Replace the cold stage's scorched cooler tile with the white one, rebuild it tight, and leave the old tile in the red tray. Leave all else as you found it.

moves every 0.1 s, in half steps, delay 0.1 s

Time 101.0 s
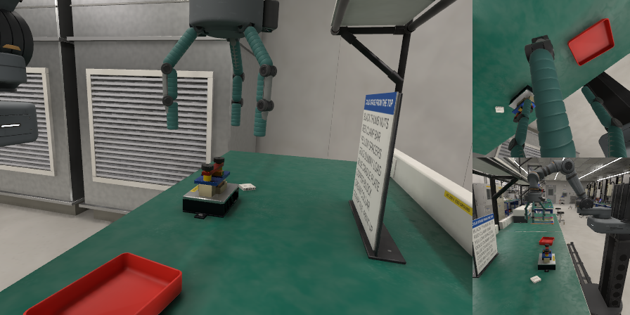C512 R498513358500600500473500404128e442421365

hold
B500505500
B500518500
B500533500
B499541500
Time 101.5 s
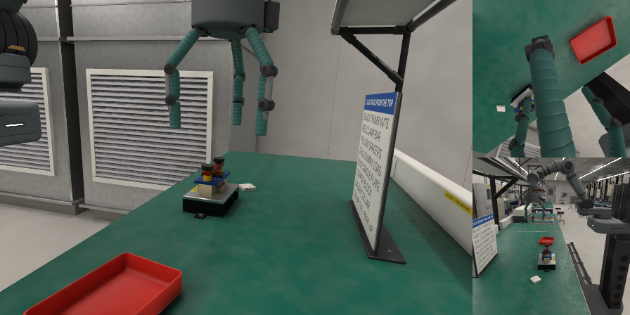C512 R499513361500600500473501404128e443421368

B499539500
B500527500
hold
hold
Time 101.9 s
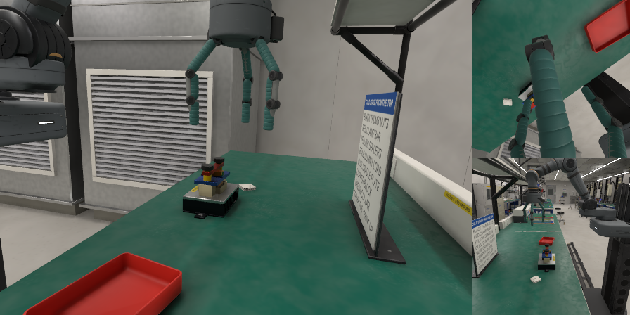C512 R503513378500600499474499404128e447421383

hold
hold
hold
hold
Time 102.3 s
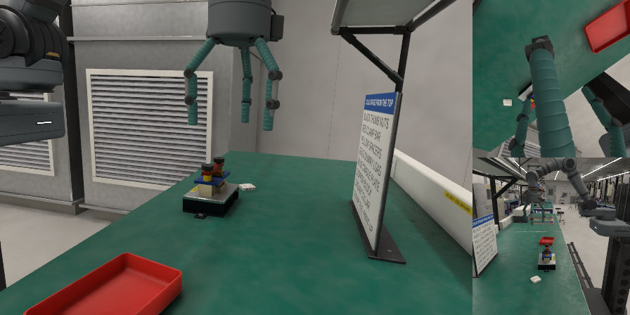C512 R503513376500600500473500404128e447421383

hold
hold
hold
R497500510500530500460
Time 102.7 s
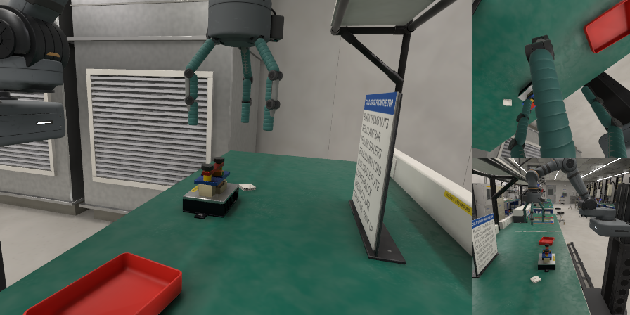C512 R503513376500600500473500404128e447421383

R492502522500564500460
R486510538500590500460
R480518551500606500460
R477526561500612500460
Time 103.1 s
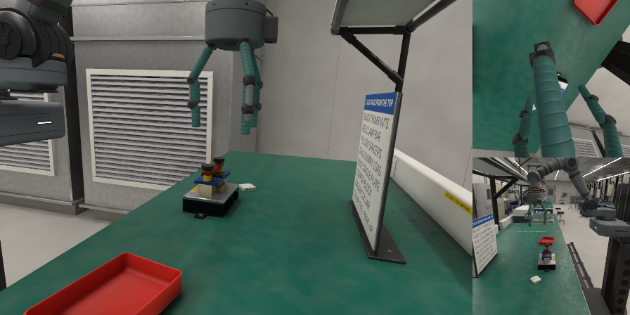C512 R500514382500600500429500430110e446420387

R474530565500612500460
R474532565499614502460
R475534563499614502460
R477536561500614500463
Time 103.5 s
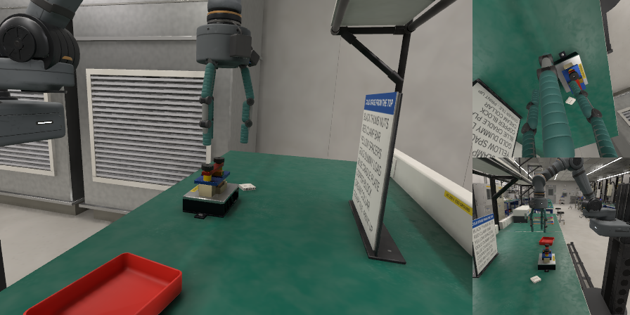C512 R495521396500600500400500507074e443419397

R477536561500614500500
R476536559500614500500
R477536554500610500500
R483532541500596500500
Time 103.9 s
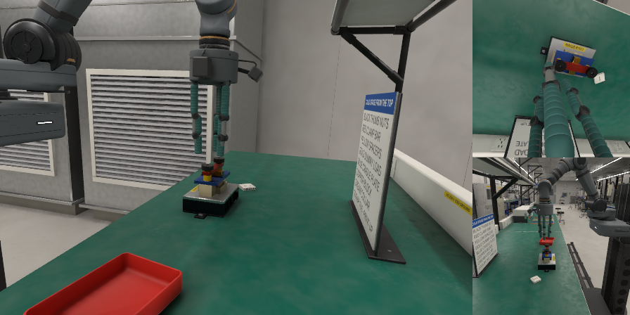C512 R490529409500600500440500580042e442420408

R491524526500578500500
R495514512500546500500
hold
hold
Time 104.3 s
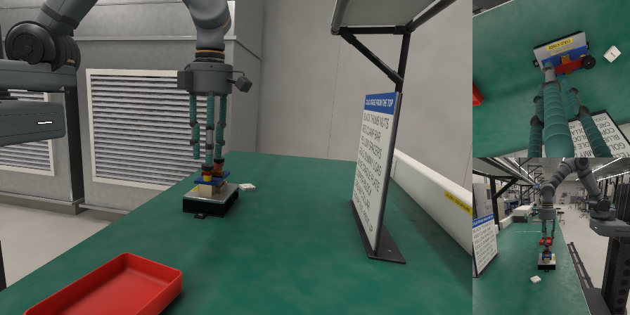C512 R488534414500600500483500599042e442422413

hold
R500508500
R500516497
R500520497
R501520498
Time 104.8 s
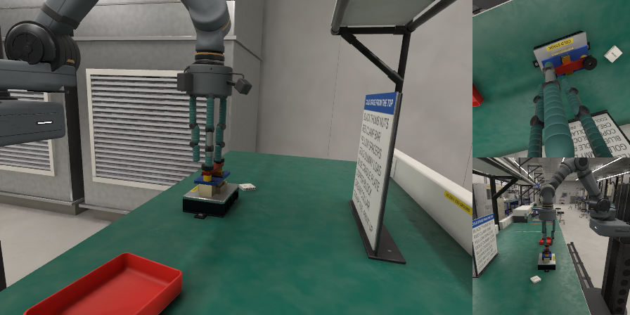C512 R488535414500600500483500599042e443423413

R500516500
R500510500
R499506502
hold
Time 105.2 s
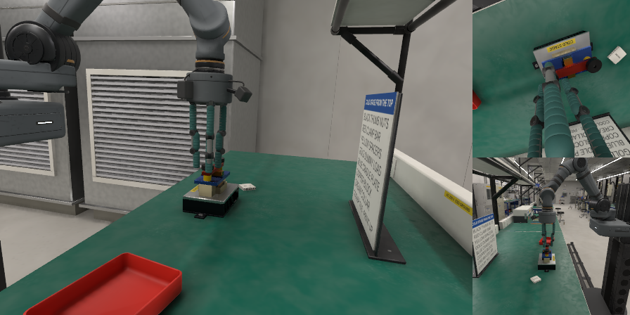C512 R488539413500600500483500598042e445424413

R500500500
R500498500500500500476
hold
R500500500
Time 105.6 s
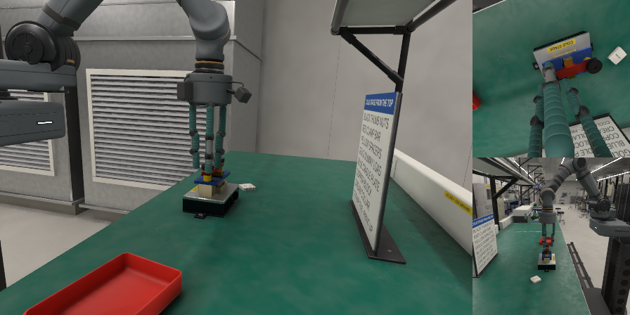C512 R488539414500600500483500598040e445424413

hold
hold
hold
hold
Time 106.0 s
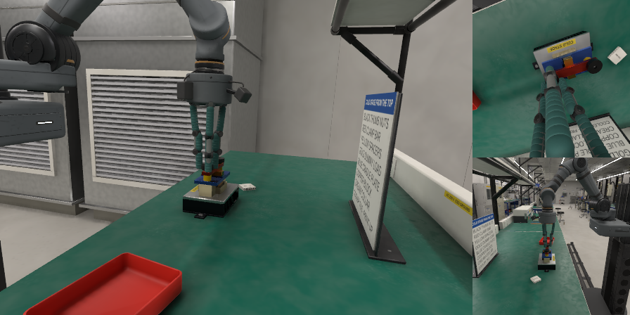C512 R488539413500600500483500598026e445424413

R500500500
R500500500500500500490
hold
hold
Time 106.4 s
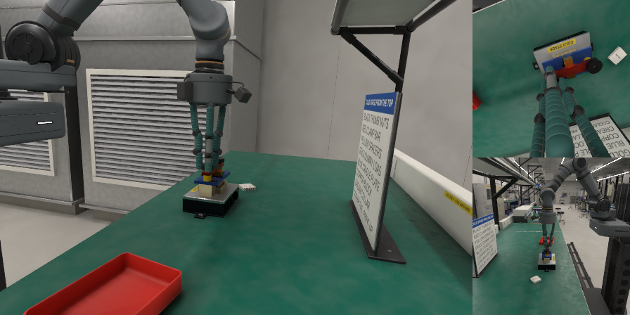C512 R488539413500600500483500598025e445424413

hold
hold
R500500500500454500500
R500500500500408500500
R500500500500392500500
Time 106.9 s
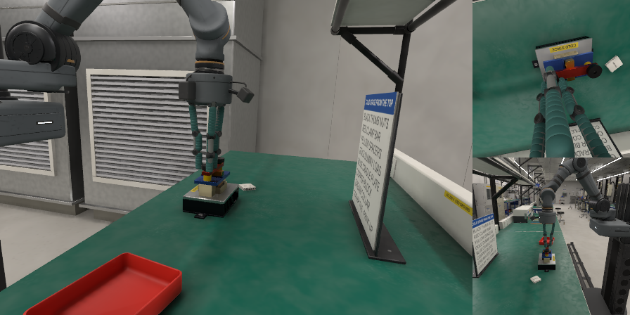C512 R488539413500600500460500592025e445424413

R500500500500390500500
R500500500500390500500
R500500500500390500500
R500500500500392500500
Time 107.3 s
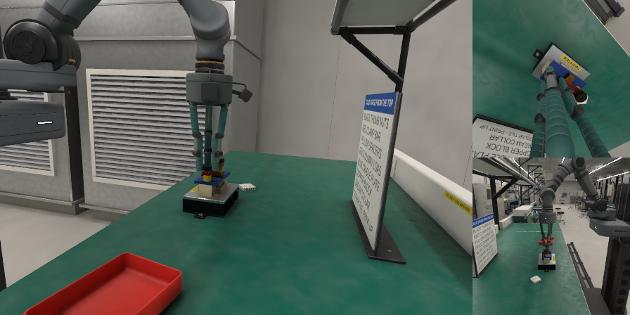C512 R488539413500600500406500533025e446423411

R500500500500392500500
R500500500500390500500
R499500502500390500500
R499500502500390500500
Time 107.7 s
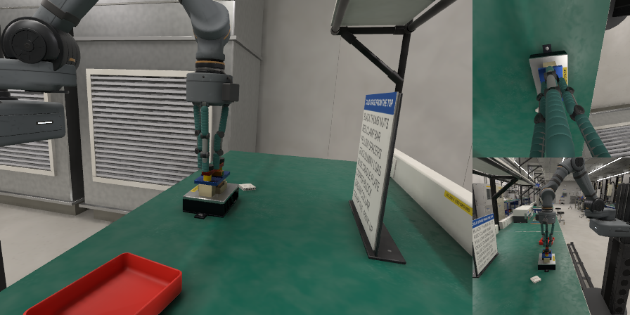C512 R488539413500600500412500453025e447423409

R499500502500392500500
R499500502500392500500
R499500502500390500500
R499500502500390500500
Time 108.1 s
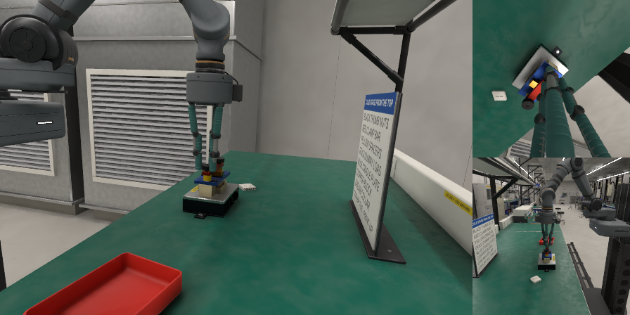C512 R488539413500600500474500403025e448422407

R499500502500392500500
R499500502502392501500
R499500502502390501500
R497500500502390501500
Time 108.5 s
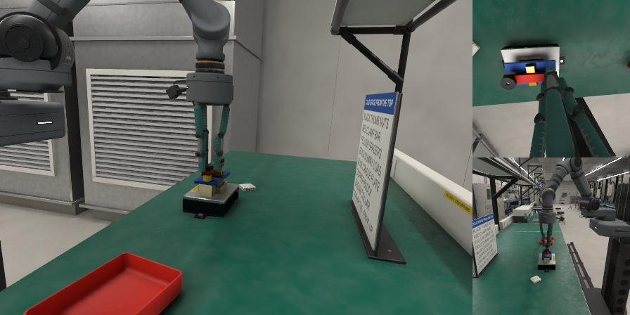C512 R488539413500600499553499415025e448422405

R497500500502398501500
R497500500502438501500
R497500500502478501500
hold
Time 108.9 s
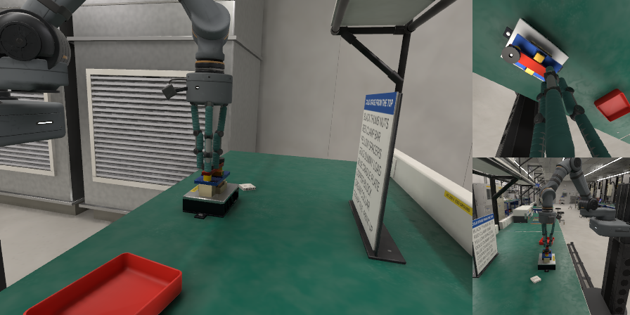C512 R488539414500600500591499459025e448423403

hold
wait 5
R497500500500502500510
hold
hold
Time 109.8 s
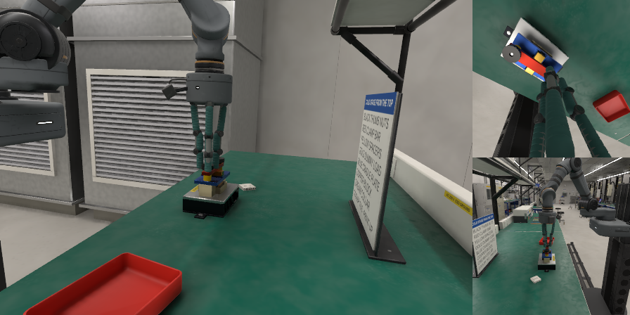C512 R488539414501600499592499460027e448422403

hold
hold
hold
R501500498500526500500
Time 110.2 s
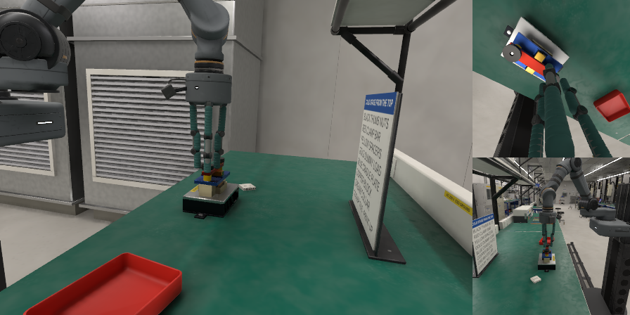C512 R488539414500600500592500460035e448422403

R501500498500570500500
R502500501500600500500
R500500503500608500500
R500500500500610500500
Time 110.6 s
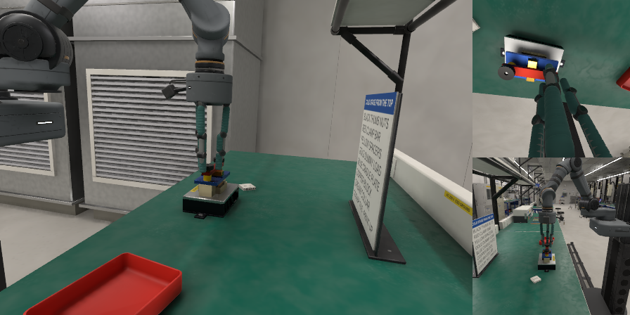C512 R488539414500600500557500418035e448422404

R500500500500610500500
R500500500500610500500
R500500500500610500500
R500500500500610500500
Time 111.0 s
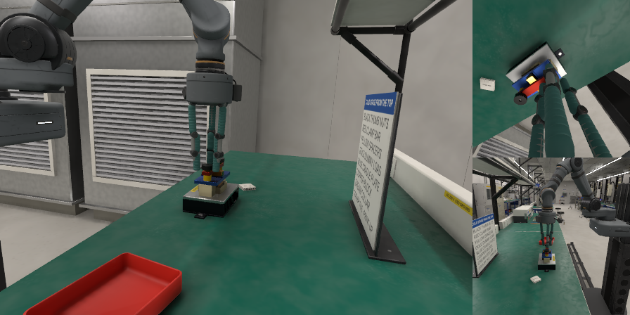C512 R488539414500600500478500402035e448422406

R500500500498610499500
R500500500498608499500
R500500500500608500500
R500500500500610500500
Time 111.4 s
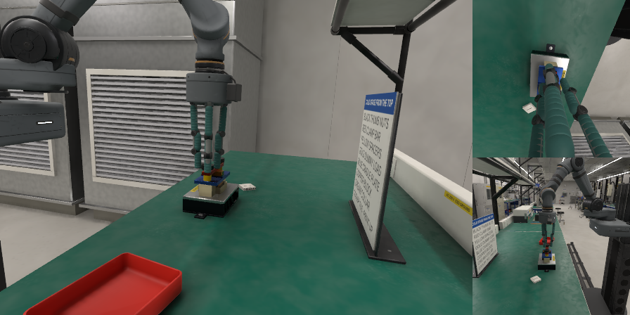C512 R488539414500600500413500450035e447422408

R500500500500610500500
R500500500500610500500
R500500500499610502500
R500500500497610500500
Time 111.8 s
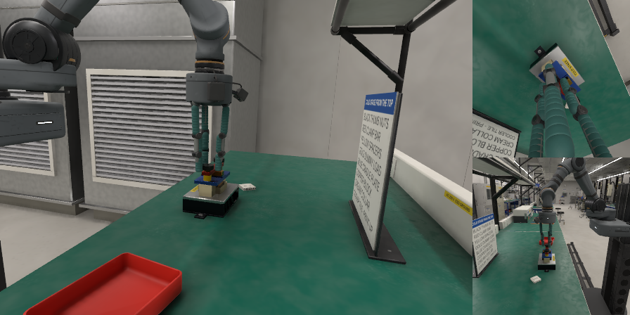C512 R488539413500600501405500530035e447423410

R502500501498610499500
R502500501498610499500
R500500500500610500500
R500500500500584500485
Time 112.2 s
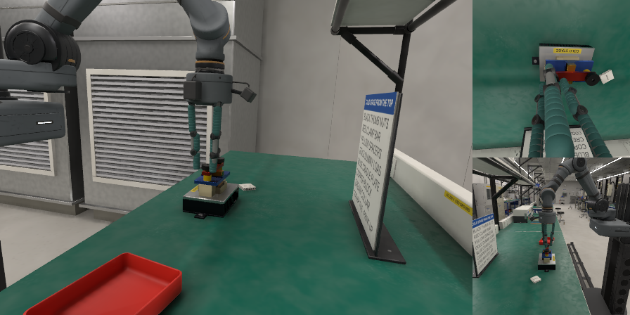C512 R488539414500600500458500591035e446424412

R500500500500540500500
hold
hold
hold
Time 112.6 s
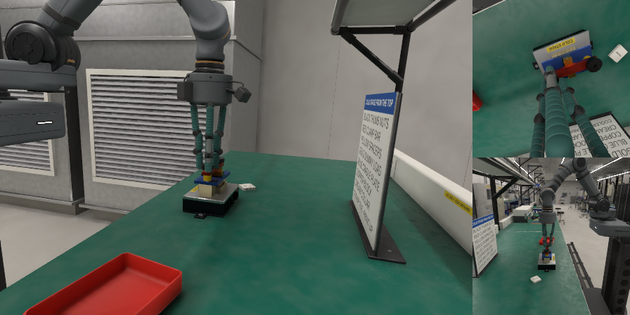C512 R488539413500600500485500599026e445424413

hold
R500500500500476500493
R500500500500430500504
R500500500500398500500
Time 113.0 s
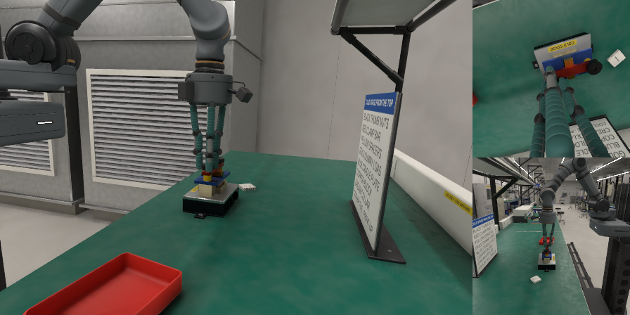C512 R488539413500600500471500596025e445424413

R500500500500388500500
R500500500500388500500
R500500500500388500500
R500500500500388500500
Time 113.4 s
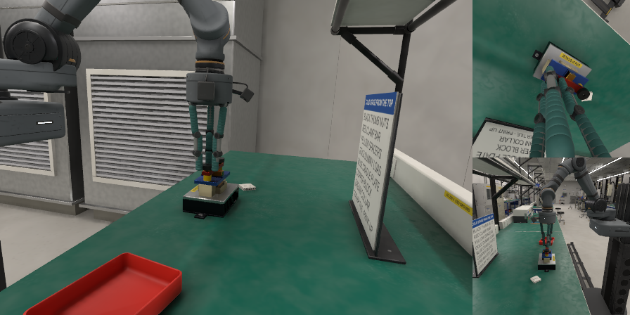C512 R488539414500600500410500543025e446423411

R500500500500386500500
R500500500500386500500
R500500500500388500500
R500500500500388500500
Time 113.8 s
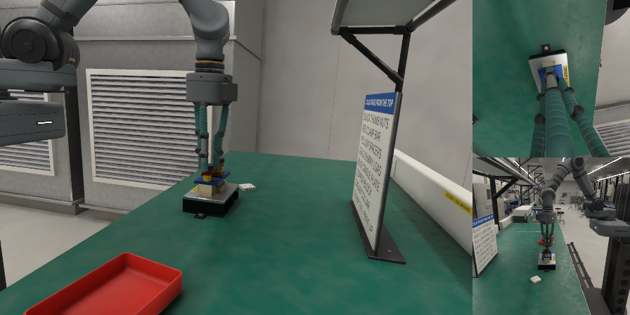C512 R488539414500600500408500460025e447423409

R500500500500388500500
R500500500500388500500
R500500500500386500500
R502500501500386500500
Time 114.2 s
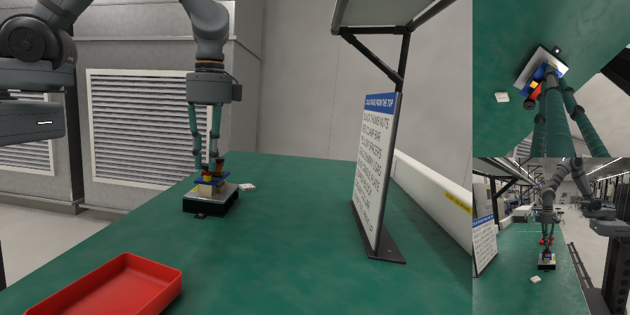C512 R488539413500600500469500405025e448422406

R502500501500388500500e503500497
R502500501500388500500
R502500501500388500500
R502500501500386500500
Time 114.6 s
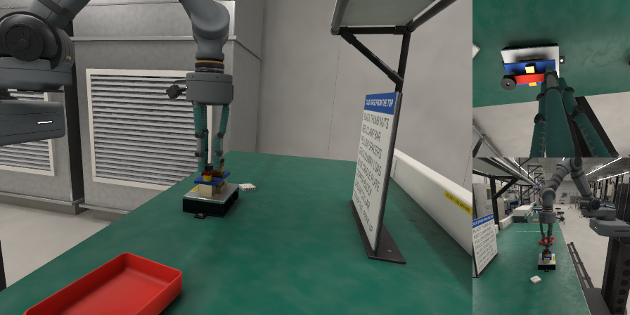C512 R488539413500600500551500414025e448422405

R500500500500386500500
R500500500500388500500
R499500502500388500500
R499500502500388500500
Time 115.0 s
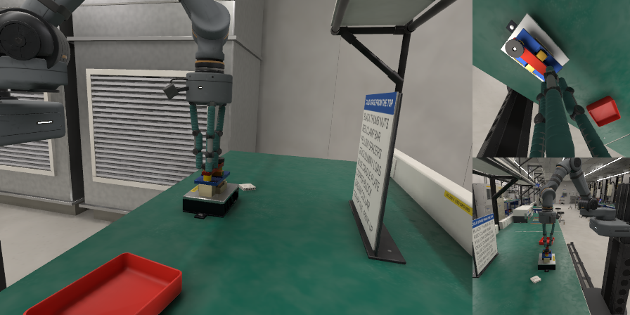C512 R488539413500600500598500482025e448422402

R499500502500388500500
R499500502500388500500
R499500502500386500500
R499500502500412500500
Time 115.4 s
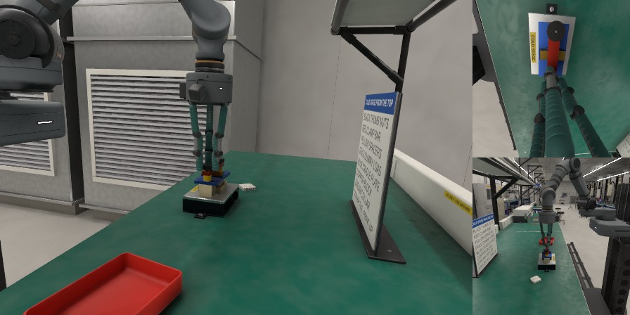C512 R488539413500600500579500562025e448423400

R499500502500458500500
hold
hold
R500500500500500500510
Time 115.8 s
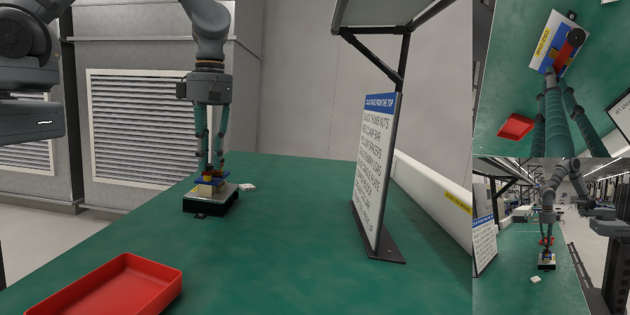C512 R488539413500600500557500582025e448423399

hold
hold
hold
R500500500500510500500
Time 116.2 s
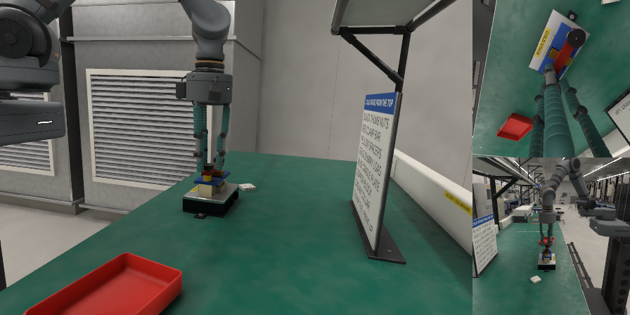C512 R488539414500600500557500582036e448423399

R500500500500548500500
R500500500500590500500
R500500500500608500500
R500500500500612500500
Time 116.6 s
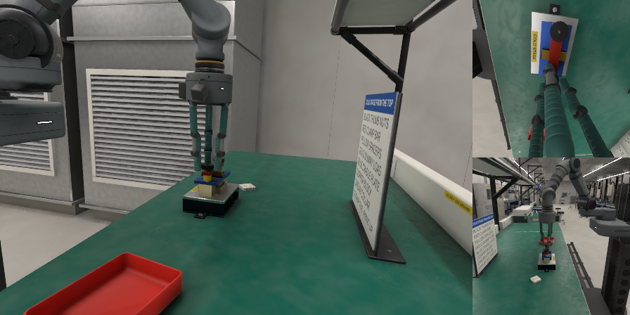C512 R488539414500600500587500549035e449423400

R500500500500614500500
R500500500500612500500
R500500500500612500500
R500500500500614500500
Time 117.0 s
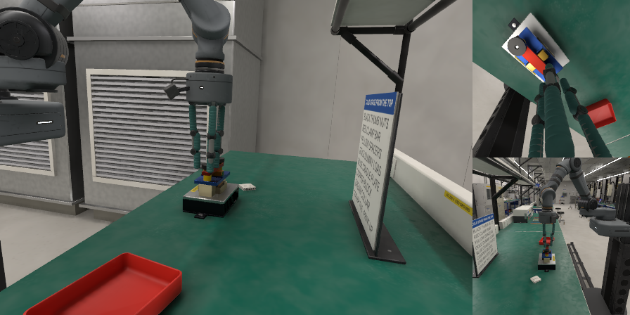C512 R488539413500600500594500467035e448423402

R500500500500614500500
R500500500499612502500e497500519
R500500500499612502500
R499500502500612500500
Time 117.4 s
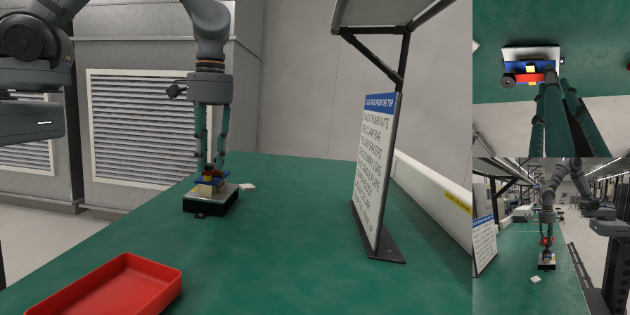C512 R488539413500600500537500407036e448422404

R500500500498612499500
R500500497498612499500
R500500500500612500500
R499500502500612500500
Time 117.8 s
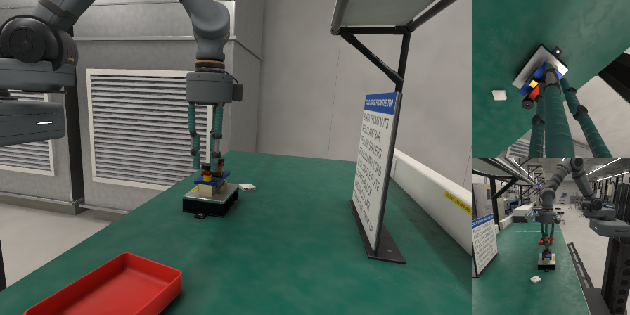C512 R488539413500600500455500411035e448422407

R500500500500612500500
R502500501498612499500
R502500501498612499500
R500500500500612500500
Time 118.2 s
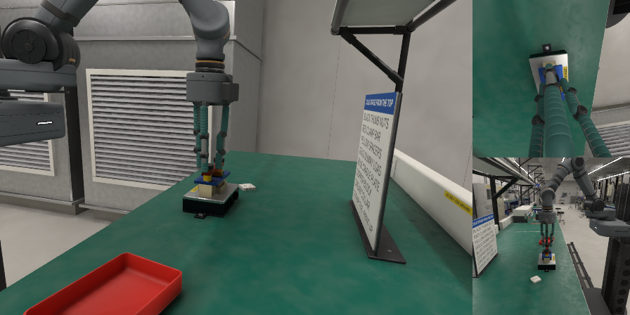C512 R488539414500600500403500475035e447423409

R500500500500612500500
R500500500500612500500
R500500500499614502500
R500500500499614502500
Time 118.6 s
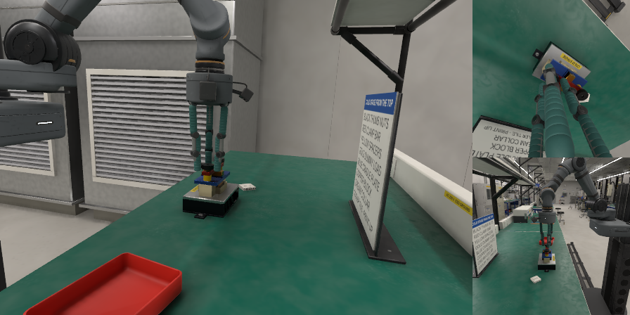C512 R488539413500600500417500556035e446423411

R500500500498612499500
R500500500498604499485
R500500500500566500500
hold
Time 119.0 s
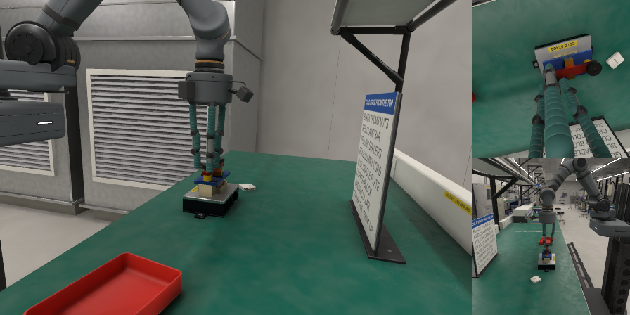C512 R488539414500600500481500598033e445424413

hold
hold
hold
R500500500500492500493
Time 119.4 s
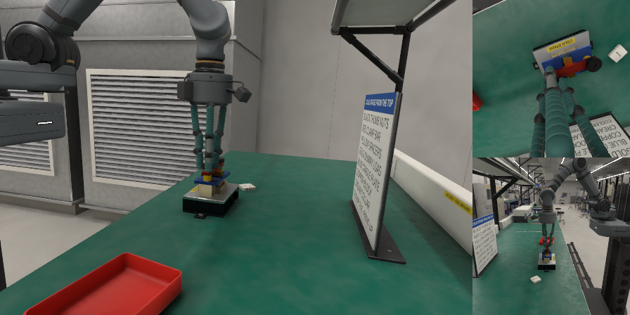C512 R488539413500600500485500599026e445424413

R500500500500454500504
R500500500500410500500
R500500500500390500500
R500500500500388500500
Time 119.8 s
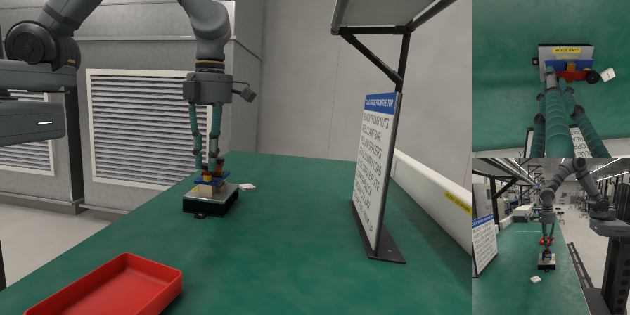C512 R488539414500600500443500582025e445424412

R500500500500388500500
R500500500500388500500
R500500500500388500500
R501500498500388500500
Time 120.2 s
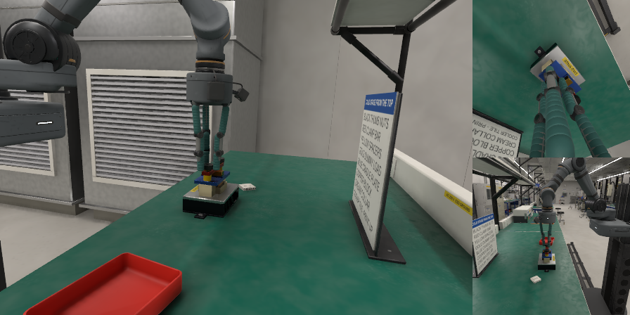C512 R488539414500600500401500512025e446423410

R501500498500386500500
R501500498500386500500
R501500498500388500500
R503500500500388500500
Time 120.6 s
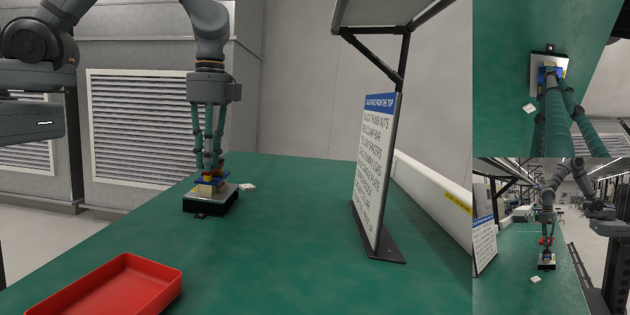C512 R488539414500600500425500433025e447423408

R503500500500388500500
R503500500500388500500
R503500500500386500500
R502500501500386500500
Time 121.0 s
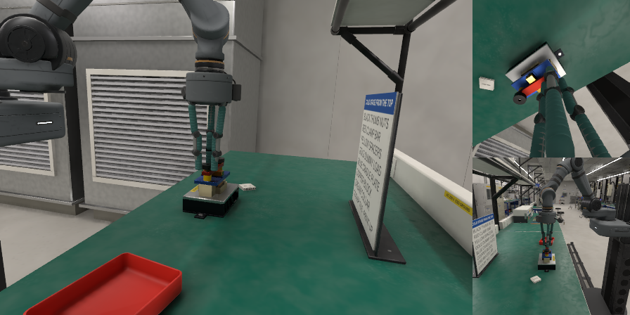C512 R488539413500600500500500400025e448422406

R502500501500388500500
R502500501500388500500
R502500501500388500500
R502500501500388500500
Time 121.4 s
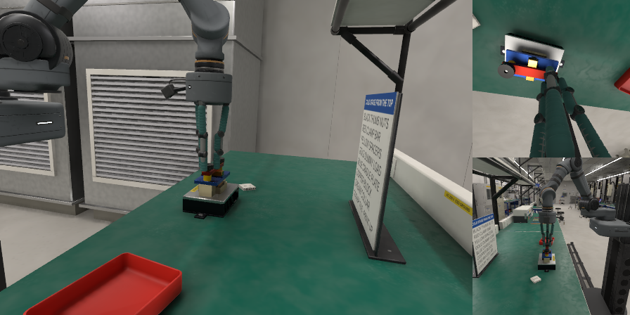C512 R488539413500600500575500434025e448422404

R502500501500386500500
R502500501500386500500
R500500500500388500500
R500500500500388500500
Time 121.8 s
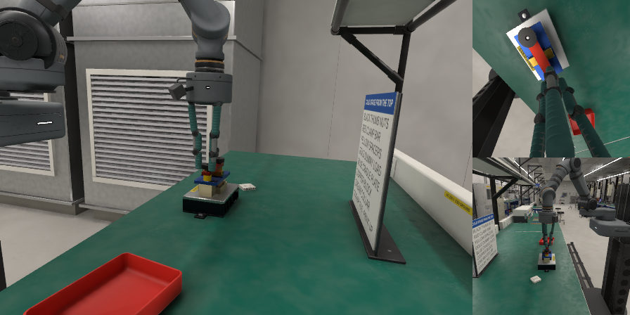C512 R488539413500600500599500513025e448423401

R500500500499388502500
R500500500499396502500
R499500502500434500500
R500500500500476500500
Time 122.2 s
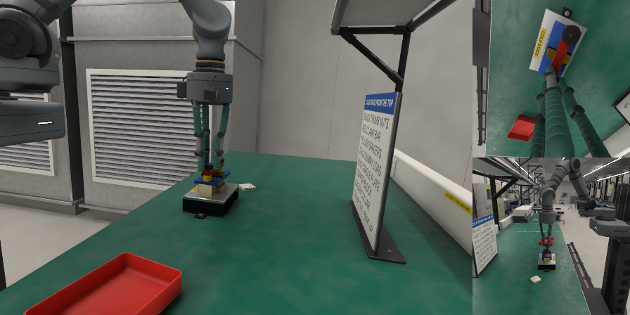C512 R488539413500600500561500579025e448424399

R500500500500496500500
hold
R500500500500500500510
hold
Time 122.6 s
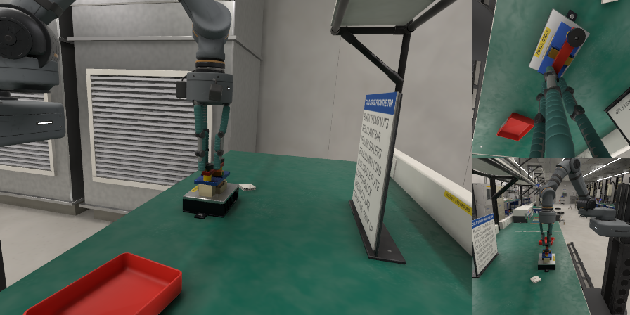C512 R488539413500600500557500582025e448424399

hold
hold
R500500500500508500500
R500500500500548500500
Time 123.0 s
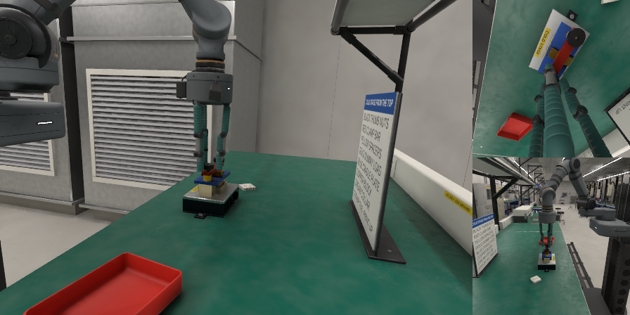C512 R488539414500600500558500582036e448424399

R500500500500590500500
R500500500500608500500
R500500500500612500500e500494516
R500500500500614500500
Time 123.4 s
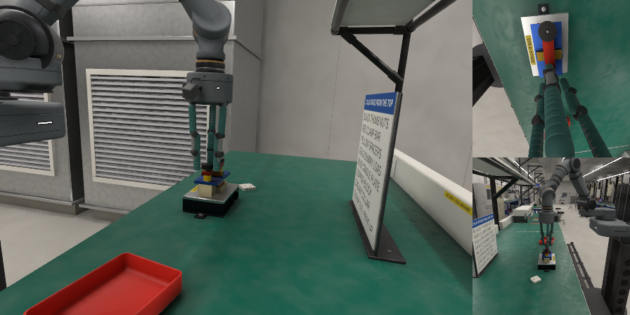C512 R488539413500600500596500530036e448423400

R499500502500614500500
R500500500498612499500
R500500500500612500500
R500500500500612500500
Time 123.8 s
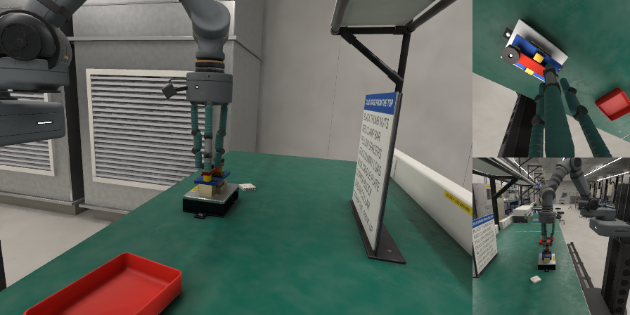C512 R488539413500600500585500448036e448422403

R500500500499612502500
R500500500499612502500
R500500500500614500500
R500500500498614499500
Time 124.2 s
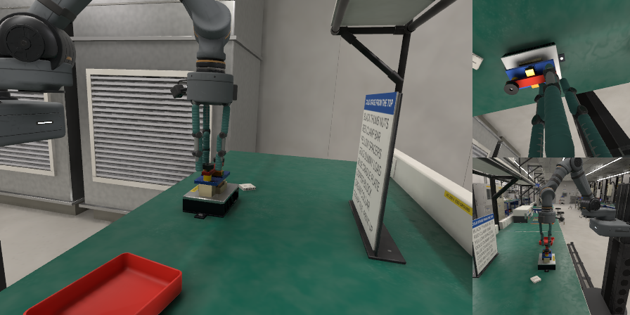C512 R488539413499600500517500401036e448422405

R500500500498612499500
R499500502500612500500
R500500500500612500500
R500500500498612499500
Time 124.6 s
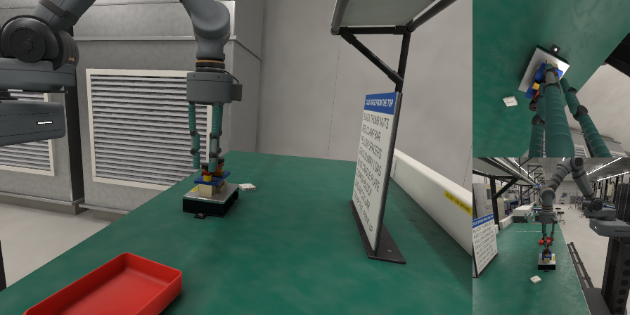C512 R488539414500600500437500422036e448422407

R500500500498612499500
R502500501500612500500
R502500501500612500500
R500500500500612500500
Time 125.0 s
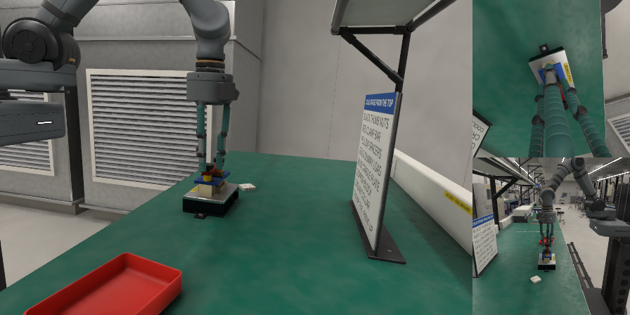C512 R488539413500600500400500496036e447423409

R498500499500612500500
R500500500498612499500
R500500500497612500500
R500500500499614502500
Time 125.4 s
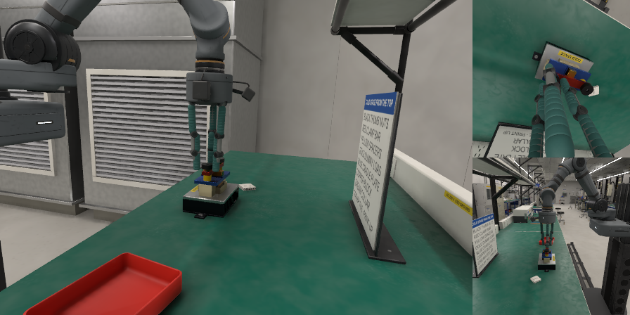C512 R488539413500600500431500572036e446423411

R500500500500606500485
R500500500500564500500
R500500500500522500500
R500500500
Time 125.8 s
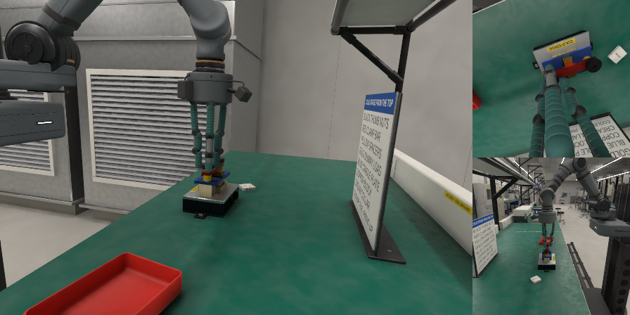C512 R488539413500600500485500599028e445424413

hold
hold
R500500500500492500493
R500500500500454500504
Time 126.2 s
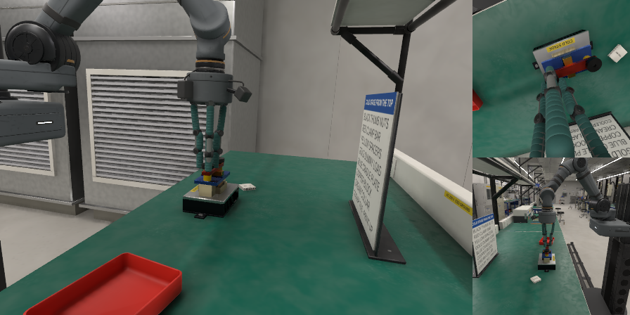C512 R488539413500600500484500599025e445424413

R500500500500410500500
R500500500500390500500
R500500500500388500500
R500500500500388500500
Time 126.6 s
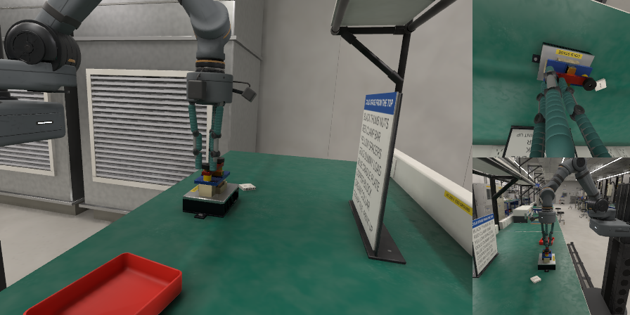C512 R488539414500600500427500569025e446424412

R500500500500388500500
R501500498500388500500
R501500498500386500500
R501500498500386500500
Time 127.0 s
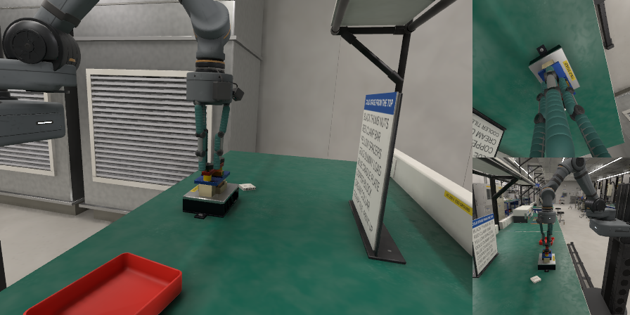C512 R488539414500600500400500491025e447423410

R501500498500388500500
R503500500500388500500
R503500500500388500500
R503500500500388500500
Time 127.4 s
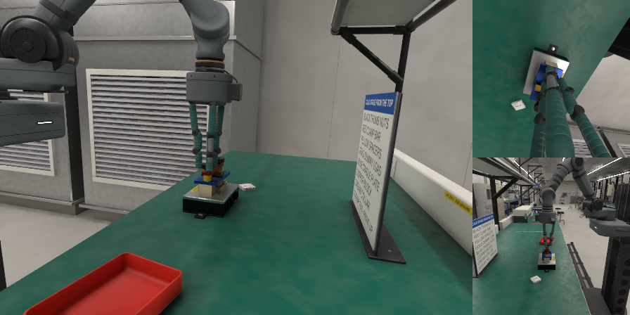C512 R488539414500600499441500419025e447422408

R503500500500386500500
R503500500502386501500
R503500500502388501500
R502500501500388500500
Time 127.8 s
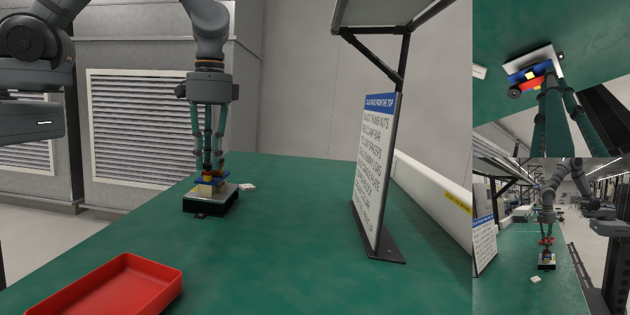C512 R488539413500600500522500402025e448422405

R502500501500388500500
R502500501500386500500
R502500501500386500500
R502500501500388500500
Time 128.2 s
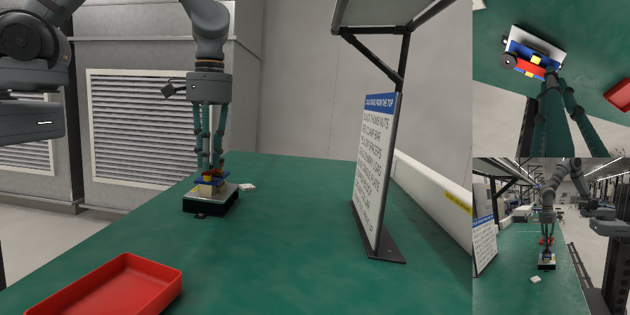C512 R488539413500600500588500452025e448422403

R502500501500388500500
R502500501500388500500
R502500501500386500500
R500500500500386500500
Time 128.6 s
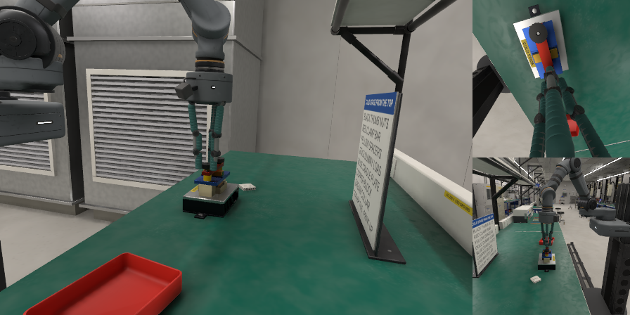C512 R488538413500600500594500534025e448423401

R500500500500396500500
R500500500500436500500
R500500500500476500500
hold
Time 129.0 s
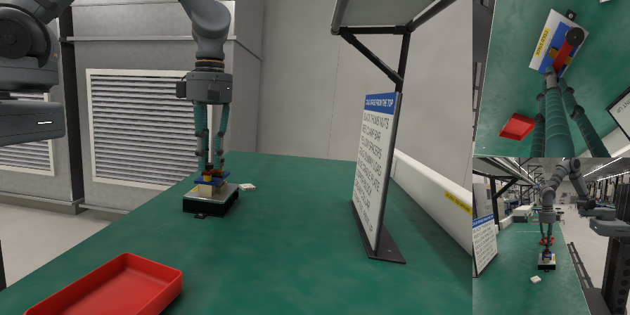C512 R488538413500600500558500582025e448423399

hold
R500500500500500500510
hold
hold
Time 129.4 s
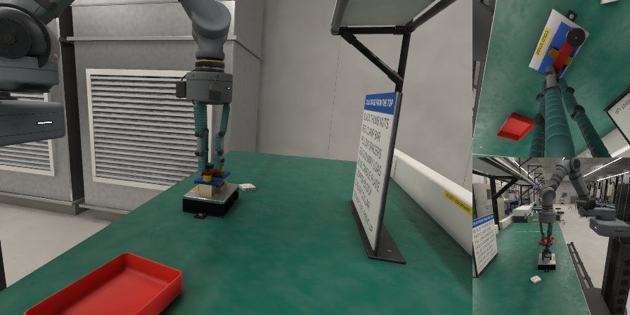C512 R488538413500600500557500582030e448423399

hold
R500500500500508500500
R500500500500548500500
R500500500500590500500
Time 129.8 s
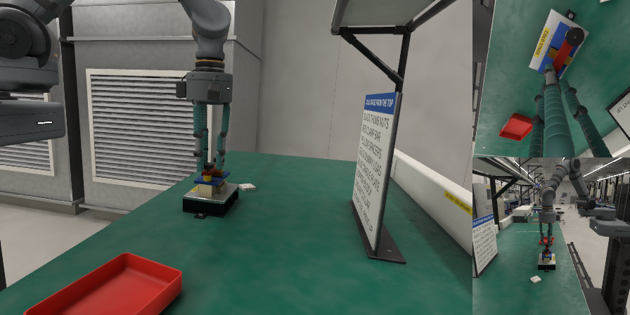C512 R488538413500600500563500578035e448423399

R500500500500608500500
R500500500500612500500e501496517
R500500500500614500500
R499500502500614500500
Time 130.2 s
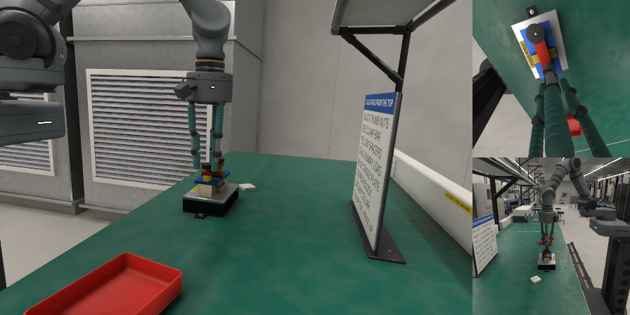C512 R488538413500600500600500508035e448423401

R500500500500612500500
R500500500500612500500
R500500500499612502500
R500500500499612502500
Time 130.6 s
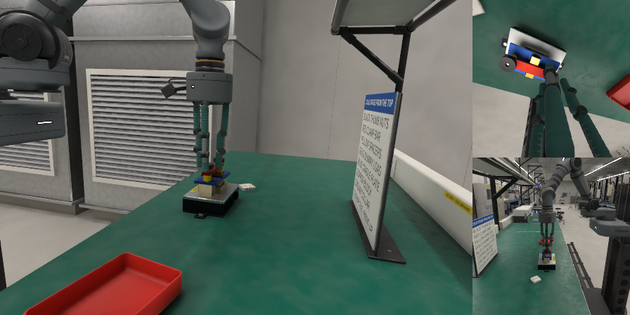C512 R488538413500600500572500431035e448422403

R500500500500612500500
R500500500498612499500
R500500500498614499500
R502500501500614500500
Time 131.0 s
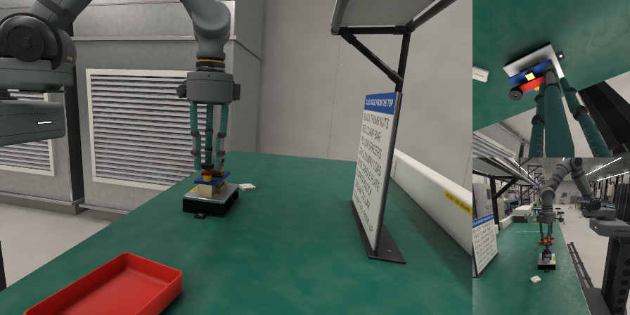C512 R488538413500600500496500400035e448422406

R500500500500612500500
R500500500500612500500
R500500500498612499500
R500500500498612499500
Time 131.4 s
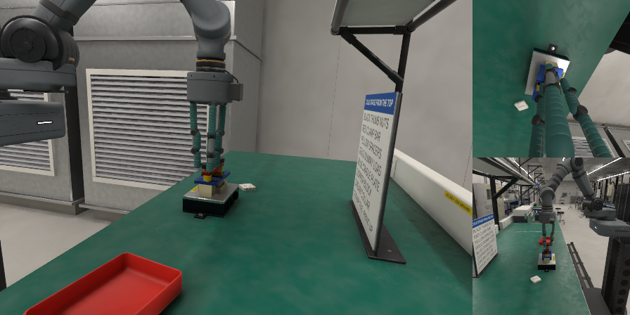C512 R488538413500600500422500438035e447422407

R500500500498612499500
R500500500500612500500
R500500500500612500500
R500500500500612500500
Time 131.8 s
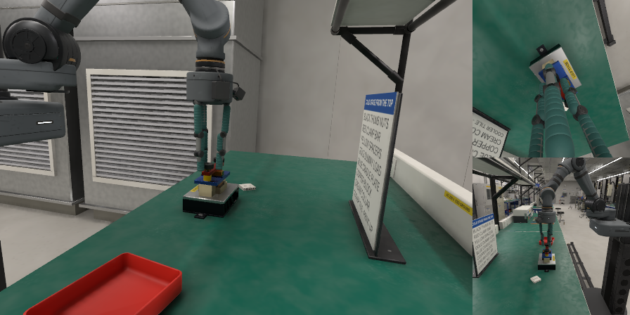C512 R488538413500600500401500517035e447423410

R499500502500612500500
R500500500499614502500
R500500500499614502500
R502500501498604499485
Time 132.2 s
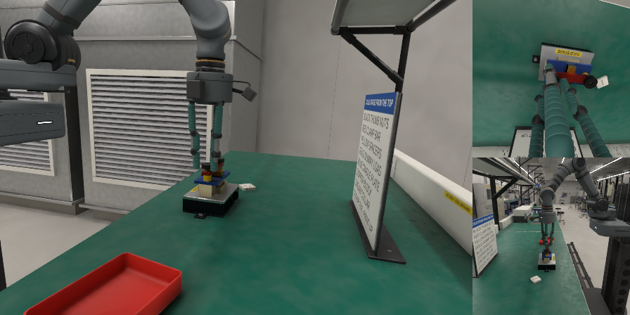C512 R488538413500600500448500585035e446424412

R500500500498564499500
R500500500500522500500
R500500500
R500500500500500500500
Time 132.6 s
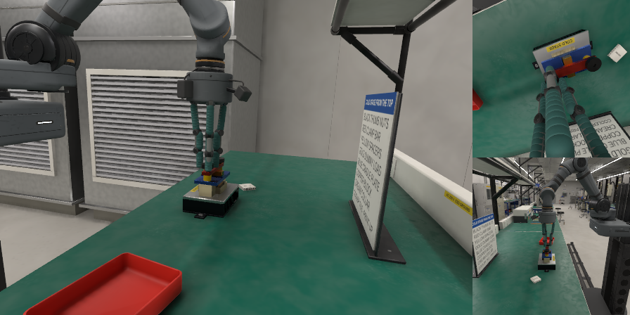C512 R488538413500600500485500599026e445424413

hold
R500500500500492500493
R500500500500452500504
R500500500500410500500
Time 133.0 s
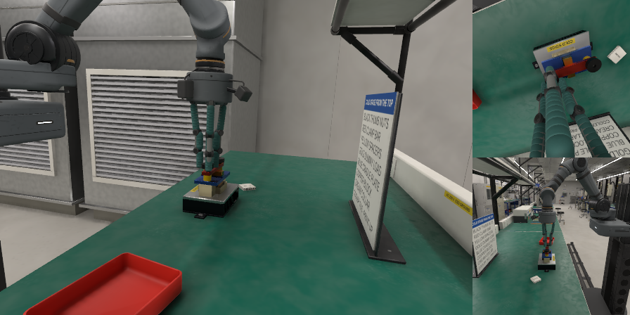C512 R488538413500600500478500598025e445424413

R500500500500392500500
R500500500500388500500
R500500500500388500500
R501500498500388500500
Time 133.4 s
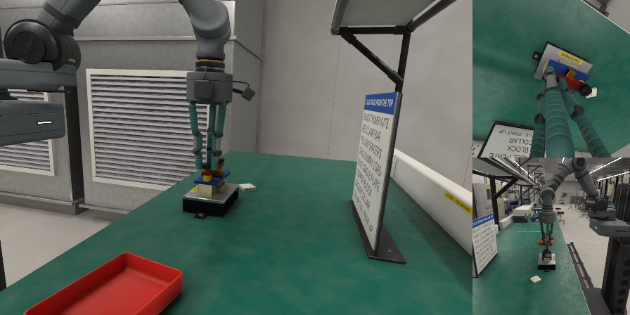C512 R488538414500600500415500552025e446423411

R501498498500386500500
R501498498500386500500
R501498498500388500500
R501498498500388500500
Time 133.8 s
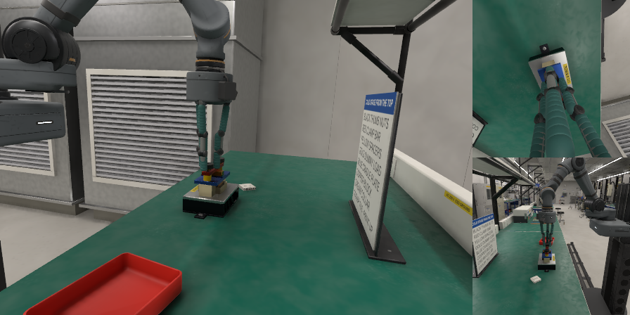C512 R488538414500600500405500470025e447423409

R503498500500388500500
R503498500500386500500
R503498500500386500500
R503498500500388500500
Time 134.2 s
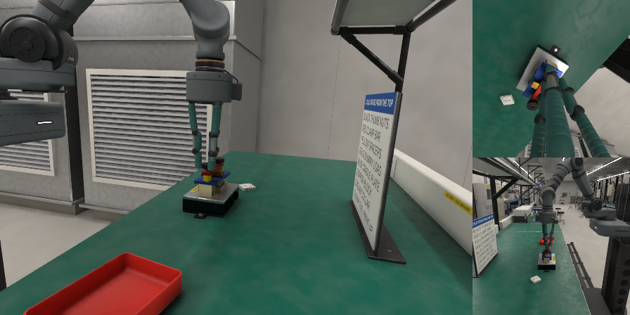C512 R488538413500600500460499409025e447422407

R503498500500388500500
R503498500500386500500
R503498500500386500500
R502498501502388501500
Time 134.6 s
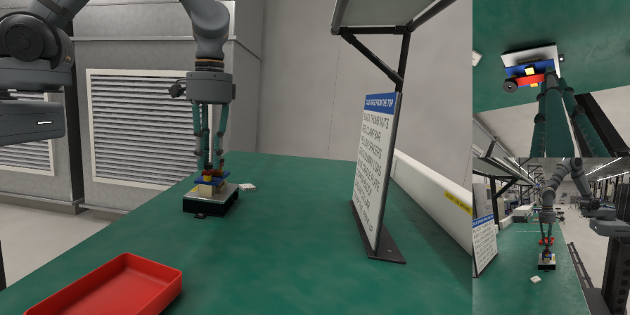C512 R488538413500600499542499409025e448422405

R502498501502388501500
R502498501500388500500
R502496501500388500500
R502496501500386500500
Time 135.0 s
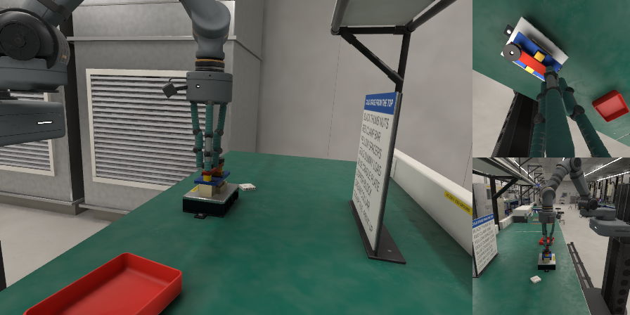C512 R488538413500600500596500471025e448422402

R502496501500386500500
R502496501500388500500
R500498500500388500500
R500500500502396501500
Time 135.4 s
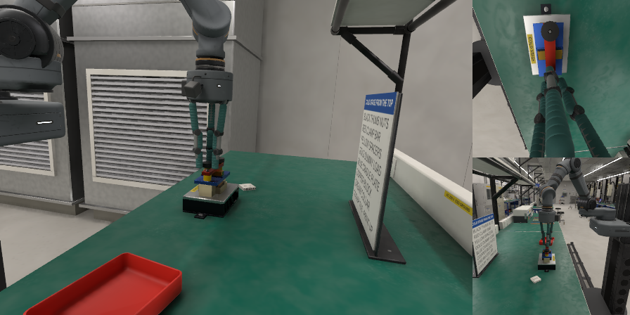C512 R488538414500600500585500553025e448423400

R500500500502434501500
R498500499500476500500
hold
hold
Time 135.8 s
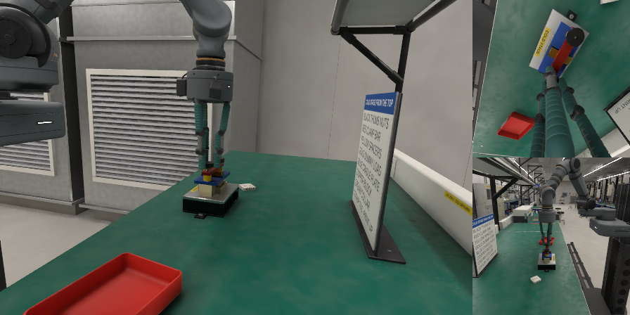C512 R488538413500600500557500582025e448423399

R500488500500530500500
R498476499500562500500
R486480486500584500500
R469494468500598500500e475480492
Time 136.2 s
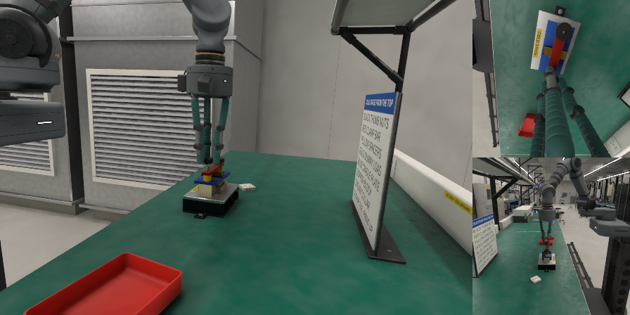C512 R488534413500600500579500561025e446422399

R453514447500604500500
R441534434499606502500
R437548428499608502500
R439554430500608500500
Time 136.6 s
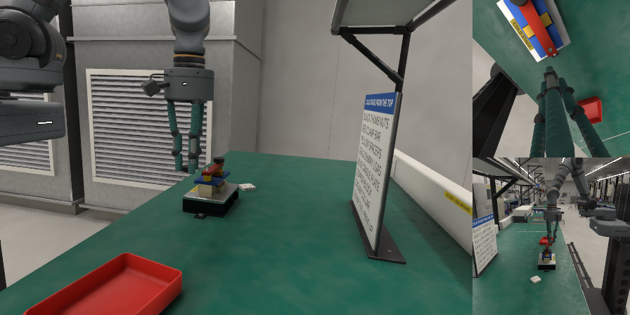C512 R477539401500600500599500487025e442418395

R442562435500606500500
R449566443499602502500
R466556463499582502500
R483544480499562502500e540528481
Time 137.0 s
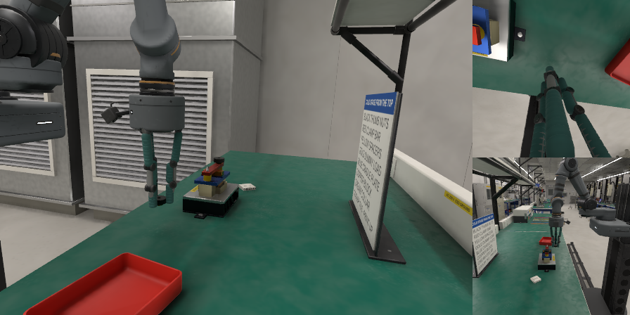C512 R465553388500600500561501421025e448421388

R489538488500552500500e531530482
R490536487498550499500e523528485
R492526488498556499500e511524491
R500516497501562498500e503516490
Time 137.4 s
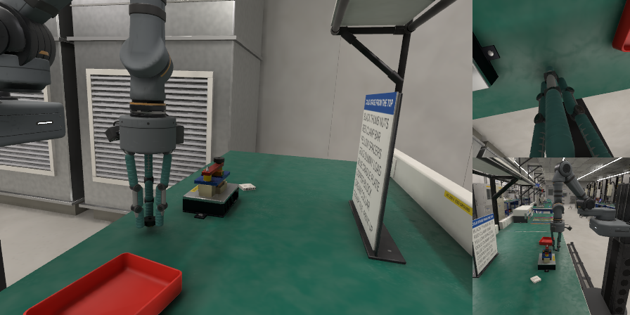C512 R462561385500600499525499403025e455428385

R502512501500546500500e504512495
R502510501500520500500e504510498
Re501506498
hold
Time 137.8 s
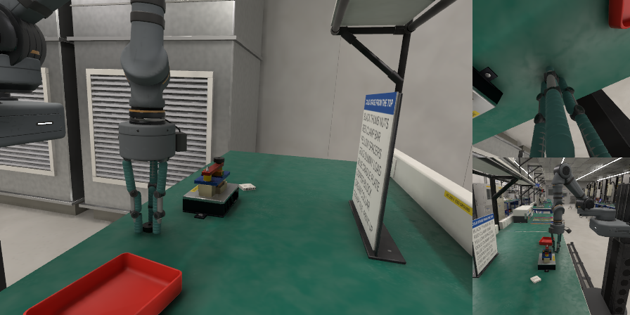C512 R462564385500600500499500400025e456431384

hold
R500502500500500500516
hold
hold
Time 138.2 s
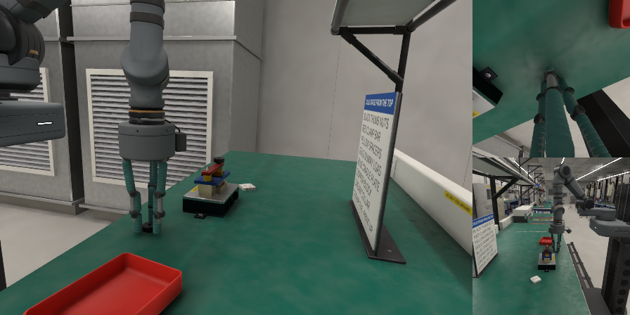C512 R462564385500600500499500400029e456431384

hold
hold
hold
R502478501
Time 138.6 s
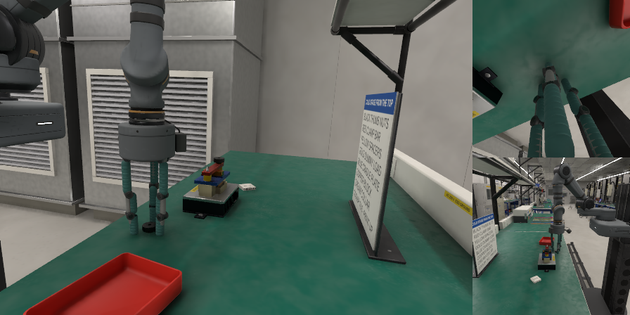C512 R462564385500600500499500400041e456431384

R503456503500504500500
R505440510500522500500
R510434519500544500500e437456497
R521436534499562502500e439466501
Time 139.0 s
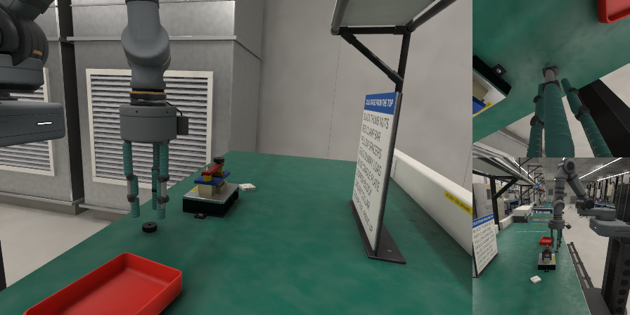C512 R463554386500600500488500401042e449424384

R529440546500574500500e456476512
R534448558500580500500
R538454566502582501500
R541460569502582501500
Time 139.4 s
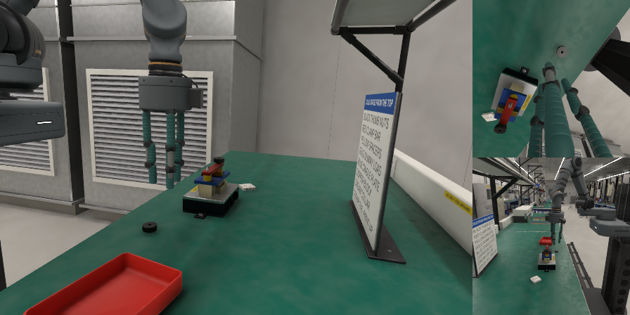C512 R470541397500600500437500422042e439418386

R542466568500582500500
R544472569500580500500
R544476572500580500500
R544480572498580499500
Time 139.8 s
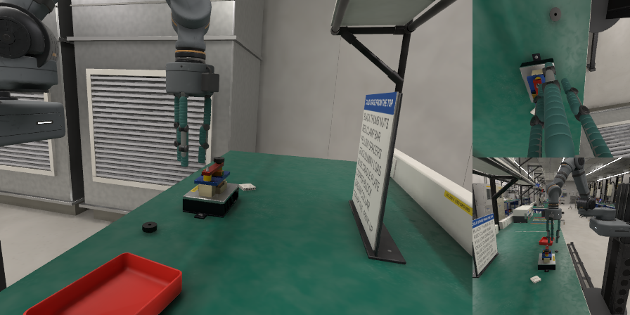C512 R479534412500600500404500473042e440418395

R546484573498580499500
R546490573500580500500
R544498569501578498500
R534512555500568497500
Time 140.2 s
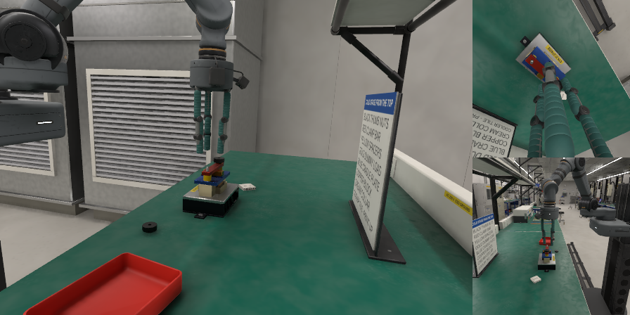C512 R489531427499600500405499532042e445422407

R523524538500554497500
R513532519501532498500
R505534504
R501524498
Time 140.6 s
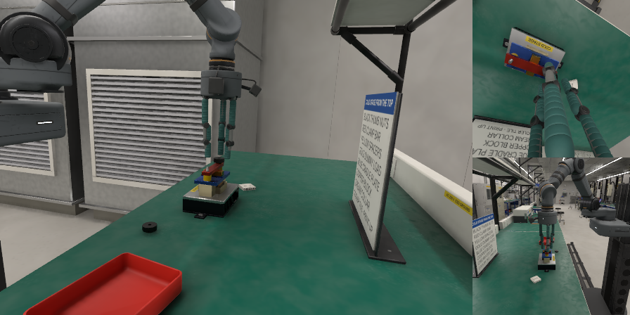C512 R494537434499600500421500562042e451427415

R498512499500500500476
R497504500
R500502500
hold
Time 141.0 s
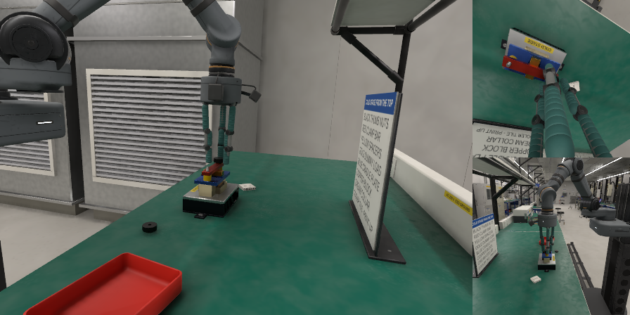C512 R493539434499600500422500562032e452428415

R500500500
hold
hold
hold
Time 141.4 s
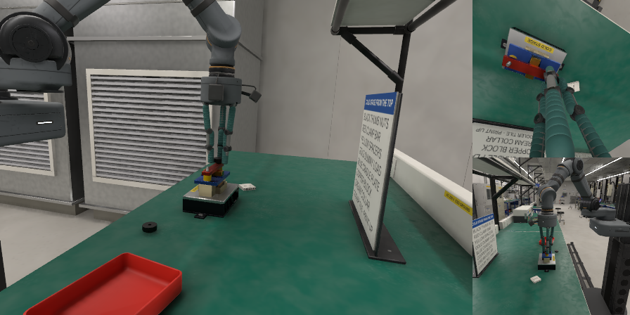C512 R494539434500600500421500562026e452428415

R498500499500500500500
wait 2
R500500500500454500500
R500500500500406500500
R500500500500388500490
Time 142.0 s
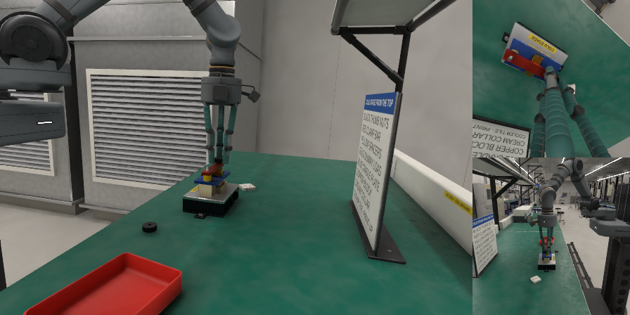C512 R494539434500600500409500542025e452428415

R500500500500388500500
R500500500500388500500
R500500500500386500500
R499500502502386501500
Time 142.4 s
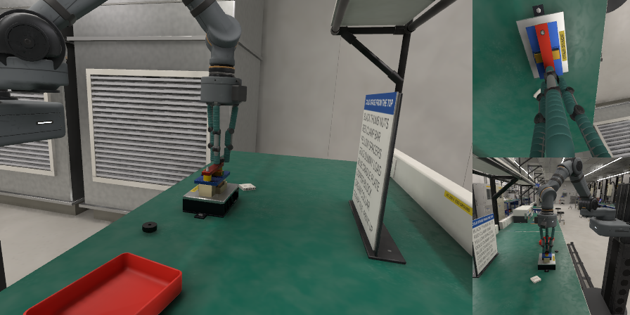C512 R494539434500600499409500459025e452429414

R499500502502388501500
R499500502502388501500
R499500502502388501500
R499500502502388501500
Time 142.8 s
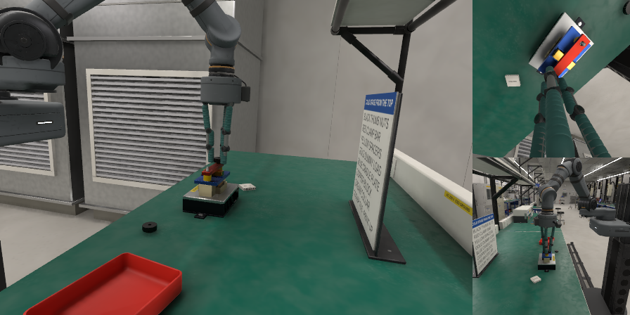C512 R494539434500600499470500405025e452429412

R499500502502388501500
R497500500502388501500
R497500500500388503500
R497500500499388502500
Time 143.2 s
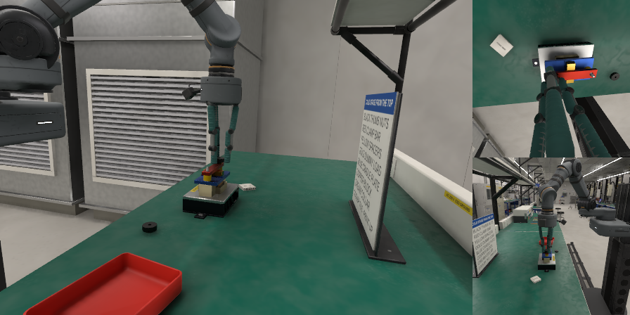C512 R494539434501600500552500414025e452430411

R497500500499394502500
R497500500499434502500
R497500500499476502500
hold
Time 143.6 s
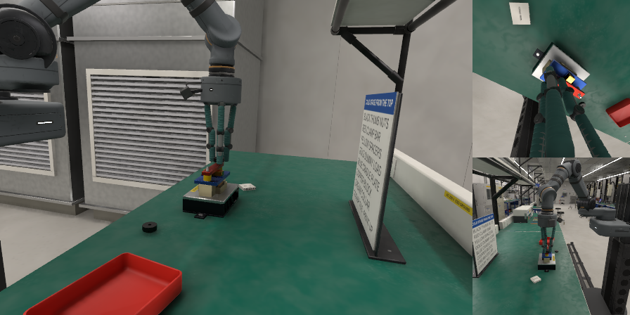C512 R494539434500600500591500459025e452431410

hold
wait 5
R497500500499502502510
hold
hold
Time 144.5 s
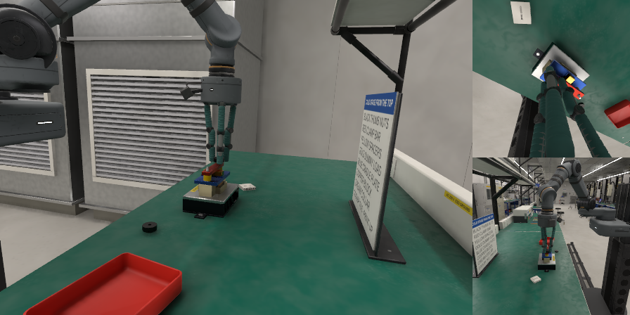C512 R494539434500600500592500460027e452431410

hold
R501500498500526500500
R501500498500570500500
R502498501500600500500
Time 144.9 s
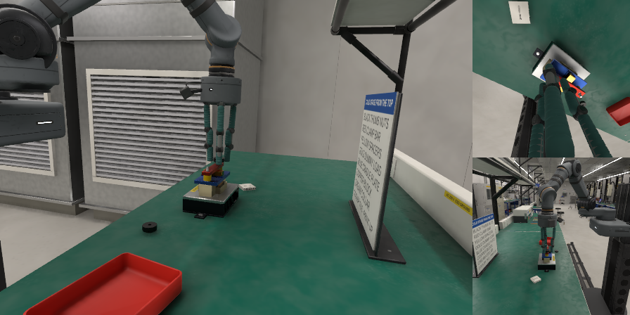C512 R494539434500600500588500453035e452431410

R502498501500610500500
R500500500500610500500
R498500499498610499500
R500500500498612499500
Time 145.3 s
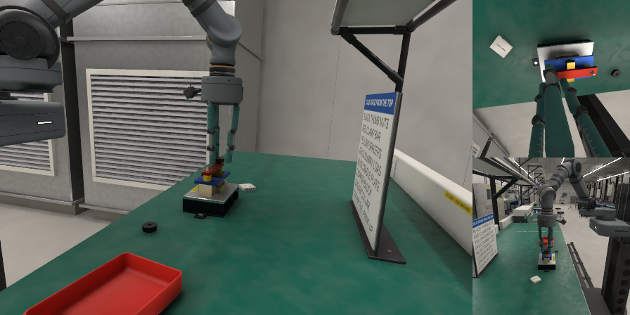C512 R494539434499600500529500404035e453430411

R500500500500612500500
R500500500500610500500
R500500500498610499500
R500500500498610499500
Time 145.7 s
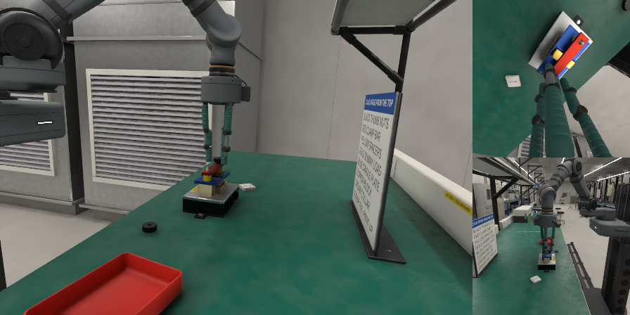C512 R494539434500600500448500414035e452429413

R500500500500610500500
R500500500500612500500
R500500500500612500500
R500500500498610499500
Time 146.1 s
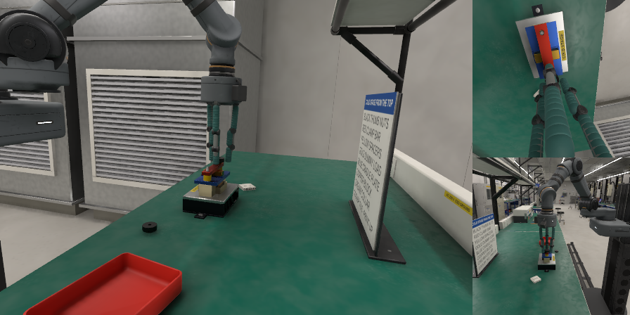C512 R494539434500600500402500481035e452428414

R500500500498610499500
R500500500500610500500
R500498500500610500500
R500498500500586500485
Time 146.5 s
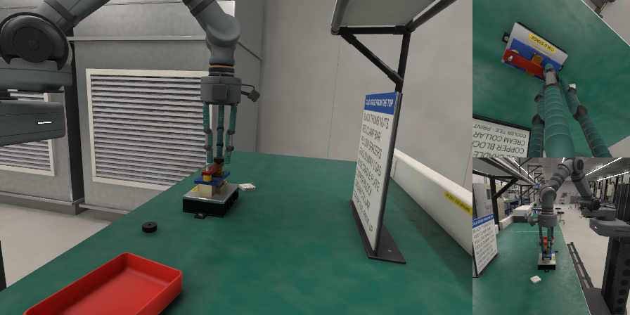C512 R494539434500600500420500560035e452428416

R500500500500542500500
R500500500
hold
hold
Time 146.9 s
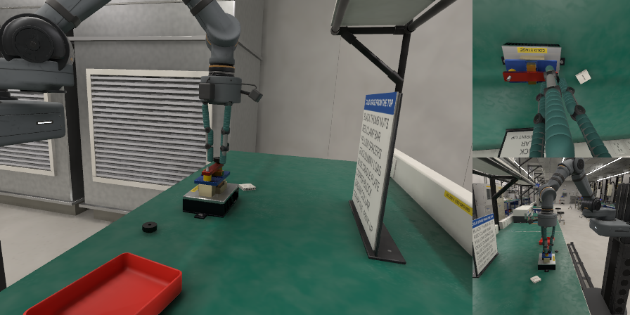C512 R494539434500600500449500586027e451427416

hold
R500500500500500500493
R500500500500500500504
R500500500498474499500
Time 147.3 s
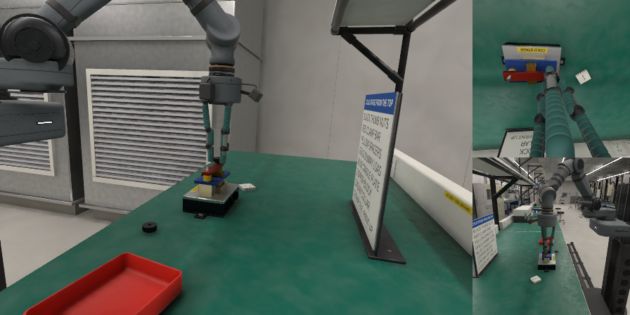C512 R494539434500600500449500586026e452427417

R500500500498428499500
R500500500500394500500
R500500500500384500500
R499500502500384500500
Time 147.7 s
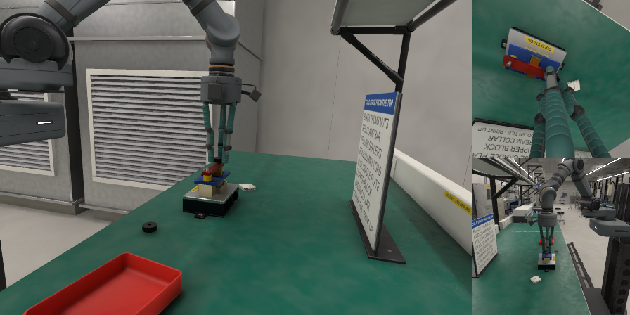C512 R494539434500600500416500554025e452428416

R499500502500384500500
R499500502500384500500
R499500502500382500500
R499500502500382500500
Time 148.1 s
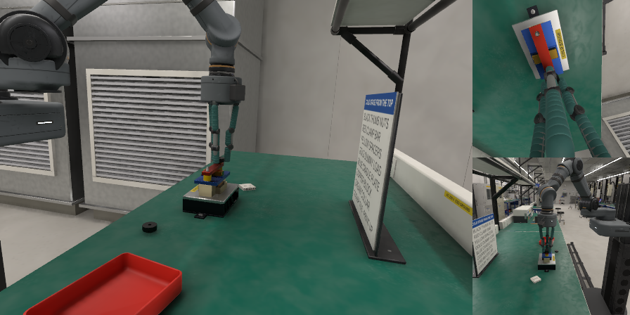C512 R494539434500600500405500470025e452428414

R499500502500384500500
R497500500500384500500
R497500500500384500500
R497500500500384500500
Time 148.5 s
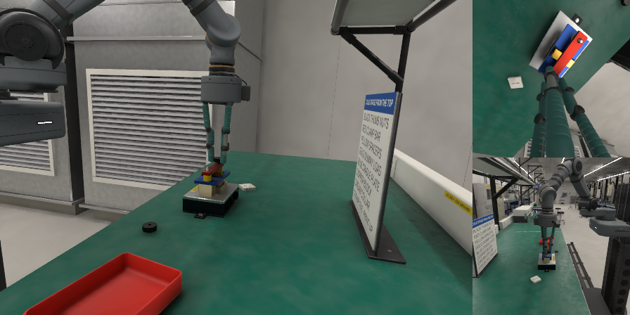C512 R494539434500600500463500407025e452429413

R498500499500382500500
R498500499500382500500
R498500499500384500500
R498500499500384500500
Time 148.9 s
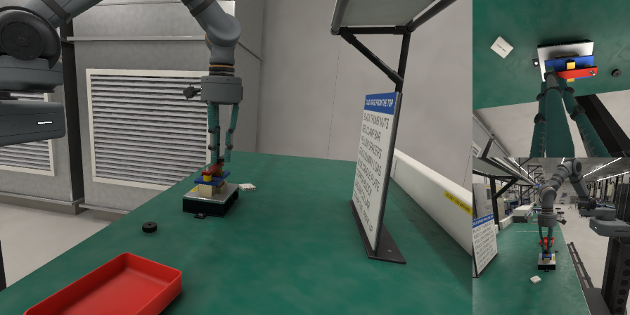C512 R494539434500600500548500412025e452430411

R498500499500384500500
R498500499500384500500
R498500499500384500500
R500500500500382500500
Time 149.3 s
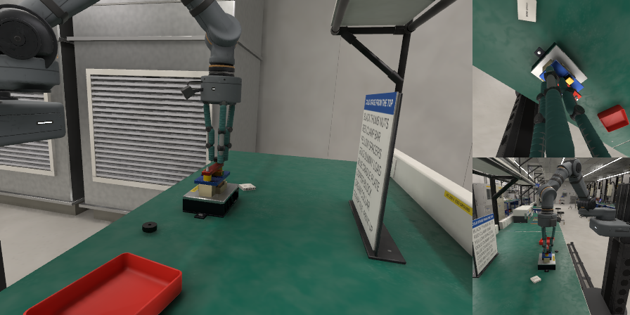C512 R494539434500600500598500480025e452430410

R500500500500382500500
R500500500500384500500
R500500500500384500500
R500500500500382500500
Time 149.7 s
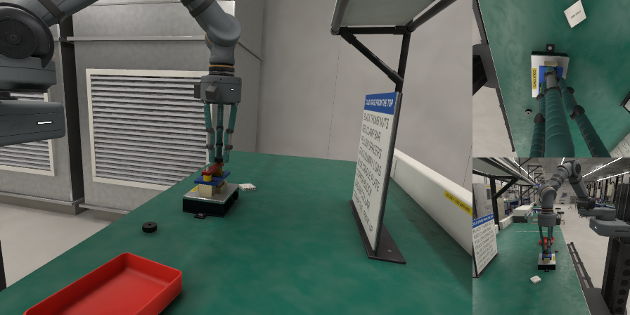C512 R494539434500600500578500563025e452431409

R500500500500382500500
R500500500500410500500
R500500500500456500500
hold
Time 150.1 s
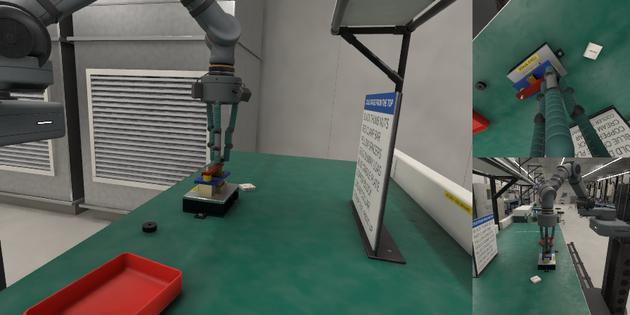C512 R494539434500600500508500600025e452432409

hold
R500500500500502500510
R500500500500500500509
R500500500500500500500
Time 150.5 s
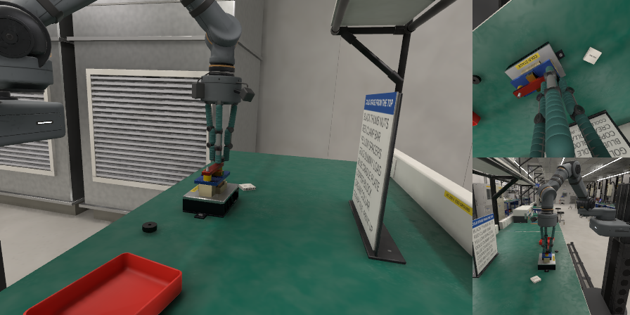C512 R494539434500600500503500600027e452432408

hold
R500500500500508500500
R500500500500548500500
R500500500500592500500
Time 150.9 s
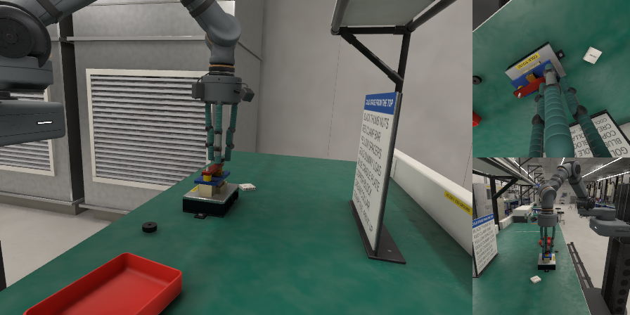C512 R494539434500600500505500600035e452432408

R500500500500614500500
R500500500500618500500
R500500500500618500500
R500500500500616500500
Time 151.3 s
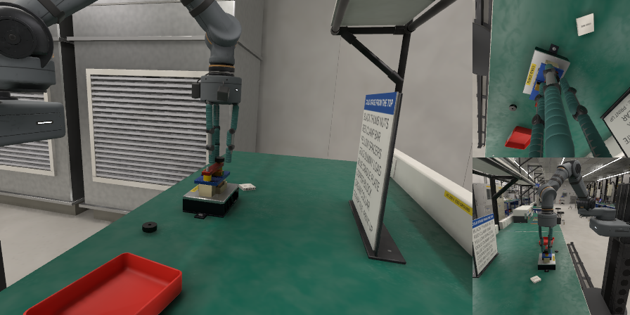C512 R494539434500600500574500568035e452431409

R500500500500616500500
R500500500499616502500
R500500500499616502500
R500500500500616500500e498500499
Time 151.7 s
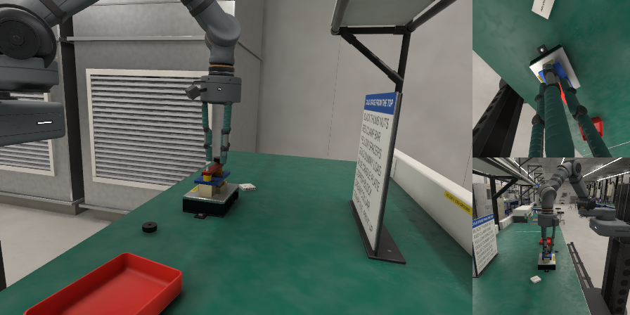C512 R494539434500600500599500487035e452430410

R500500500498618499500
R500498500498618499500
R500500500500616500500
R500502500500616500500
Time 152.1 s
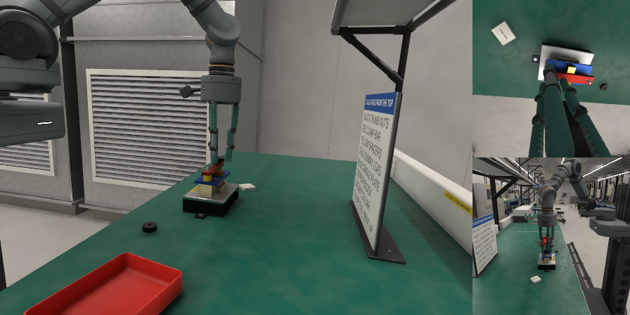C512 R494538434500600499552500415035e452430411

R500500500500616500500
R500498500500616500500
R500500500498616499500
R500500500498616499500
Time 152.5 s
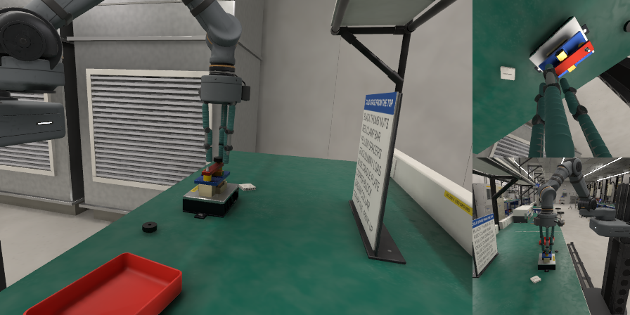C512 R494539434499600500468500405035e452429412

R500500500500616500500
R500500500500618500500
R500500500498618499500
R500500500498616499500
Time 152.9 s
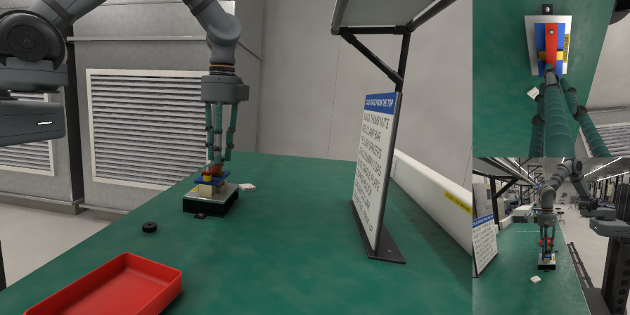C512 R494539434499600500407500464035e452428413

R500500500500616500500
R500500500500616500500
R500500500500616500500
R499500502498608499486
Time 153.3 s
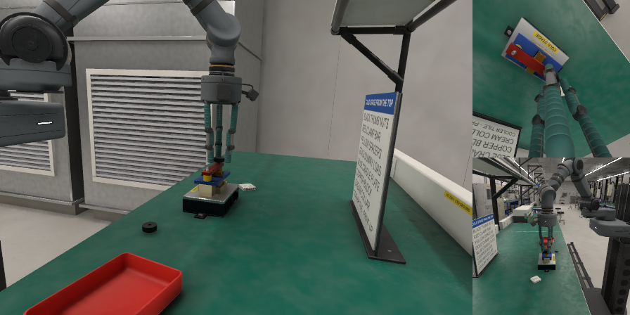C512 R494539434500600500413500549035e452428415

R502500501498568499500
R502500501500524500500
hold
R500500500
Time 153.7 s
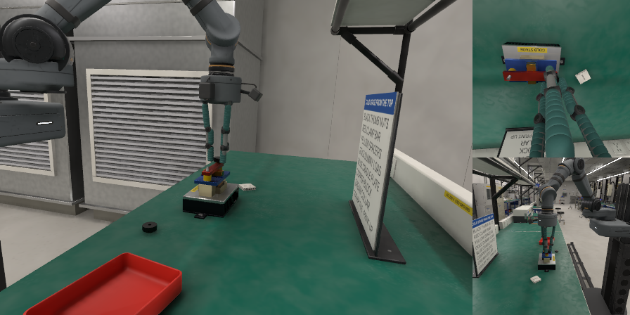C512 R494539434500600500449500586026e451427417

hold
R500500500500492500493
R500500500500452500504
R500500500500408500500
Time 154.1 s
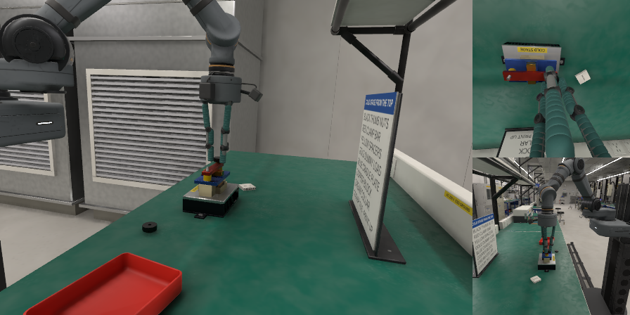C512 R494539434500600500447500585026e451427416

R500500500500386500500
R500500500500384500500
R500500500500384500500
R500500500500382500500
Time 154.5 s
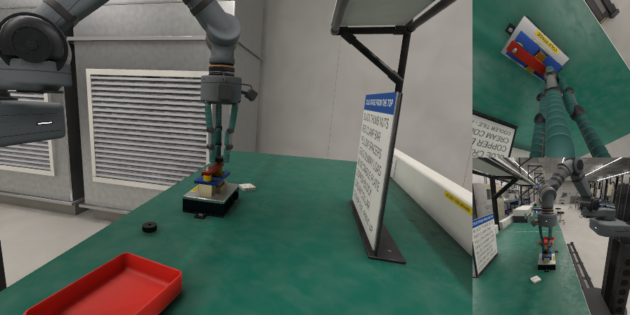C512 R494539434500600500403500524025e452428415

R500500500500382500500
R500500500500384500500
R500500500500384500500
R499500502500384500500
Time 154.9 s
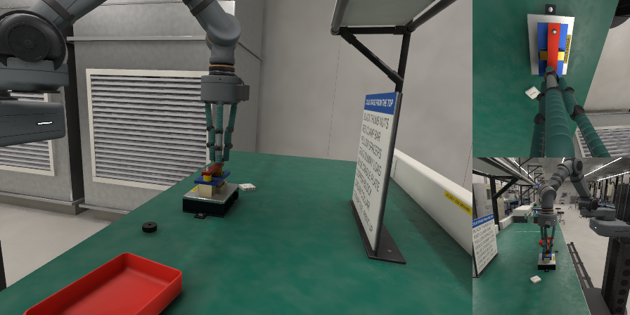C512 R494539434500600500420500440025e452428413

R499500502500382500500
R499500502500382500500
R499500502500384500500
R499500502500384500500
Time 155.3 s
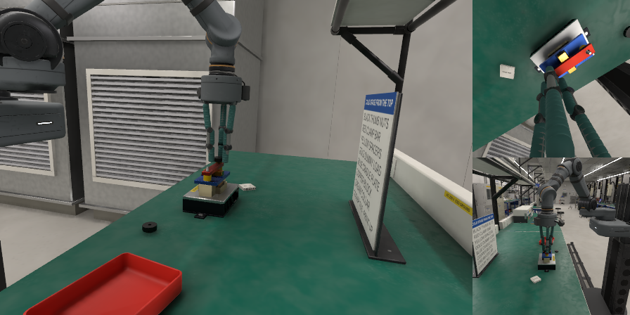C512 R494539434500600500495500400025e452429412

R497500500500384500500
R497500500500384500500
R497500500500384500500
R497500500500382500500
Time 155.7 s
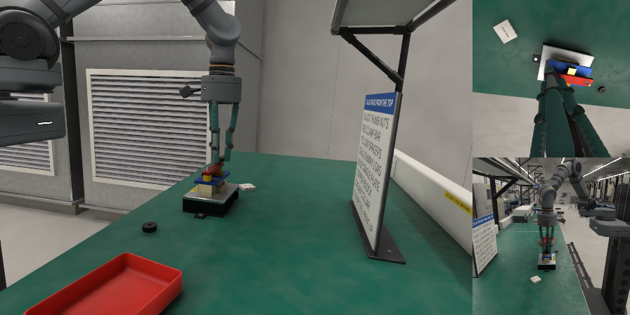C512 R494539434500600500573500432025e452430411

R497500500500382500500
R498500499500384500500
R498500499500384500500
R498500499500384500500
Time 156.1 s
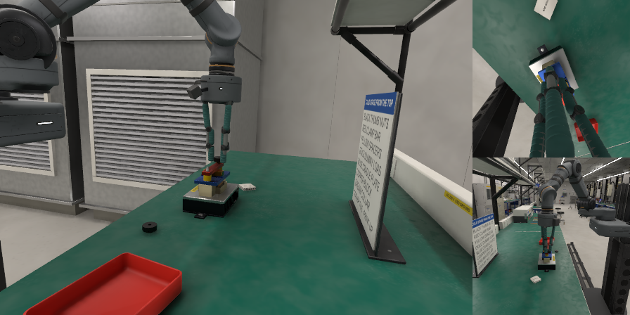C512 R494538434500600500599500514025e452431410

R498500499500384500500
R498500499499384502500
R498500499499384502500
R498500499500392500500
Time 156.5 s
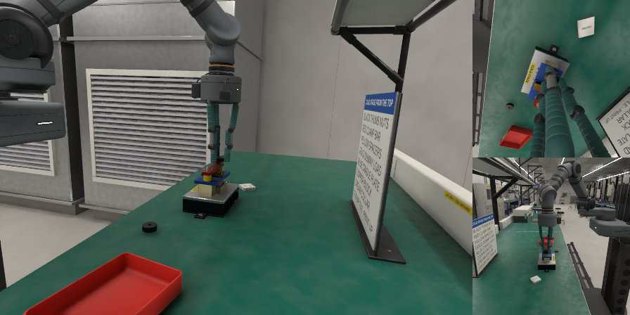C512 R494538434500600500553500585025e452431409

R498500499500432500500
R498500499500474500500
hold
hold
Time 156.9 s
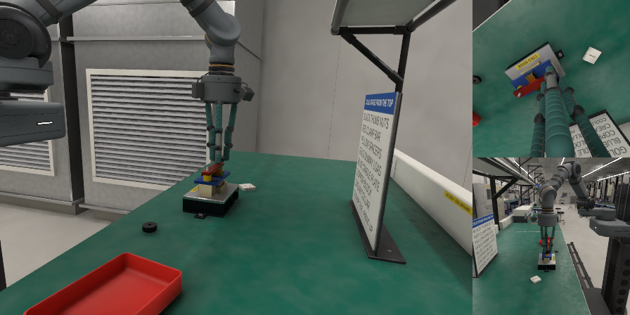C512 R494538434500600500503500600025e452432408

R498500499500502500510
R498500499500502500509
hold
hold
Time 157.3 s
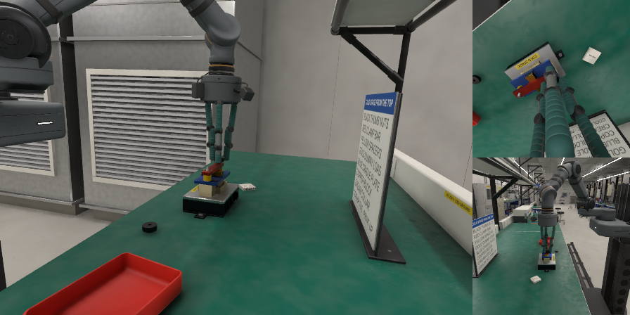C512 R494538434500600500503500600029e452432408

R502500501500508500500
R502500501500548500500
R502500501500592500500
R500500500500614500500
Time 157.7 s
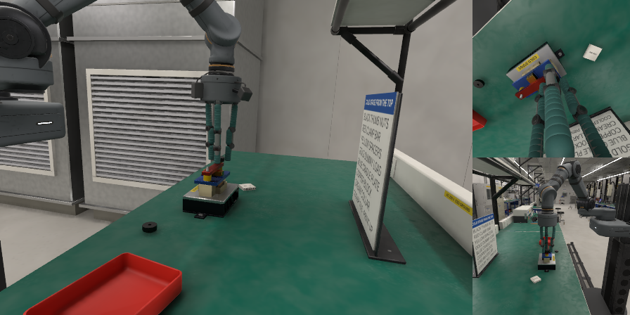C512 R494538434500600500518500598035e452432409

R500500500500618500500
R500500500500616500500
R500500500500616500500
R500500500500618500500
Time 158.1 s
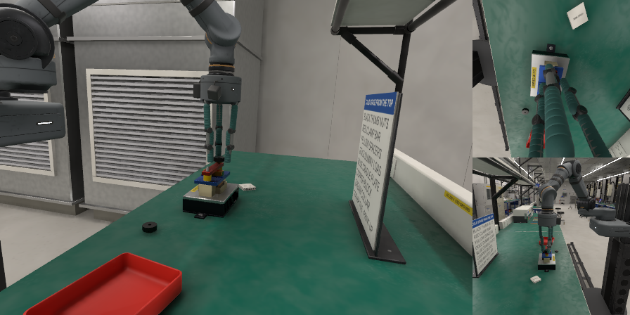C512 R494538434500600500587500550035e452431409

R500500500500618500500
R500500500500616500500
R500500500500616500500
R500500500500616500500
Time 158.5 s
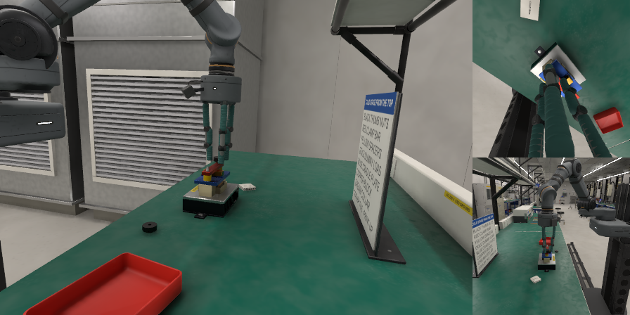C512 R494538434500600500594500465035e452430410

R500500500500616500500e501500498
R500500500500616500500
R501500498500616500500
R500500500500618500500
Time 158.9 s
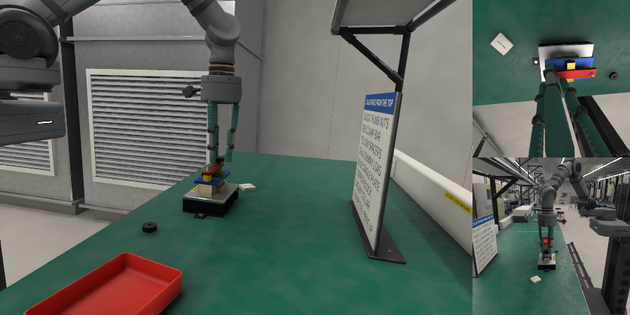C512 R494538434500600500533500406035e452430411

R502500501500618500500
R500500500500616500500
R500500500500616500500
R500498500498616499500
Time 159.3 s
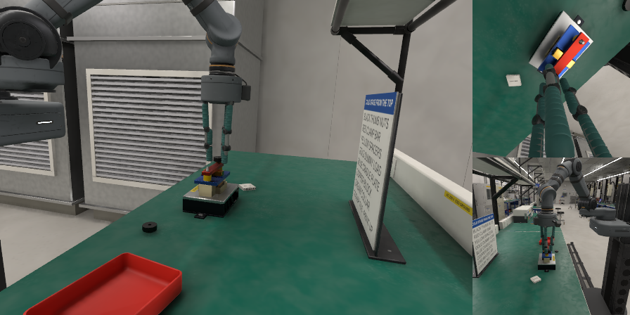C512 R494539434500600500448500414035e452429412

R500498500498616499500
R499500502500616500500
R500502500500618500500
R501500498500616500500
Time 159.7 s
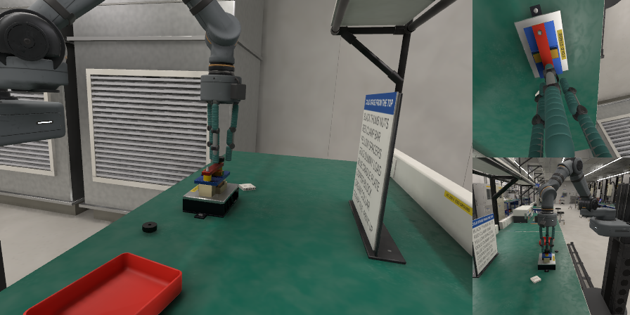C512 R494538434500600500401500485035e452428413

R500500500500616500500
R499500502499616502500
R500500500499608502486
R500500500498568499500
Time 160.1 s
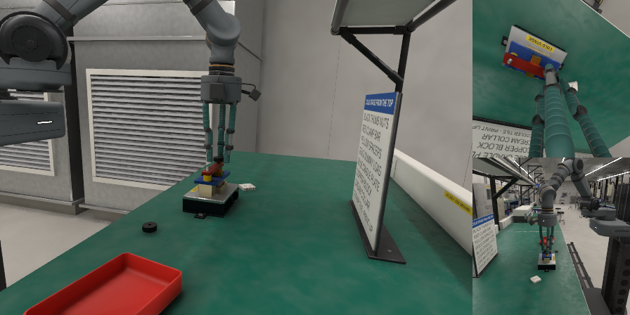C512 R494538434500600500425500567035e452428415

R500500500498524499500
hold
hold
hold
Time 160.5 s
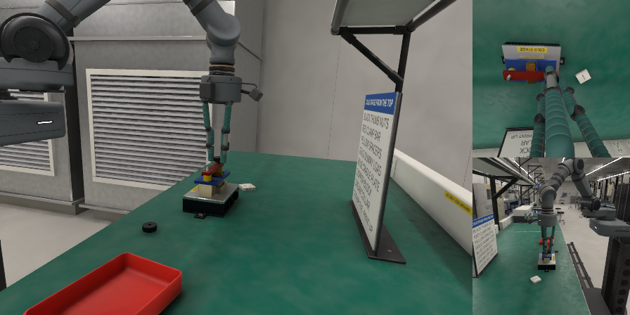C512 R494539434500600500449500586026e452427416

R498498499500492500493
R498498499500452500504
R498498499500408500500
R498498499500386500500
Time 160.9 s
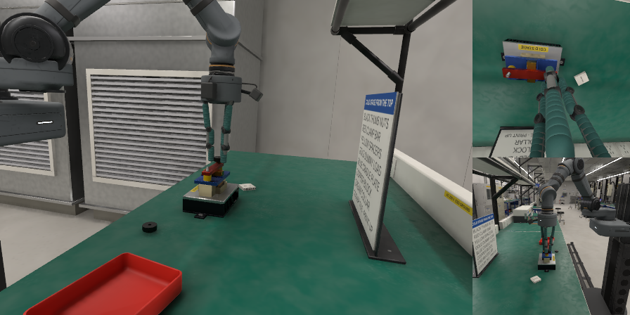C512 R494539434500600500436500577025e451427416

R498498499500384500500
R498498499500384500500
R498498499500384500500
R498498499500384500500
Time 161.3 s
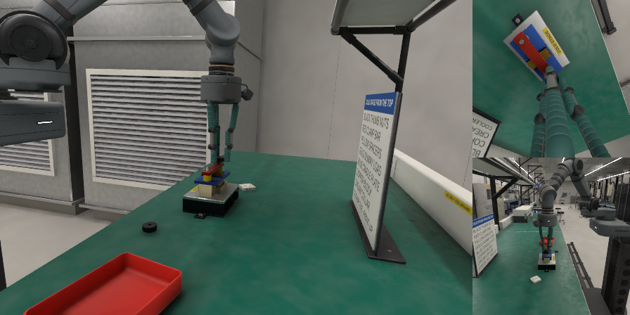C512 R494538434500600500400500502025e452428414

R500498500500384500500
R500498500500382500500
R500498500500382500500
R500498500499384502500
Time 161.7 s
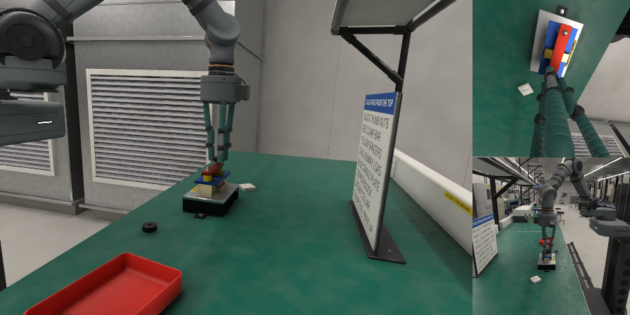C512 R494538434500600500435500424025e452428413

R500498500499384502500
R500498500500382500500
R500498500500382500500
R500498500500384500500
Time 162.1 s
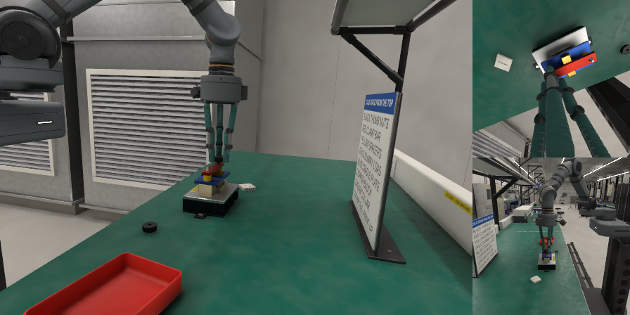C512 R494538434500600500517500401025e452429411

R500498500500384500500
R500498500500382500500
R500498500500384500500
R499498502500384500500
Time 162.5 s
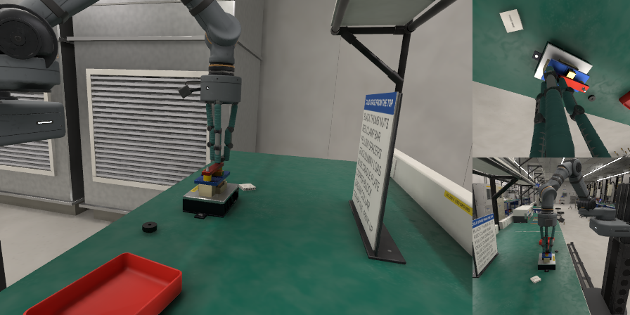C512 R494538434500600500587500450025e452430410

R499498502500382500500
R499498502500382500500
R499498502500384500500
R499498502500384500500
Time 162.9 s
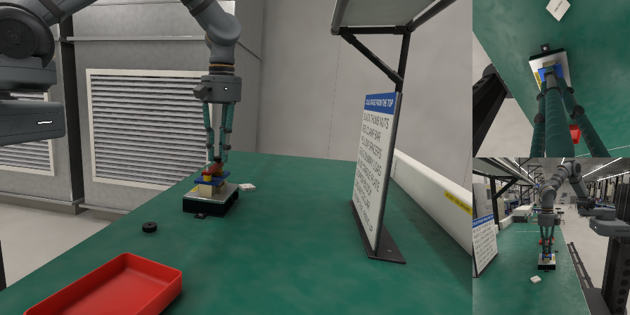C512 R494538434500600500594500535025e452431409

R499498502500384500500
R499498502500384500500
R497498500500390500500
R497498500500430500500
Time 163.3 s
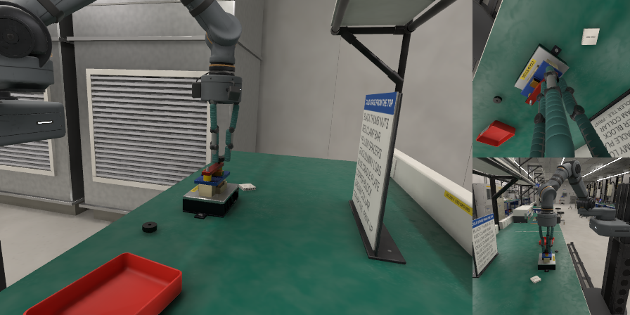C512 R494538434500600500534500594025e452431408

hold
hold
hold
R497498500500500500510
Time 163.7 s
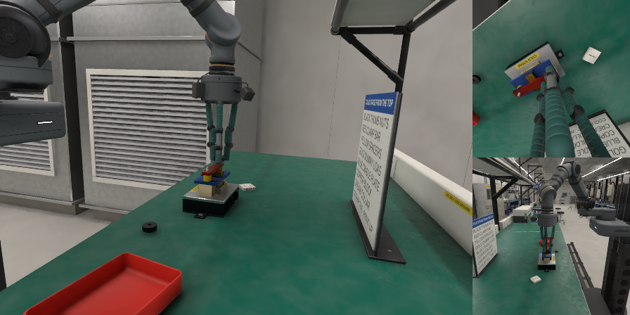C512 R494538434500600500503500600025e452432408

hold
hold
R500500500
R501502498499528502500
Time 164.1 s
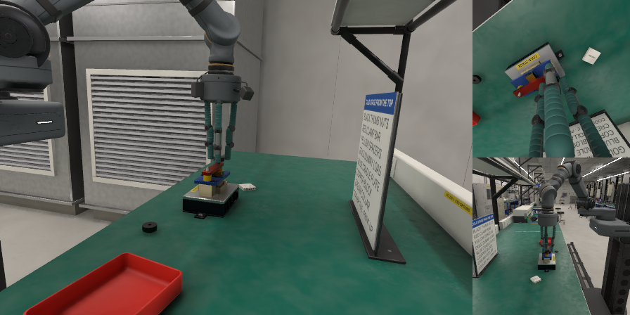C512 R493538435500600500503500600036e452431408

R501502498499574502500
R503500500500606500500
R500500500500616500500
R498500499500616500500
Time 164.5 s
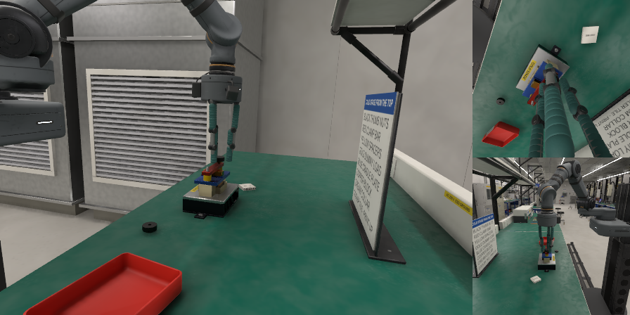C512 R494538434500600500557500582035e452431409

R500500500498616499500
R502500501498616499500
R500500500500616500500
R500500500500618500500
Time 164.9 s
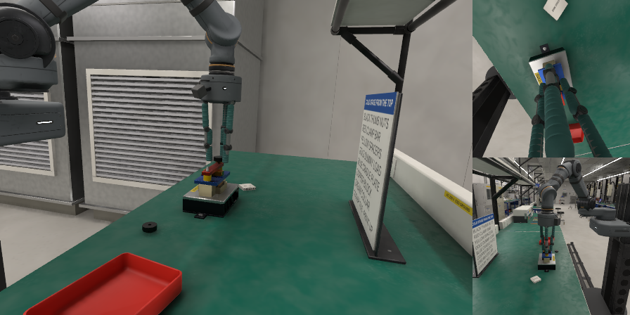C512 R494538434500600500600500509035e452431410

R500500500500618500500
R500500500500616500500
R500500500500616500500e498500499
R500500500500616500500
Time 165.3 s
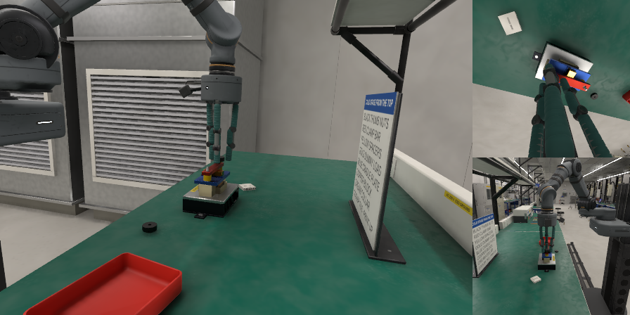C512 R494538434500600500570500429035e452430411

R498500499500616500500
R500500500500616500500
R500500500500618500500
R500498500498618499500
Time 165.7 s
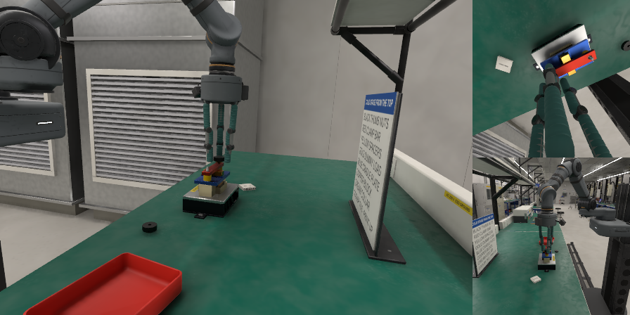C512 R494538434500600500490500401035e452430411

R500498500498616499500
R500500500500616500500
R500500500500616500500
R500500500500616500500
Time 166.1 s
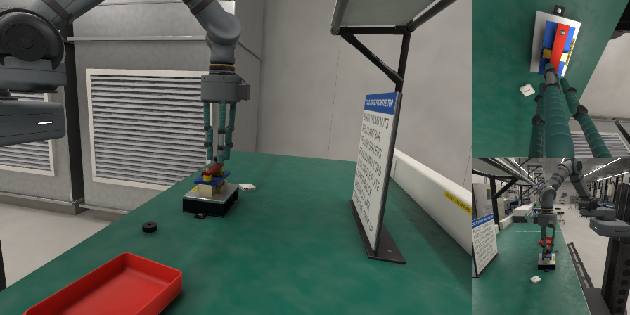C512 R494538434500600500417500445035e452429412

R500500500498616499500
R500500500498616499500
R502500501500616500500
R500500500500616500500
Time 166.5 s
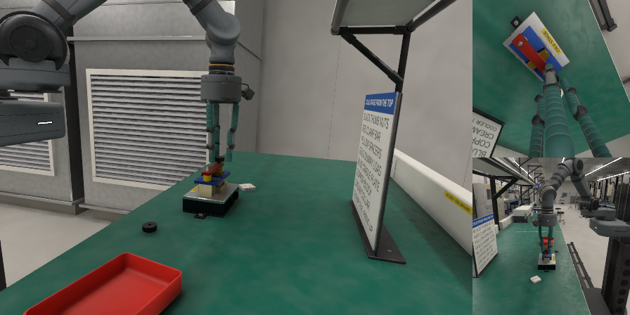C512 R494538434500600500404500528035e452428414

R500500500500618500500
R499500502500592500485
R500500500500544500500
hold
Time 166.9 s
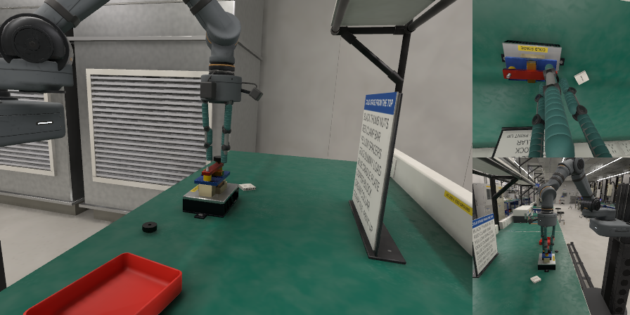C512 R494538434500600500448500585031e451427416

R500500500
hold
hold
R499500502500474500493
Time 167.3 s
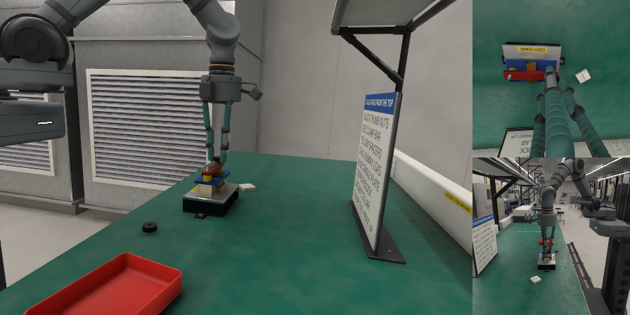C512 R494538434500600500449500586026e451427416

R499500502500428500504
R499500502500394500500
R499500502500384500500
R499498502500384500500
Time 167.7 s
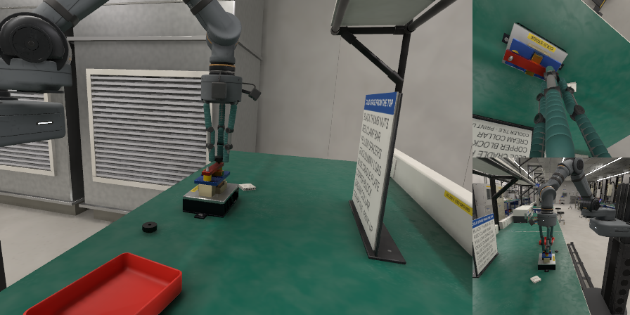C512 R494538434500600500410500544025e451428415

R499498502500384500500
R499498502500384500500
R499498502500384500500
R497498500500384500500
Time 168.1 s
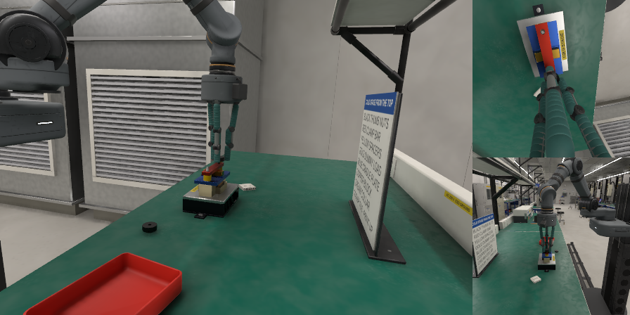C512 R494538434500600500408500460025e452428414

R498498499500384500500
R498498499500384500500
R498498499500384500500
R498498499500384500500
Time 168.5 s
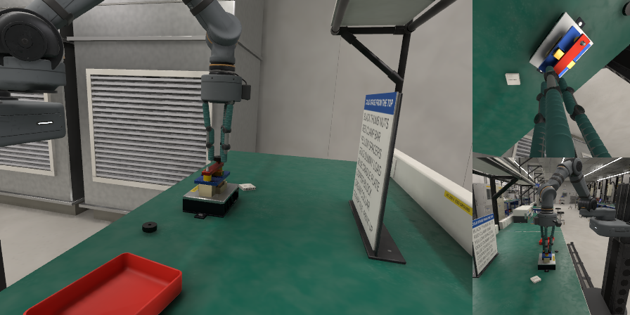C512 R494538434500600500472500404025e452429412

R498498499500384500500
R498498499500384500500
R500498500500384500500
R500498500500384500500
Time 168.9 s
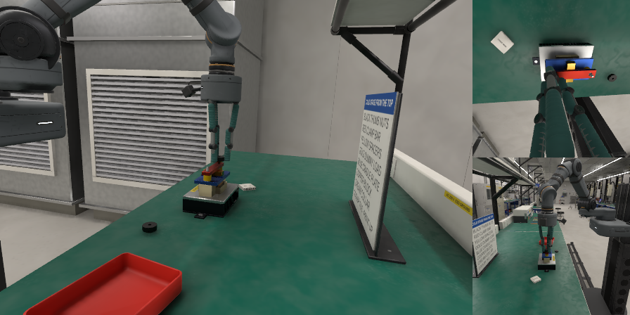C512 R494538434500600500556500417025e452430411

R501496498500384500500
R501496498500384500500
R501496498500384500500
R500496500500384500500
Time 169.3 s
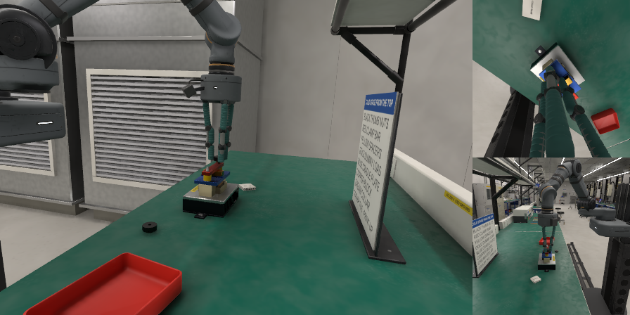C512 R494538434500600500599500489025e452430410

R500496500500384500500
R500496500500384500500
R500496500500384500500
R500496500500384500500
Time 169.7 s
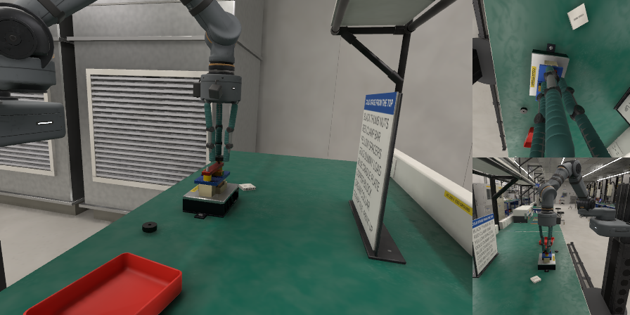C512 R494538434500600500572500569025e452431409

R500500500500384500500
R500502500500410500500
R500500500500456500500
hold
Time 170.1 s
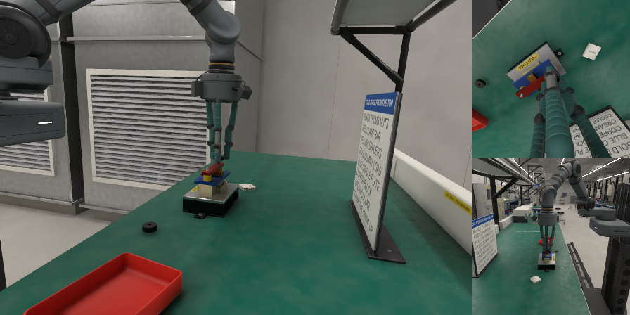C512 R494537434500600500508500600025e451431408

R500500500
hold
R500494500499504502500
R500482500499510502500
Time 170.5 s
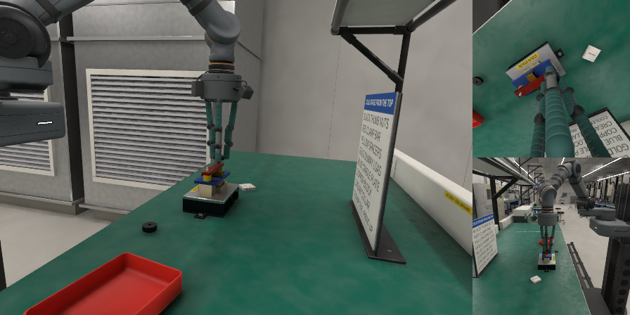C512 R494537434500600500507500600025e451431408

R493470489500516500500
R483466470500522500500
R469476444500524500500
R455496423500524500500
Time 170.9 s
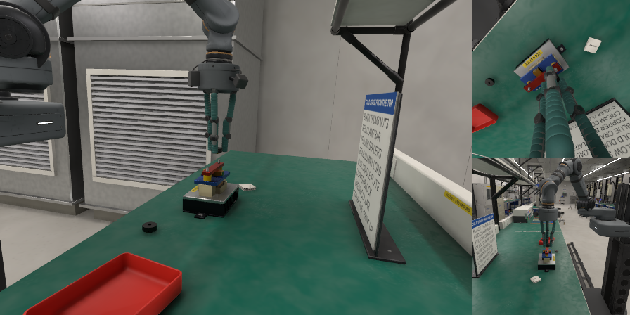C512 R491531430501600500520500598025e448428405

R449514409502526501500
R448522406500526503500
R449528409499524502500
R449534412499524502500
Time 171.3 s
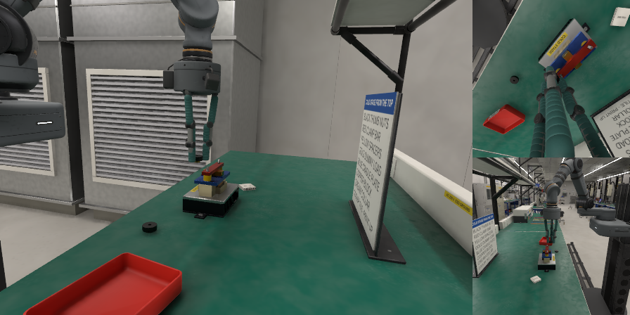C512 R480534411501600500538499592025e441422392

R449536412499524502500
R452538412499524502500
R452542412500526500500
R452544414500526500500
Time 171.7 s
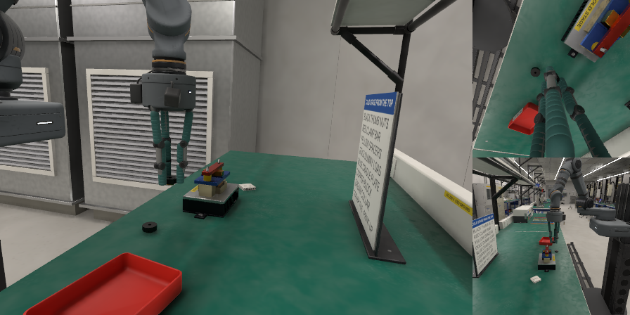C512 R469543391500600500555500584025e438420382

R454546416499524502500e503516450
R455550417499524502500e504526446
R459554425500524500500e504534449
R465556439500524500500e508540457
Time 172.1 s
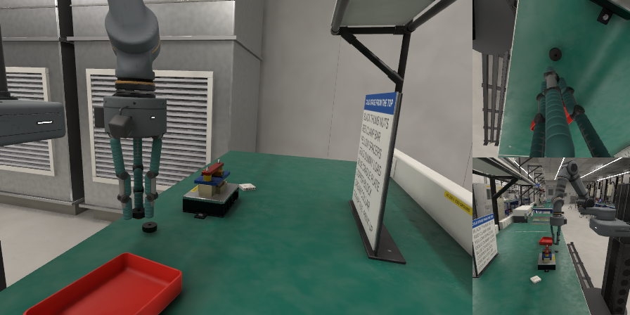C512 R459554373500600500570500572025e438424370

R476550461500522500500e509538471
R490532484500520500500e510528488
R500518497500514500500e511516499
R502512501e503510500
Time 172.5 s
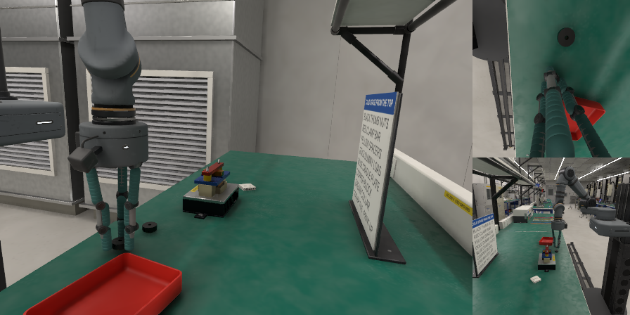C512 R455563366500600500580500560025e440431364

R500508500e498508499
Re500504500
hold
hold
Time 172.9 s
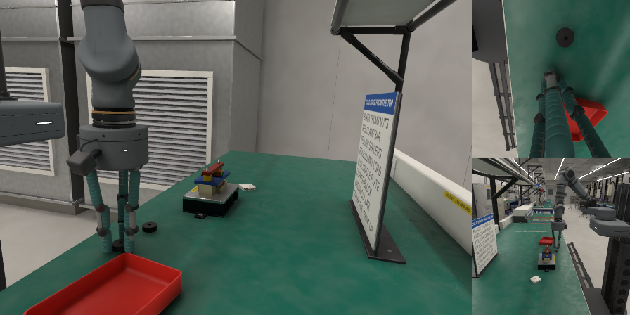C512 R455564366500600500581500559025e440433364

hold
R500504500500500500516
hold
hold
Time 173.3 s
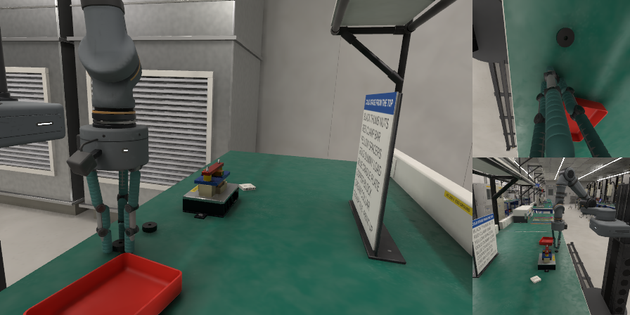C512 R455564366500600500581500559028e440433364

hold
hold
hold
hold
hold
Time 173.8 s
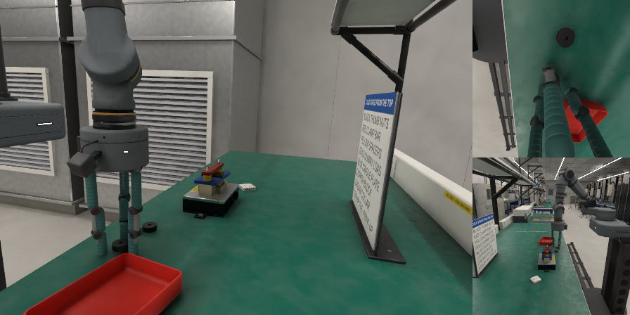C512 R455564366500600500581500559042e440433364

R500478500
R502454504500502500540
R513436519500510500540
R524430539499520502540
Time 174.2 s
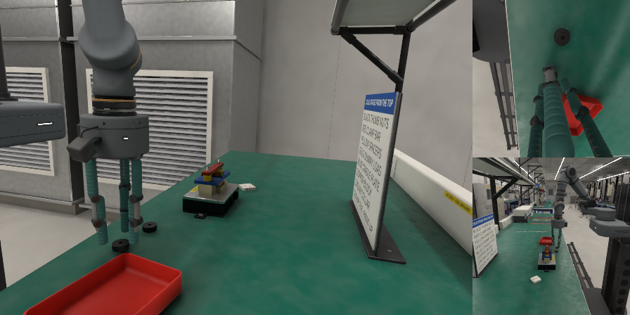C512 R456557367500600500582500558043e437429363

R540434561499528502540
R550442574500534500539
R555450581500536500500
R558456586500538500500
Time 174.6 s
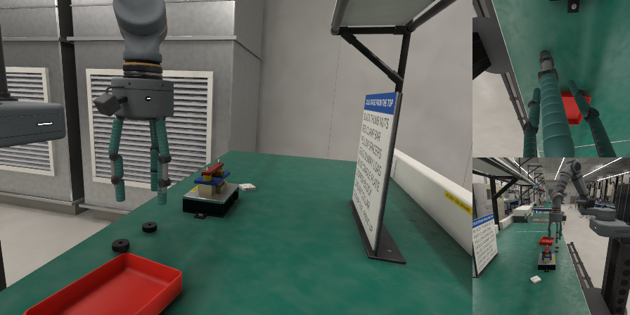C512 R465543380500600500592500538076e432422369

R560462587500538500500
R561468589500536500500
R560472590500536500500
R560478590500536500500
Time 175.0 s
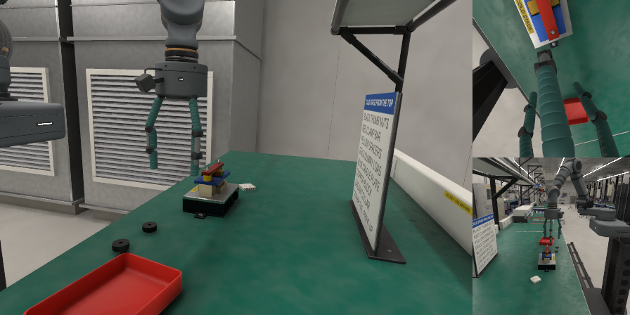C512 R478535399500600500599500511093e436422380

R561486592501536498500
R560498587501536498500
R550518571501530498500
R537536552500524497500
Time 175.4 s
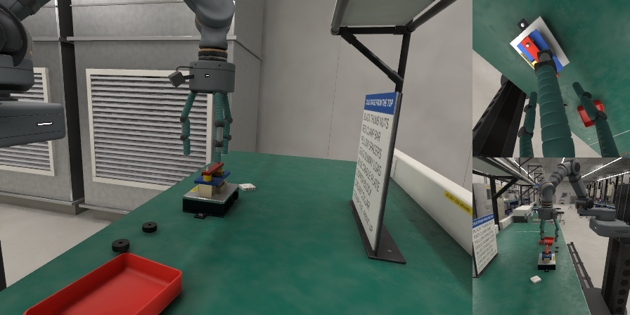C512 R490533418499600500599501484093e446427393

R519546527500514497500
R506548508
R500542497
R500532497
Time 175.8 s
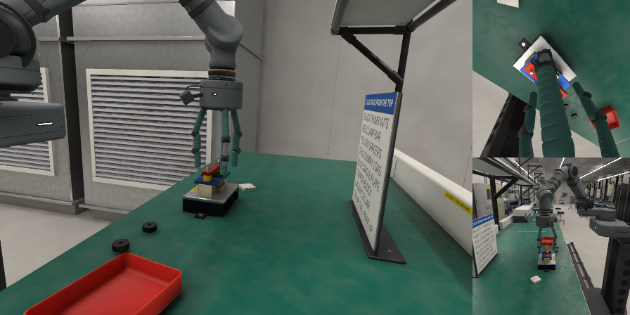C512 R494543423500600499597500475093e452433401

R500520500
R500512500
hold
hold
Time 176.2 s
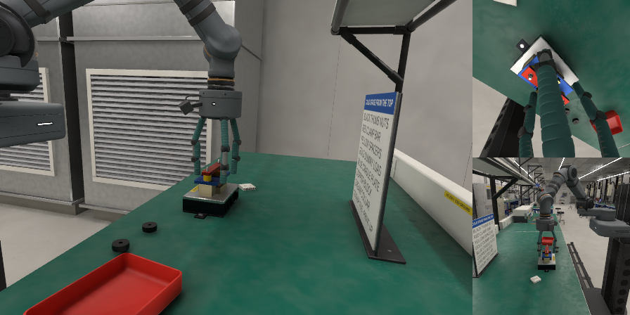C512 R494547423500600500597500475093e454436401

hold
R500500500500500500479
hold
hold
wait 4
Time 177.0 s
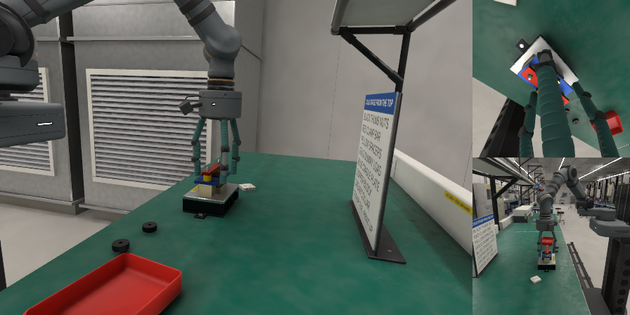C512 R494547423500600500597500475089e454436401

hold
hold
hold
hold
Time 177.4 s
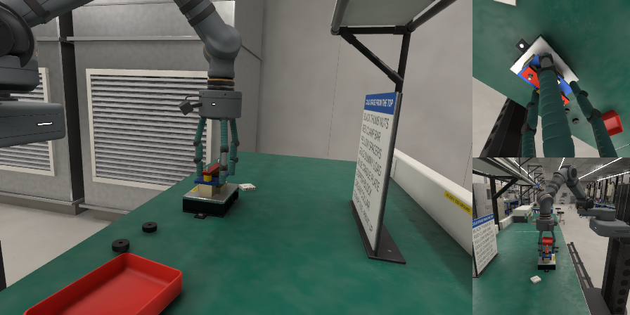C512 R494547423500600500597500475079e454436401

R500500500500500500490
hold
hold
hold
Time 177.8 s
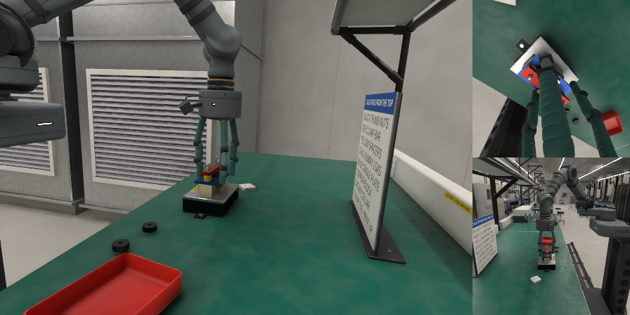C512 R494547423500600500597500475079e454436401

hold
R500486500
R500472500
R500462500
R500458500
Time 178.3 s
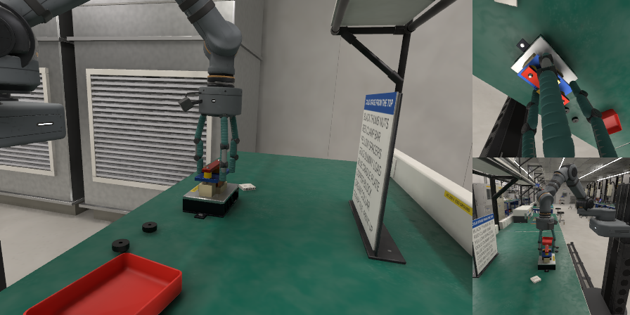C512 R494544423500600500597500475078e453434401

R500456500
R502458501
R514470502
R533484502
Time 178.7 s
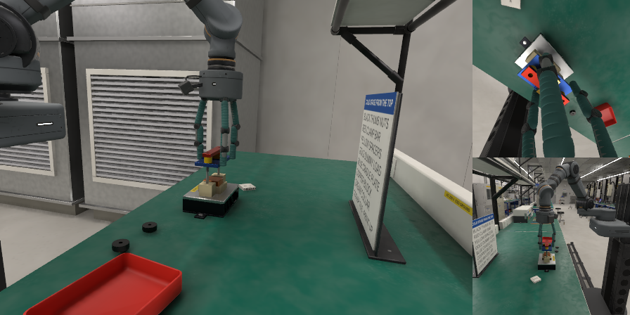C512 R494535423500600500597500475078e450430399

R558500502
R576516504
R578526504
R573530504
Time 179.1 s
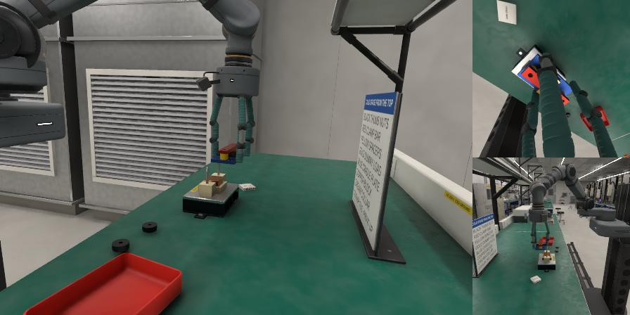C512 R505535423499600500597501475078e457436402

R561532502
R551532502
R544532504
R540532502
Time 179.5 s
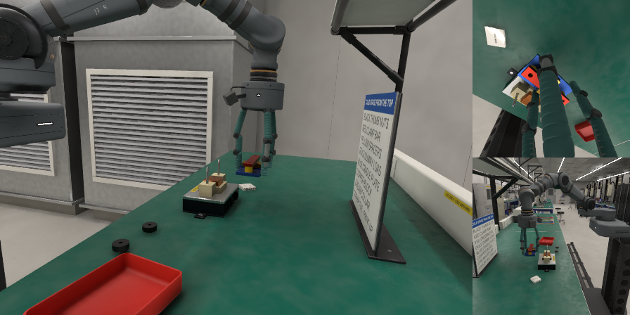C512 R519542424499600499597501475078e468448405

R533532502
R528530501
R523530501
R518530500
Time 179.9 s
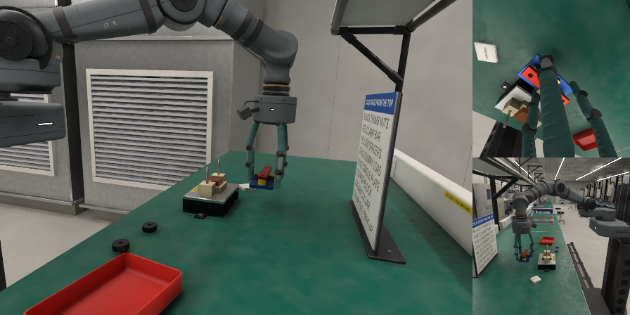C512 R526550424500600499597500475078e473458407

R514532502
R510530501
R507530501
R504528501
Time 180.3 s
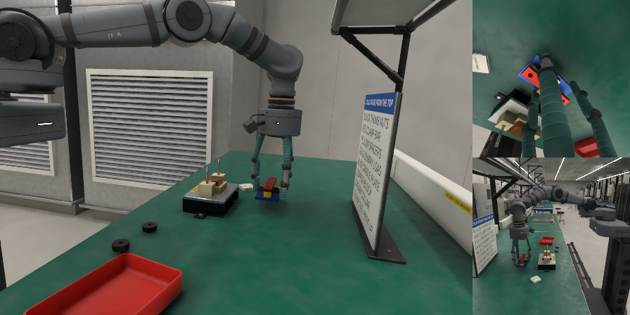C512 R530557424500600500597500475078e476465408

R503522500
R500516500
R500510500
R498508499
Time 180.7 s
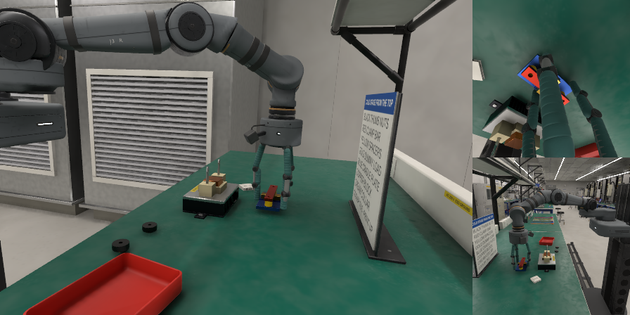C512 R531562424500600500597500475078e477469409

R500508500
R500506500
R500502500
hold
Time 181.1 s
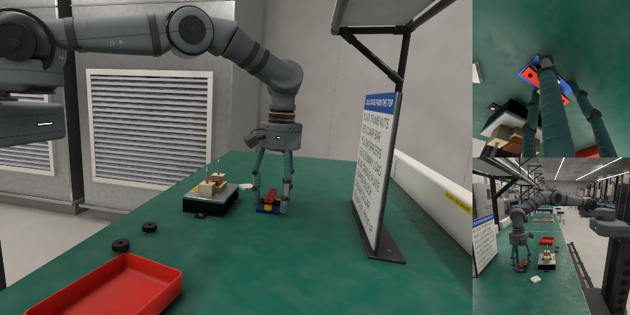C512 R531564424500600500597500475078e477470409

hold
R500502500500500500514
hold
hold
hold
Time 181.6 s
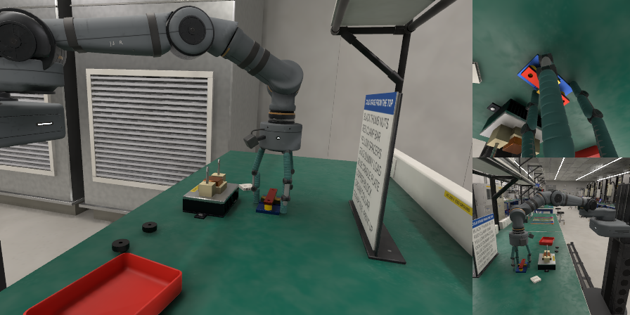C512 R530564424500600500597500475085e477471409

hold
hold
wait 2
R500490500
R500476500
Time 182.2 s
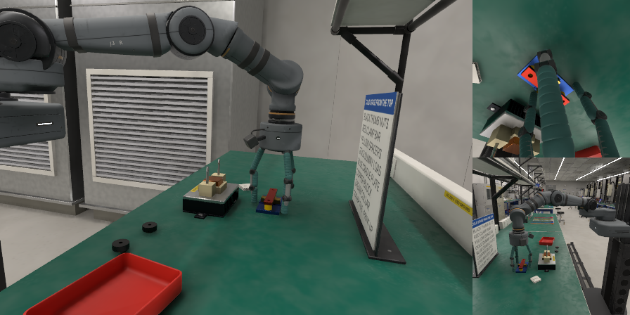C512 R530564424500600500597500475093e477471409

R498466499
R494460500500500500487
R482452500
R462446499
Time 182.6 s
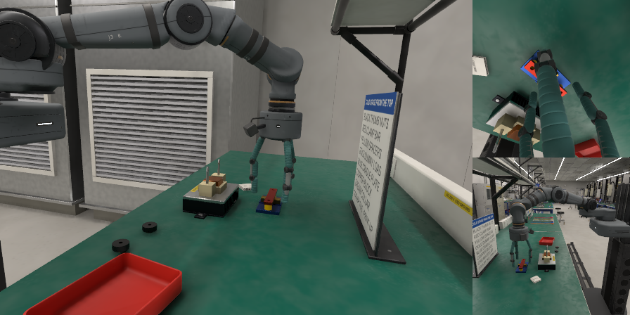C512 R530556424501600500597499475091e476466408

R439450498e460424479
R422460496
R415470496
R410476497
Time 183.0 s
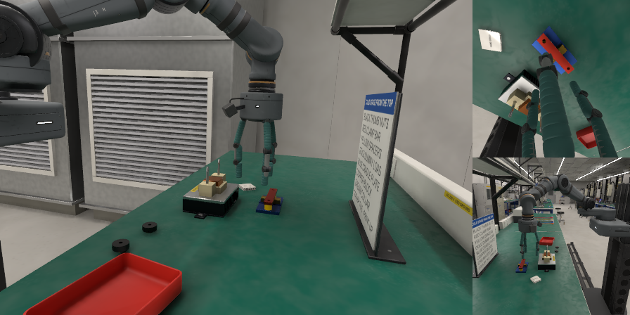C512 R516547424501600500597499475080e467449404

R409484499
R412490496
R430502496
R452516498
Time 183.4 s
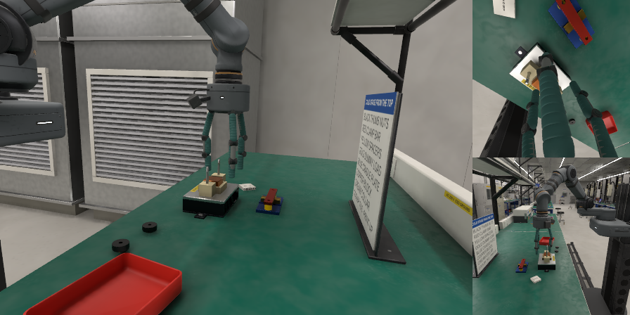C512 R497543423502600500597498475080e455436401

R476532501
R492540501
R500534500
R501524498
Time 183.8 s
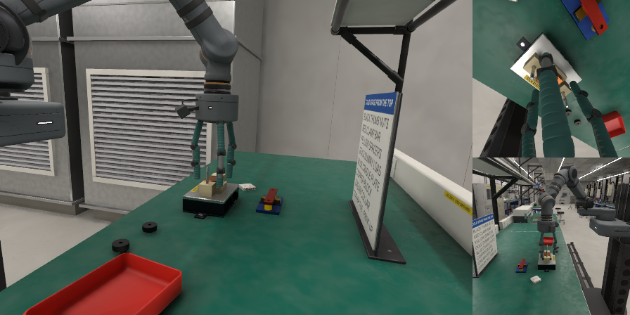C512 R492550423500600500597499475080e453437401

R500516500
R500510500
hold
R500502500
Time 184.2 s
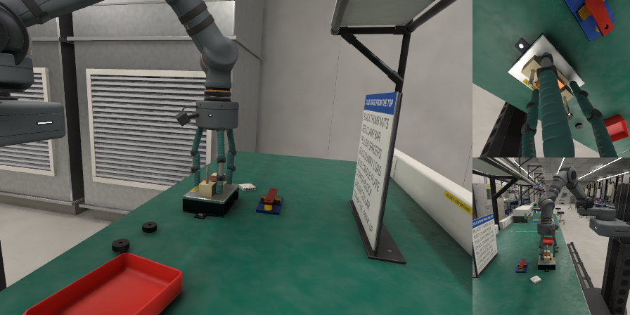C512 R492553423500600500597500475080e455439402

R500500500500500500478
hold
hold
hold
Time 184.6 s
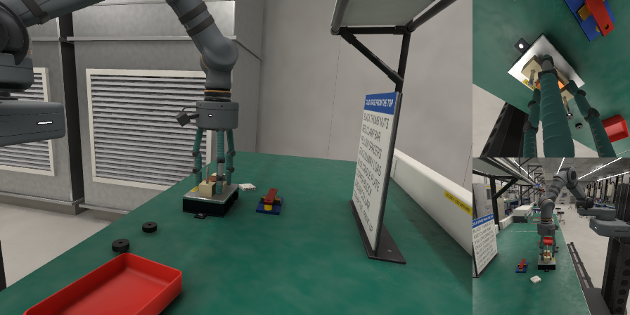C512 R492553423500600500597500475067e455439402

hold
hold
hold
hold
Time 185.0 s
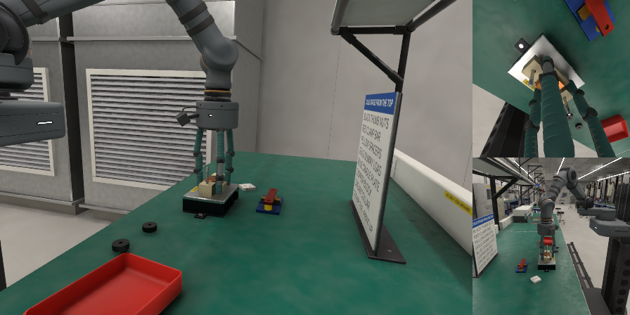C512 R492553423500600500597500475065e455439402

hold
R500500500500500500490
hold
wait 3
R500480500
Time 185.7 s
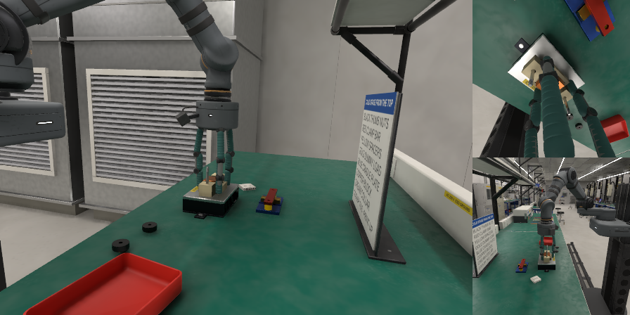C512 R492553423500600500597500475065e455439402

R500458500
R500444500
R500438500
R499434502
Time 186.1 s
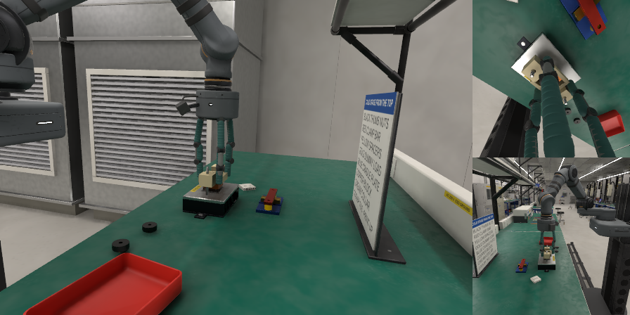C512 R492546423500600500597500475065e452435400

R500438497
R498454477
R495472451
R491486421
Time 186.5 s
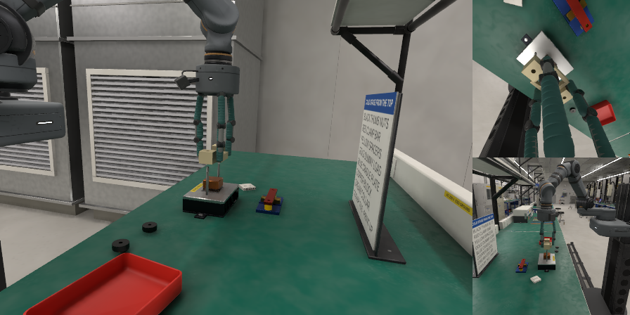C512 R492533422501600500597499475065e448428397

R488494403
R487508395
R487522395
R489542404
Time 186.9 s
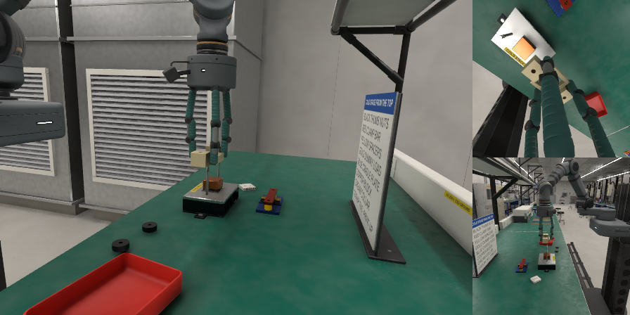C512 R490532402500600500597500475065e444425384

R490558413
R492576430
R494588448
R496592468e534552484
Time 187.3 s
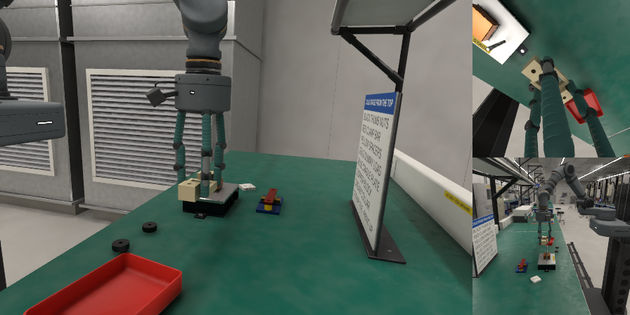C512 R487544383500600500597500475065e447428374

R499584483
R498556493
R501528498
R500512500
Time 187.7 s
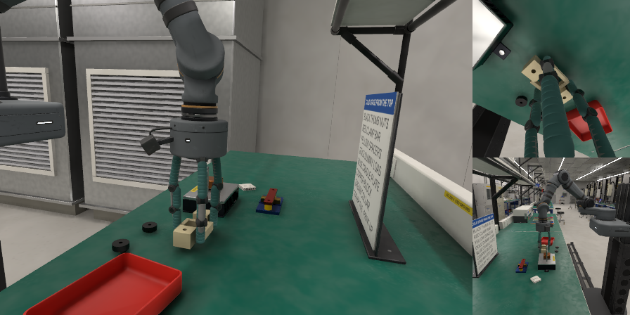C512 R487562378500600500597500475065e454439372

R500508500
hold
hold
R500502500500500500515
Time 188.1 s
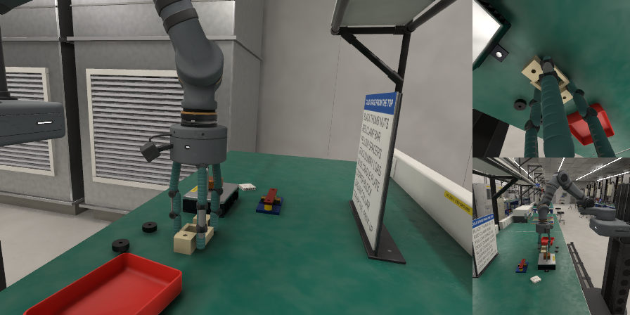C512 R487563378500600500597500475065e455440372

hold
hold
hold
hold
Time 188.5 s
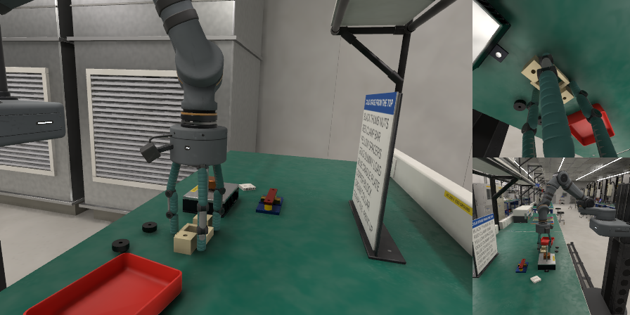C512 R487564378500600500597500475080e455440372

hold
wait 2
R499488502
R499474502
R500460500
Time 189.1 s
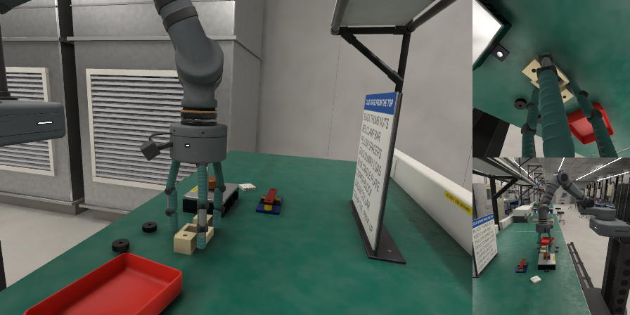C512 R487562378500600500597500475080e454439372

R500454503500500500480
R503450524
R505450549
R506458576
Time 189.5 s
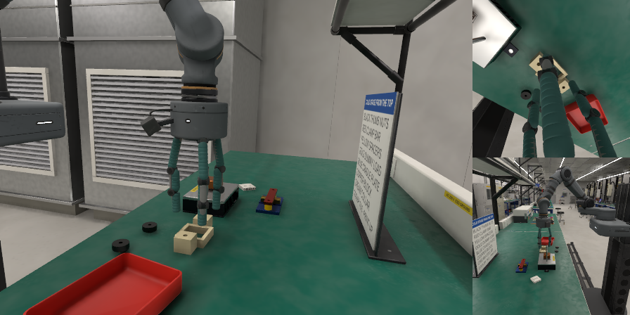C512 R487551382501600500597499475070e450433373

R507468593
R508478601
R508484604
R508490604
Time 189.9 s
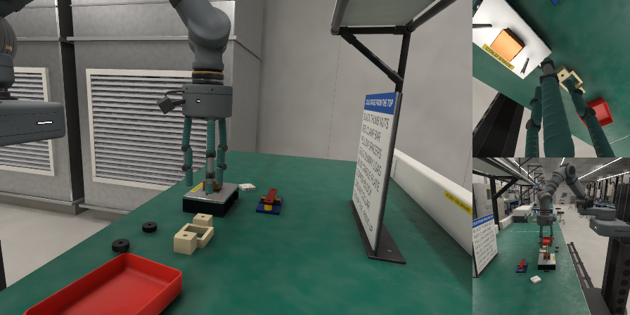C512 R489545402500600499597499475060e449430384

R507494600
R507502582
R506508558
R504510529
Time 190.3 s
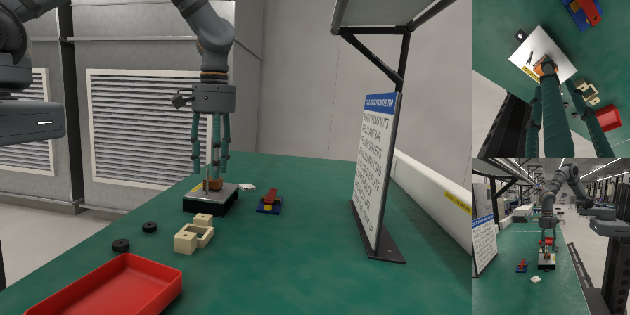C512 R490544422500600499597500475060e450433398

R501508508
R500504500
hold
hold
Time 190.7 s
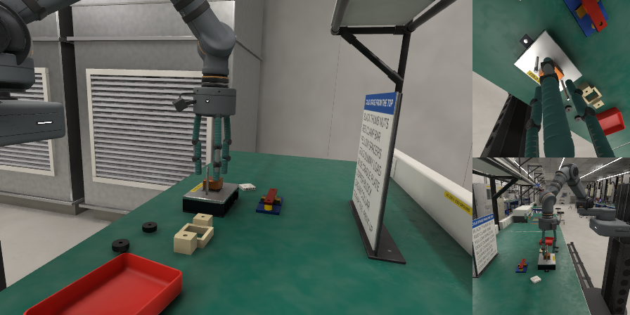C512 R491546424500600500597500475060e451434401

hold
R500512500
R500524500
R500526500
R500518500
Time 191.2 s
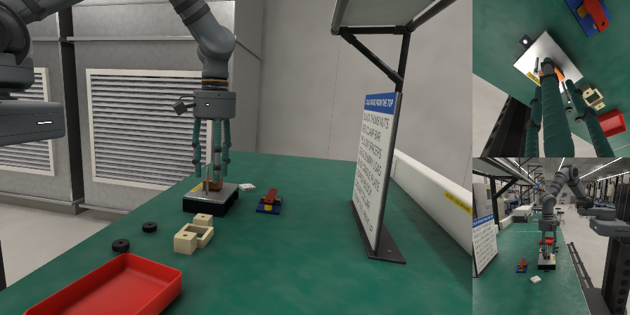C512 R491548424500600500597500475060e452435401

R500508500
hold
hold
R500500500502500501484
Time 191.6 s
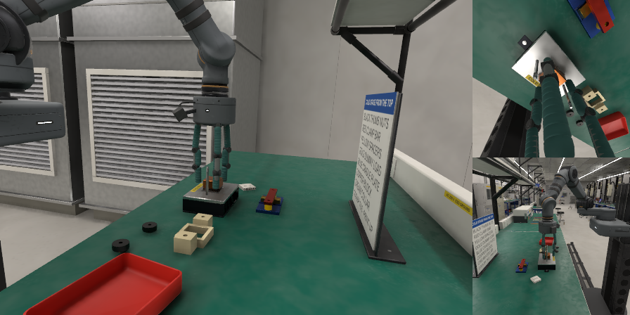C512 R491551424500600500597500475060e453437402

hold
hold
hold
hold
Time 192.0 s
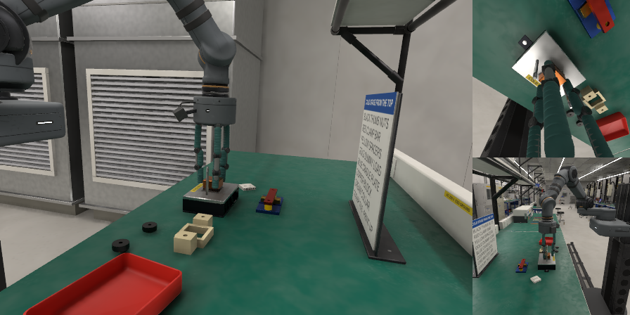C512 R491551424500600500597500475048e453437402

hold
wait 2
R500486500500500500507
R500470500
R500454500
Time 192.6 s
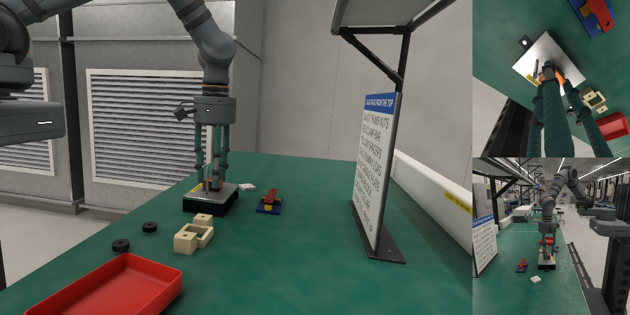C512 R491550424500600500597500475048e453436401

R499446502
R496436507
R492432519
R485452540
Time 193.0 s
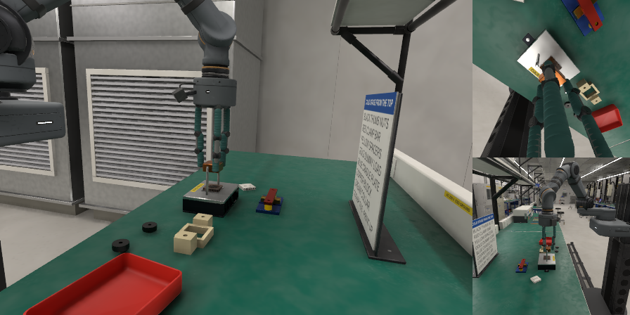C512 R490539424500600501597500475048e449431399

R476484559
R472518573
R471542578
R471556575
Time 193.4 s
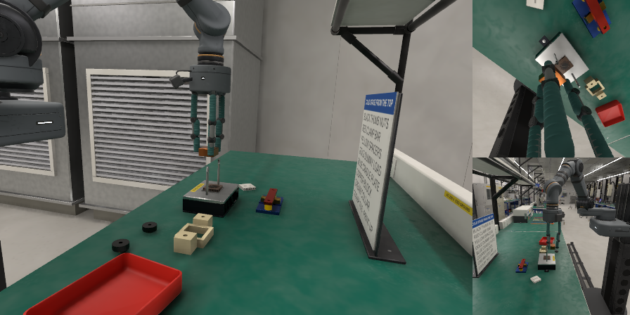C512 R486534436500600500597500475048e446429406

R473562569
R474568565
R475570560
R478568550
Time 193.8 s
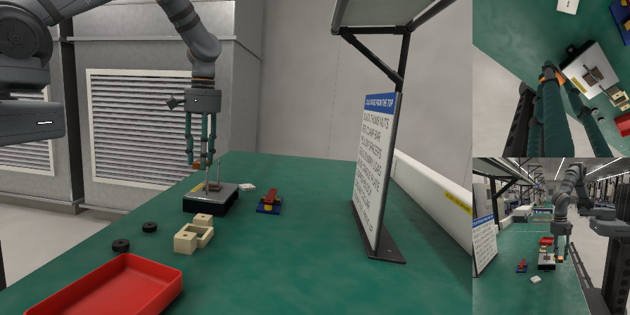C512 R480548451500600500597500475048e448437420

R485560537e506546536
R492542519e504534520
R499522504e505518507
R500510500e503510500
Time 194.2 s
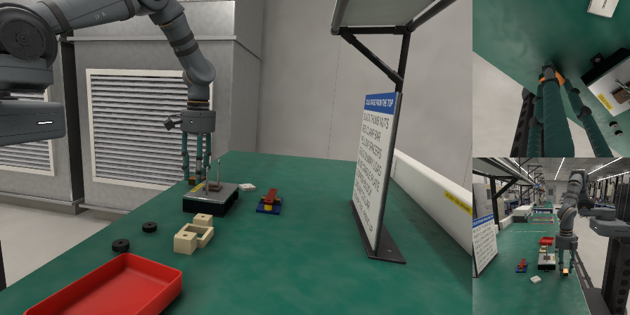C512 R477561460500600500597500475048e449446428

R500506500500500500500
hold
hold
R500502500500500500512
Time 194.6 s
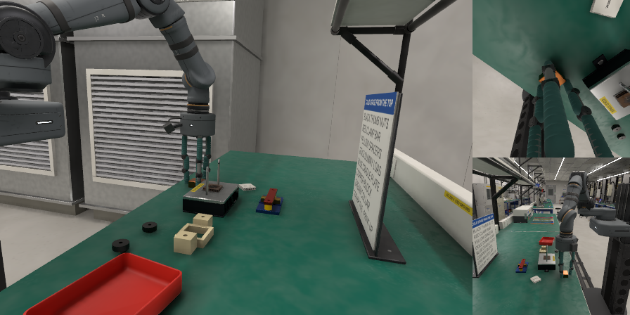C512 R477563460500600500597500475048e449447428

hold
hold
hold
hold
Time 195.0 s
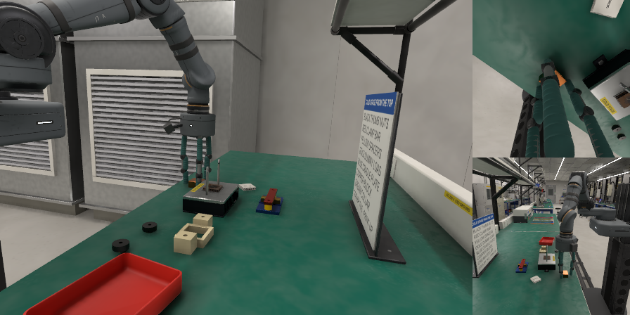C512 R477563460500600500597500475059e449447428

hold
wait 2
R501476498
R501452496
R506434484
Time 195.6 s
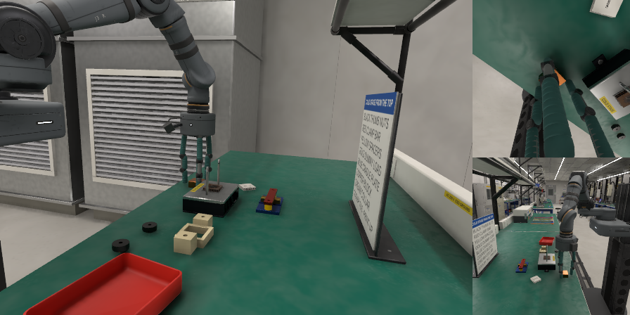C512 R477561460500600500597500475060e449446428

R512428471
R518428455
R522432443
R527436434
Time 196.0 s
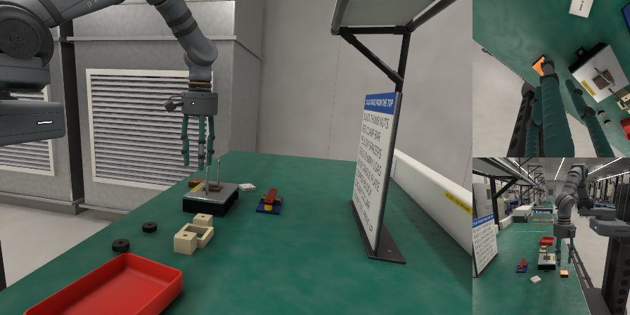C512 R479546454500600501597500475060e446436420

R528440430
R531450424
R529464422
R529490425
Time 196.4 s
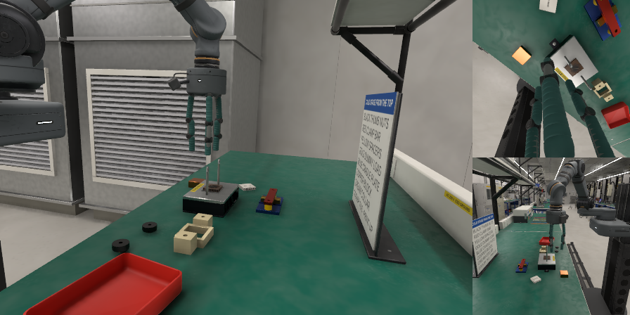C512 R485533439500600501597500475060e445429407

R526516435
R518546457
R509566477
R504566493
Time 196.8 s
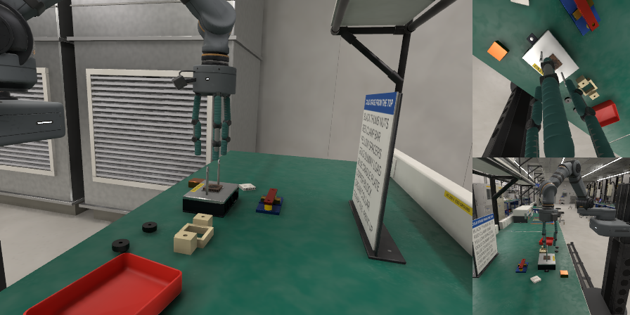C512 R490536425500600501597501475060e448430399

R501556498
R499544502
R500534500
R500518500
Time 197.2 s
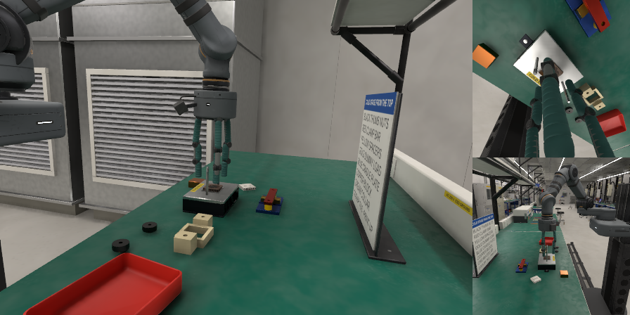C512 R491548424499600500597501475060e453436401

R500506500
hold
hold
R500506500
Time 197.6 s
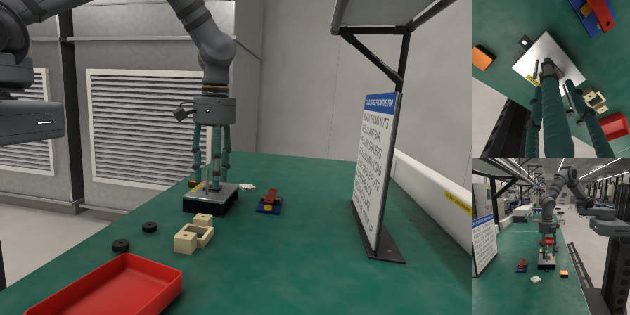C512 R491551424500600500597500475060e454437402

R500512500
R498514499
R500510500
hold
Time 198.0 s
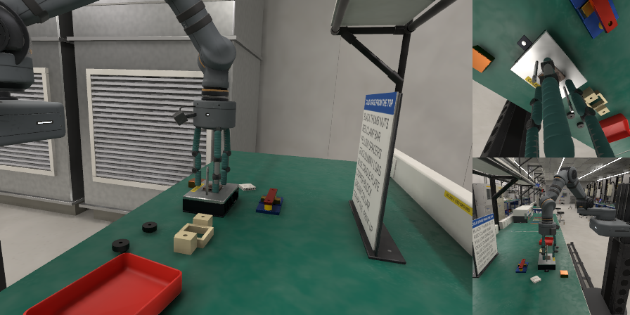C512 R491553424500600500597500475060e454438402

hold
R500500500500498500485
hold
hold
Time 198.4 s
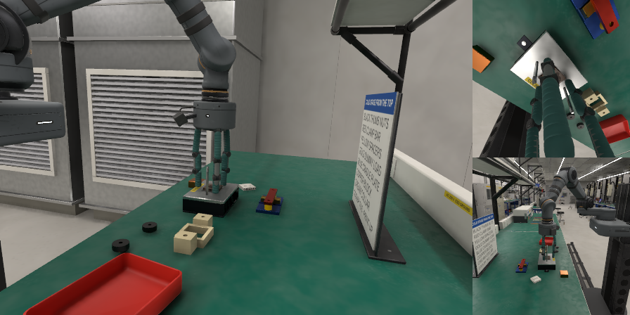C512 R491554424500600500597500476056e454438402

hold
hold
hold
R500480500
R500458500
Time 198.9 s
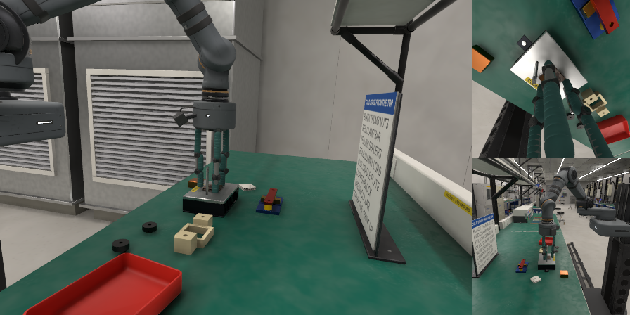C512 R491554424500600500597500476047e454438402

R500444500
R500436497
R498424487
R492418472
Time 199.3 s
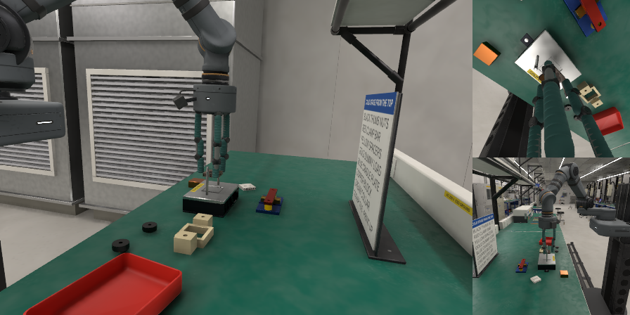C512 R491542424500600500597500476047e450432400

R485430443
R482450416
R479474401
R476494396
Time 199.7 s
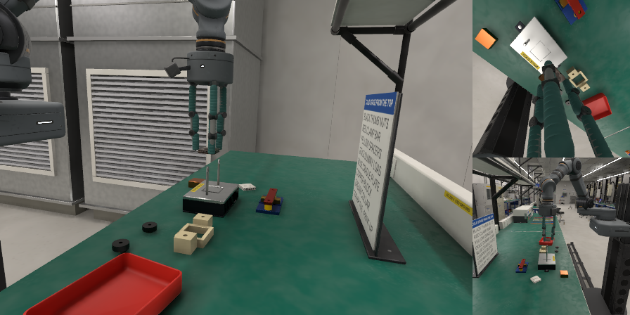C512 R488527412500600500597500476047e442423389

R474508394
R476514396
R478520397
R476526398
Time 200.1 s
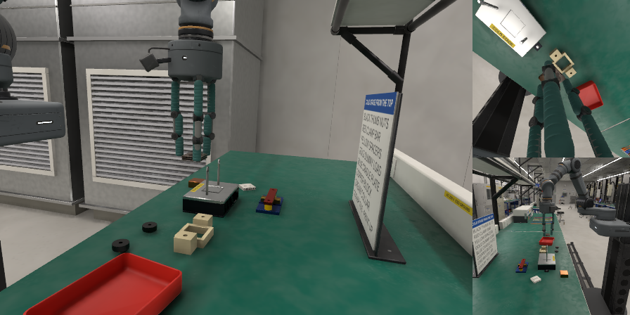C512 R483528389500600501597500476047e436420375

R476530398
R478532400
R478534402
R478536402
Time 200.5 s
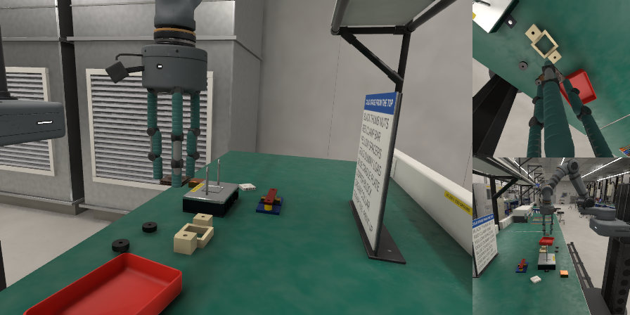C512 R477534367500600501597500476047e434420363

R478538402
R478542402
R478544405e499528439
R480544409
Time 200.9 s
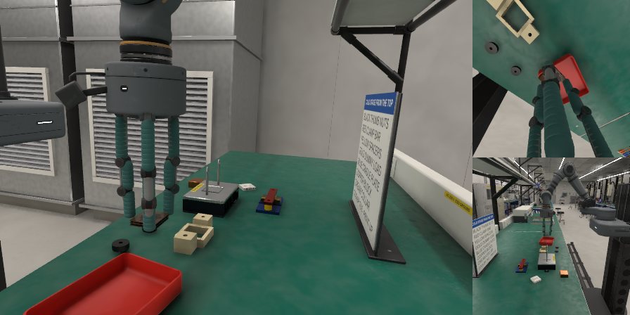C512 R472543346499600501597501476047e435424351

R483540425
R489534446
R494518474
R498504493
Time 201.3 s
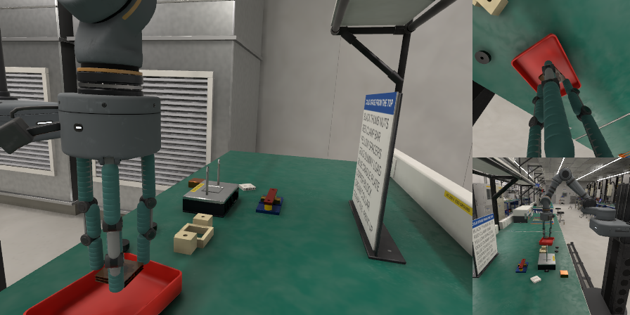C512 R468552329499600501597501476047e435430339

R500498500
hold
hold
R497508500
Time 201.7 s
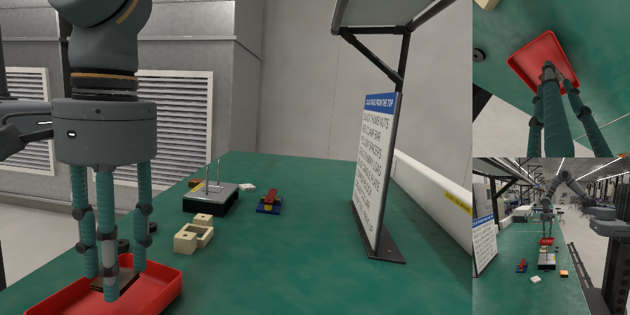C512 R468552328500600500597500476047e435431339

R496516499
R497524497500502500500
R498530499
R500530500
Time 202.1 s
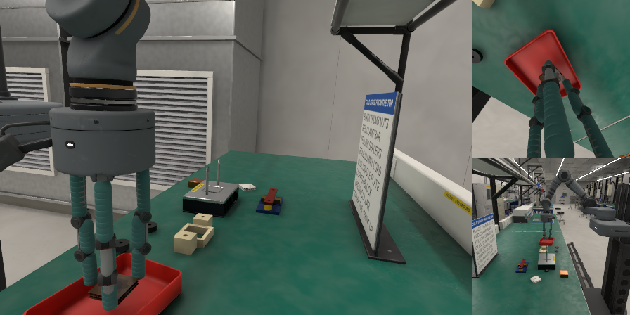C512 R468556328500600500597500476047e437433338

R500528500
R500522500
R500516500
R500508500
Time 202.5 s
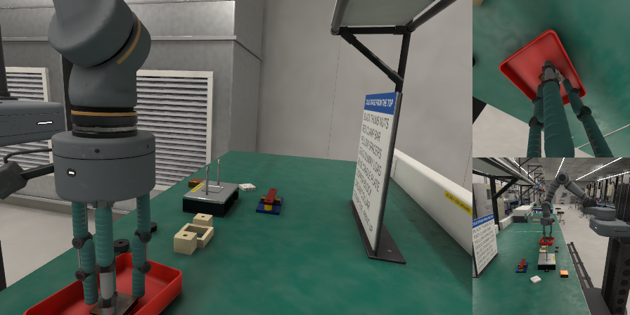C512 R468562328500600500597500475047e440437337

R500502500
hold
hold
R500502500500500500508
hold
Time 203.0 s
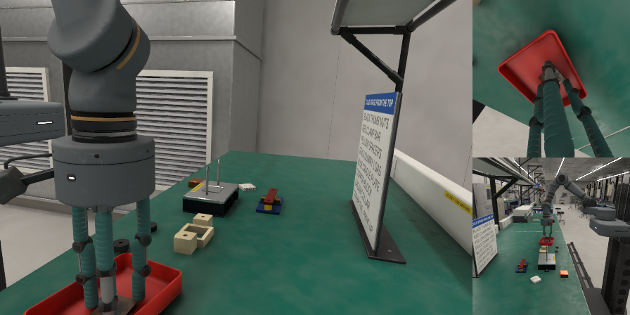C512 R468563328500600500597500475047e440437337

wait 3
R500500500
hold
hold
R500488500
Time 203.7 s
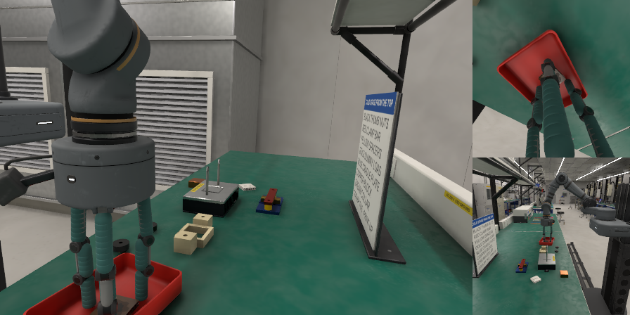C512 R468563328500600500597500475055e441437337

R500474500
R500462500
R500456506500498500505
R508452525500496500500
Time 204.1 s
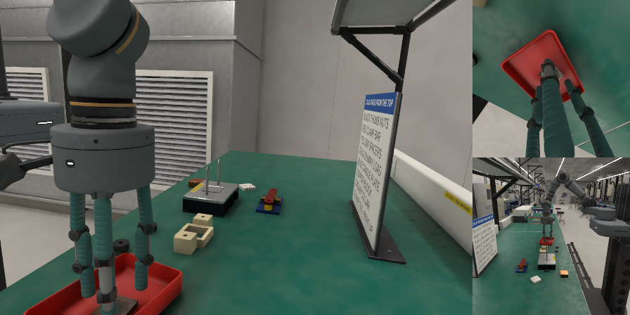C512 R468558328500600500597500475055e438434338

R517450548500492500500
R526456572500490500500
R530464588499488502500
R533470597500486503500
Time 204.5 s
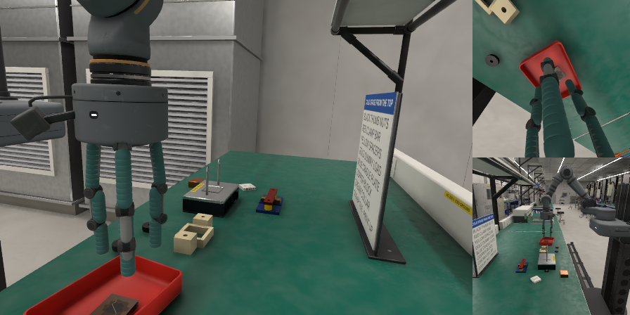C512 R471547338501600500598499480060e435427345

R535474598502486501500
R535478598500486500500
R534478599500486500500
R535480601501486498500
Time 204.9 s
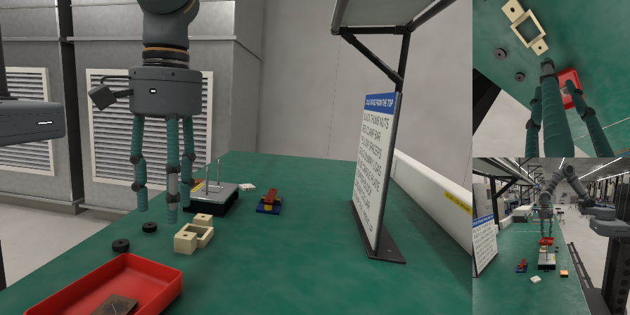C512 R478541359500600499600500491060e438425359

R535482598501486498500
R535484598502486501500
R534486599502486501500
R535488601501486498500
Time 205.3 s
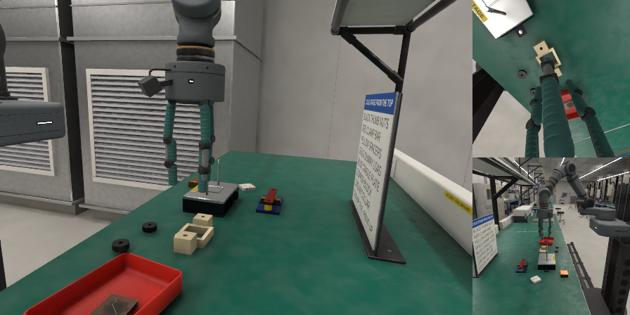C512 R486537380500600499600500501060e442425372

R535488598501488498500
R535488598500488500500
R536488599500486500500
R537490602501486498500
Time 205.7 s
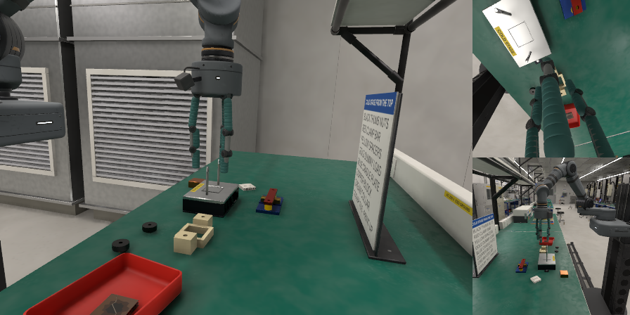C512 R494534402500600499599500511060e448428386

R535492601501486498500
R534492599501486498500
R535494601501486498500
R537496602500486500500
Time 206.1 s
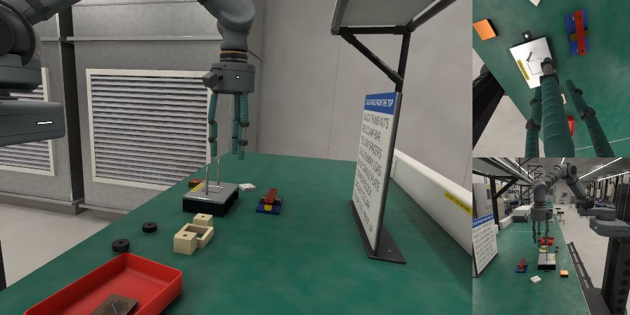C512 R501532424500600500598500522060e454433401

R536498599500486500500
R535502601501486498500
R535504598501488498500
R529512583501488498500
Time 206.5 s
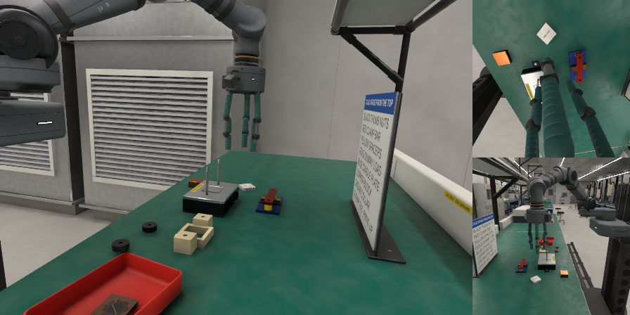C512 R509532446499600500595501532060e461443417

R523524562500490497500
R515540531
R507554511
R503562500
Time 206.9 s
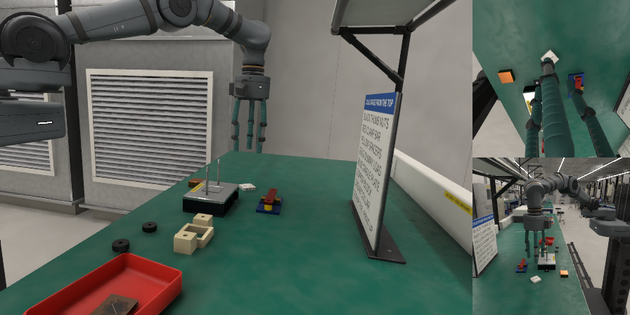C512 R514537460499600499592501538060e465454430

R501562498
R501562498
R500562500e505538494
R501554498e505536494
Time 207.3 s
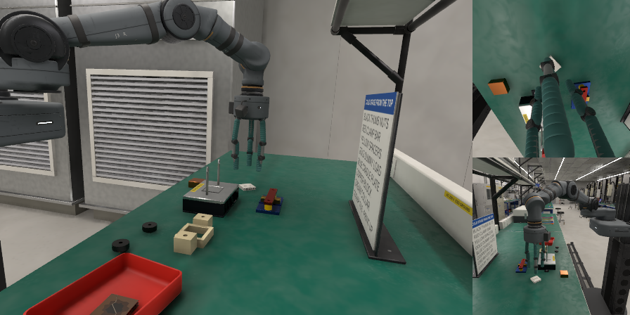C512 R514551460499600499593501538060e467460430

R501542498e503524497
R502522501e500508500
hold
hold
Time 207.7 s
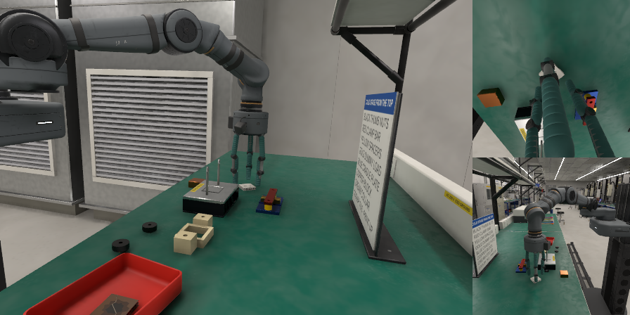C512 R514560460500600499593500538060e468466430

hold
R500500500
hold
R500506500
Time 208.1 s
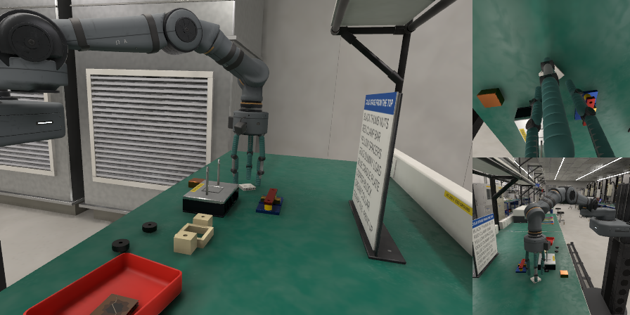C512 R514560460500600499593500538060e468466430

R500514500500498500500
R500518500
R500516500
R500510500
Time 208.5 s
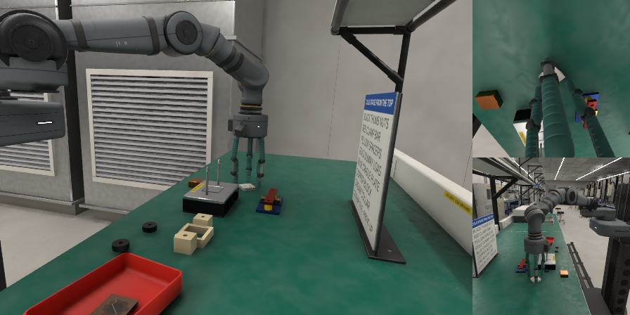C512 R514563460500600499592500539060e468468430

hold
hold
R500500500501500498484
hold
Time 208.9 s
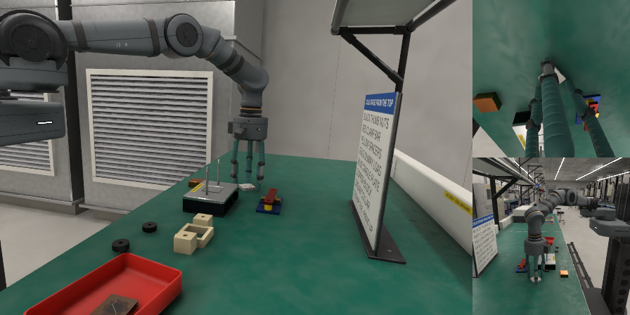C512 R514564460500600499592500539060e468468430

hold
hold
hold
hold
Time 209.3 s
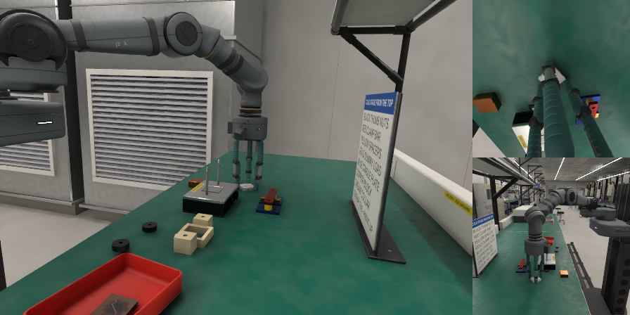C512 R514564460501600500592499539047e468468430

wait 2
R500490500
R498476499500502503500
R492450488502508501500
R484426476500516500500
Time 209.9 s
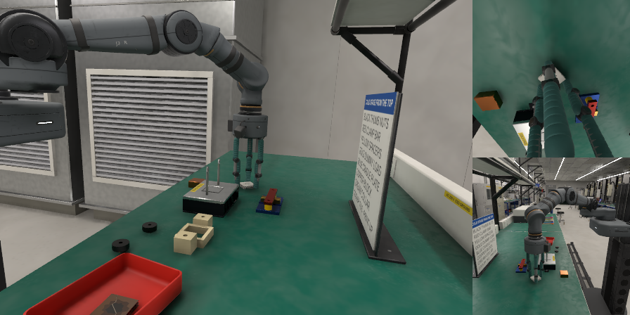C512 R514561460500600500592500538047e468466430

R474414457500526500500
R463418445499530502500
R458426435499532502500
R455432430499532502500
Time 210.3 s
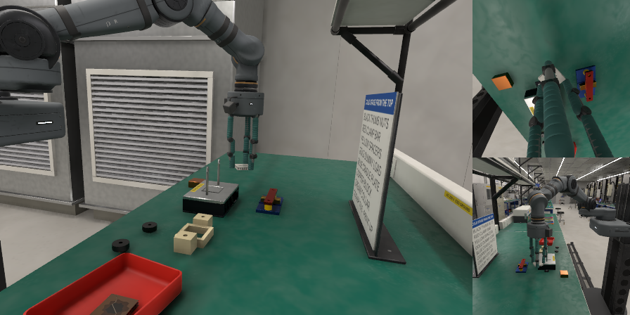C512 R509545451501600500598499522047e462450421

R451442424499534502500
R448454422500534503500
R448480422500532503500
R452508427499530502500
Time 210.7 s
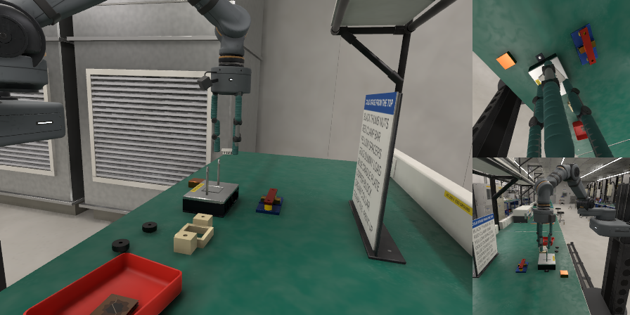C512 R499532436501600501600499497047e452434406

R466542447497528503500e489502467
R481566470499522504500
R492572488500512503500
R500562497500504500500
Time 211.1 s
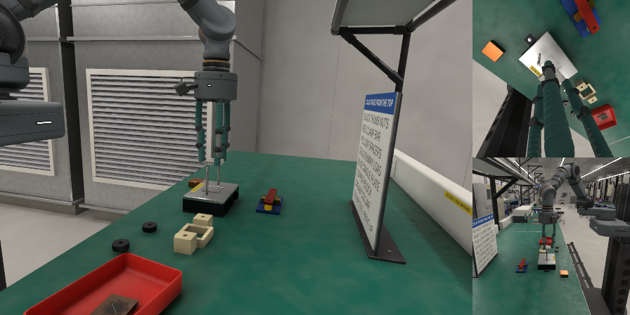C512 R491539424500600500597500477047e449433399

R500546500
R500534500
R500520500
hold
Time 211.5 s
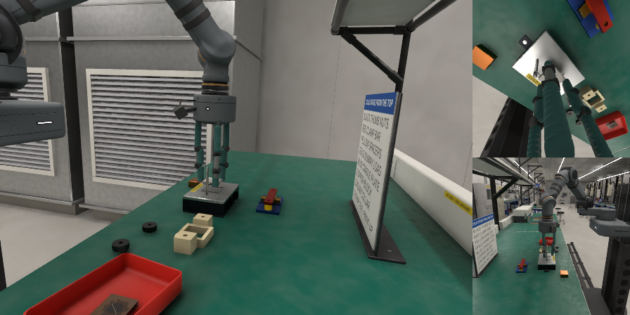C512 R491551424500600500597500475047e453438400

hold
hold
hold
hold
hold
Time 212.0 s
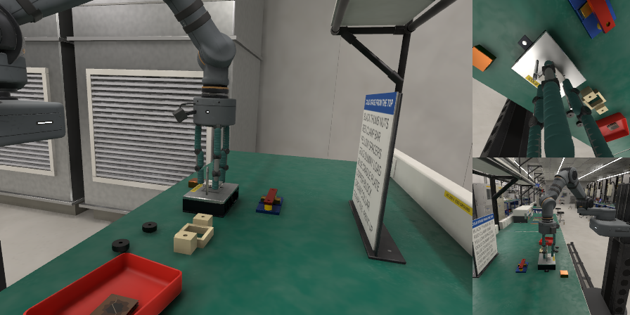C512 R491551424500600500597500475047e453439401

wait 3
R500504500
R500508500
R500508500
R501506498
R500506500
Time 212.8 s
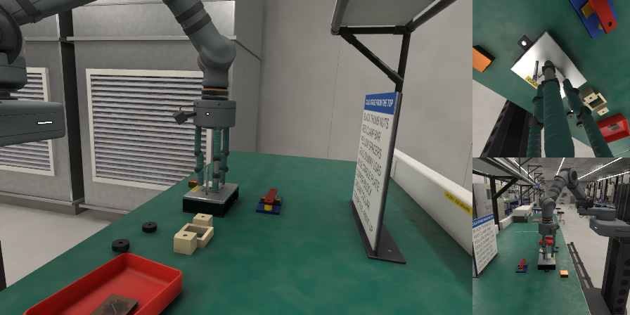C512 R491553424500600500597500475047e453439401

R500508500
hold
hold
R500502500500500500513
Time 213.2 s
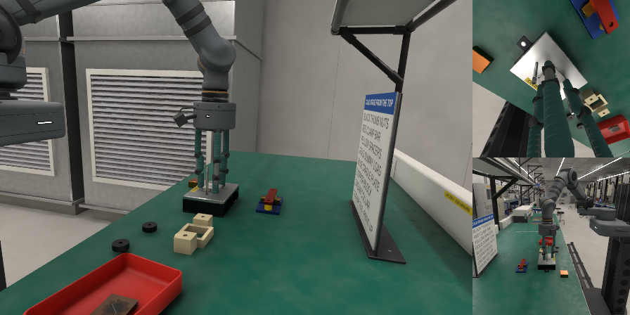C512 R491554424500600500597500475047e454440401

hold
hold
hold
hold
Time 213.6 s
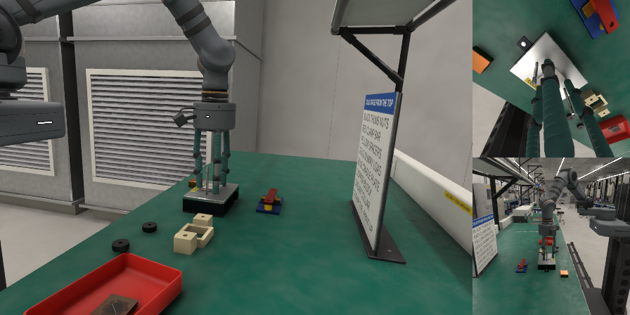C512 R491554424500600500597500476058e454440401

hold
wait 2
R500480500
R500458500
R500442500
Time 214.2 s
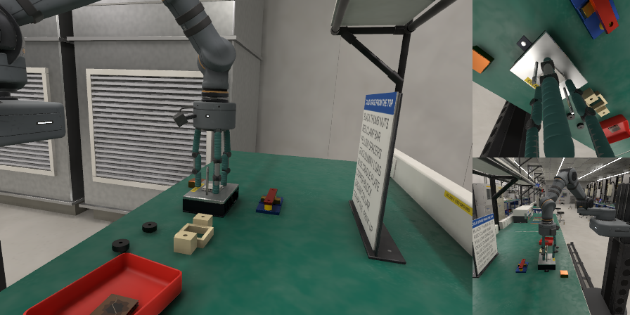C512 R491553424500600500597500475060e453439401

R499436502
R498430509
R492430519
R483452541
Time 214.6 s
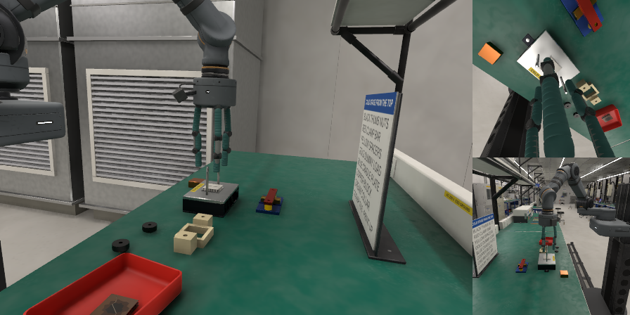C512 R491539424500600500597500476060e448432398

R477482561
R471518575
R469542579
R469556576
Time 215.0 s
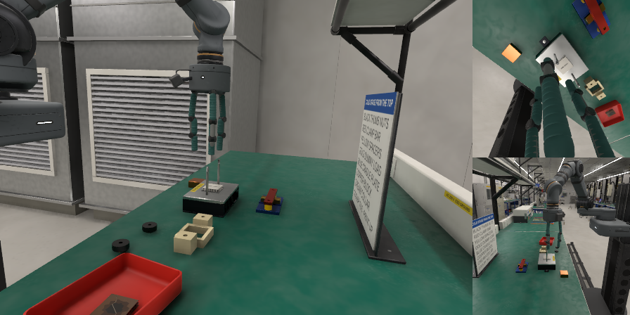C512 R486534436500600500597500475060e445430405

R472562573
R474566567
R475566563
R480558548
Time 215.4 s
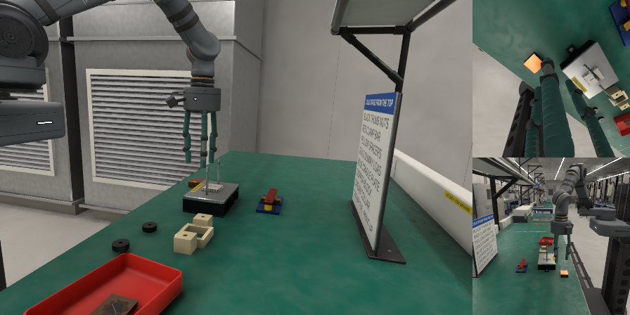C512 R480547452500600499597500475060e447438419

R487546531
R494524513
R499506504
hold
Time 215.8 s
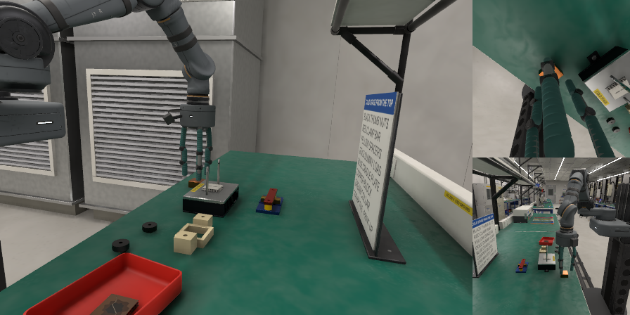C512 R477557460500600500597500475060e447444426

R500500500
R500502500
R500510500
R501518498
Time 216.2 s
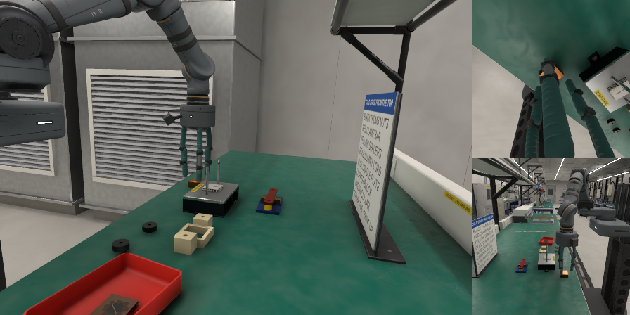C512 R477557460500600500597500475060e447444426

R501520498
R500520500
R500518500
R500512500
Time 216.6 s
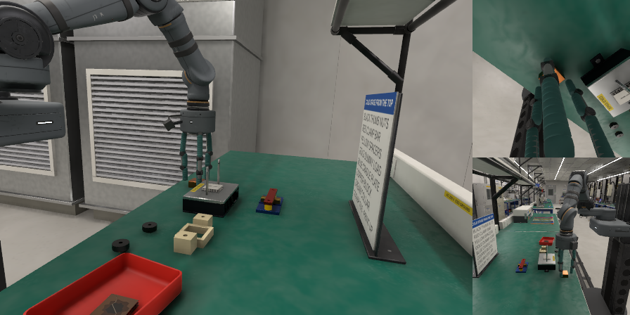C512 R477561460500600500597500475060e448447427

R502506501
hold
R500500500
R500500500500500500484
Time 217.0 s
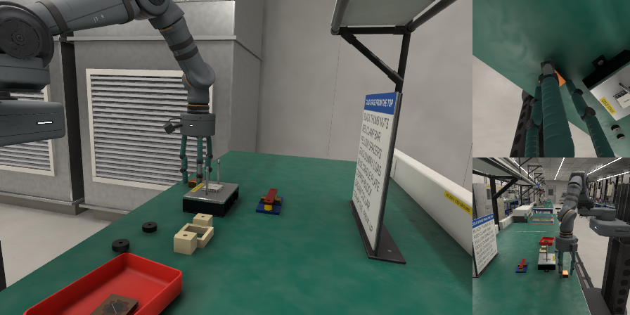C512 R477563460500600500597500475060e449448428

hold
hold
hold
hold
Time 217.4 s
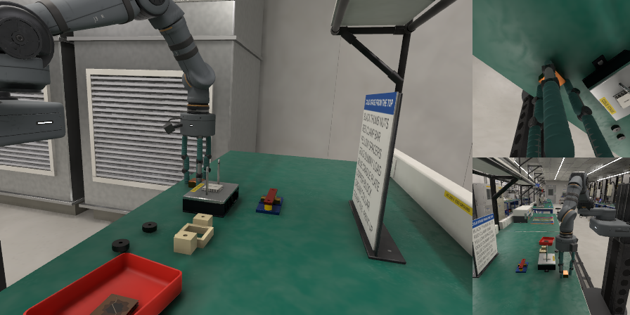C512 R477563460500600500597500475048e449448428

hold
hold
R500500500500500500507
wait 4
R500490500
R500478497
R505454485
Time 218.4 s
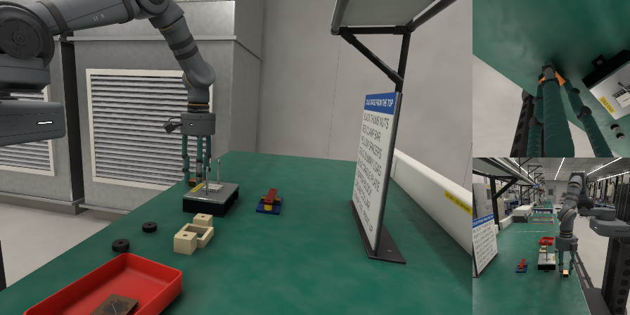C512 R477562460500600500597500475048e449448428

R512432471
R518420455
R522422443
R526428435
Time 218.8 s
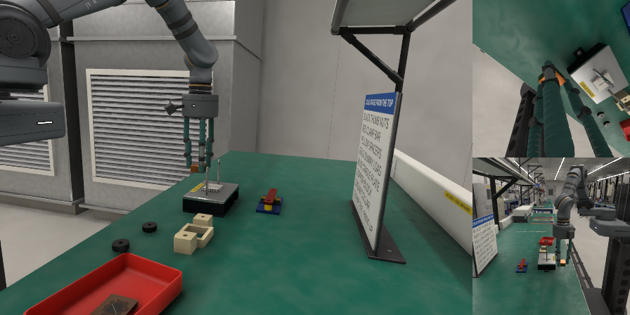C512 R480547453500600501597500476048e447439420

R527434431
R529442425
R531452421
R531476424
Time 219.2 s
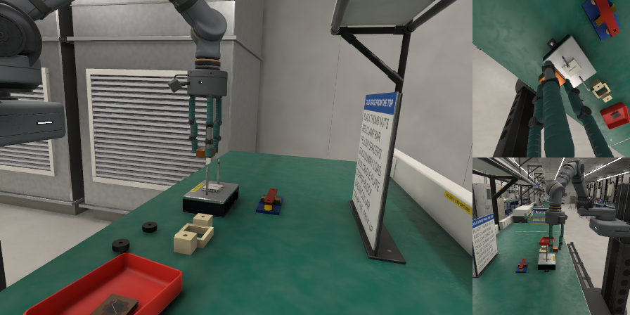C512 R486534437500600500597500476048e445430407

R526506435
R518540455e518524476
R511562475e522532493
R503560490e520530504
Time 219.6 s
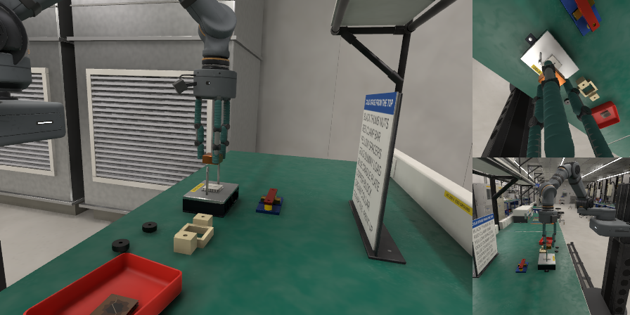C512 R491538425500600500597500475048e448431399

R501548498
R499536502
R498526499
R498512499
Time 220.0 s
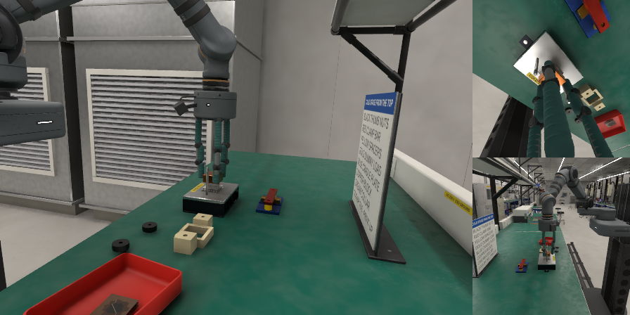C512 R491548424500600500597500476048e452437400

hold
hold
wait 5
R500502500
R502504501
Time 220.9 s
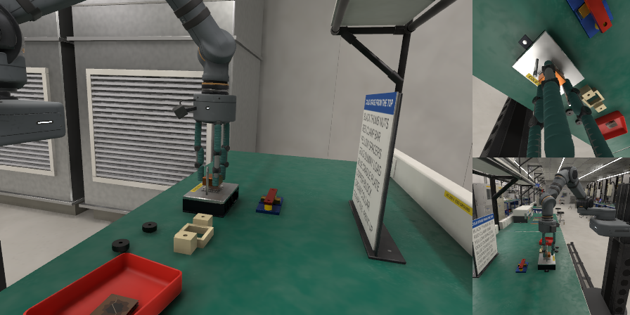C512 R491549424500600500597500475048e452437400

R502506501
R500504500
R500504500
hold
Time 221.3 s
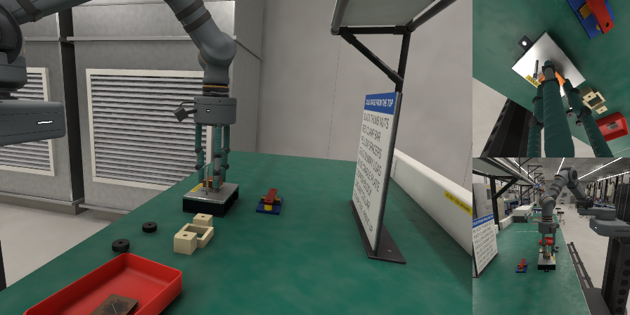C512 R491551424500600500597500475048e453438400

R500502500
hold
hold
R500502500500500500512
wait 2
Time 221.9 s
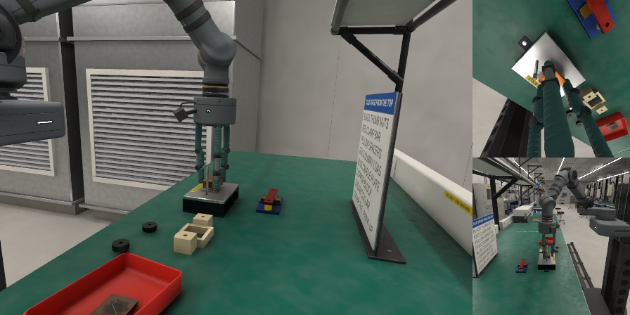C512 R491551424500600500597500475049e453438401

hold
hold
hold
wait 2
R500476500
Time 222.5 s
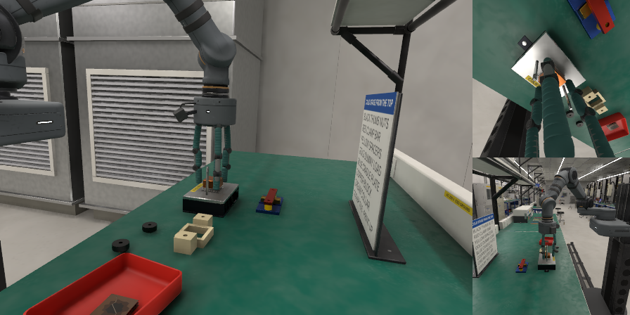C512 R491551424500600500597500475060e453439401

R500454494500500500520
R497460476
R495480451
R494500424
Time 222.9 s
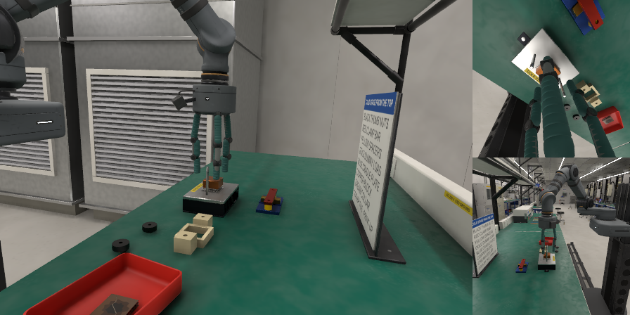C512 R490544420500600500597500475069e450434398

R494512405
R492520396
R493524394
R493528397
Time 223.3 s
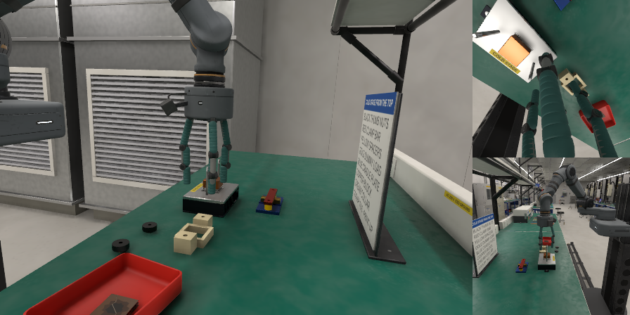C512 R489547400500600500597500475080e449432386

R492532401
R493532418
R495528441
R498516472
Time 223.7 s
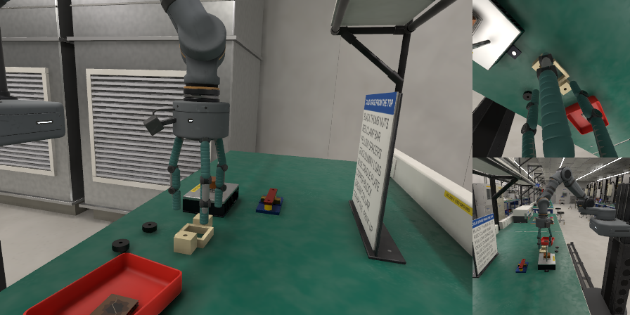C512 R487554380500600500597500476080e450434373

R499506492
hold
hold
R500512500
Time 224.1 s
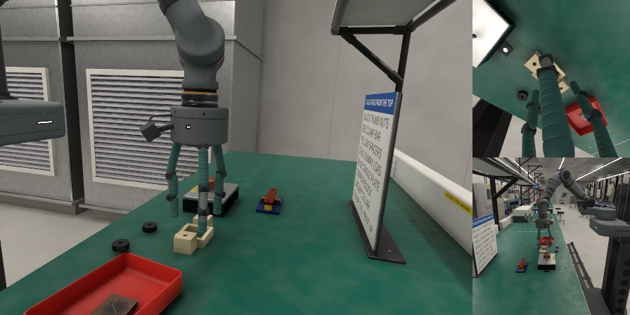C512 R487555378500600500597500475080e450435371

R500526500
R500532500
R500530500500502500500
R500524500
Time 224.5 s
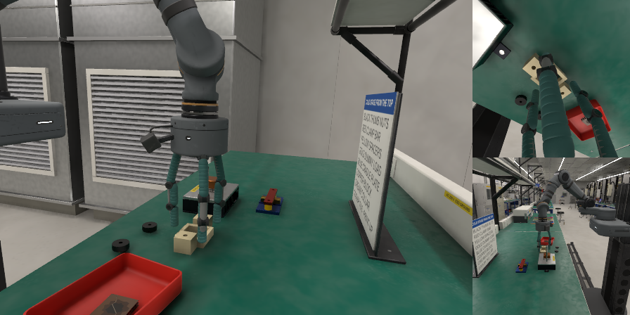C512 R487560378500600500597500475080e453438371

R500516500
R500508500
hold
hold
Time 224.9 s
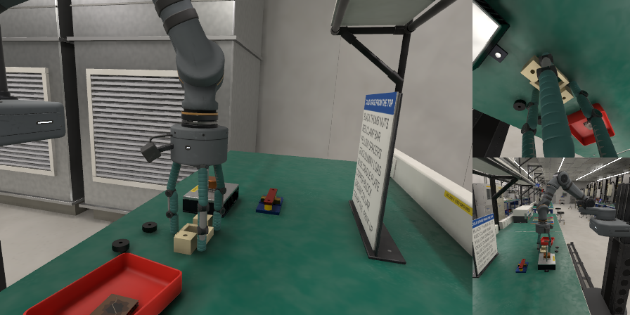C512 R487563378500600500597500475080e454441372

R500500500500500500478
hold
hold
hold
hold
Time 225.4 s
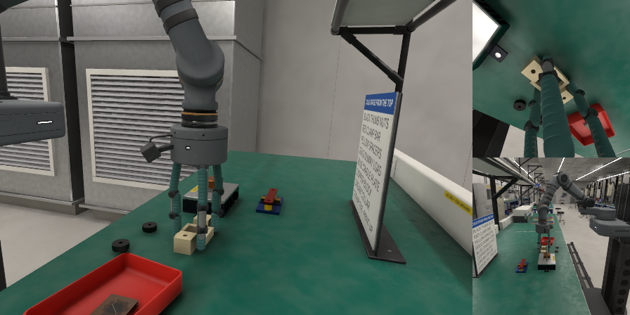C512 R487564378500600500597500475067e454441372

hold
hold
hold
R502500501500500500490
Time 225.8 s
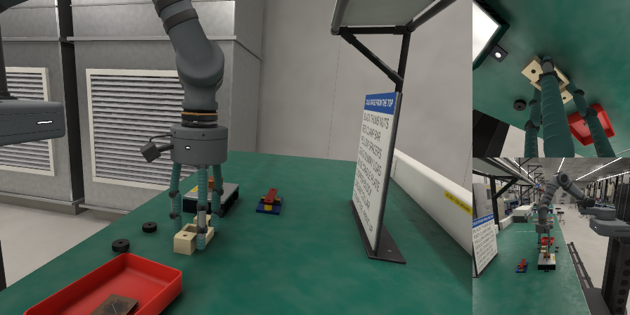C512 R487564378500600500597500475065e454441372

hold
R500500500
hold
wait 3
R500490500
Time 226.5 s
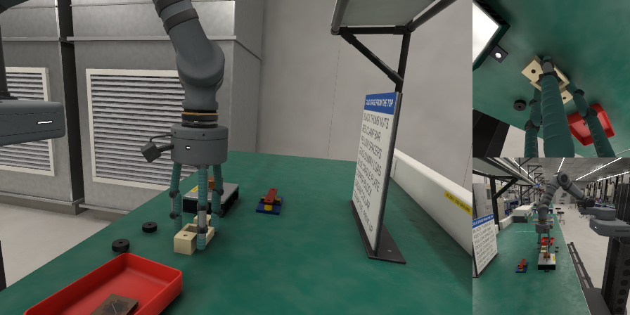C512 R487563378500600500597500475065e454441372

R499476502
R500448506
R502420513
R502406528
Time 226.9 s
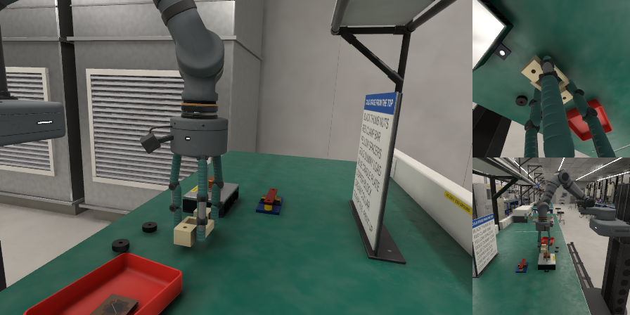C512 R487558378500600500597500475065e452437372

R504408545
R507422566
R511436583
R512456597
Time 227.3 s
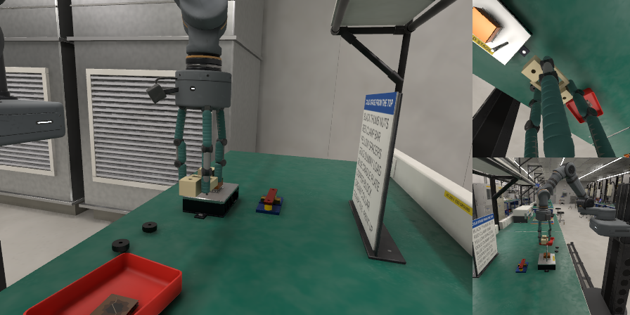C512 R488538388500600500597500475065e444427376

R512472603
R511490607500498500500
R512502603
R511514586e517526551
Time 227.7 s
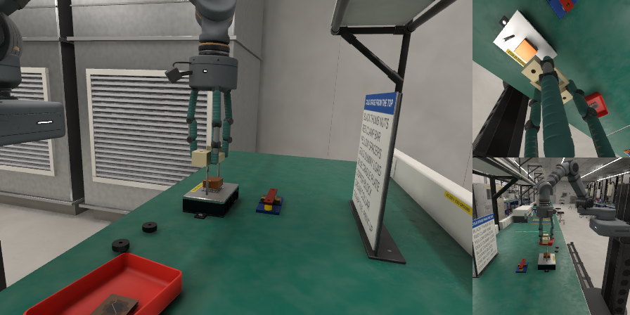C512 R491531409500600499597500475065e445427389

R508518562
R502512531
hold
hold
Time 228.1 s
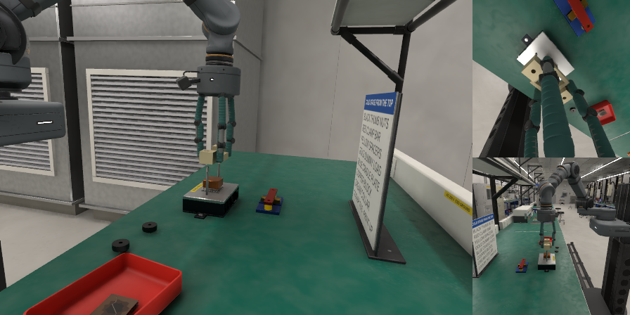C512 R493534424500600499597500475065e449431398

hold
hold
hold
R500500500
hold
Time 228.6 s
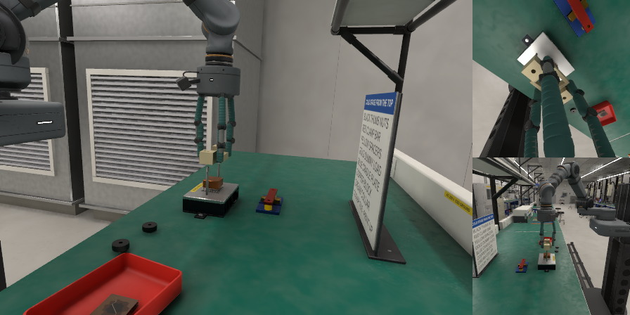C512 R492534423500600500597500475065e448431398

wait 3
R500504500
R498508499
R498512499
R500514500
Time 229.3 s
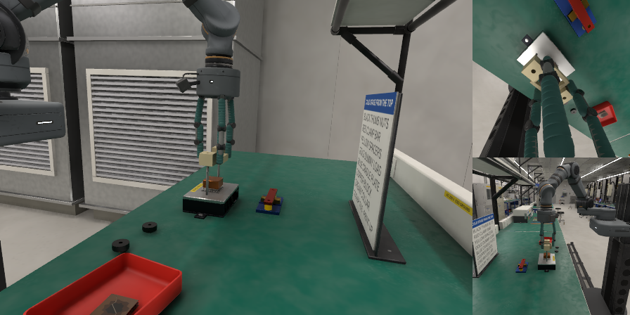C512 R492536423500600500597500475065e449431398

R499514502
R500512500
R500512500
R500512500
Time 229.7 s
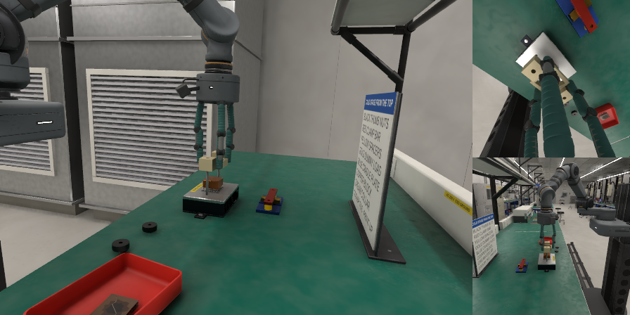C512 R492539423500600500597500475065e450433398

R500508500500498500500
hold
R500500500
hold
hold
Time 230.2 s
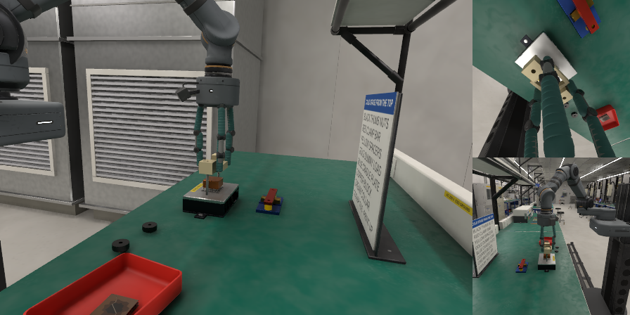C512 R492540423500600500597500476065e450433398

R499506502
R499514502
R500520500
R500522500
R500522500
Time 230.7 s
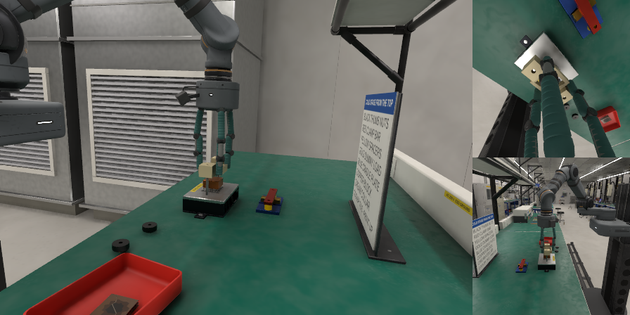C512 R492543424500600500597500476065e451435399

R500520500
R500516500
R500512500
R500506500
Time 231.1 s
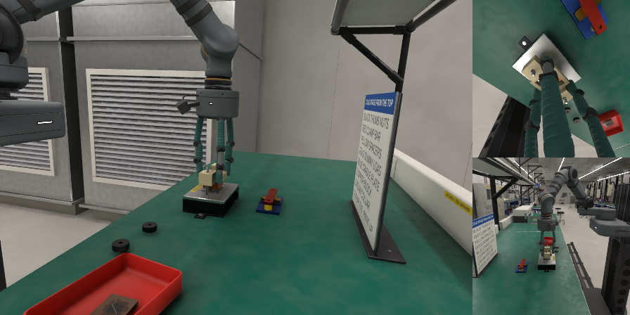C512 R492547424500600500597500476065e452437400

hold
hold
R500504500
R501510498
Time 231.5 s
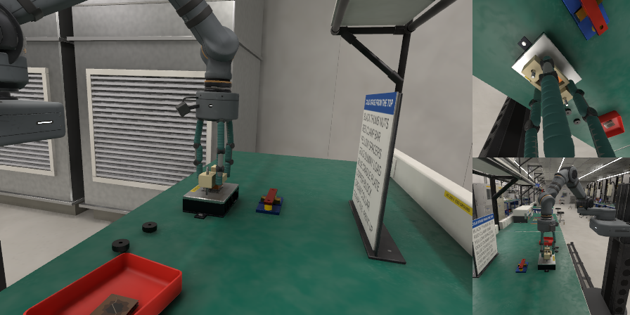C512 R492548424500600500597500476065e453437400

R501514498
R500516500
R500516500
R500514500
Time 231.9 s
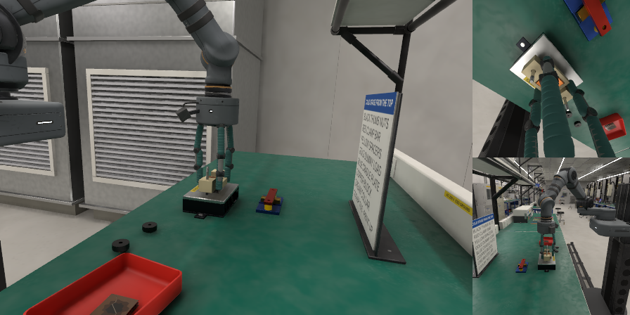C512 R492551424500600500597500476065e454439400

R500510500
R500508500
hold
hold
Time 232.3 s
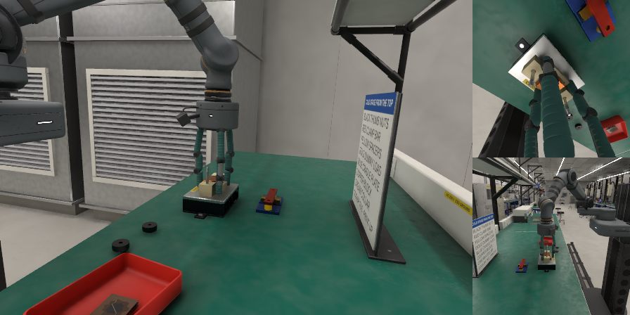C512 R492553424500600500597500476065e454440401

R500502500
hold
R500502500500500500515
hold
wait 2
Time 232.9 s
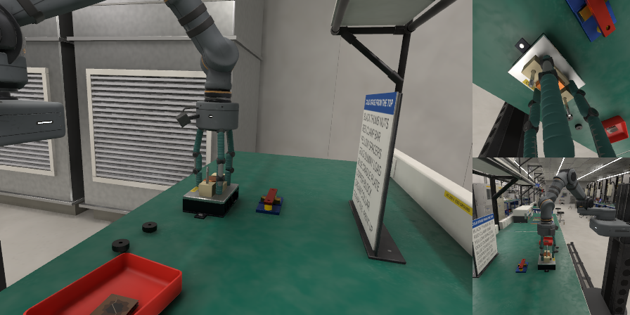C512 R492554424500600500597500476073e455441401

hold
hold
R500488500
R500474500
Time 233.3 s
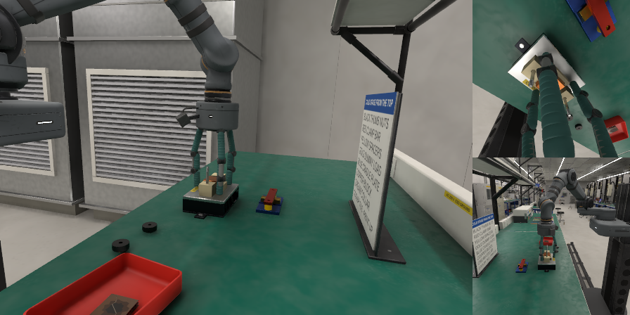C512 R492554423500600500597500476080e455440401

R500462500
R503458500500500500513
R517462501
R537472503
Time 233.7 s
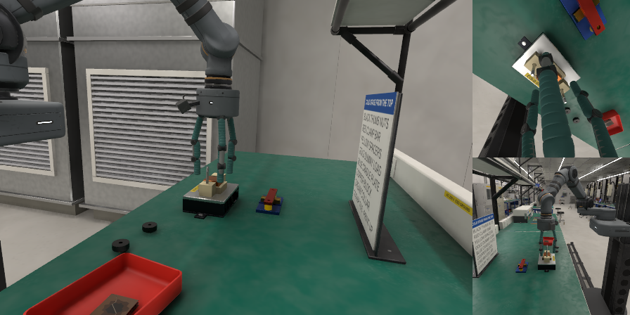C512 R493545423500600500597500476083e452436399

R564490502
R584508503
R592522503
R592530503
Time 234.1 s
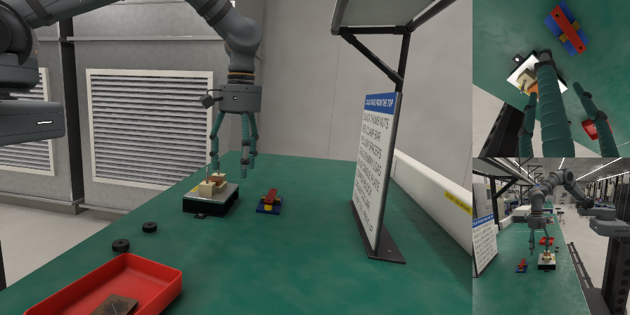C512 R508544424499600500597501476093e459441401

R590536503
R585538504
R568536503500502497500
R548532502
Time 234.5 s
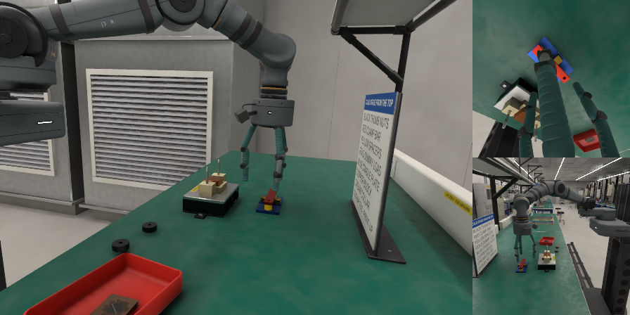C512 R526552424499600500597501476093e472457406

R526518501
hold
hold
hold
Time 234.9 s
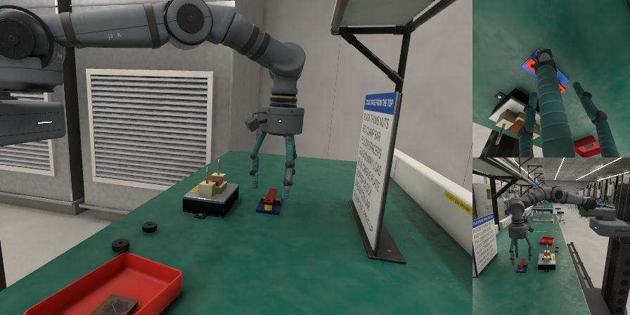C512 R530555424500600500597500475093e476466408

R500514500
R500530500
R500536500
R500534500
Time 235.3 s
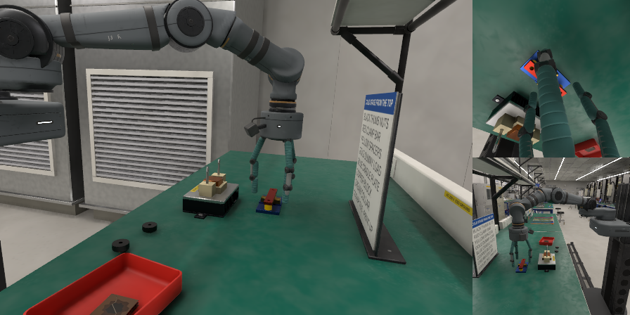C512 R530559424500600500597500475093e476467408

R502526501
R500518500
R500508500
R500504500
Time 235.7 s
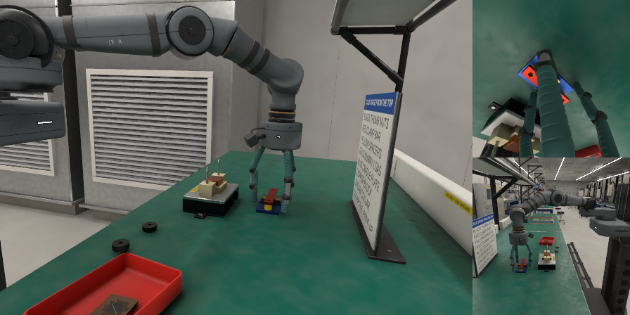C512 R530564424500600500597500475093e477471408

hold
R500500500500500500479
hold
hold
hold
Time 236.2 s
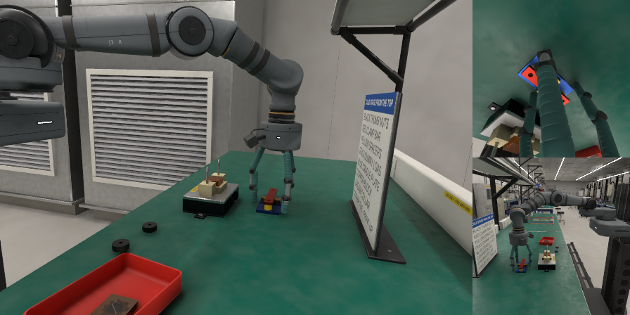C512 R530564424500600500597500475093e477471408

hold
hold
hold
R500500500
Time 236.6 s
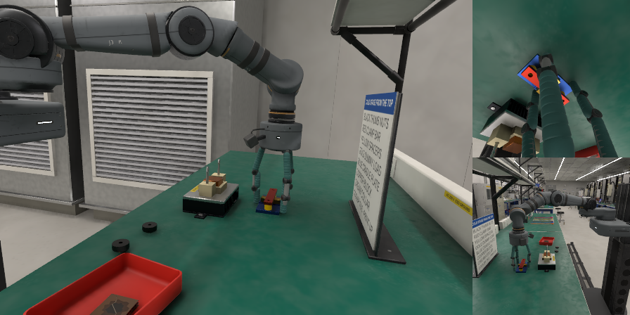C512 R530564424500600500597500475079e477471408

hold
hold
R500500500500500500490
hold
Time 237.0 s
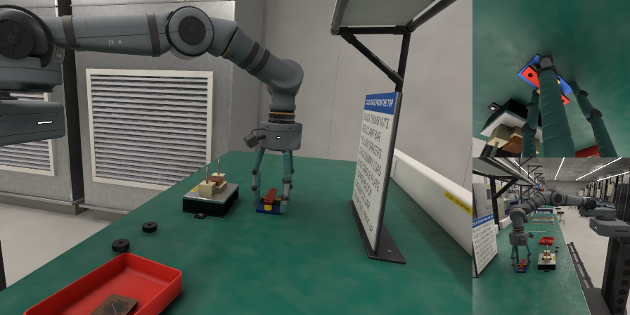C512 R530564424500600500597500475079e477471408

hold
hold
hold
R500492500
R500480500
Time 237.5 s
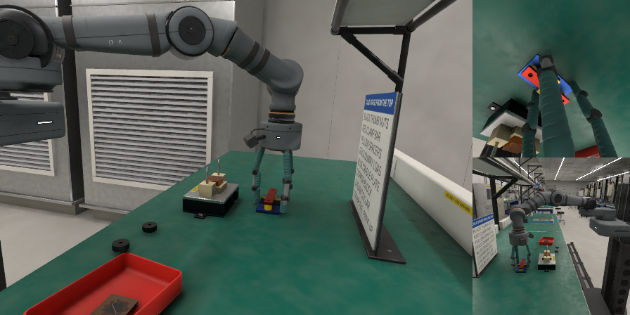C512 R530564424500600500597500475078e477471408

R496458499
R487440500
R472428499
R456428499
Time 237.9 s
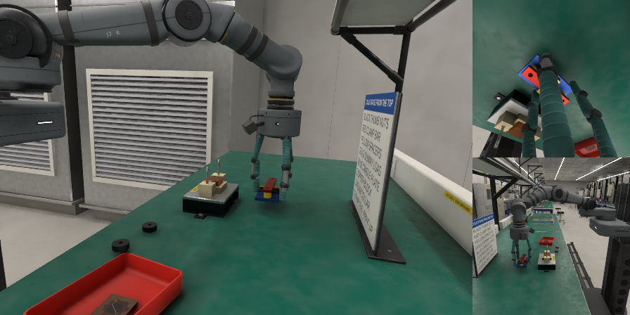C512 R529554424501600500597499475078e475464407

R440430496
R424434496e445424475
R413442497e437424475
R407452495e436430477
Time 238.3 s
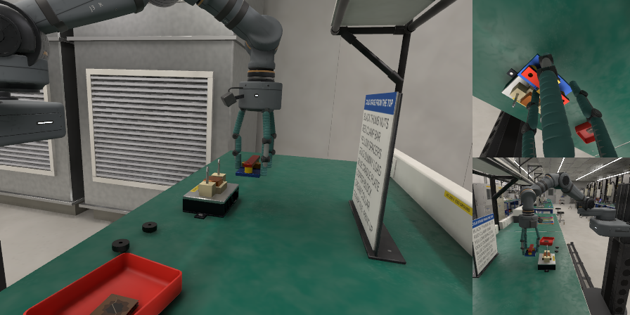C512 R515540424501600500597499475078e465446403

R410466497
R420480498
R442496498
R463506497
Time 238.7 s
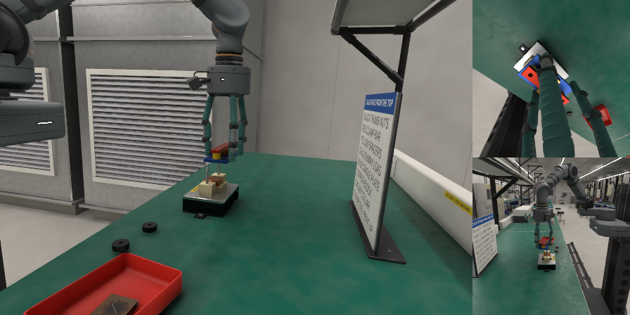C512 R497534423501600500597499475078e452433398

R483508499
hold
R499500502
hold
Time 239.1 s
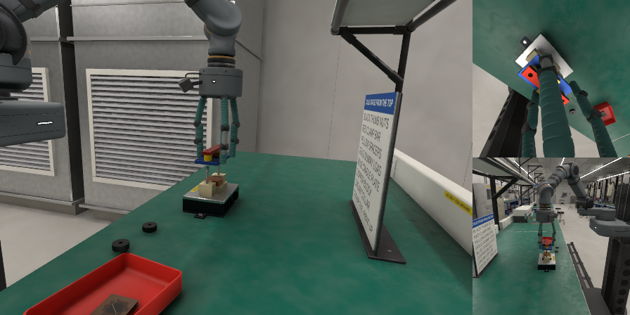C512 R494535423500600500597500475078e449432398

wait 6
R500502500
R500506500
R500510500
R500510500
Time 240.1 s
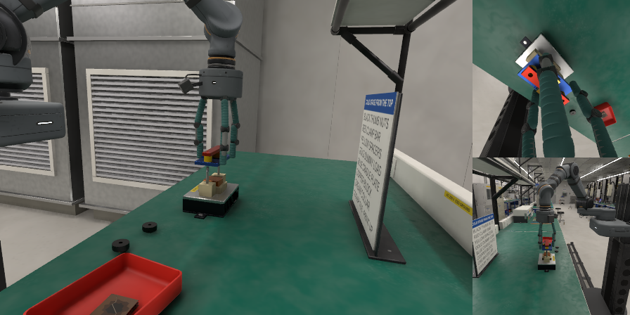C512 R494536423500600500597500475078e450432398

R498510499
R498512499
R500512500
R500512500
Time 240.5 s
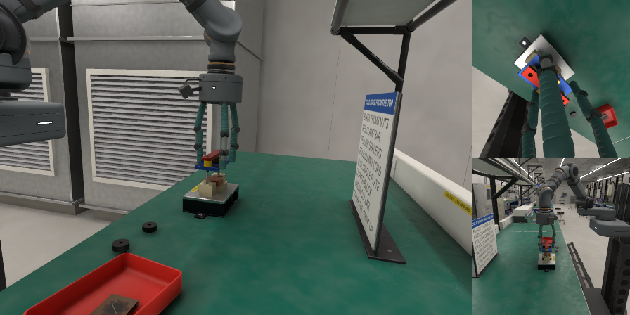C512 R494539423500600500597500475078e451433398

hold
hold
hold
R500498500
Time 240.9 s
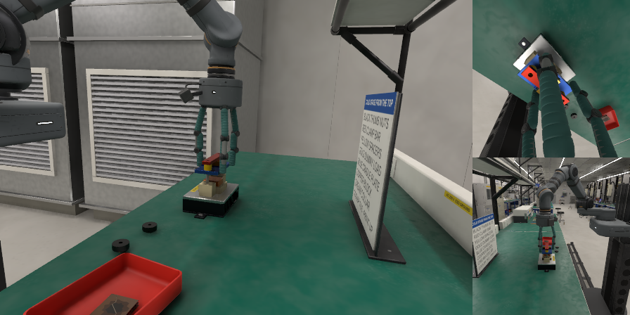C512 R494541423500600500597500475078e451434399

R500500500
R500506500
R500512500
R500514500
R500514500
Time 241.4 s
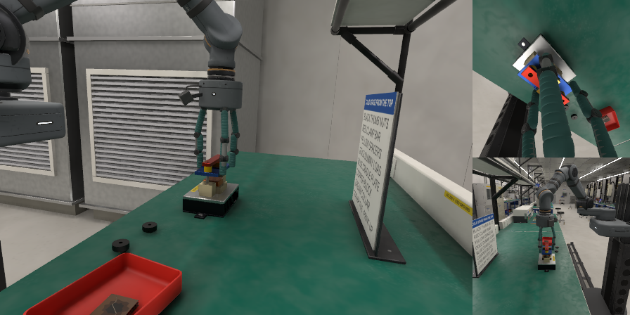C512 R494542423500600500597500475078e452435399

R499514502
R500514500
R500512500
R500510500
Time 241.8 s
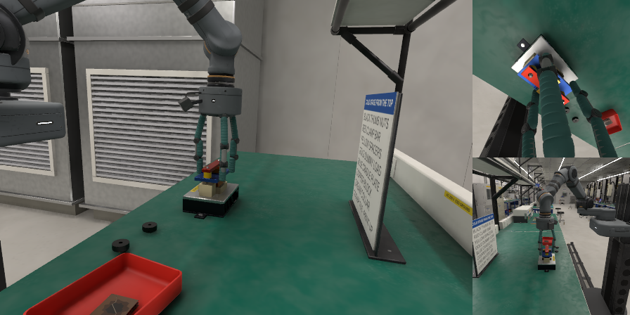C512 R494546423500600500597500475078e453437400

R498504499
hold
hold
R500502500500500500514
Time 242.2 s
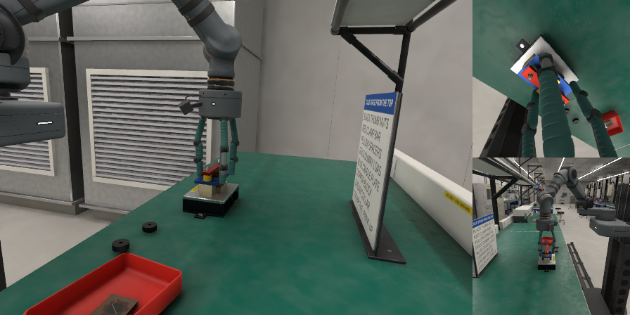C512 R494547423500600500597500475078e453437400

hold
hold
hold
hold
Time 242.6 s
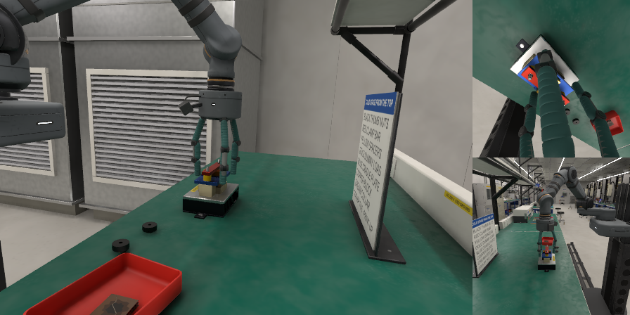C512 R494547423500600500597500475093e453437400

hold
R500484500
R500468500
R500454500
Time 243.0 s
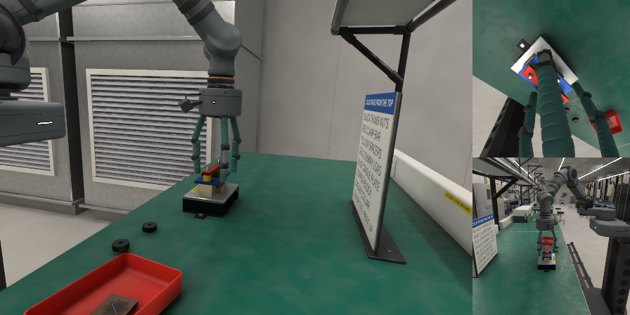C512 R494545423500600500597500475093e453437399

R497450497500500500460
R489452485500500500460
R477460465499502502460
R461476441499502502460
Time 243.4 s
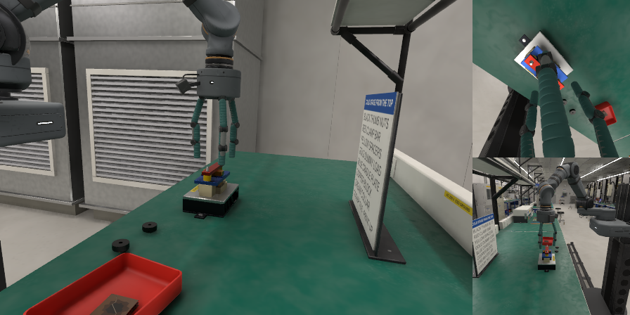C512 R492535421501600500597500475082e449431397

R449494425500502500464
R444508418502504501500
R444514418
R447522421499502502500
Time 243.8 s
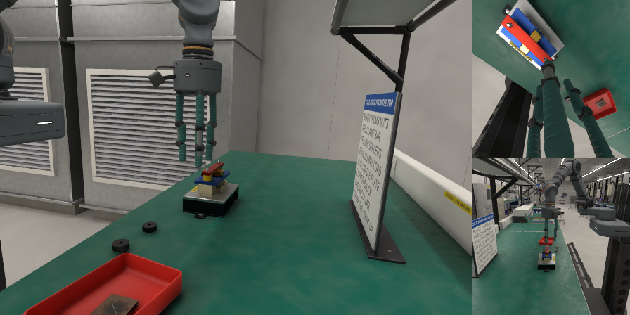C512 R481534405500600501596500473047e440424386

R447526421499504502500
R447530421
R447534423500504500500
R449540425
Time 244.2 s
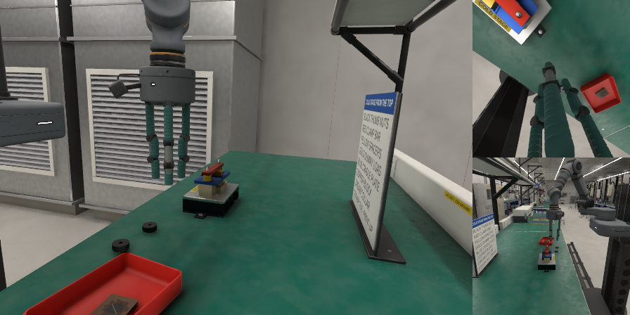C512 R470540387500600500596500471042e433422375

R450544426499502502500
R453550429499504502500
R457554437
R468554454e515530476
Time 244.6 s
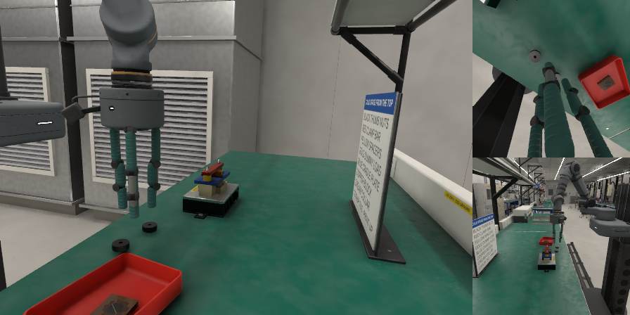C512 R459550372500600500595500468042e432423367

R482548472500502500500e519532484
R492528488e515520495
Re506508500
hold
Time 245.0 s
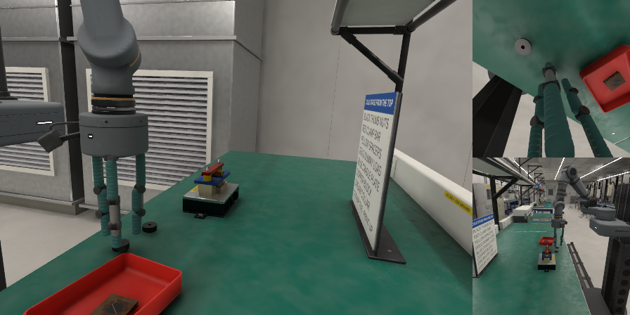C512 R455559366500600500595500467042e435429363

hold
R501512498
R501524498
R500526500
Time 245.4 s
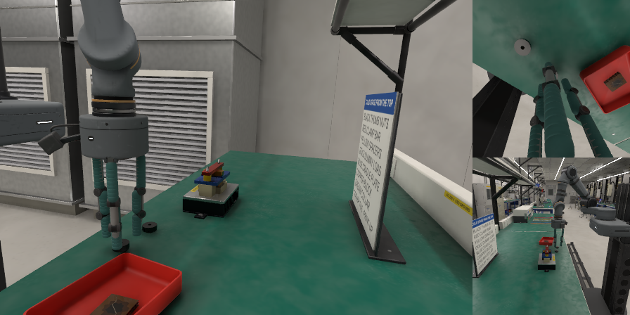C512 R455560366500600500595500467042e436430363

R500518500
R500508500
hold
hold
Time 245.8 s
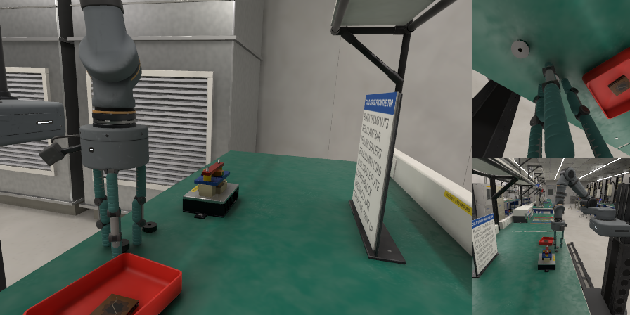C512 R455564366500600500594500467042e439433363

R500500500499500502476
hold
hold
hold
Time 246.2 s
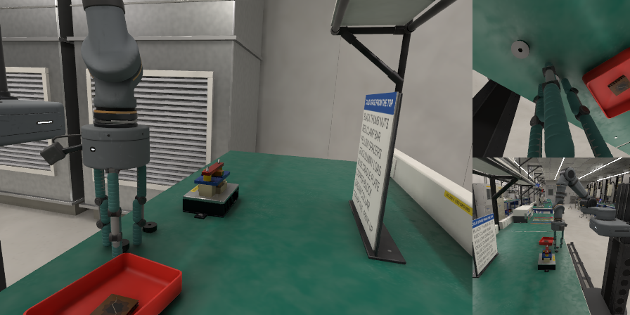C512 R455564366500600500594500467042e439433364

hold
hold
hold
hold
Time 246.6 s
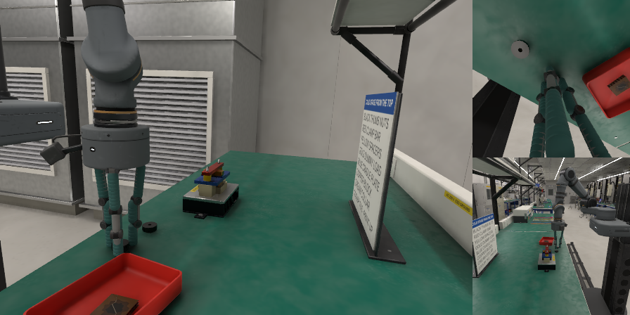C512 R455563366500600500594500467026e439433364

hold
hold
R500500500500500500490
hold
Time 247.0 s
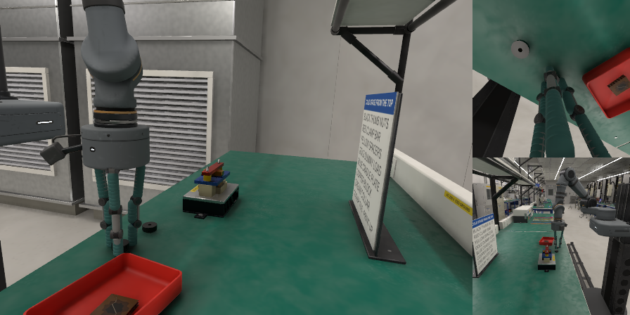C512 R455564366500600500594500467025e439433364

hold
hold
hold
R500490500
R502478504500502500500
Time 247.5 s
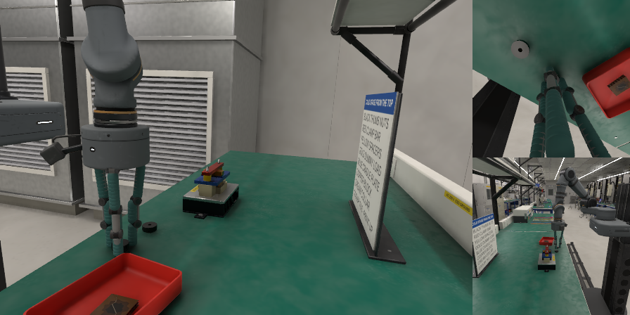C512 R455563366500600500594500467025e439433364

R510452516
R518432534500502500500
R530430557500502500500
R540440573500504500500
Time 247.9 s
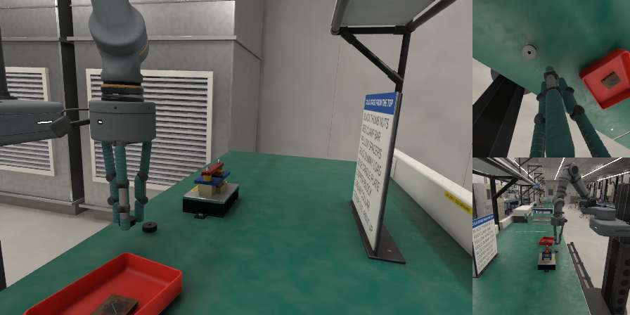C512 R458552371500600500594500466025e434426365

R548450583
R550458587502502501500
R550464590500502500500
R550468592
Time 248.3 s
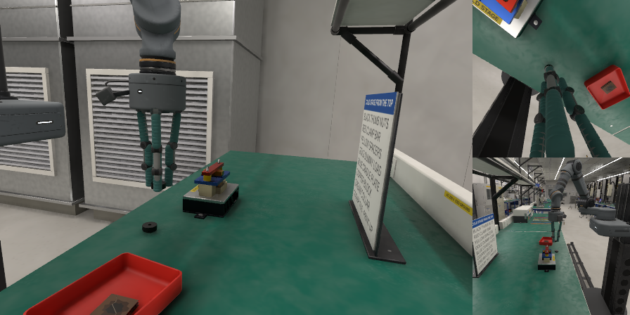C512 R468541389499600500593500464025e433422374

R552474594500502500500
R552478594501504498500
R553480592501504498500
R553482592
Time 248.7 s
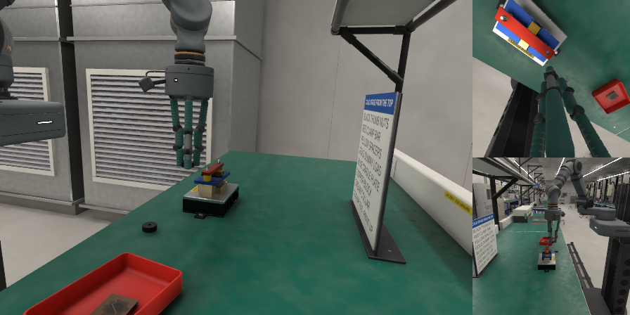C512 R479535409500600500592500462025e439424386

R553488592501502498500
R550494590
R541502575501502498500
R530510554
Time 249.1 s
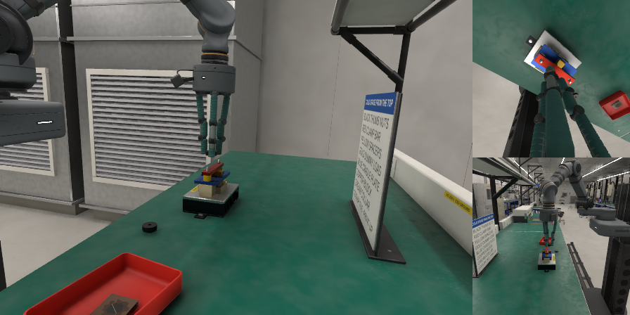C512 R490533429499600500592501460025e447429400

R517508530
hold
hold
hold
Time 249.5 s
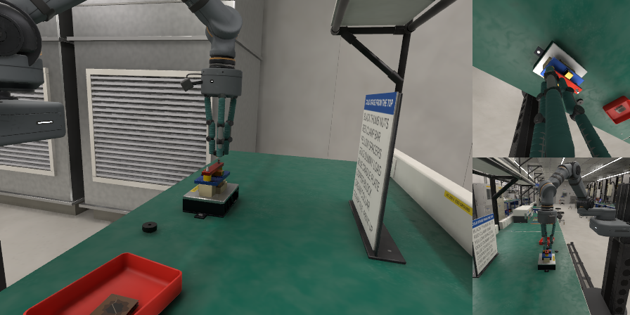C512 R494534434500600500591500460025e450433406

hold
hold
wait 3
R502504501
R502508501
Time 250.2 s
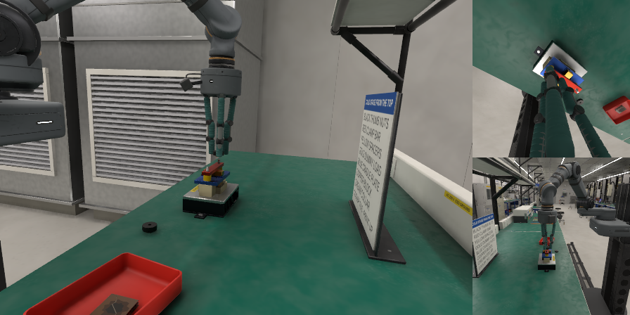C512 R493534434500600500592500460025e450432405

R502510501
R500510500
R500512500
R500514500
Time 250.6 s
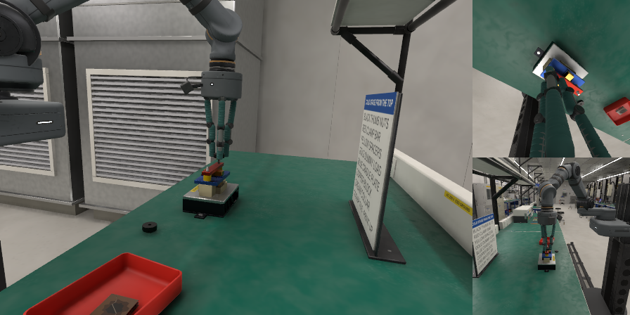C512 R494536434500600500592500460025e451433406

hold
hold
R500502500500546500500e500506497
R500502500500594500500
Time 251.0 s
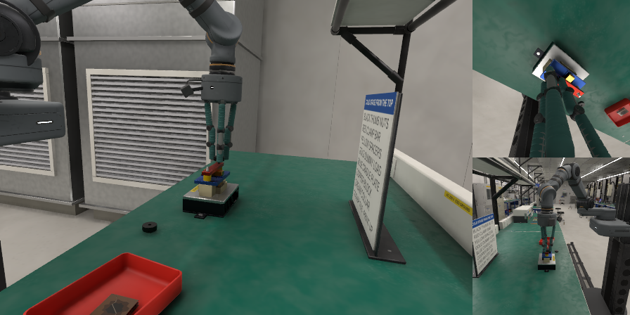C512 R494538434500600500591500460025e452434406

R500502500500610500500
R500502500500610500500
R500502500500610500500
R500502500499612502500
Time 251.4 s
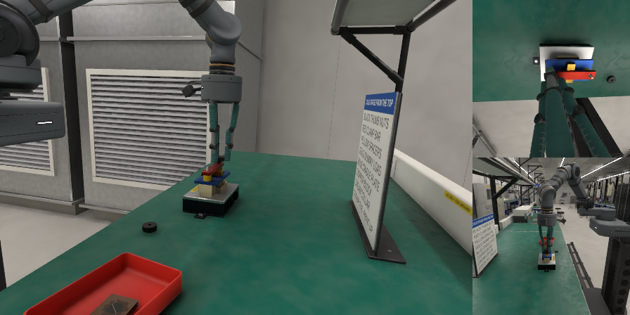C512 R494538434500600500539500408025e451434406

R499502502499612502500
R499502502499610502500
R499502502499610502500
R499502502499610502500e501508498
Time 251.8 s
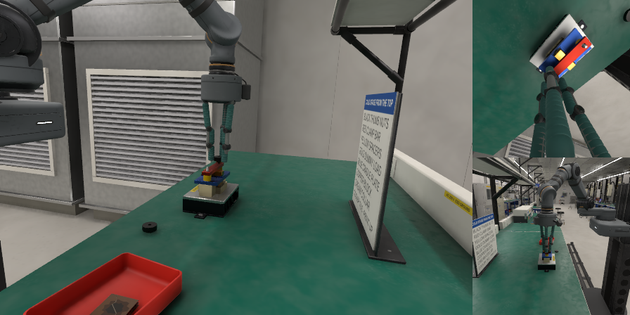C512 R494538434500600500458500409025e452434406

R499502502499610502500
R499502502500610500500
R499502502500610500500
R499502502500612500500
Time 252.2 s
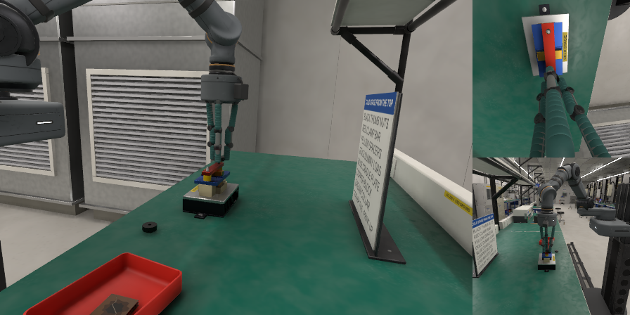C512 R494538434500600500405500469025e451434406

R500502503500612500500
R502502501500610500500
R502502501500610500500
R502502501500602500500
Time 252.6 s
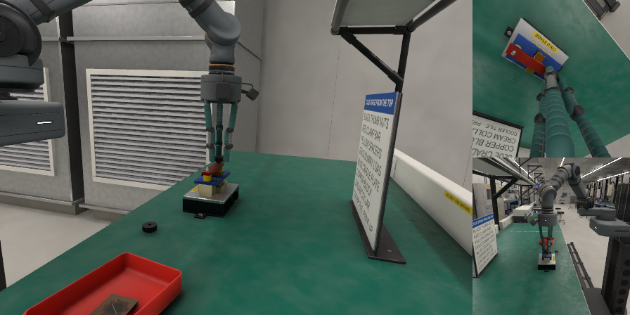C512 R494538434500600500413500550025e451434406

R502502501500564500500
hold
R502502501500504500500
hold
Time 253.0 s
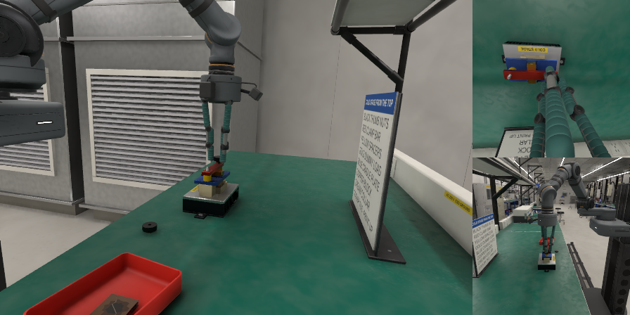C512 R494538434500600500447500585025e452433407

hold
R502502501500498500510
hold
hold
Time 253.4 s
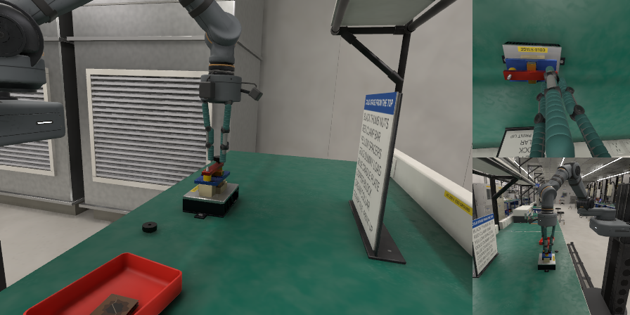C512 R494538434500600500448500585026e452433407

hold
R500500500500492500500
R500498500500452500500
R500498500500408500500
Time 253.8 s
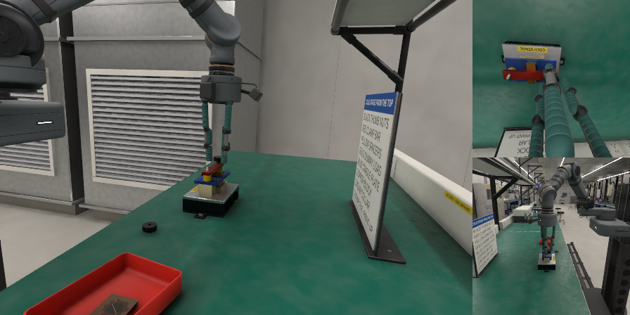C512 R494538434500600500446500584035e452434407

R501498498500388500500
R501498498500384500500
R500500500502384501500
R499500502502384501500
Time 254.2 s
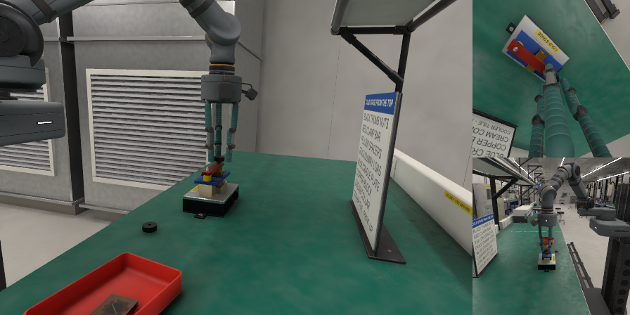C512 R494538434500600500403500523035e452433407

R498500499500382500500
R498500499500382500500
R500500500500384500500
R500500500500384500500
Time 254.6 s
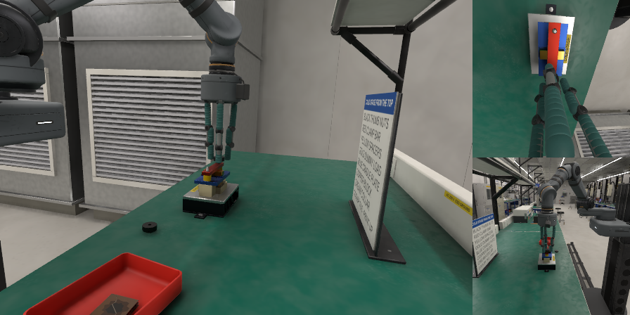C512 R494538434500600500421500439035e452434407

R500500500500384500500
R500500500502384501500
R500500500502384501500
R501500498500384500500
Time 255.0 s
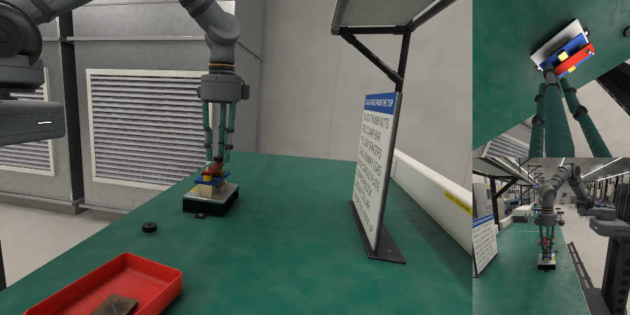C512 R494538434500600500496500400035e451434407

R500500500500384500500e497506495
R500500500500384500500
R500500500500384500500
R500502500500384500500
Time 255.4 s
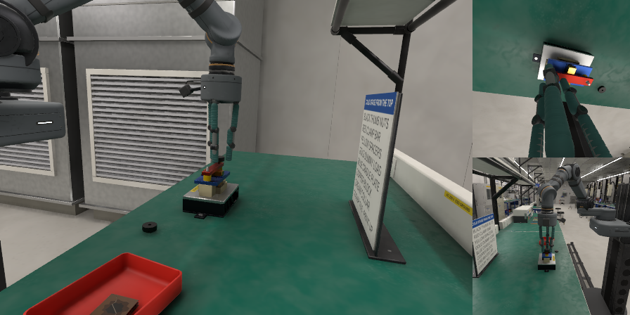C512 R494538434500600500574500433035e451435406

R499502502500384500500
R500500500500384500500
R500500500500384500500
R500500500500384500500
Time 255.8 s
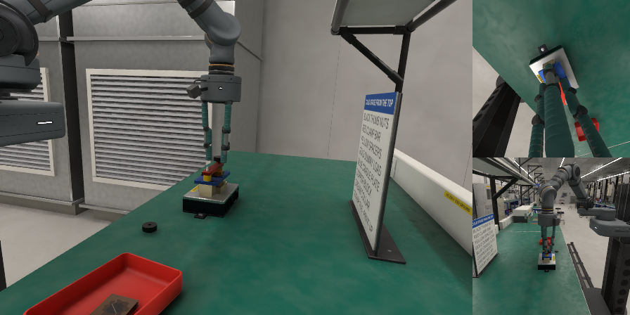C512 R494538434500600500599500513035e451435406

R500500500500382500500
R500500500500384500500
R500500500500384500500
R500500500500392500485
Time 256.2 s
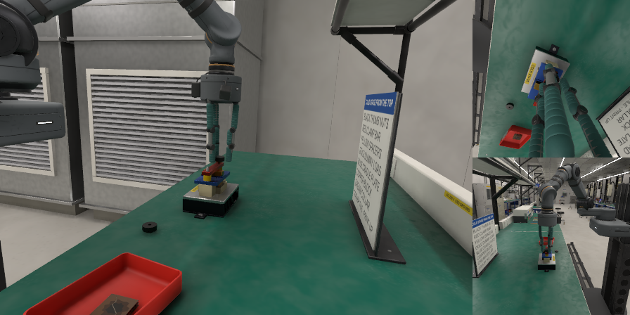C512 R494538434500600500553500585035e451435406

R500500500500432500500
R500500500500476500500
hold
hold
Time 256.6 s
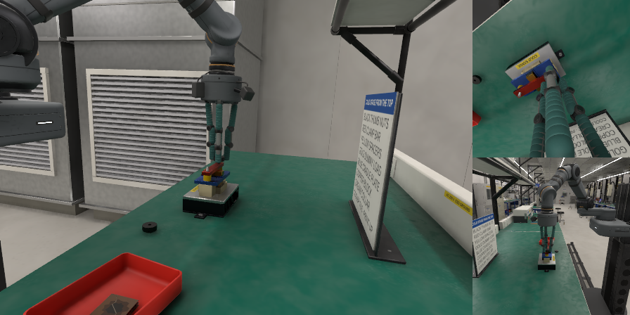C512 R494538434500600500503500600026e451435406

hold
R499500502500508500493
R499500502500548500504
R499500502500592500500
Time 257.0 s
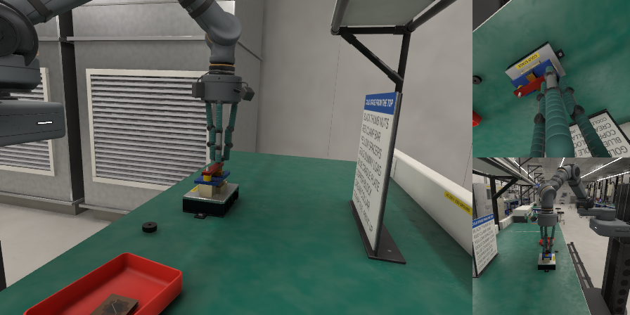C512 R494538434500600500506500600025e451435406

R499500502500612500500
R499500502500616500500e500508497
R502500501499616502500
R502500501500616500500
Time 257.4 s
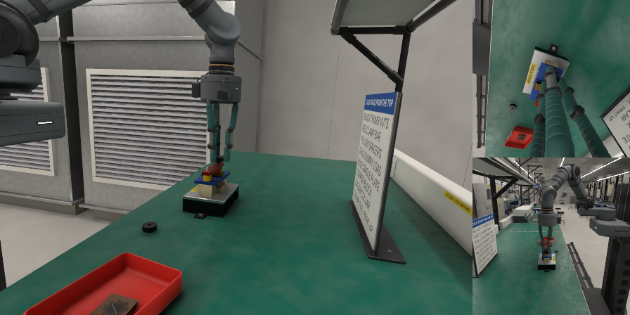C512 R494538434500600500574500568025e451435405

R502500501500618500500
R502500501500618500500
R502500501500616500500
R500500500500616500500
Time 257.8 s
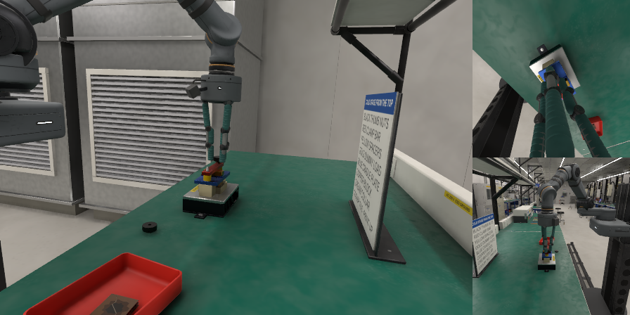C512 R494538434500600500599500486025e451435406

R500500500500616500500
R500500500500616500500
R500500500500616500500
R500500500500616500500
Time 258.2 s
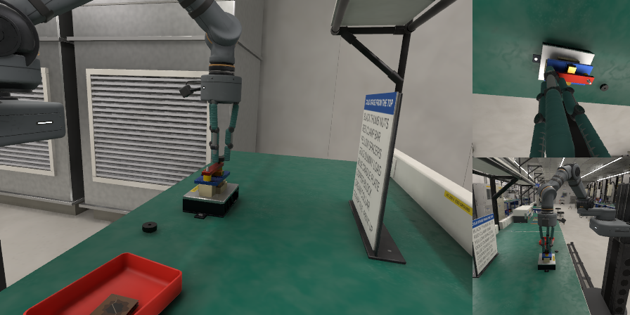C512 R494538434500600500553500416025e451434406

R500500500500618500500
R500500500500618500500
R500500500499616502500
R500500500499616502500
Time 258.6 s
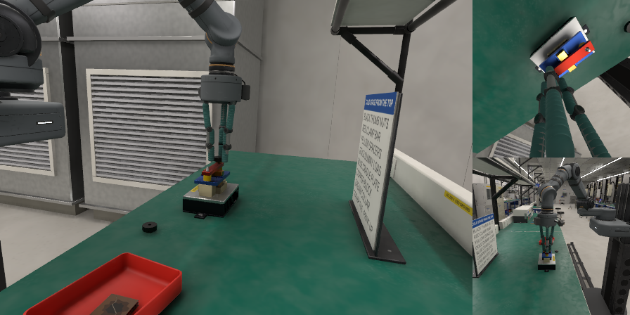C512 R494538434500600500469500405025e451434406

R498500499500616500500e500504497
R498500499500616500500
R498500499500616500500
R498500499499618502500
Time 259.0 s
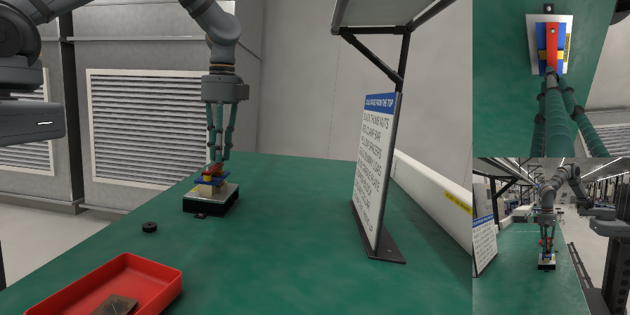C512 R494538434500600500407500462025e451434406

R497500500499618502500
R497500500500616500500
R499500502500616500500
R499500502499608502500
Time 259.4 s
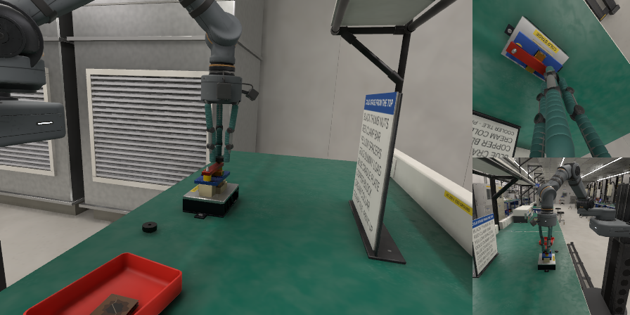C512 R494538434500600500412500547025e451433406

R499500502499568502500
R499500502499524502500
hold
R499500502500500500500
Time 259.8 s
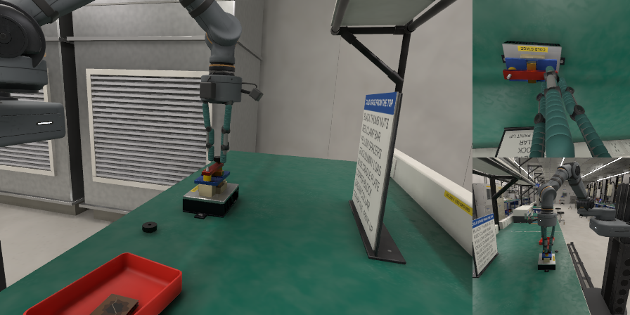C512 R494538434500600500447500585025e452433407

hold
hold
R499500502500500500510
R499500502500500500509
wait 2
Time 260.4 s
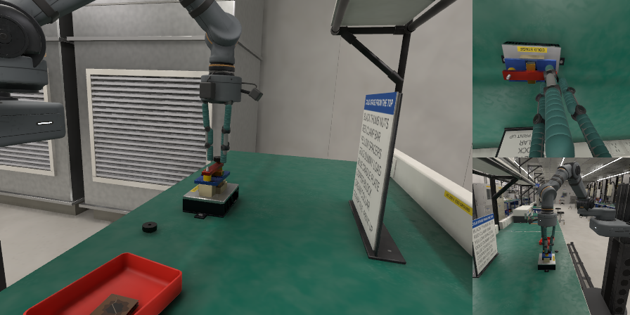C512 R494538435500600500448500585034e452433407

R501500498500492500500
R501500498500452500500
R500500500500408500500
R500500500500386500500
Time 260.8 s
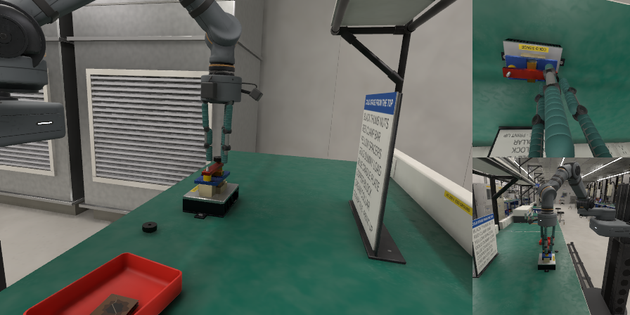C512 R494538434500600500435500576035e452433407

R500500500500384500500
R500500500500384500500
R500500500500384500500
R500500500502384501500
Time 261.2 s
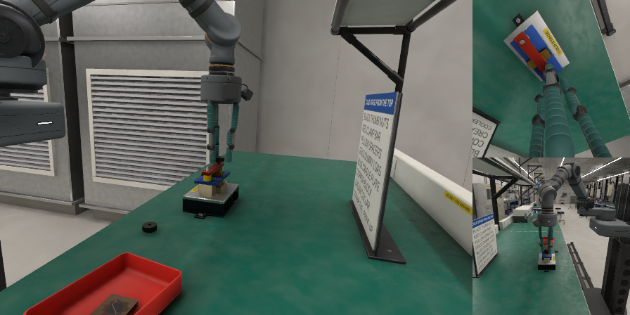C512 R494538434500600500400500501035e452433407

R500500500502384501500e501508493
R503500500500384500500
R500500500500382500500
R499500502500382500500
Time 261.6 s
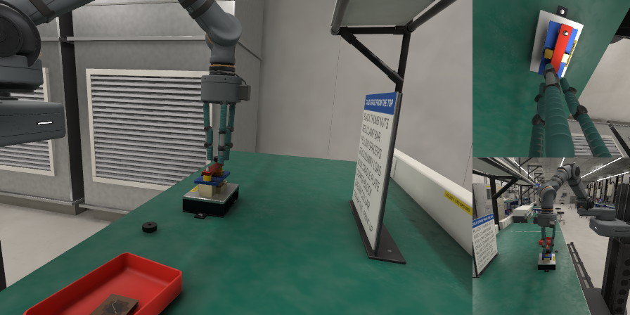C512 R494538434500600500435500424035e452435406

R500500500502384501500
R501500498502384501500
R501500498500384500500
R500500500500384500500
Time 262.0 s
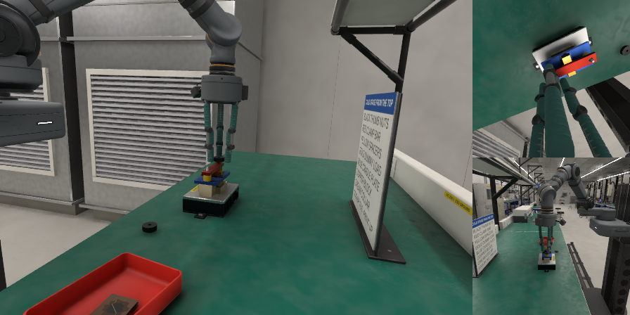C512 R494538434500600500517500402035e452435406

R499500502500384500500
R500500500500384500500
R500500500500384500500
R500500500500384500500
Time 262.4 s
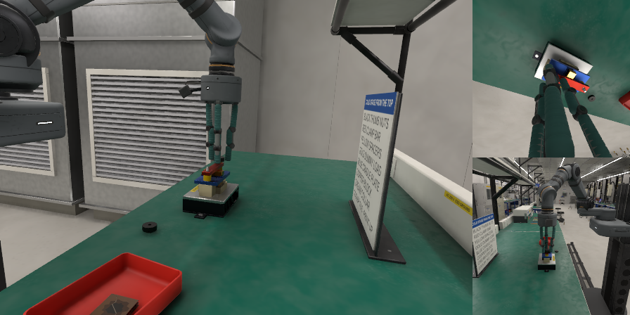C512 R494538434500600500587500450035e451435406

R500500500500384500500
R500500500500384500500
R500500500500384500500
R500500500500384500500
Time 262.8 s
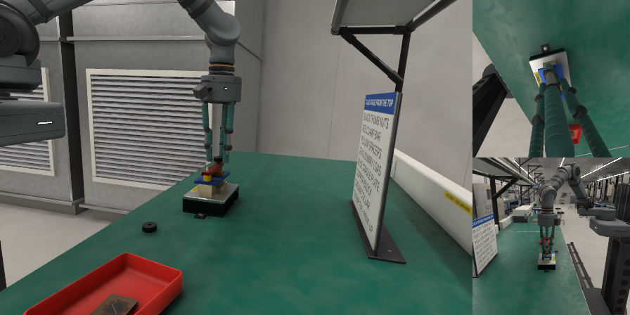C512 R494538434500600500594500535035e451434406

R500500500500384500500
R500500500500384500500
R500500500500392500486
R500500500500432500500
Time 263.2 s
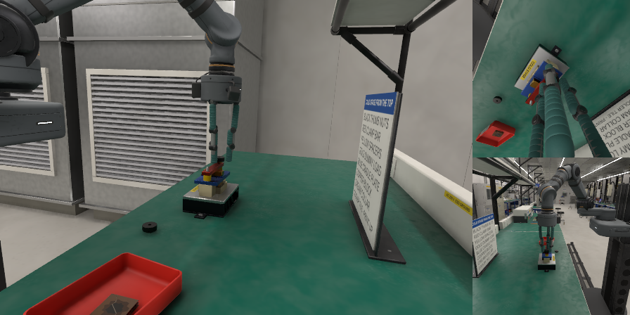C512 R494538434500600500533500594035e451435406

R500500500500476500500
hold
hold
hold
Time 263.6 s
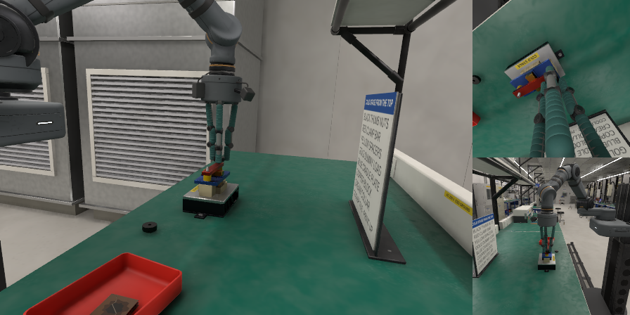C512 R494538434500600500504500600026e451435406

R500500500500508500493
R500500500499548502504e500506497
R500500500499592502500
R500500500500612500500
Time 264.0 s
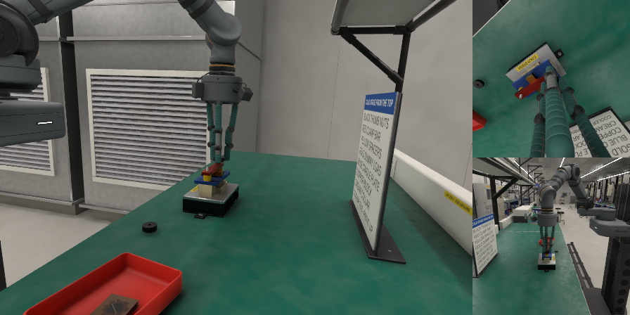C512 R494538434500600500519500598025e451435406

R500500500500616500500
R499500502500616500500
R499500502500616500500
R499500502500616500500
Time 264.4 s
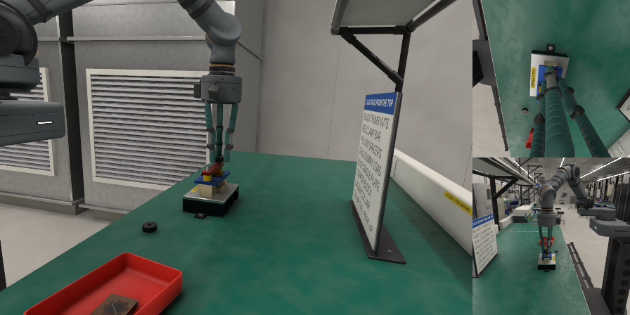C512 R494538434500600500586500550025e451435406

R499500502500616500500
R499500502500618500500
R499500502500618500500
R502500501499616502500e501506498
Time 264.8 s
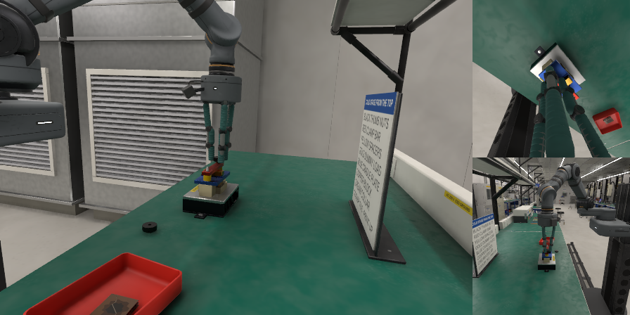C512 R494538434500600500594500465025e451434406

R502500501499616502500
R502500501500616500500
R502500501500616500500
R502500501500616500500
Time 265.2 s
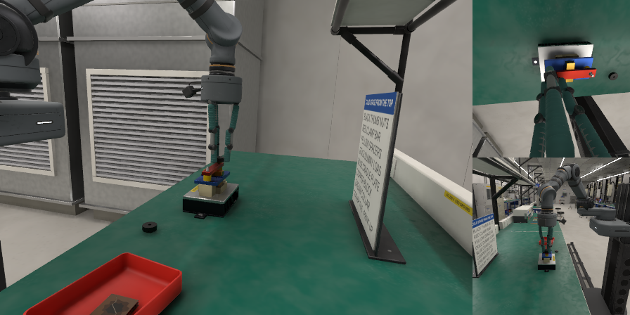C512 R494538434500600500534500406025e452435406

R502500501500616500500
R502500501498616499500
R502500501498618499500
R502500501500618500500
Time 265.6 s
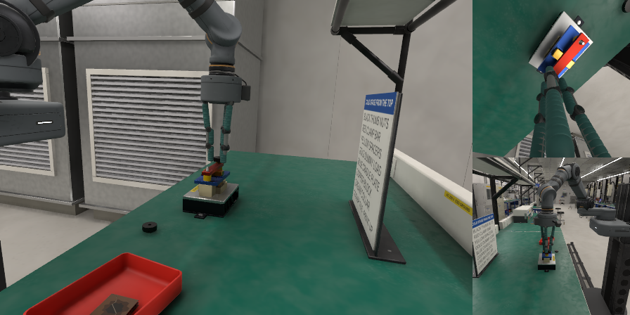C512 R494539434500600500449500414025e452434406

R501500498500616500500
R501500498500616500500
R501500498500616500500
R501500498499616502500e501504498
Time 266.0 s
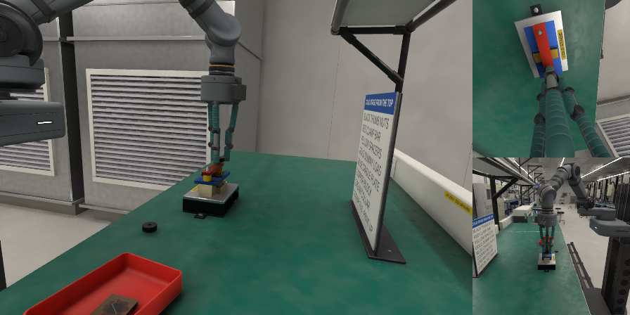C512 R494539434500600500401500484025e452434407

R500500500499616502500
R500500500500616500500
R500500500500610500500
R500500500499568502500
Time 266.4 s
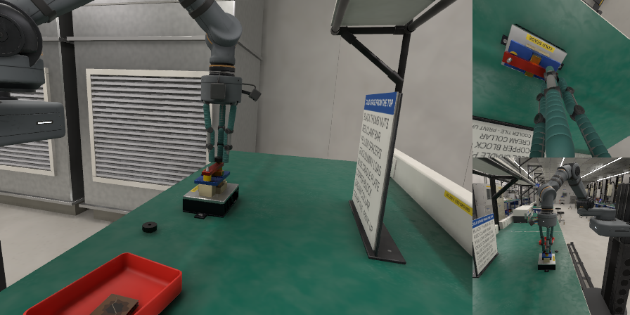C512 R494539434500600500424500565025e452434407

R498500499499524502500
hold
hold
hold
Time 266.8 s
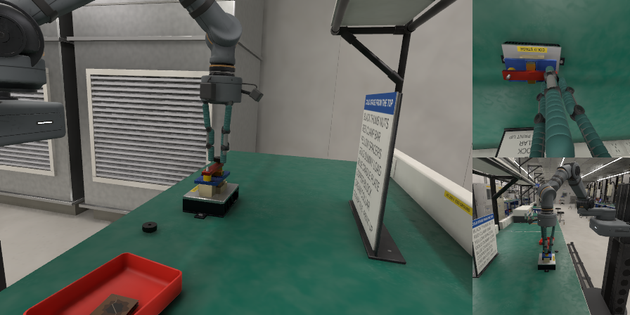C512 R494539434500600500447500585025e452433407

hold
R498500499500500500510
R498500499500500500509
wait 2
R502500501500474500500
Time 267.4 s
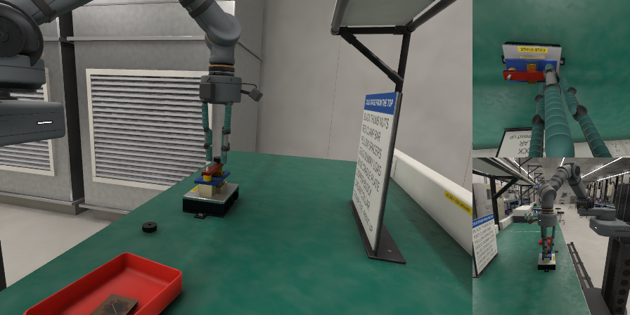C512 R494539434500600500448500585035e452433407

R502500501500428500500
R500500500500394500500
R500500500500384500500
R500500500500384500500
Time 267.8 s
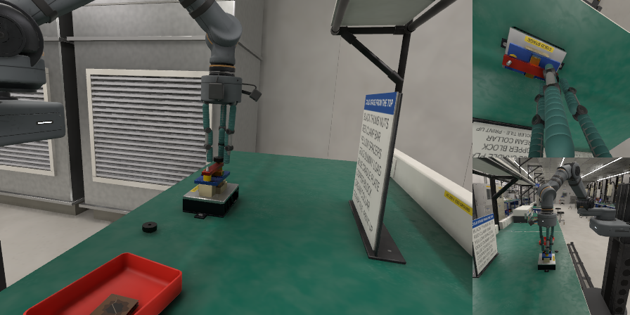C512 R494539434500600500415500553035e452434407

R500500500500384500500
R500500500500384500500
R500500500500384500500
R500500500500384500500
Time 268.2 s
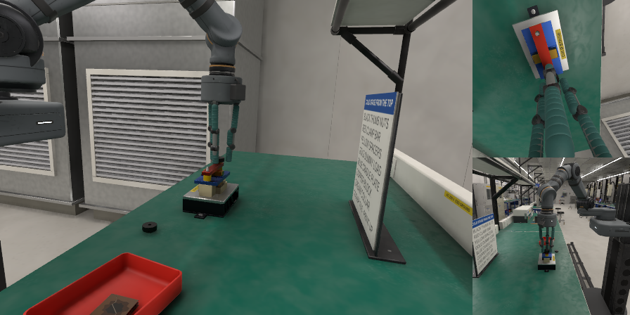C512 R494539434500600500405500469035e452434407

R500500500502384501500
R500500500502384501500
R501500498500384500500
R500500500500384500500e497506495
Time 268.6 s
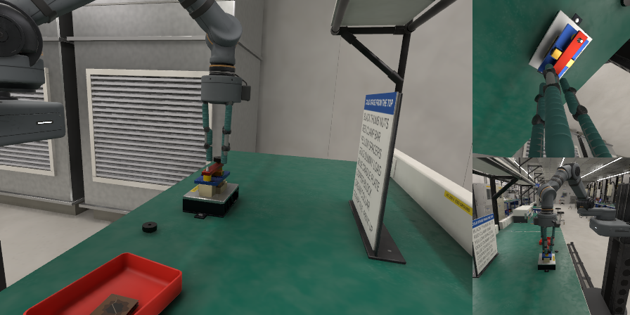C512 R494539434500600500463500407035e452434407

R500500500502384501500
R500500500502382501500
R500500500500382500500
R499500502500384500500
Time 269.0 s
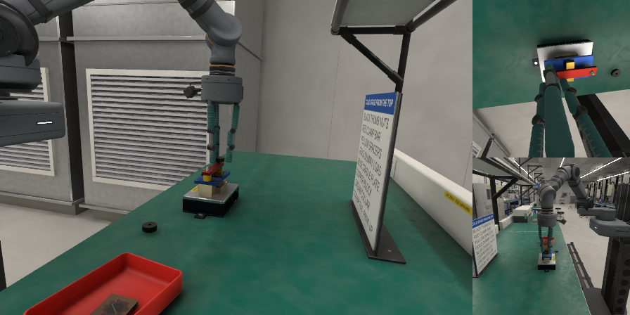C512 R494539434500600500548500412035e452435406

R500500500500384500500
R500500500500384500500
R500500500500384500500
R500500500500384500500
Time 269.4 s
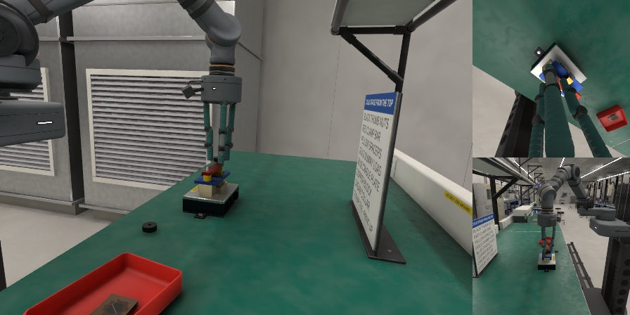C512 R494539434500600500598500481035e451435406

R500500500500384500500
R500500500500384500500
R500500500500384500500
R500500500500384500500
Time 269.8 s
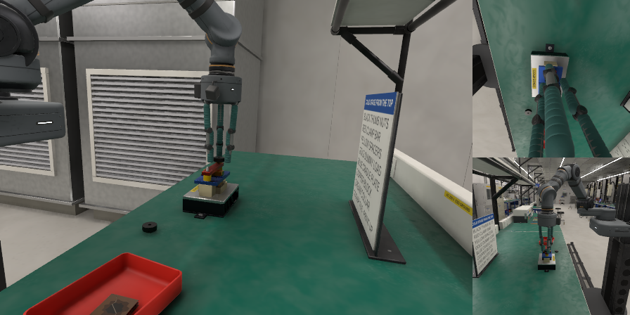C512 R494539434500600500578500563035e451435406

R500500500500384500500
R500500500500410500486
R500500500500456500500
R500500500500488500500
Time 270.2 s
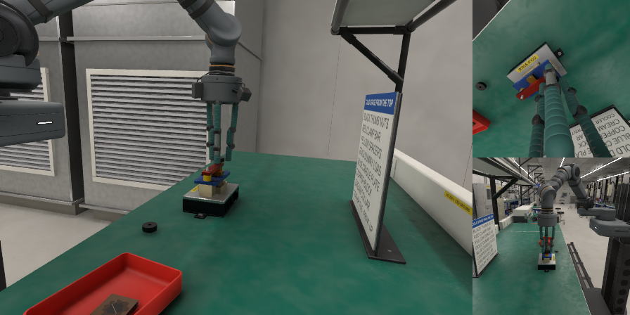C512 R494539434500600500509500600033e451435406

hold
hold
R500500500500500500493
R500500500500526500500
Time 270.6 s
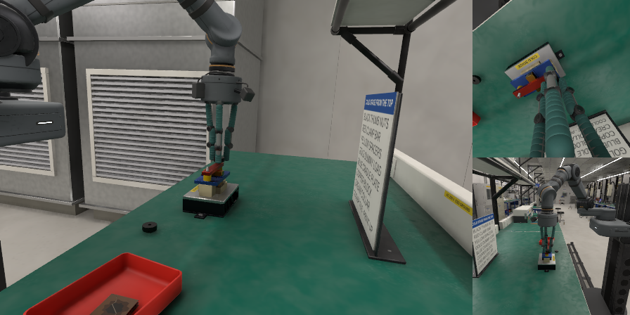C512 R494539434500600500503500600026e452435406

R500500500500574500500
R500500500500606500500e500504497
R500500500500614500500
R500500500500616500500
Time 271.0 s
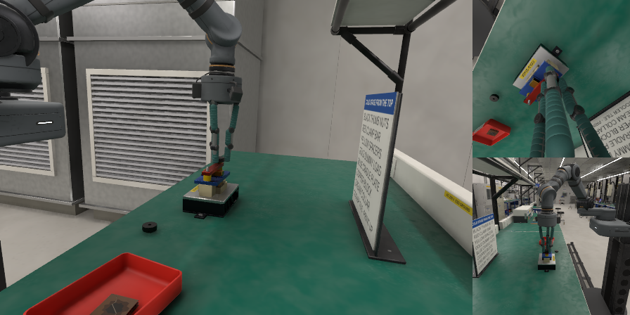C512 R494539434500600500548500588025e451435406

R500500500500618500500
R500500500499616502500
R500500500499616502500
R500500500500616500500
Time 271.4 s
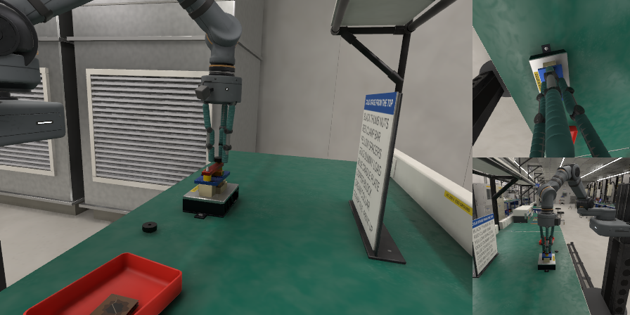C512 R494539434500600500598500520025e452435406

R500500500500616500500
R500500500500618500500
R500500500499618502500e500506497
R500500500499616502500
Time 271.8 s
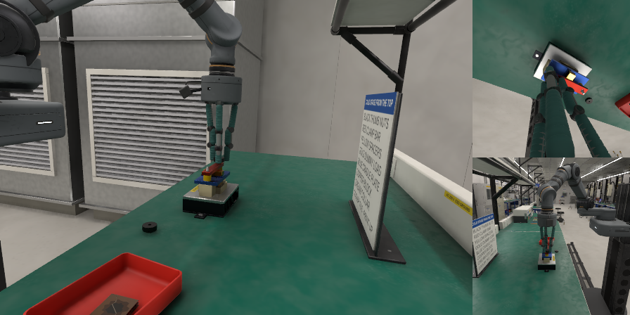C512 R494539434500600500578500437025e452434406

R500500500500616500500
R499500502500616500500
R499500502500616500500
R499500502500616500500
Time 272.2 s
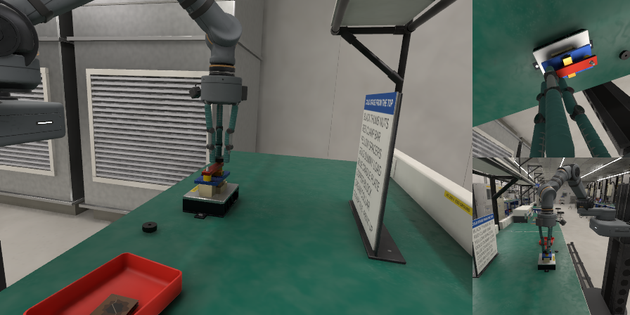C512 R494539434500600500501500400025e452435406

R500500500500616500500
R502500501500616500500
R502500501499618502500
R502500501499618502500
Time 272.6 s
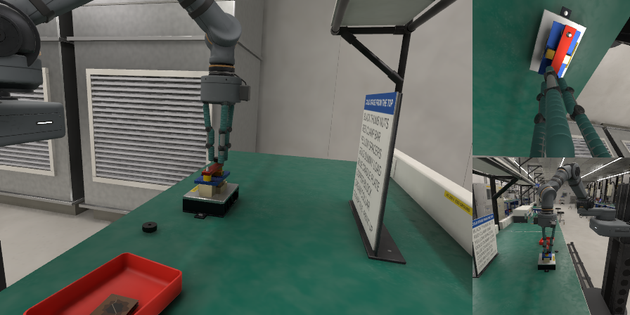C512 R494539434500600500424500435025e452434406

R502500501500616500500
R502500501500616500500
R502500501500616500500
R502500501498616499500e498504499
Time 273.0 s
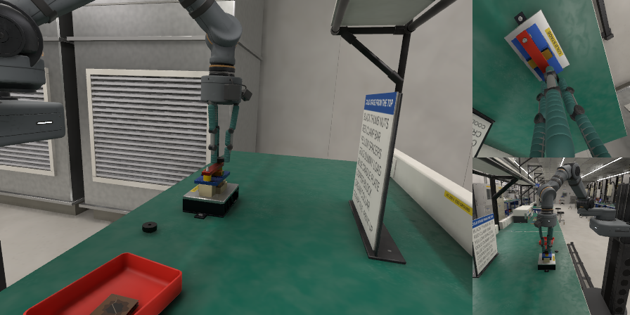C512 R494539434500600500401500517025e452434407

R502500501498616499500
R502500501500590500500
R502500501500544500500
hold
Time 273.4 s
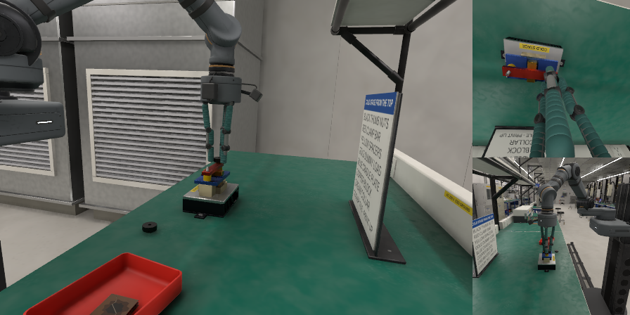C512 R494539434500600500443500582025e452434407

hold
R501500498500500500510
hold
hold
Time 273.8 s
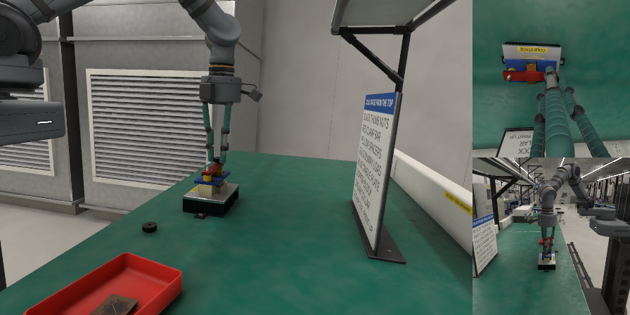C512 R494539434500600500448500585025e452434407

hold
R500500500500490500500
R499500502500450500500
R499500502500406500500
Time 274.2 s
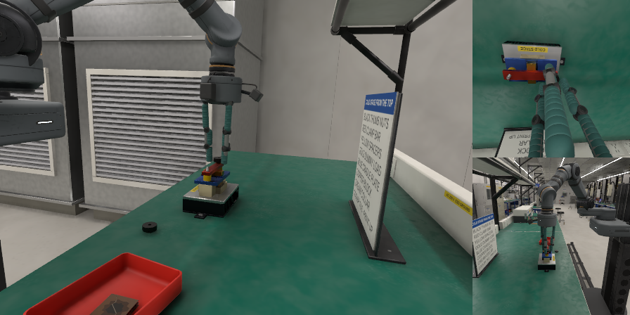C512 R494539434500600500446500584036e452434406

R500500500500384500500
R500500500500380500500
R500500500500382500500
R500500500500382500500
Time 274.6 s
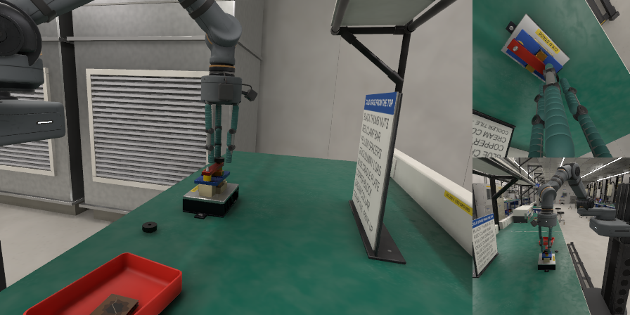C512 R494539434500600500402500520036e452434407

R500500500500380500500
R500500500500380500500
R500500500502380501500
R500500500502382501500
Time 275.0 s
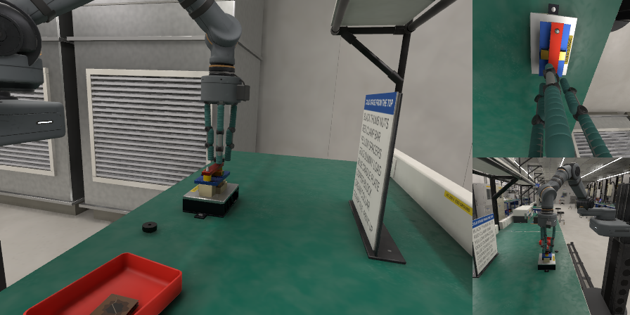C512 R494539434500600500423500436036e452434407

R500500500500382500500
R500500500500380500500
R500500500500380500500
R500500500500382500500
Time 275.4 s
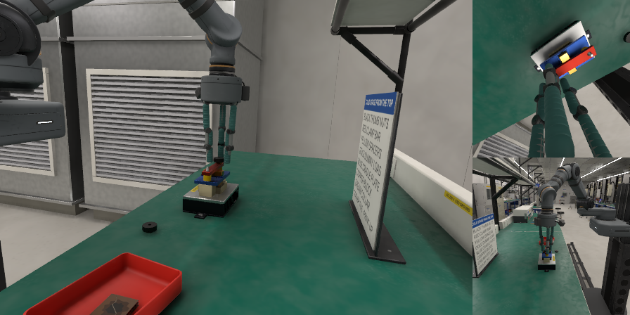C512 R494539434500600500502500400036e452434406

R500500500500382500500
R500500500500380500500
R500500500500380500500e498506496
R500500500500382500500
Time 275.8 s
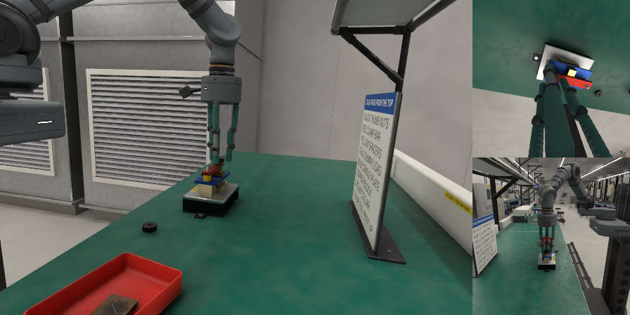C512 R494539434500600500579500439036e452434406

R498500499500382500500
R500500500500380500500
R500500500500380500500
R500500500500382500500
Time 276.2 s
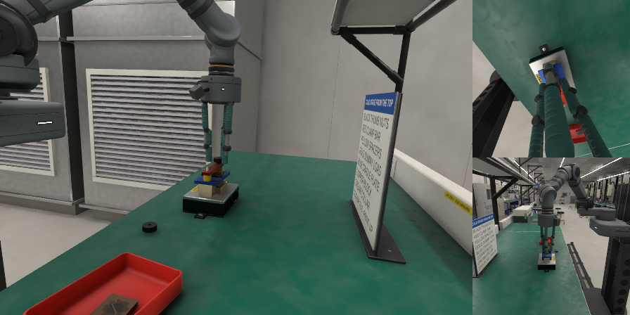C512 R494539434500600500597500524036e451435406

R500500500500382500500
R500500500500380500500
R500502500500380500500
R500502500500390500479
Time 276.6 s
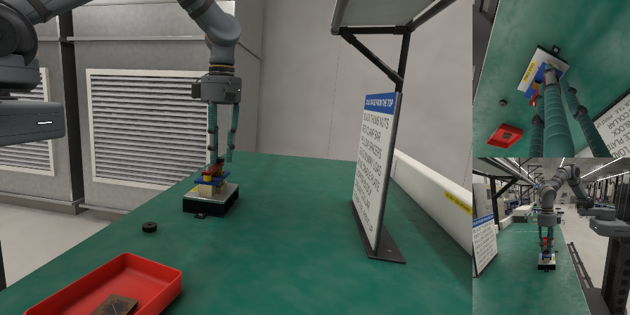C512 R494539434500600500542500591036e451435406

R500500500500432500500
R500498500500476500500
hold
R502500501500500500500
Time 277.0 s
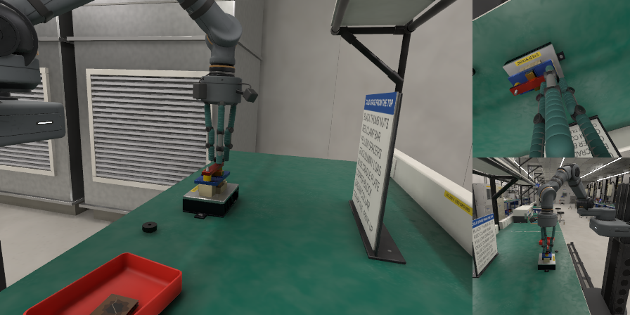C512 R494539434500600500490500600027e452435406

hold
hold
hold
R500500503500508500500
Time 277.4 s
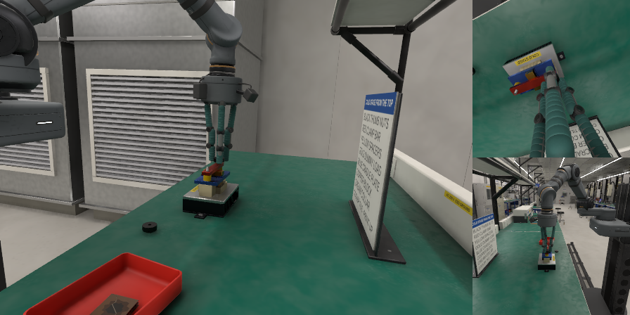C512 R494539434500600500490500599025e452435406

R500500503500548500500
R500500503500592500500
R500500503500614500500
R502500501498618499500e498506499
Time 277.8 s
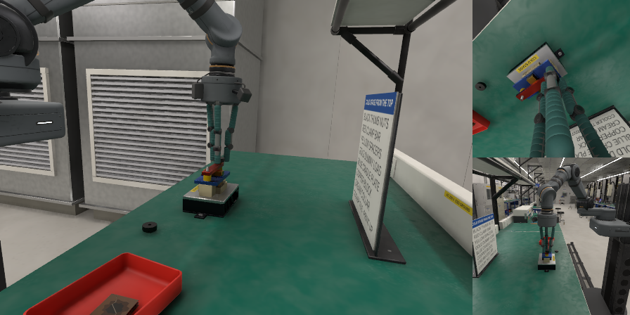C512 R494539434500600500525500597025e452435406

R502500501500620500500
R502500501500620500500
R502500501500618500500
R502500501500616500500
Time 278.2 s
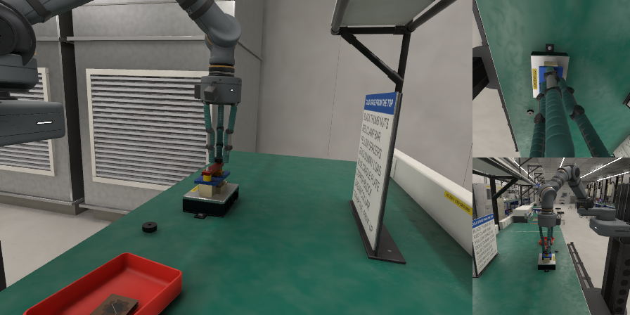C512 R494539434500600500591500542025e451436406

R502500501500618500500
R502500501500618500500
R500500500500616500500
R500500500500616500500
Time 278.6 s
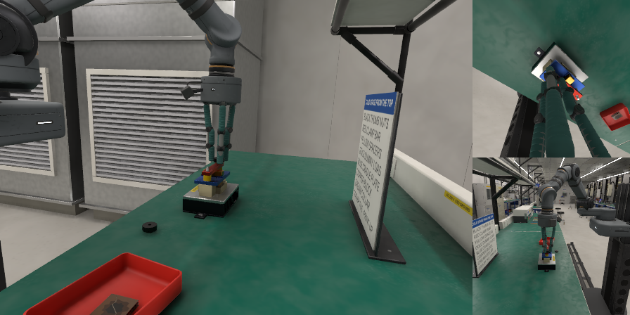C512 R494539434500600500590500457025e452435406

R500500500500618500500
R500500500500618500500
R500500500500618500500
R500500500500618500500
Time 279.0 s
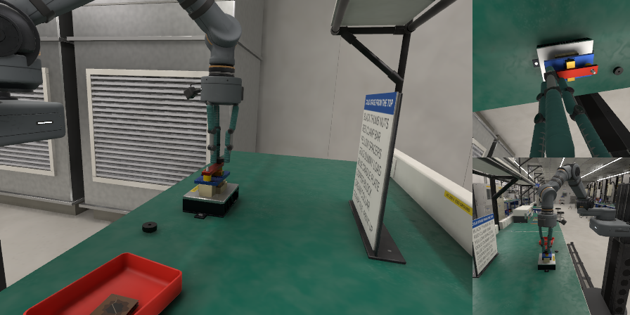C512 R494539434500600500524500403025e452435406

R500500500500616500500e500506497
R500500500499616502500
R500500500500618500500
R500500500500618500500
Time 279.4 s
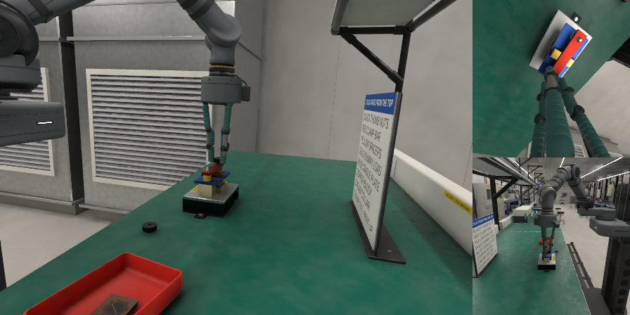C512 R494539434500600500441500419025e452435406

R500500500500620500500
R499500502500620500500
R499500502500622500500
R499500502500620500500
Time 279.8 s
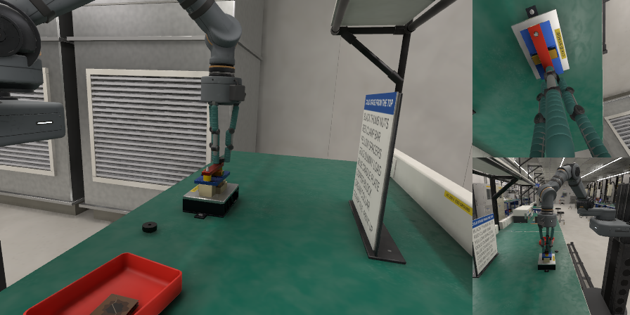C512 R494539434500600500400500493025e452434406

R499500502500604500500
R500500503500584500500
R502500501500564500500
R502500501500548500500
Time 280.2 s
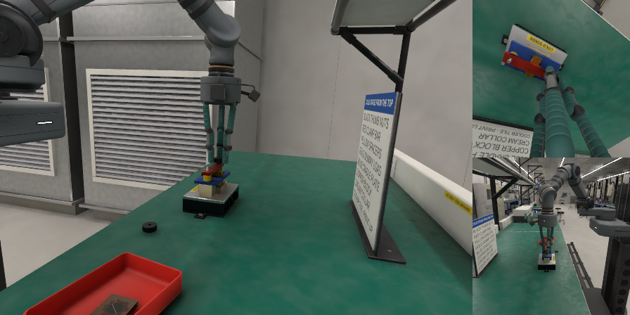C512 R494539434500600500420500560026e452434407

R500500500500530500500
hold
hold
R498500499502504501516
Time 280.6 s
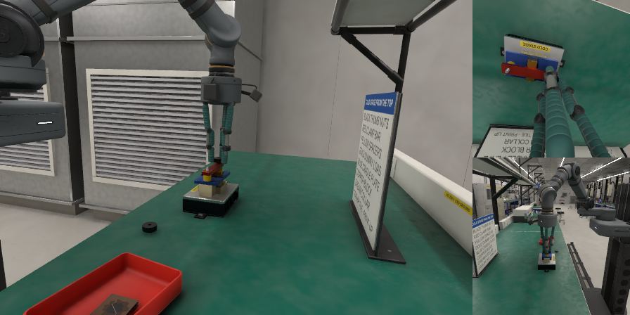C512 R494539434500600500434500575025e452434407

hold
hold
hold
hold
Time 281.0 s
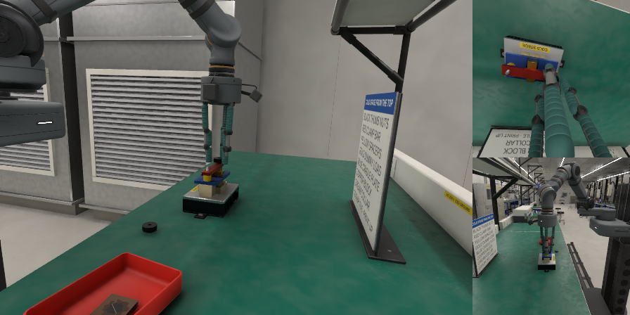C512 R494539434500600500436500577040e452434407

hold
hold
hold
R502480501
R498460499498496499500
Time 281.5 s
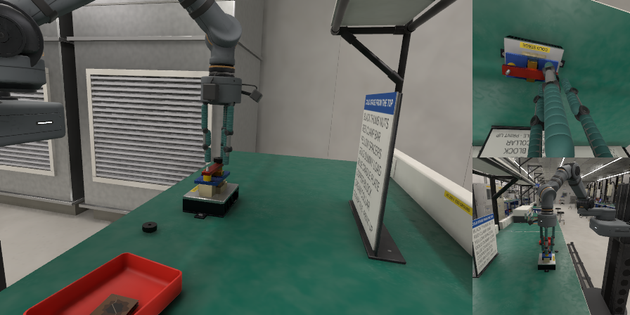C512 R494539434500600500436499577041e452434407

R487458481498478499500
R474470460500458500500
R461488435500442503500
R451504419500430503500
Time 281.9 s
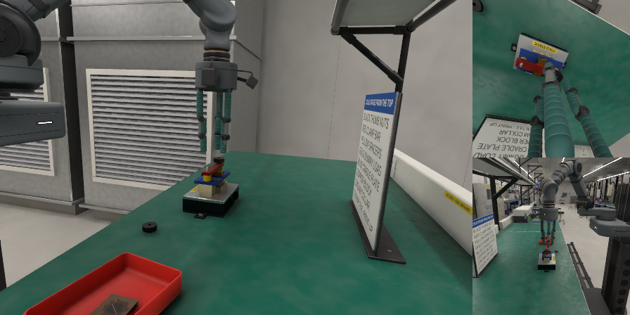C512 R490531429501600500421500561041e447428402

R445516414500426500500
R445522414500426500500
R446528415499426502500
R449536418499424502500
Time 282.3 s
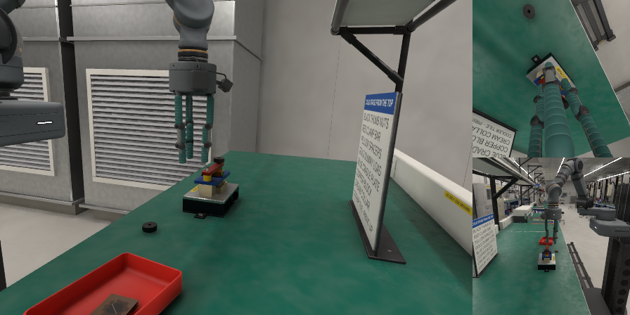C512 R478535410501600500400501510041e439423389

R450544420499424502500
R451550424500426503500e489510457
R455560430502426501500
R461568438500426500500
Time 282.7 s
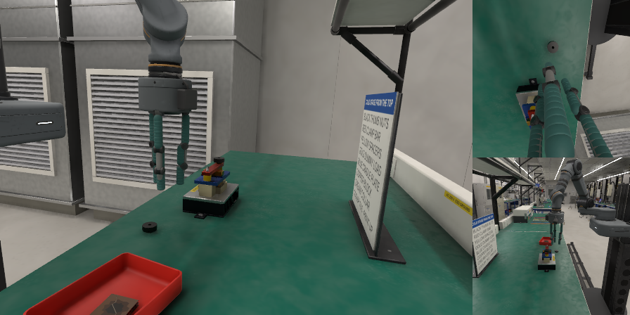C512 R467545393500600500411500455041e435423380

R475566458500436500500
R487556478499450502500
R494532492499472502500
R498510499500490500500
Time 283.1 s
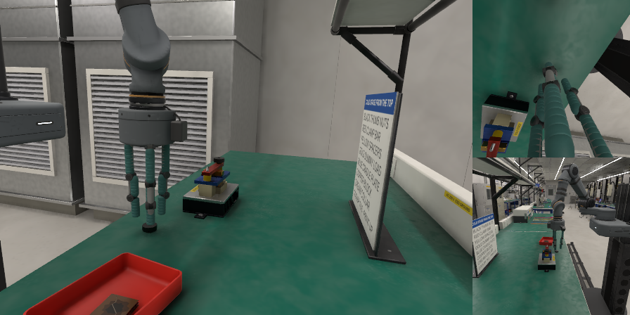C512 R462558385500600500438500421041e440429377

hold
hold
R501508498
R501516498
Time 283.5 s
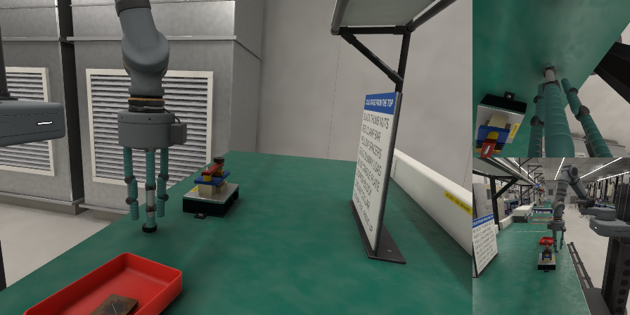C512 R462559385500600500440500420041e441430377

R503518500
R500518500
R500514500
R500510500
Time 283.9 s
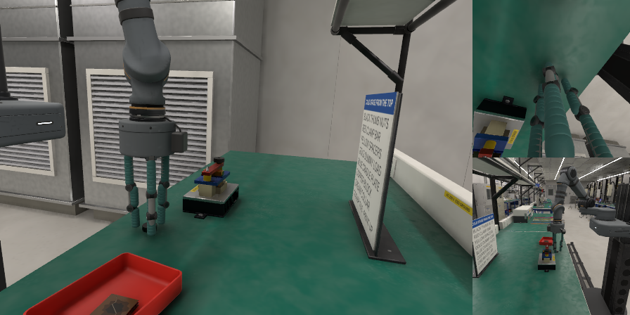C512 R462563385500600500440500420041e443433378

hold
hold
R500500500500500500477
hold
hold
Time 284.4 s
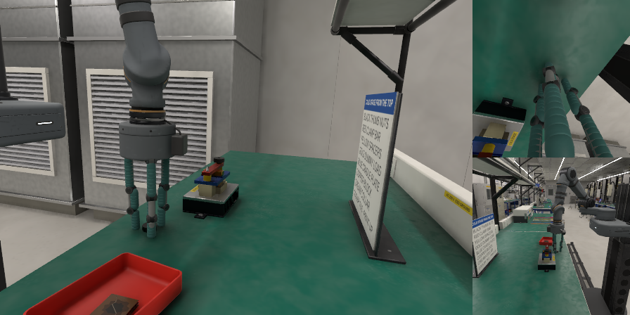C512 R462564385500600500440500420041e444434378

hold
hold
hold
hold
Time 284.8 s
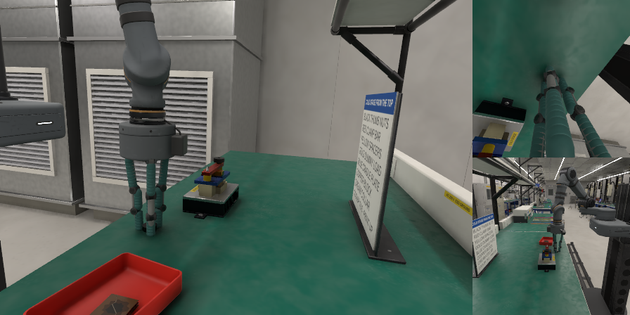C512 R462564385500600500440500420026e444434378

hold
R500500500500500500490
hold
hold
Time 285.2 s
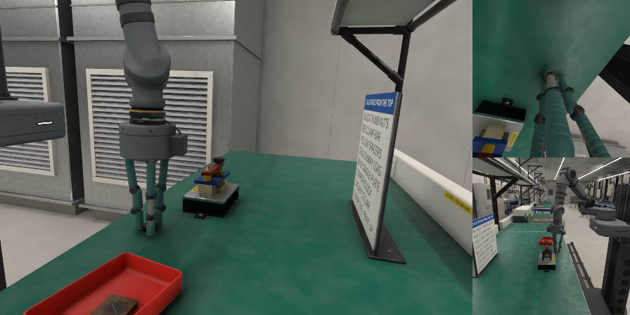C512 R462564385500600500440500420025e444434378

hold
hold
R500490500500478500500
R500476503500456500500
R508456509500440500500
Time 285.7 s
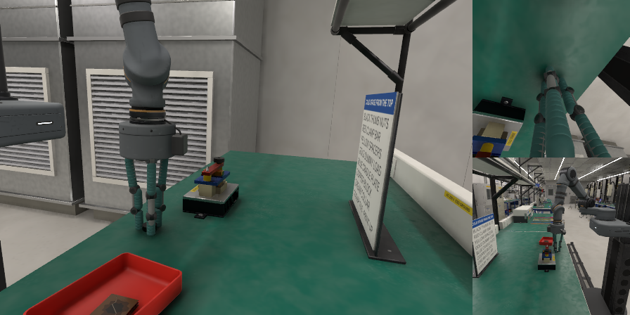C512 R463563385500600500445500417025e444434378

R516440519500432500500
R527434530500426500500
R537438542500424500500
R545444549499426502500
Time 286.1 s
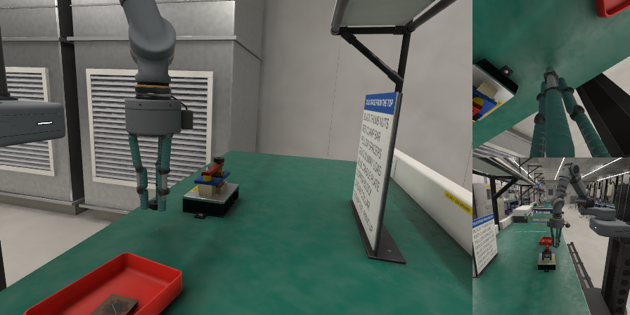C512 R466551389500600500492500400025e438426377

R548448554499426502500
R551454557500424500500
R553458558500424500500
R554466559500424500500
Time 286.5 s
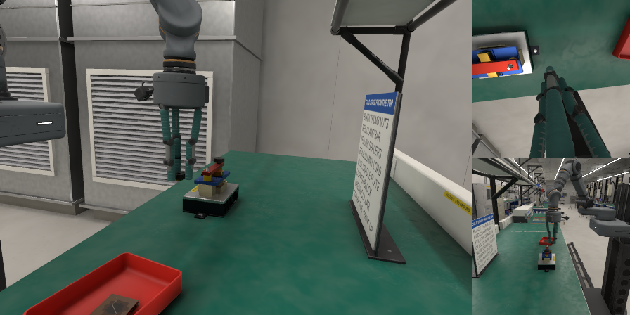C512 R476540400500600500547500412025e438424382

R553474558500426500500
R542490546501436498500
R529502530501450498500
R514504514501472498500
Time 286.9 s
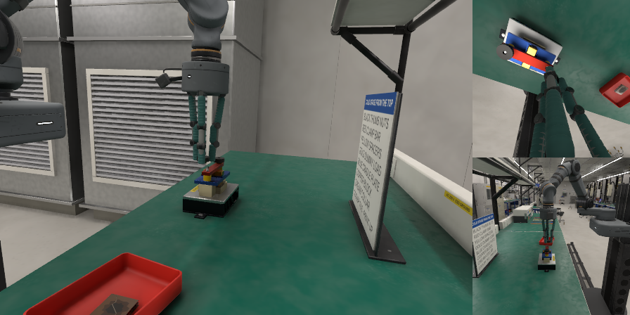C512 R487534412499600500585500448025e444426390

R505502504501490498500
hold
hold
hold
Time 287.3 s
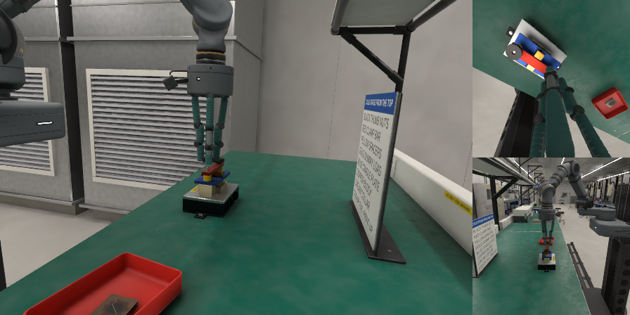C512 R489535413500600500591500459025e445427391

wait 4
R497504500
R497510500
R497512500
R500510500
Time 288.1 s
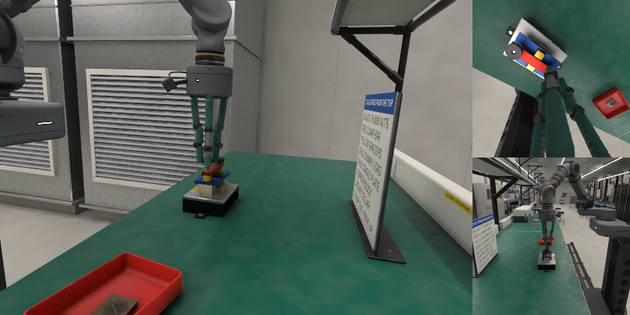C512 R488536413500600500591500459025e445428391

R500512500
R500514500
R500510500
hold
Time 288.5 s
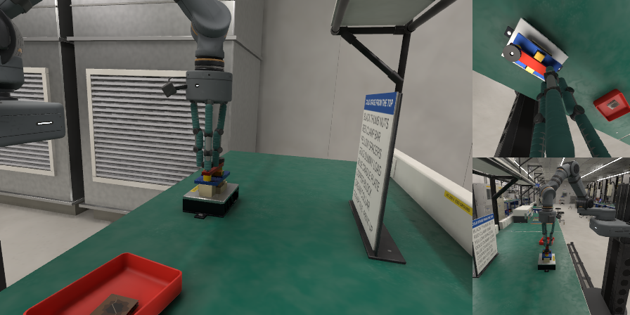C512 R488538413500600500591500459025e446429392

hold
R500504500500546500500
R502504501500594500500
R502504501500612500500
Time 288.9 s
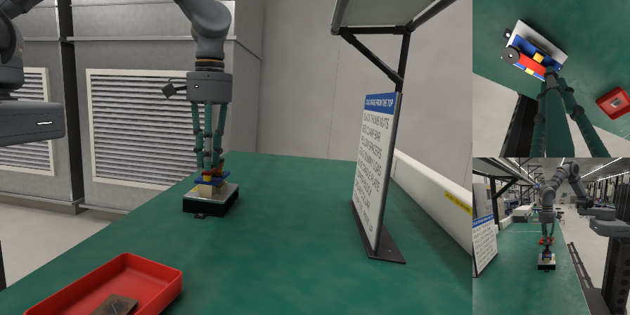C512 R488538413500600500585500448025e446429392

R502504501500612500500
R502504501500612500500e501504498
R502504501500614500500
R502504501500614500500
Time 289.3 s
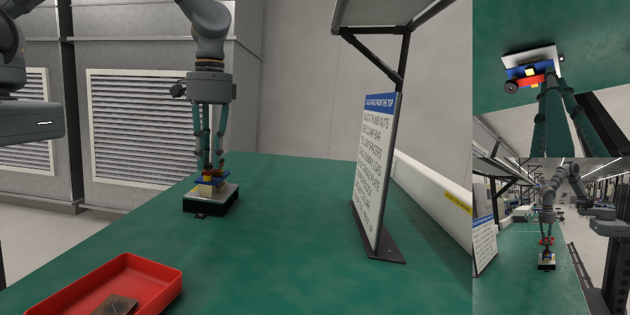C512 R488538413500600500518500402025e446429392

R502504501500614500500
R502504501500614500500
R503504500500612500500
R503504500500612500500
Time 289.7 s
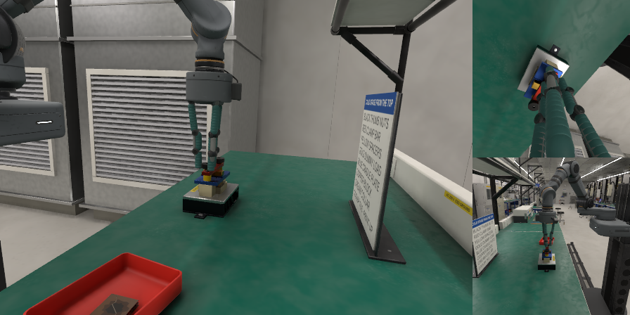C512 R488538413500600500438500421025e447428392

R503504500500614500500
R503504500500614500500
R503504500500614500500
R503504500500614500500
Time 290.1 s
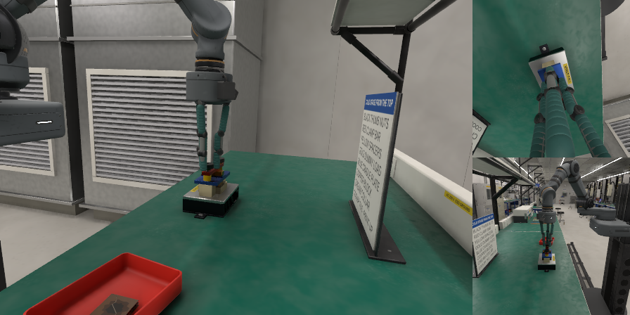C512 R488538414500600500400500493025e447428393

R503504500500612500500e500504497
R503504500500612500500
R503504500500606500500
R501504498500568500500
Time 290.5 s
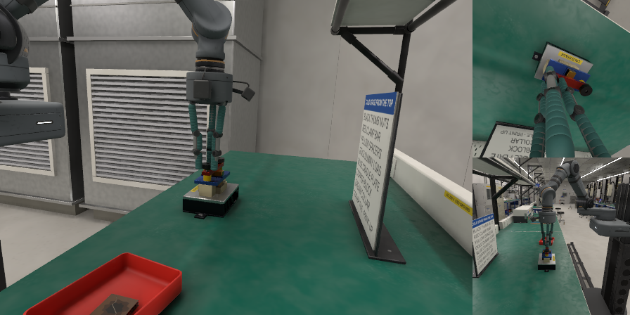C512 R488538414500600500429500570025e447428393

hold
R501504498500504500500
hold
R501504498500500500510
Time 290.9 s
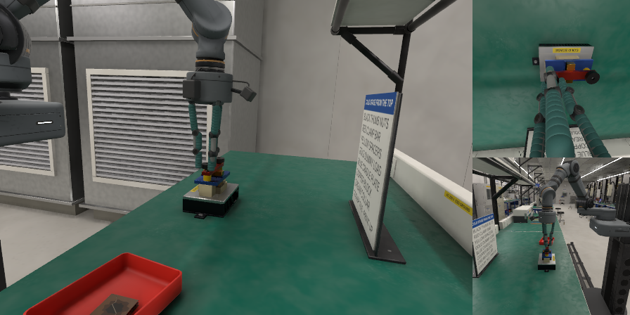C512 R488538414500600500452500588025e447428393

hold
hold
hold
R500498500500492500500
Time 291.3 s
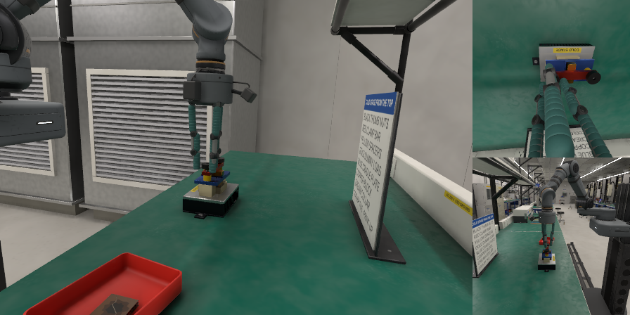C512 R488539413500600500452500588035e447428393

R499496502500452500500
R500496503500408500500
R500498500500388500500
R500500500500386500500
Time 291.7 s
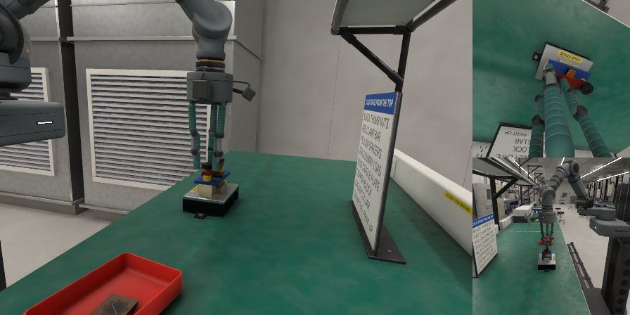C512 R488538414500600500418500557035e447428393

R500500500500384500500
R501500498500384500500
R501500498502384501500
R500500500502384501500
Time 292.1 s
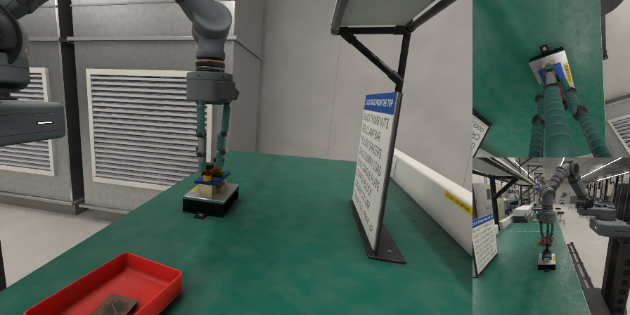C512 R488538413500600499403500474035e447428393

R500500500501384498500
R500500500501384498500
R500500500500384500500
R500500500500384500500
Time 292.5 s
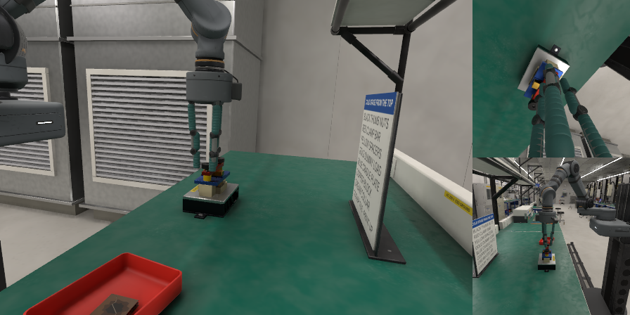C512 R488538413500600500458500409035e447428392

R500502500500384500500
R500500500500384500500
R500500500500384500500
R500500500499384502500
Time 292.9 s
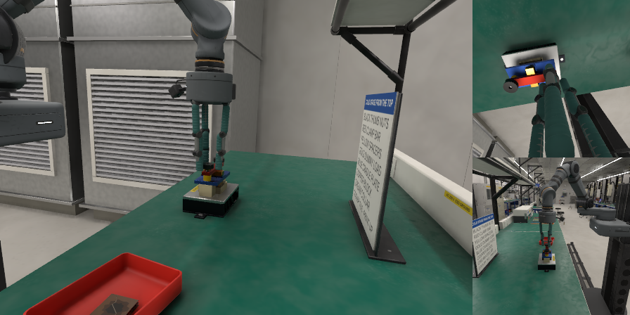C512 R488538414500600500542500409035e447428392

R500500500499384502500
R500500500500384500500
R500500500500384500500
R500500500500384500500e498508496
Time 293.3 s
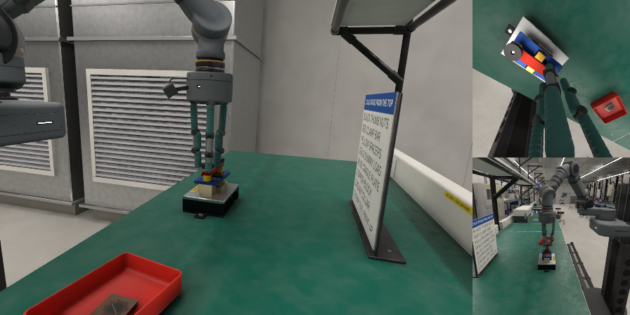C512 R488538413500600500597500474035e447429392

R500500500500384500500
R500500500500384500500
R500500500500384500500
R500500500500384500500
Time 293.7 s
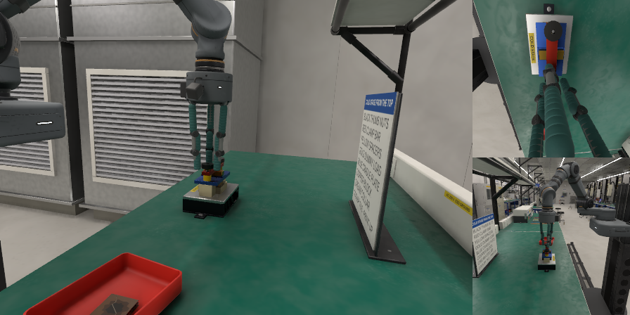C512 R488538414500600500582500558035e446429391

R500500500500384500500
R500500500500392500485
R500500500500434500500
R500500500500476500500
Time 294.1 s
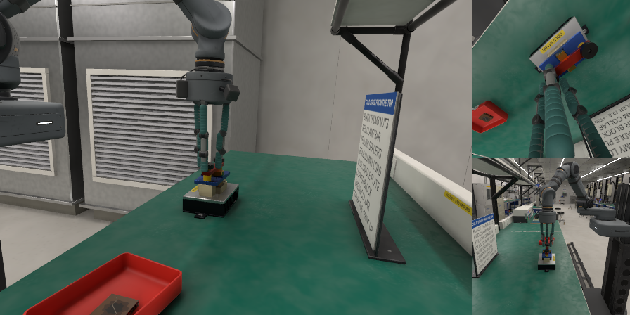C512 R488538414500600500515500599032e446429391

hold
hold
hold
R503500500500510500493
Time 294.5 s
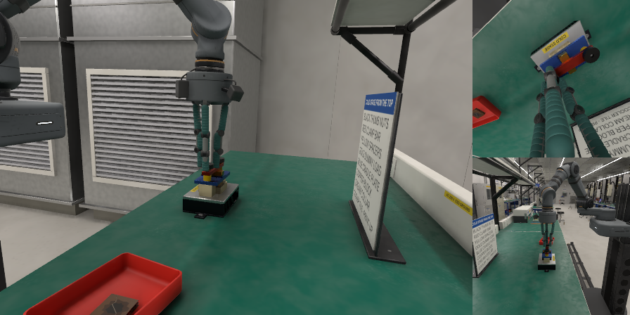C512 R488538414500600500511500599026e446429391

R503500500500550500504
R503500500500592500500
R503500500500612500500
R501500498500616500500
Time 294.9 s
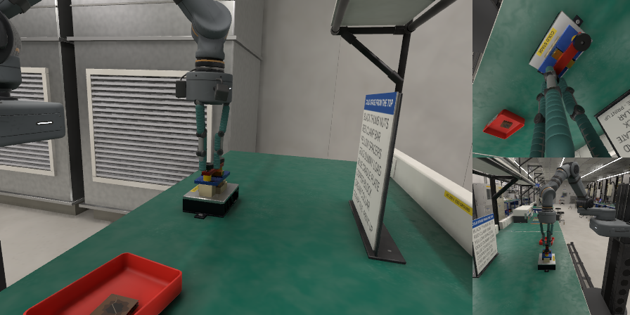C512 R488538414500600500554500584025e446429391

R501500498500618500500
R501500498500618500500
R501500498500616500500e500504497
R500500500500616500500
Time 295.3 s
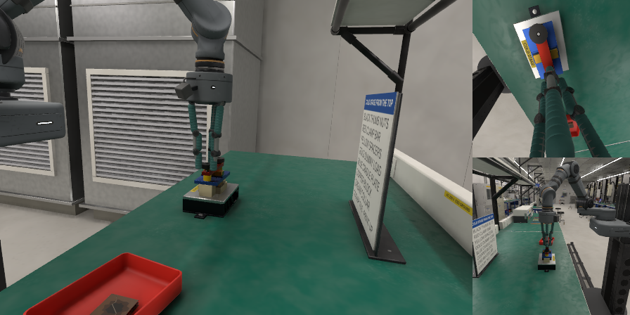C512 R488538414500600500599500512025e446429392

R500500500500616500500
R500500500500616500500
R500500500500616500500
R500500500500616500500
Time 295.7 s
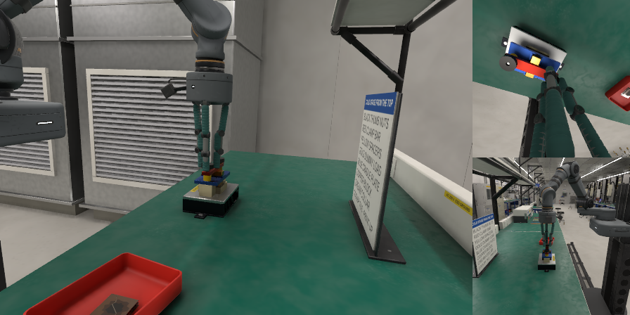C512 R488539414500600500573500432025e446429392

R500500500500616500500
R500500500500616500500
R500500500500616500500
R500500500500616500500
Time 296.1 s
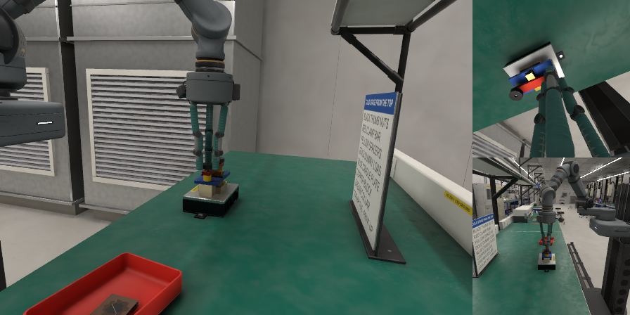C512 R488539413500600500495500400025e447428392

R500500500500616500500e500504497
R500500500500616500500
R502500501500616500500
R502500501500616500500
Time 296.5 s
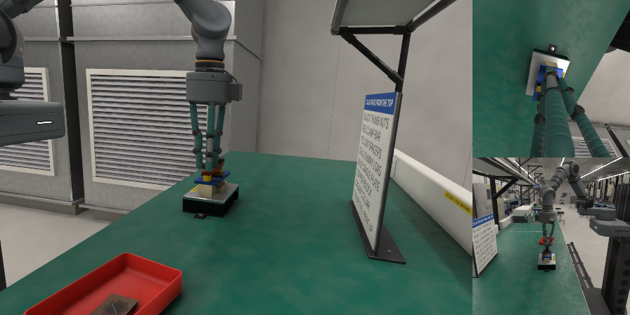C512 R488539413500600500420500440025e447429392

R502500501500616500500
R502500501500616500500
R502500501500616500500
R502500501500616500500
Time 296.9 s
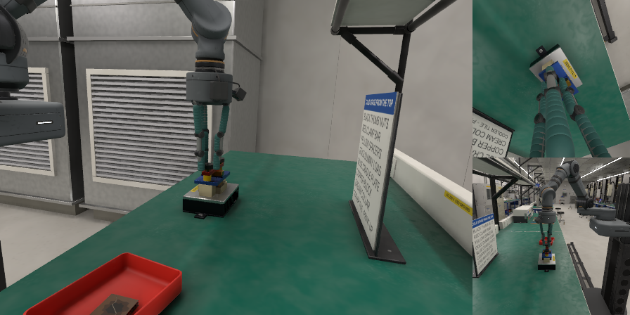C512 R488539413500600500403500522025e447428393

R502500501500616500500
R502500501500608500500
R502500501500568500500
R503500500500526500500
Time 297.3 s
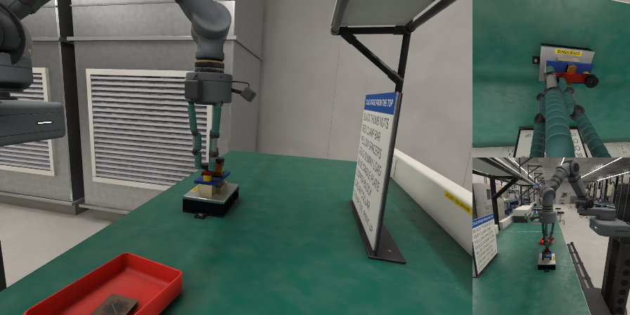C512 R488539414500600500448500586025e447427393

hold
hold
R503500500500498500510
hold
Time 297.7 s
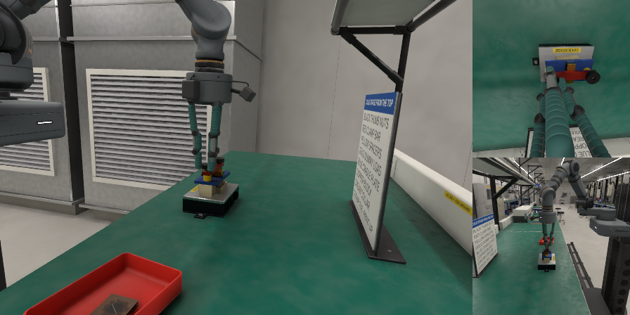C512 R488539414500600500453500588025e447427393

hold
hold
R499500502500492500500
R499500502500452500500
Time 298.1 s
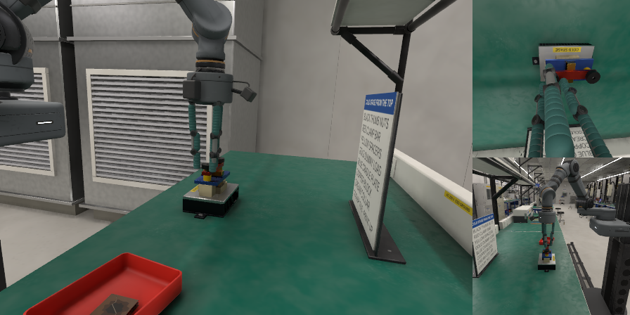C512 R488539413500600500452500588036e447427393

R500500500500408500500
R498500499500388500500
R498500499500384500500
R500500500500384500500
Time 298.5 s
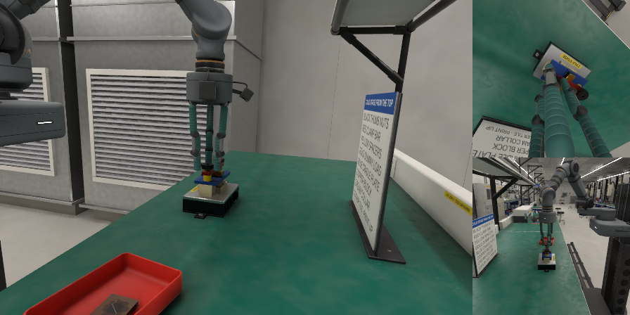C512 R488539413500600500408500539036e447427393

R502500501500384500500
R500500500500384500500e498510493
R498500499500384500500
R498500499502384501500
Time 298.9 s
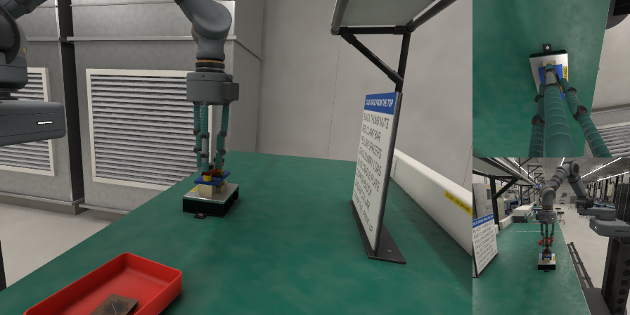C512 R488539414500600499411500454036e447428393

R500500500502384501500
R502500501500384500500
R500500500500384500500
R500500500500384500500
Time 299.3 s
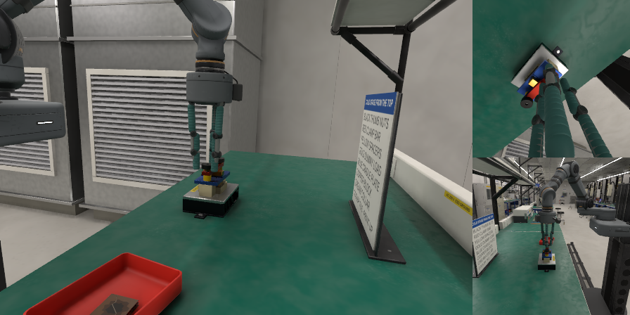C512 R488539414500600500478500402036e447429392

R500500500500384500500
R500500500500384500500
R500500500500384500500
R500500500500384500500
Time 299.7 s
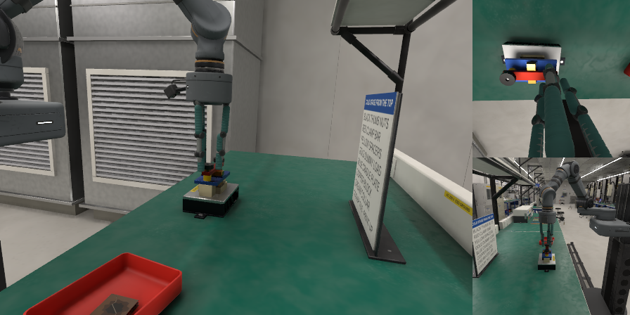C512 R488539414500600500561500421036e446429392

R500500500500384500500
R500500500500384500500
R500500500499384502500
R500500500499384502500
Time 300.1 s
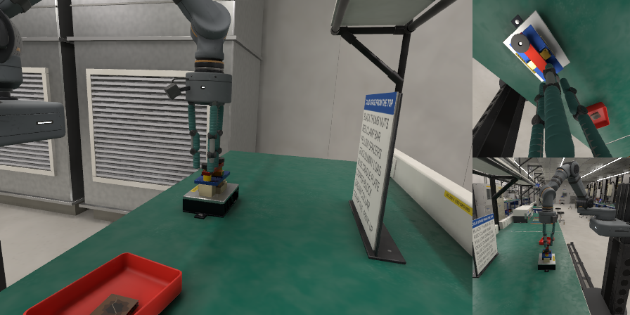C512 R488539414500600500600500496036e446429392

R502500501500384500500
R500500500500384500500
R498500499500384500500
R500500500500384500500
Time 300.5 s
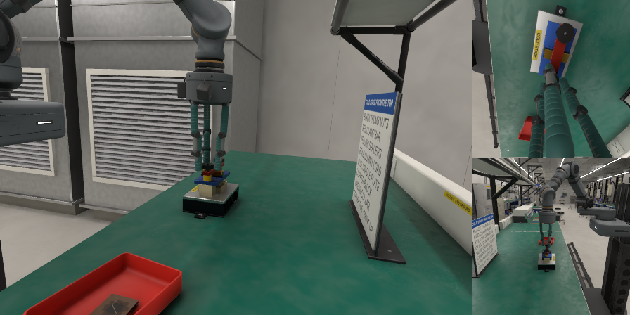C512 R488539414500600500567500574036e446429392

R500500500500392500485
R500500500500434500500
R500500500500476500500
hold
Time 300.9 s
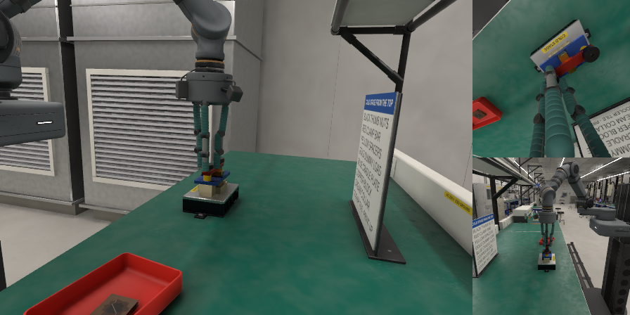C512 R488539413500600500512500599026e446429392

hold
hold
R502500501500508500493
R502500501500550500504
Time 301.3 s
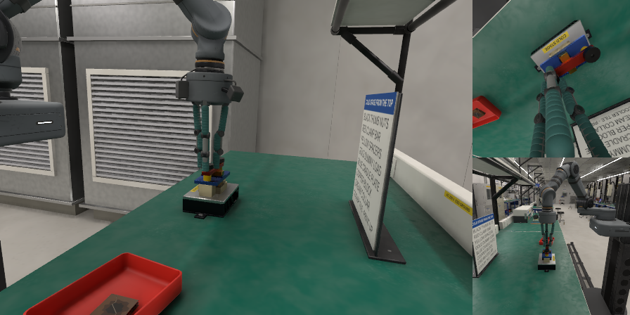C512 R488539413500600500512500599026e446429392

R502500501500592500500e498506496
R502500501500612500500
R502500501500616500500
R502500501500616500500
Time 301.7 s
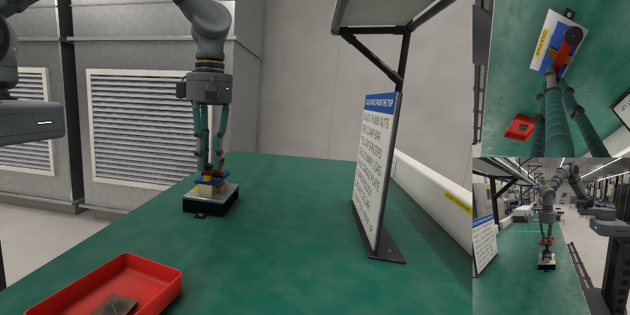C512 R488539413500600500571500570025e446430391

R502500501500616500500
R500500500500616500500
R500500500500616500500
R500500500500616500500
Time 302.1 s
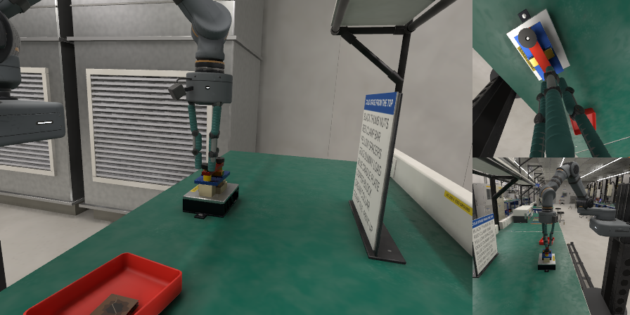C512 R488539414500600500600500491025e446429391

R500500500500616500500
R500500500500616500500
R500500500500616500500
R500500500500616500500
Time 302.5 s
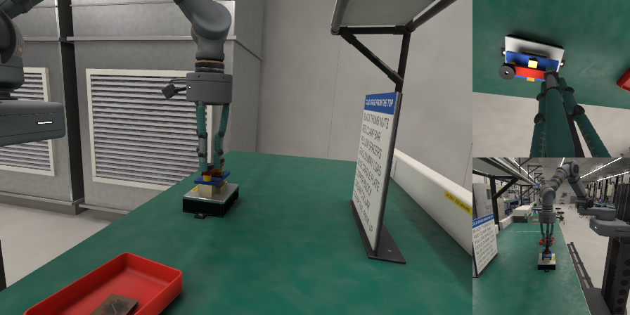C512 R488539414500600500557500418025e447429392

R500500500499616502500
R500500500499616502500
R500500500500616500500e498504496
R500500500500618500500
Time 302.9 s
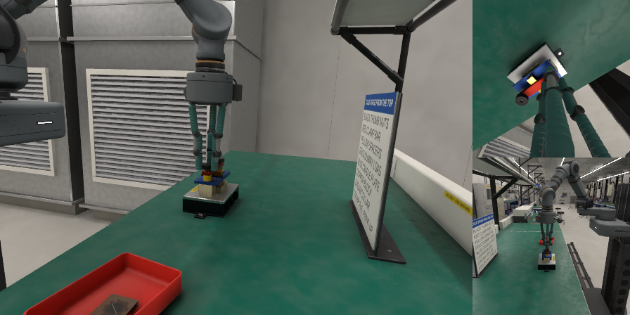C512 R488539414500600500474500404025e447428393

R500500500500616500500
R500500500500616500500
R500500500500616500500
R500500500500616500500
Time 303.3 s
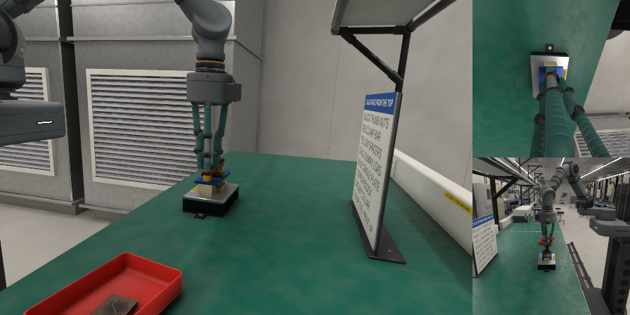C512 R488539413500600500409500458025e447429392

R499500502500616500500
R499500502500616500500
R499500502500616500500
R499500502500616500500
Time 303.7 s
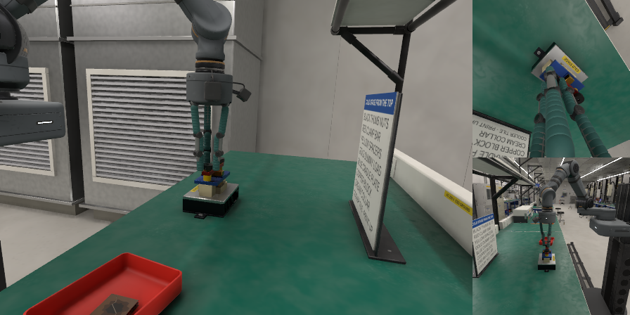C512 R488539413500600500410500543025e447428393

R499500502500608500500
R499500502500568500500
R499500502500526500500
hold
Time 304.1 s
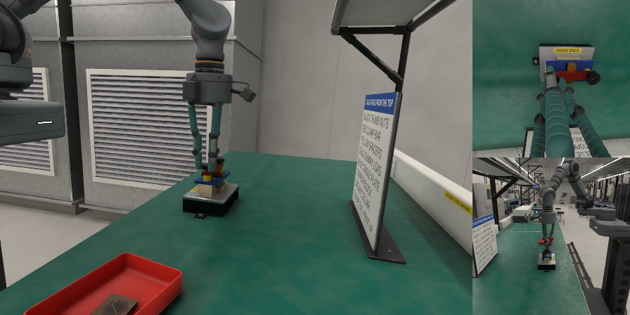C512 R488539413500600500452500588025e447427393

hold
R500500500500498500510
hold
hold
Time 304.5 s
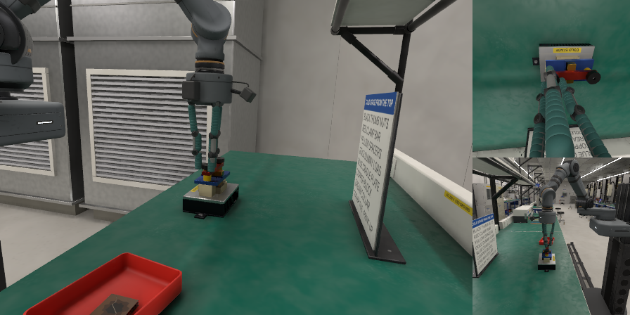C512 R488539413500600500453500588030e447427393

R500500500
R500500500500492500500
R500500500500452500500
R500500500500408500500
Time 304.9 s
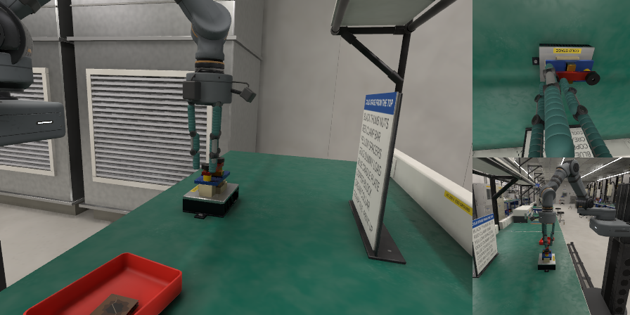C512 R488539414500600500446500584036e447427393

R500500500500388500500
R500500500500384500500
R502500501500384500500
R500500500500384500500
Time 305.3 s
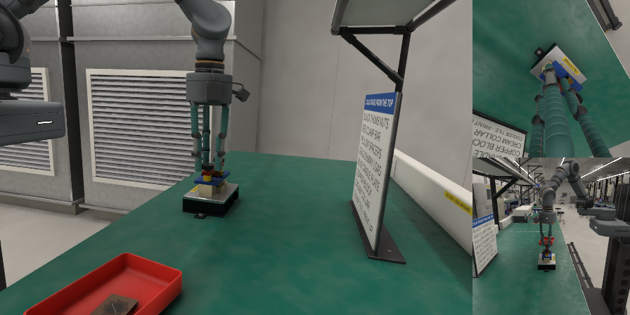C512 R488539414500600500402500518036e447428393

R500500500500384500500e497506495
R500500500500384500500
R498500499500384500500
R500500500502384501500
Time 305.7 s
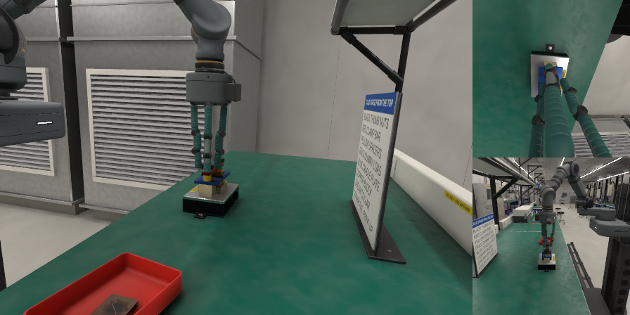C512 R488539414500600500423500436036e447429392

R500500500502384501500
R501500498500384500500
R500500500500384500500
R500500500500384500500
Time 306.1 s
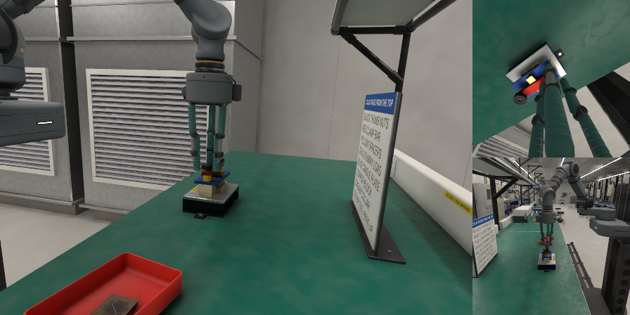C512 R488539413500600500500500400036e447429392

R500500500500384500500
R500500500500384500500
R500500500500384500500
R500500500500384500500
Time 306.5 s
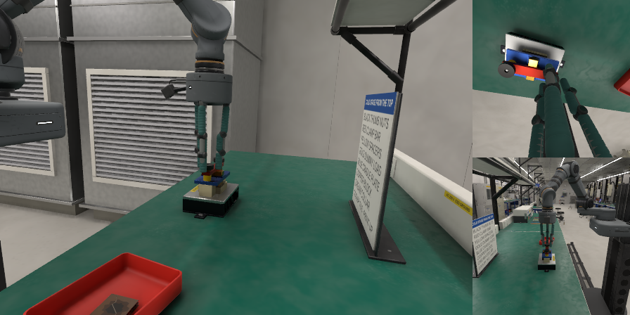C512 R488539414500600500577500436036e447429392

R500500500500384500500
R500500500500384500500
R500500500500384500500
R500500500500384500500
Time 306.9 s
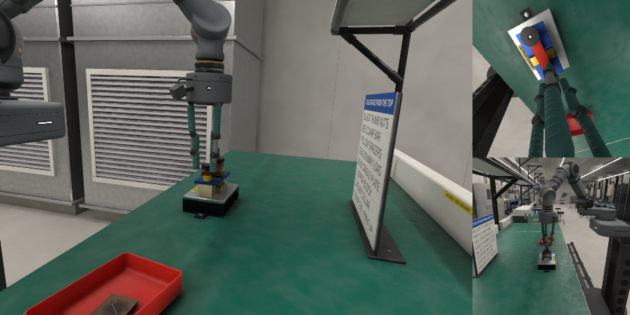C512 R488539414500600500598500518036e446429392

R500500500500384500500
R502500501500384500500
R502500501500384500500
R500500500500392500485
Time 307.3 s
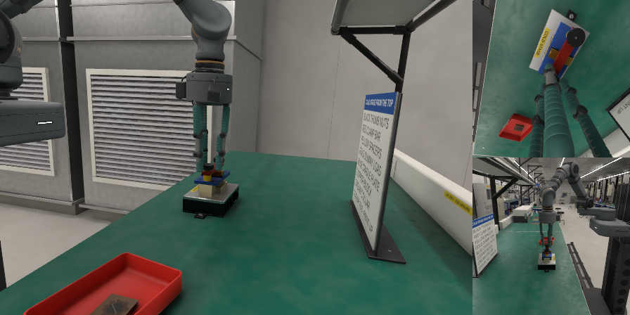C512 R488539414500600500550500587036e447429392

R498500499500434500500
R498500499500476500500
R500500500
hold
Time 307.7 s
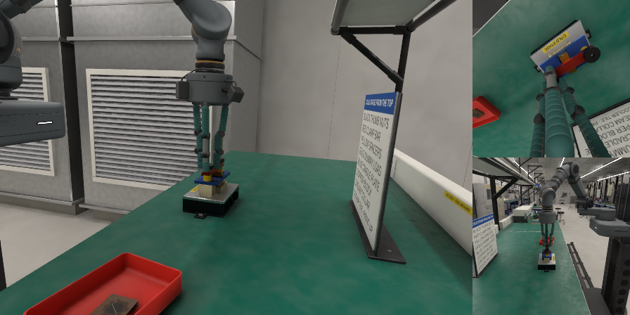C512 R488539413500600500510500599026e447429392

hold
R499500502500510500493
R499500502500550500500e498508496
R500500500500592500500
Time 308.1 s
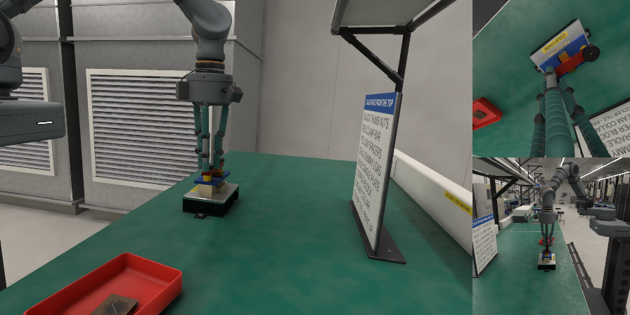C512 R488539413500600500518500598025e447429392

R500500500500612500500
R499500502500616500500
R499500502500616500500
R500500500500616500500
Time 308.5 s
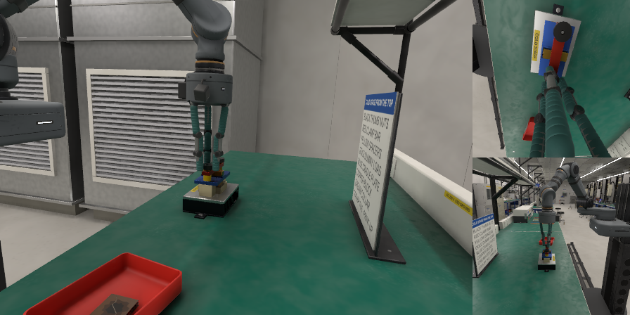C512 R488539413500600500585500553025e446430391

R500500500500616500500
R500500500500616500500
R502500501500616500500
R502500501500616500500
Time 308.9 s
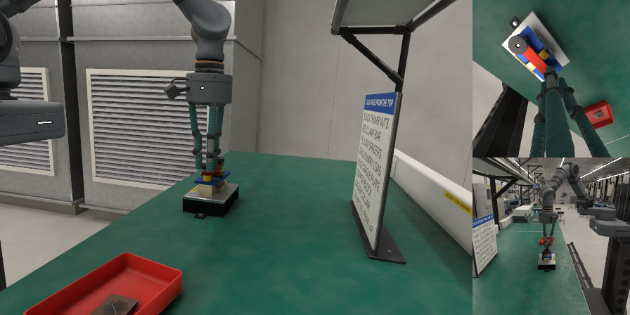C512 R488539413500600500595500469025e446429391

R502500501500616500500
R502500501499616502500
R500500500499616502500
R500500500500616500500
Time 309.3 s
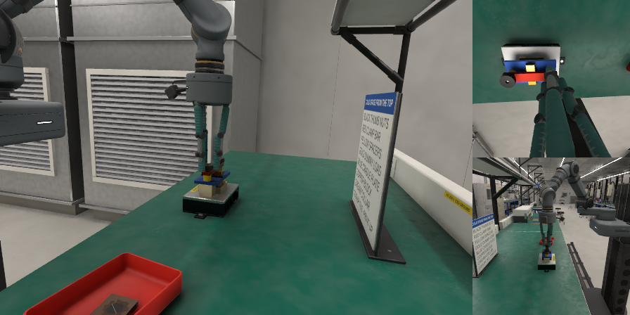C512 R488539414500600500538500407025e447429392

R500500500500616500500
R500500500500616500500
R500500500500616500500e498504496
R500500500500616500500
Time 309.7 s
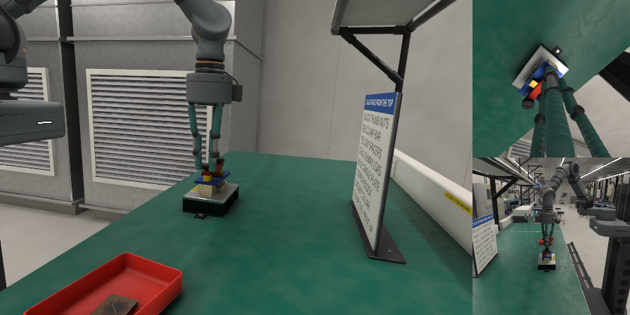C512 R488539414500600500453500412025e447428392

R500500500500616500500
R500500500500618500500
R500500500500618500500
R500500500500616500500
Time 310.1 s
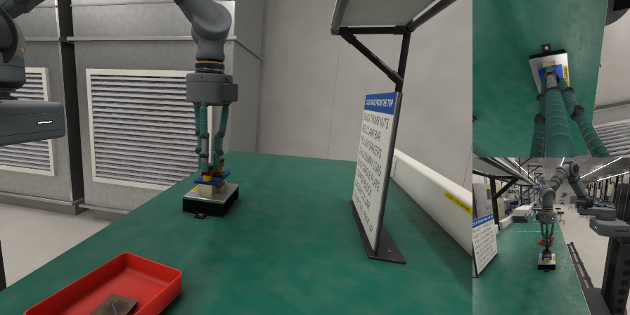C512 R488539414500600500402500480025e447429392

R500500500499616502500
R500500500499616502500
R500500500500616500500
R500500500500608500500
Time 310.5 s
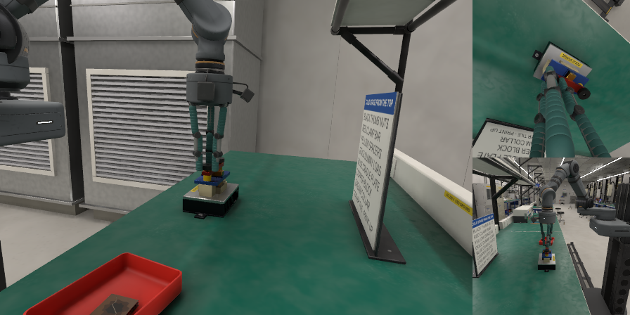C512 R488539414500600500421500562025e447428393

R500500500499568502500
hold
R500500500500504500500
hold
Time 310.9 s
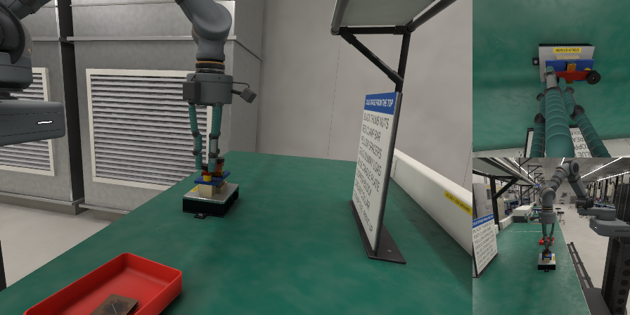C512 R488539414500600500453500588025e448428393

hold
R500500500500500500510
hold
hold
hold
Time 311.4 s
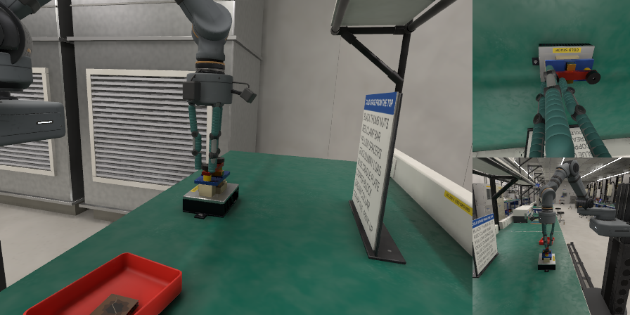C512 R488539414500600500453500588032e447428393

R500500500500490500500
R500500500500450500500
R500500500500406500500
R500500500500386500500
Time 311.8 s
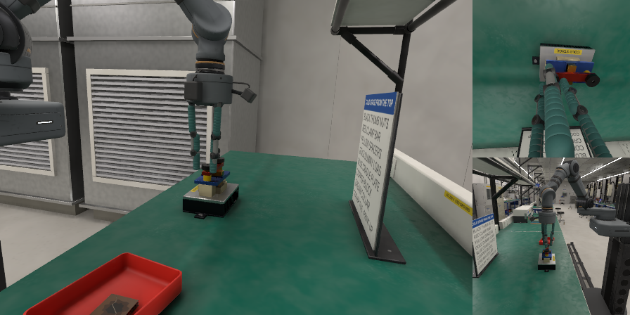C512 R488539414500600500439500580035e447428393

R500500500500382500500
R500500500500380500500
R500500500500380500500
R500500500500380500500e495506493
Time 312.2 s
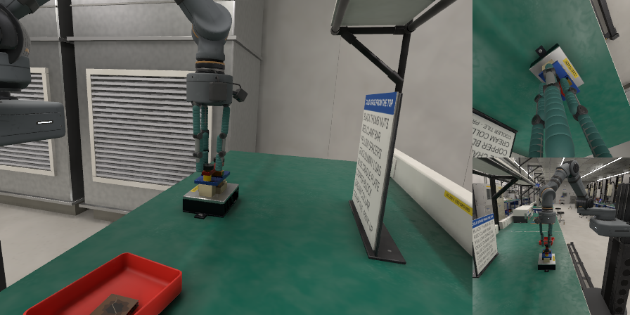C512 R488539414500600500400500504035e447428393

R500500500502382501500
R498500499502382501500
R500500500500380500500
R500500500500380500500
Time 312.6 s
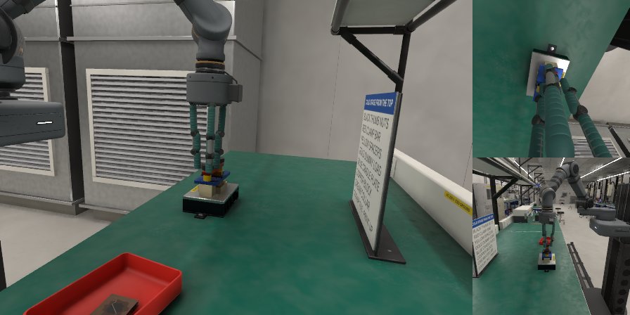C512 R488539413500600500434500425035e447429392

R500500500500382500500
R500500500500382500500
R500500500500380500500
R500500500502380501500
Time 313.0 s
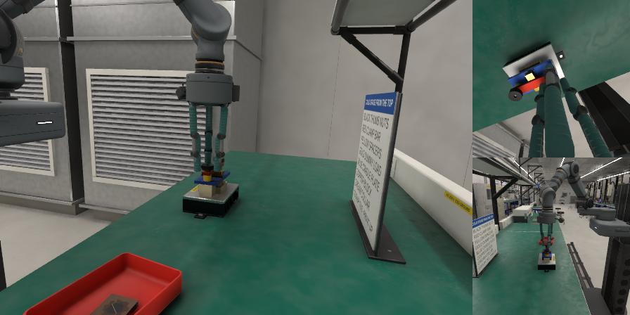C512 R488539414500600500518500402035e447429392

R500500500502382501500
R501500498500382500500
R500500500500380500500
R500500500500380500500
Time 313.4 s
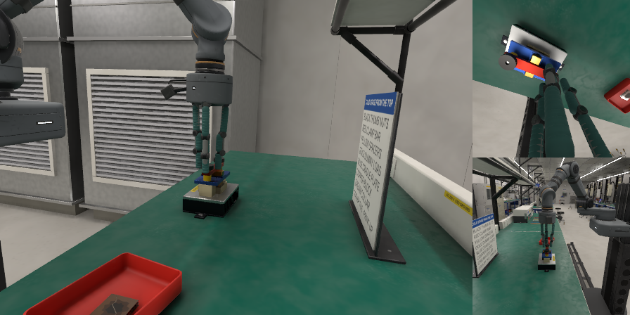C512 R488539413500600500588500452035e447429392

R500500500500382500500
R500500500500382500500
R500500500500380500500
R500500500500380500500
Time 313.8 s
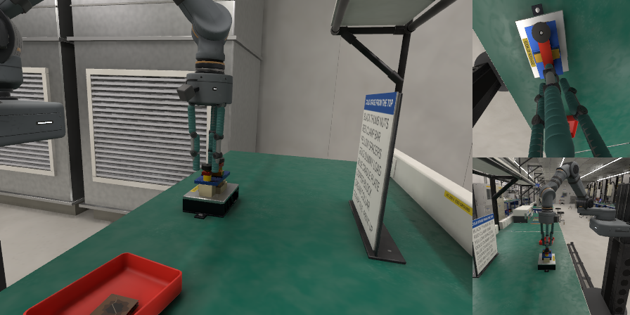C512 R488539413500600500592500539035e447429392

R500500500500382500500
R500500500500382500500
R500500500500390500479
R500500500500430500500
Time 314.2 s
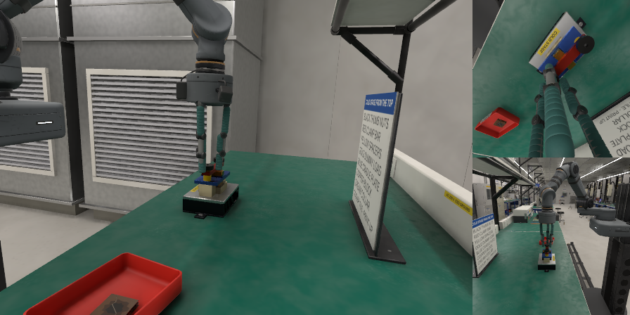C512 R488539413500600500527500596035e447429392

hold
hold
R501500498500500500500
hold
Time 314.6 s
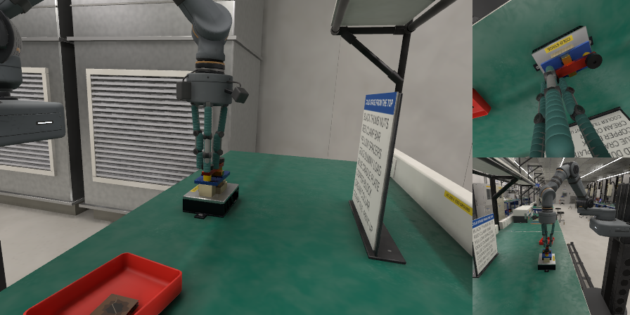C512 R488539414500600500496500600026e447430392

hold
hold
R501500498500508500500
R501500498500550500500e497504495
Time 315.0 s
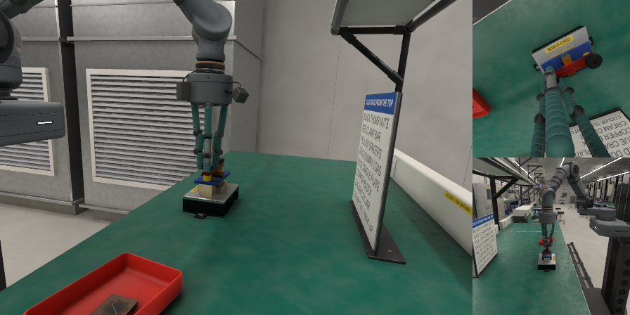C512 R488539414500600500496500600025e447430392

R501500498500594500500
R501500498500614500500
R501500498500618500500
R501500498498618499500
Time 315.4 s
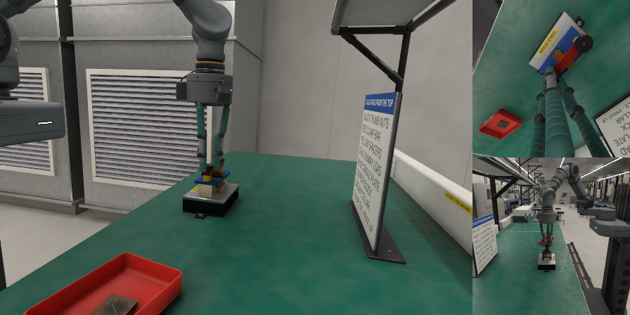C512 R488539414500600500551500586025e447430391

R501500498498618499500
R500500500500618500500
R500500500499616502500
R500500500499616502500
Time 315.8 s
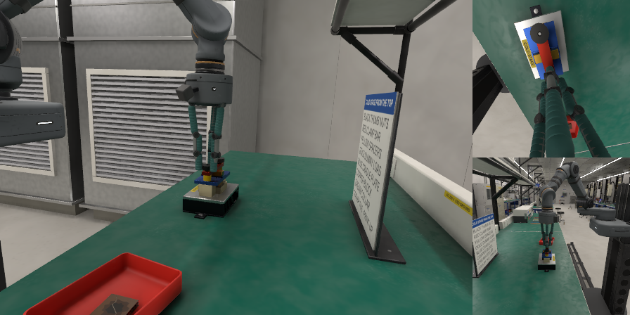C512 R488539414500600500599500515025e447429391

R500500500499618502500
R500500500499618502500e500506497
R500500500499616502500
R500500500499616502500
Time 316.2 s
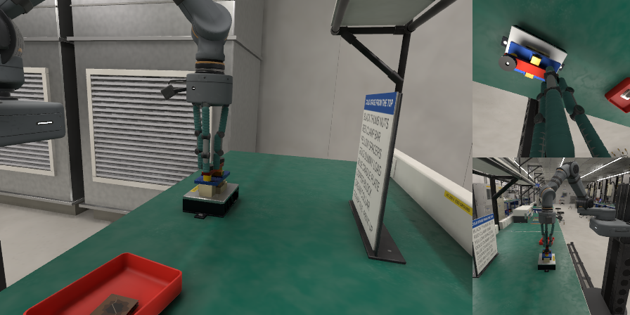C512 R488539413500600500574500433025e447429391

R500500500499618502500
R500500500499618502500
R500500500500616500500
R500500500500616500500
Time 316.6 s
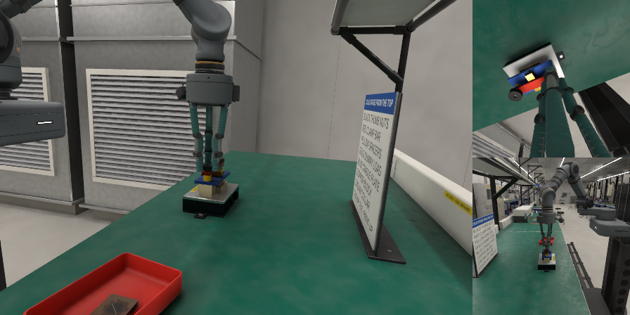C512 R488539413500600500496500400025e447429392

R500500500500618500500
R500500500500618500500
R502500501500618500500
R502500501500618500500
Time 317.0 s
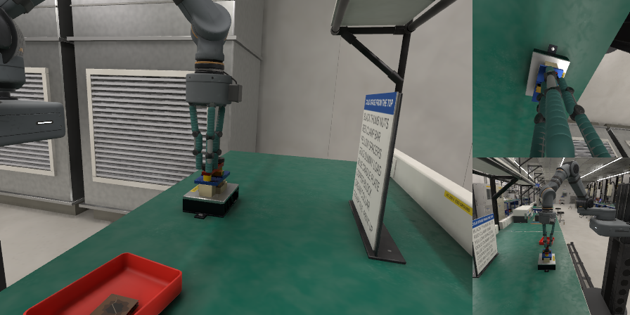C512 R488539413500600500421500439025e447429392

R502500501500620500500
R502500501500622500500
R502500501500620500500
R503500500500604500500
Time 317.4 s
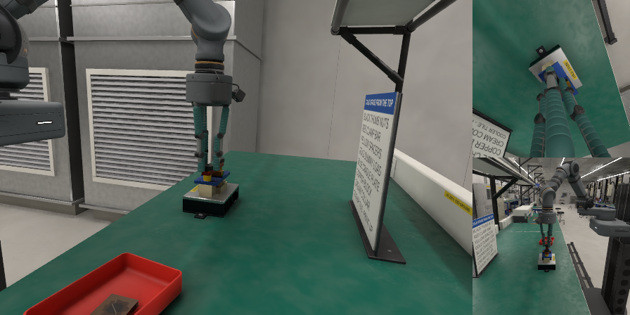C512 R488539414500600500402500520025e447428393

R501500498500584500500
R500500497500564500500
R498500499500548500500
R499500502500530500500
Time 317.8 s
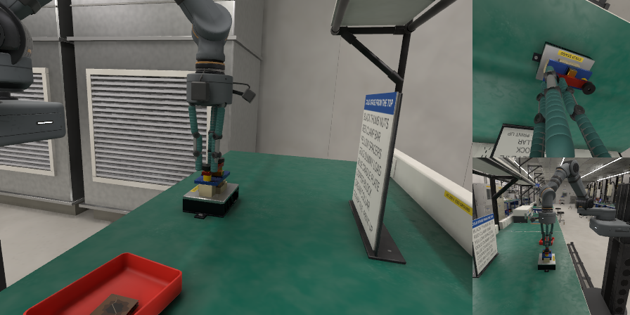C512 R488539413500600500430500571026e447428393

hold
hold
R500500500500504500517
hold
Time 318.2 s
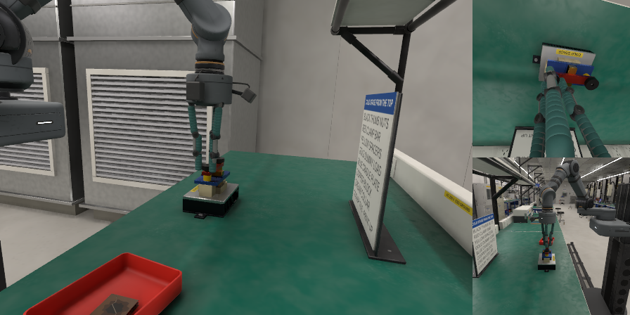C512 R488539413500600500439500579025e447428394

hold
hold
hold
hold
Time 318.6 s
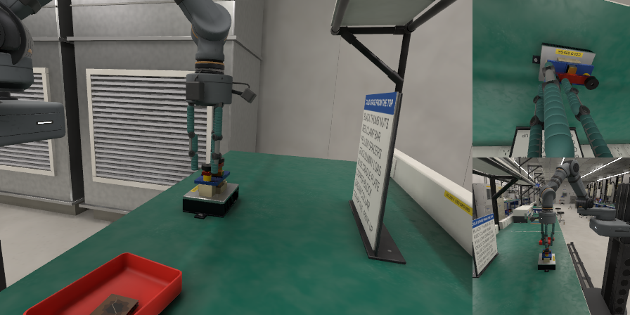C512 R488539413500600500440500580042e447427394

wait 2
R499476502
R496448502500500500540e476482488
R486422504500500500540e460472482
R472408508500500500540
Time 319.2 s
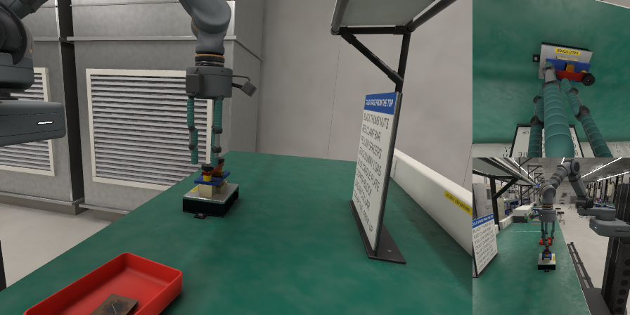C512 R488534414500600500440500580042e445425392

R453410515500500500540
R436426519500500503540
R436452516500500503540
R447474513499500502540
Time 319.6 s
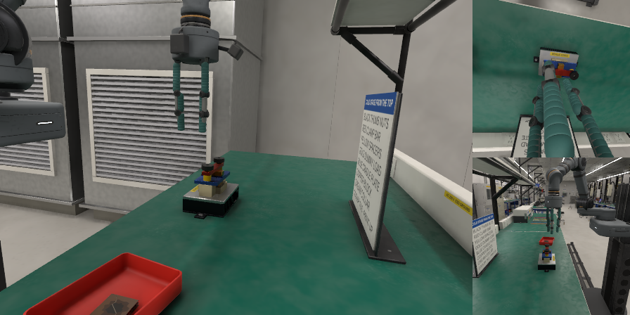C512 R478515416501600500440500580051e432417388

R469490508499498502540
R492498503500498503532
R500502500500500503500
hold
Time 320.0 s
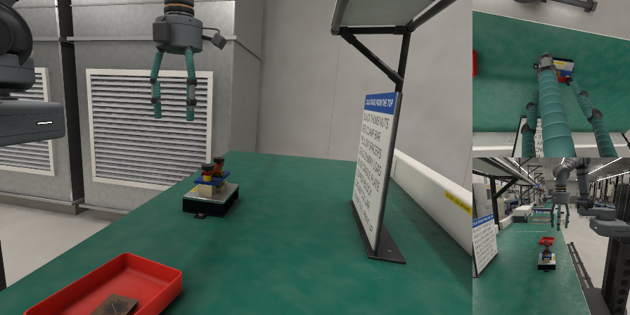C512 R471512418501600500440500580085e426415387

hold
hold
hold
hold
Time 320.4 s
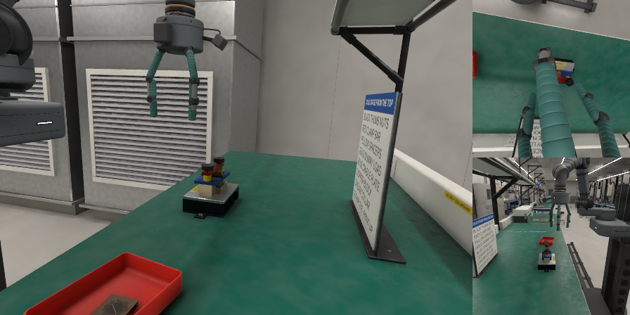C512 R471512418500600500440500580099e427415387

hold
hold
hold
hold
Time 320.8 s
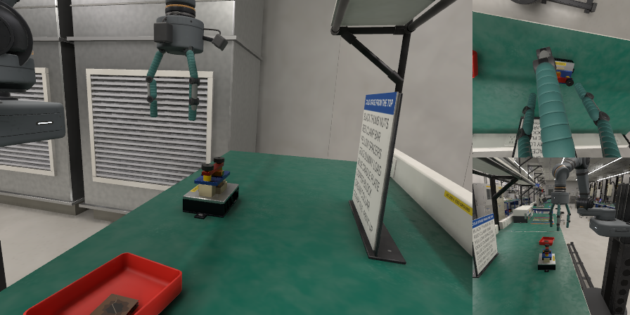C512 R471512418500600500440500580099e427415387

hold
hold
hold
hold
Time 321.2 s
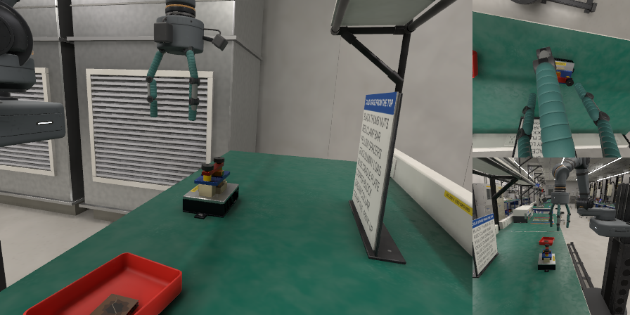C512 R471512418500600500440500580099e427415387

done
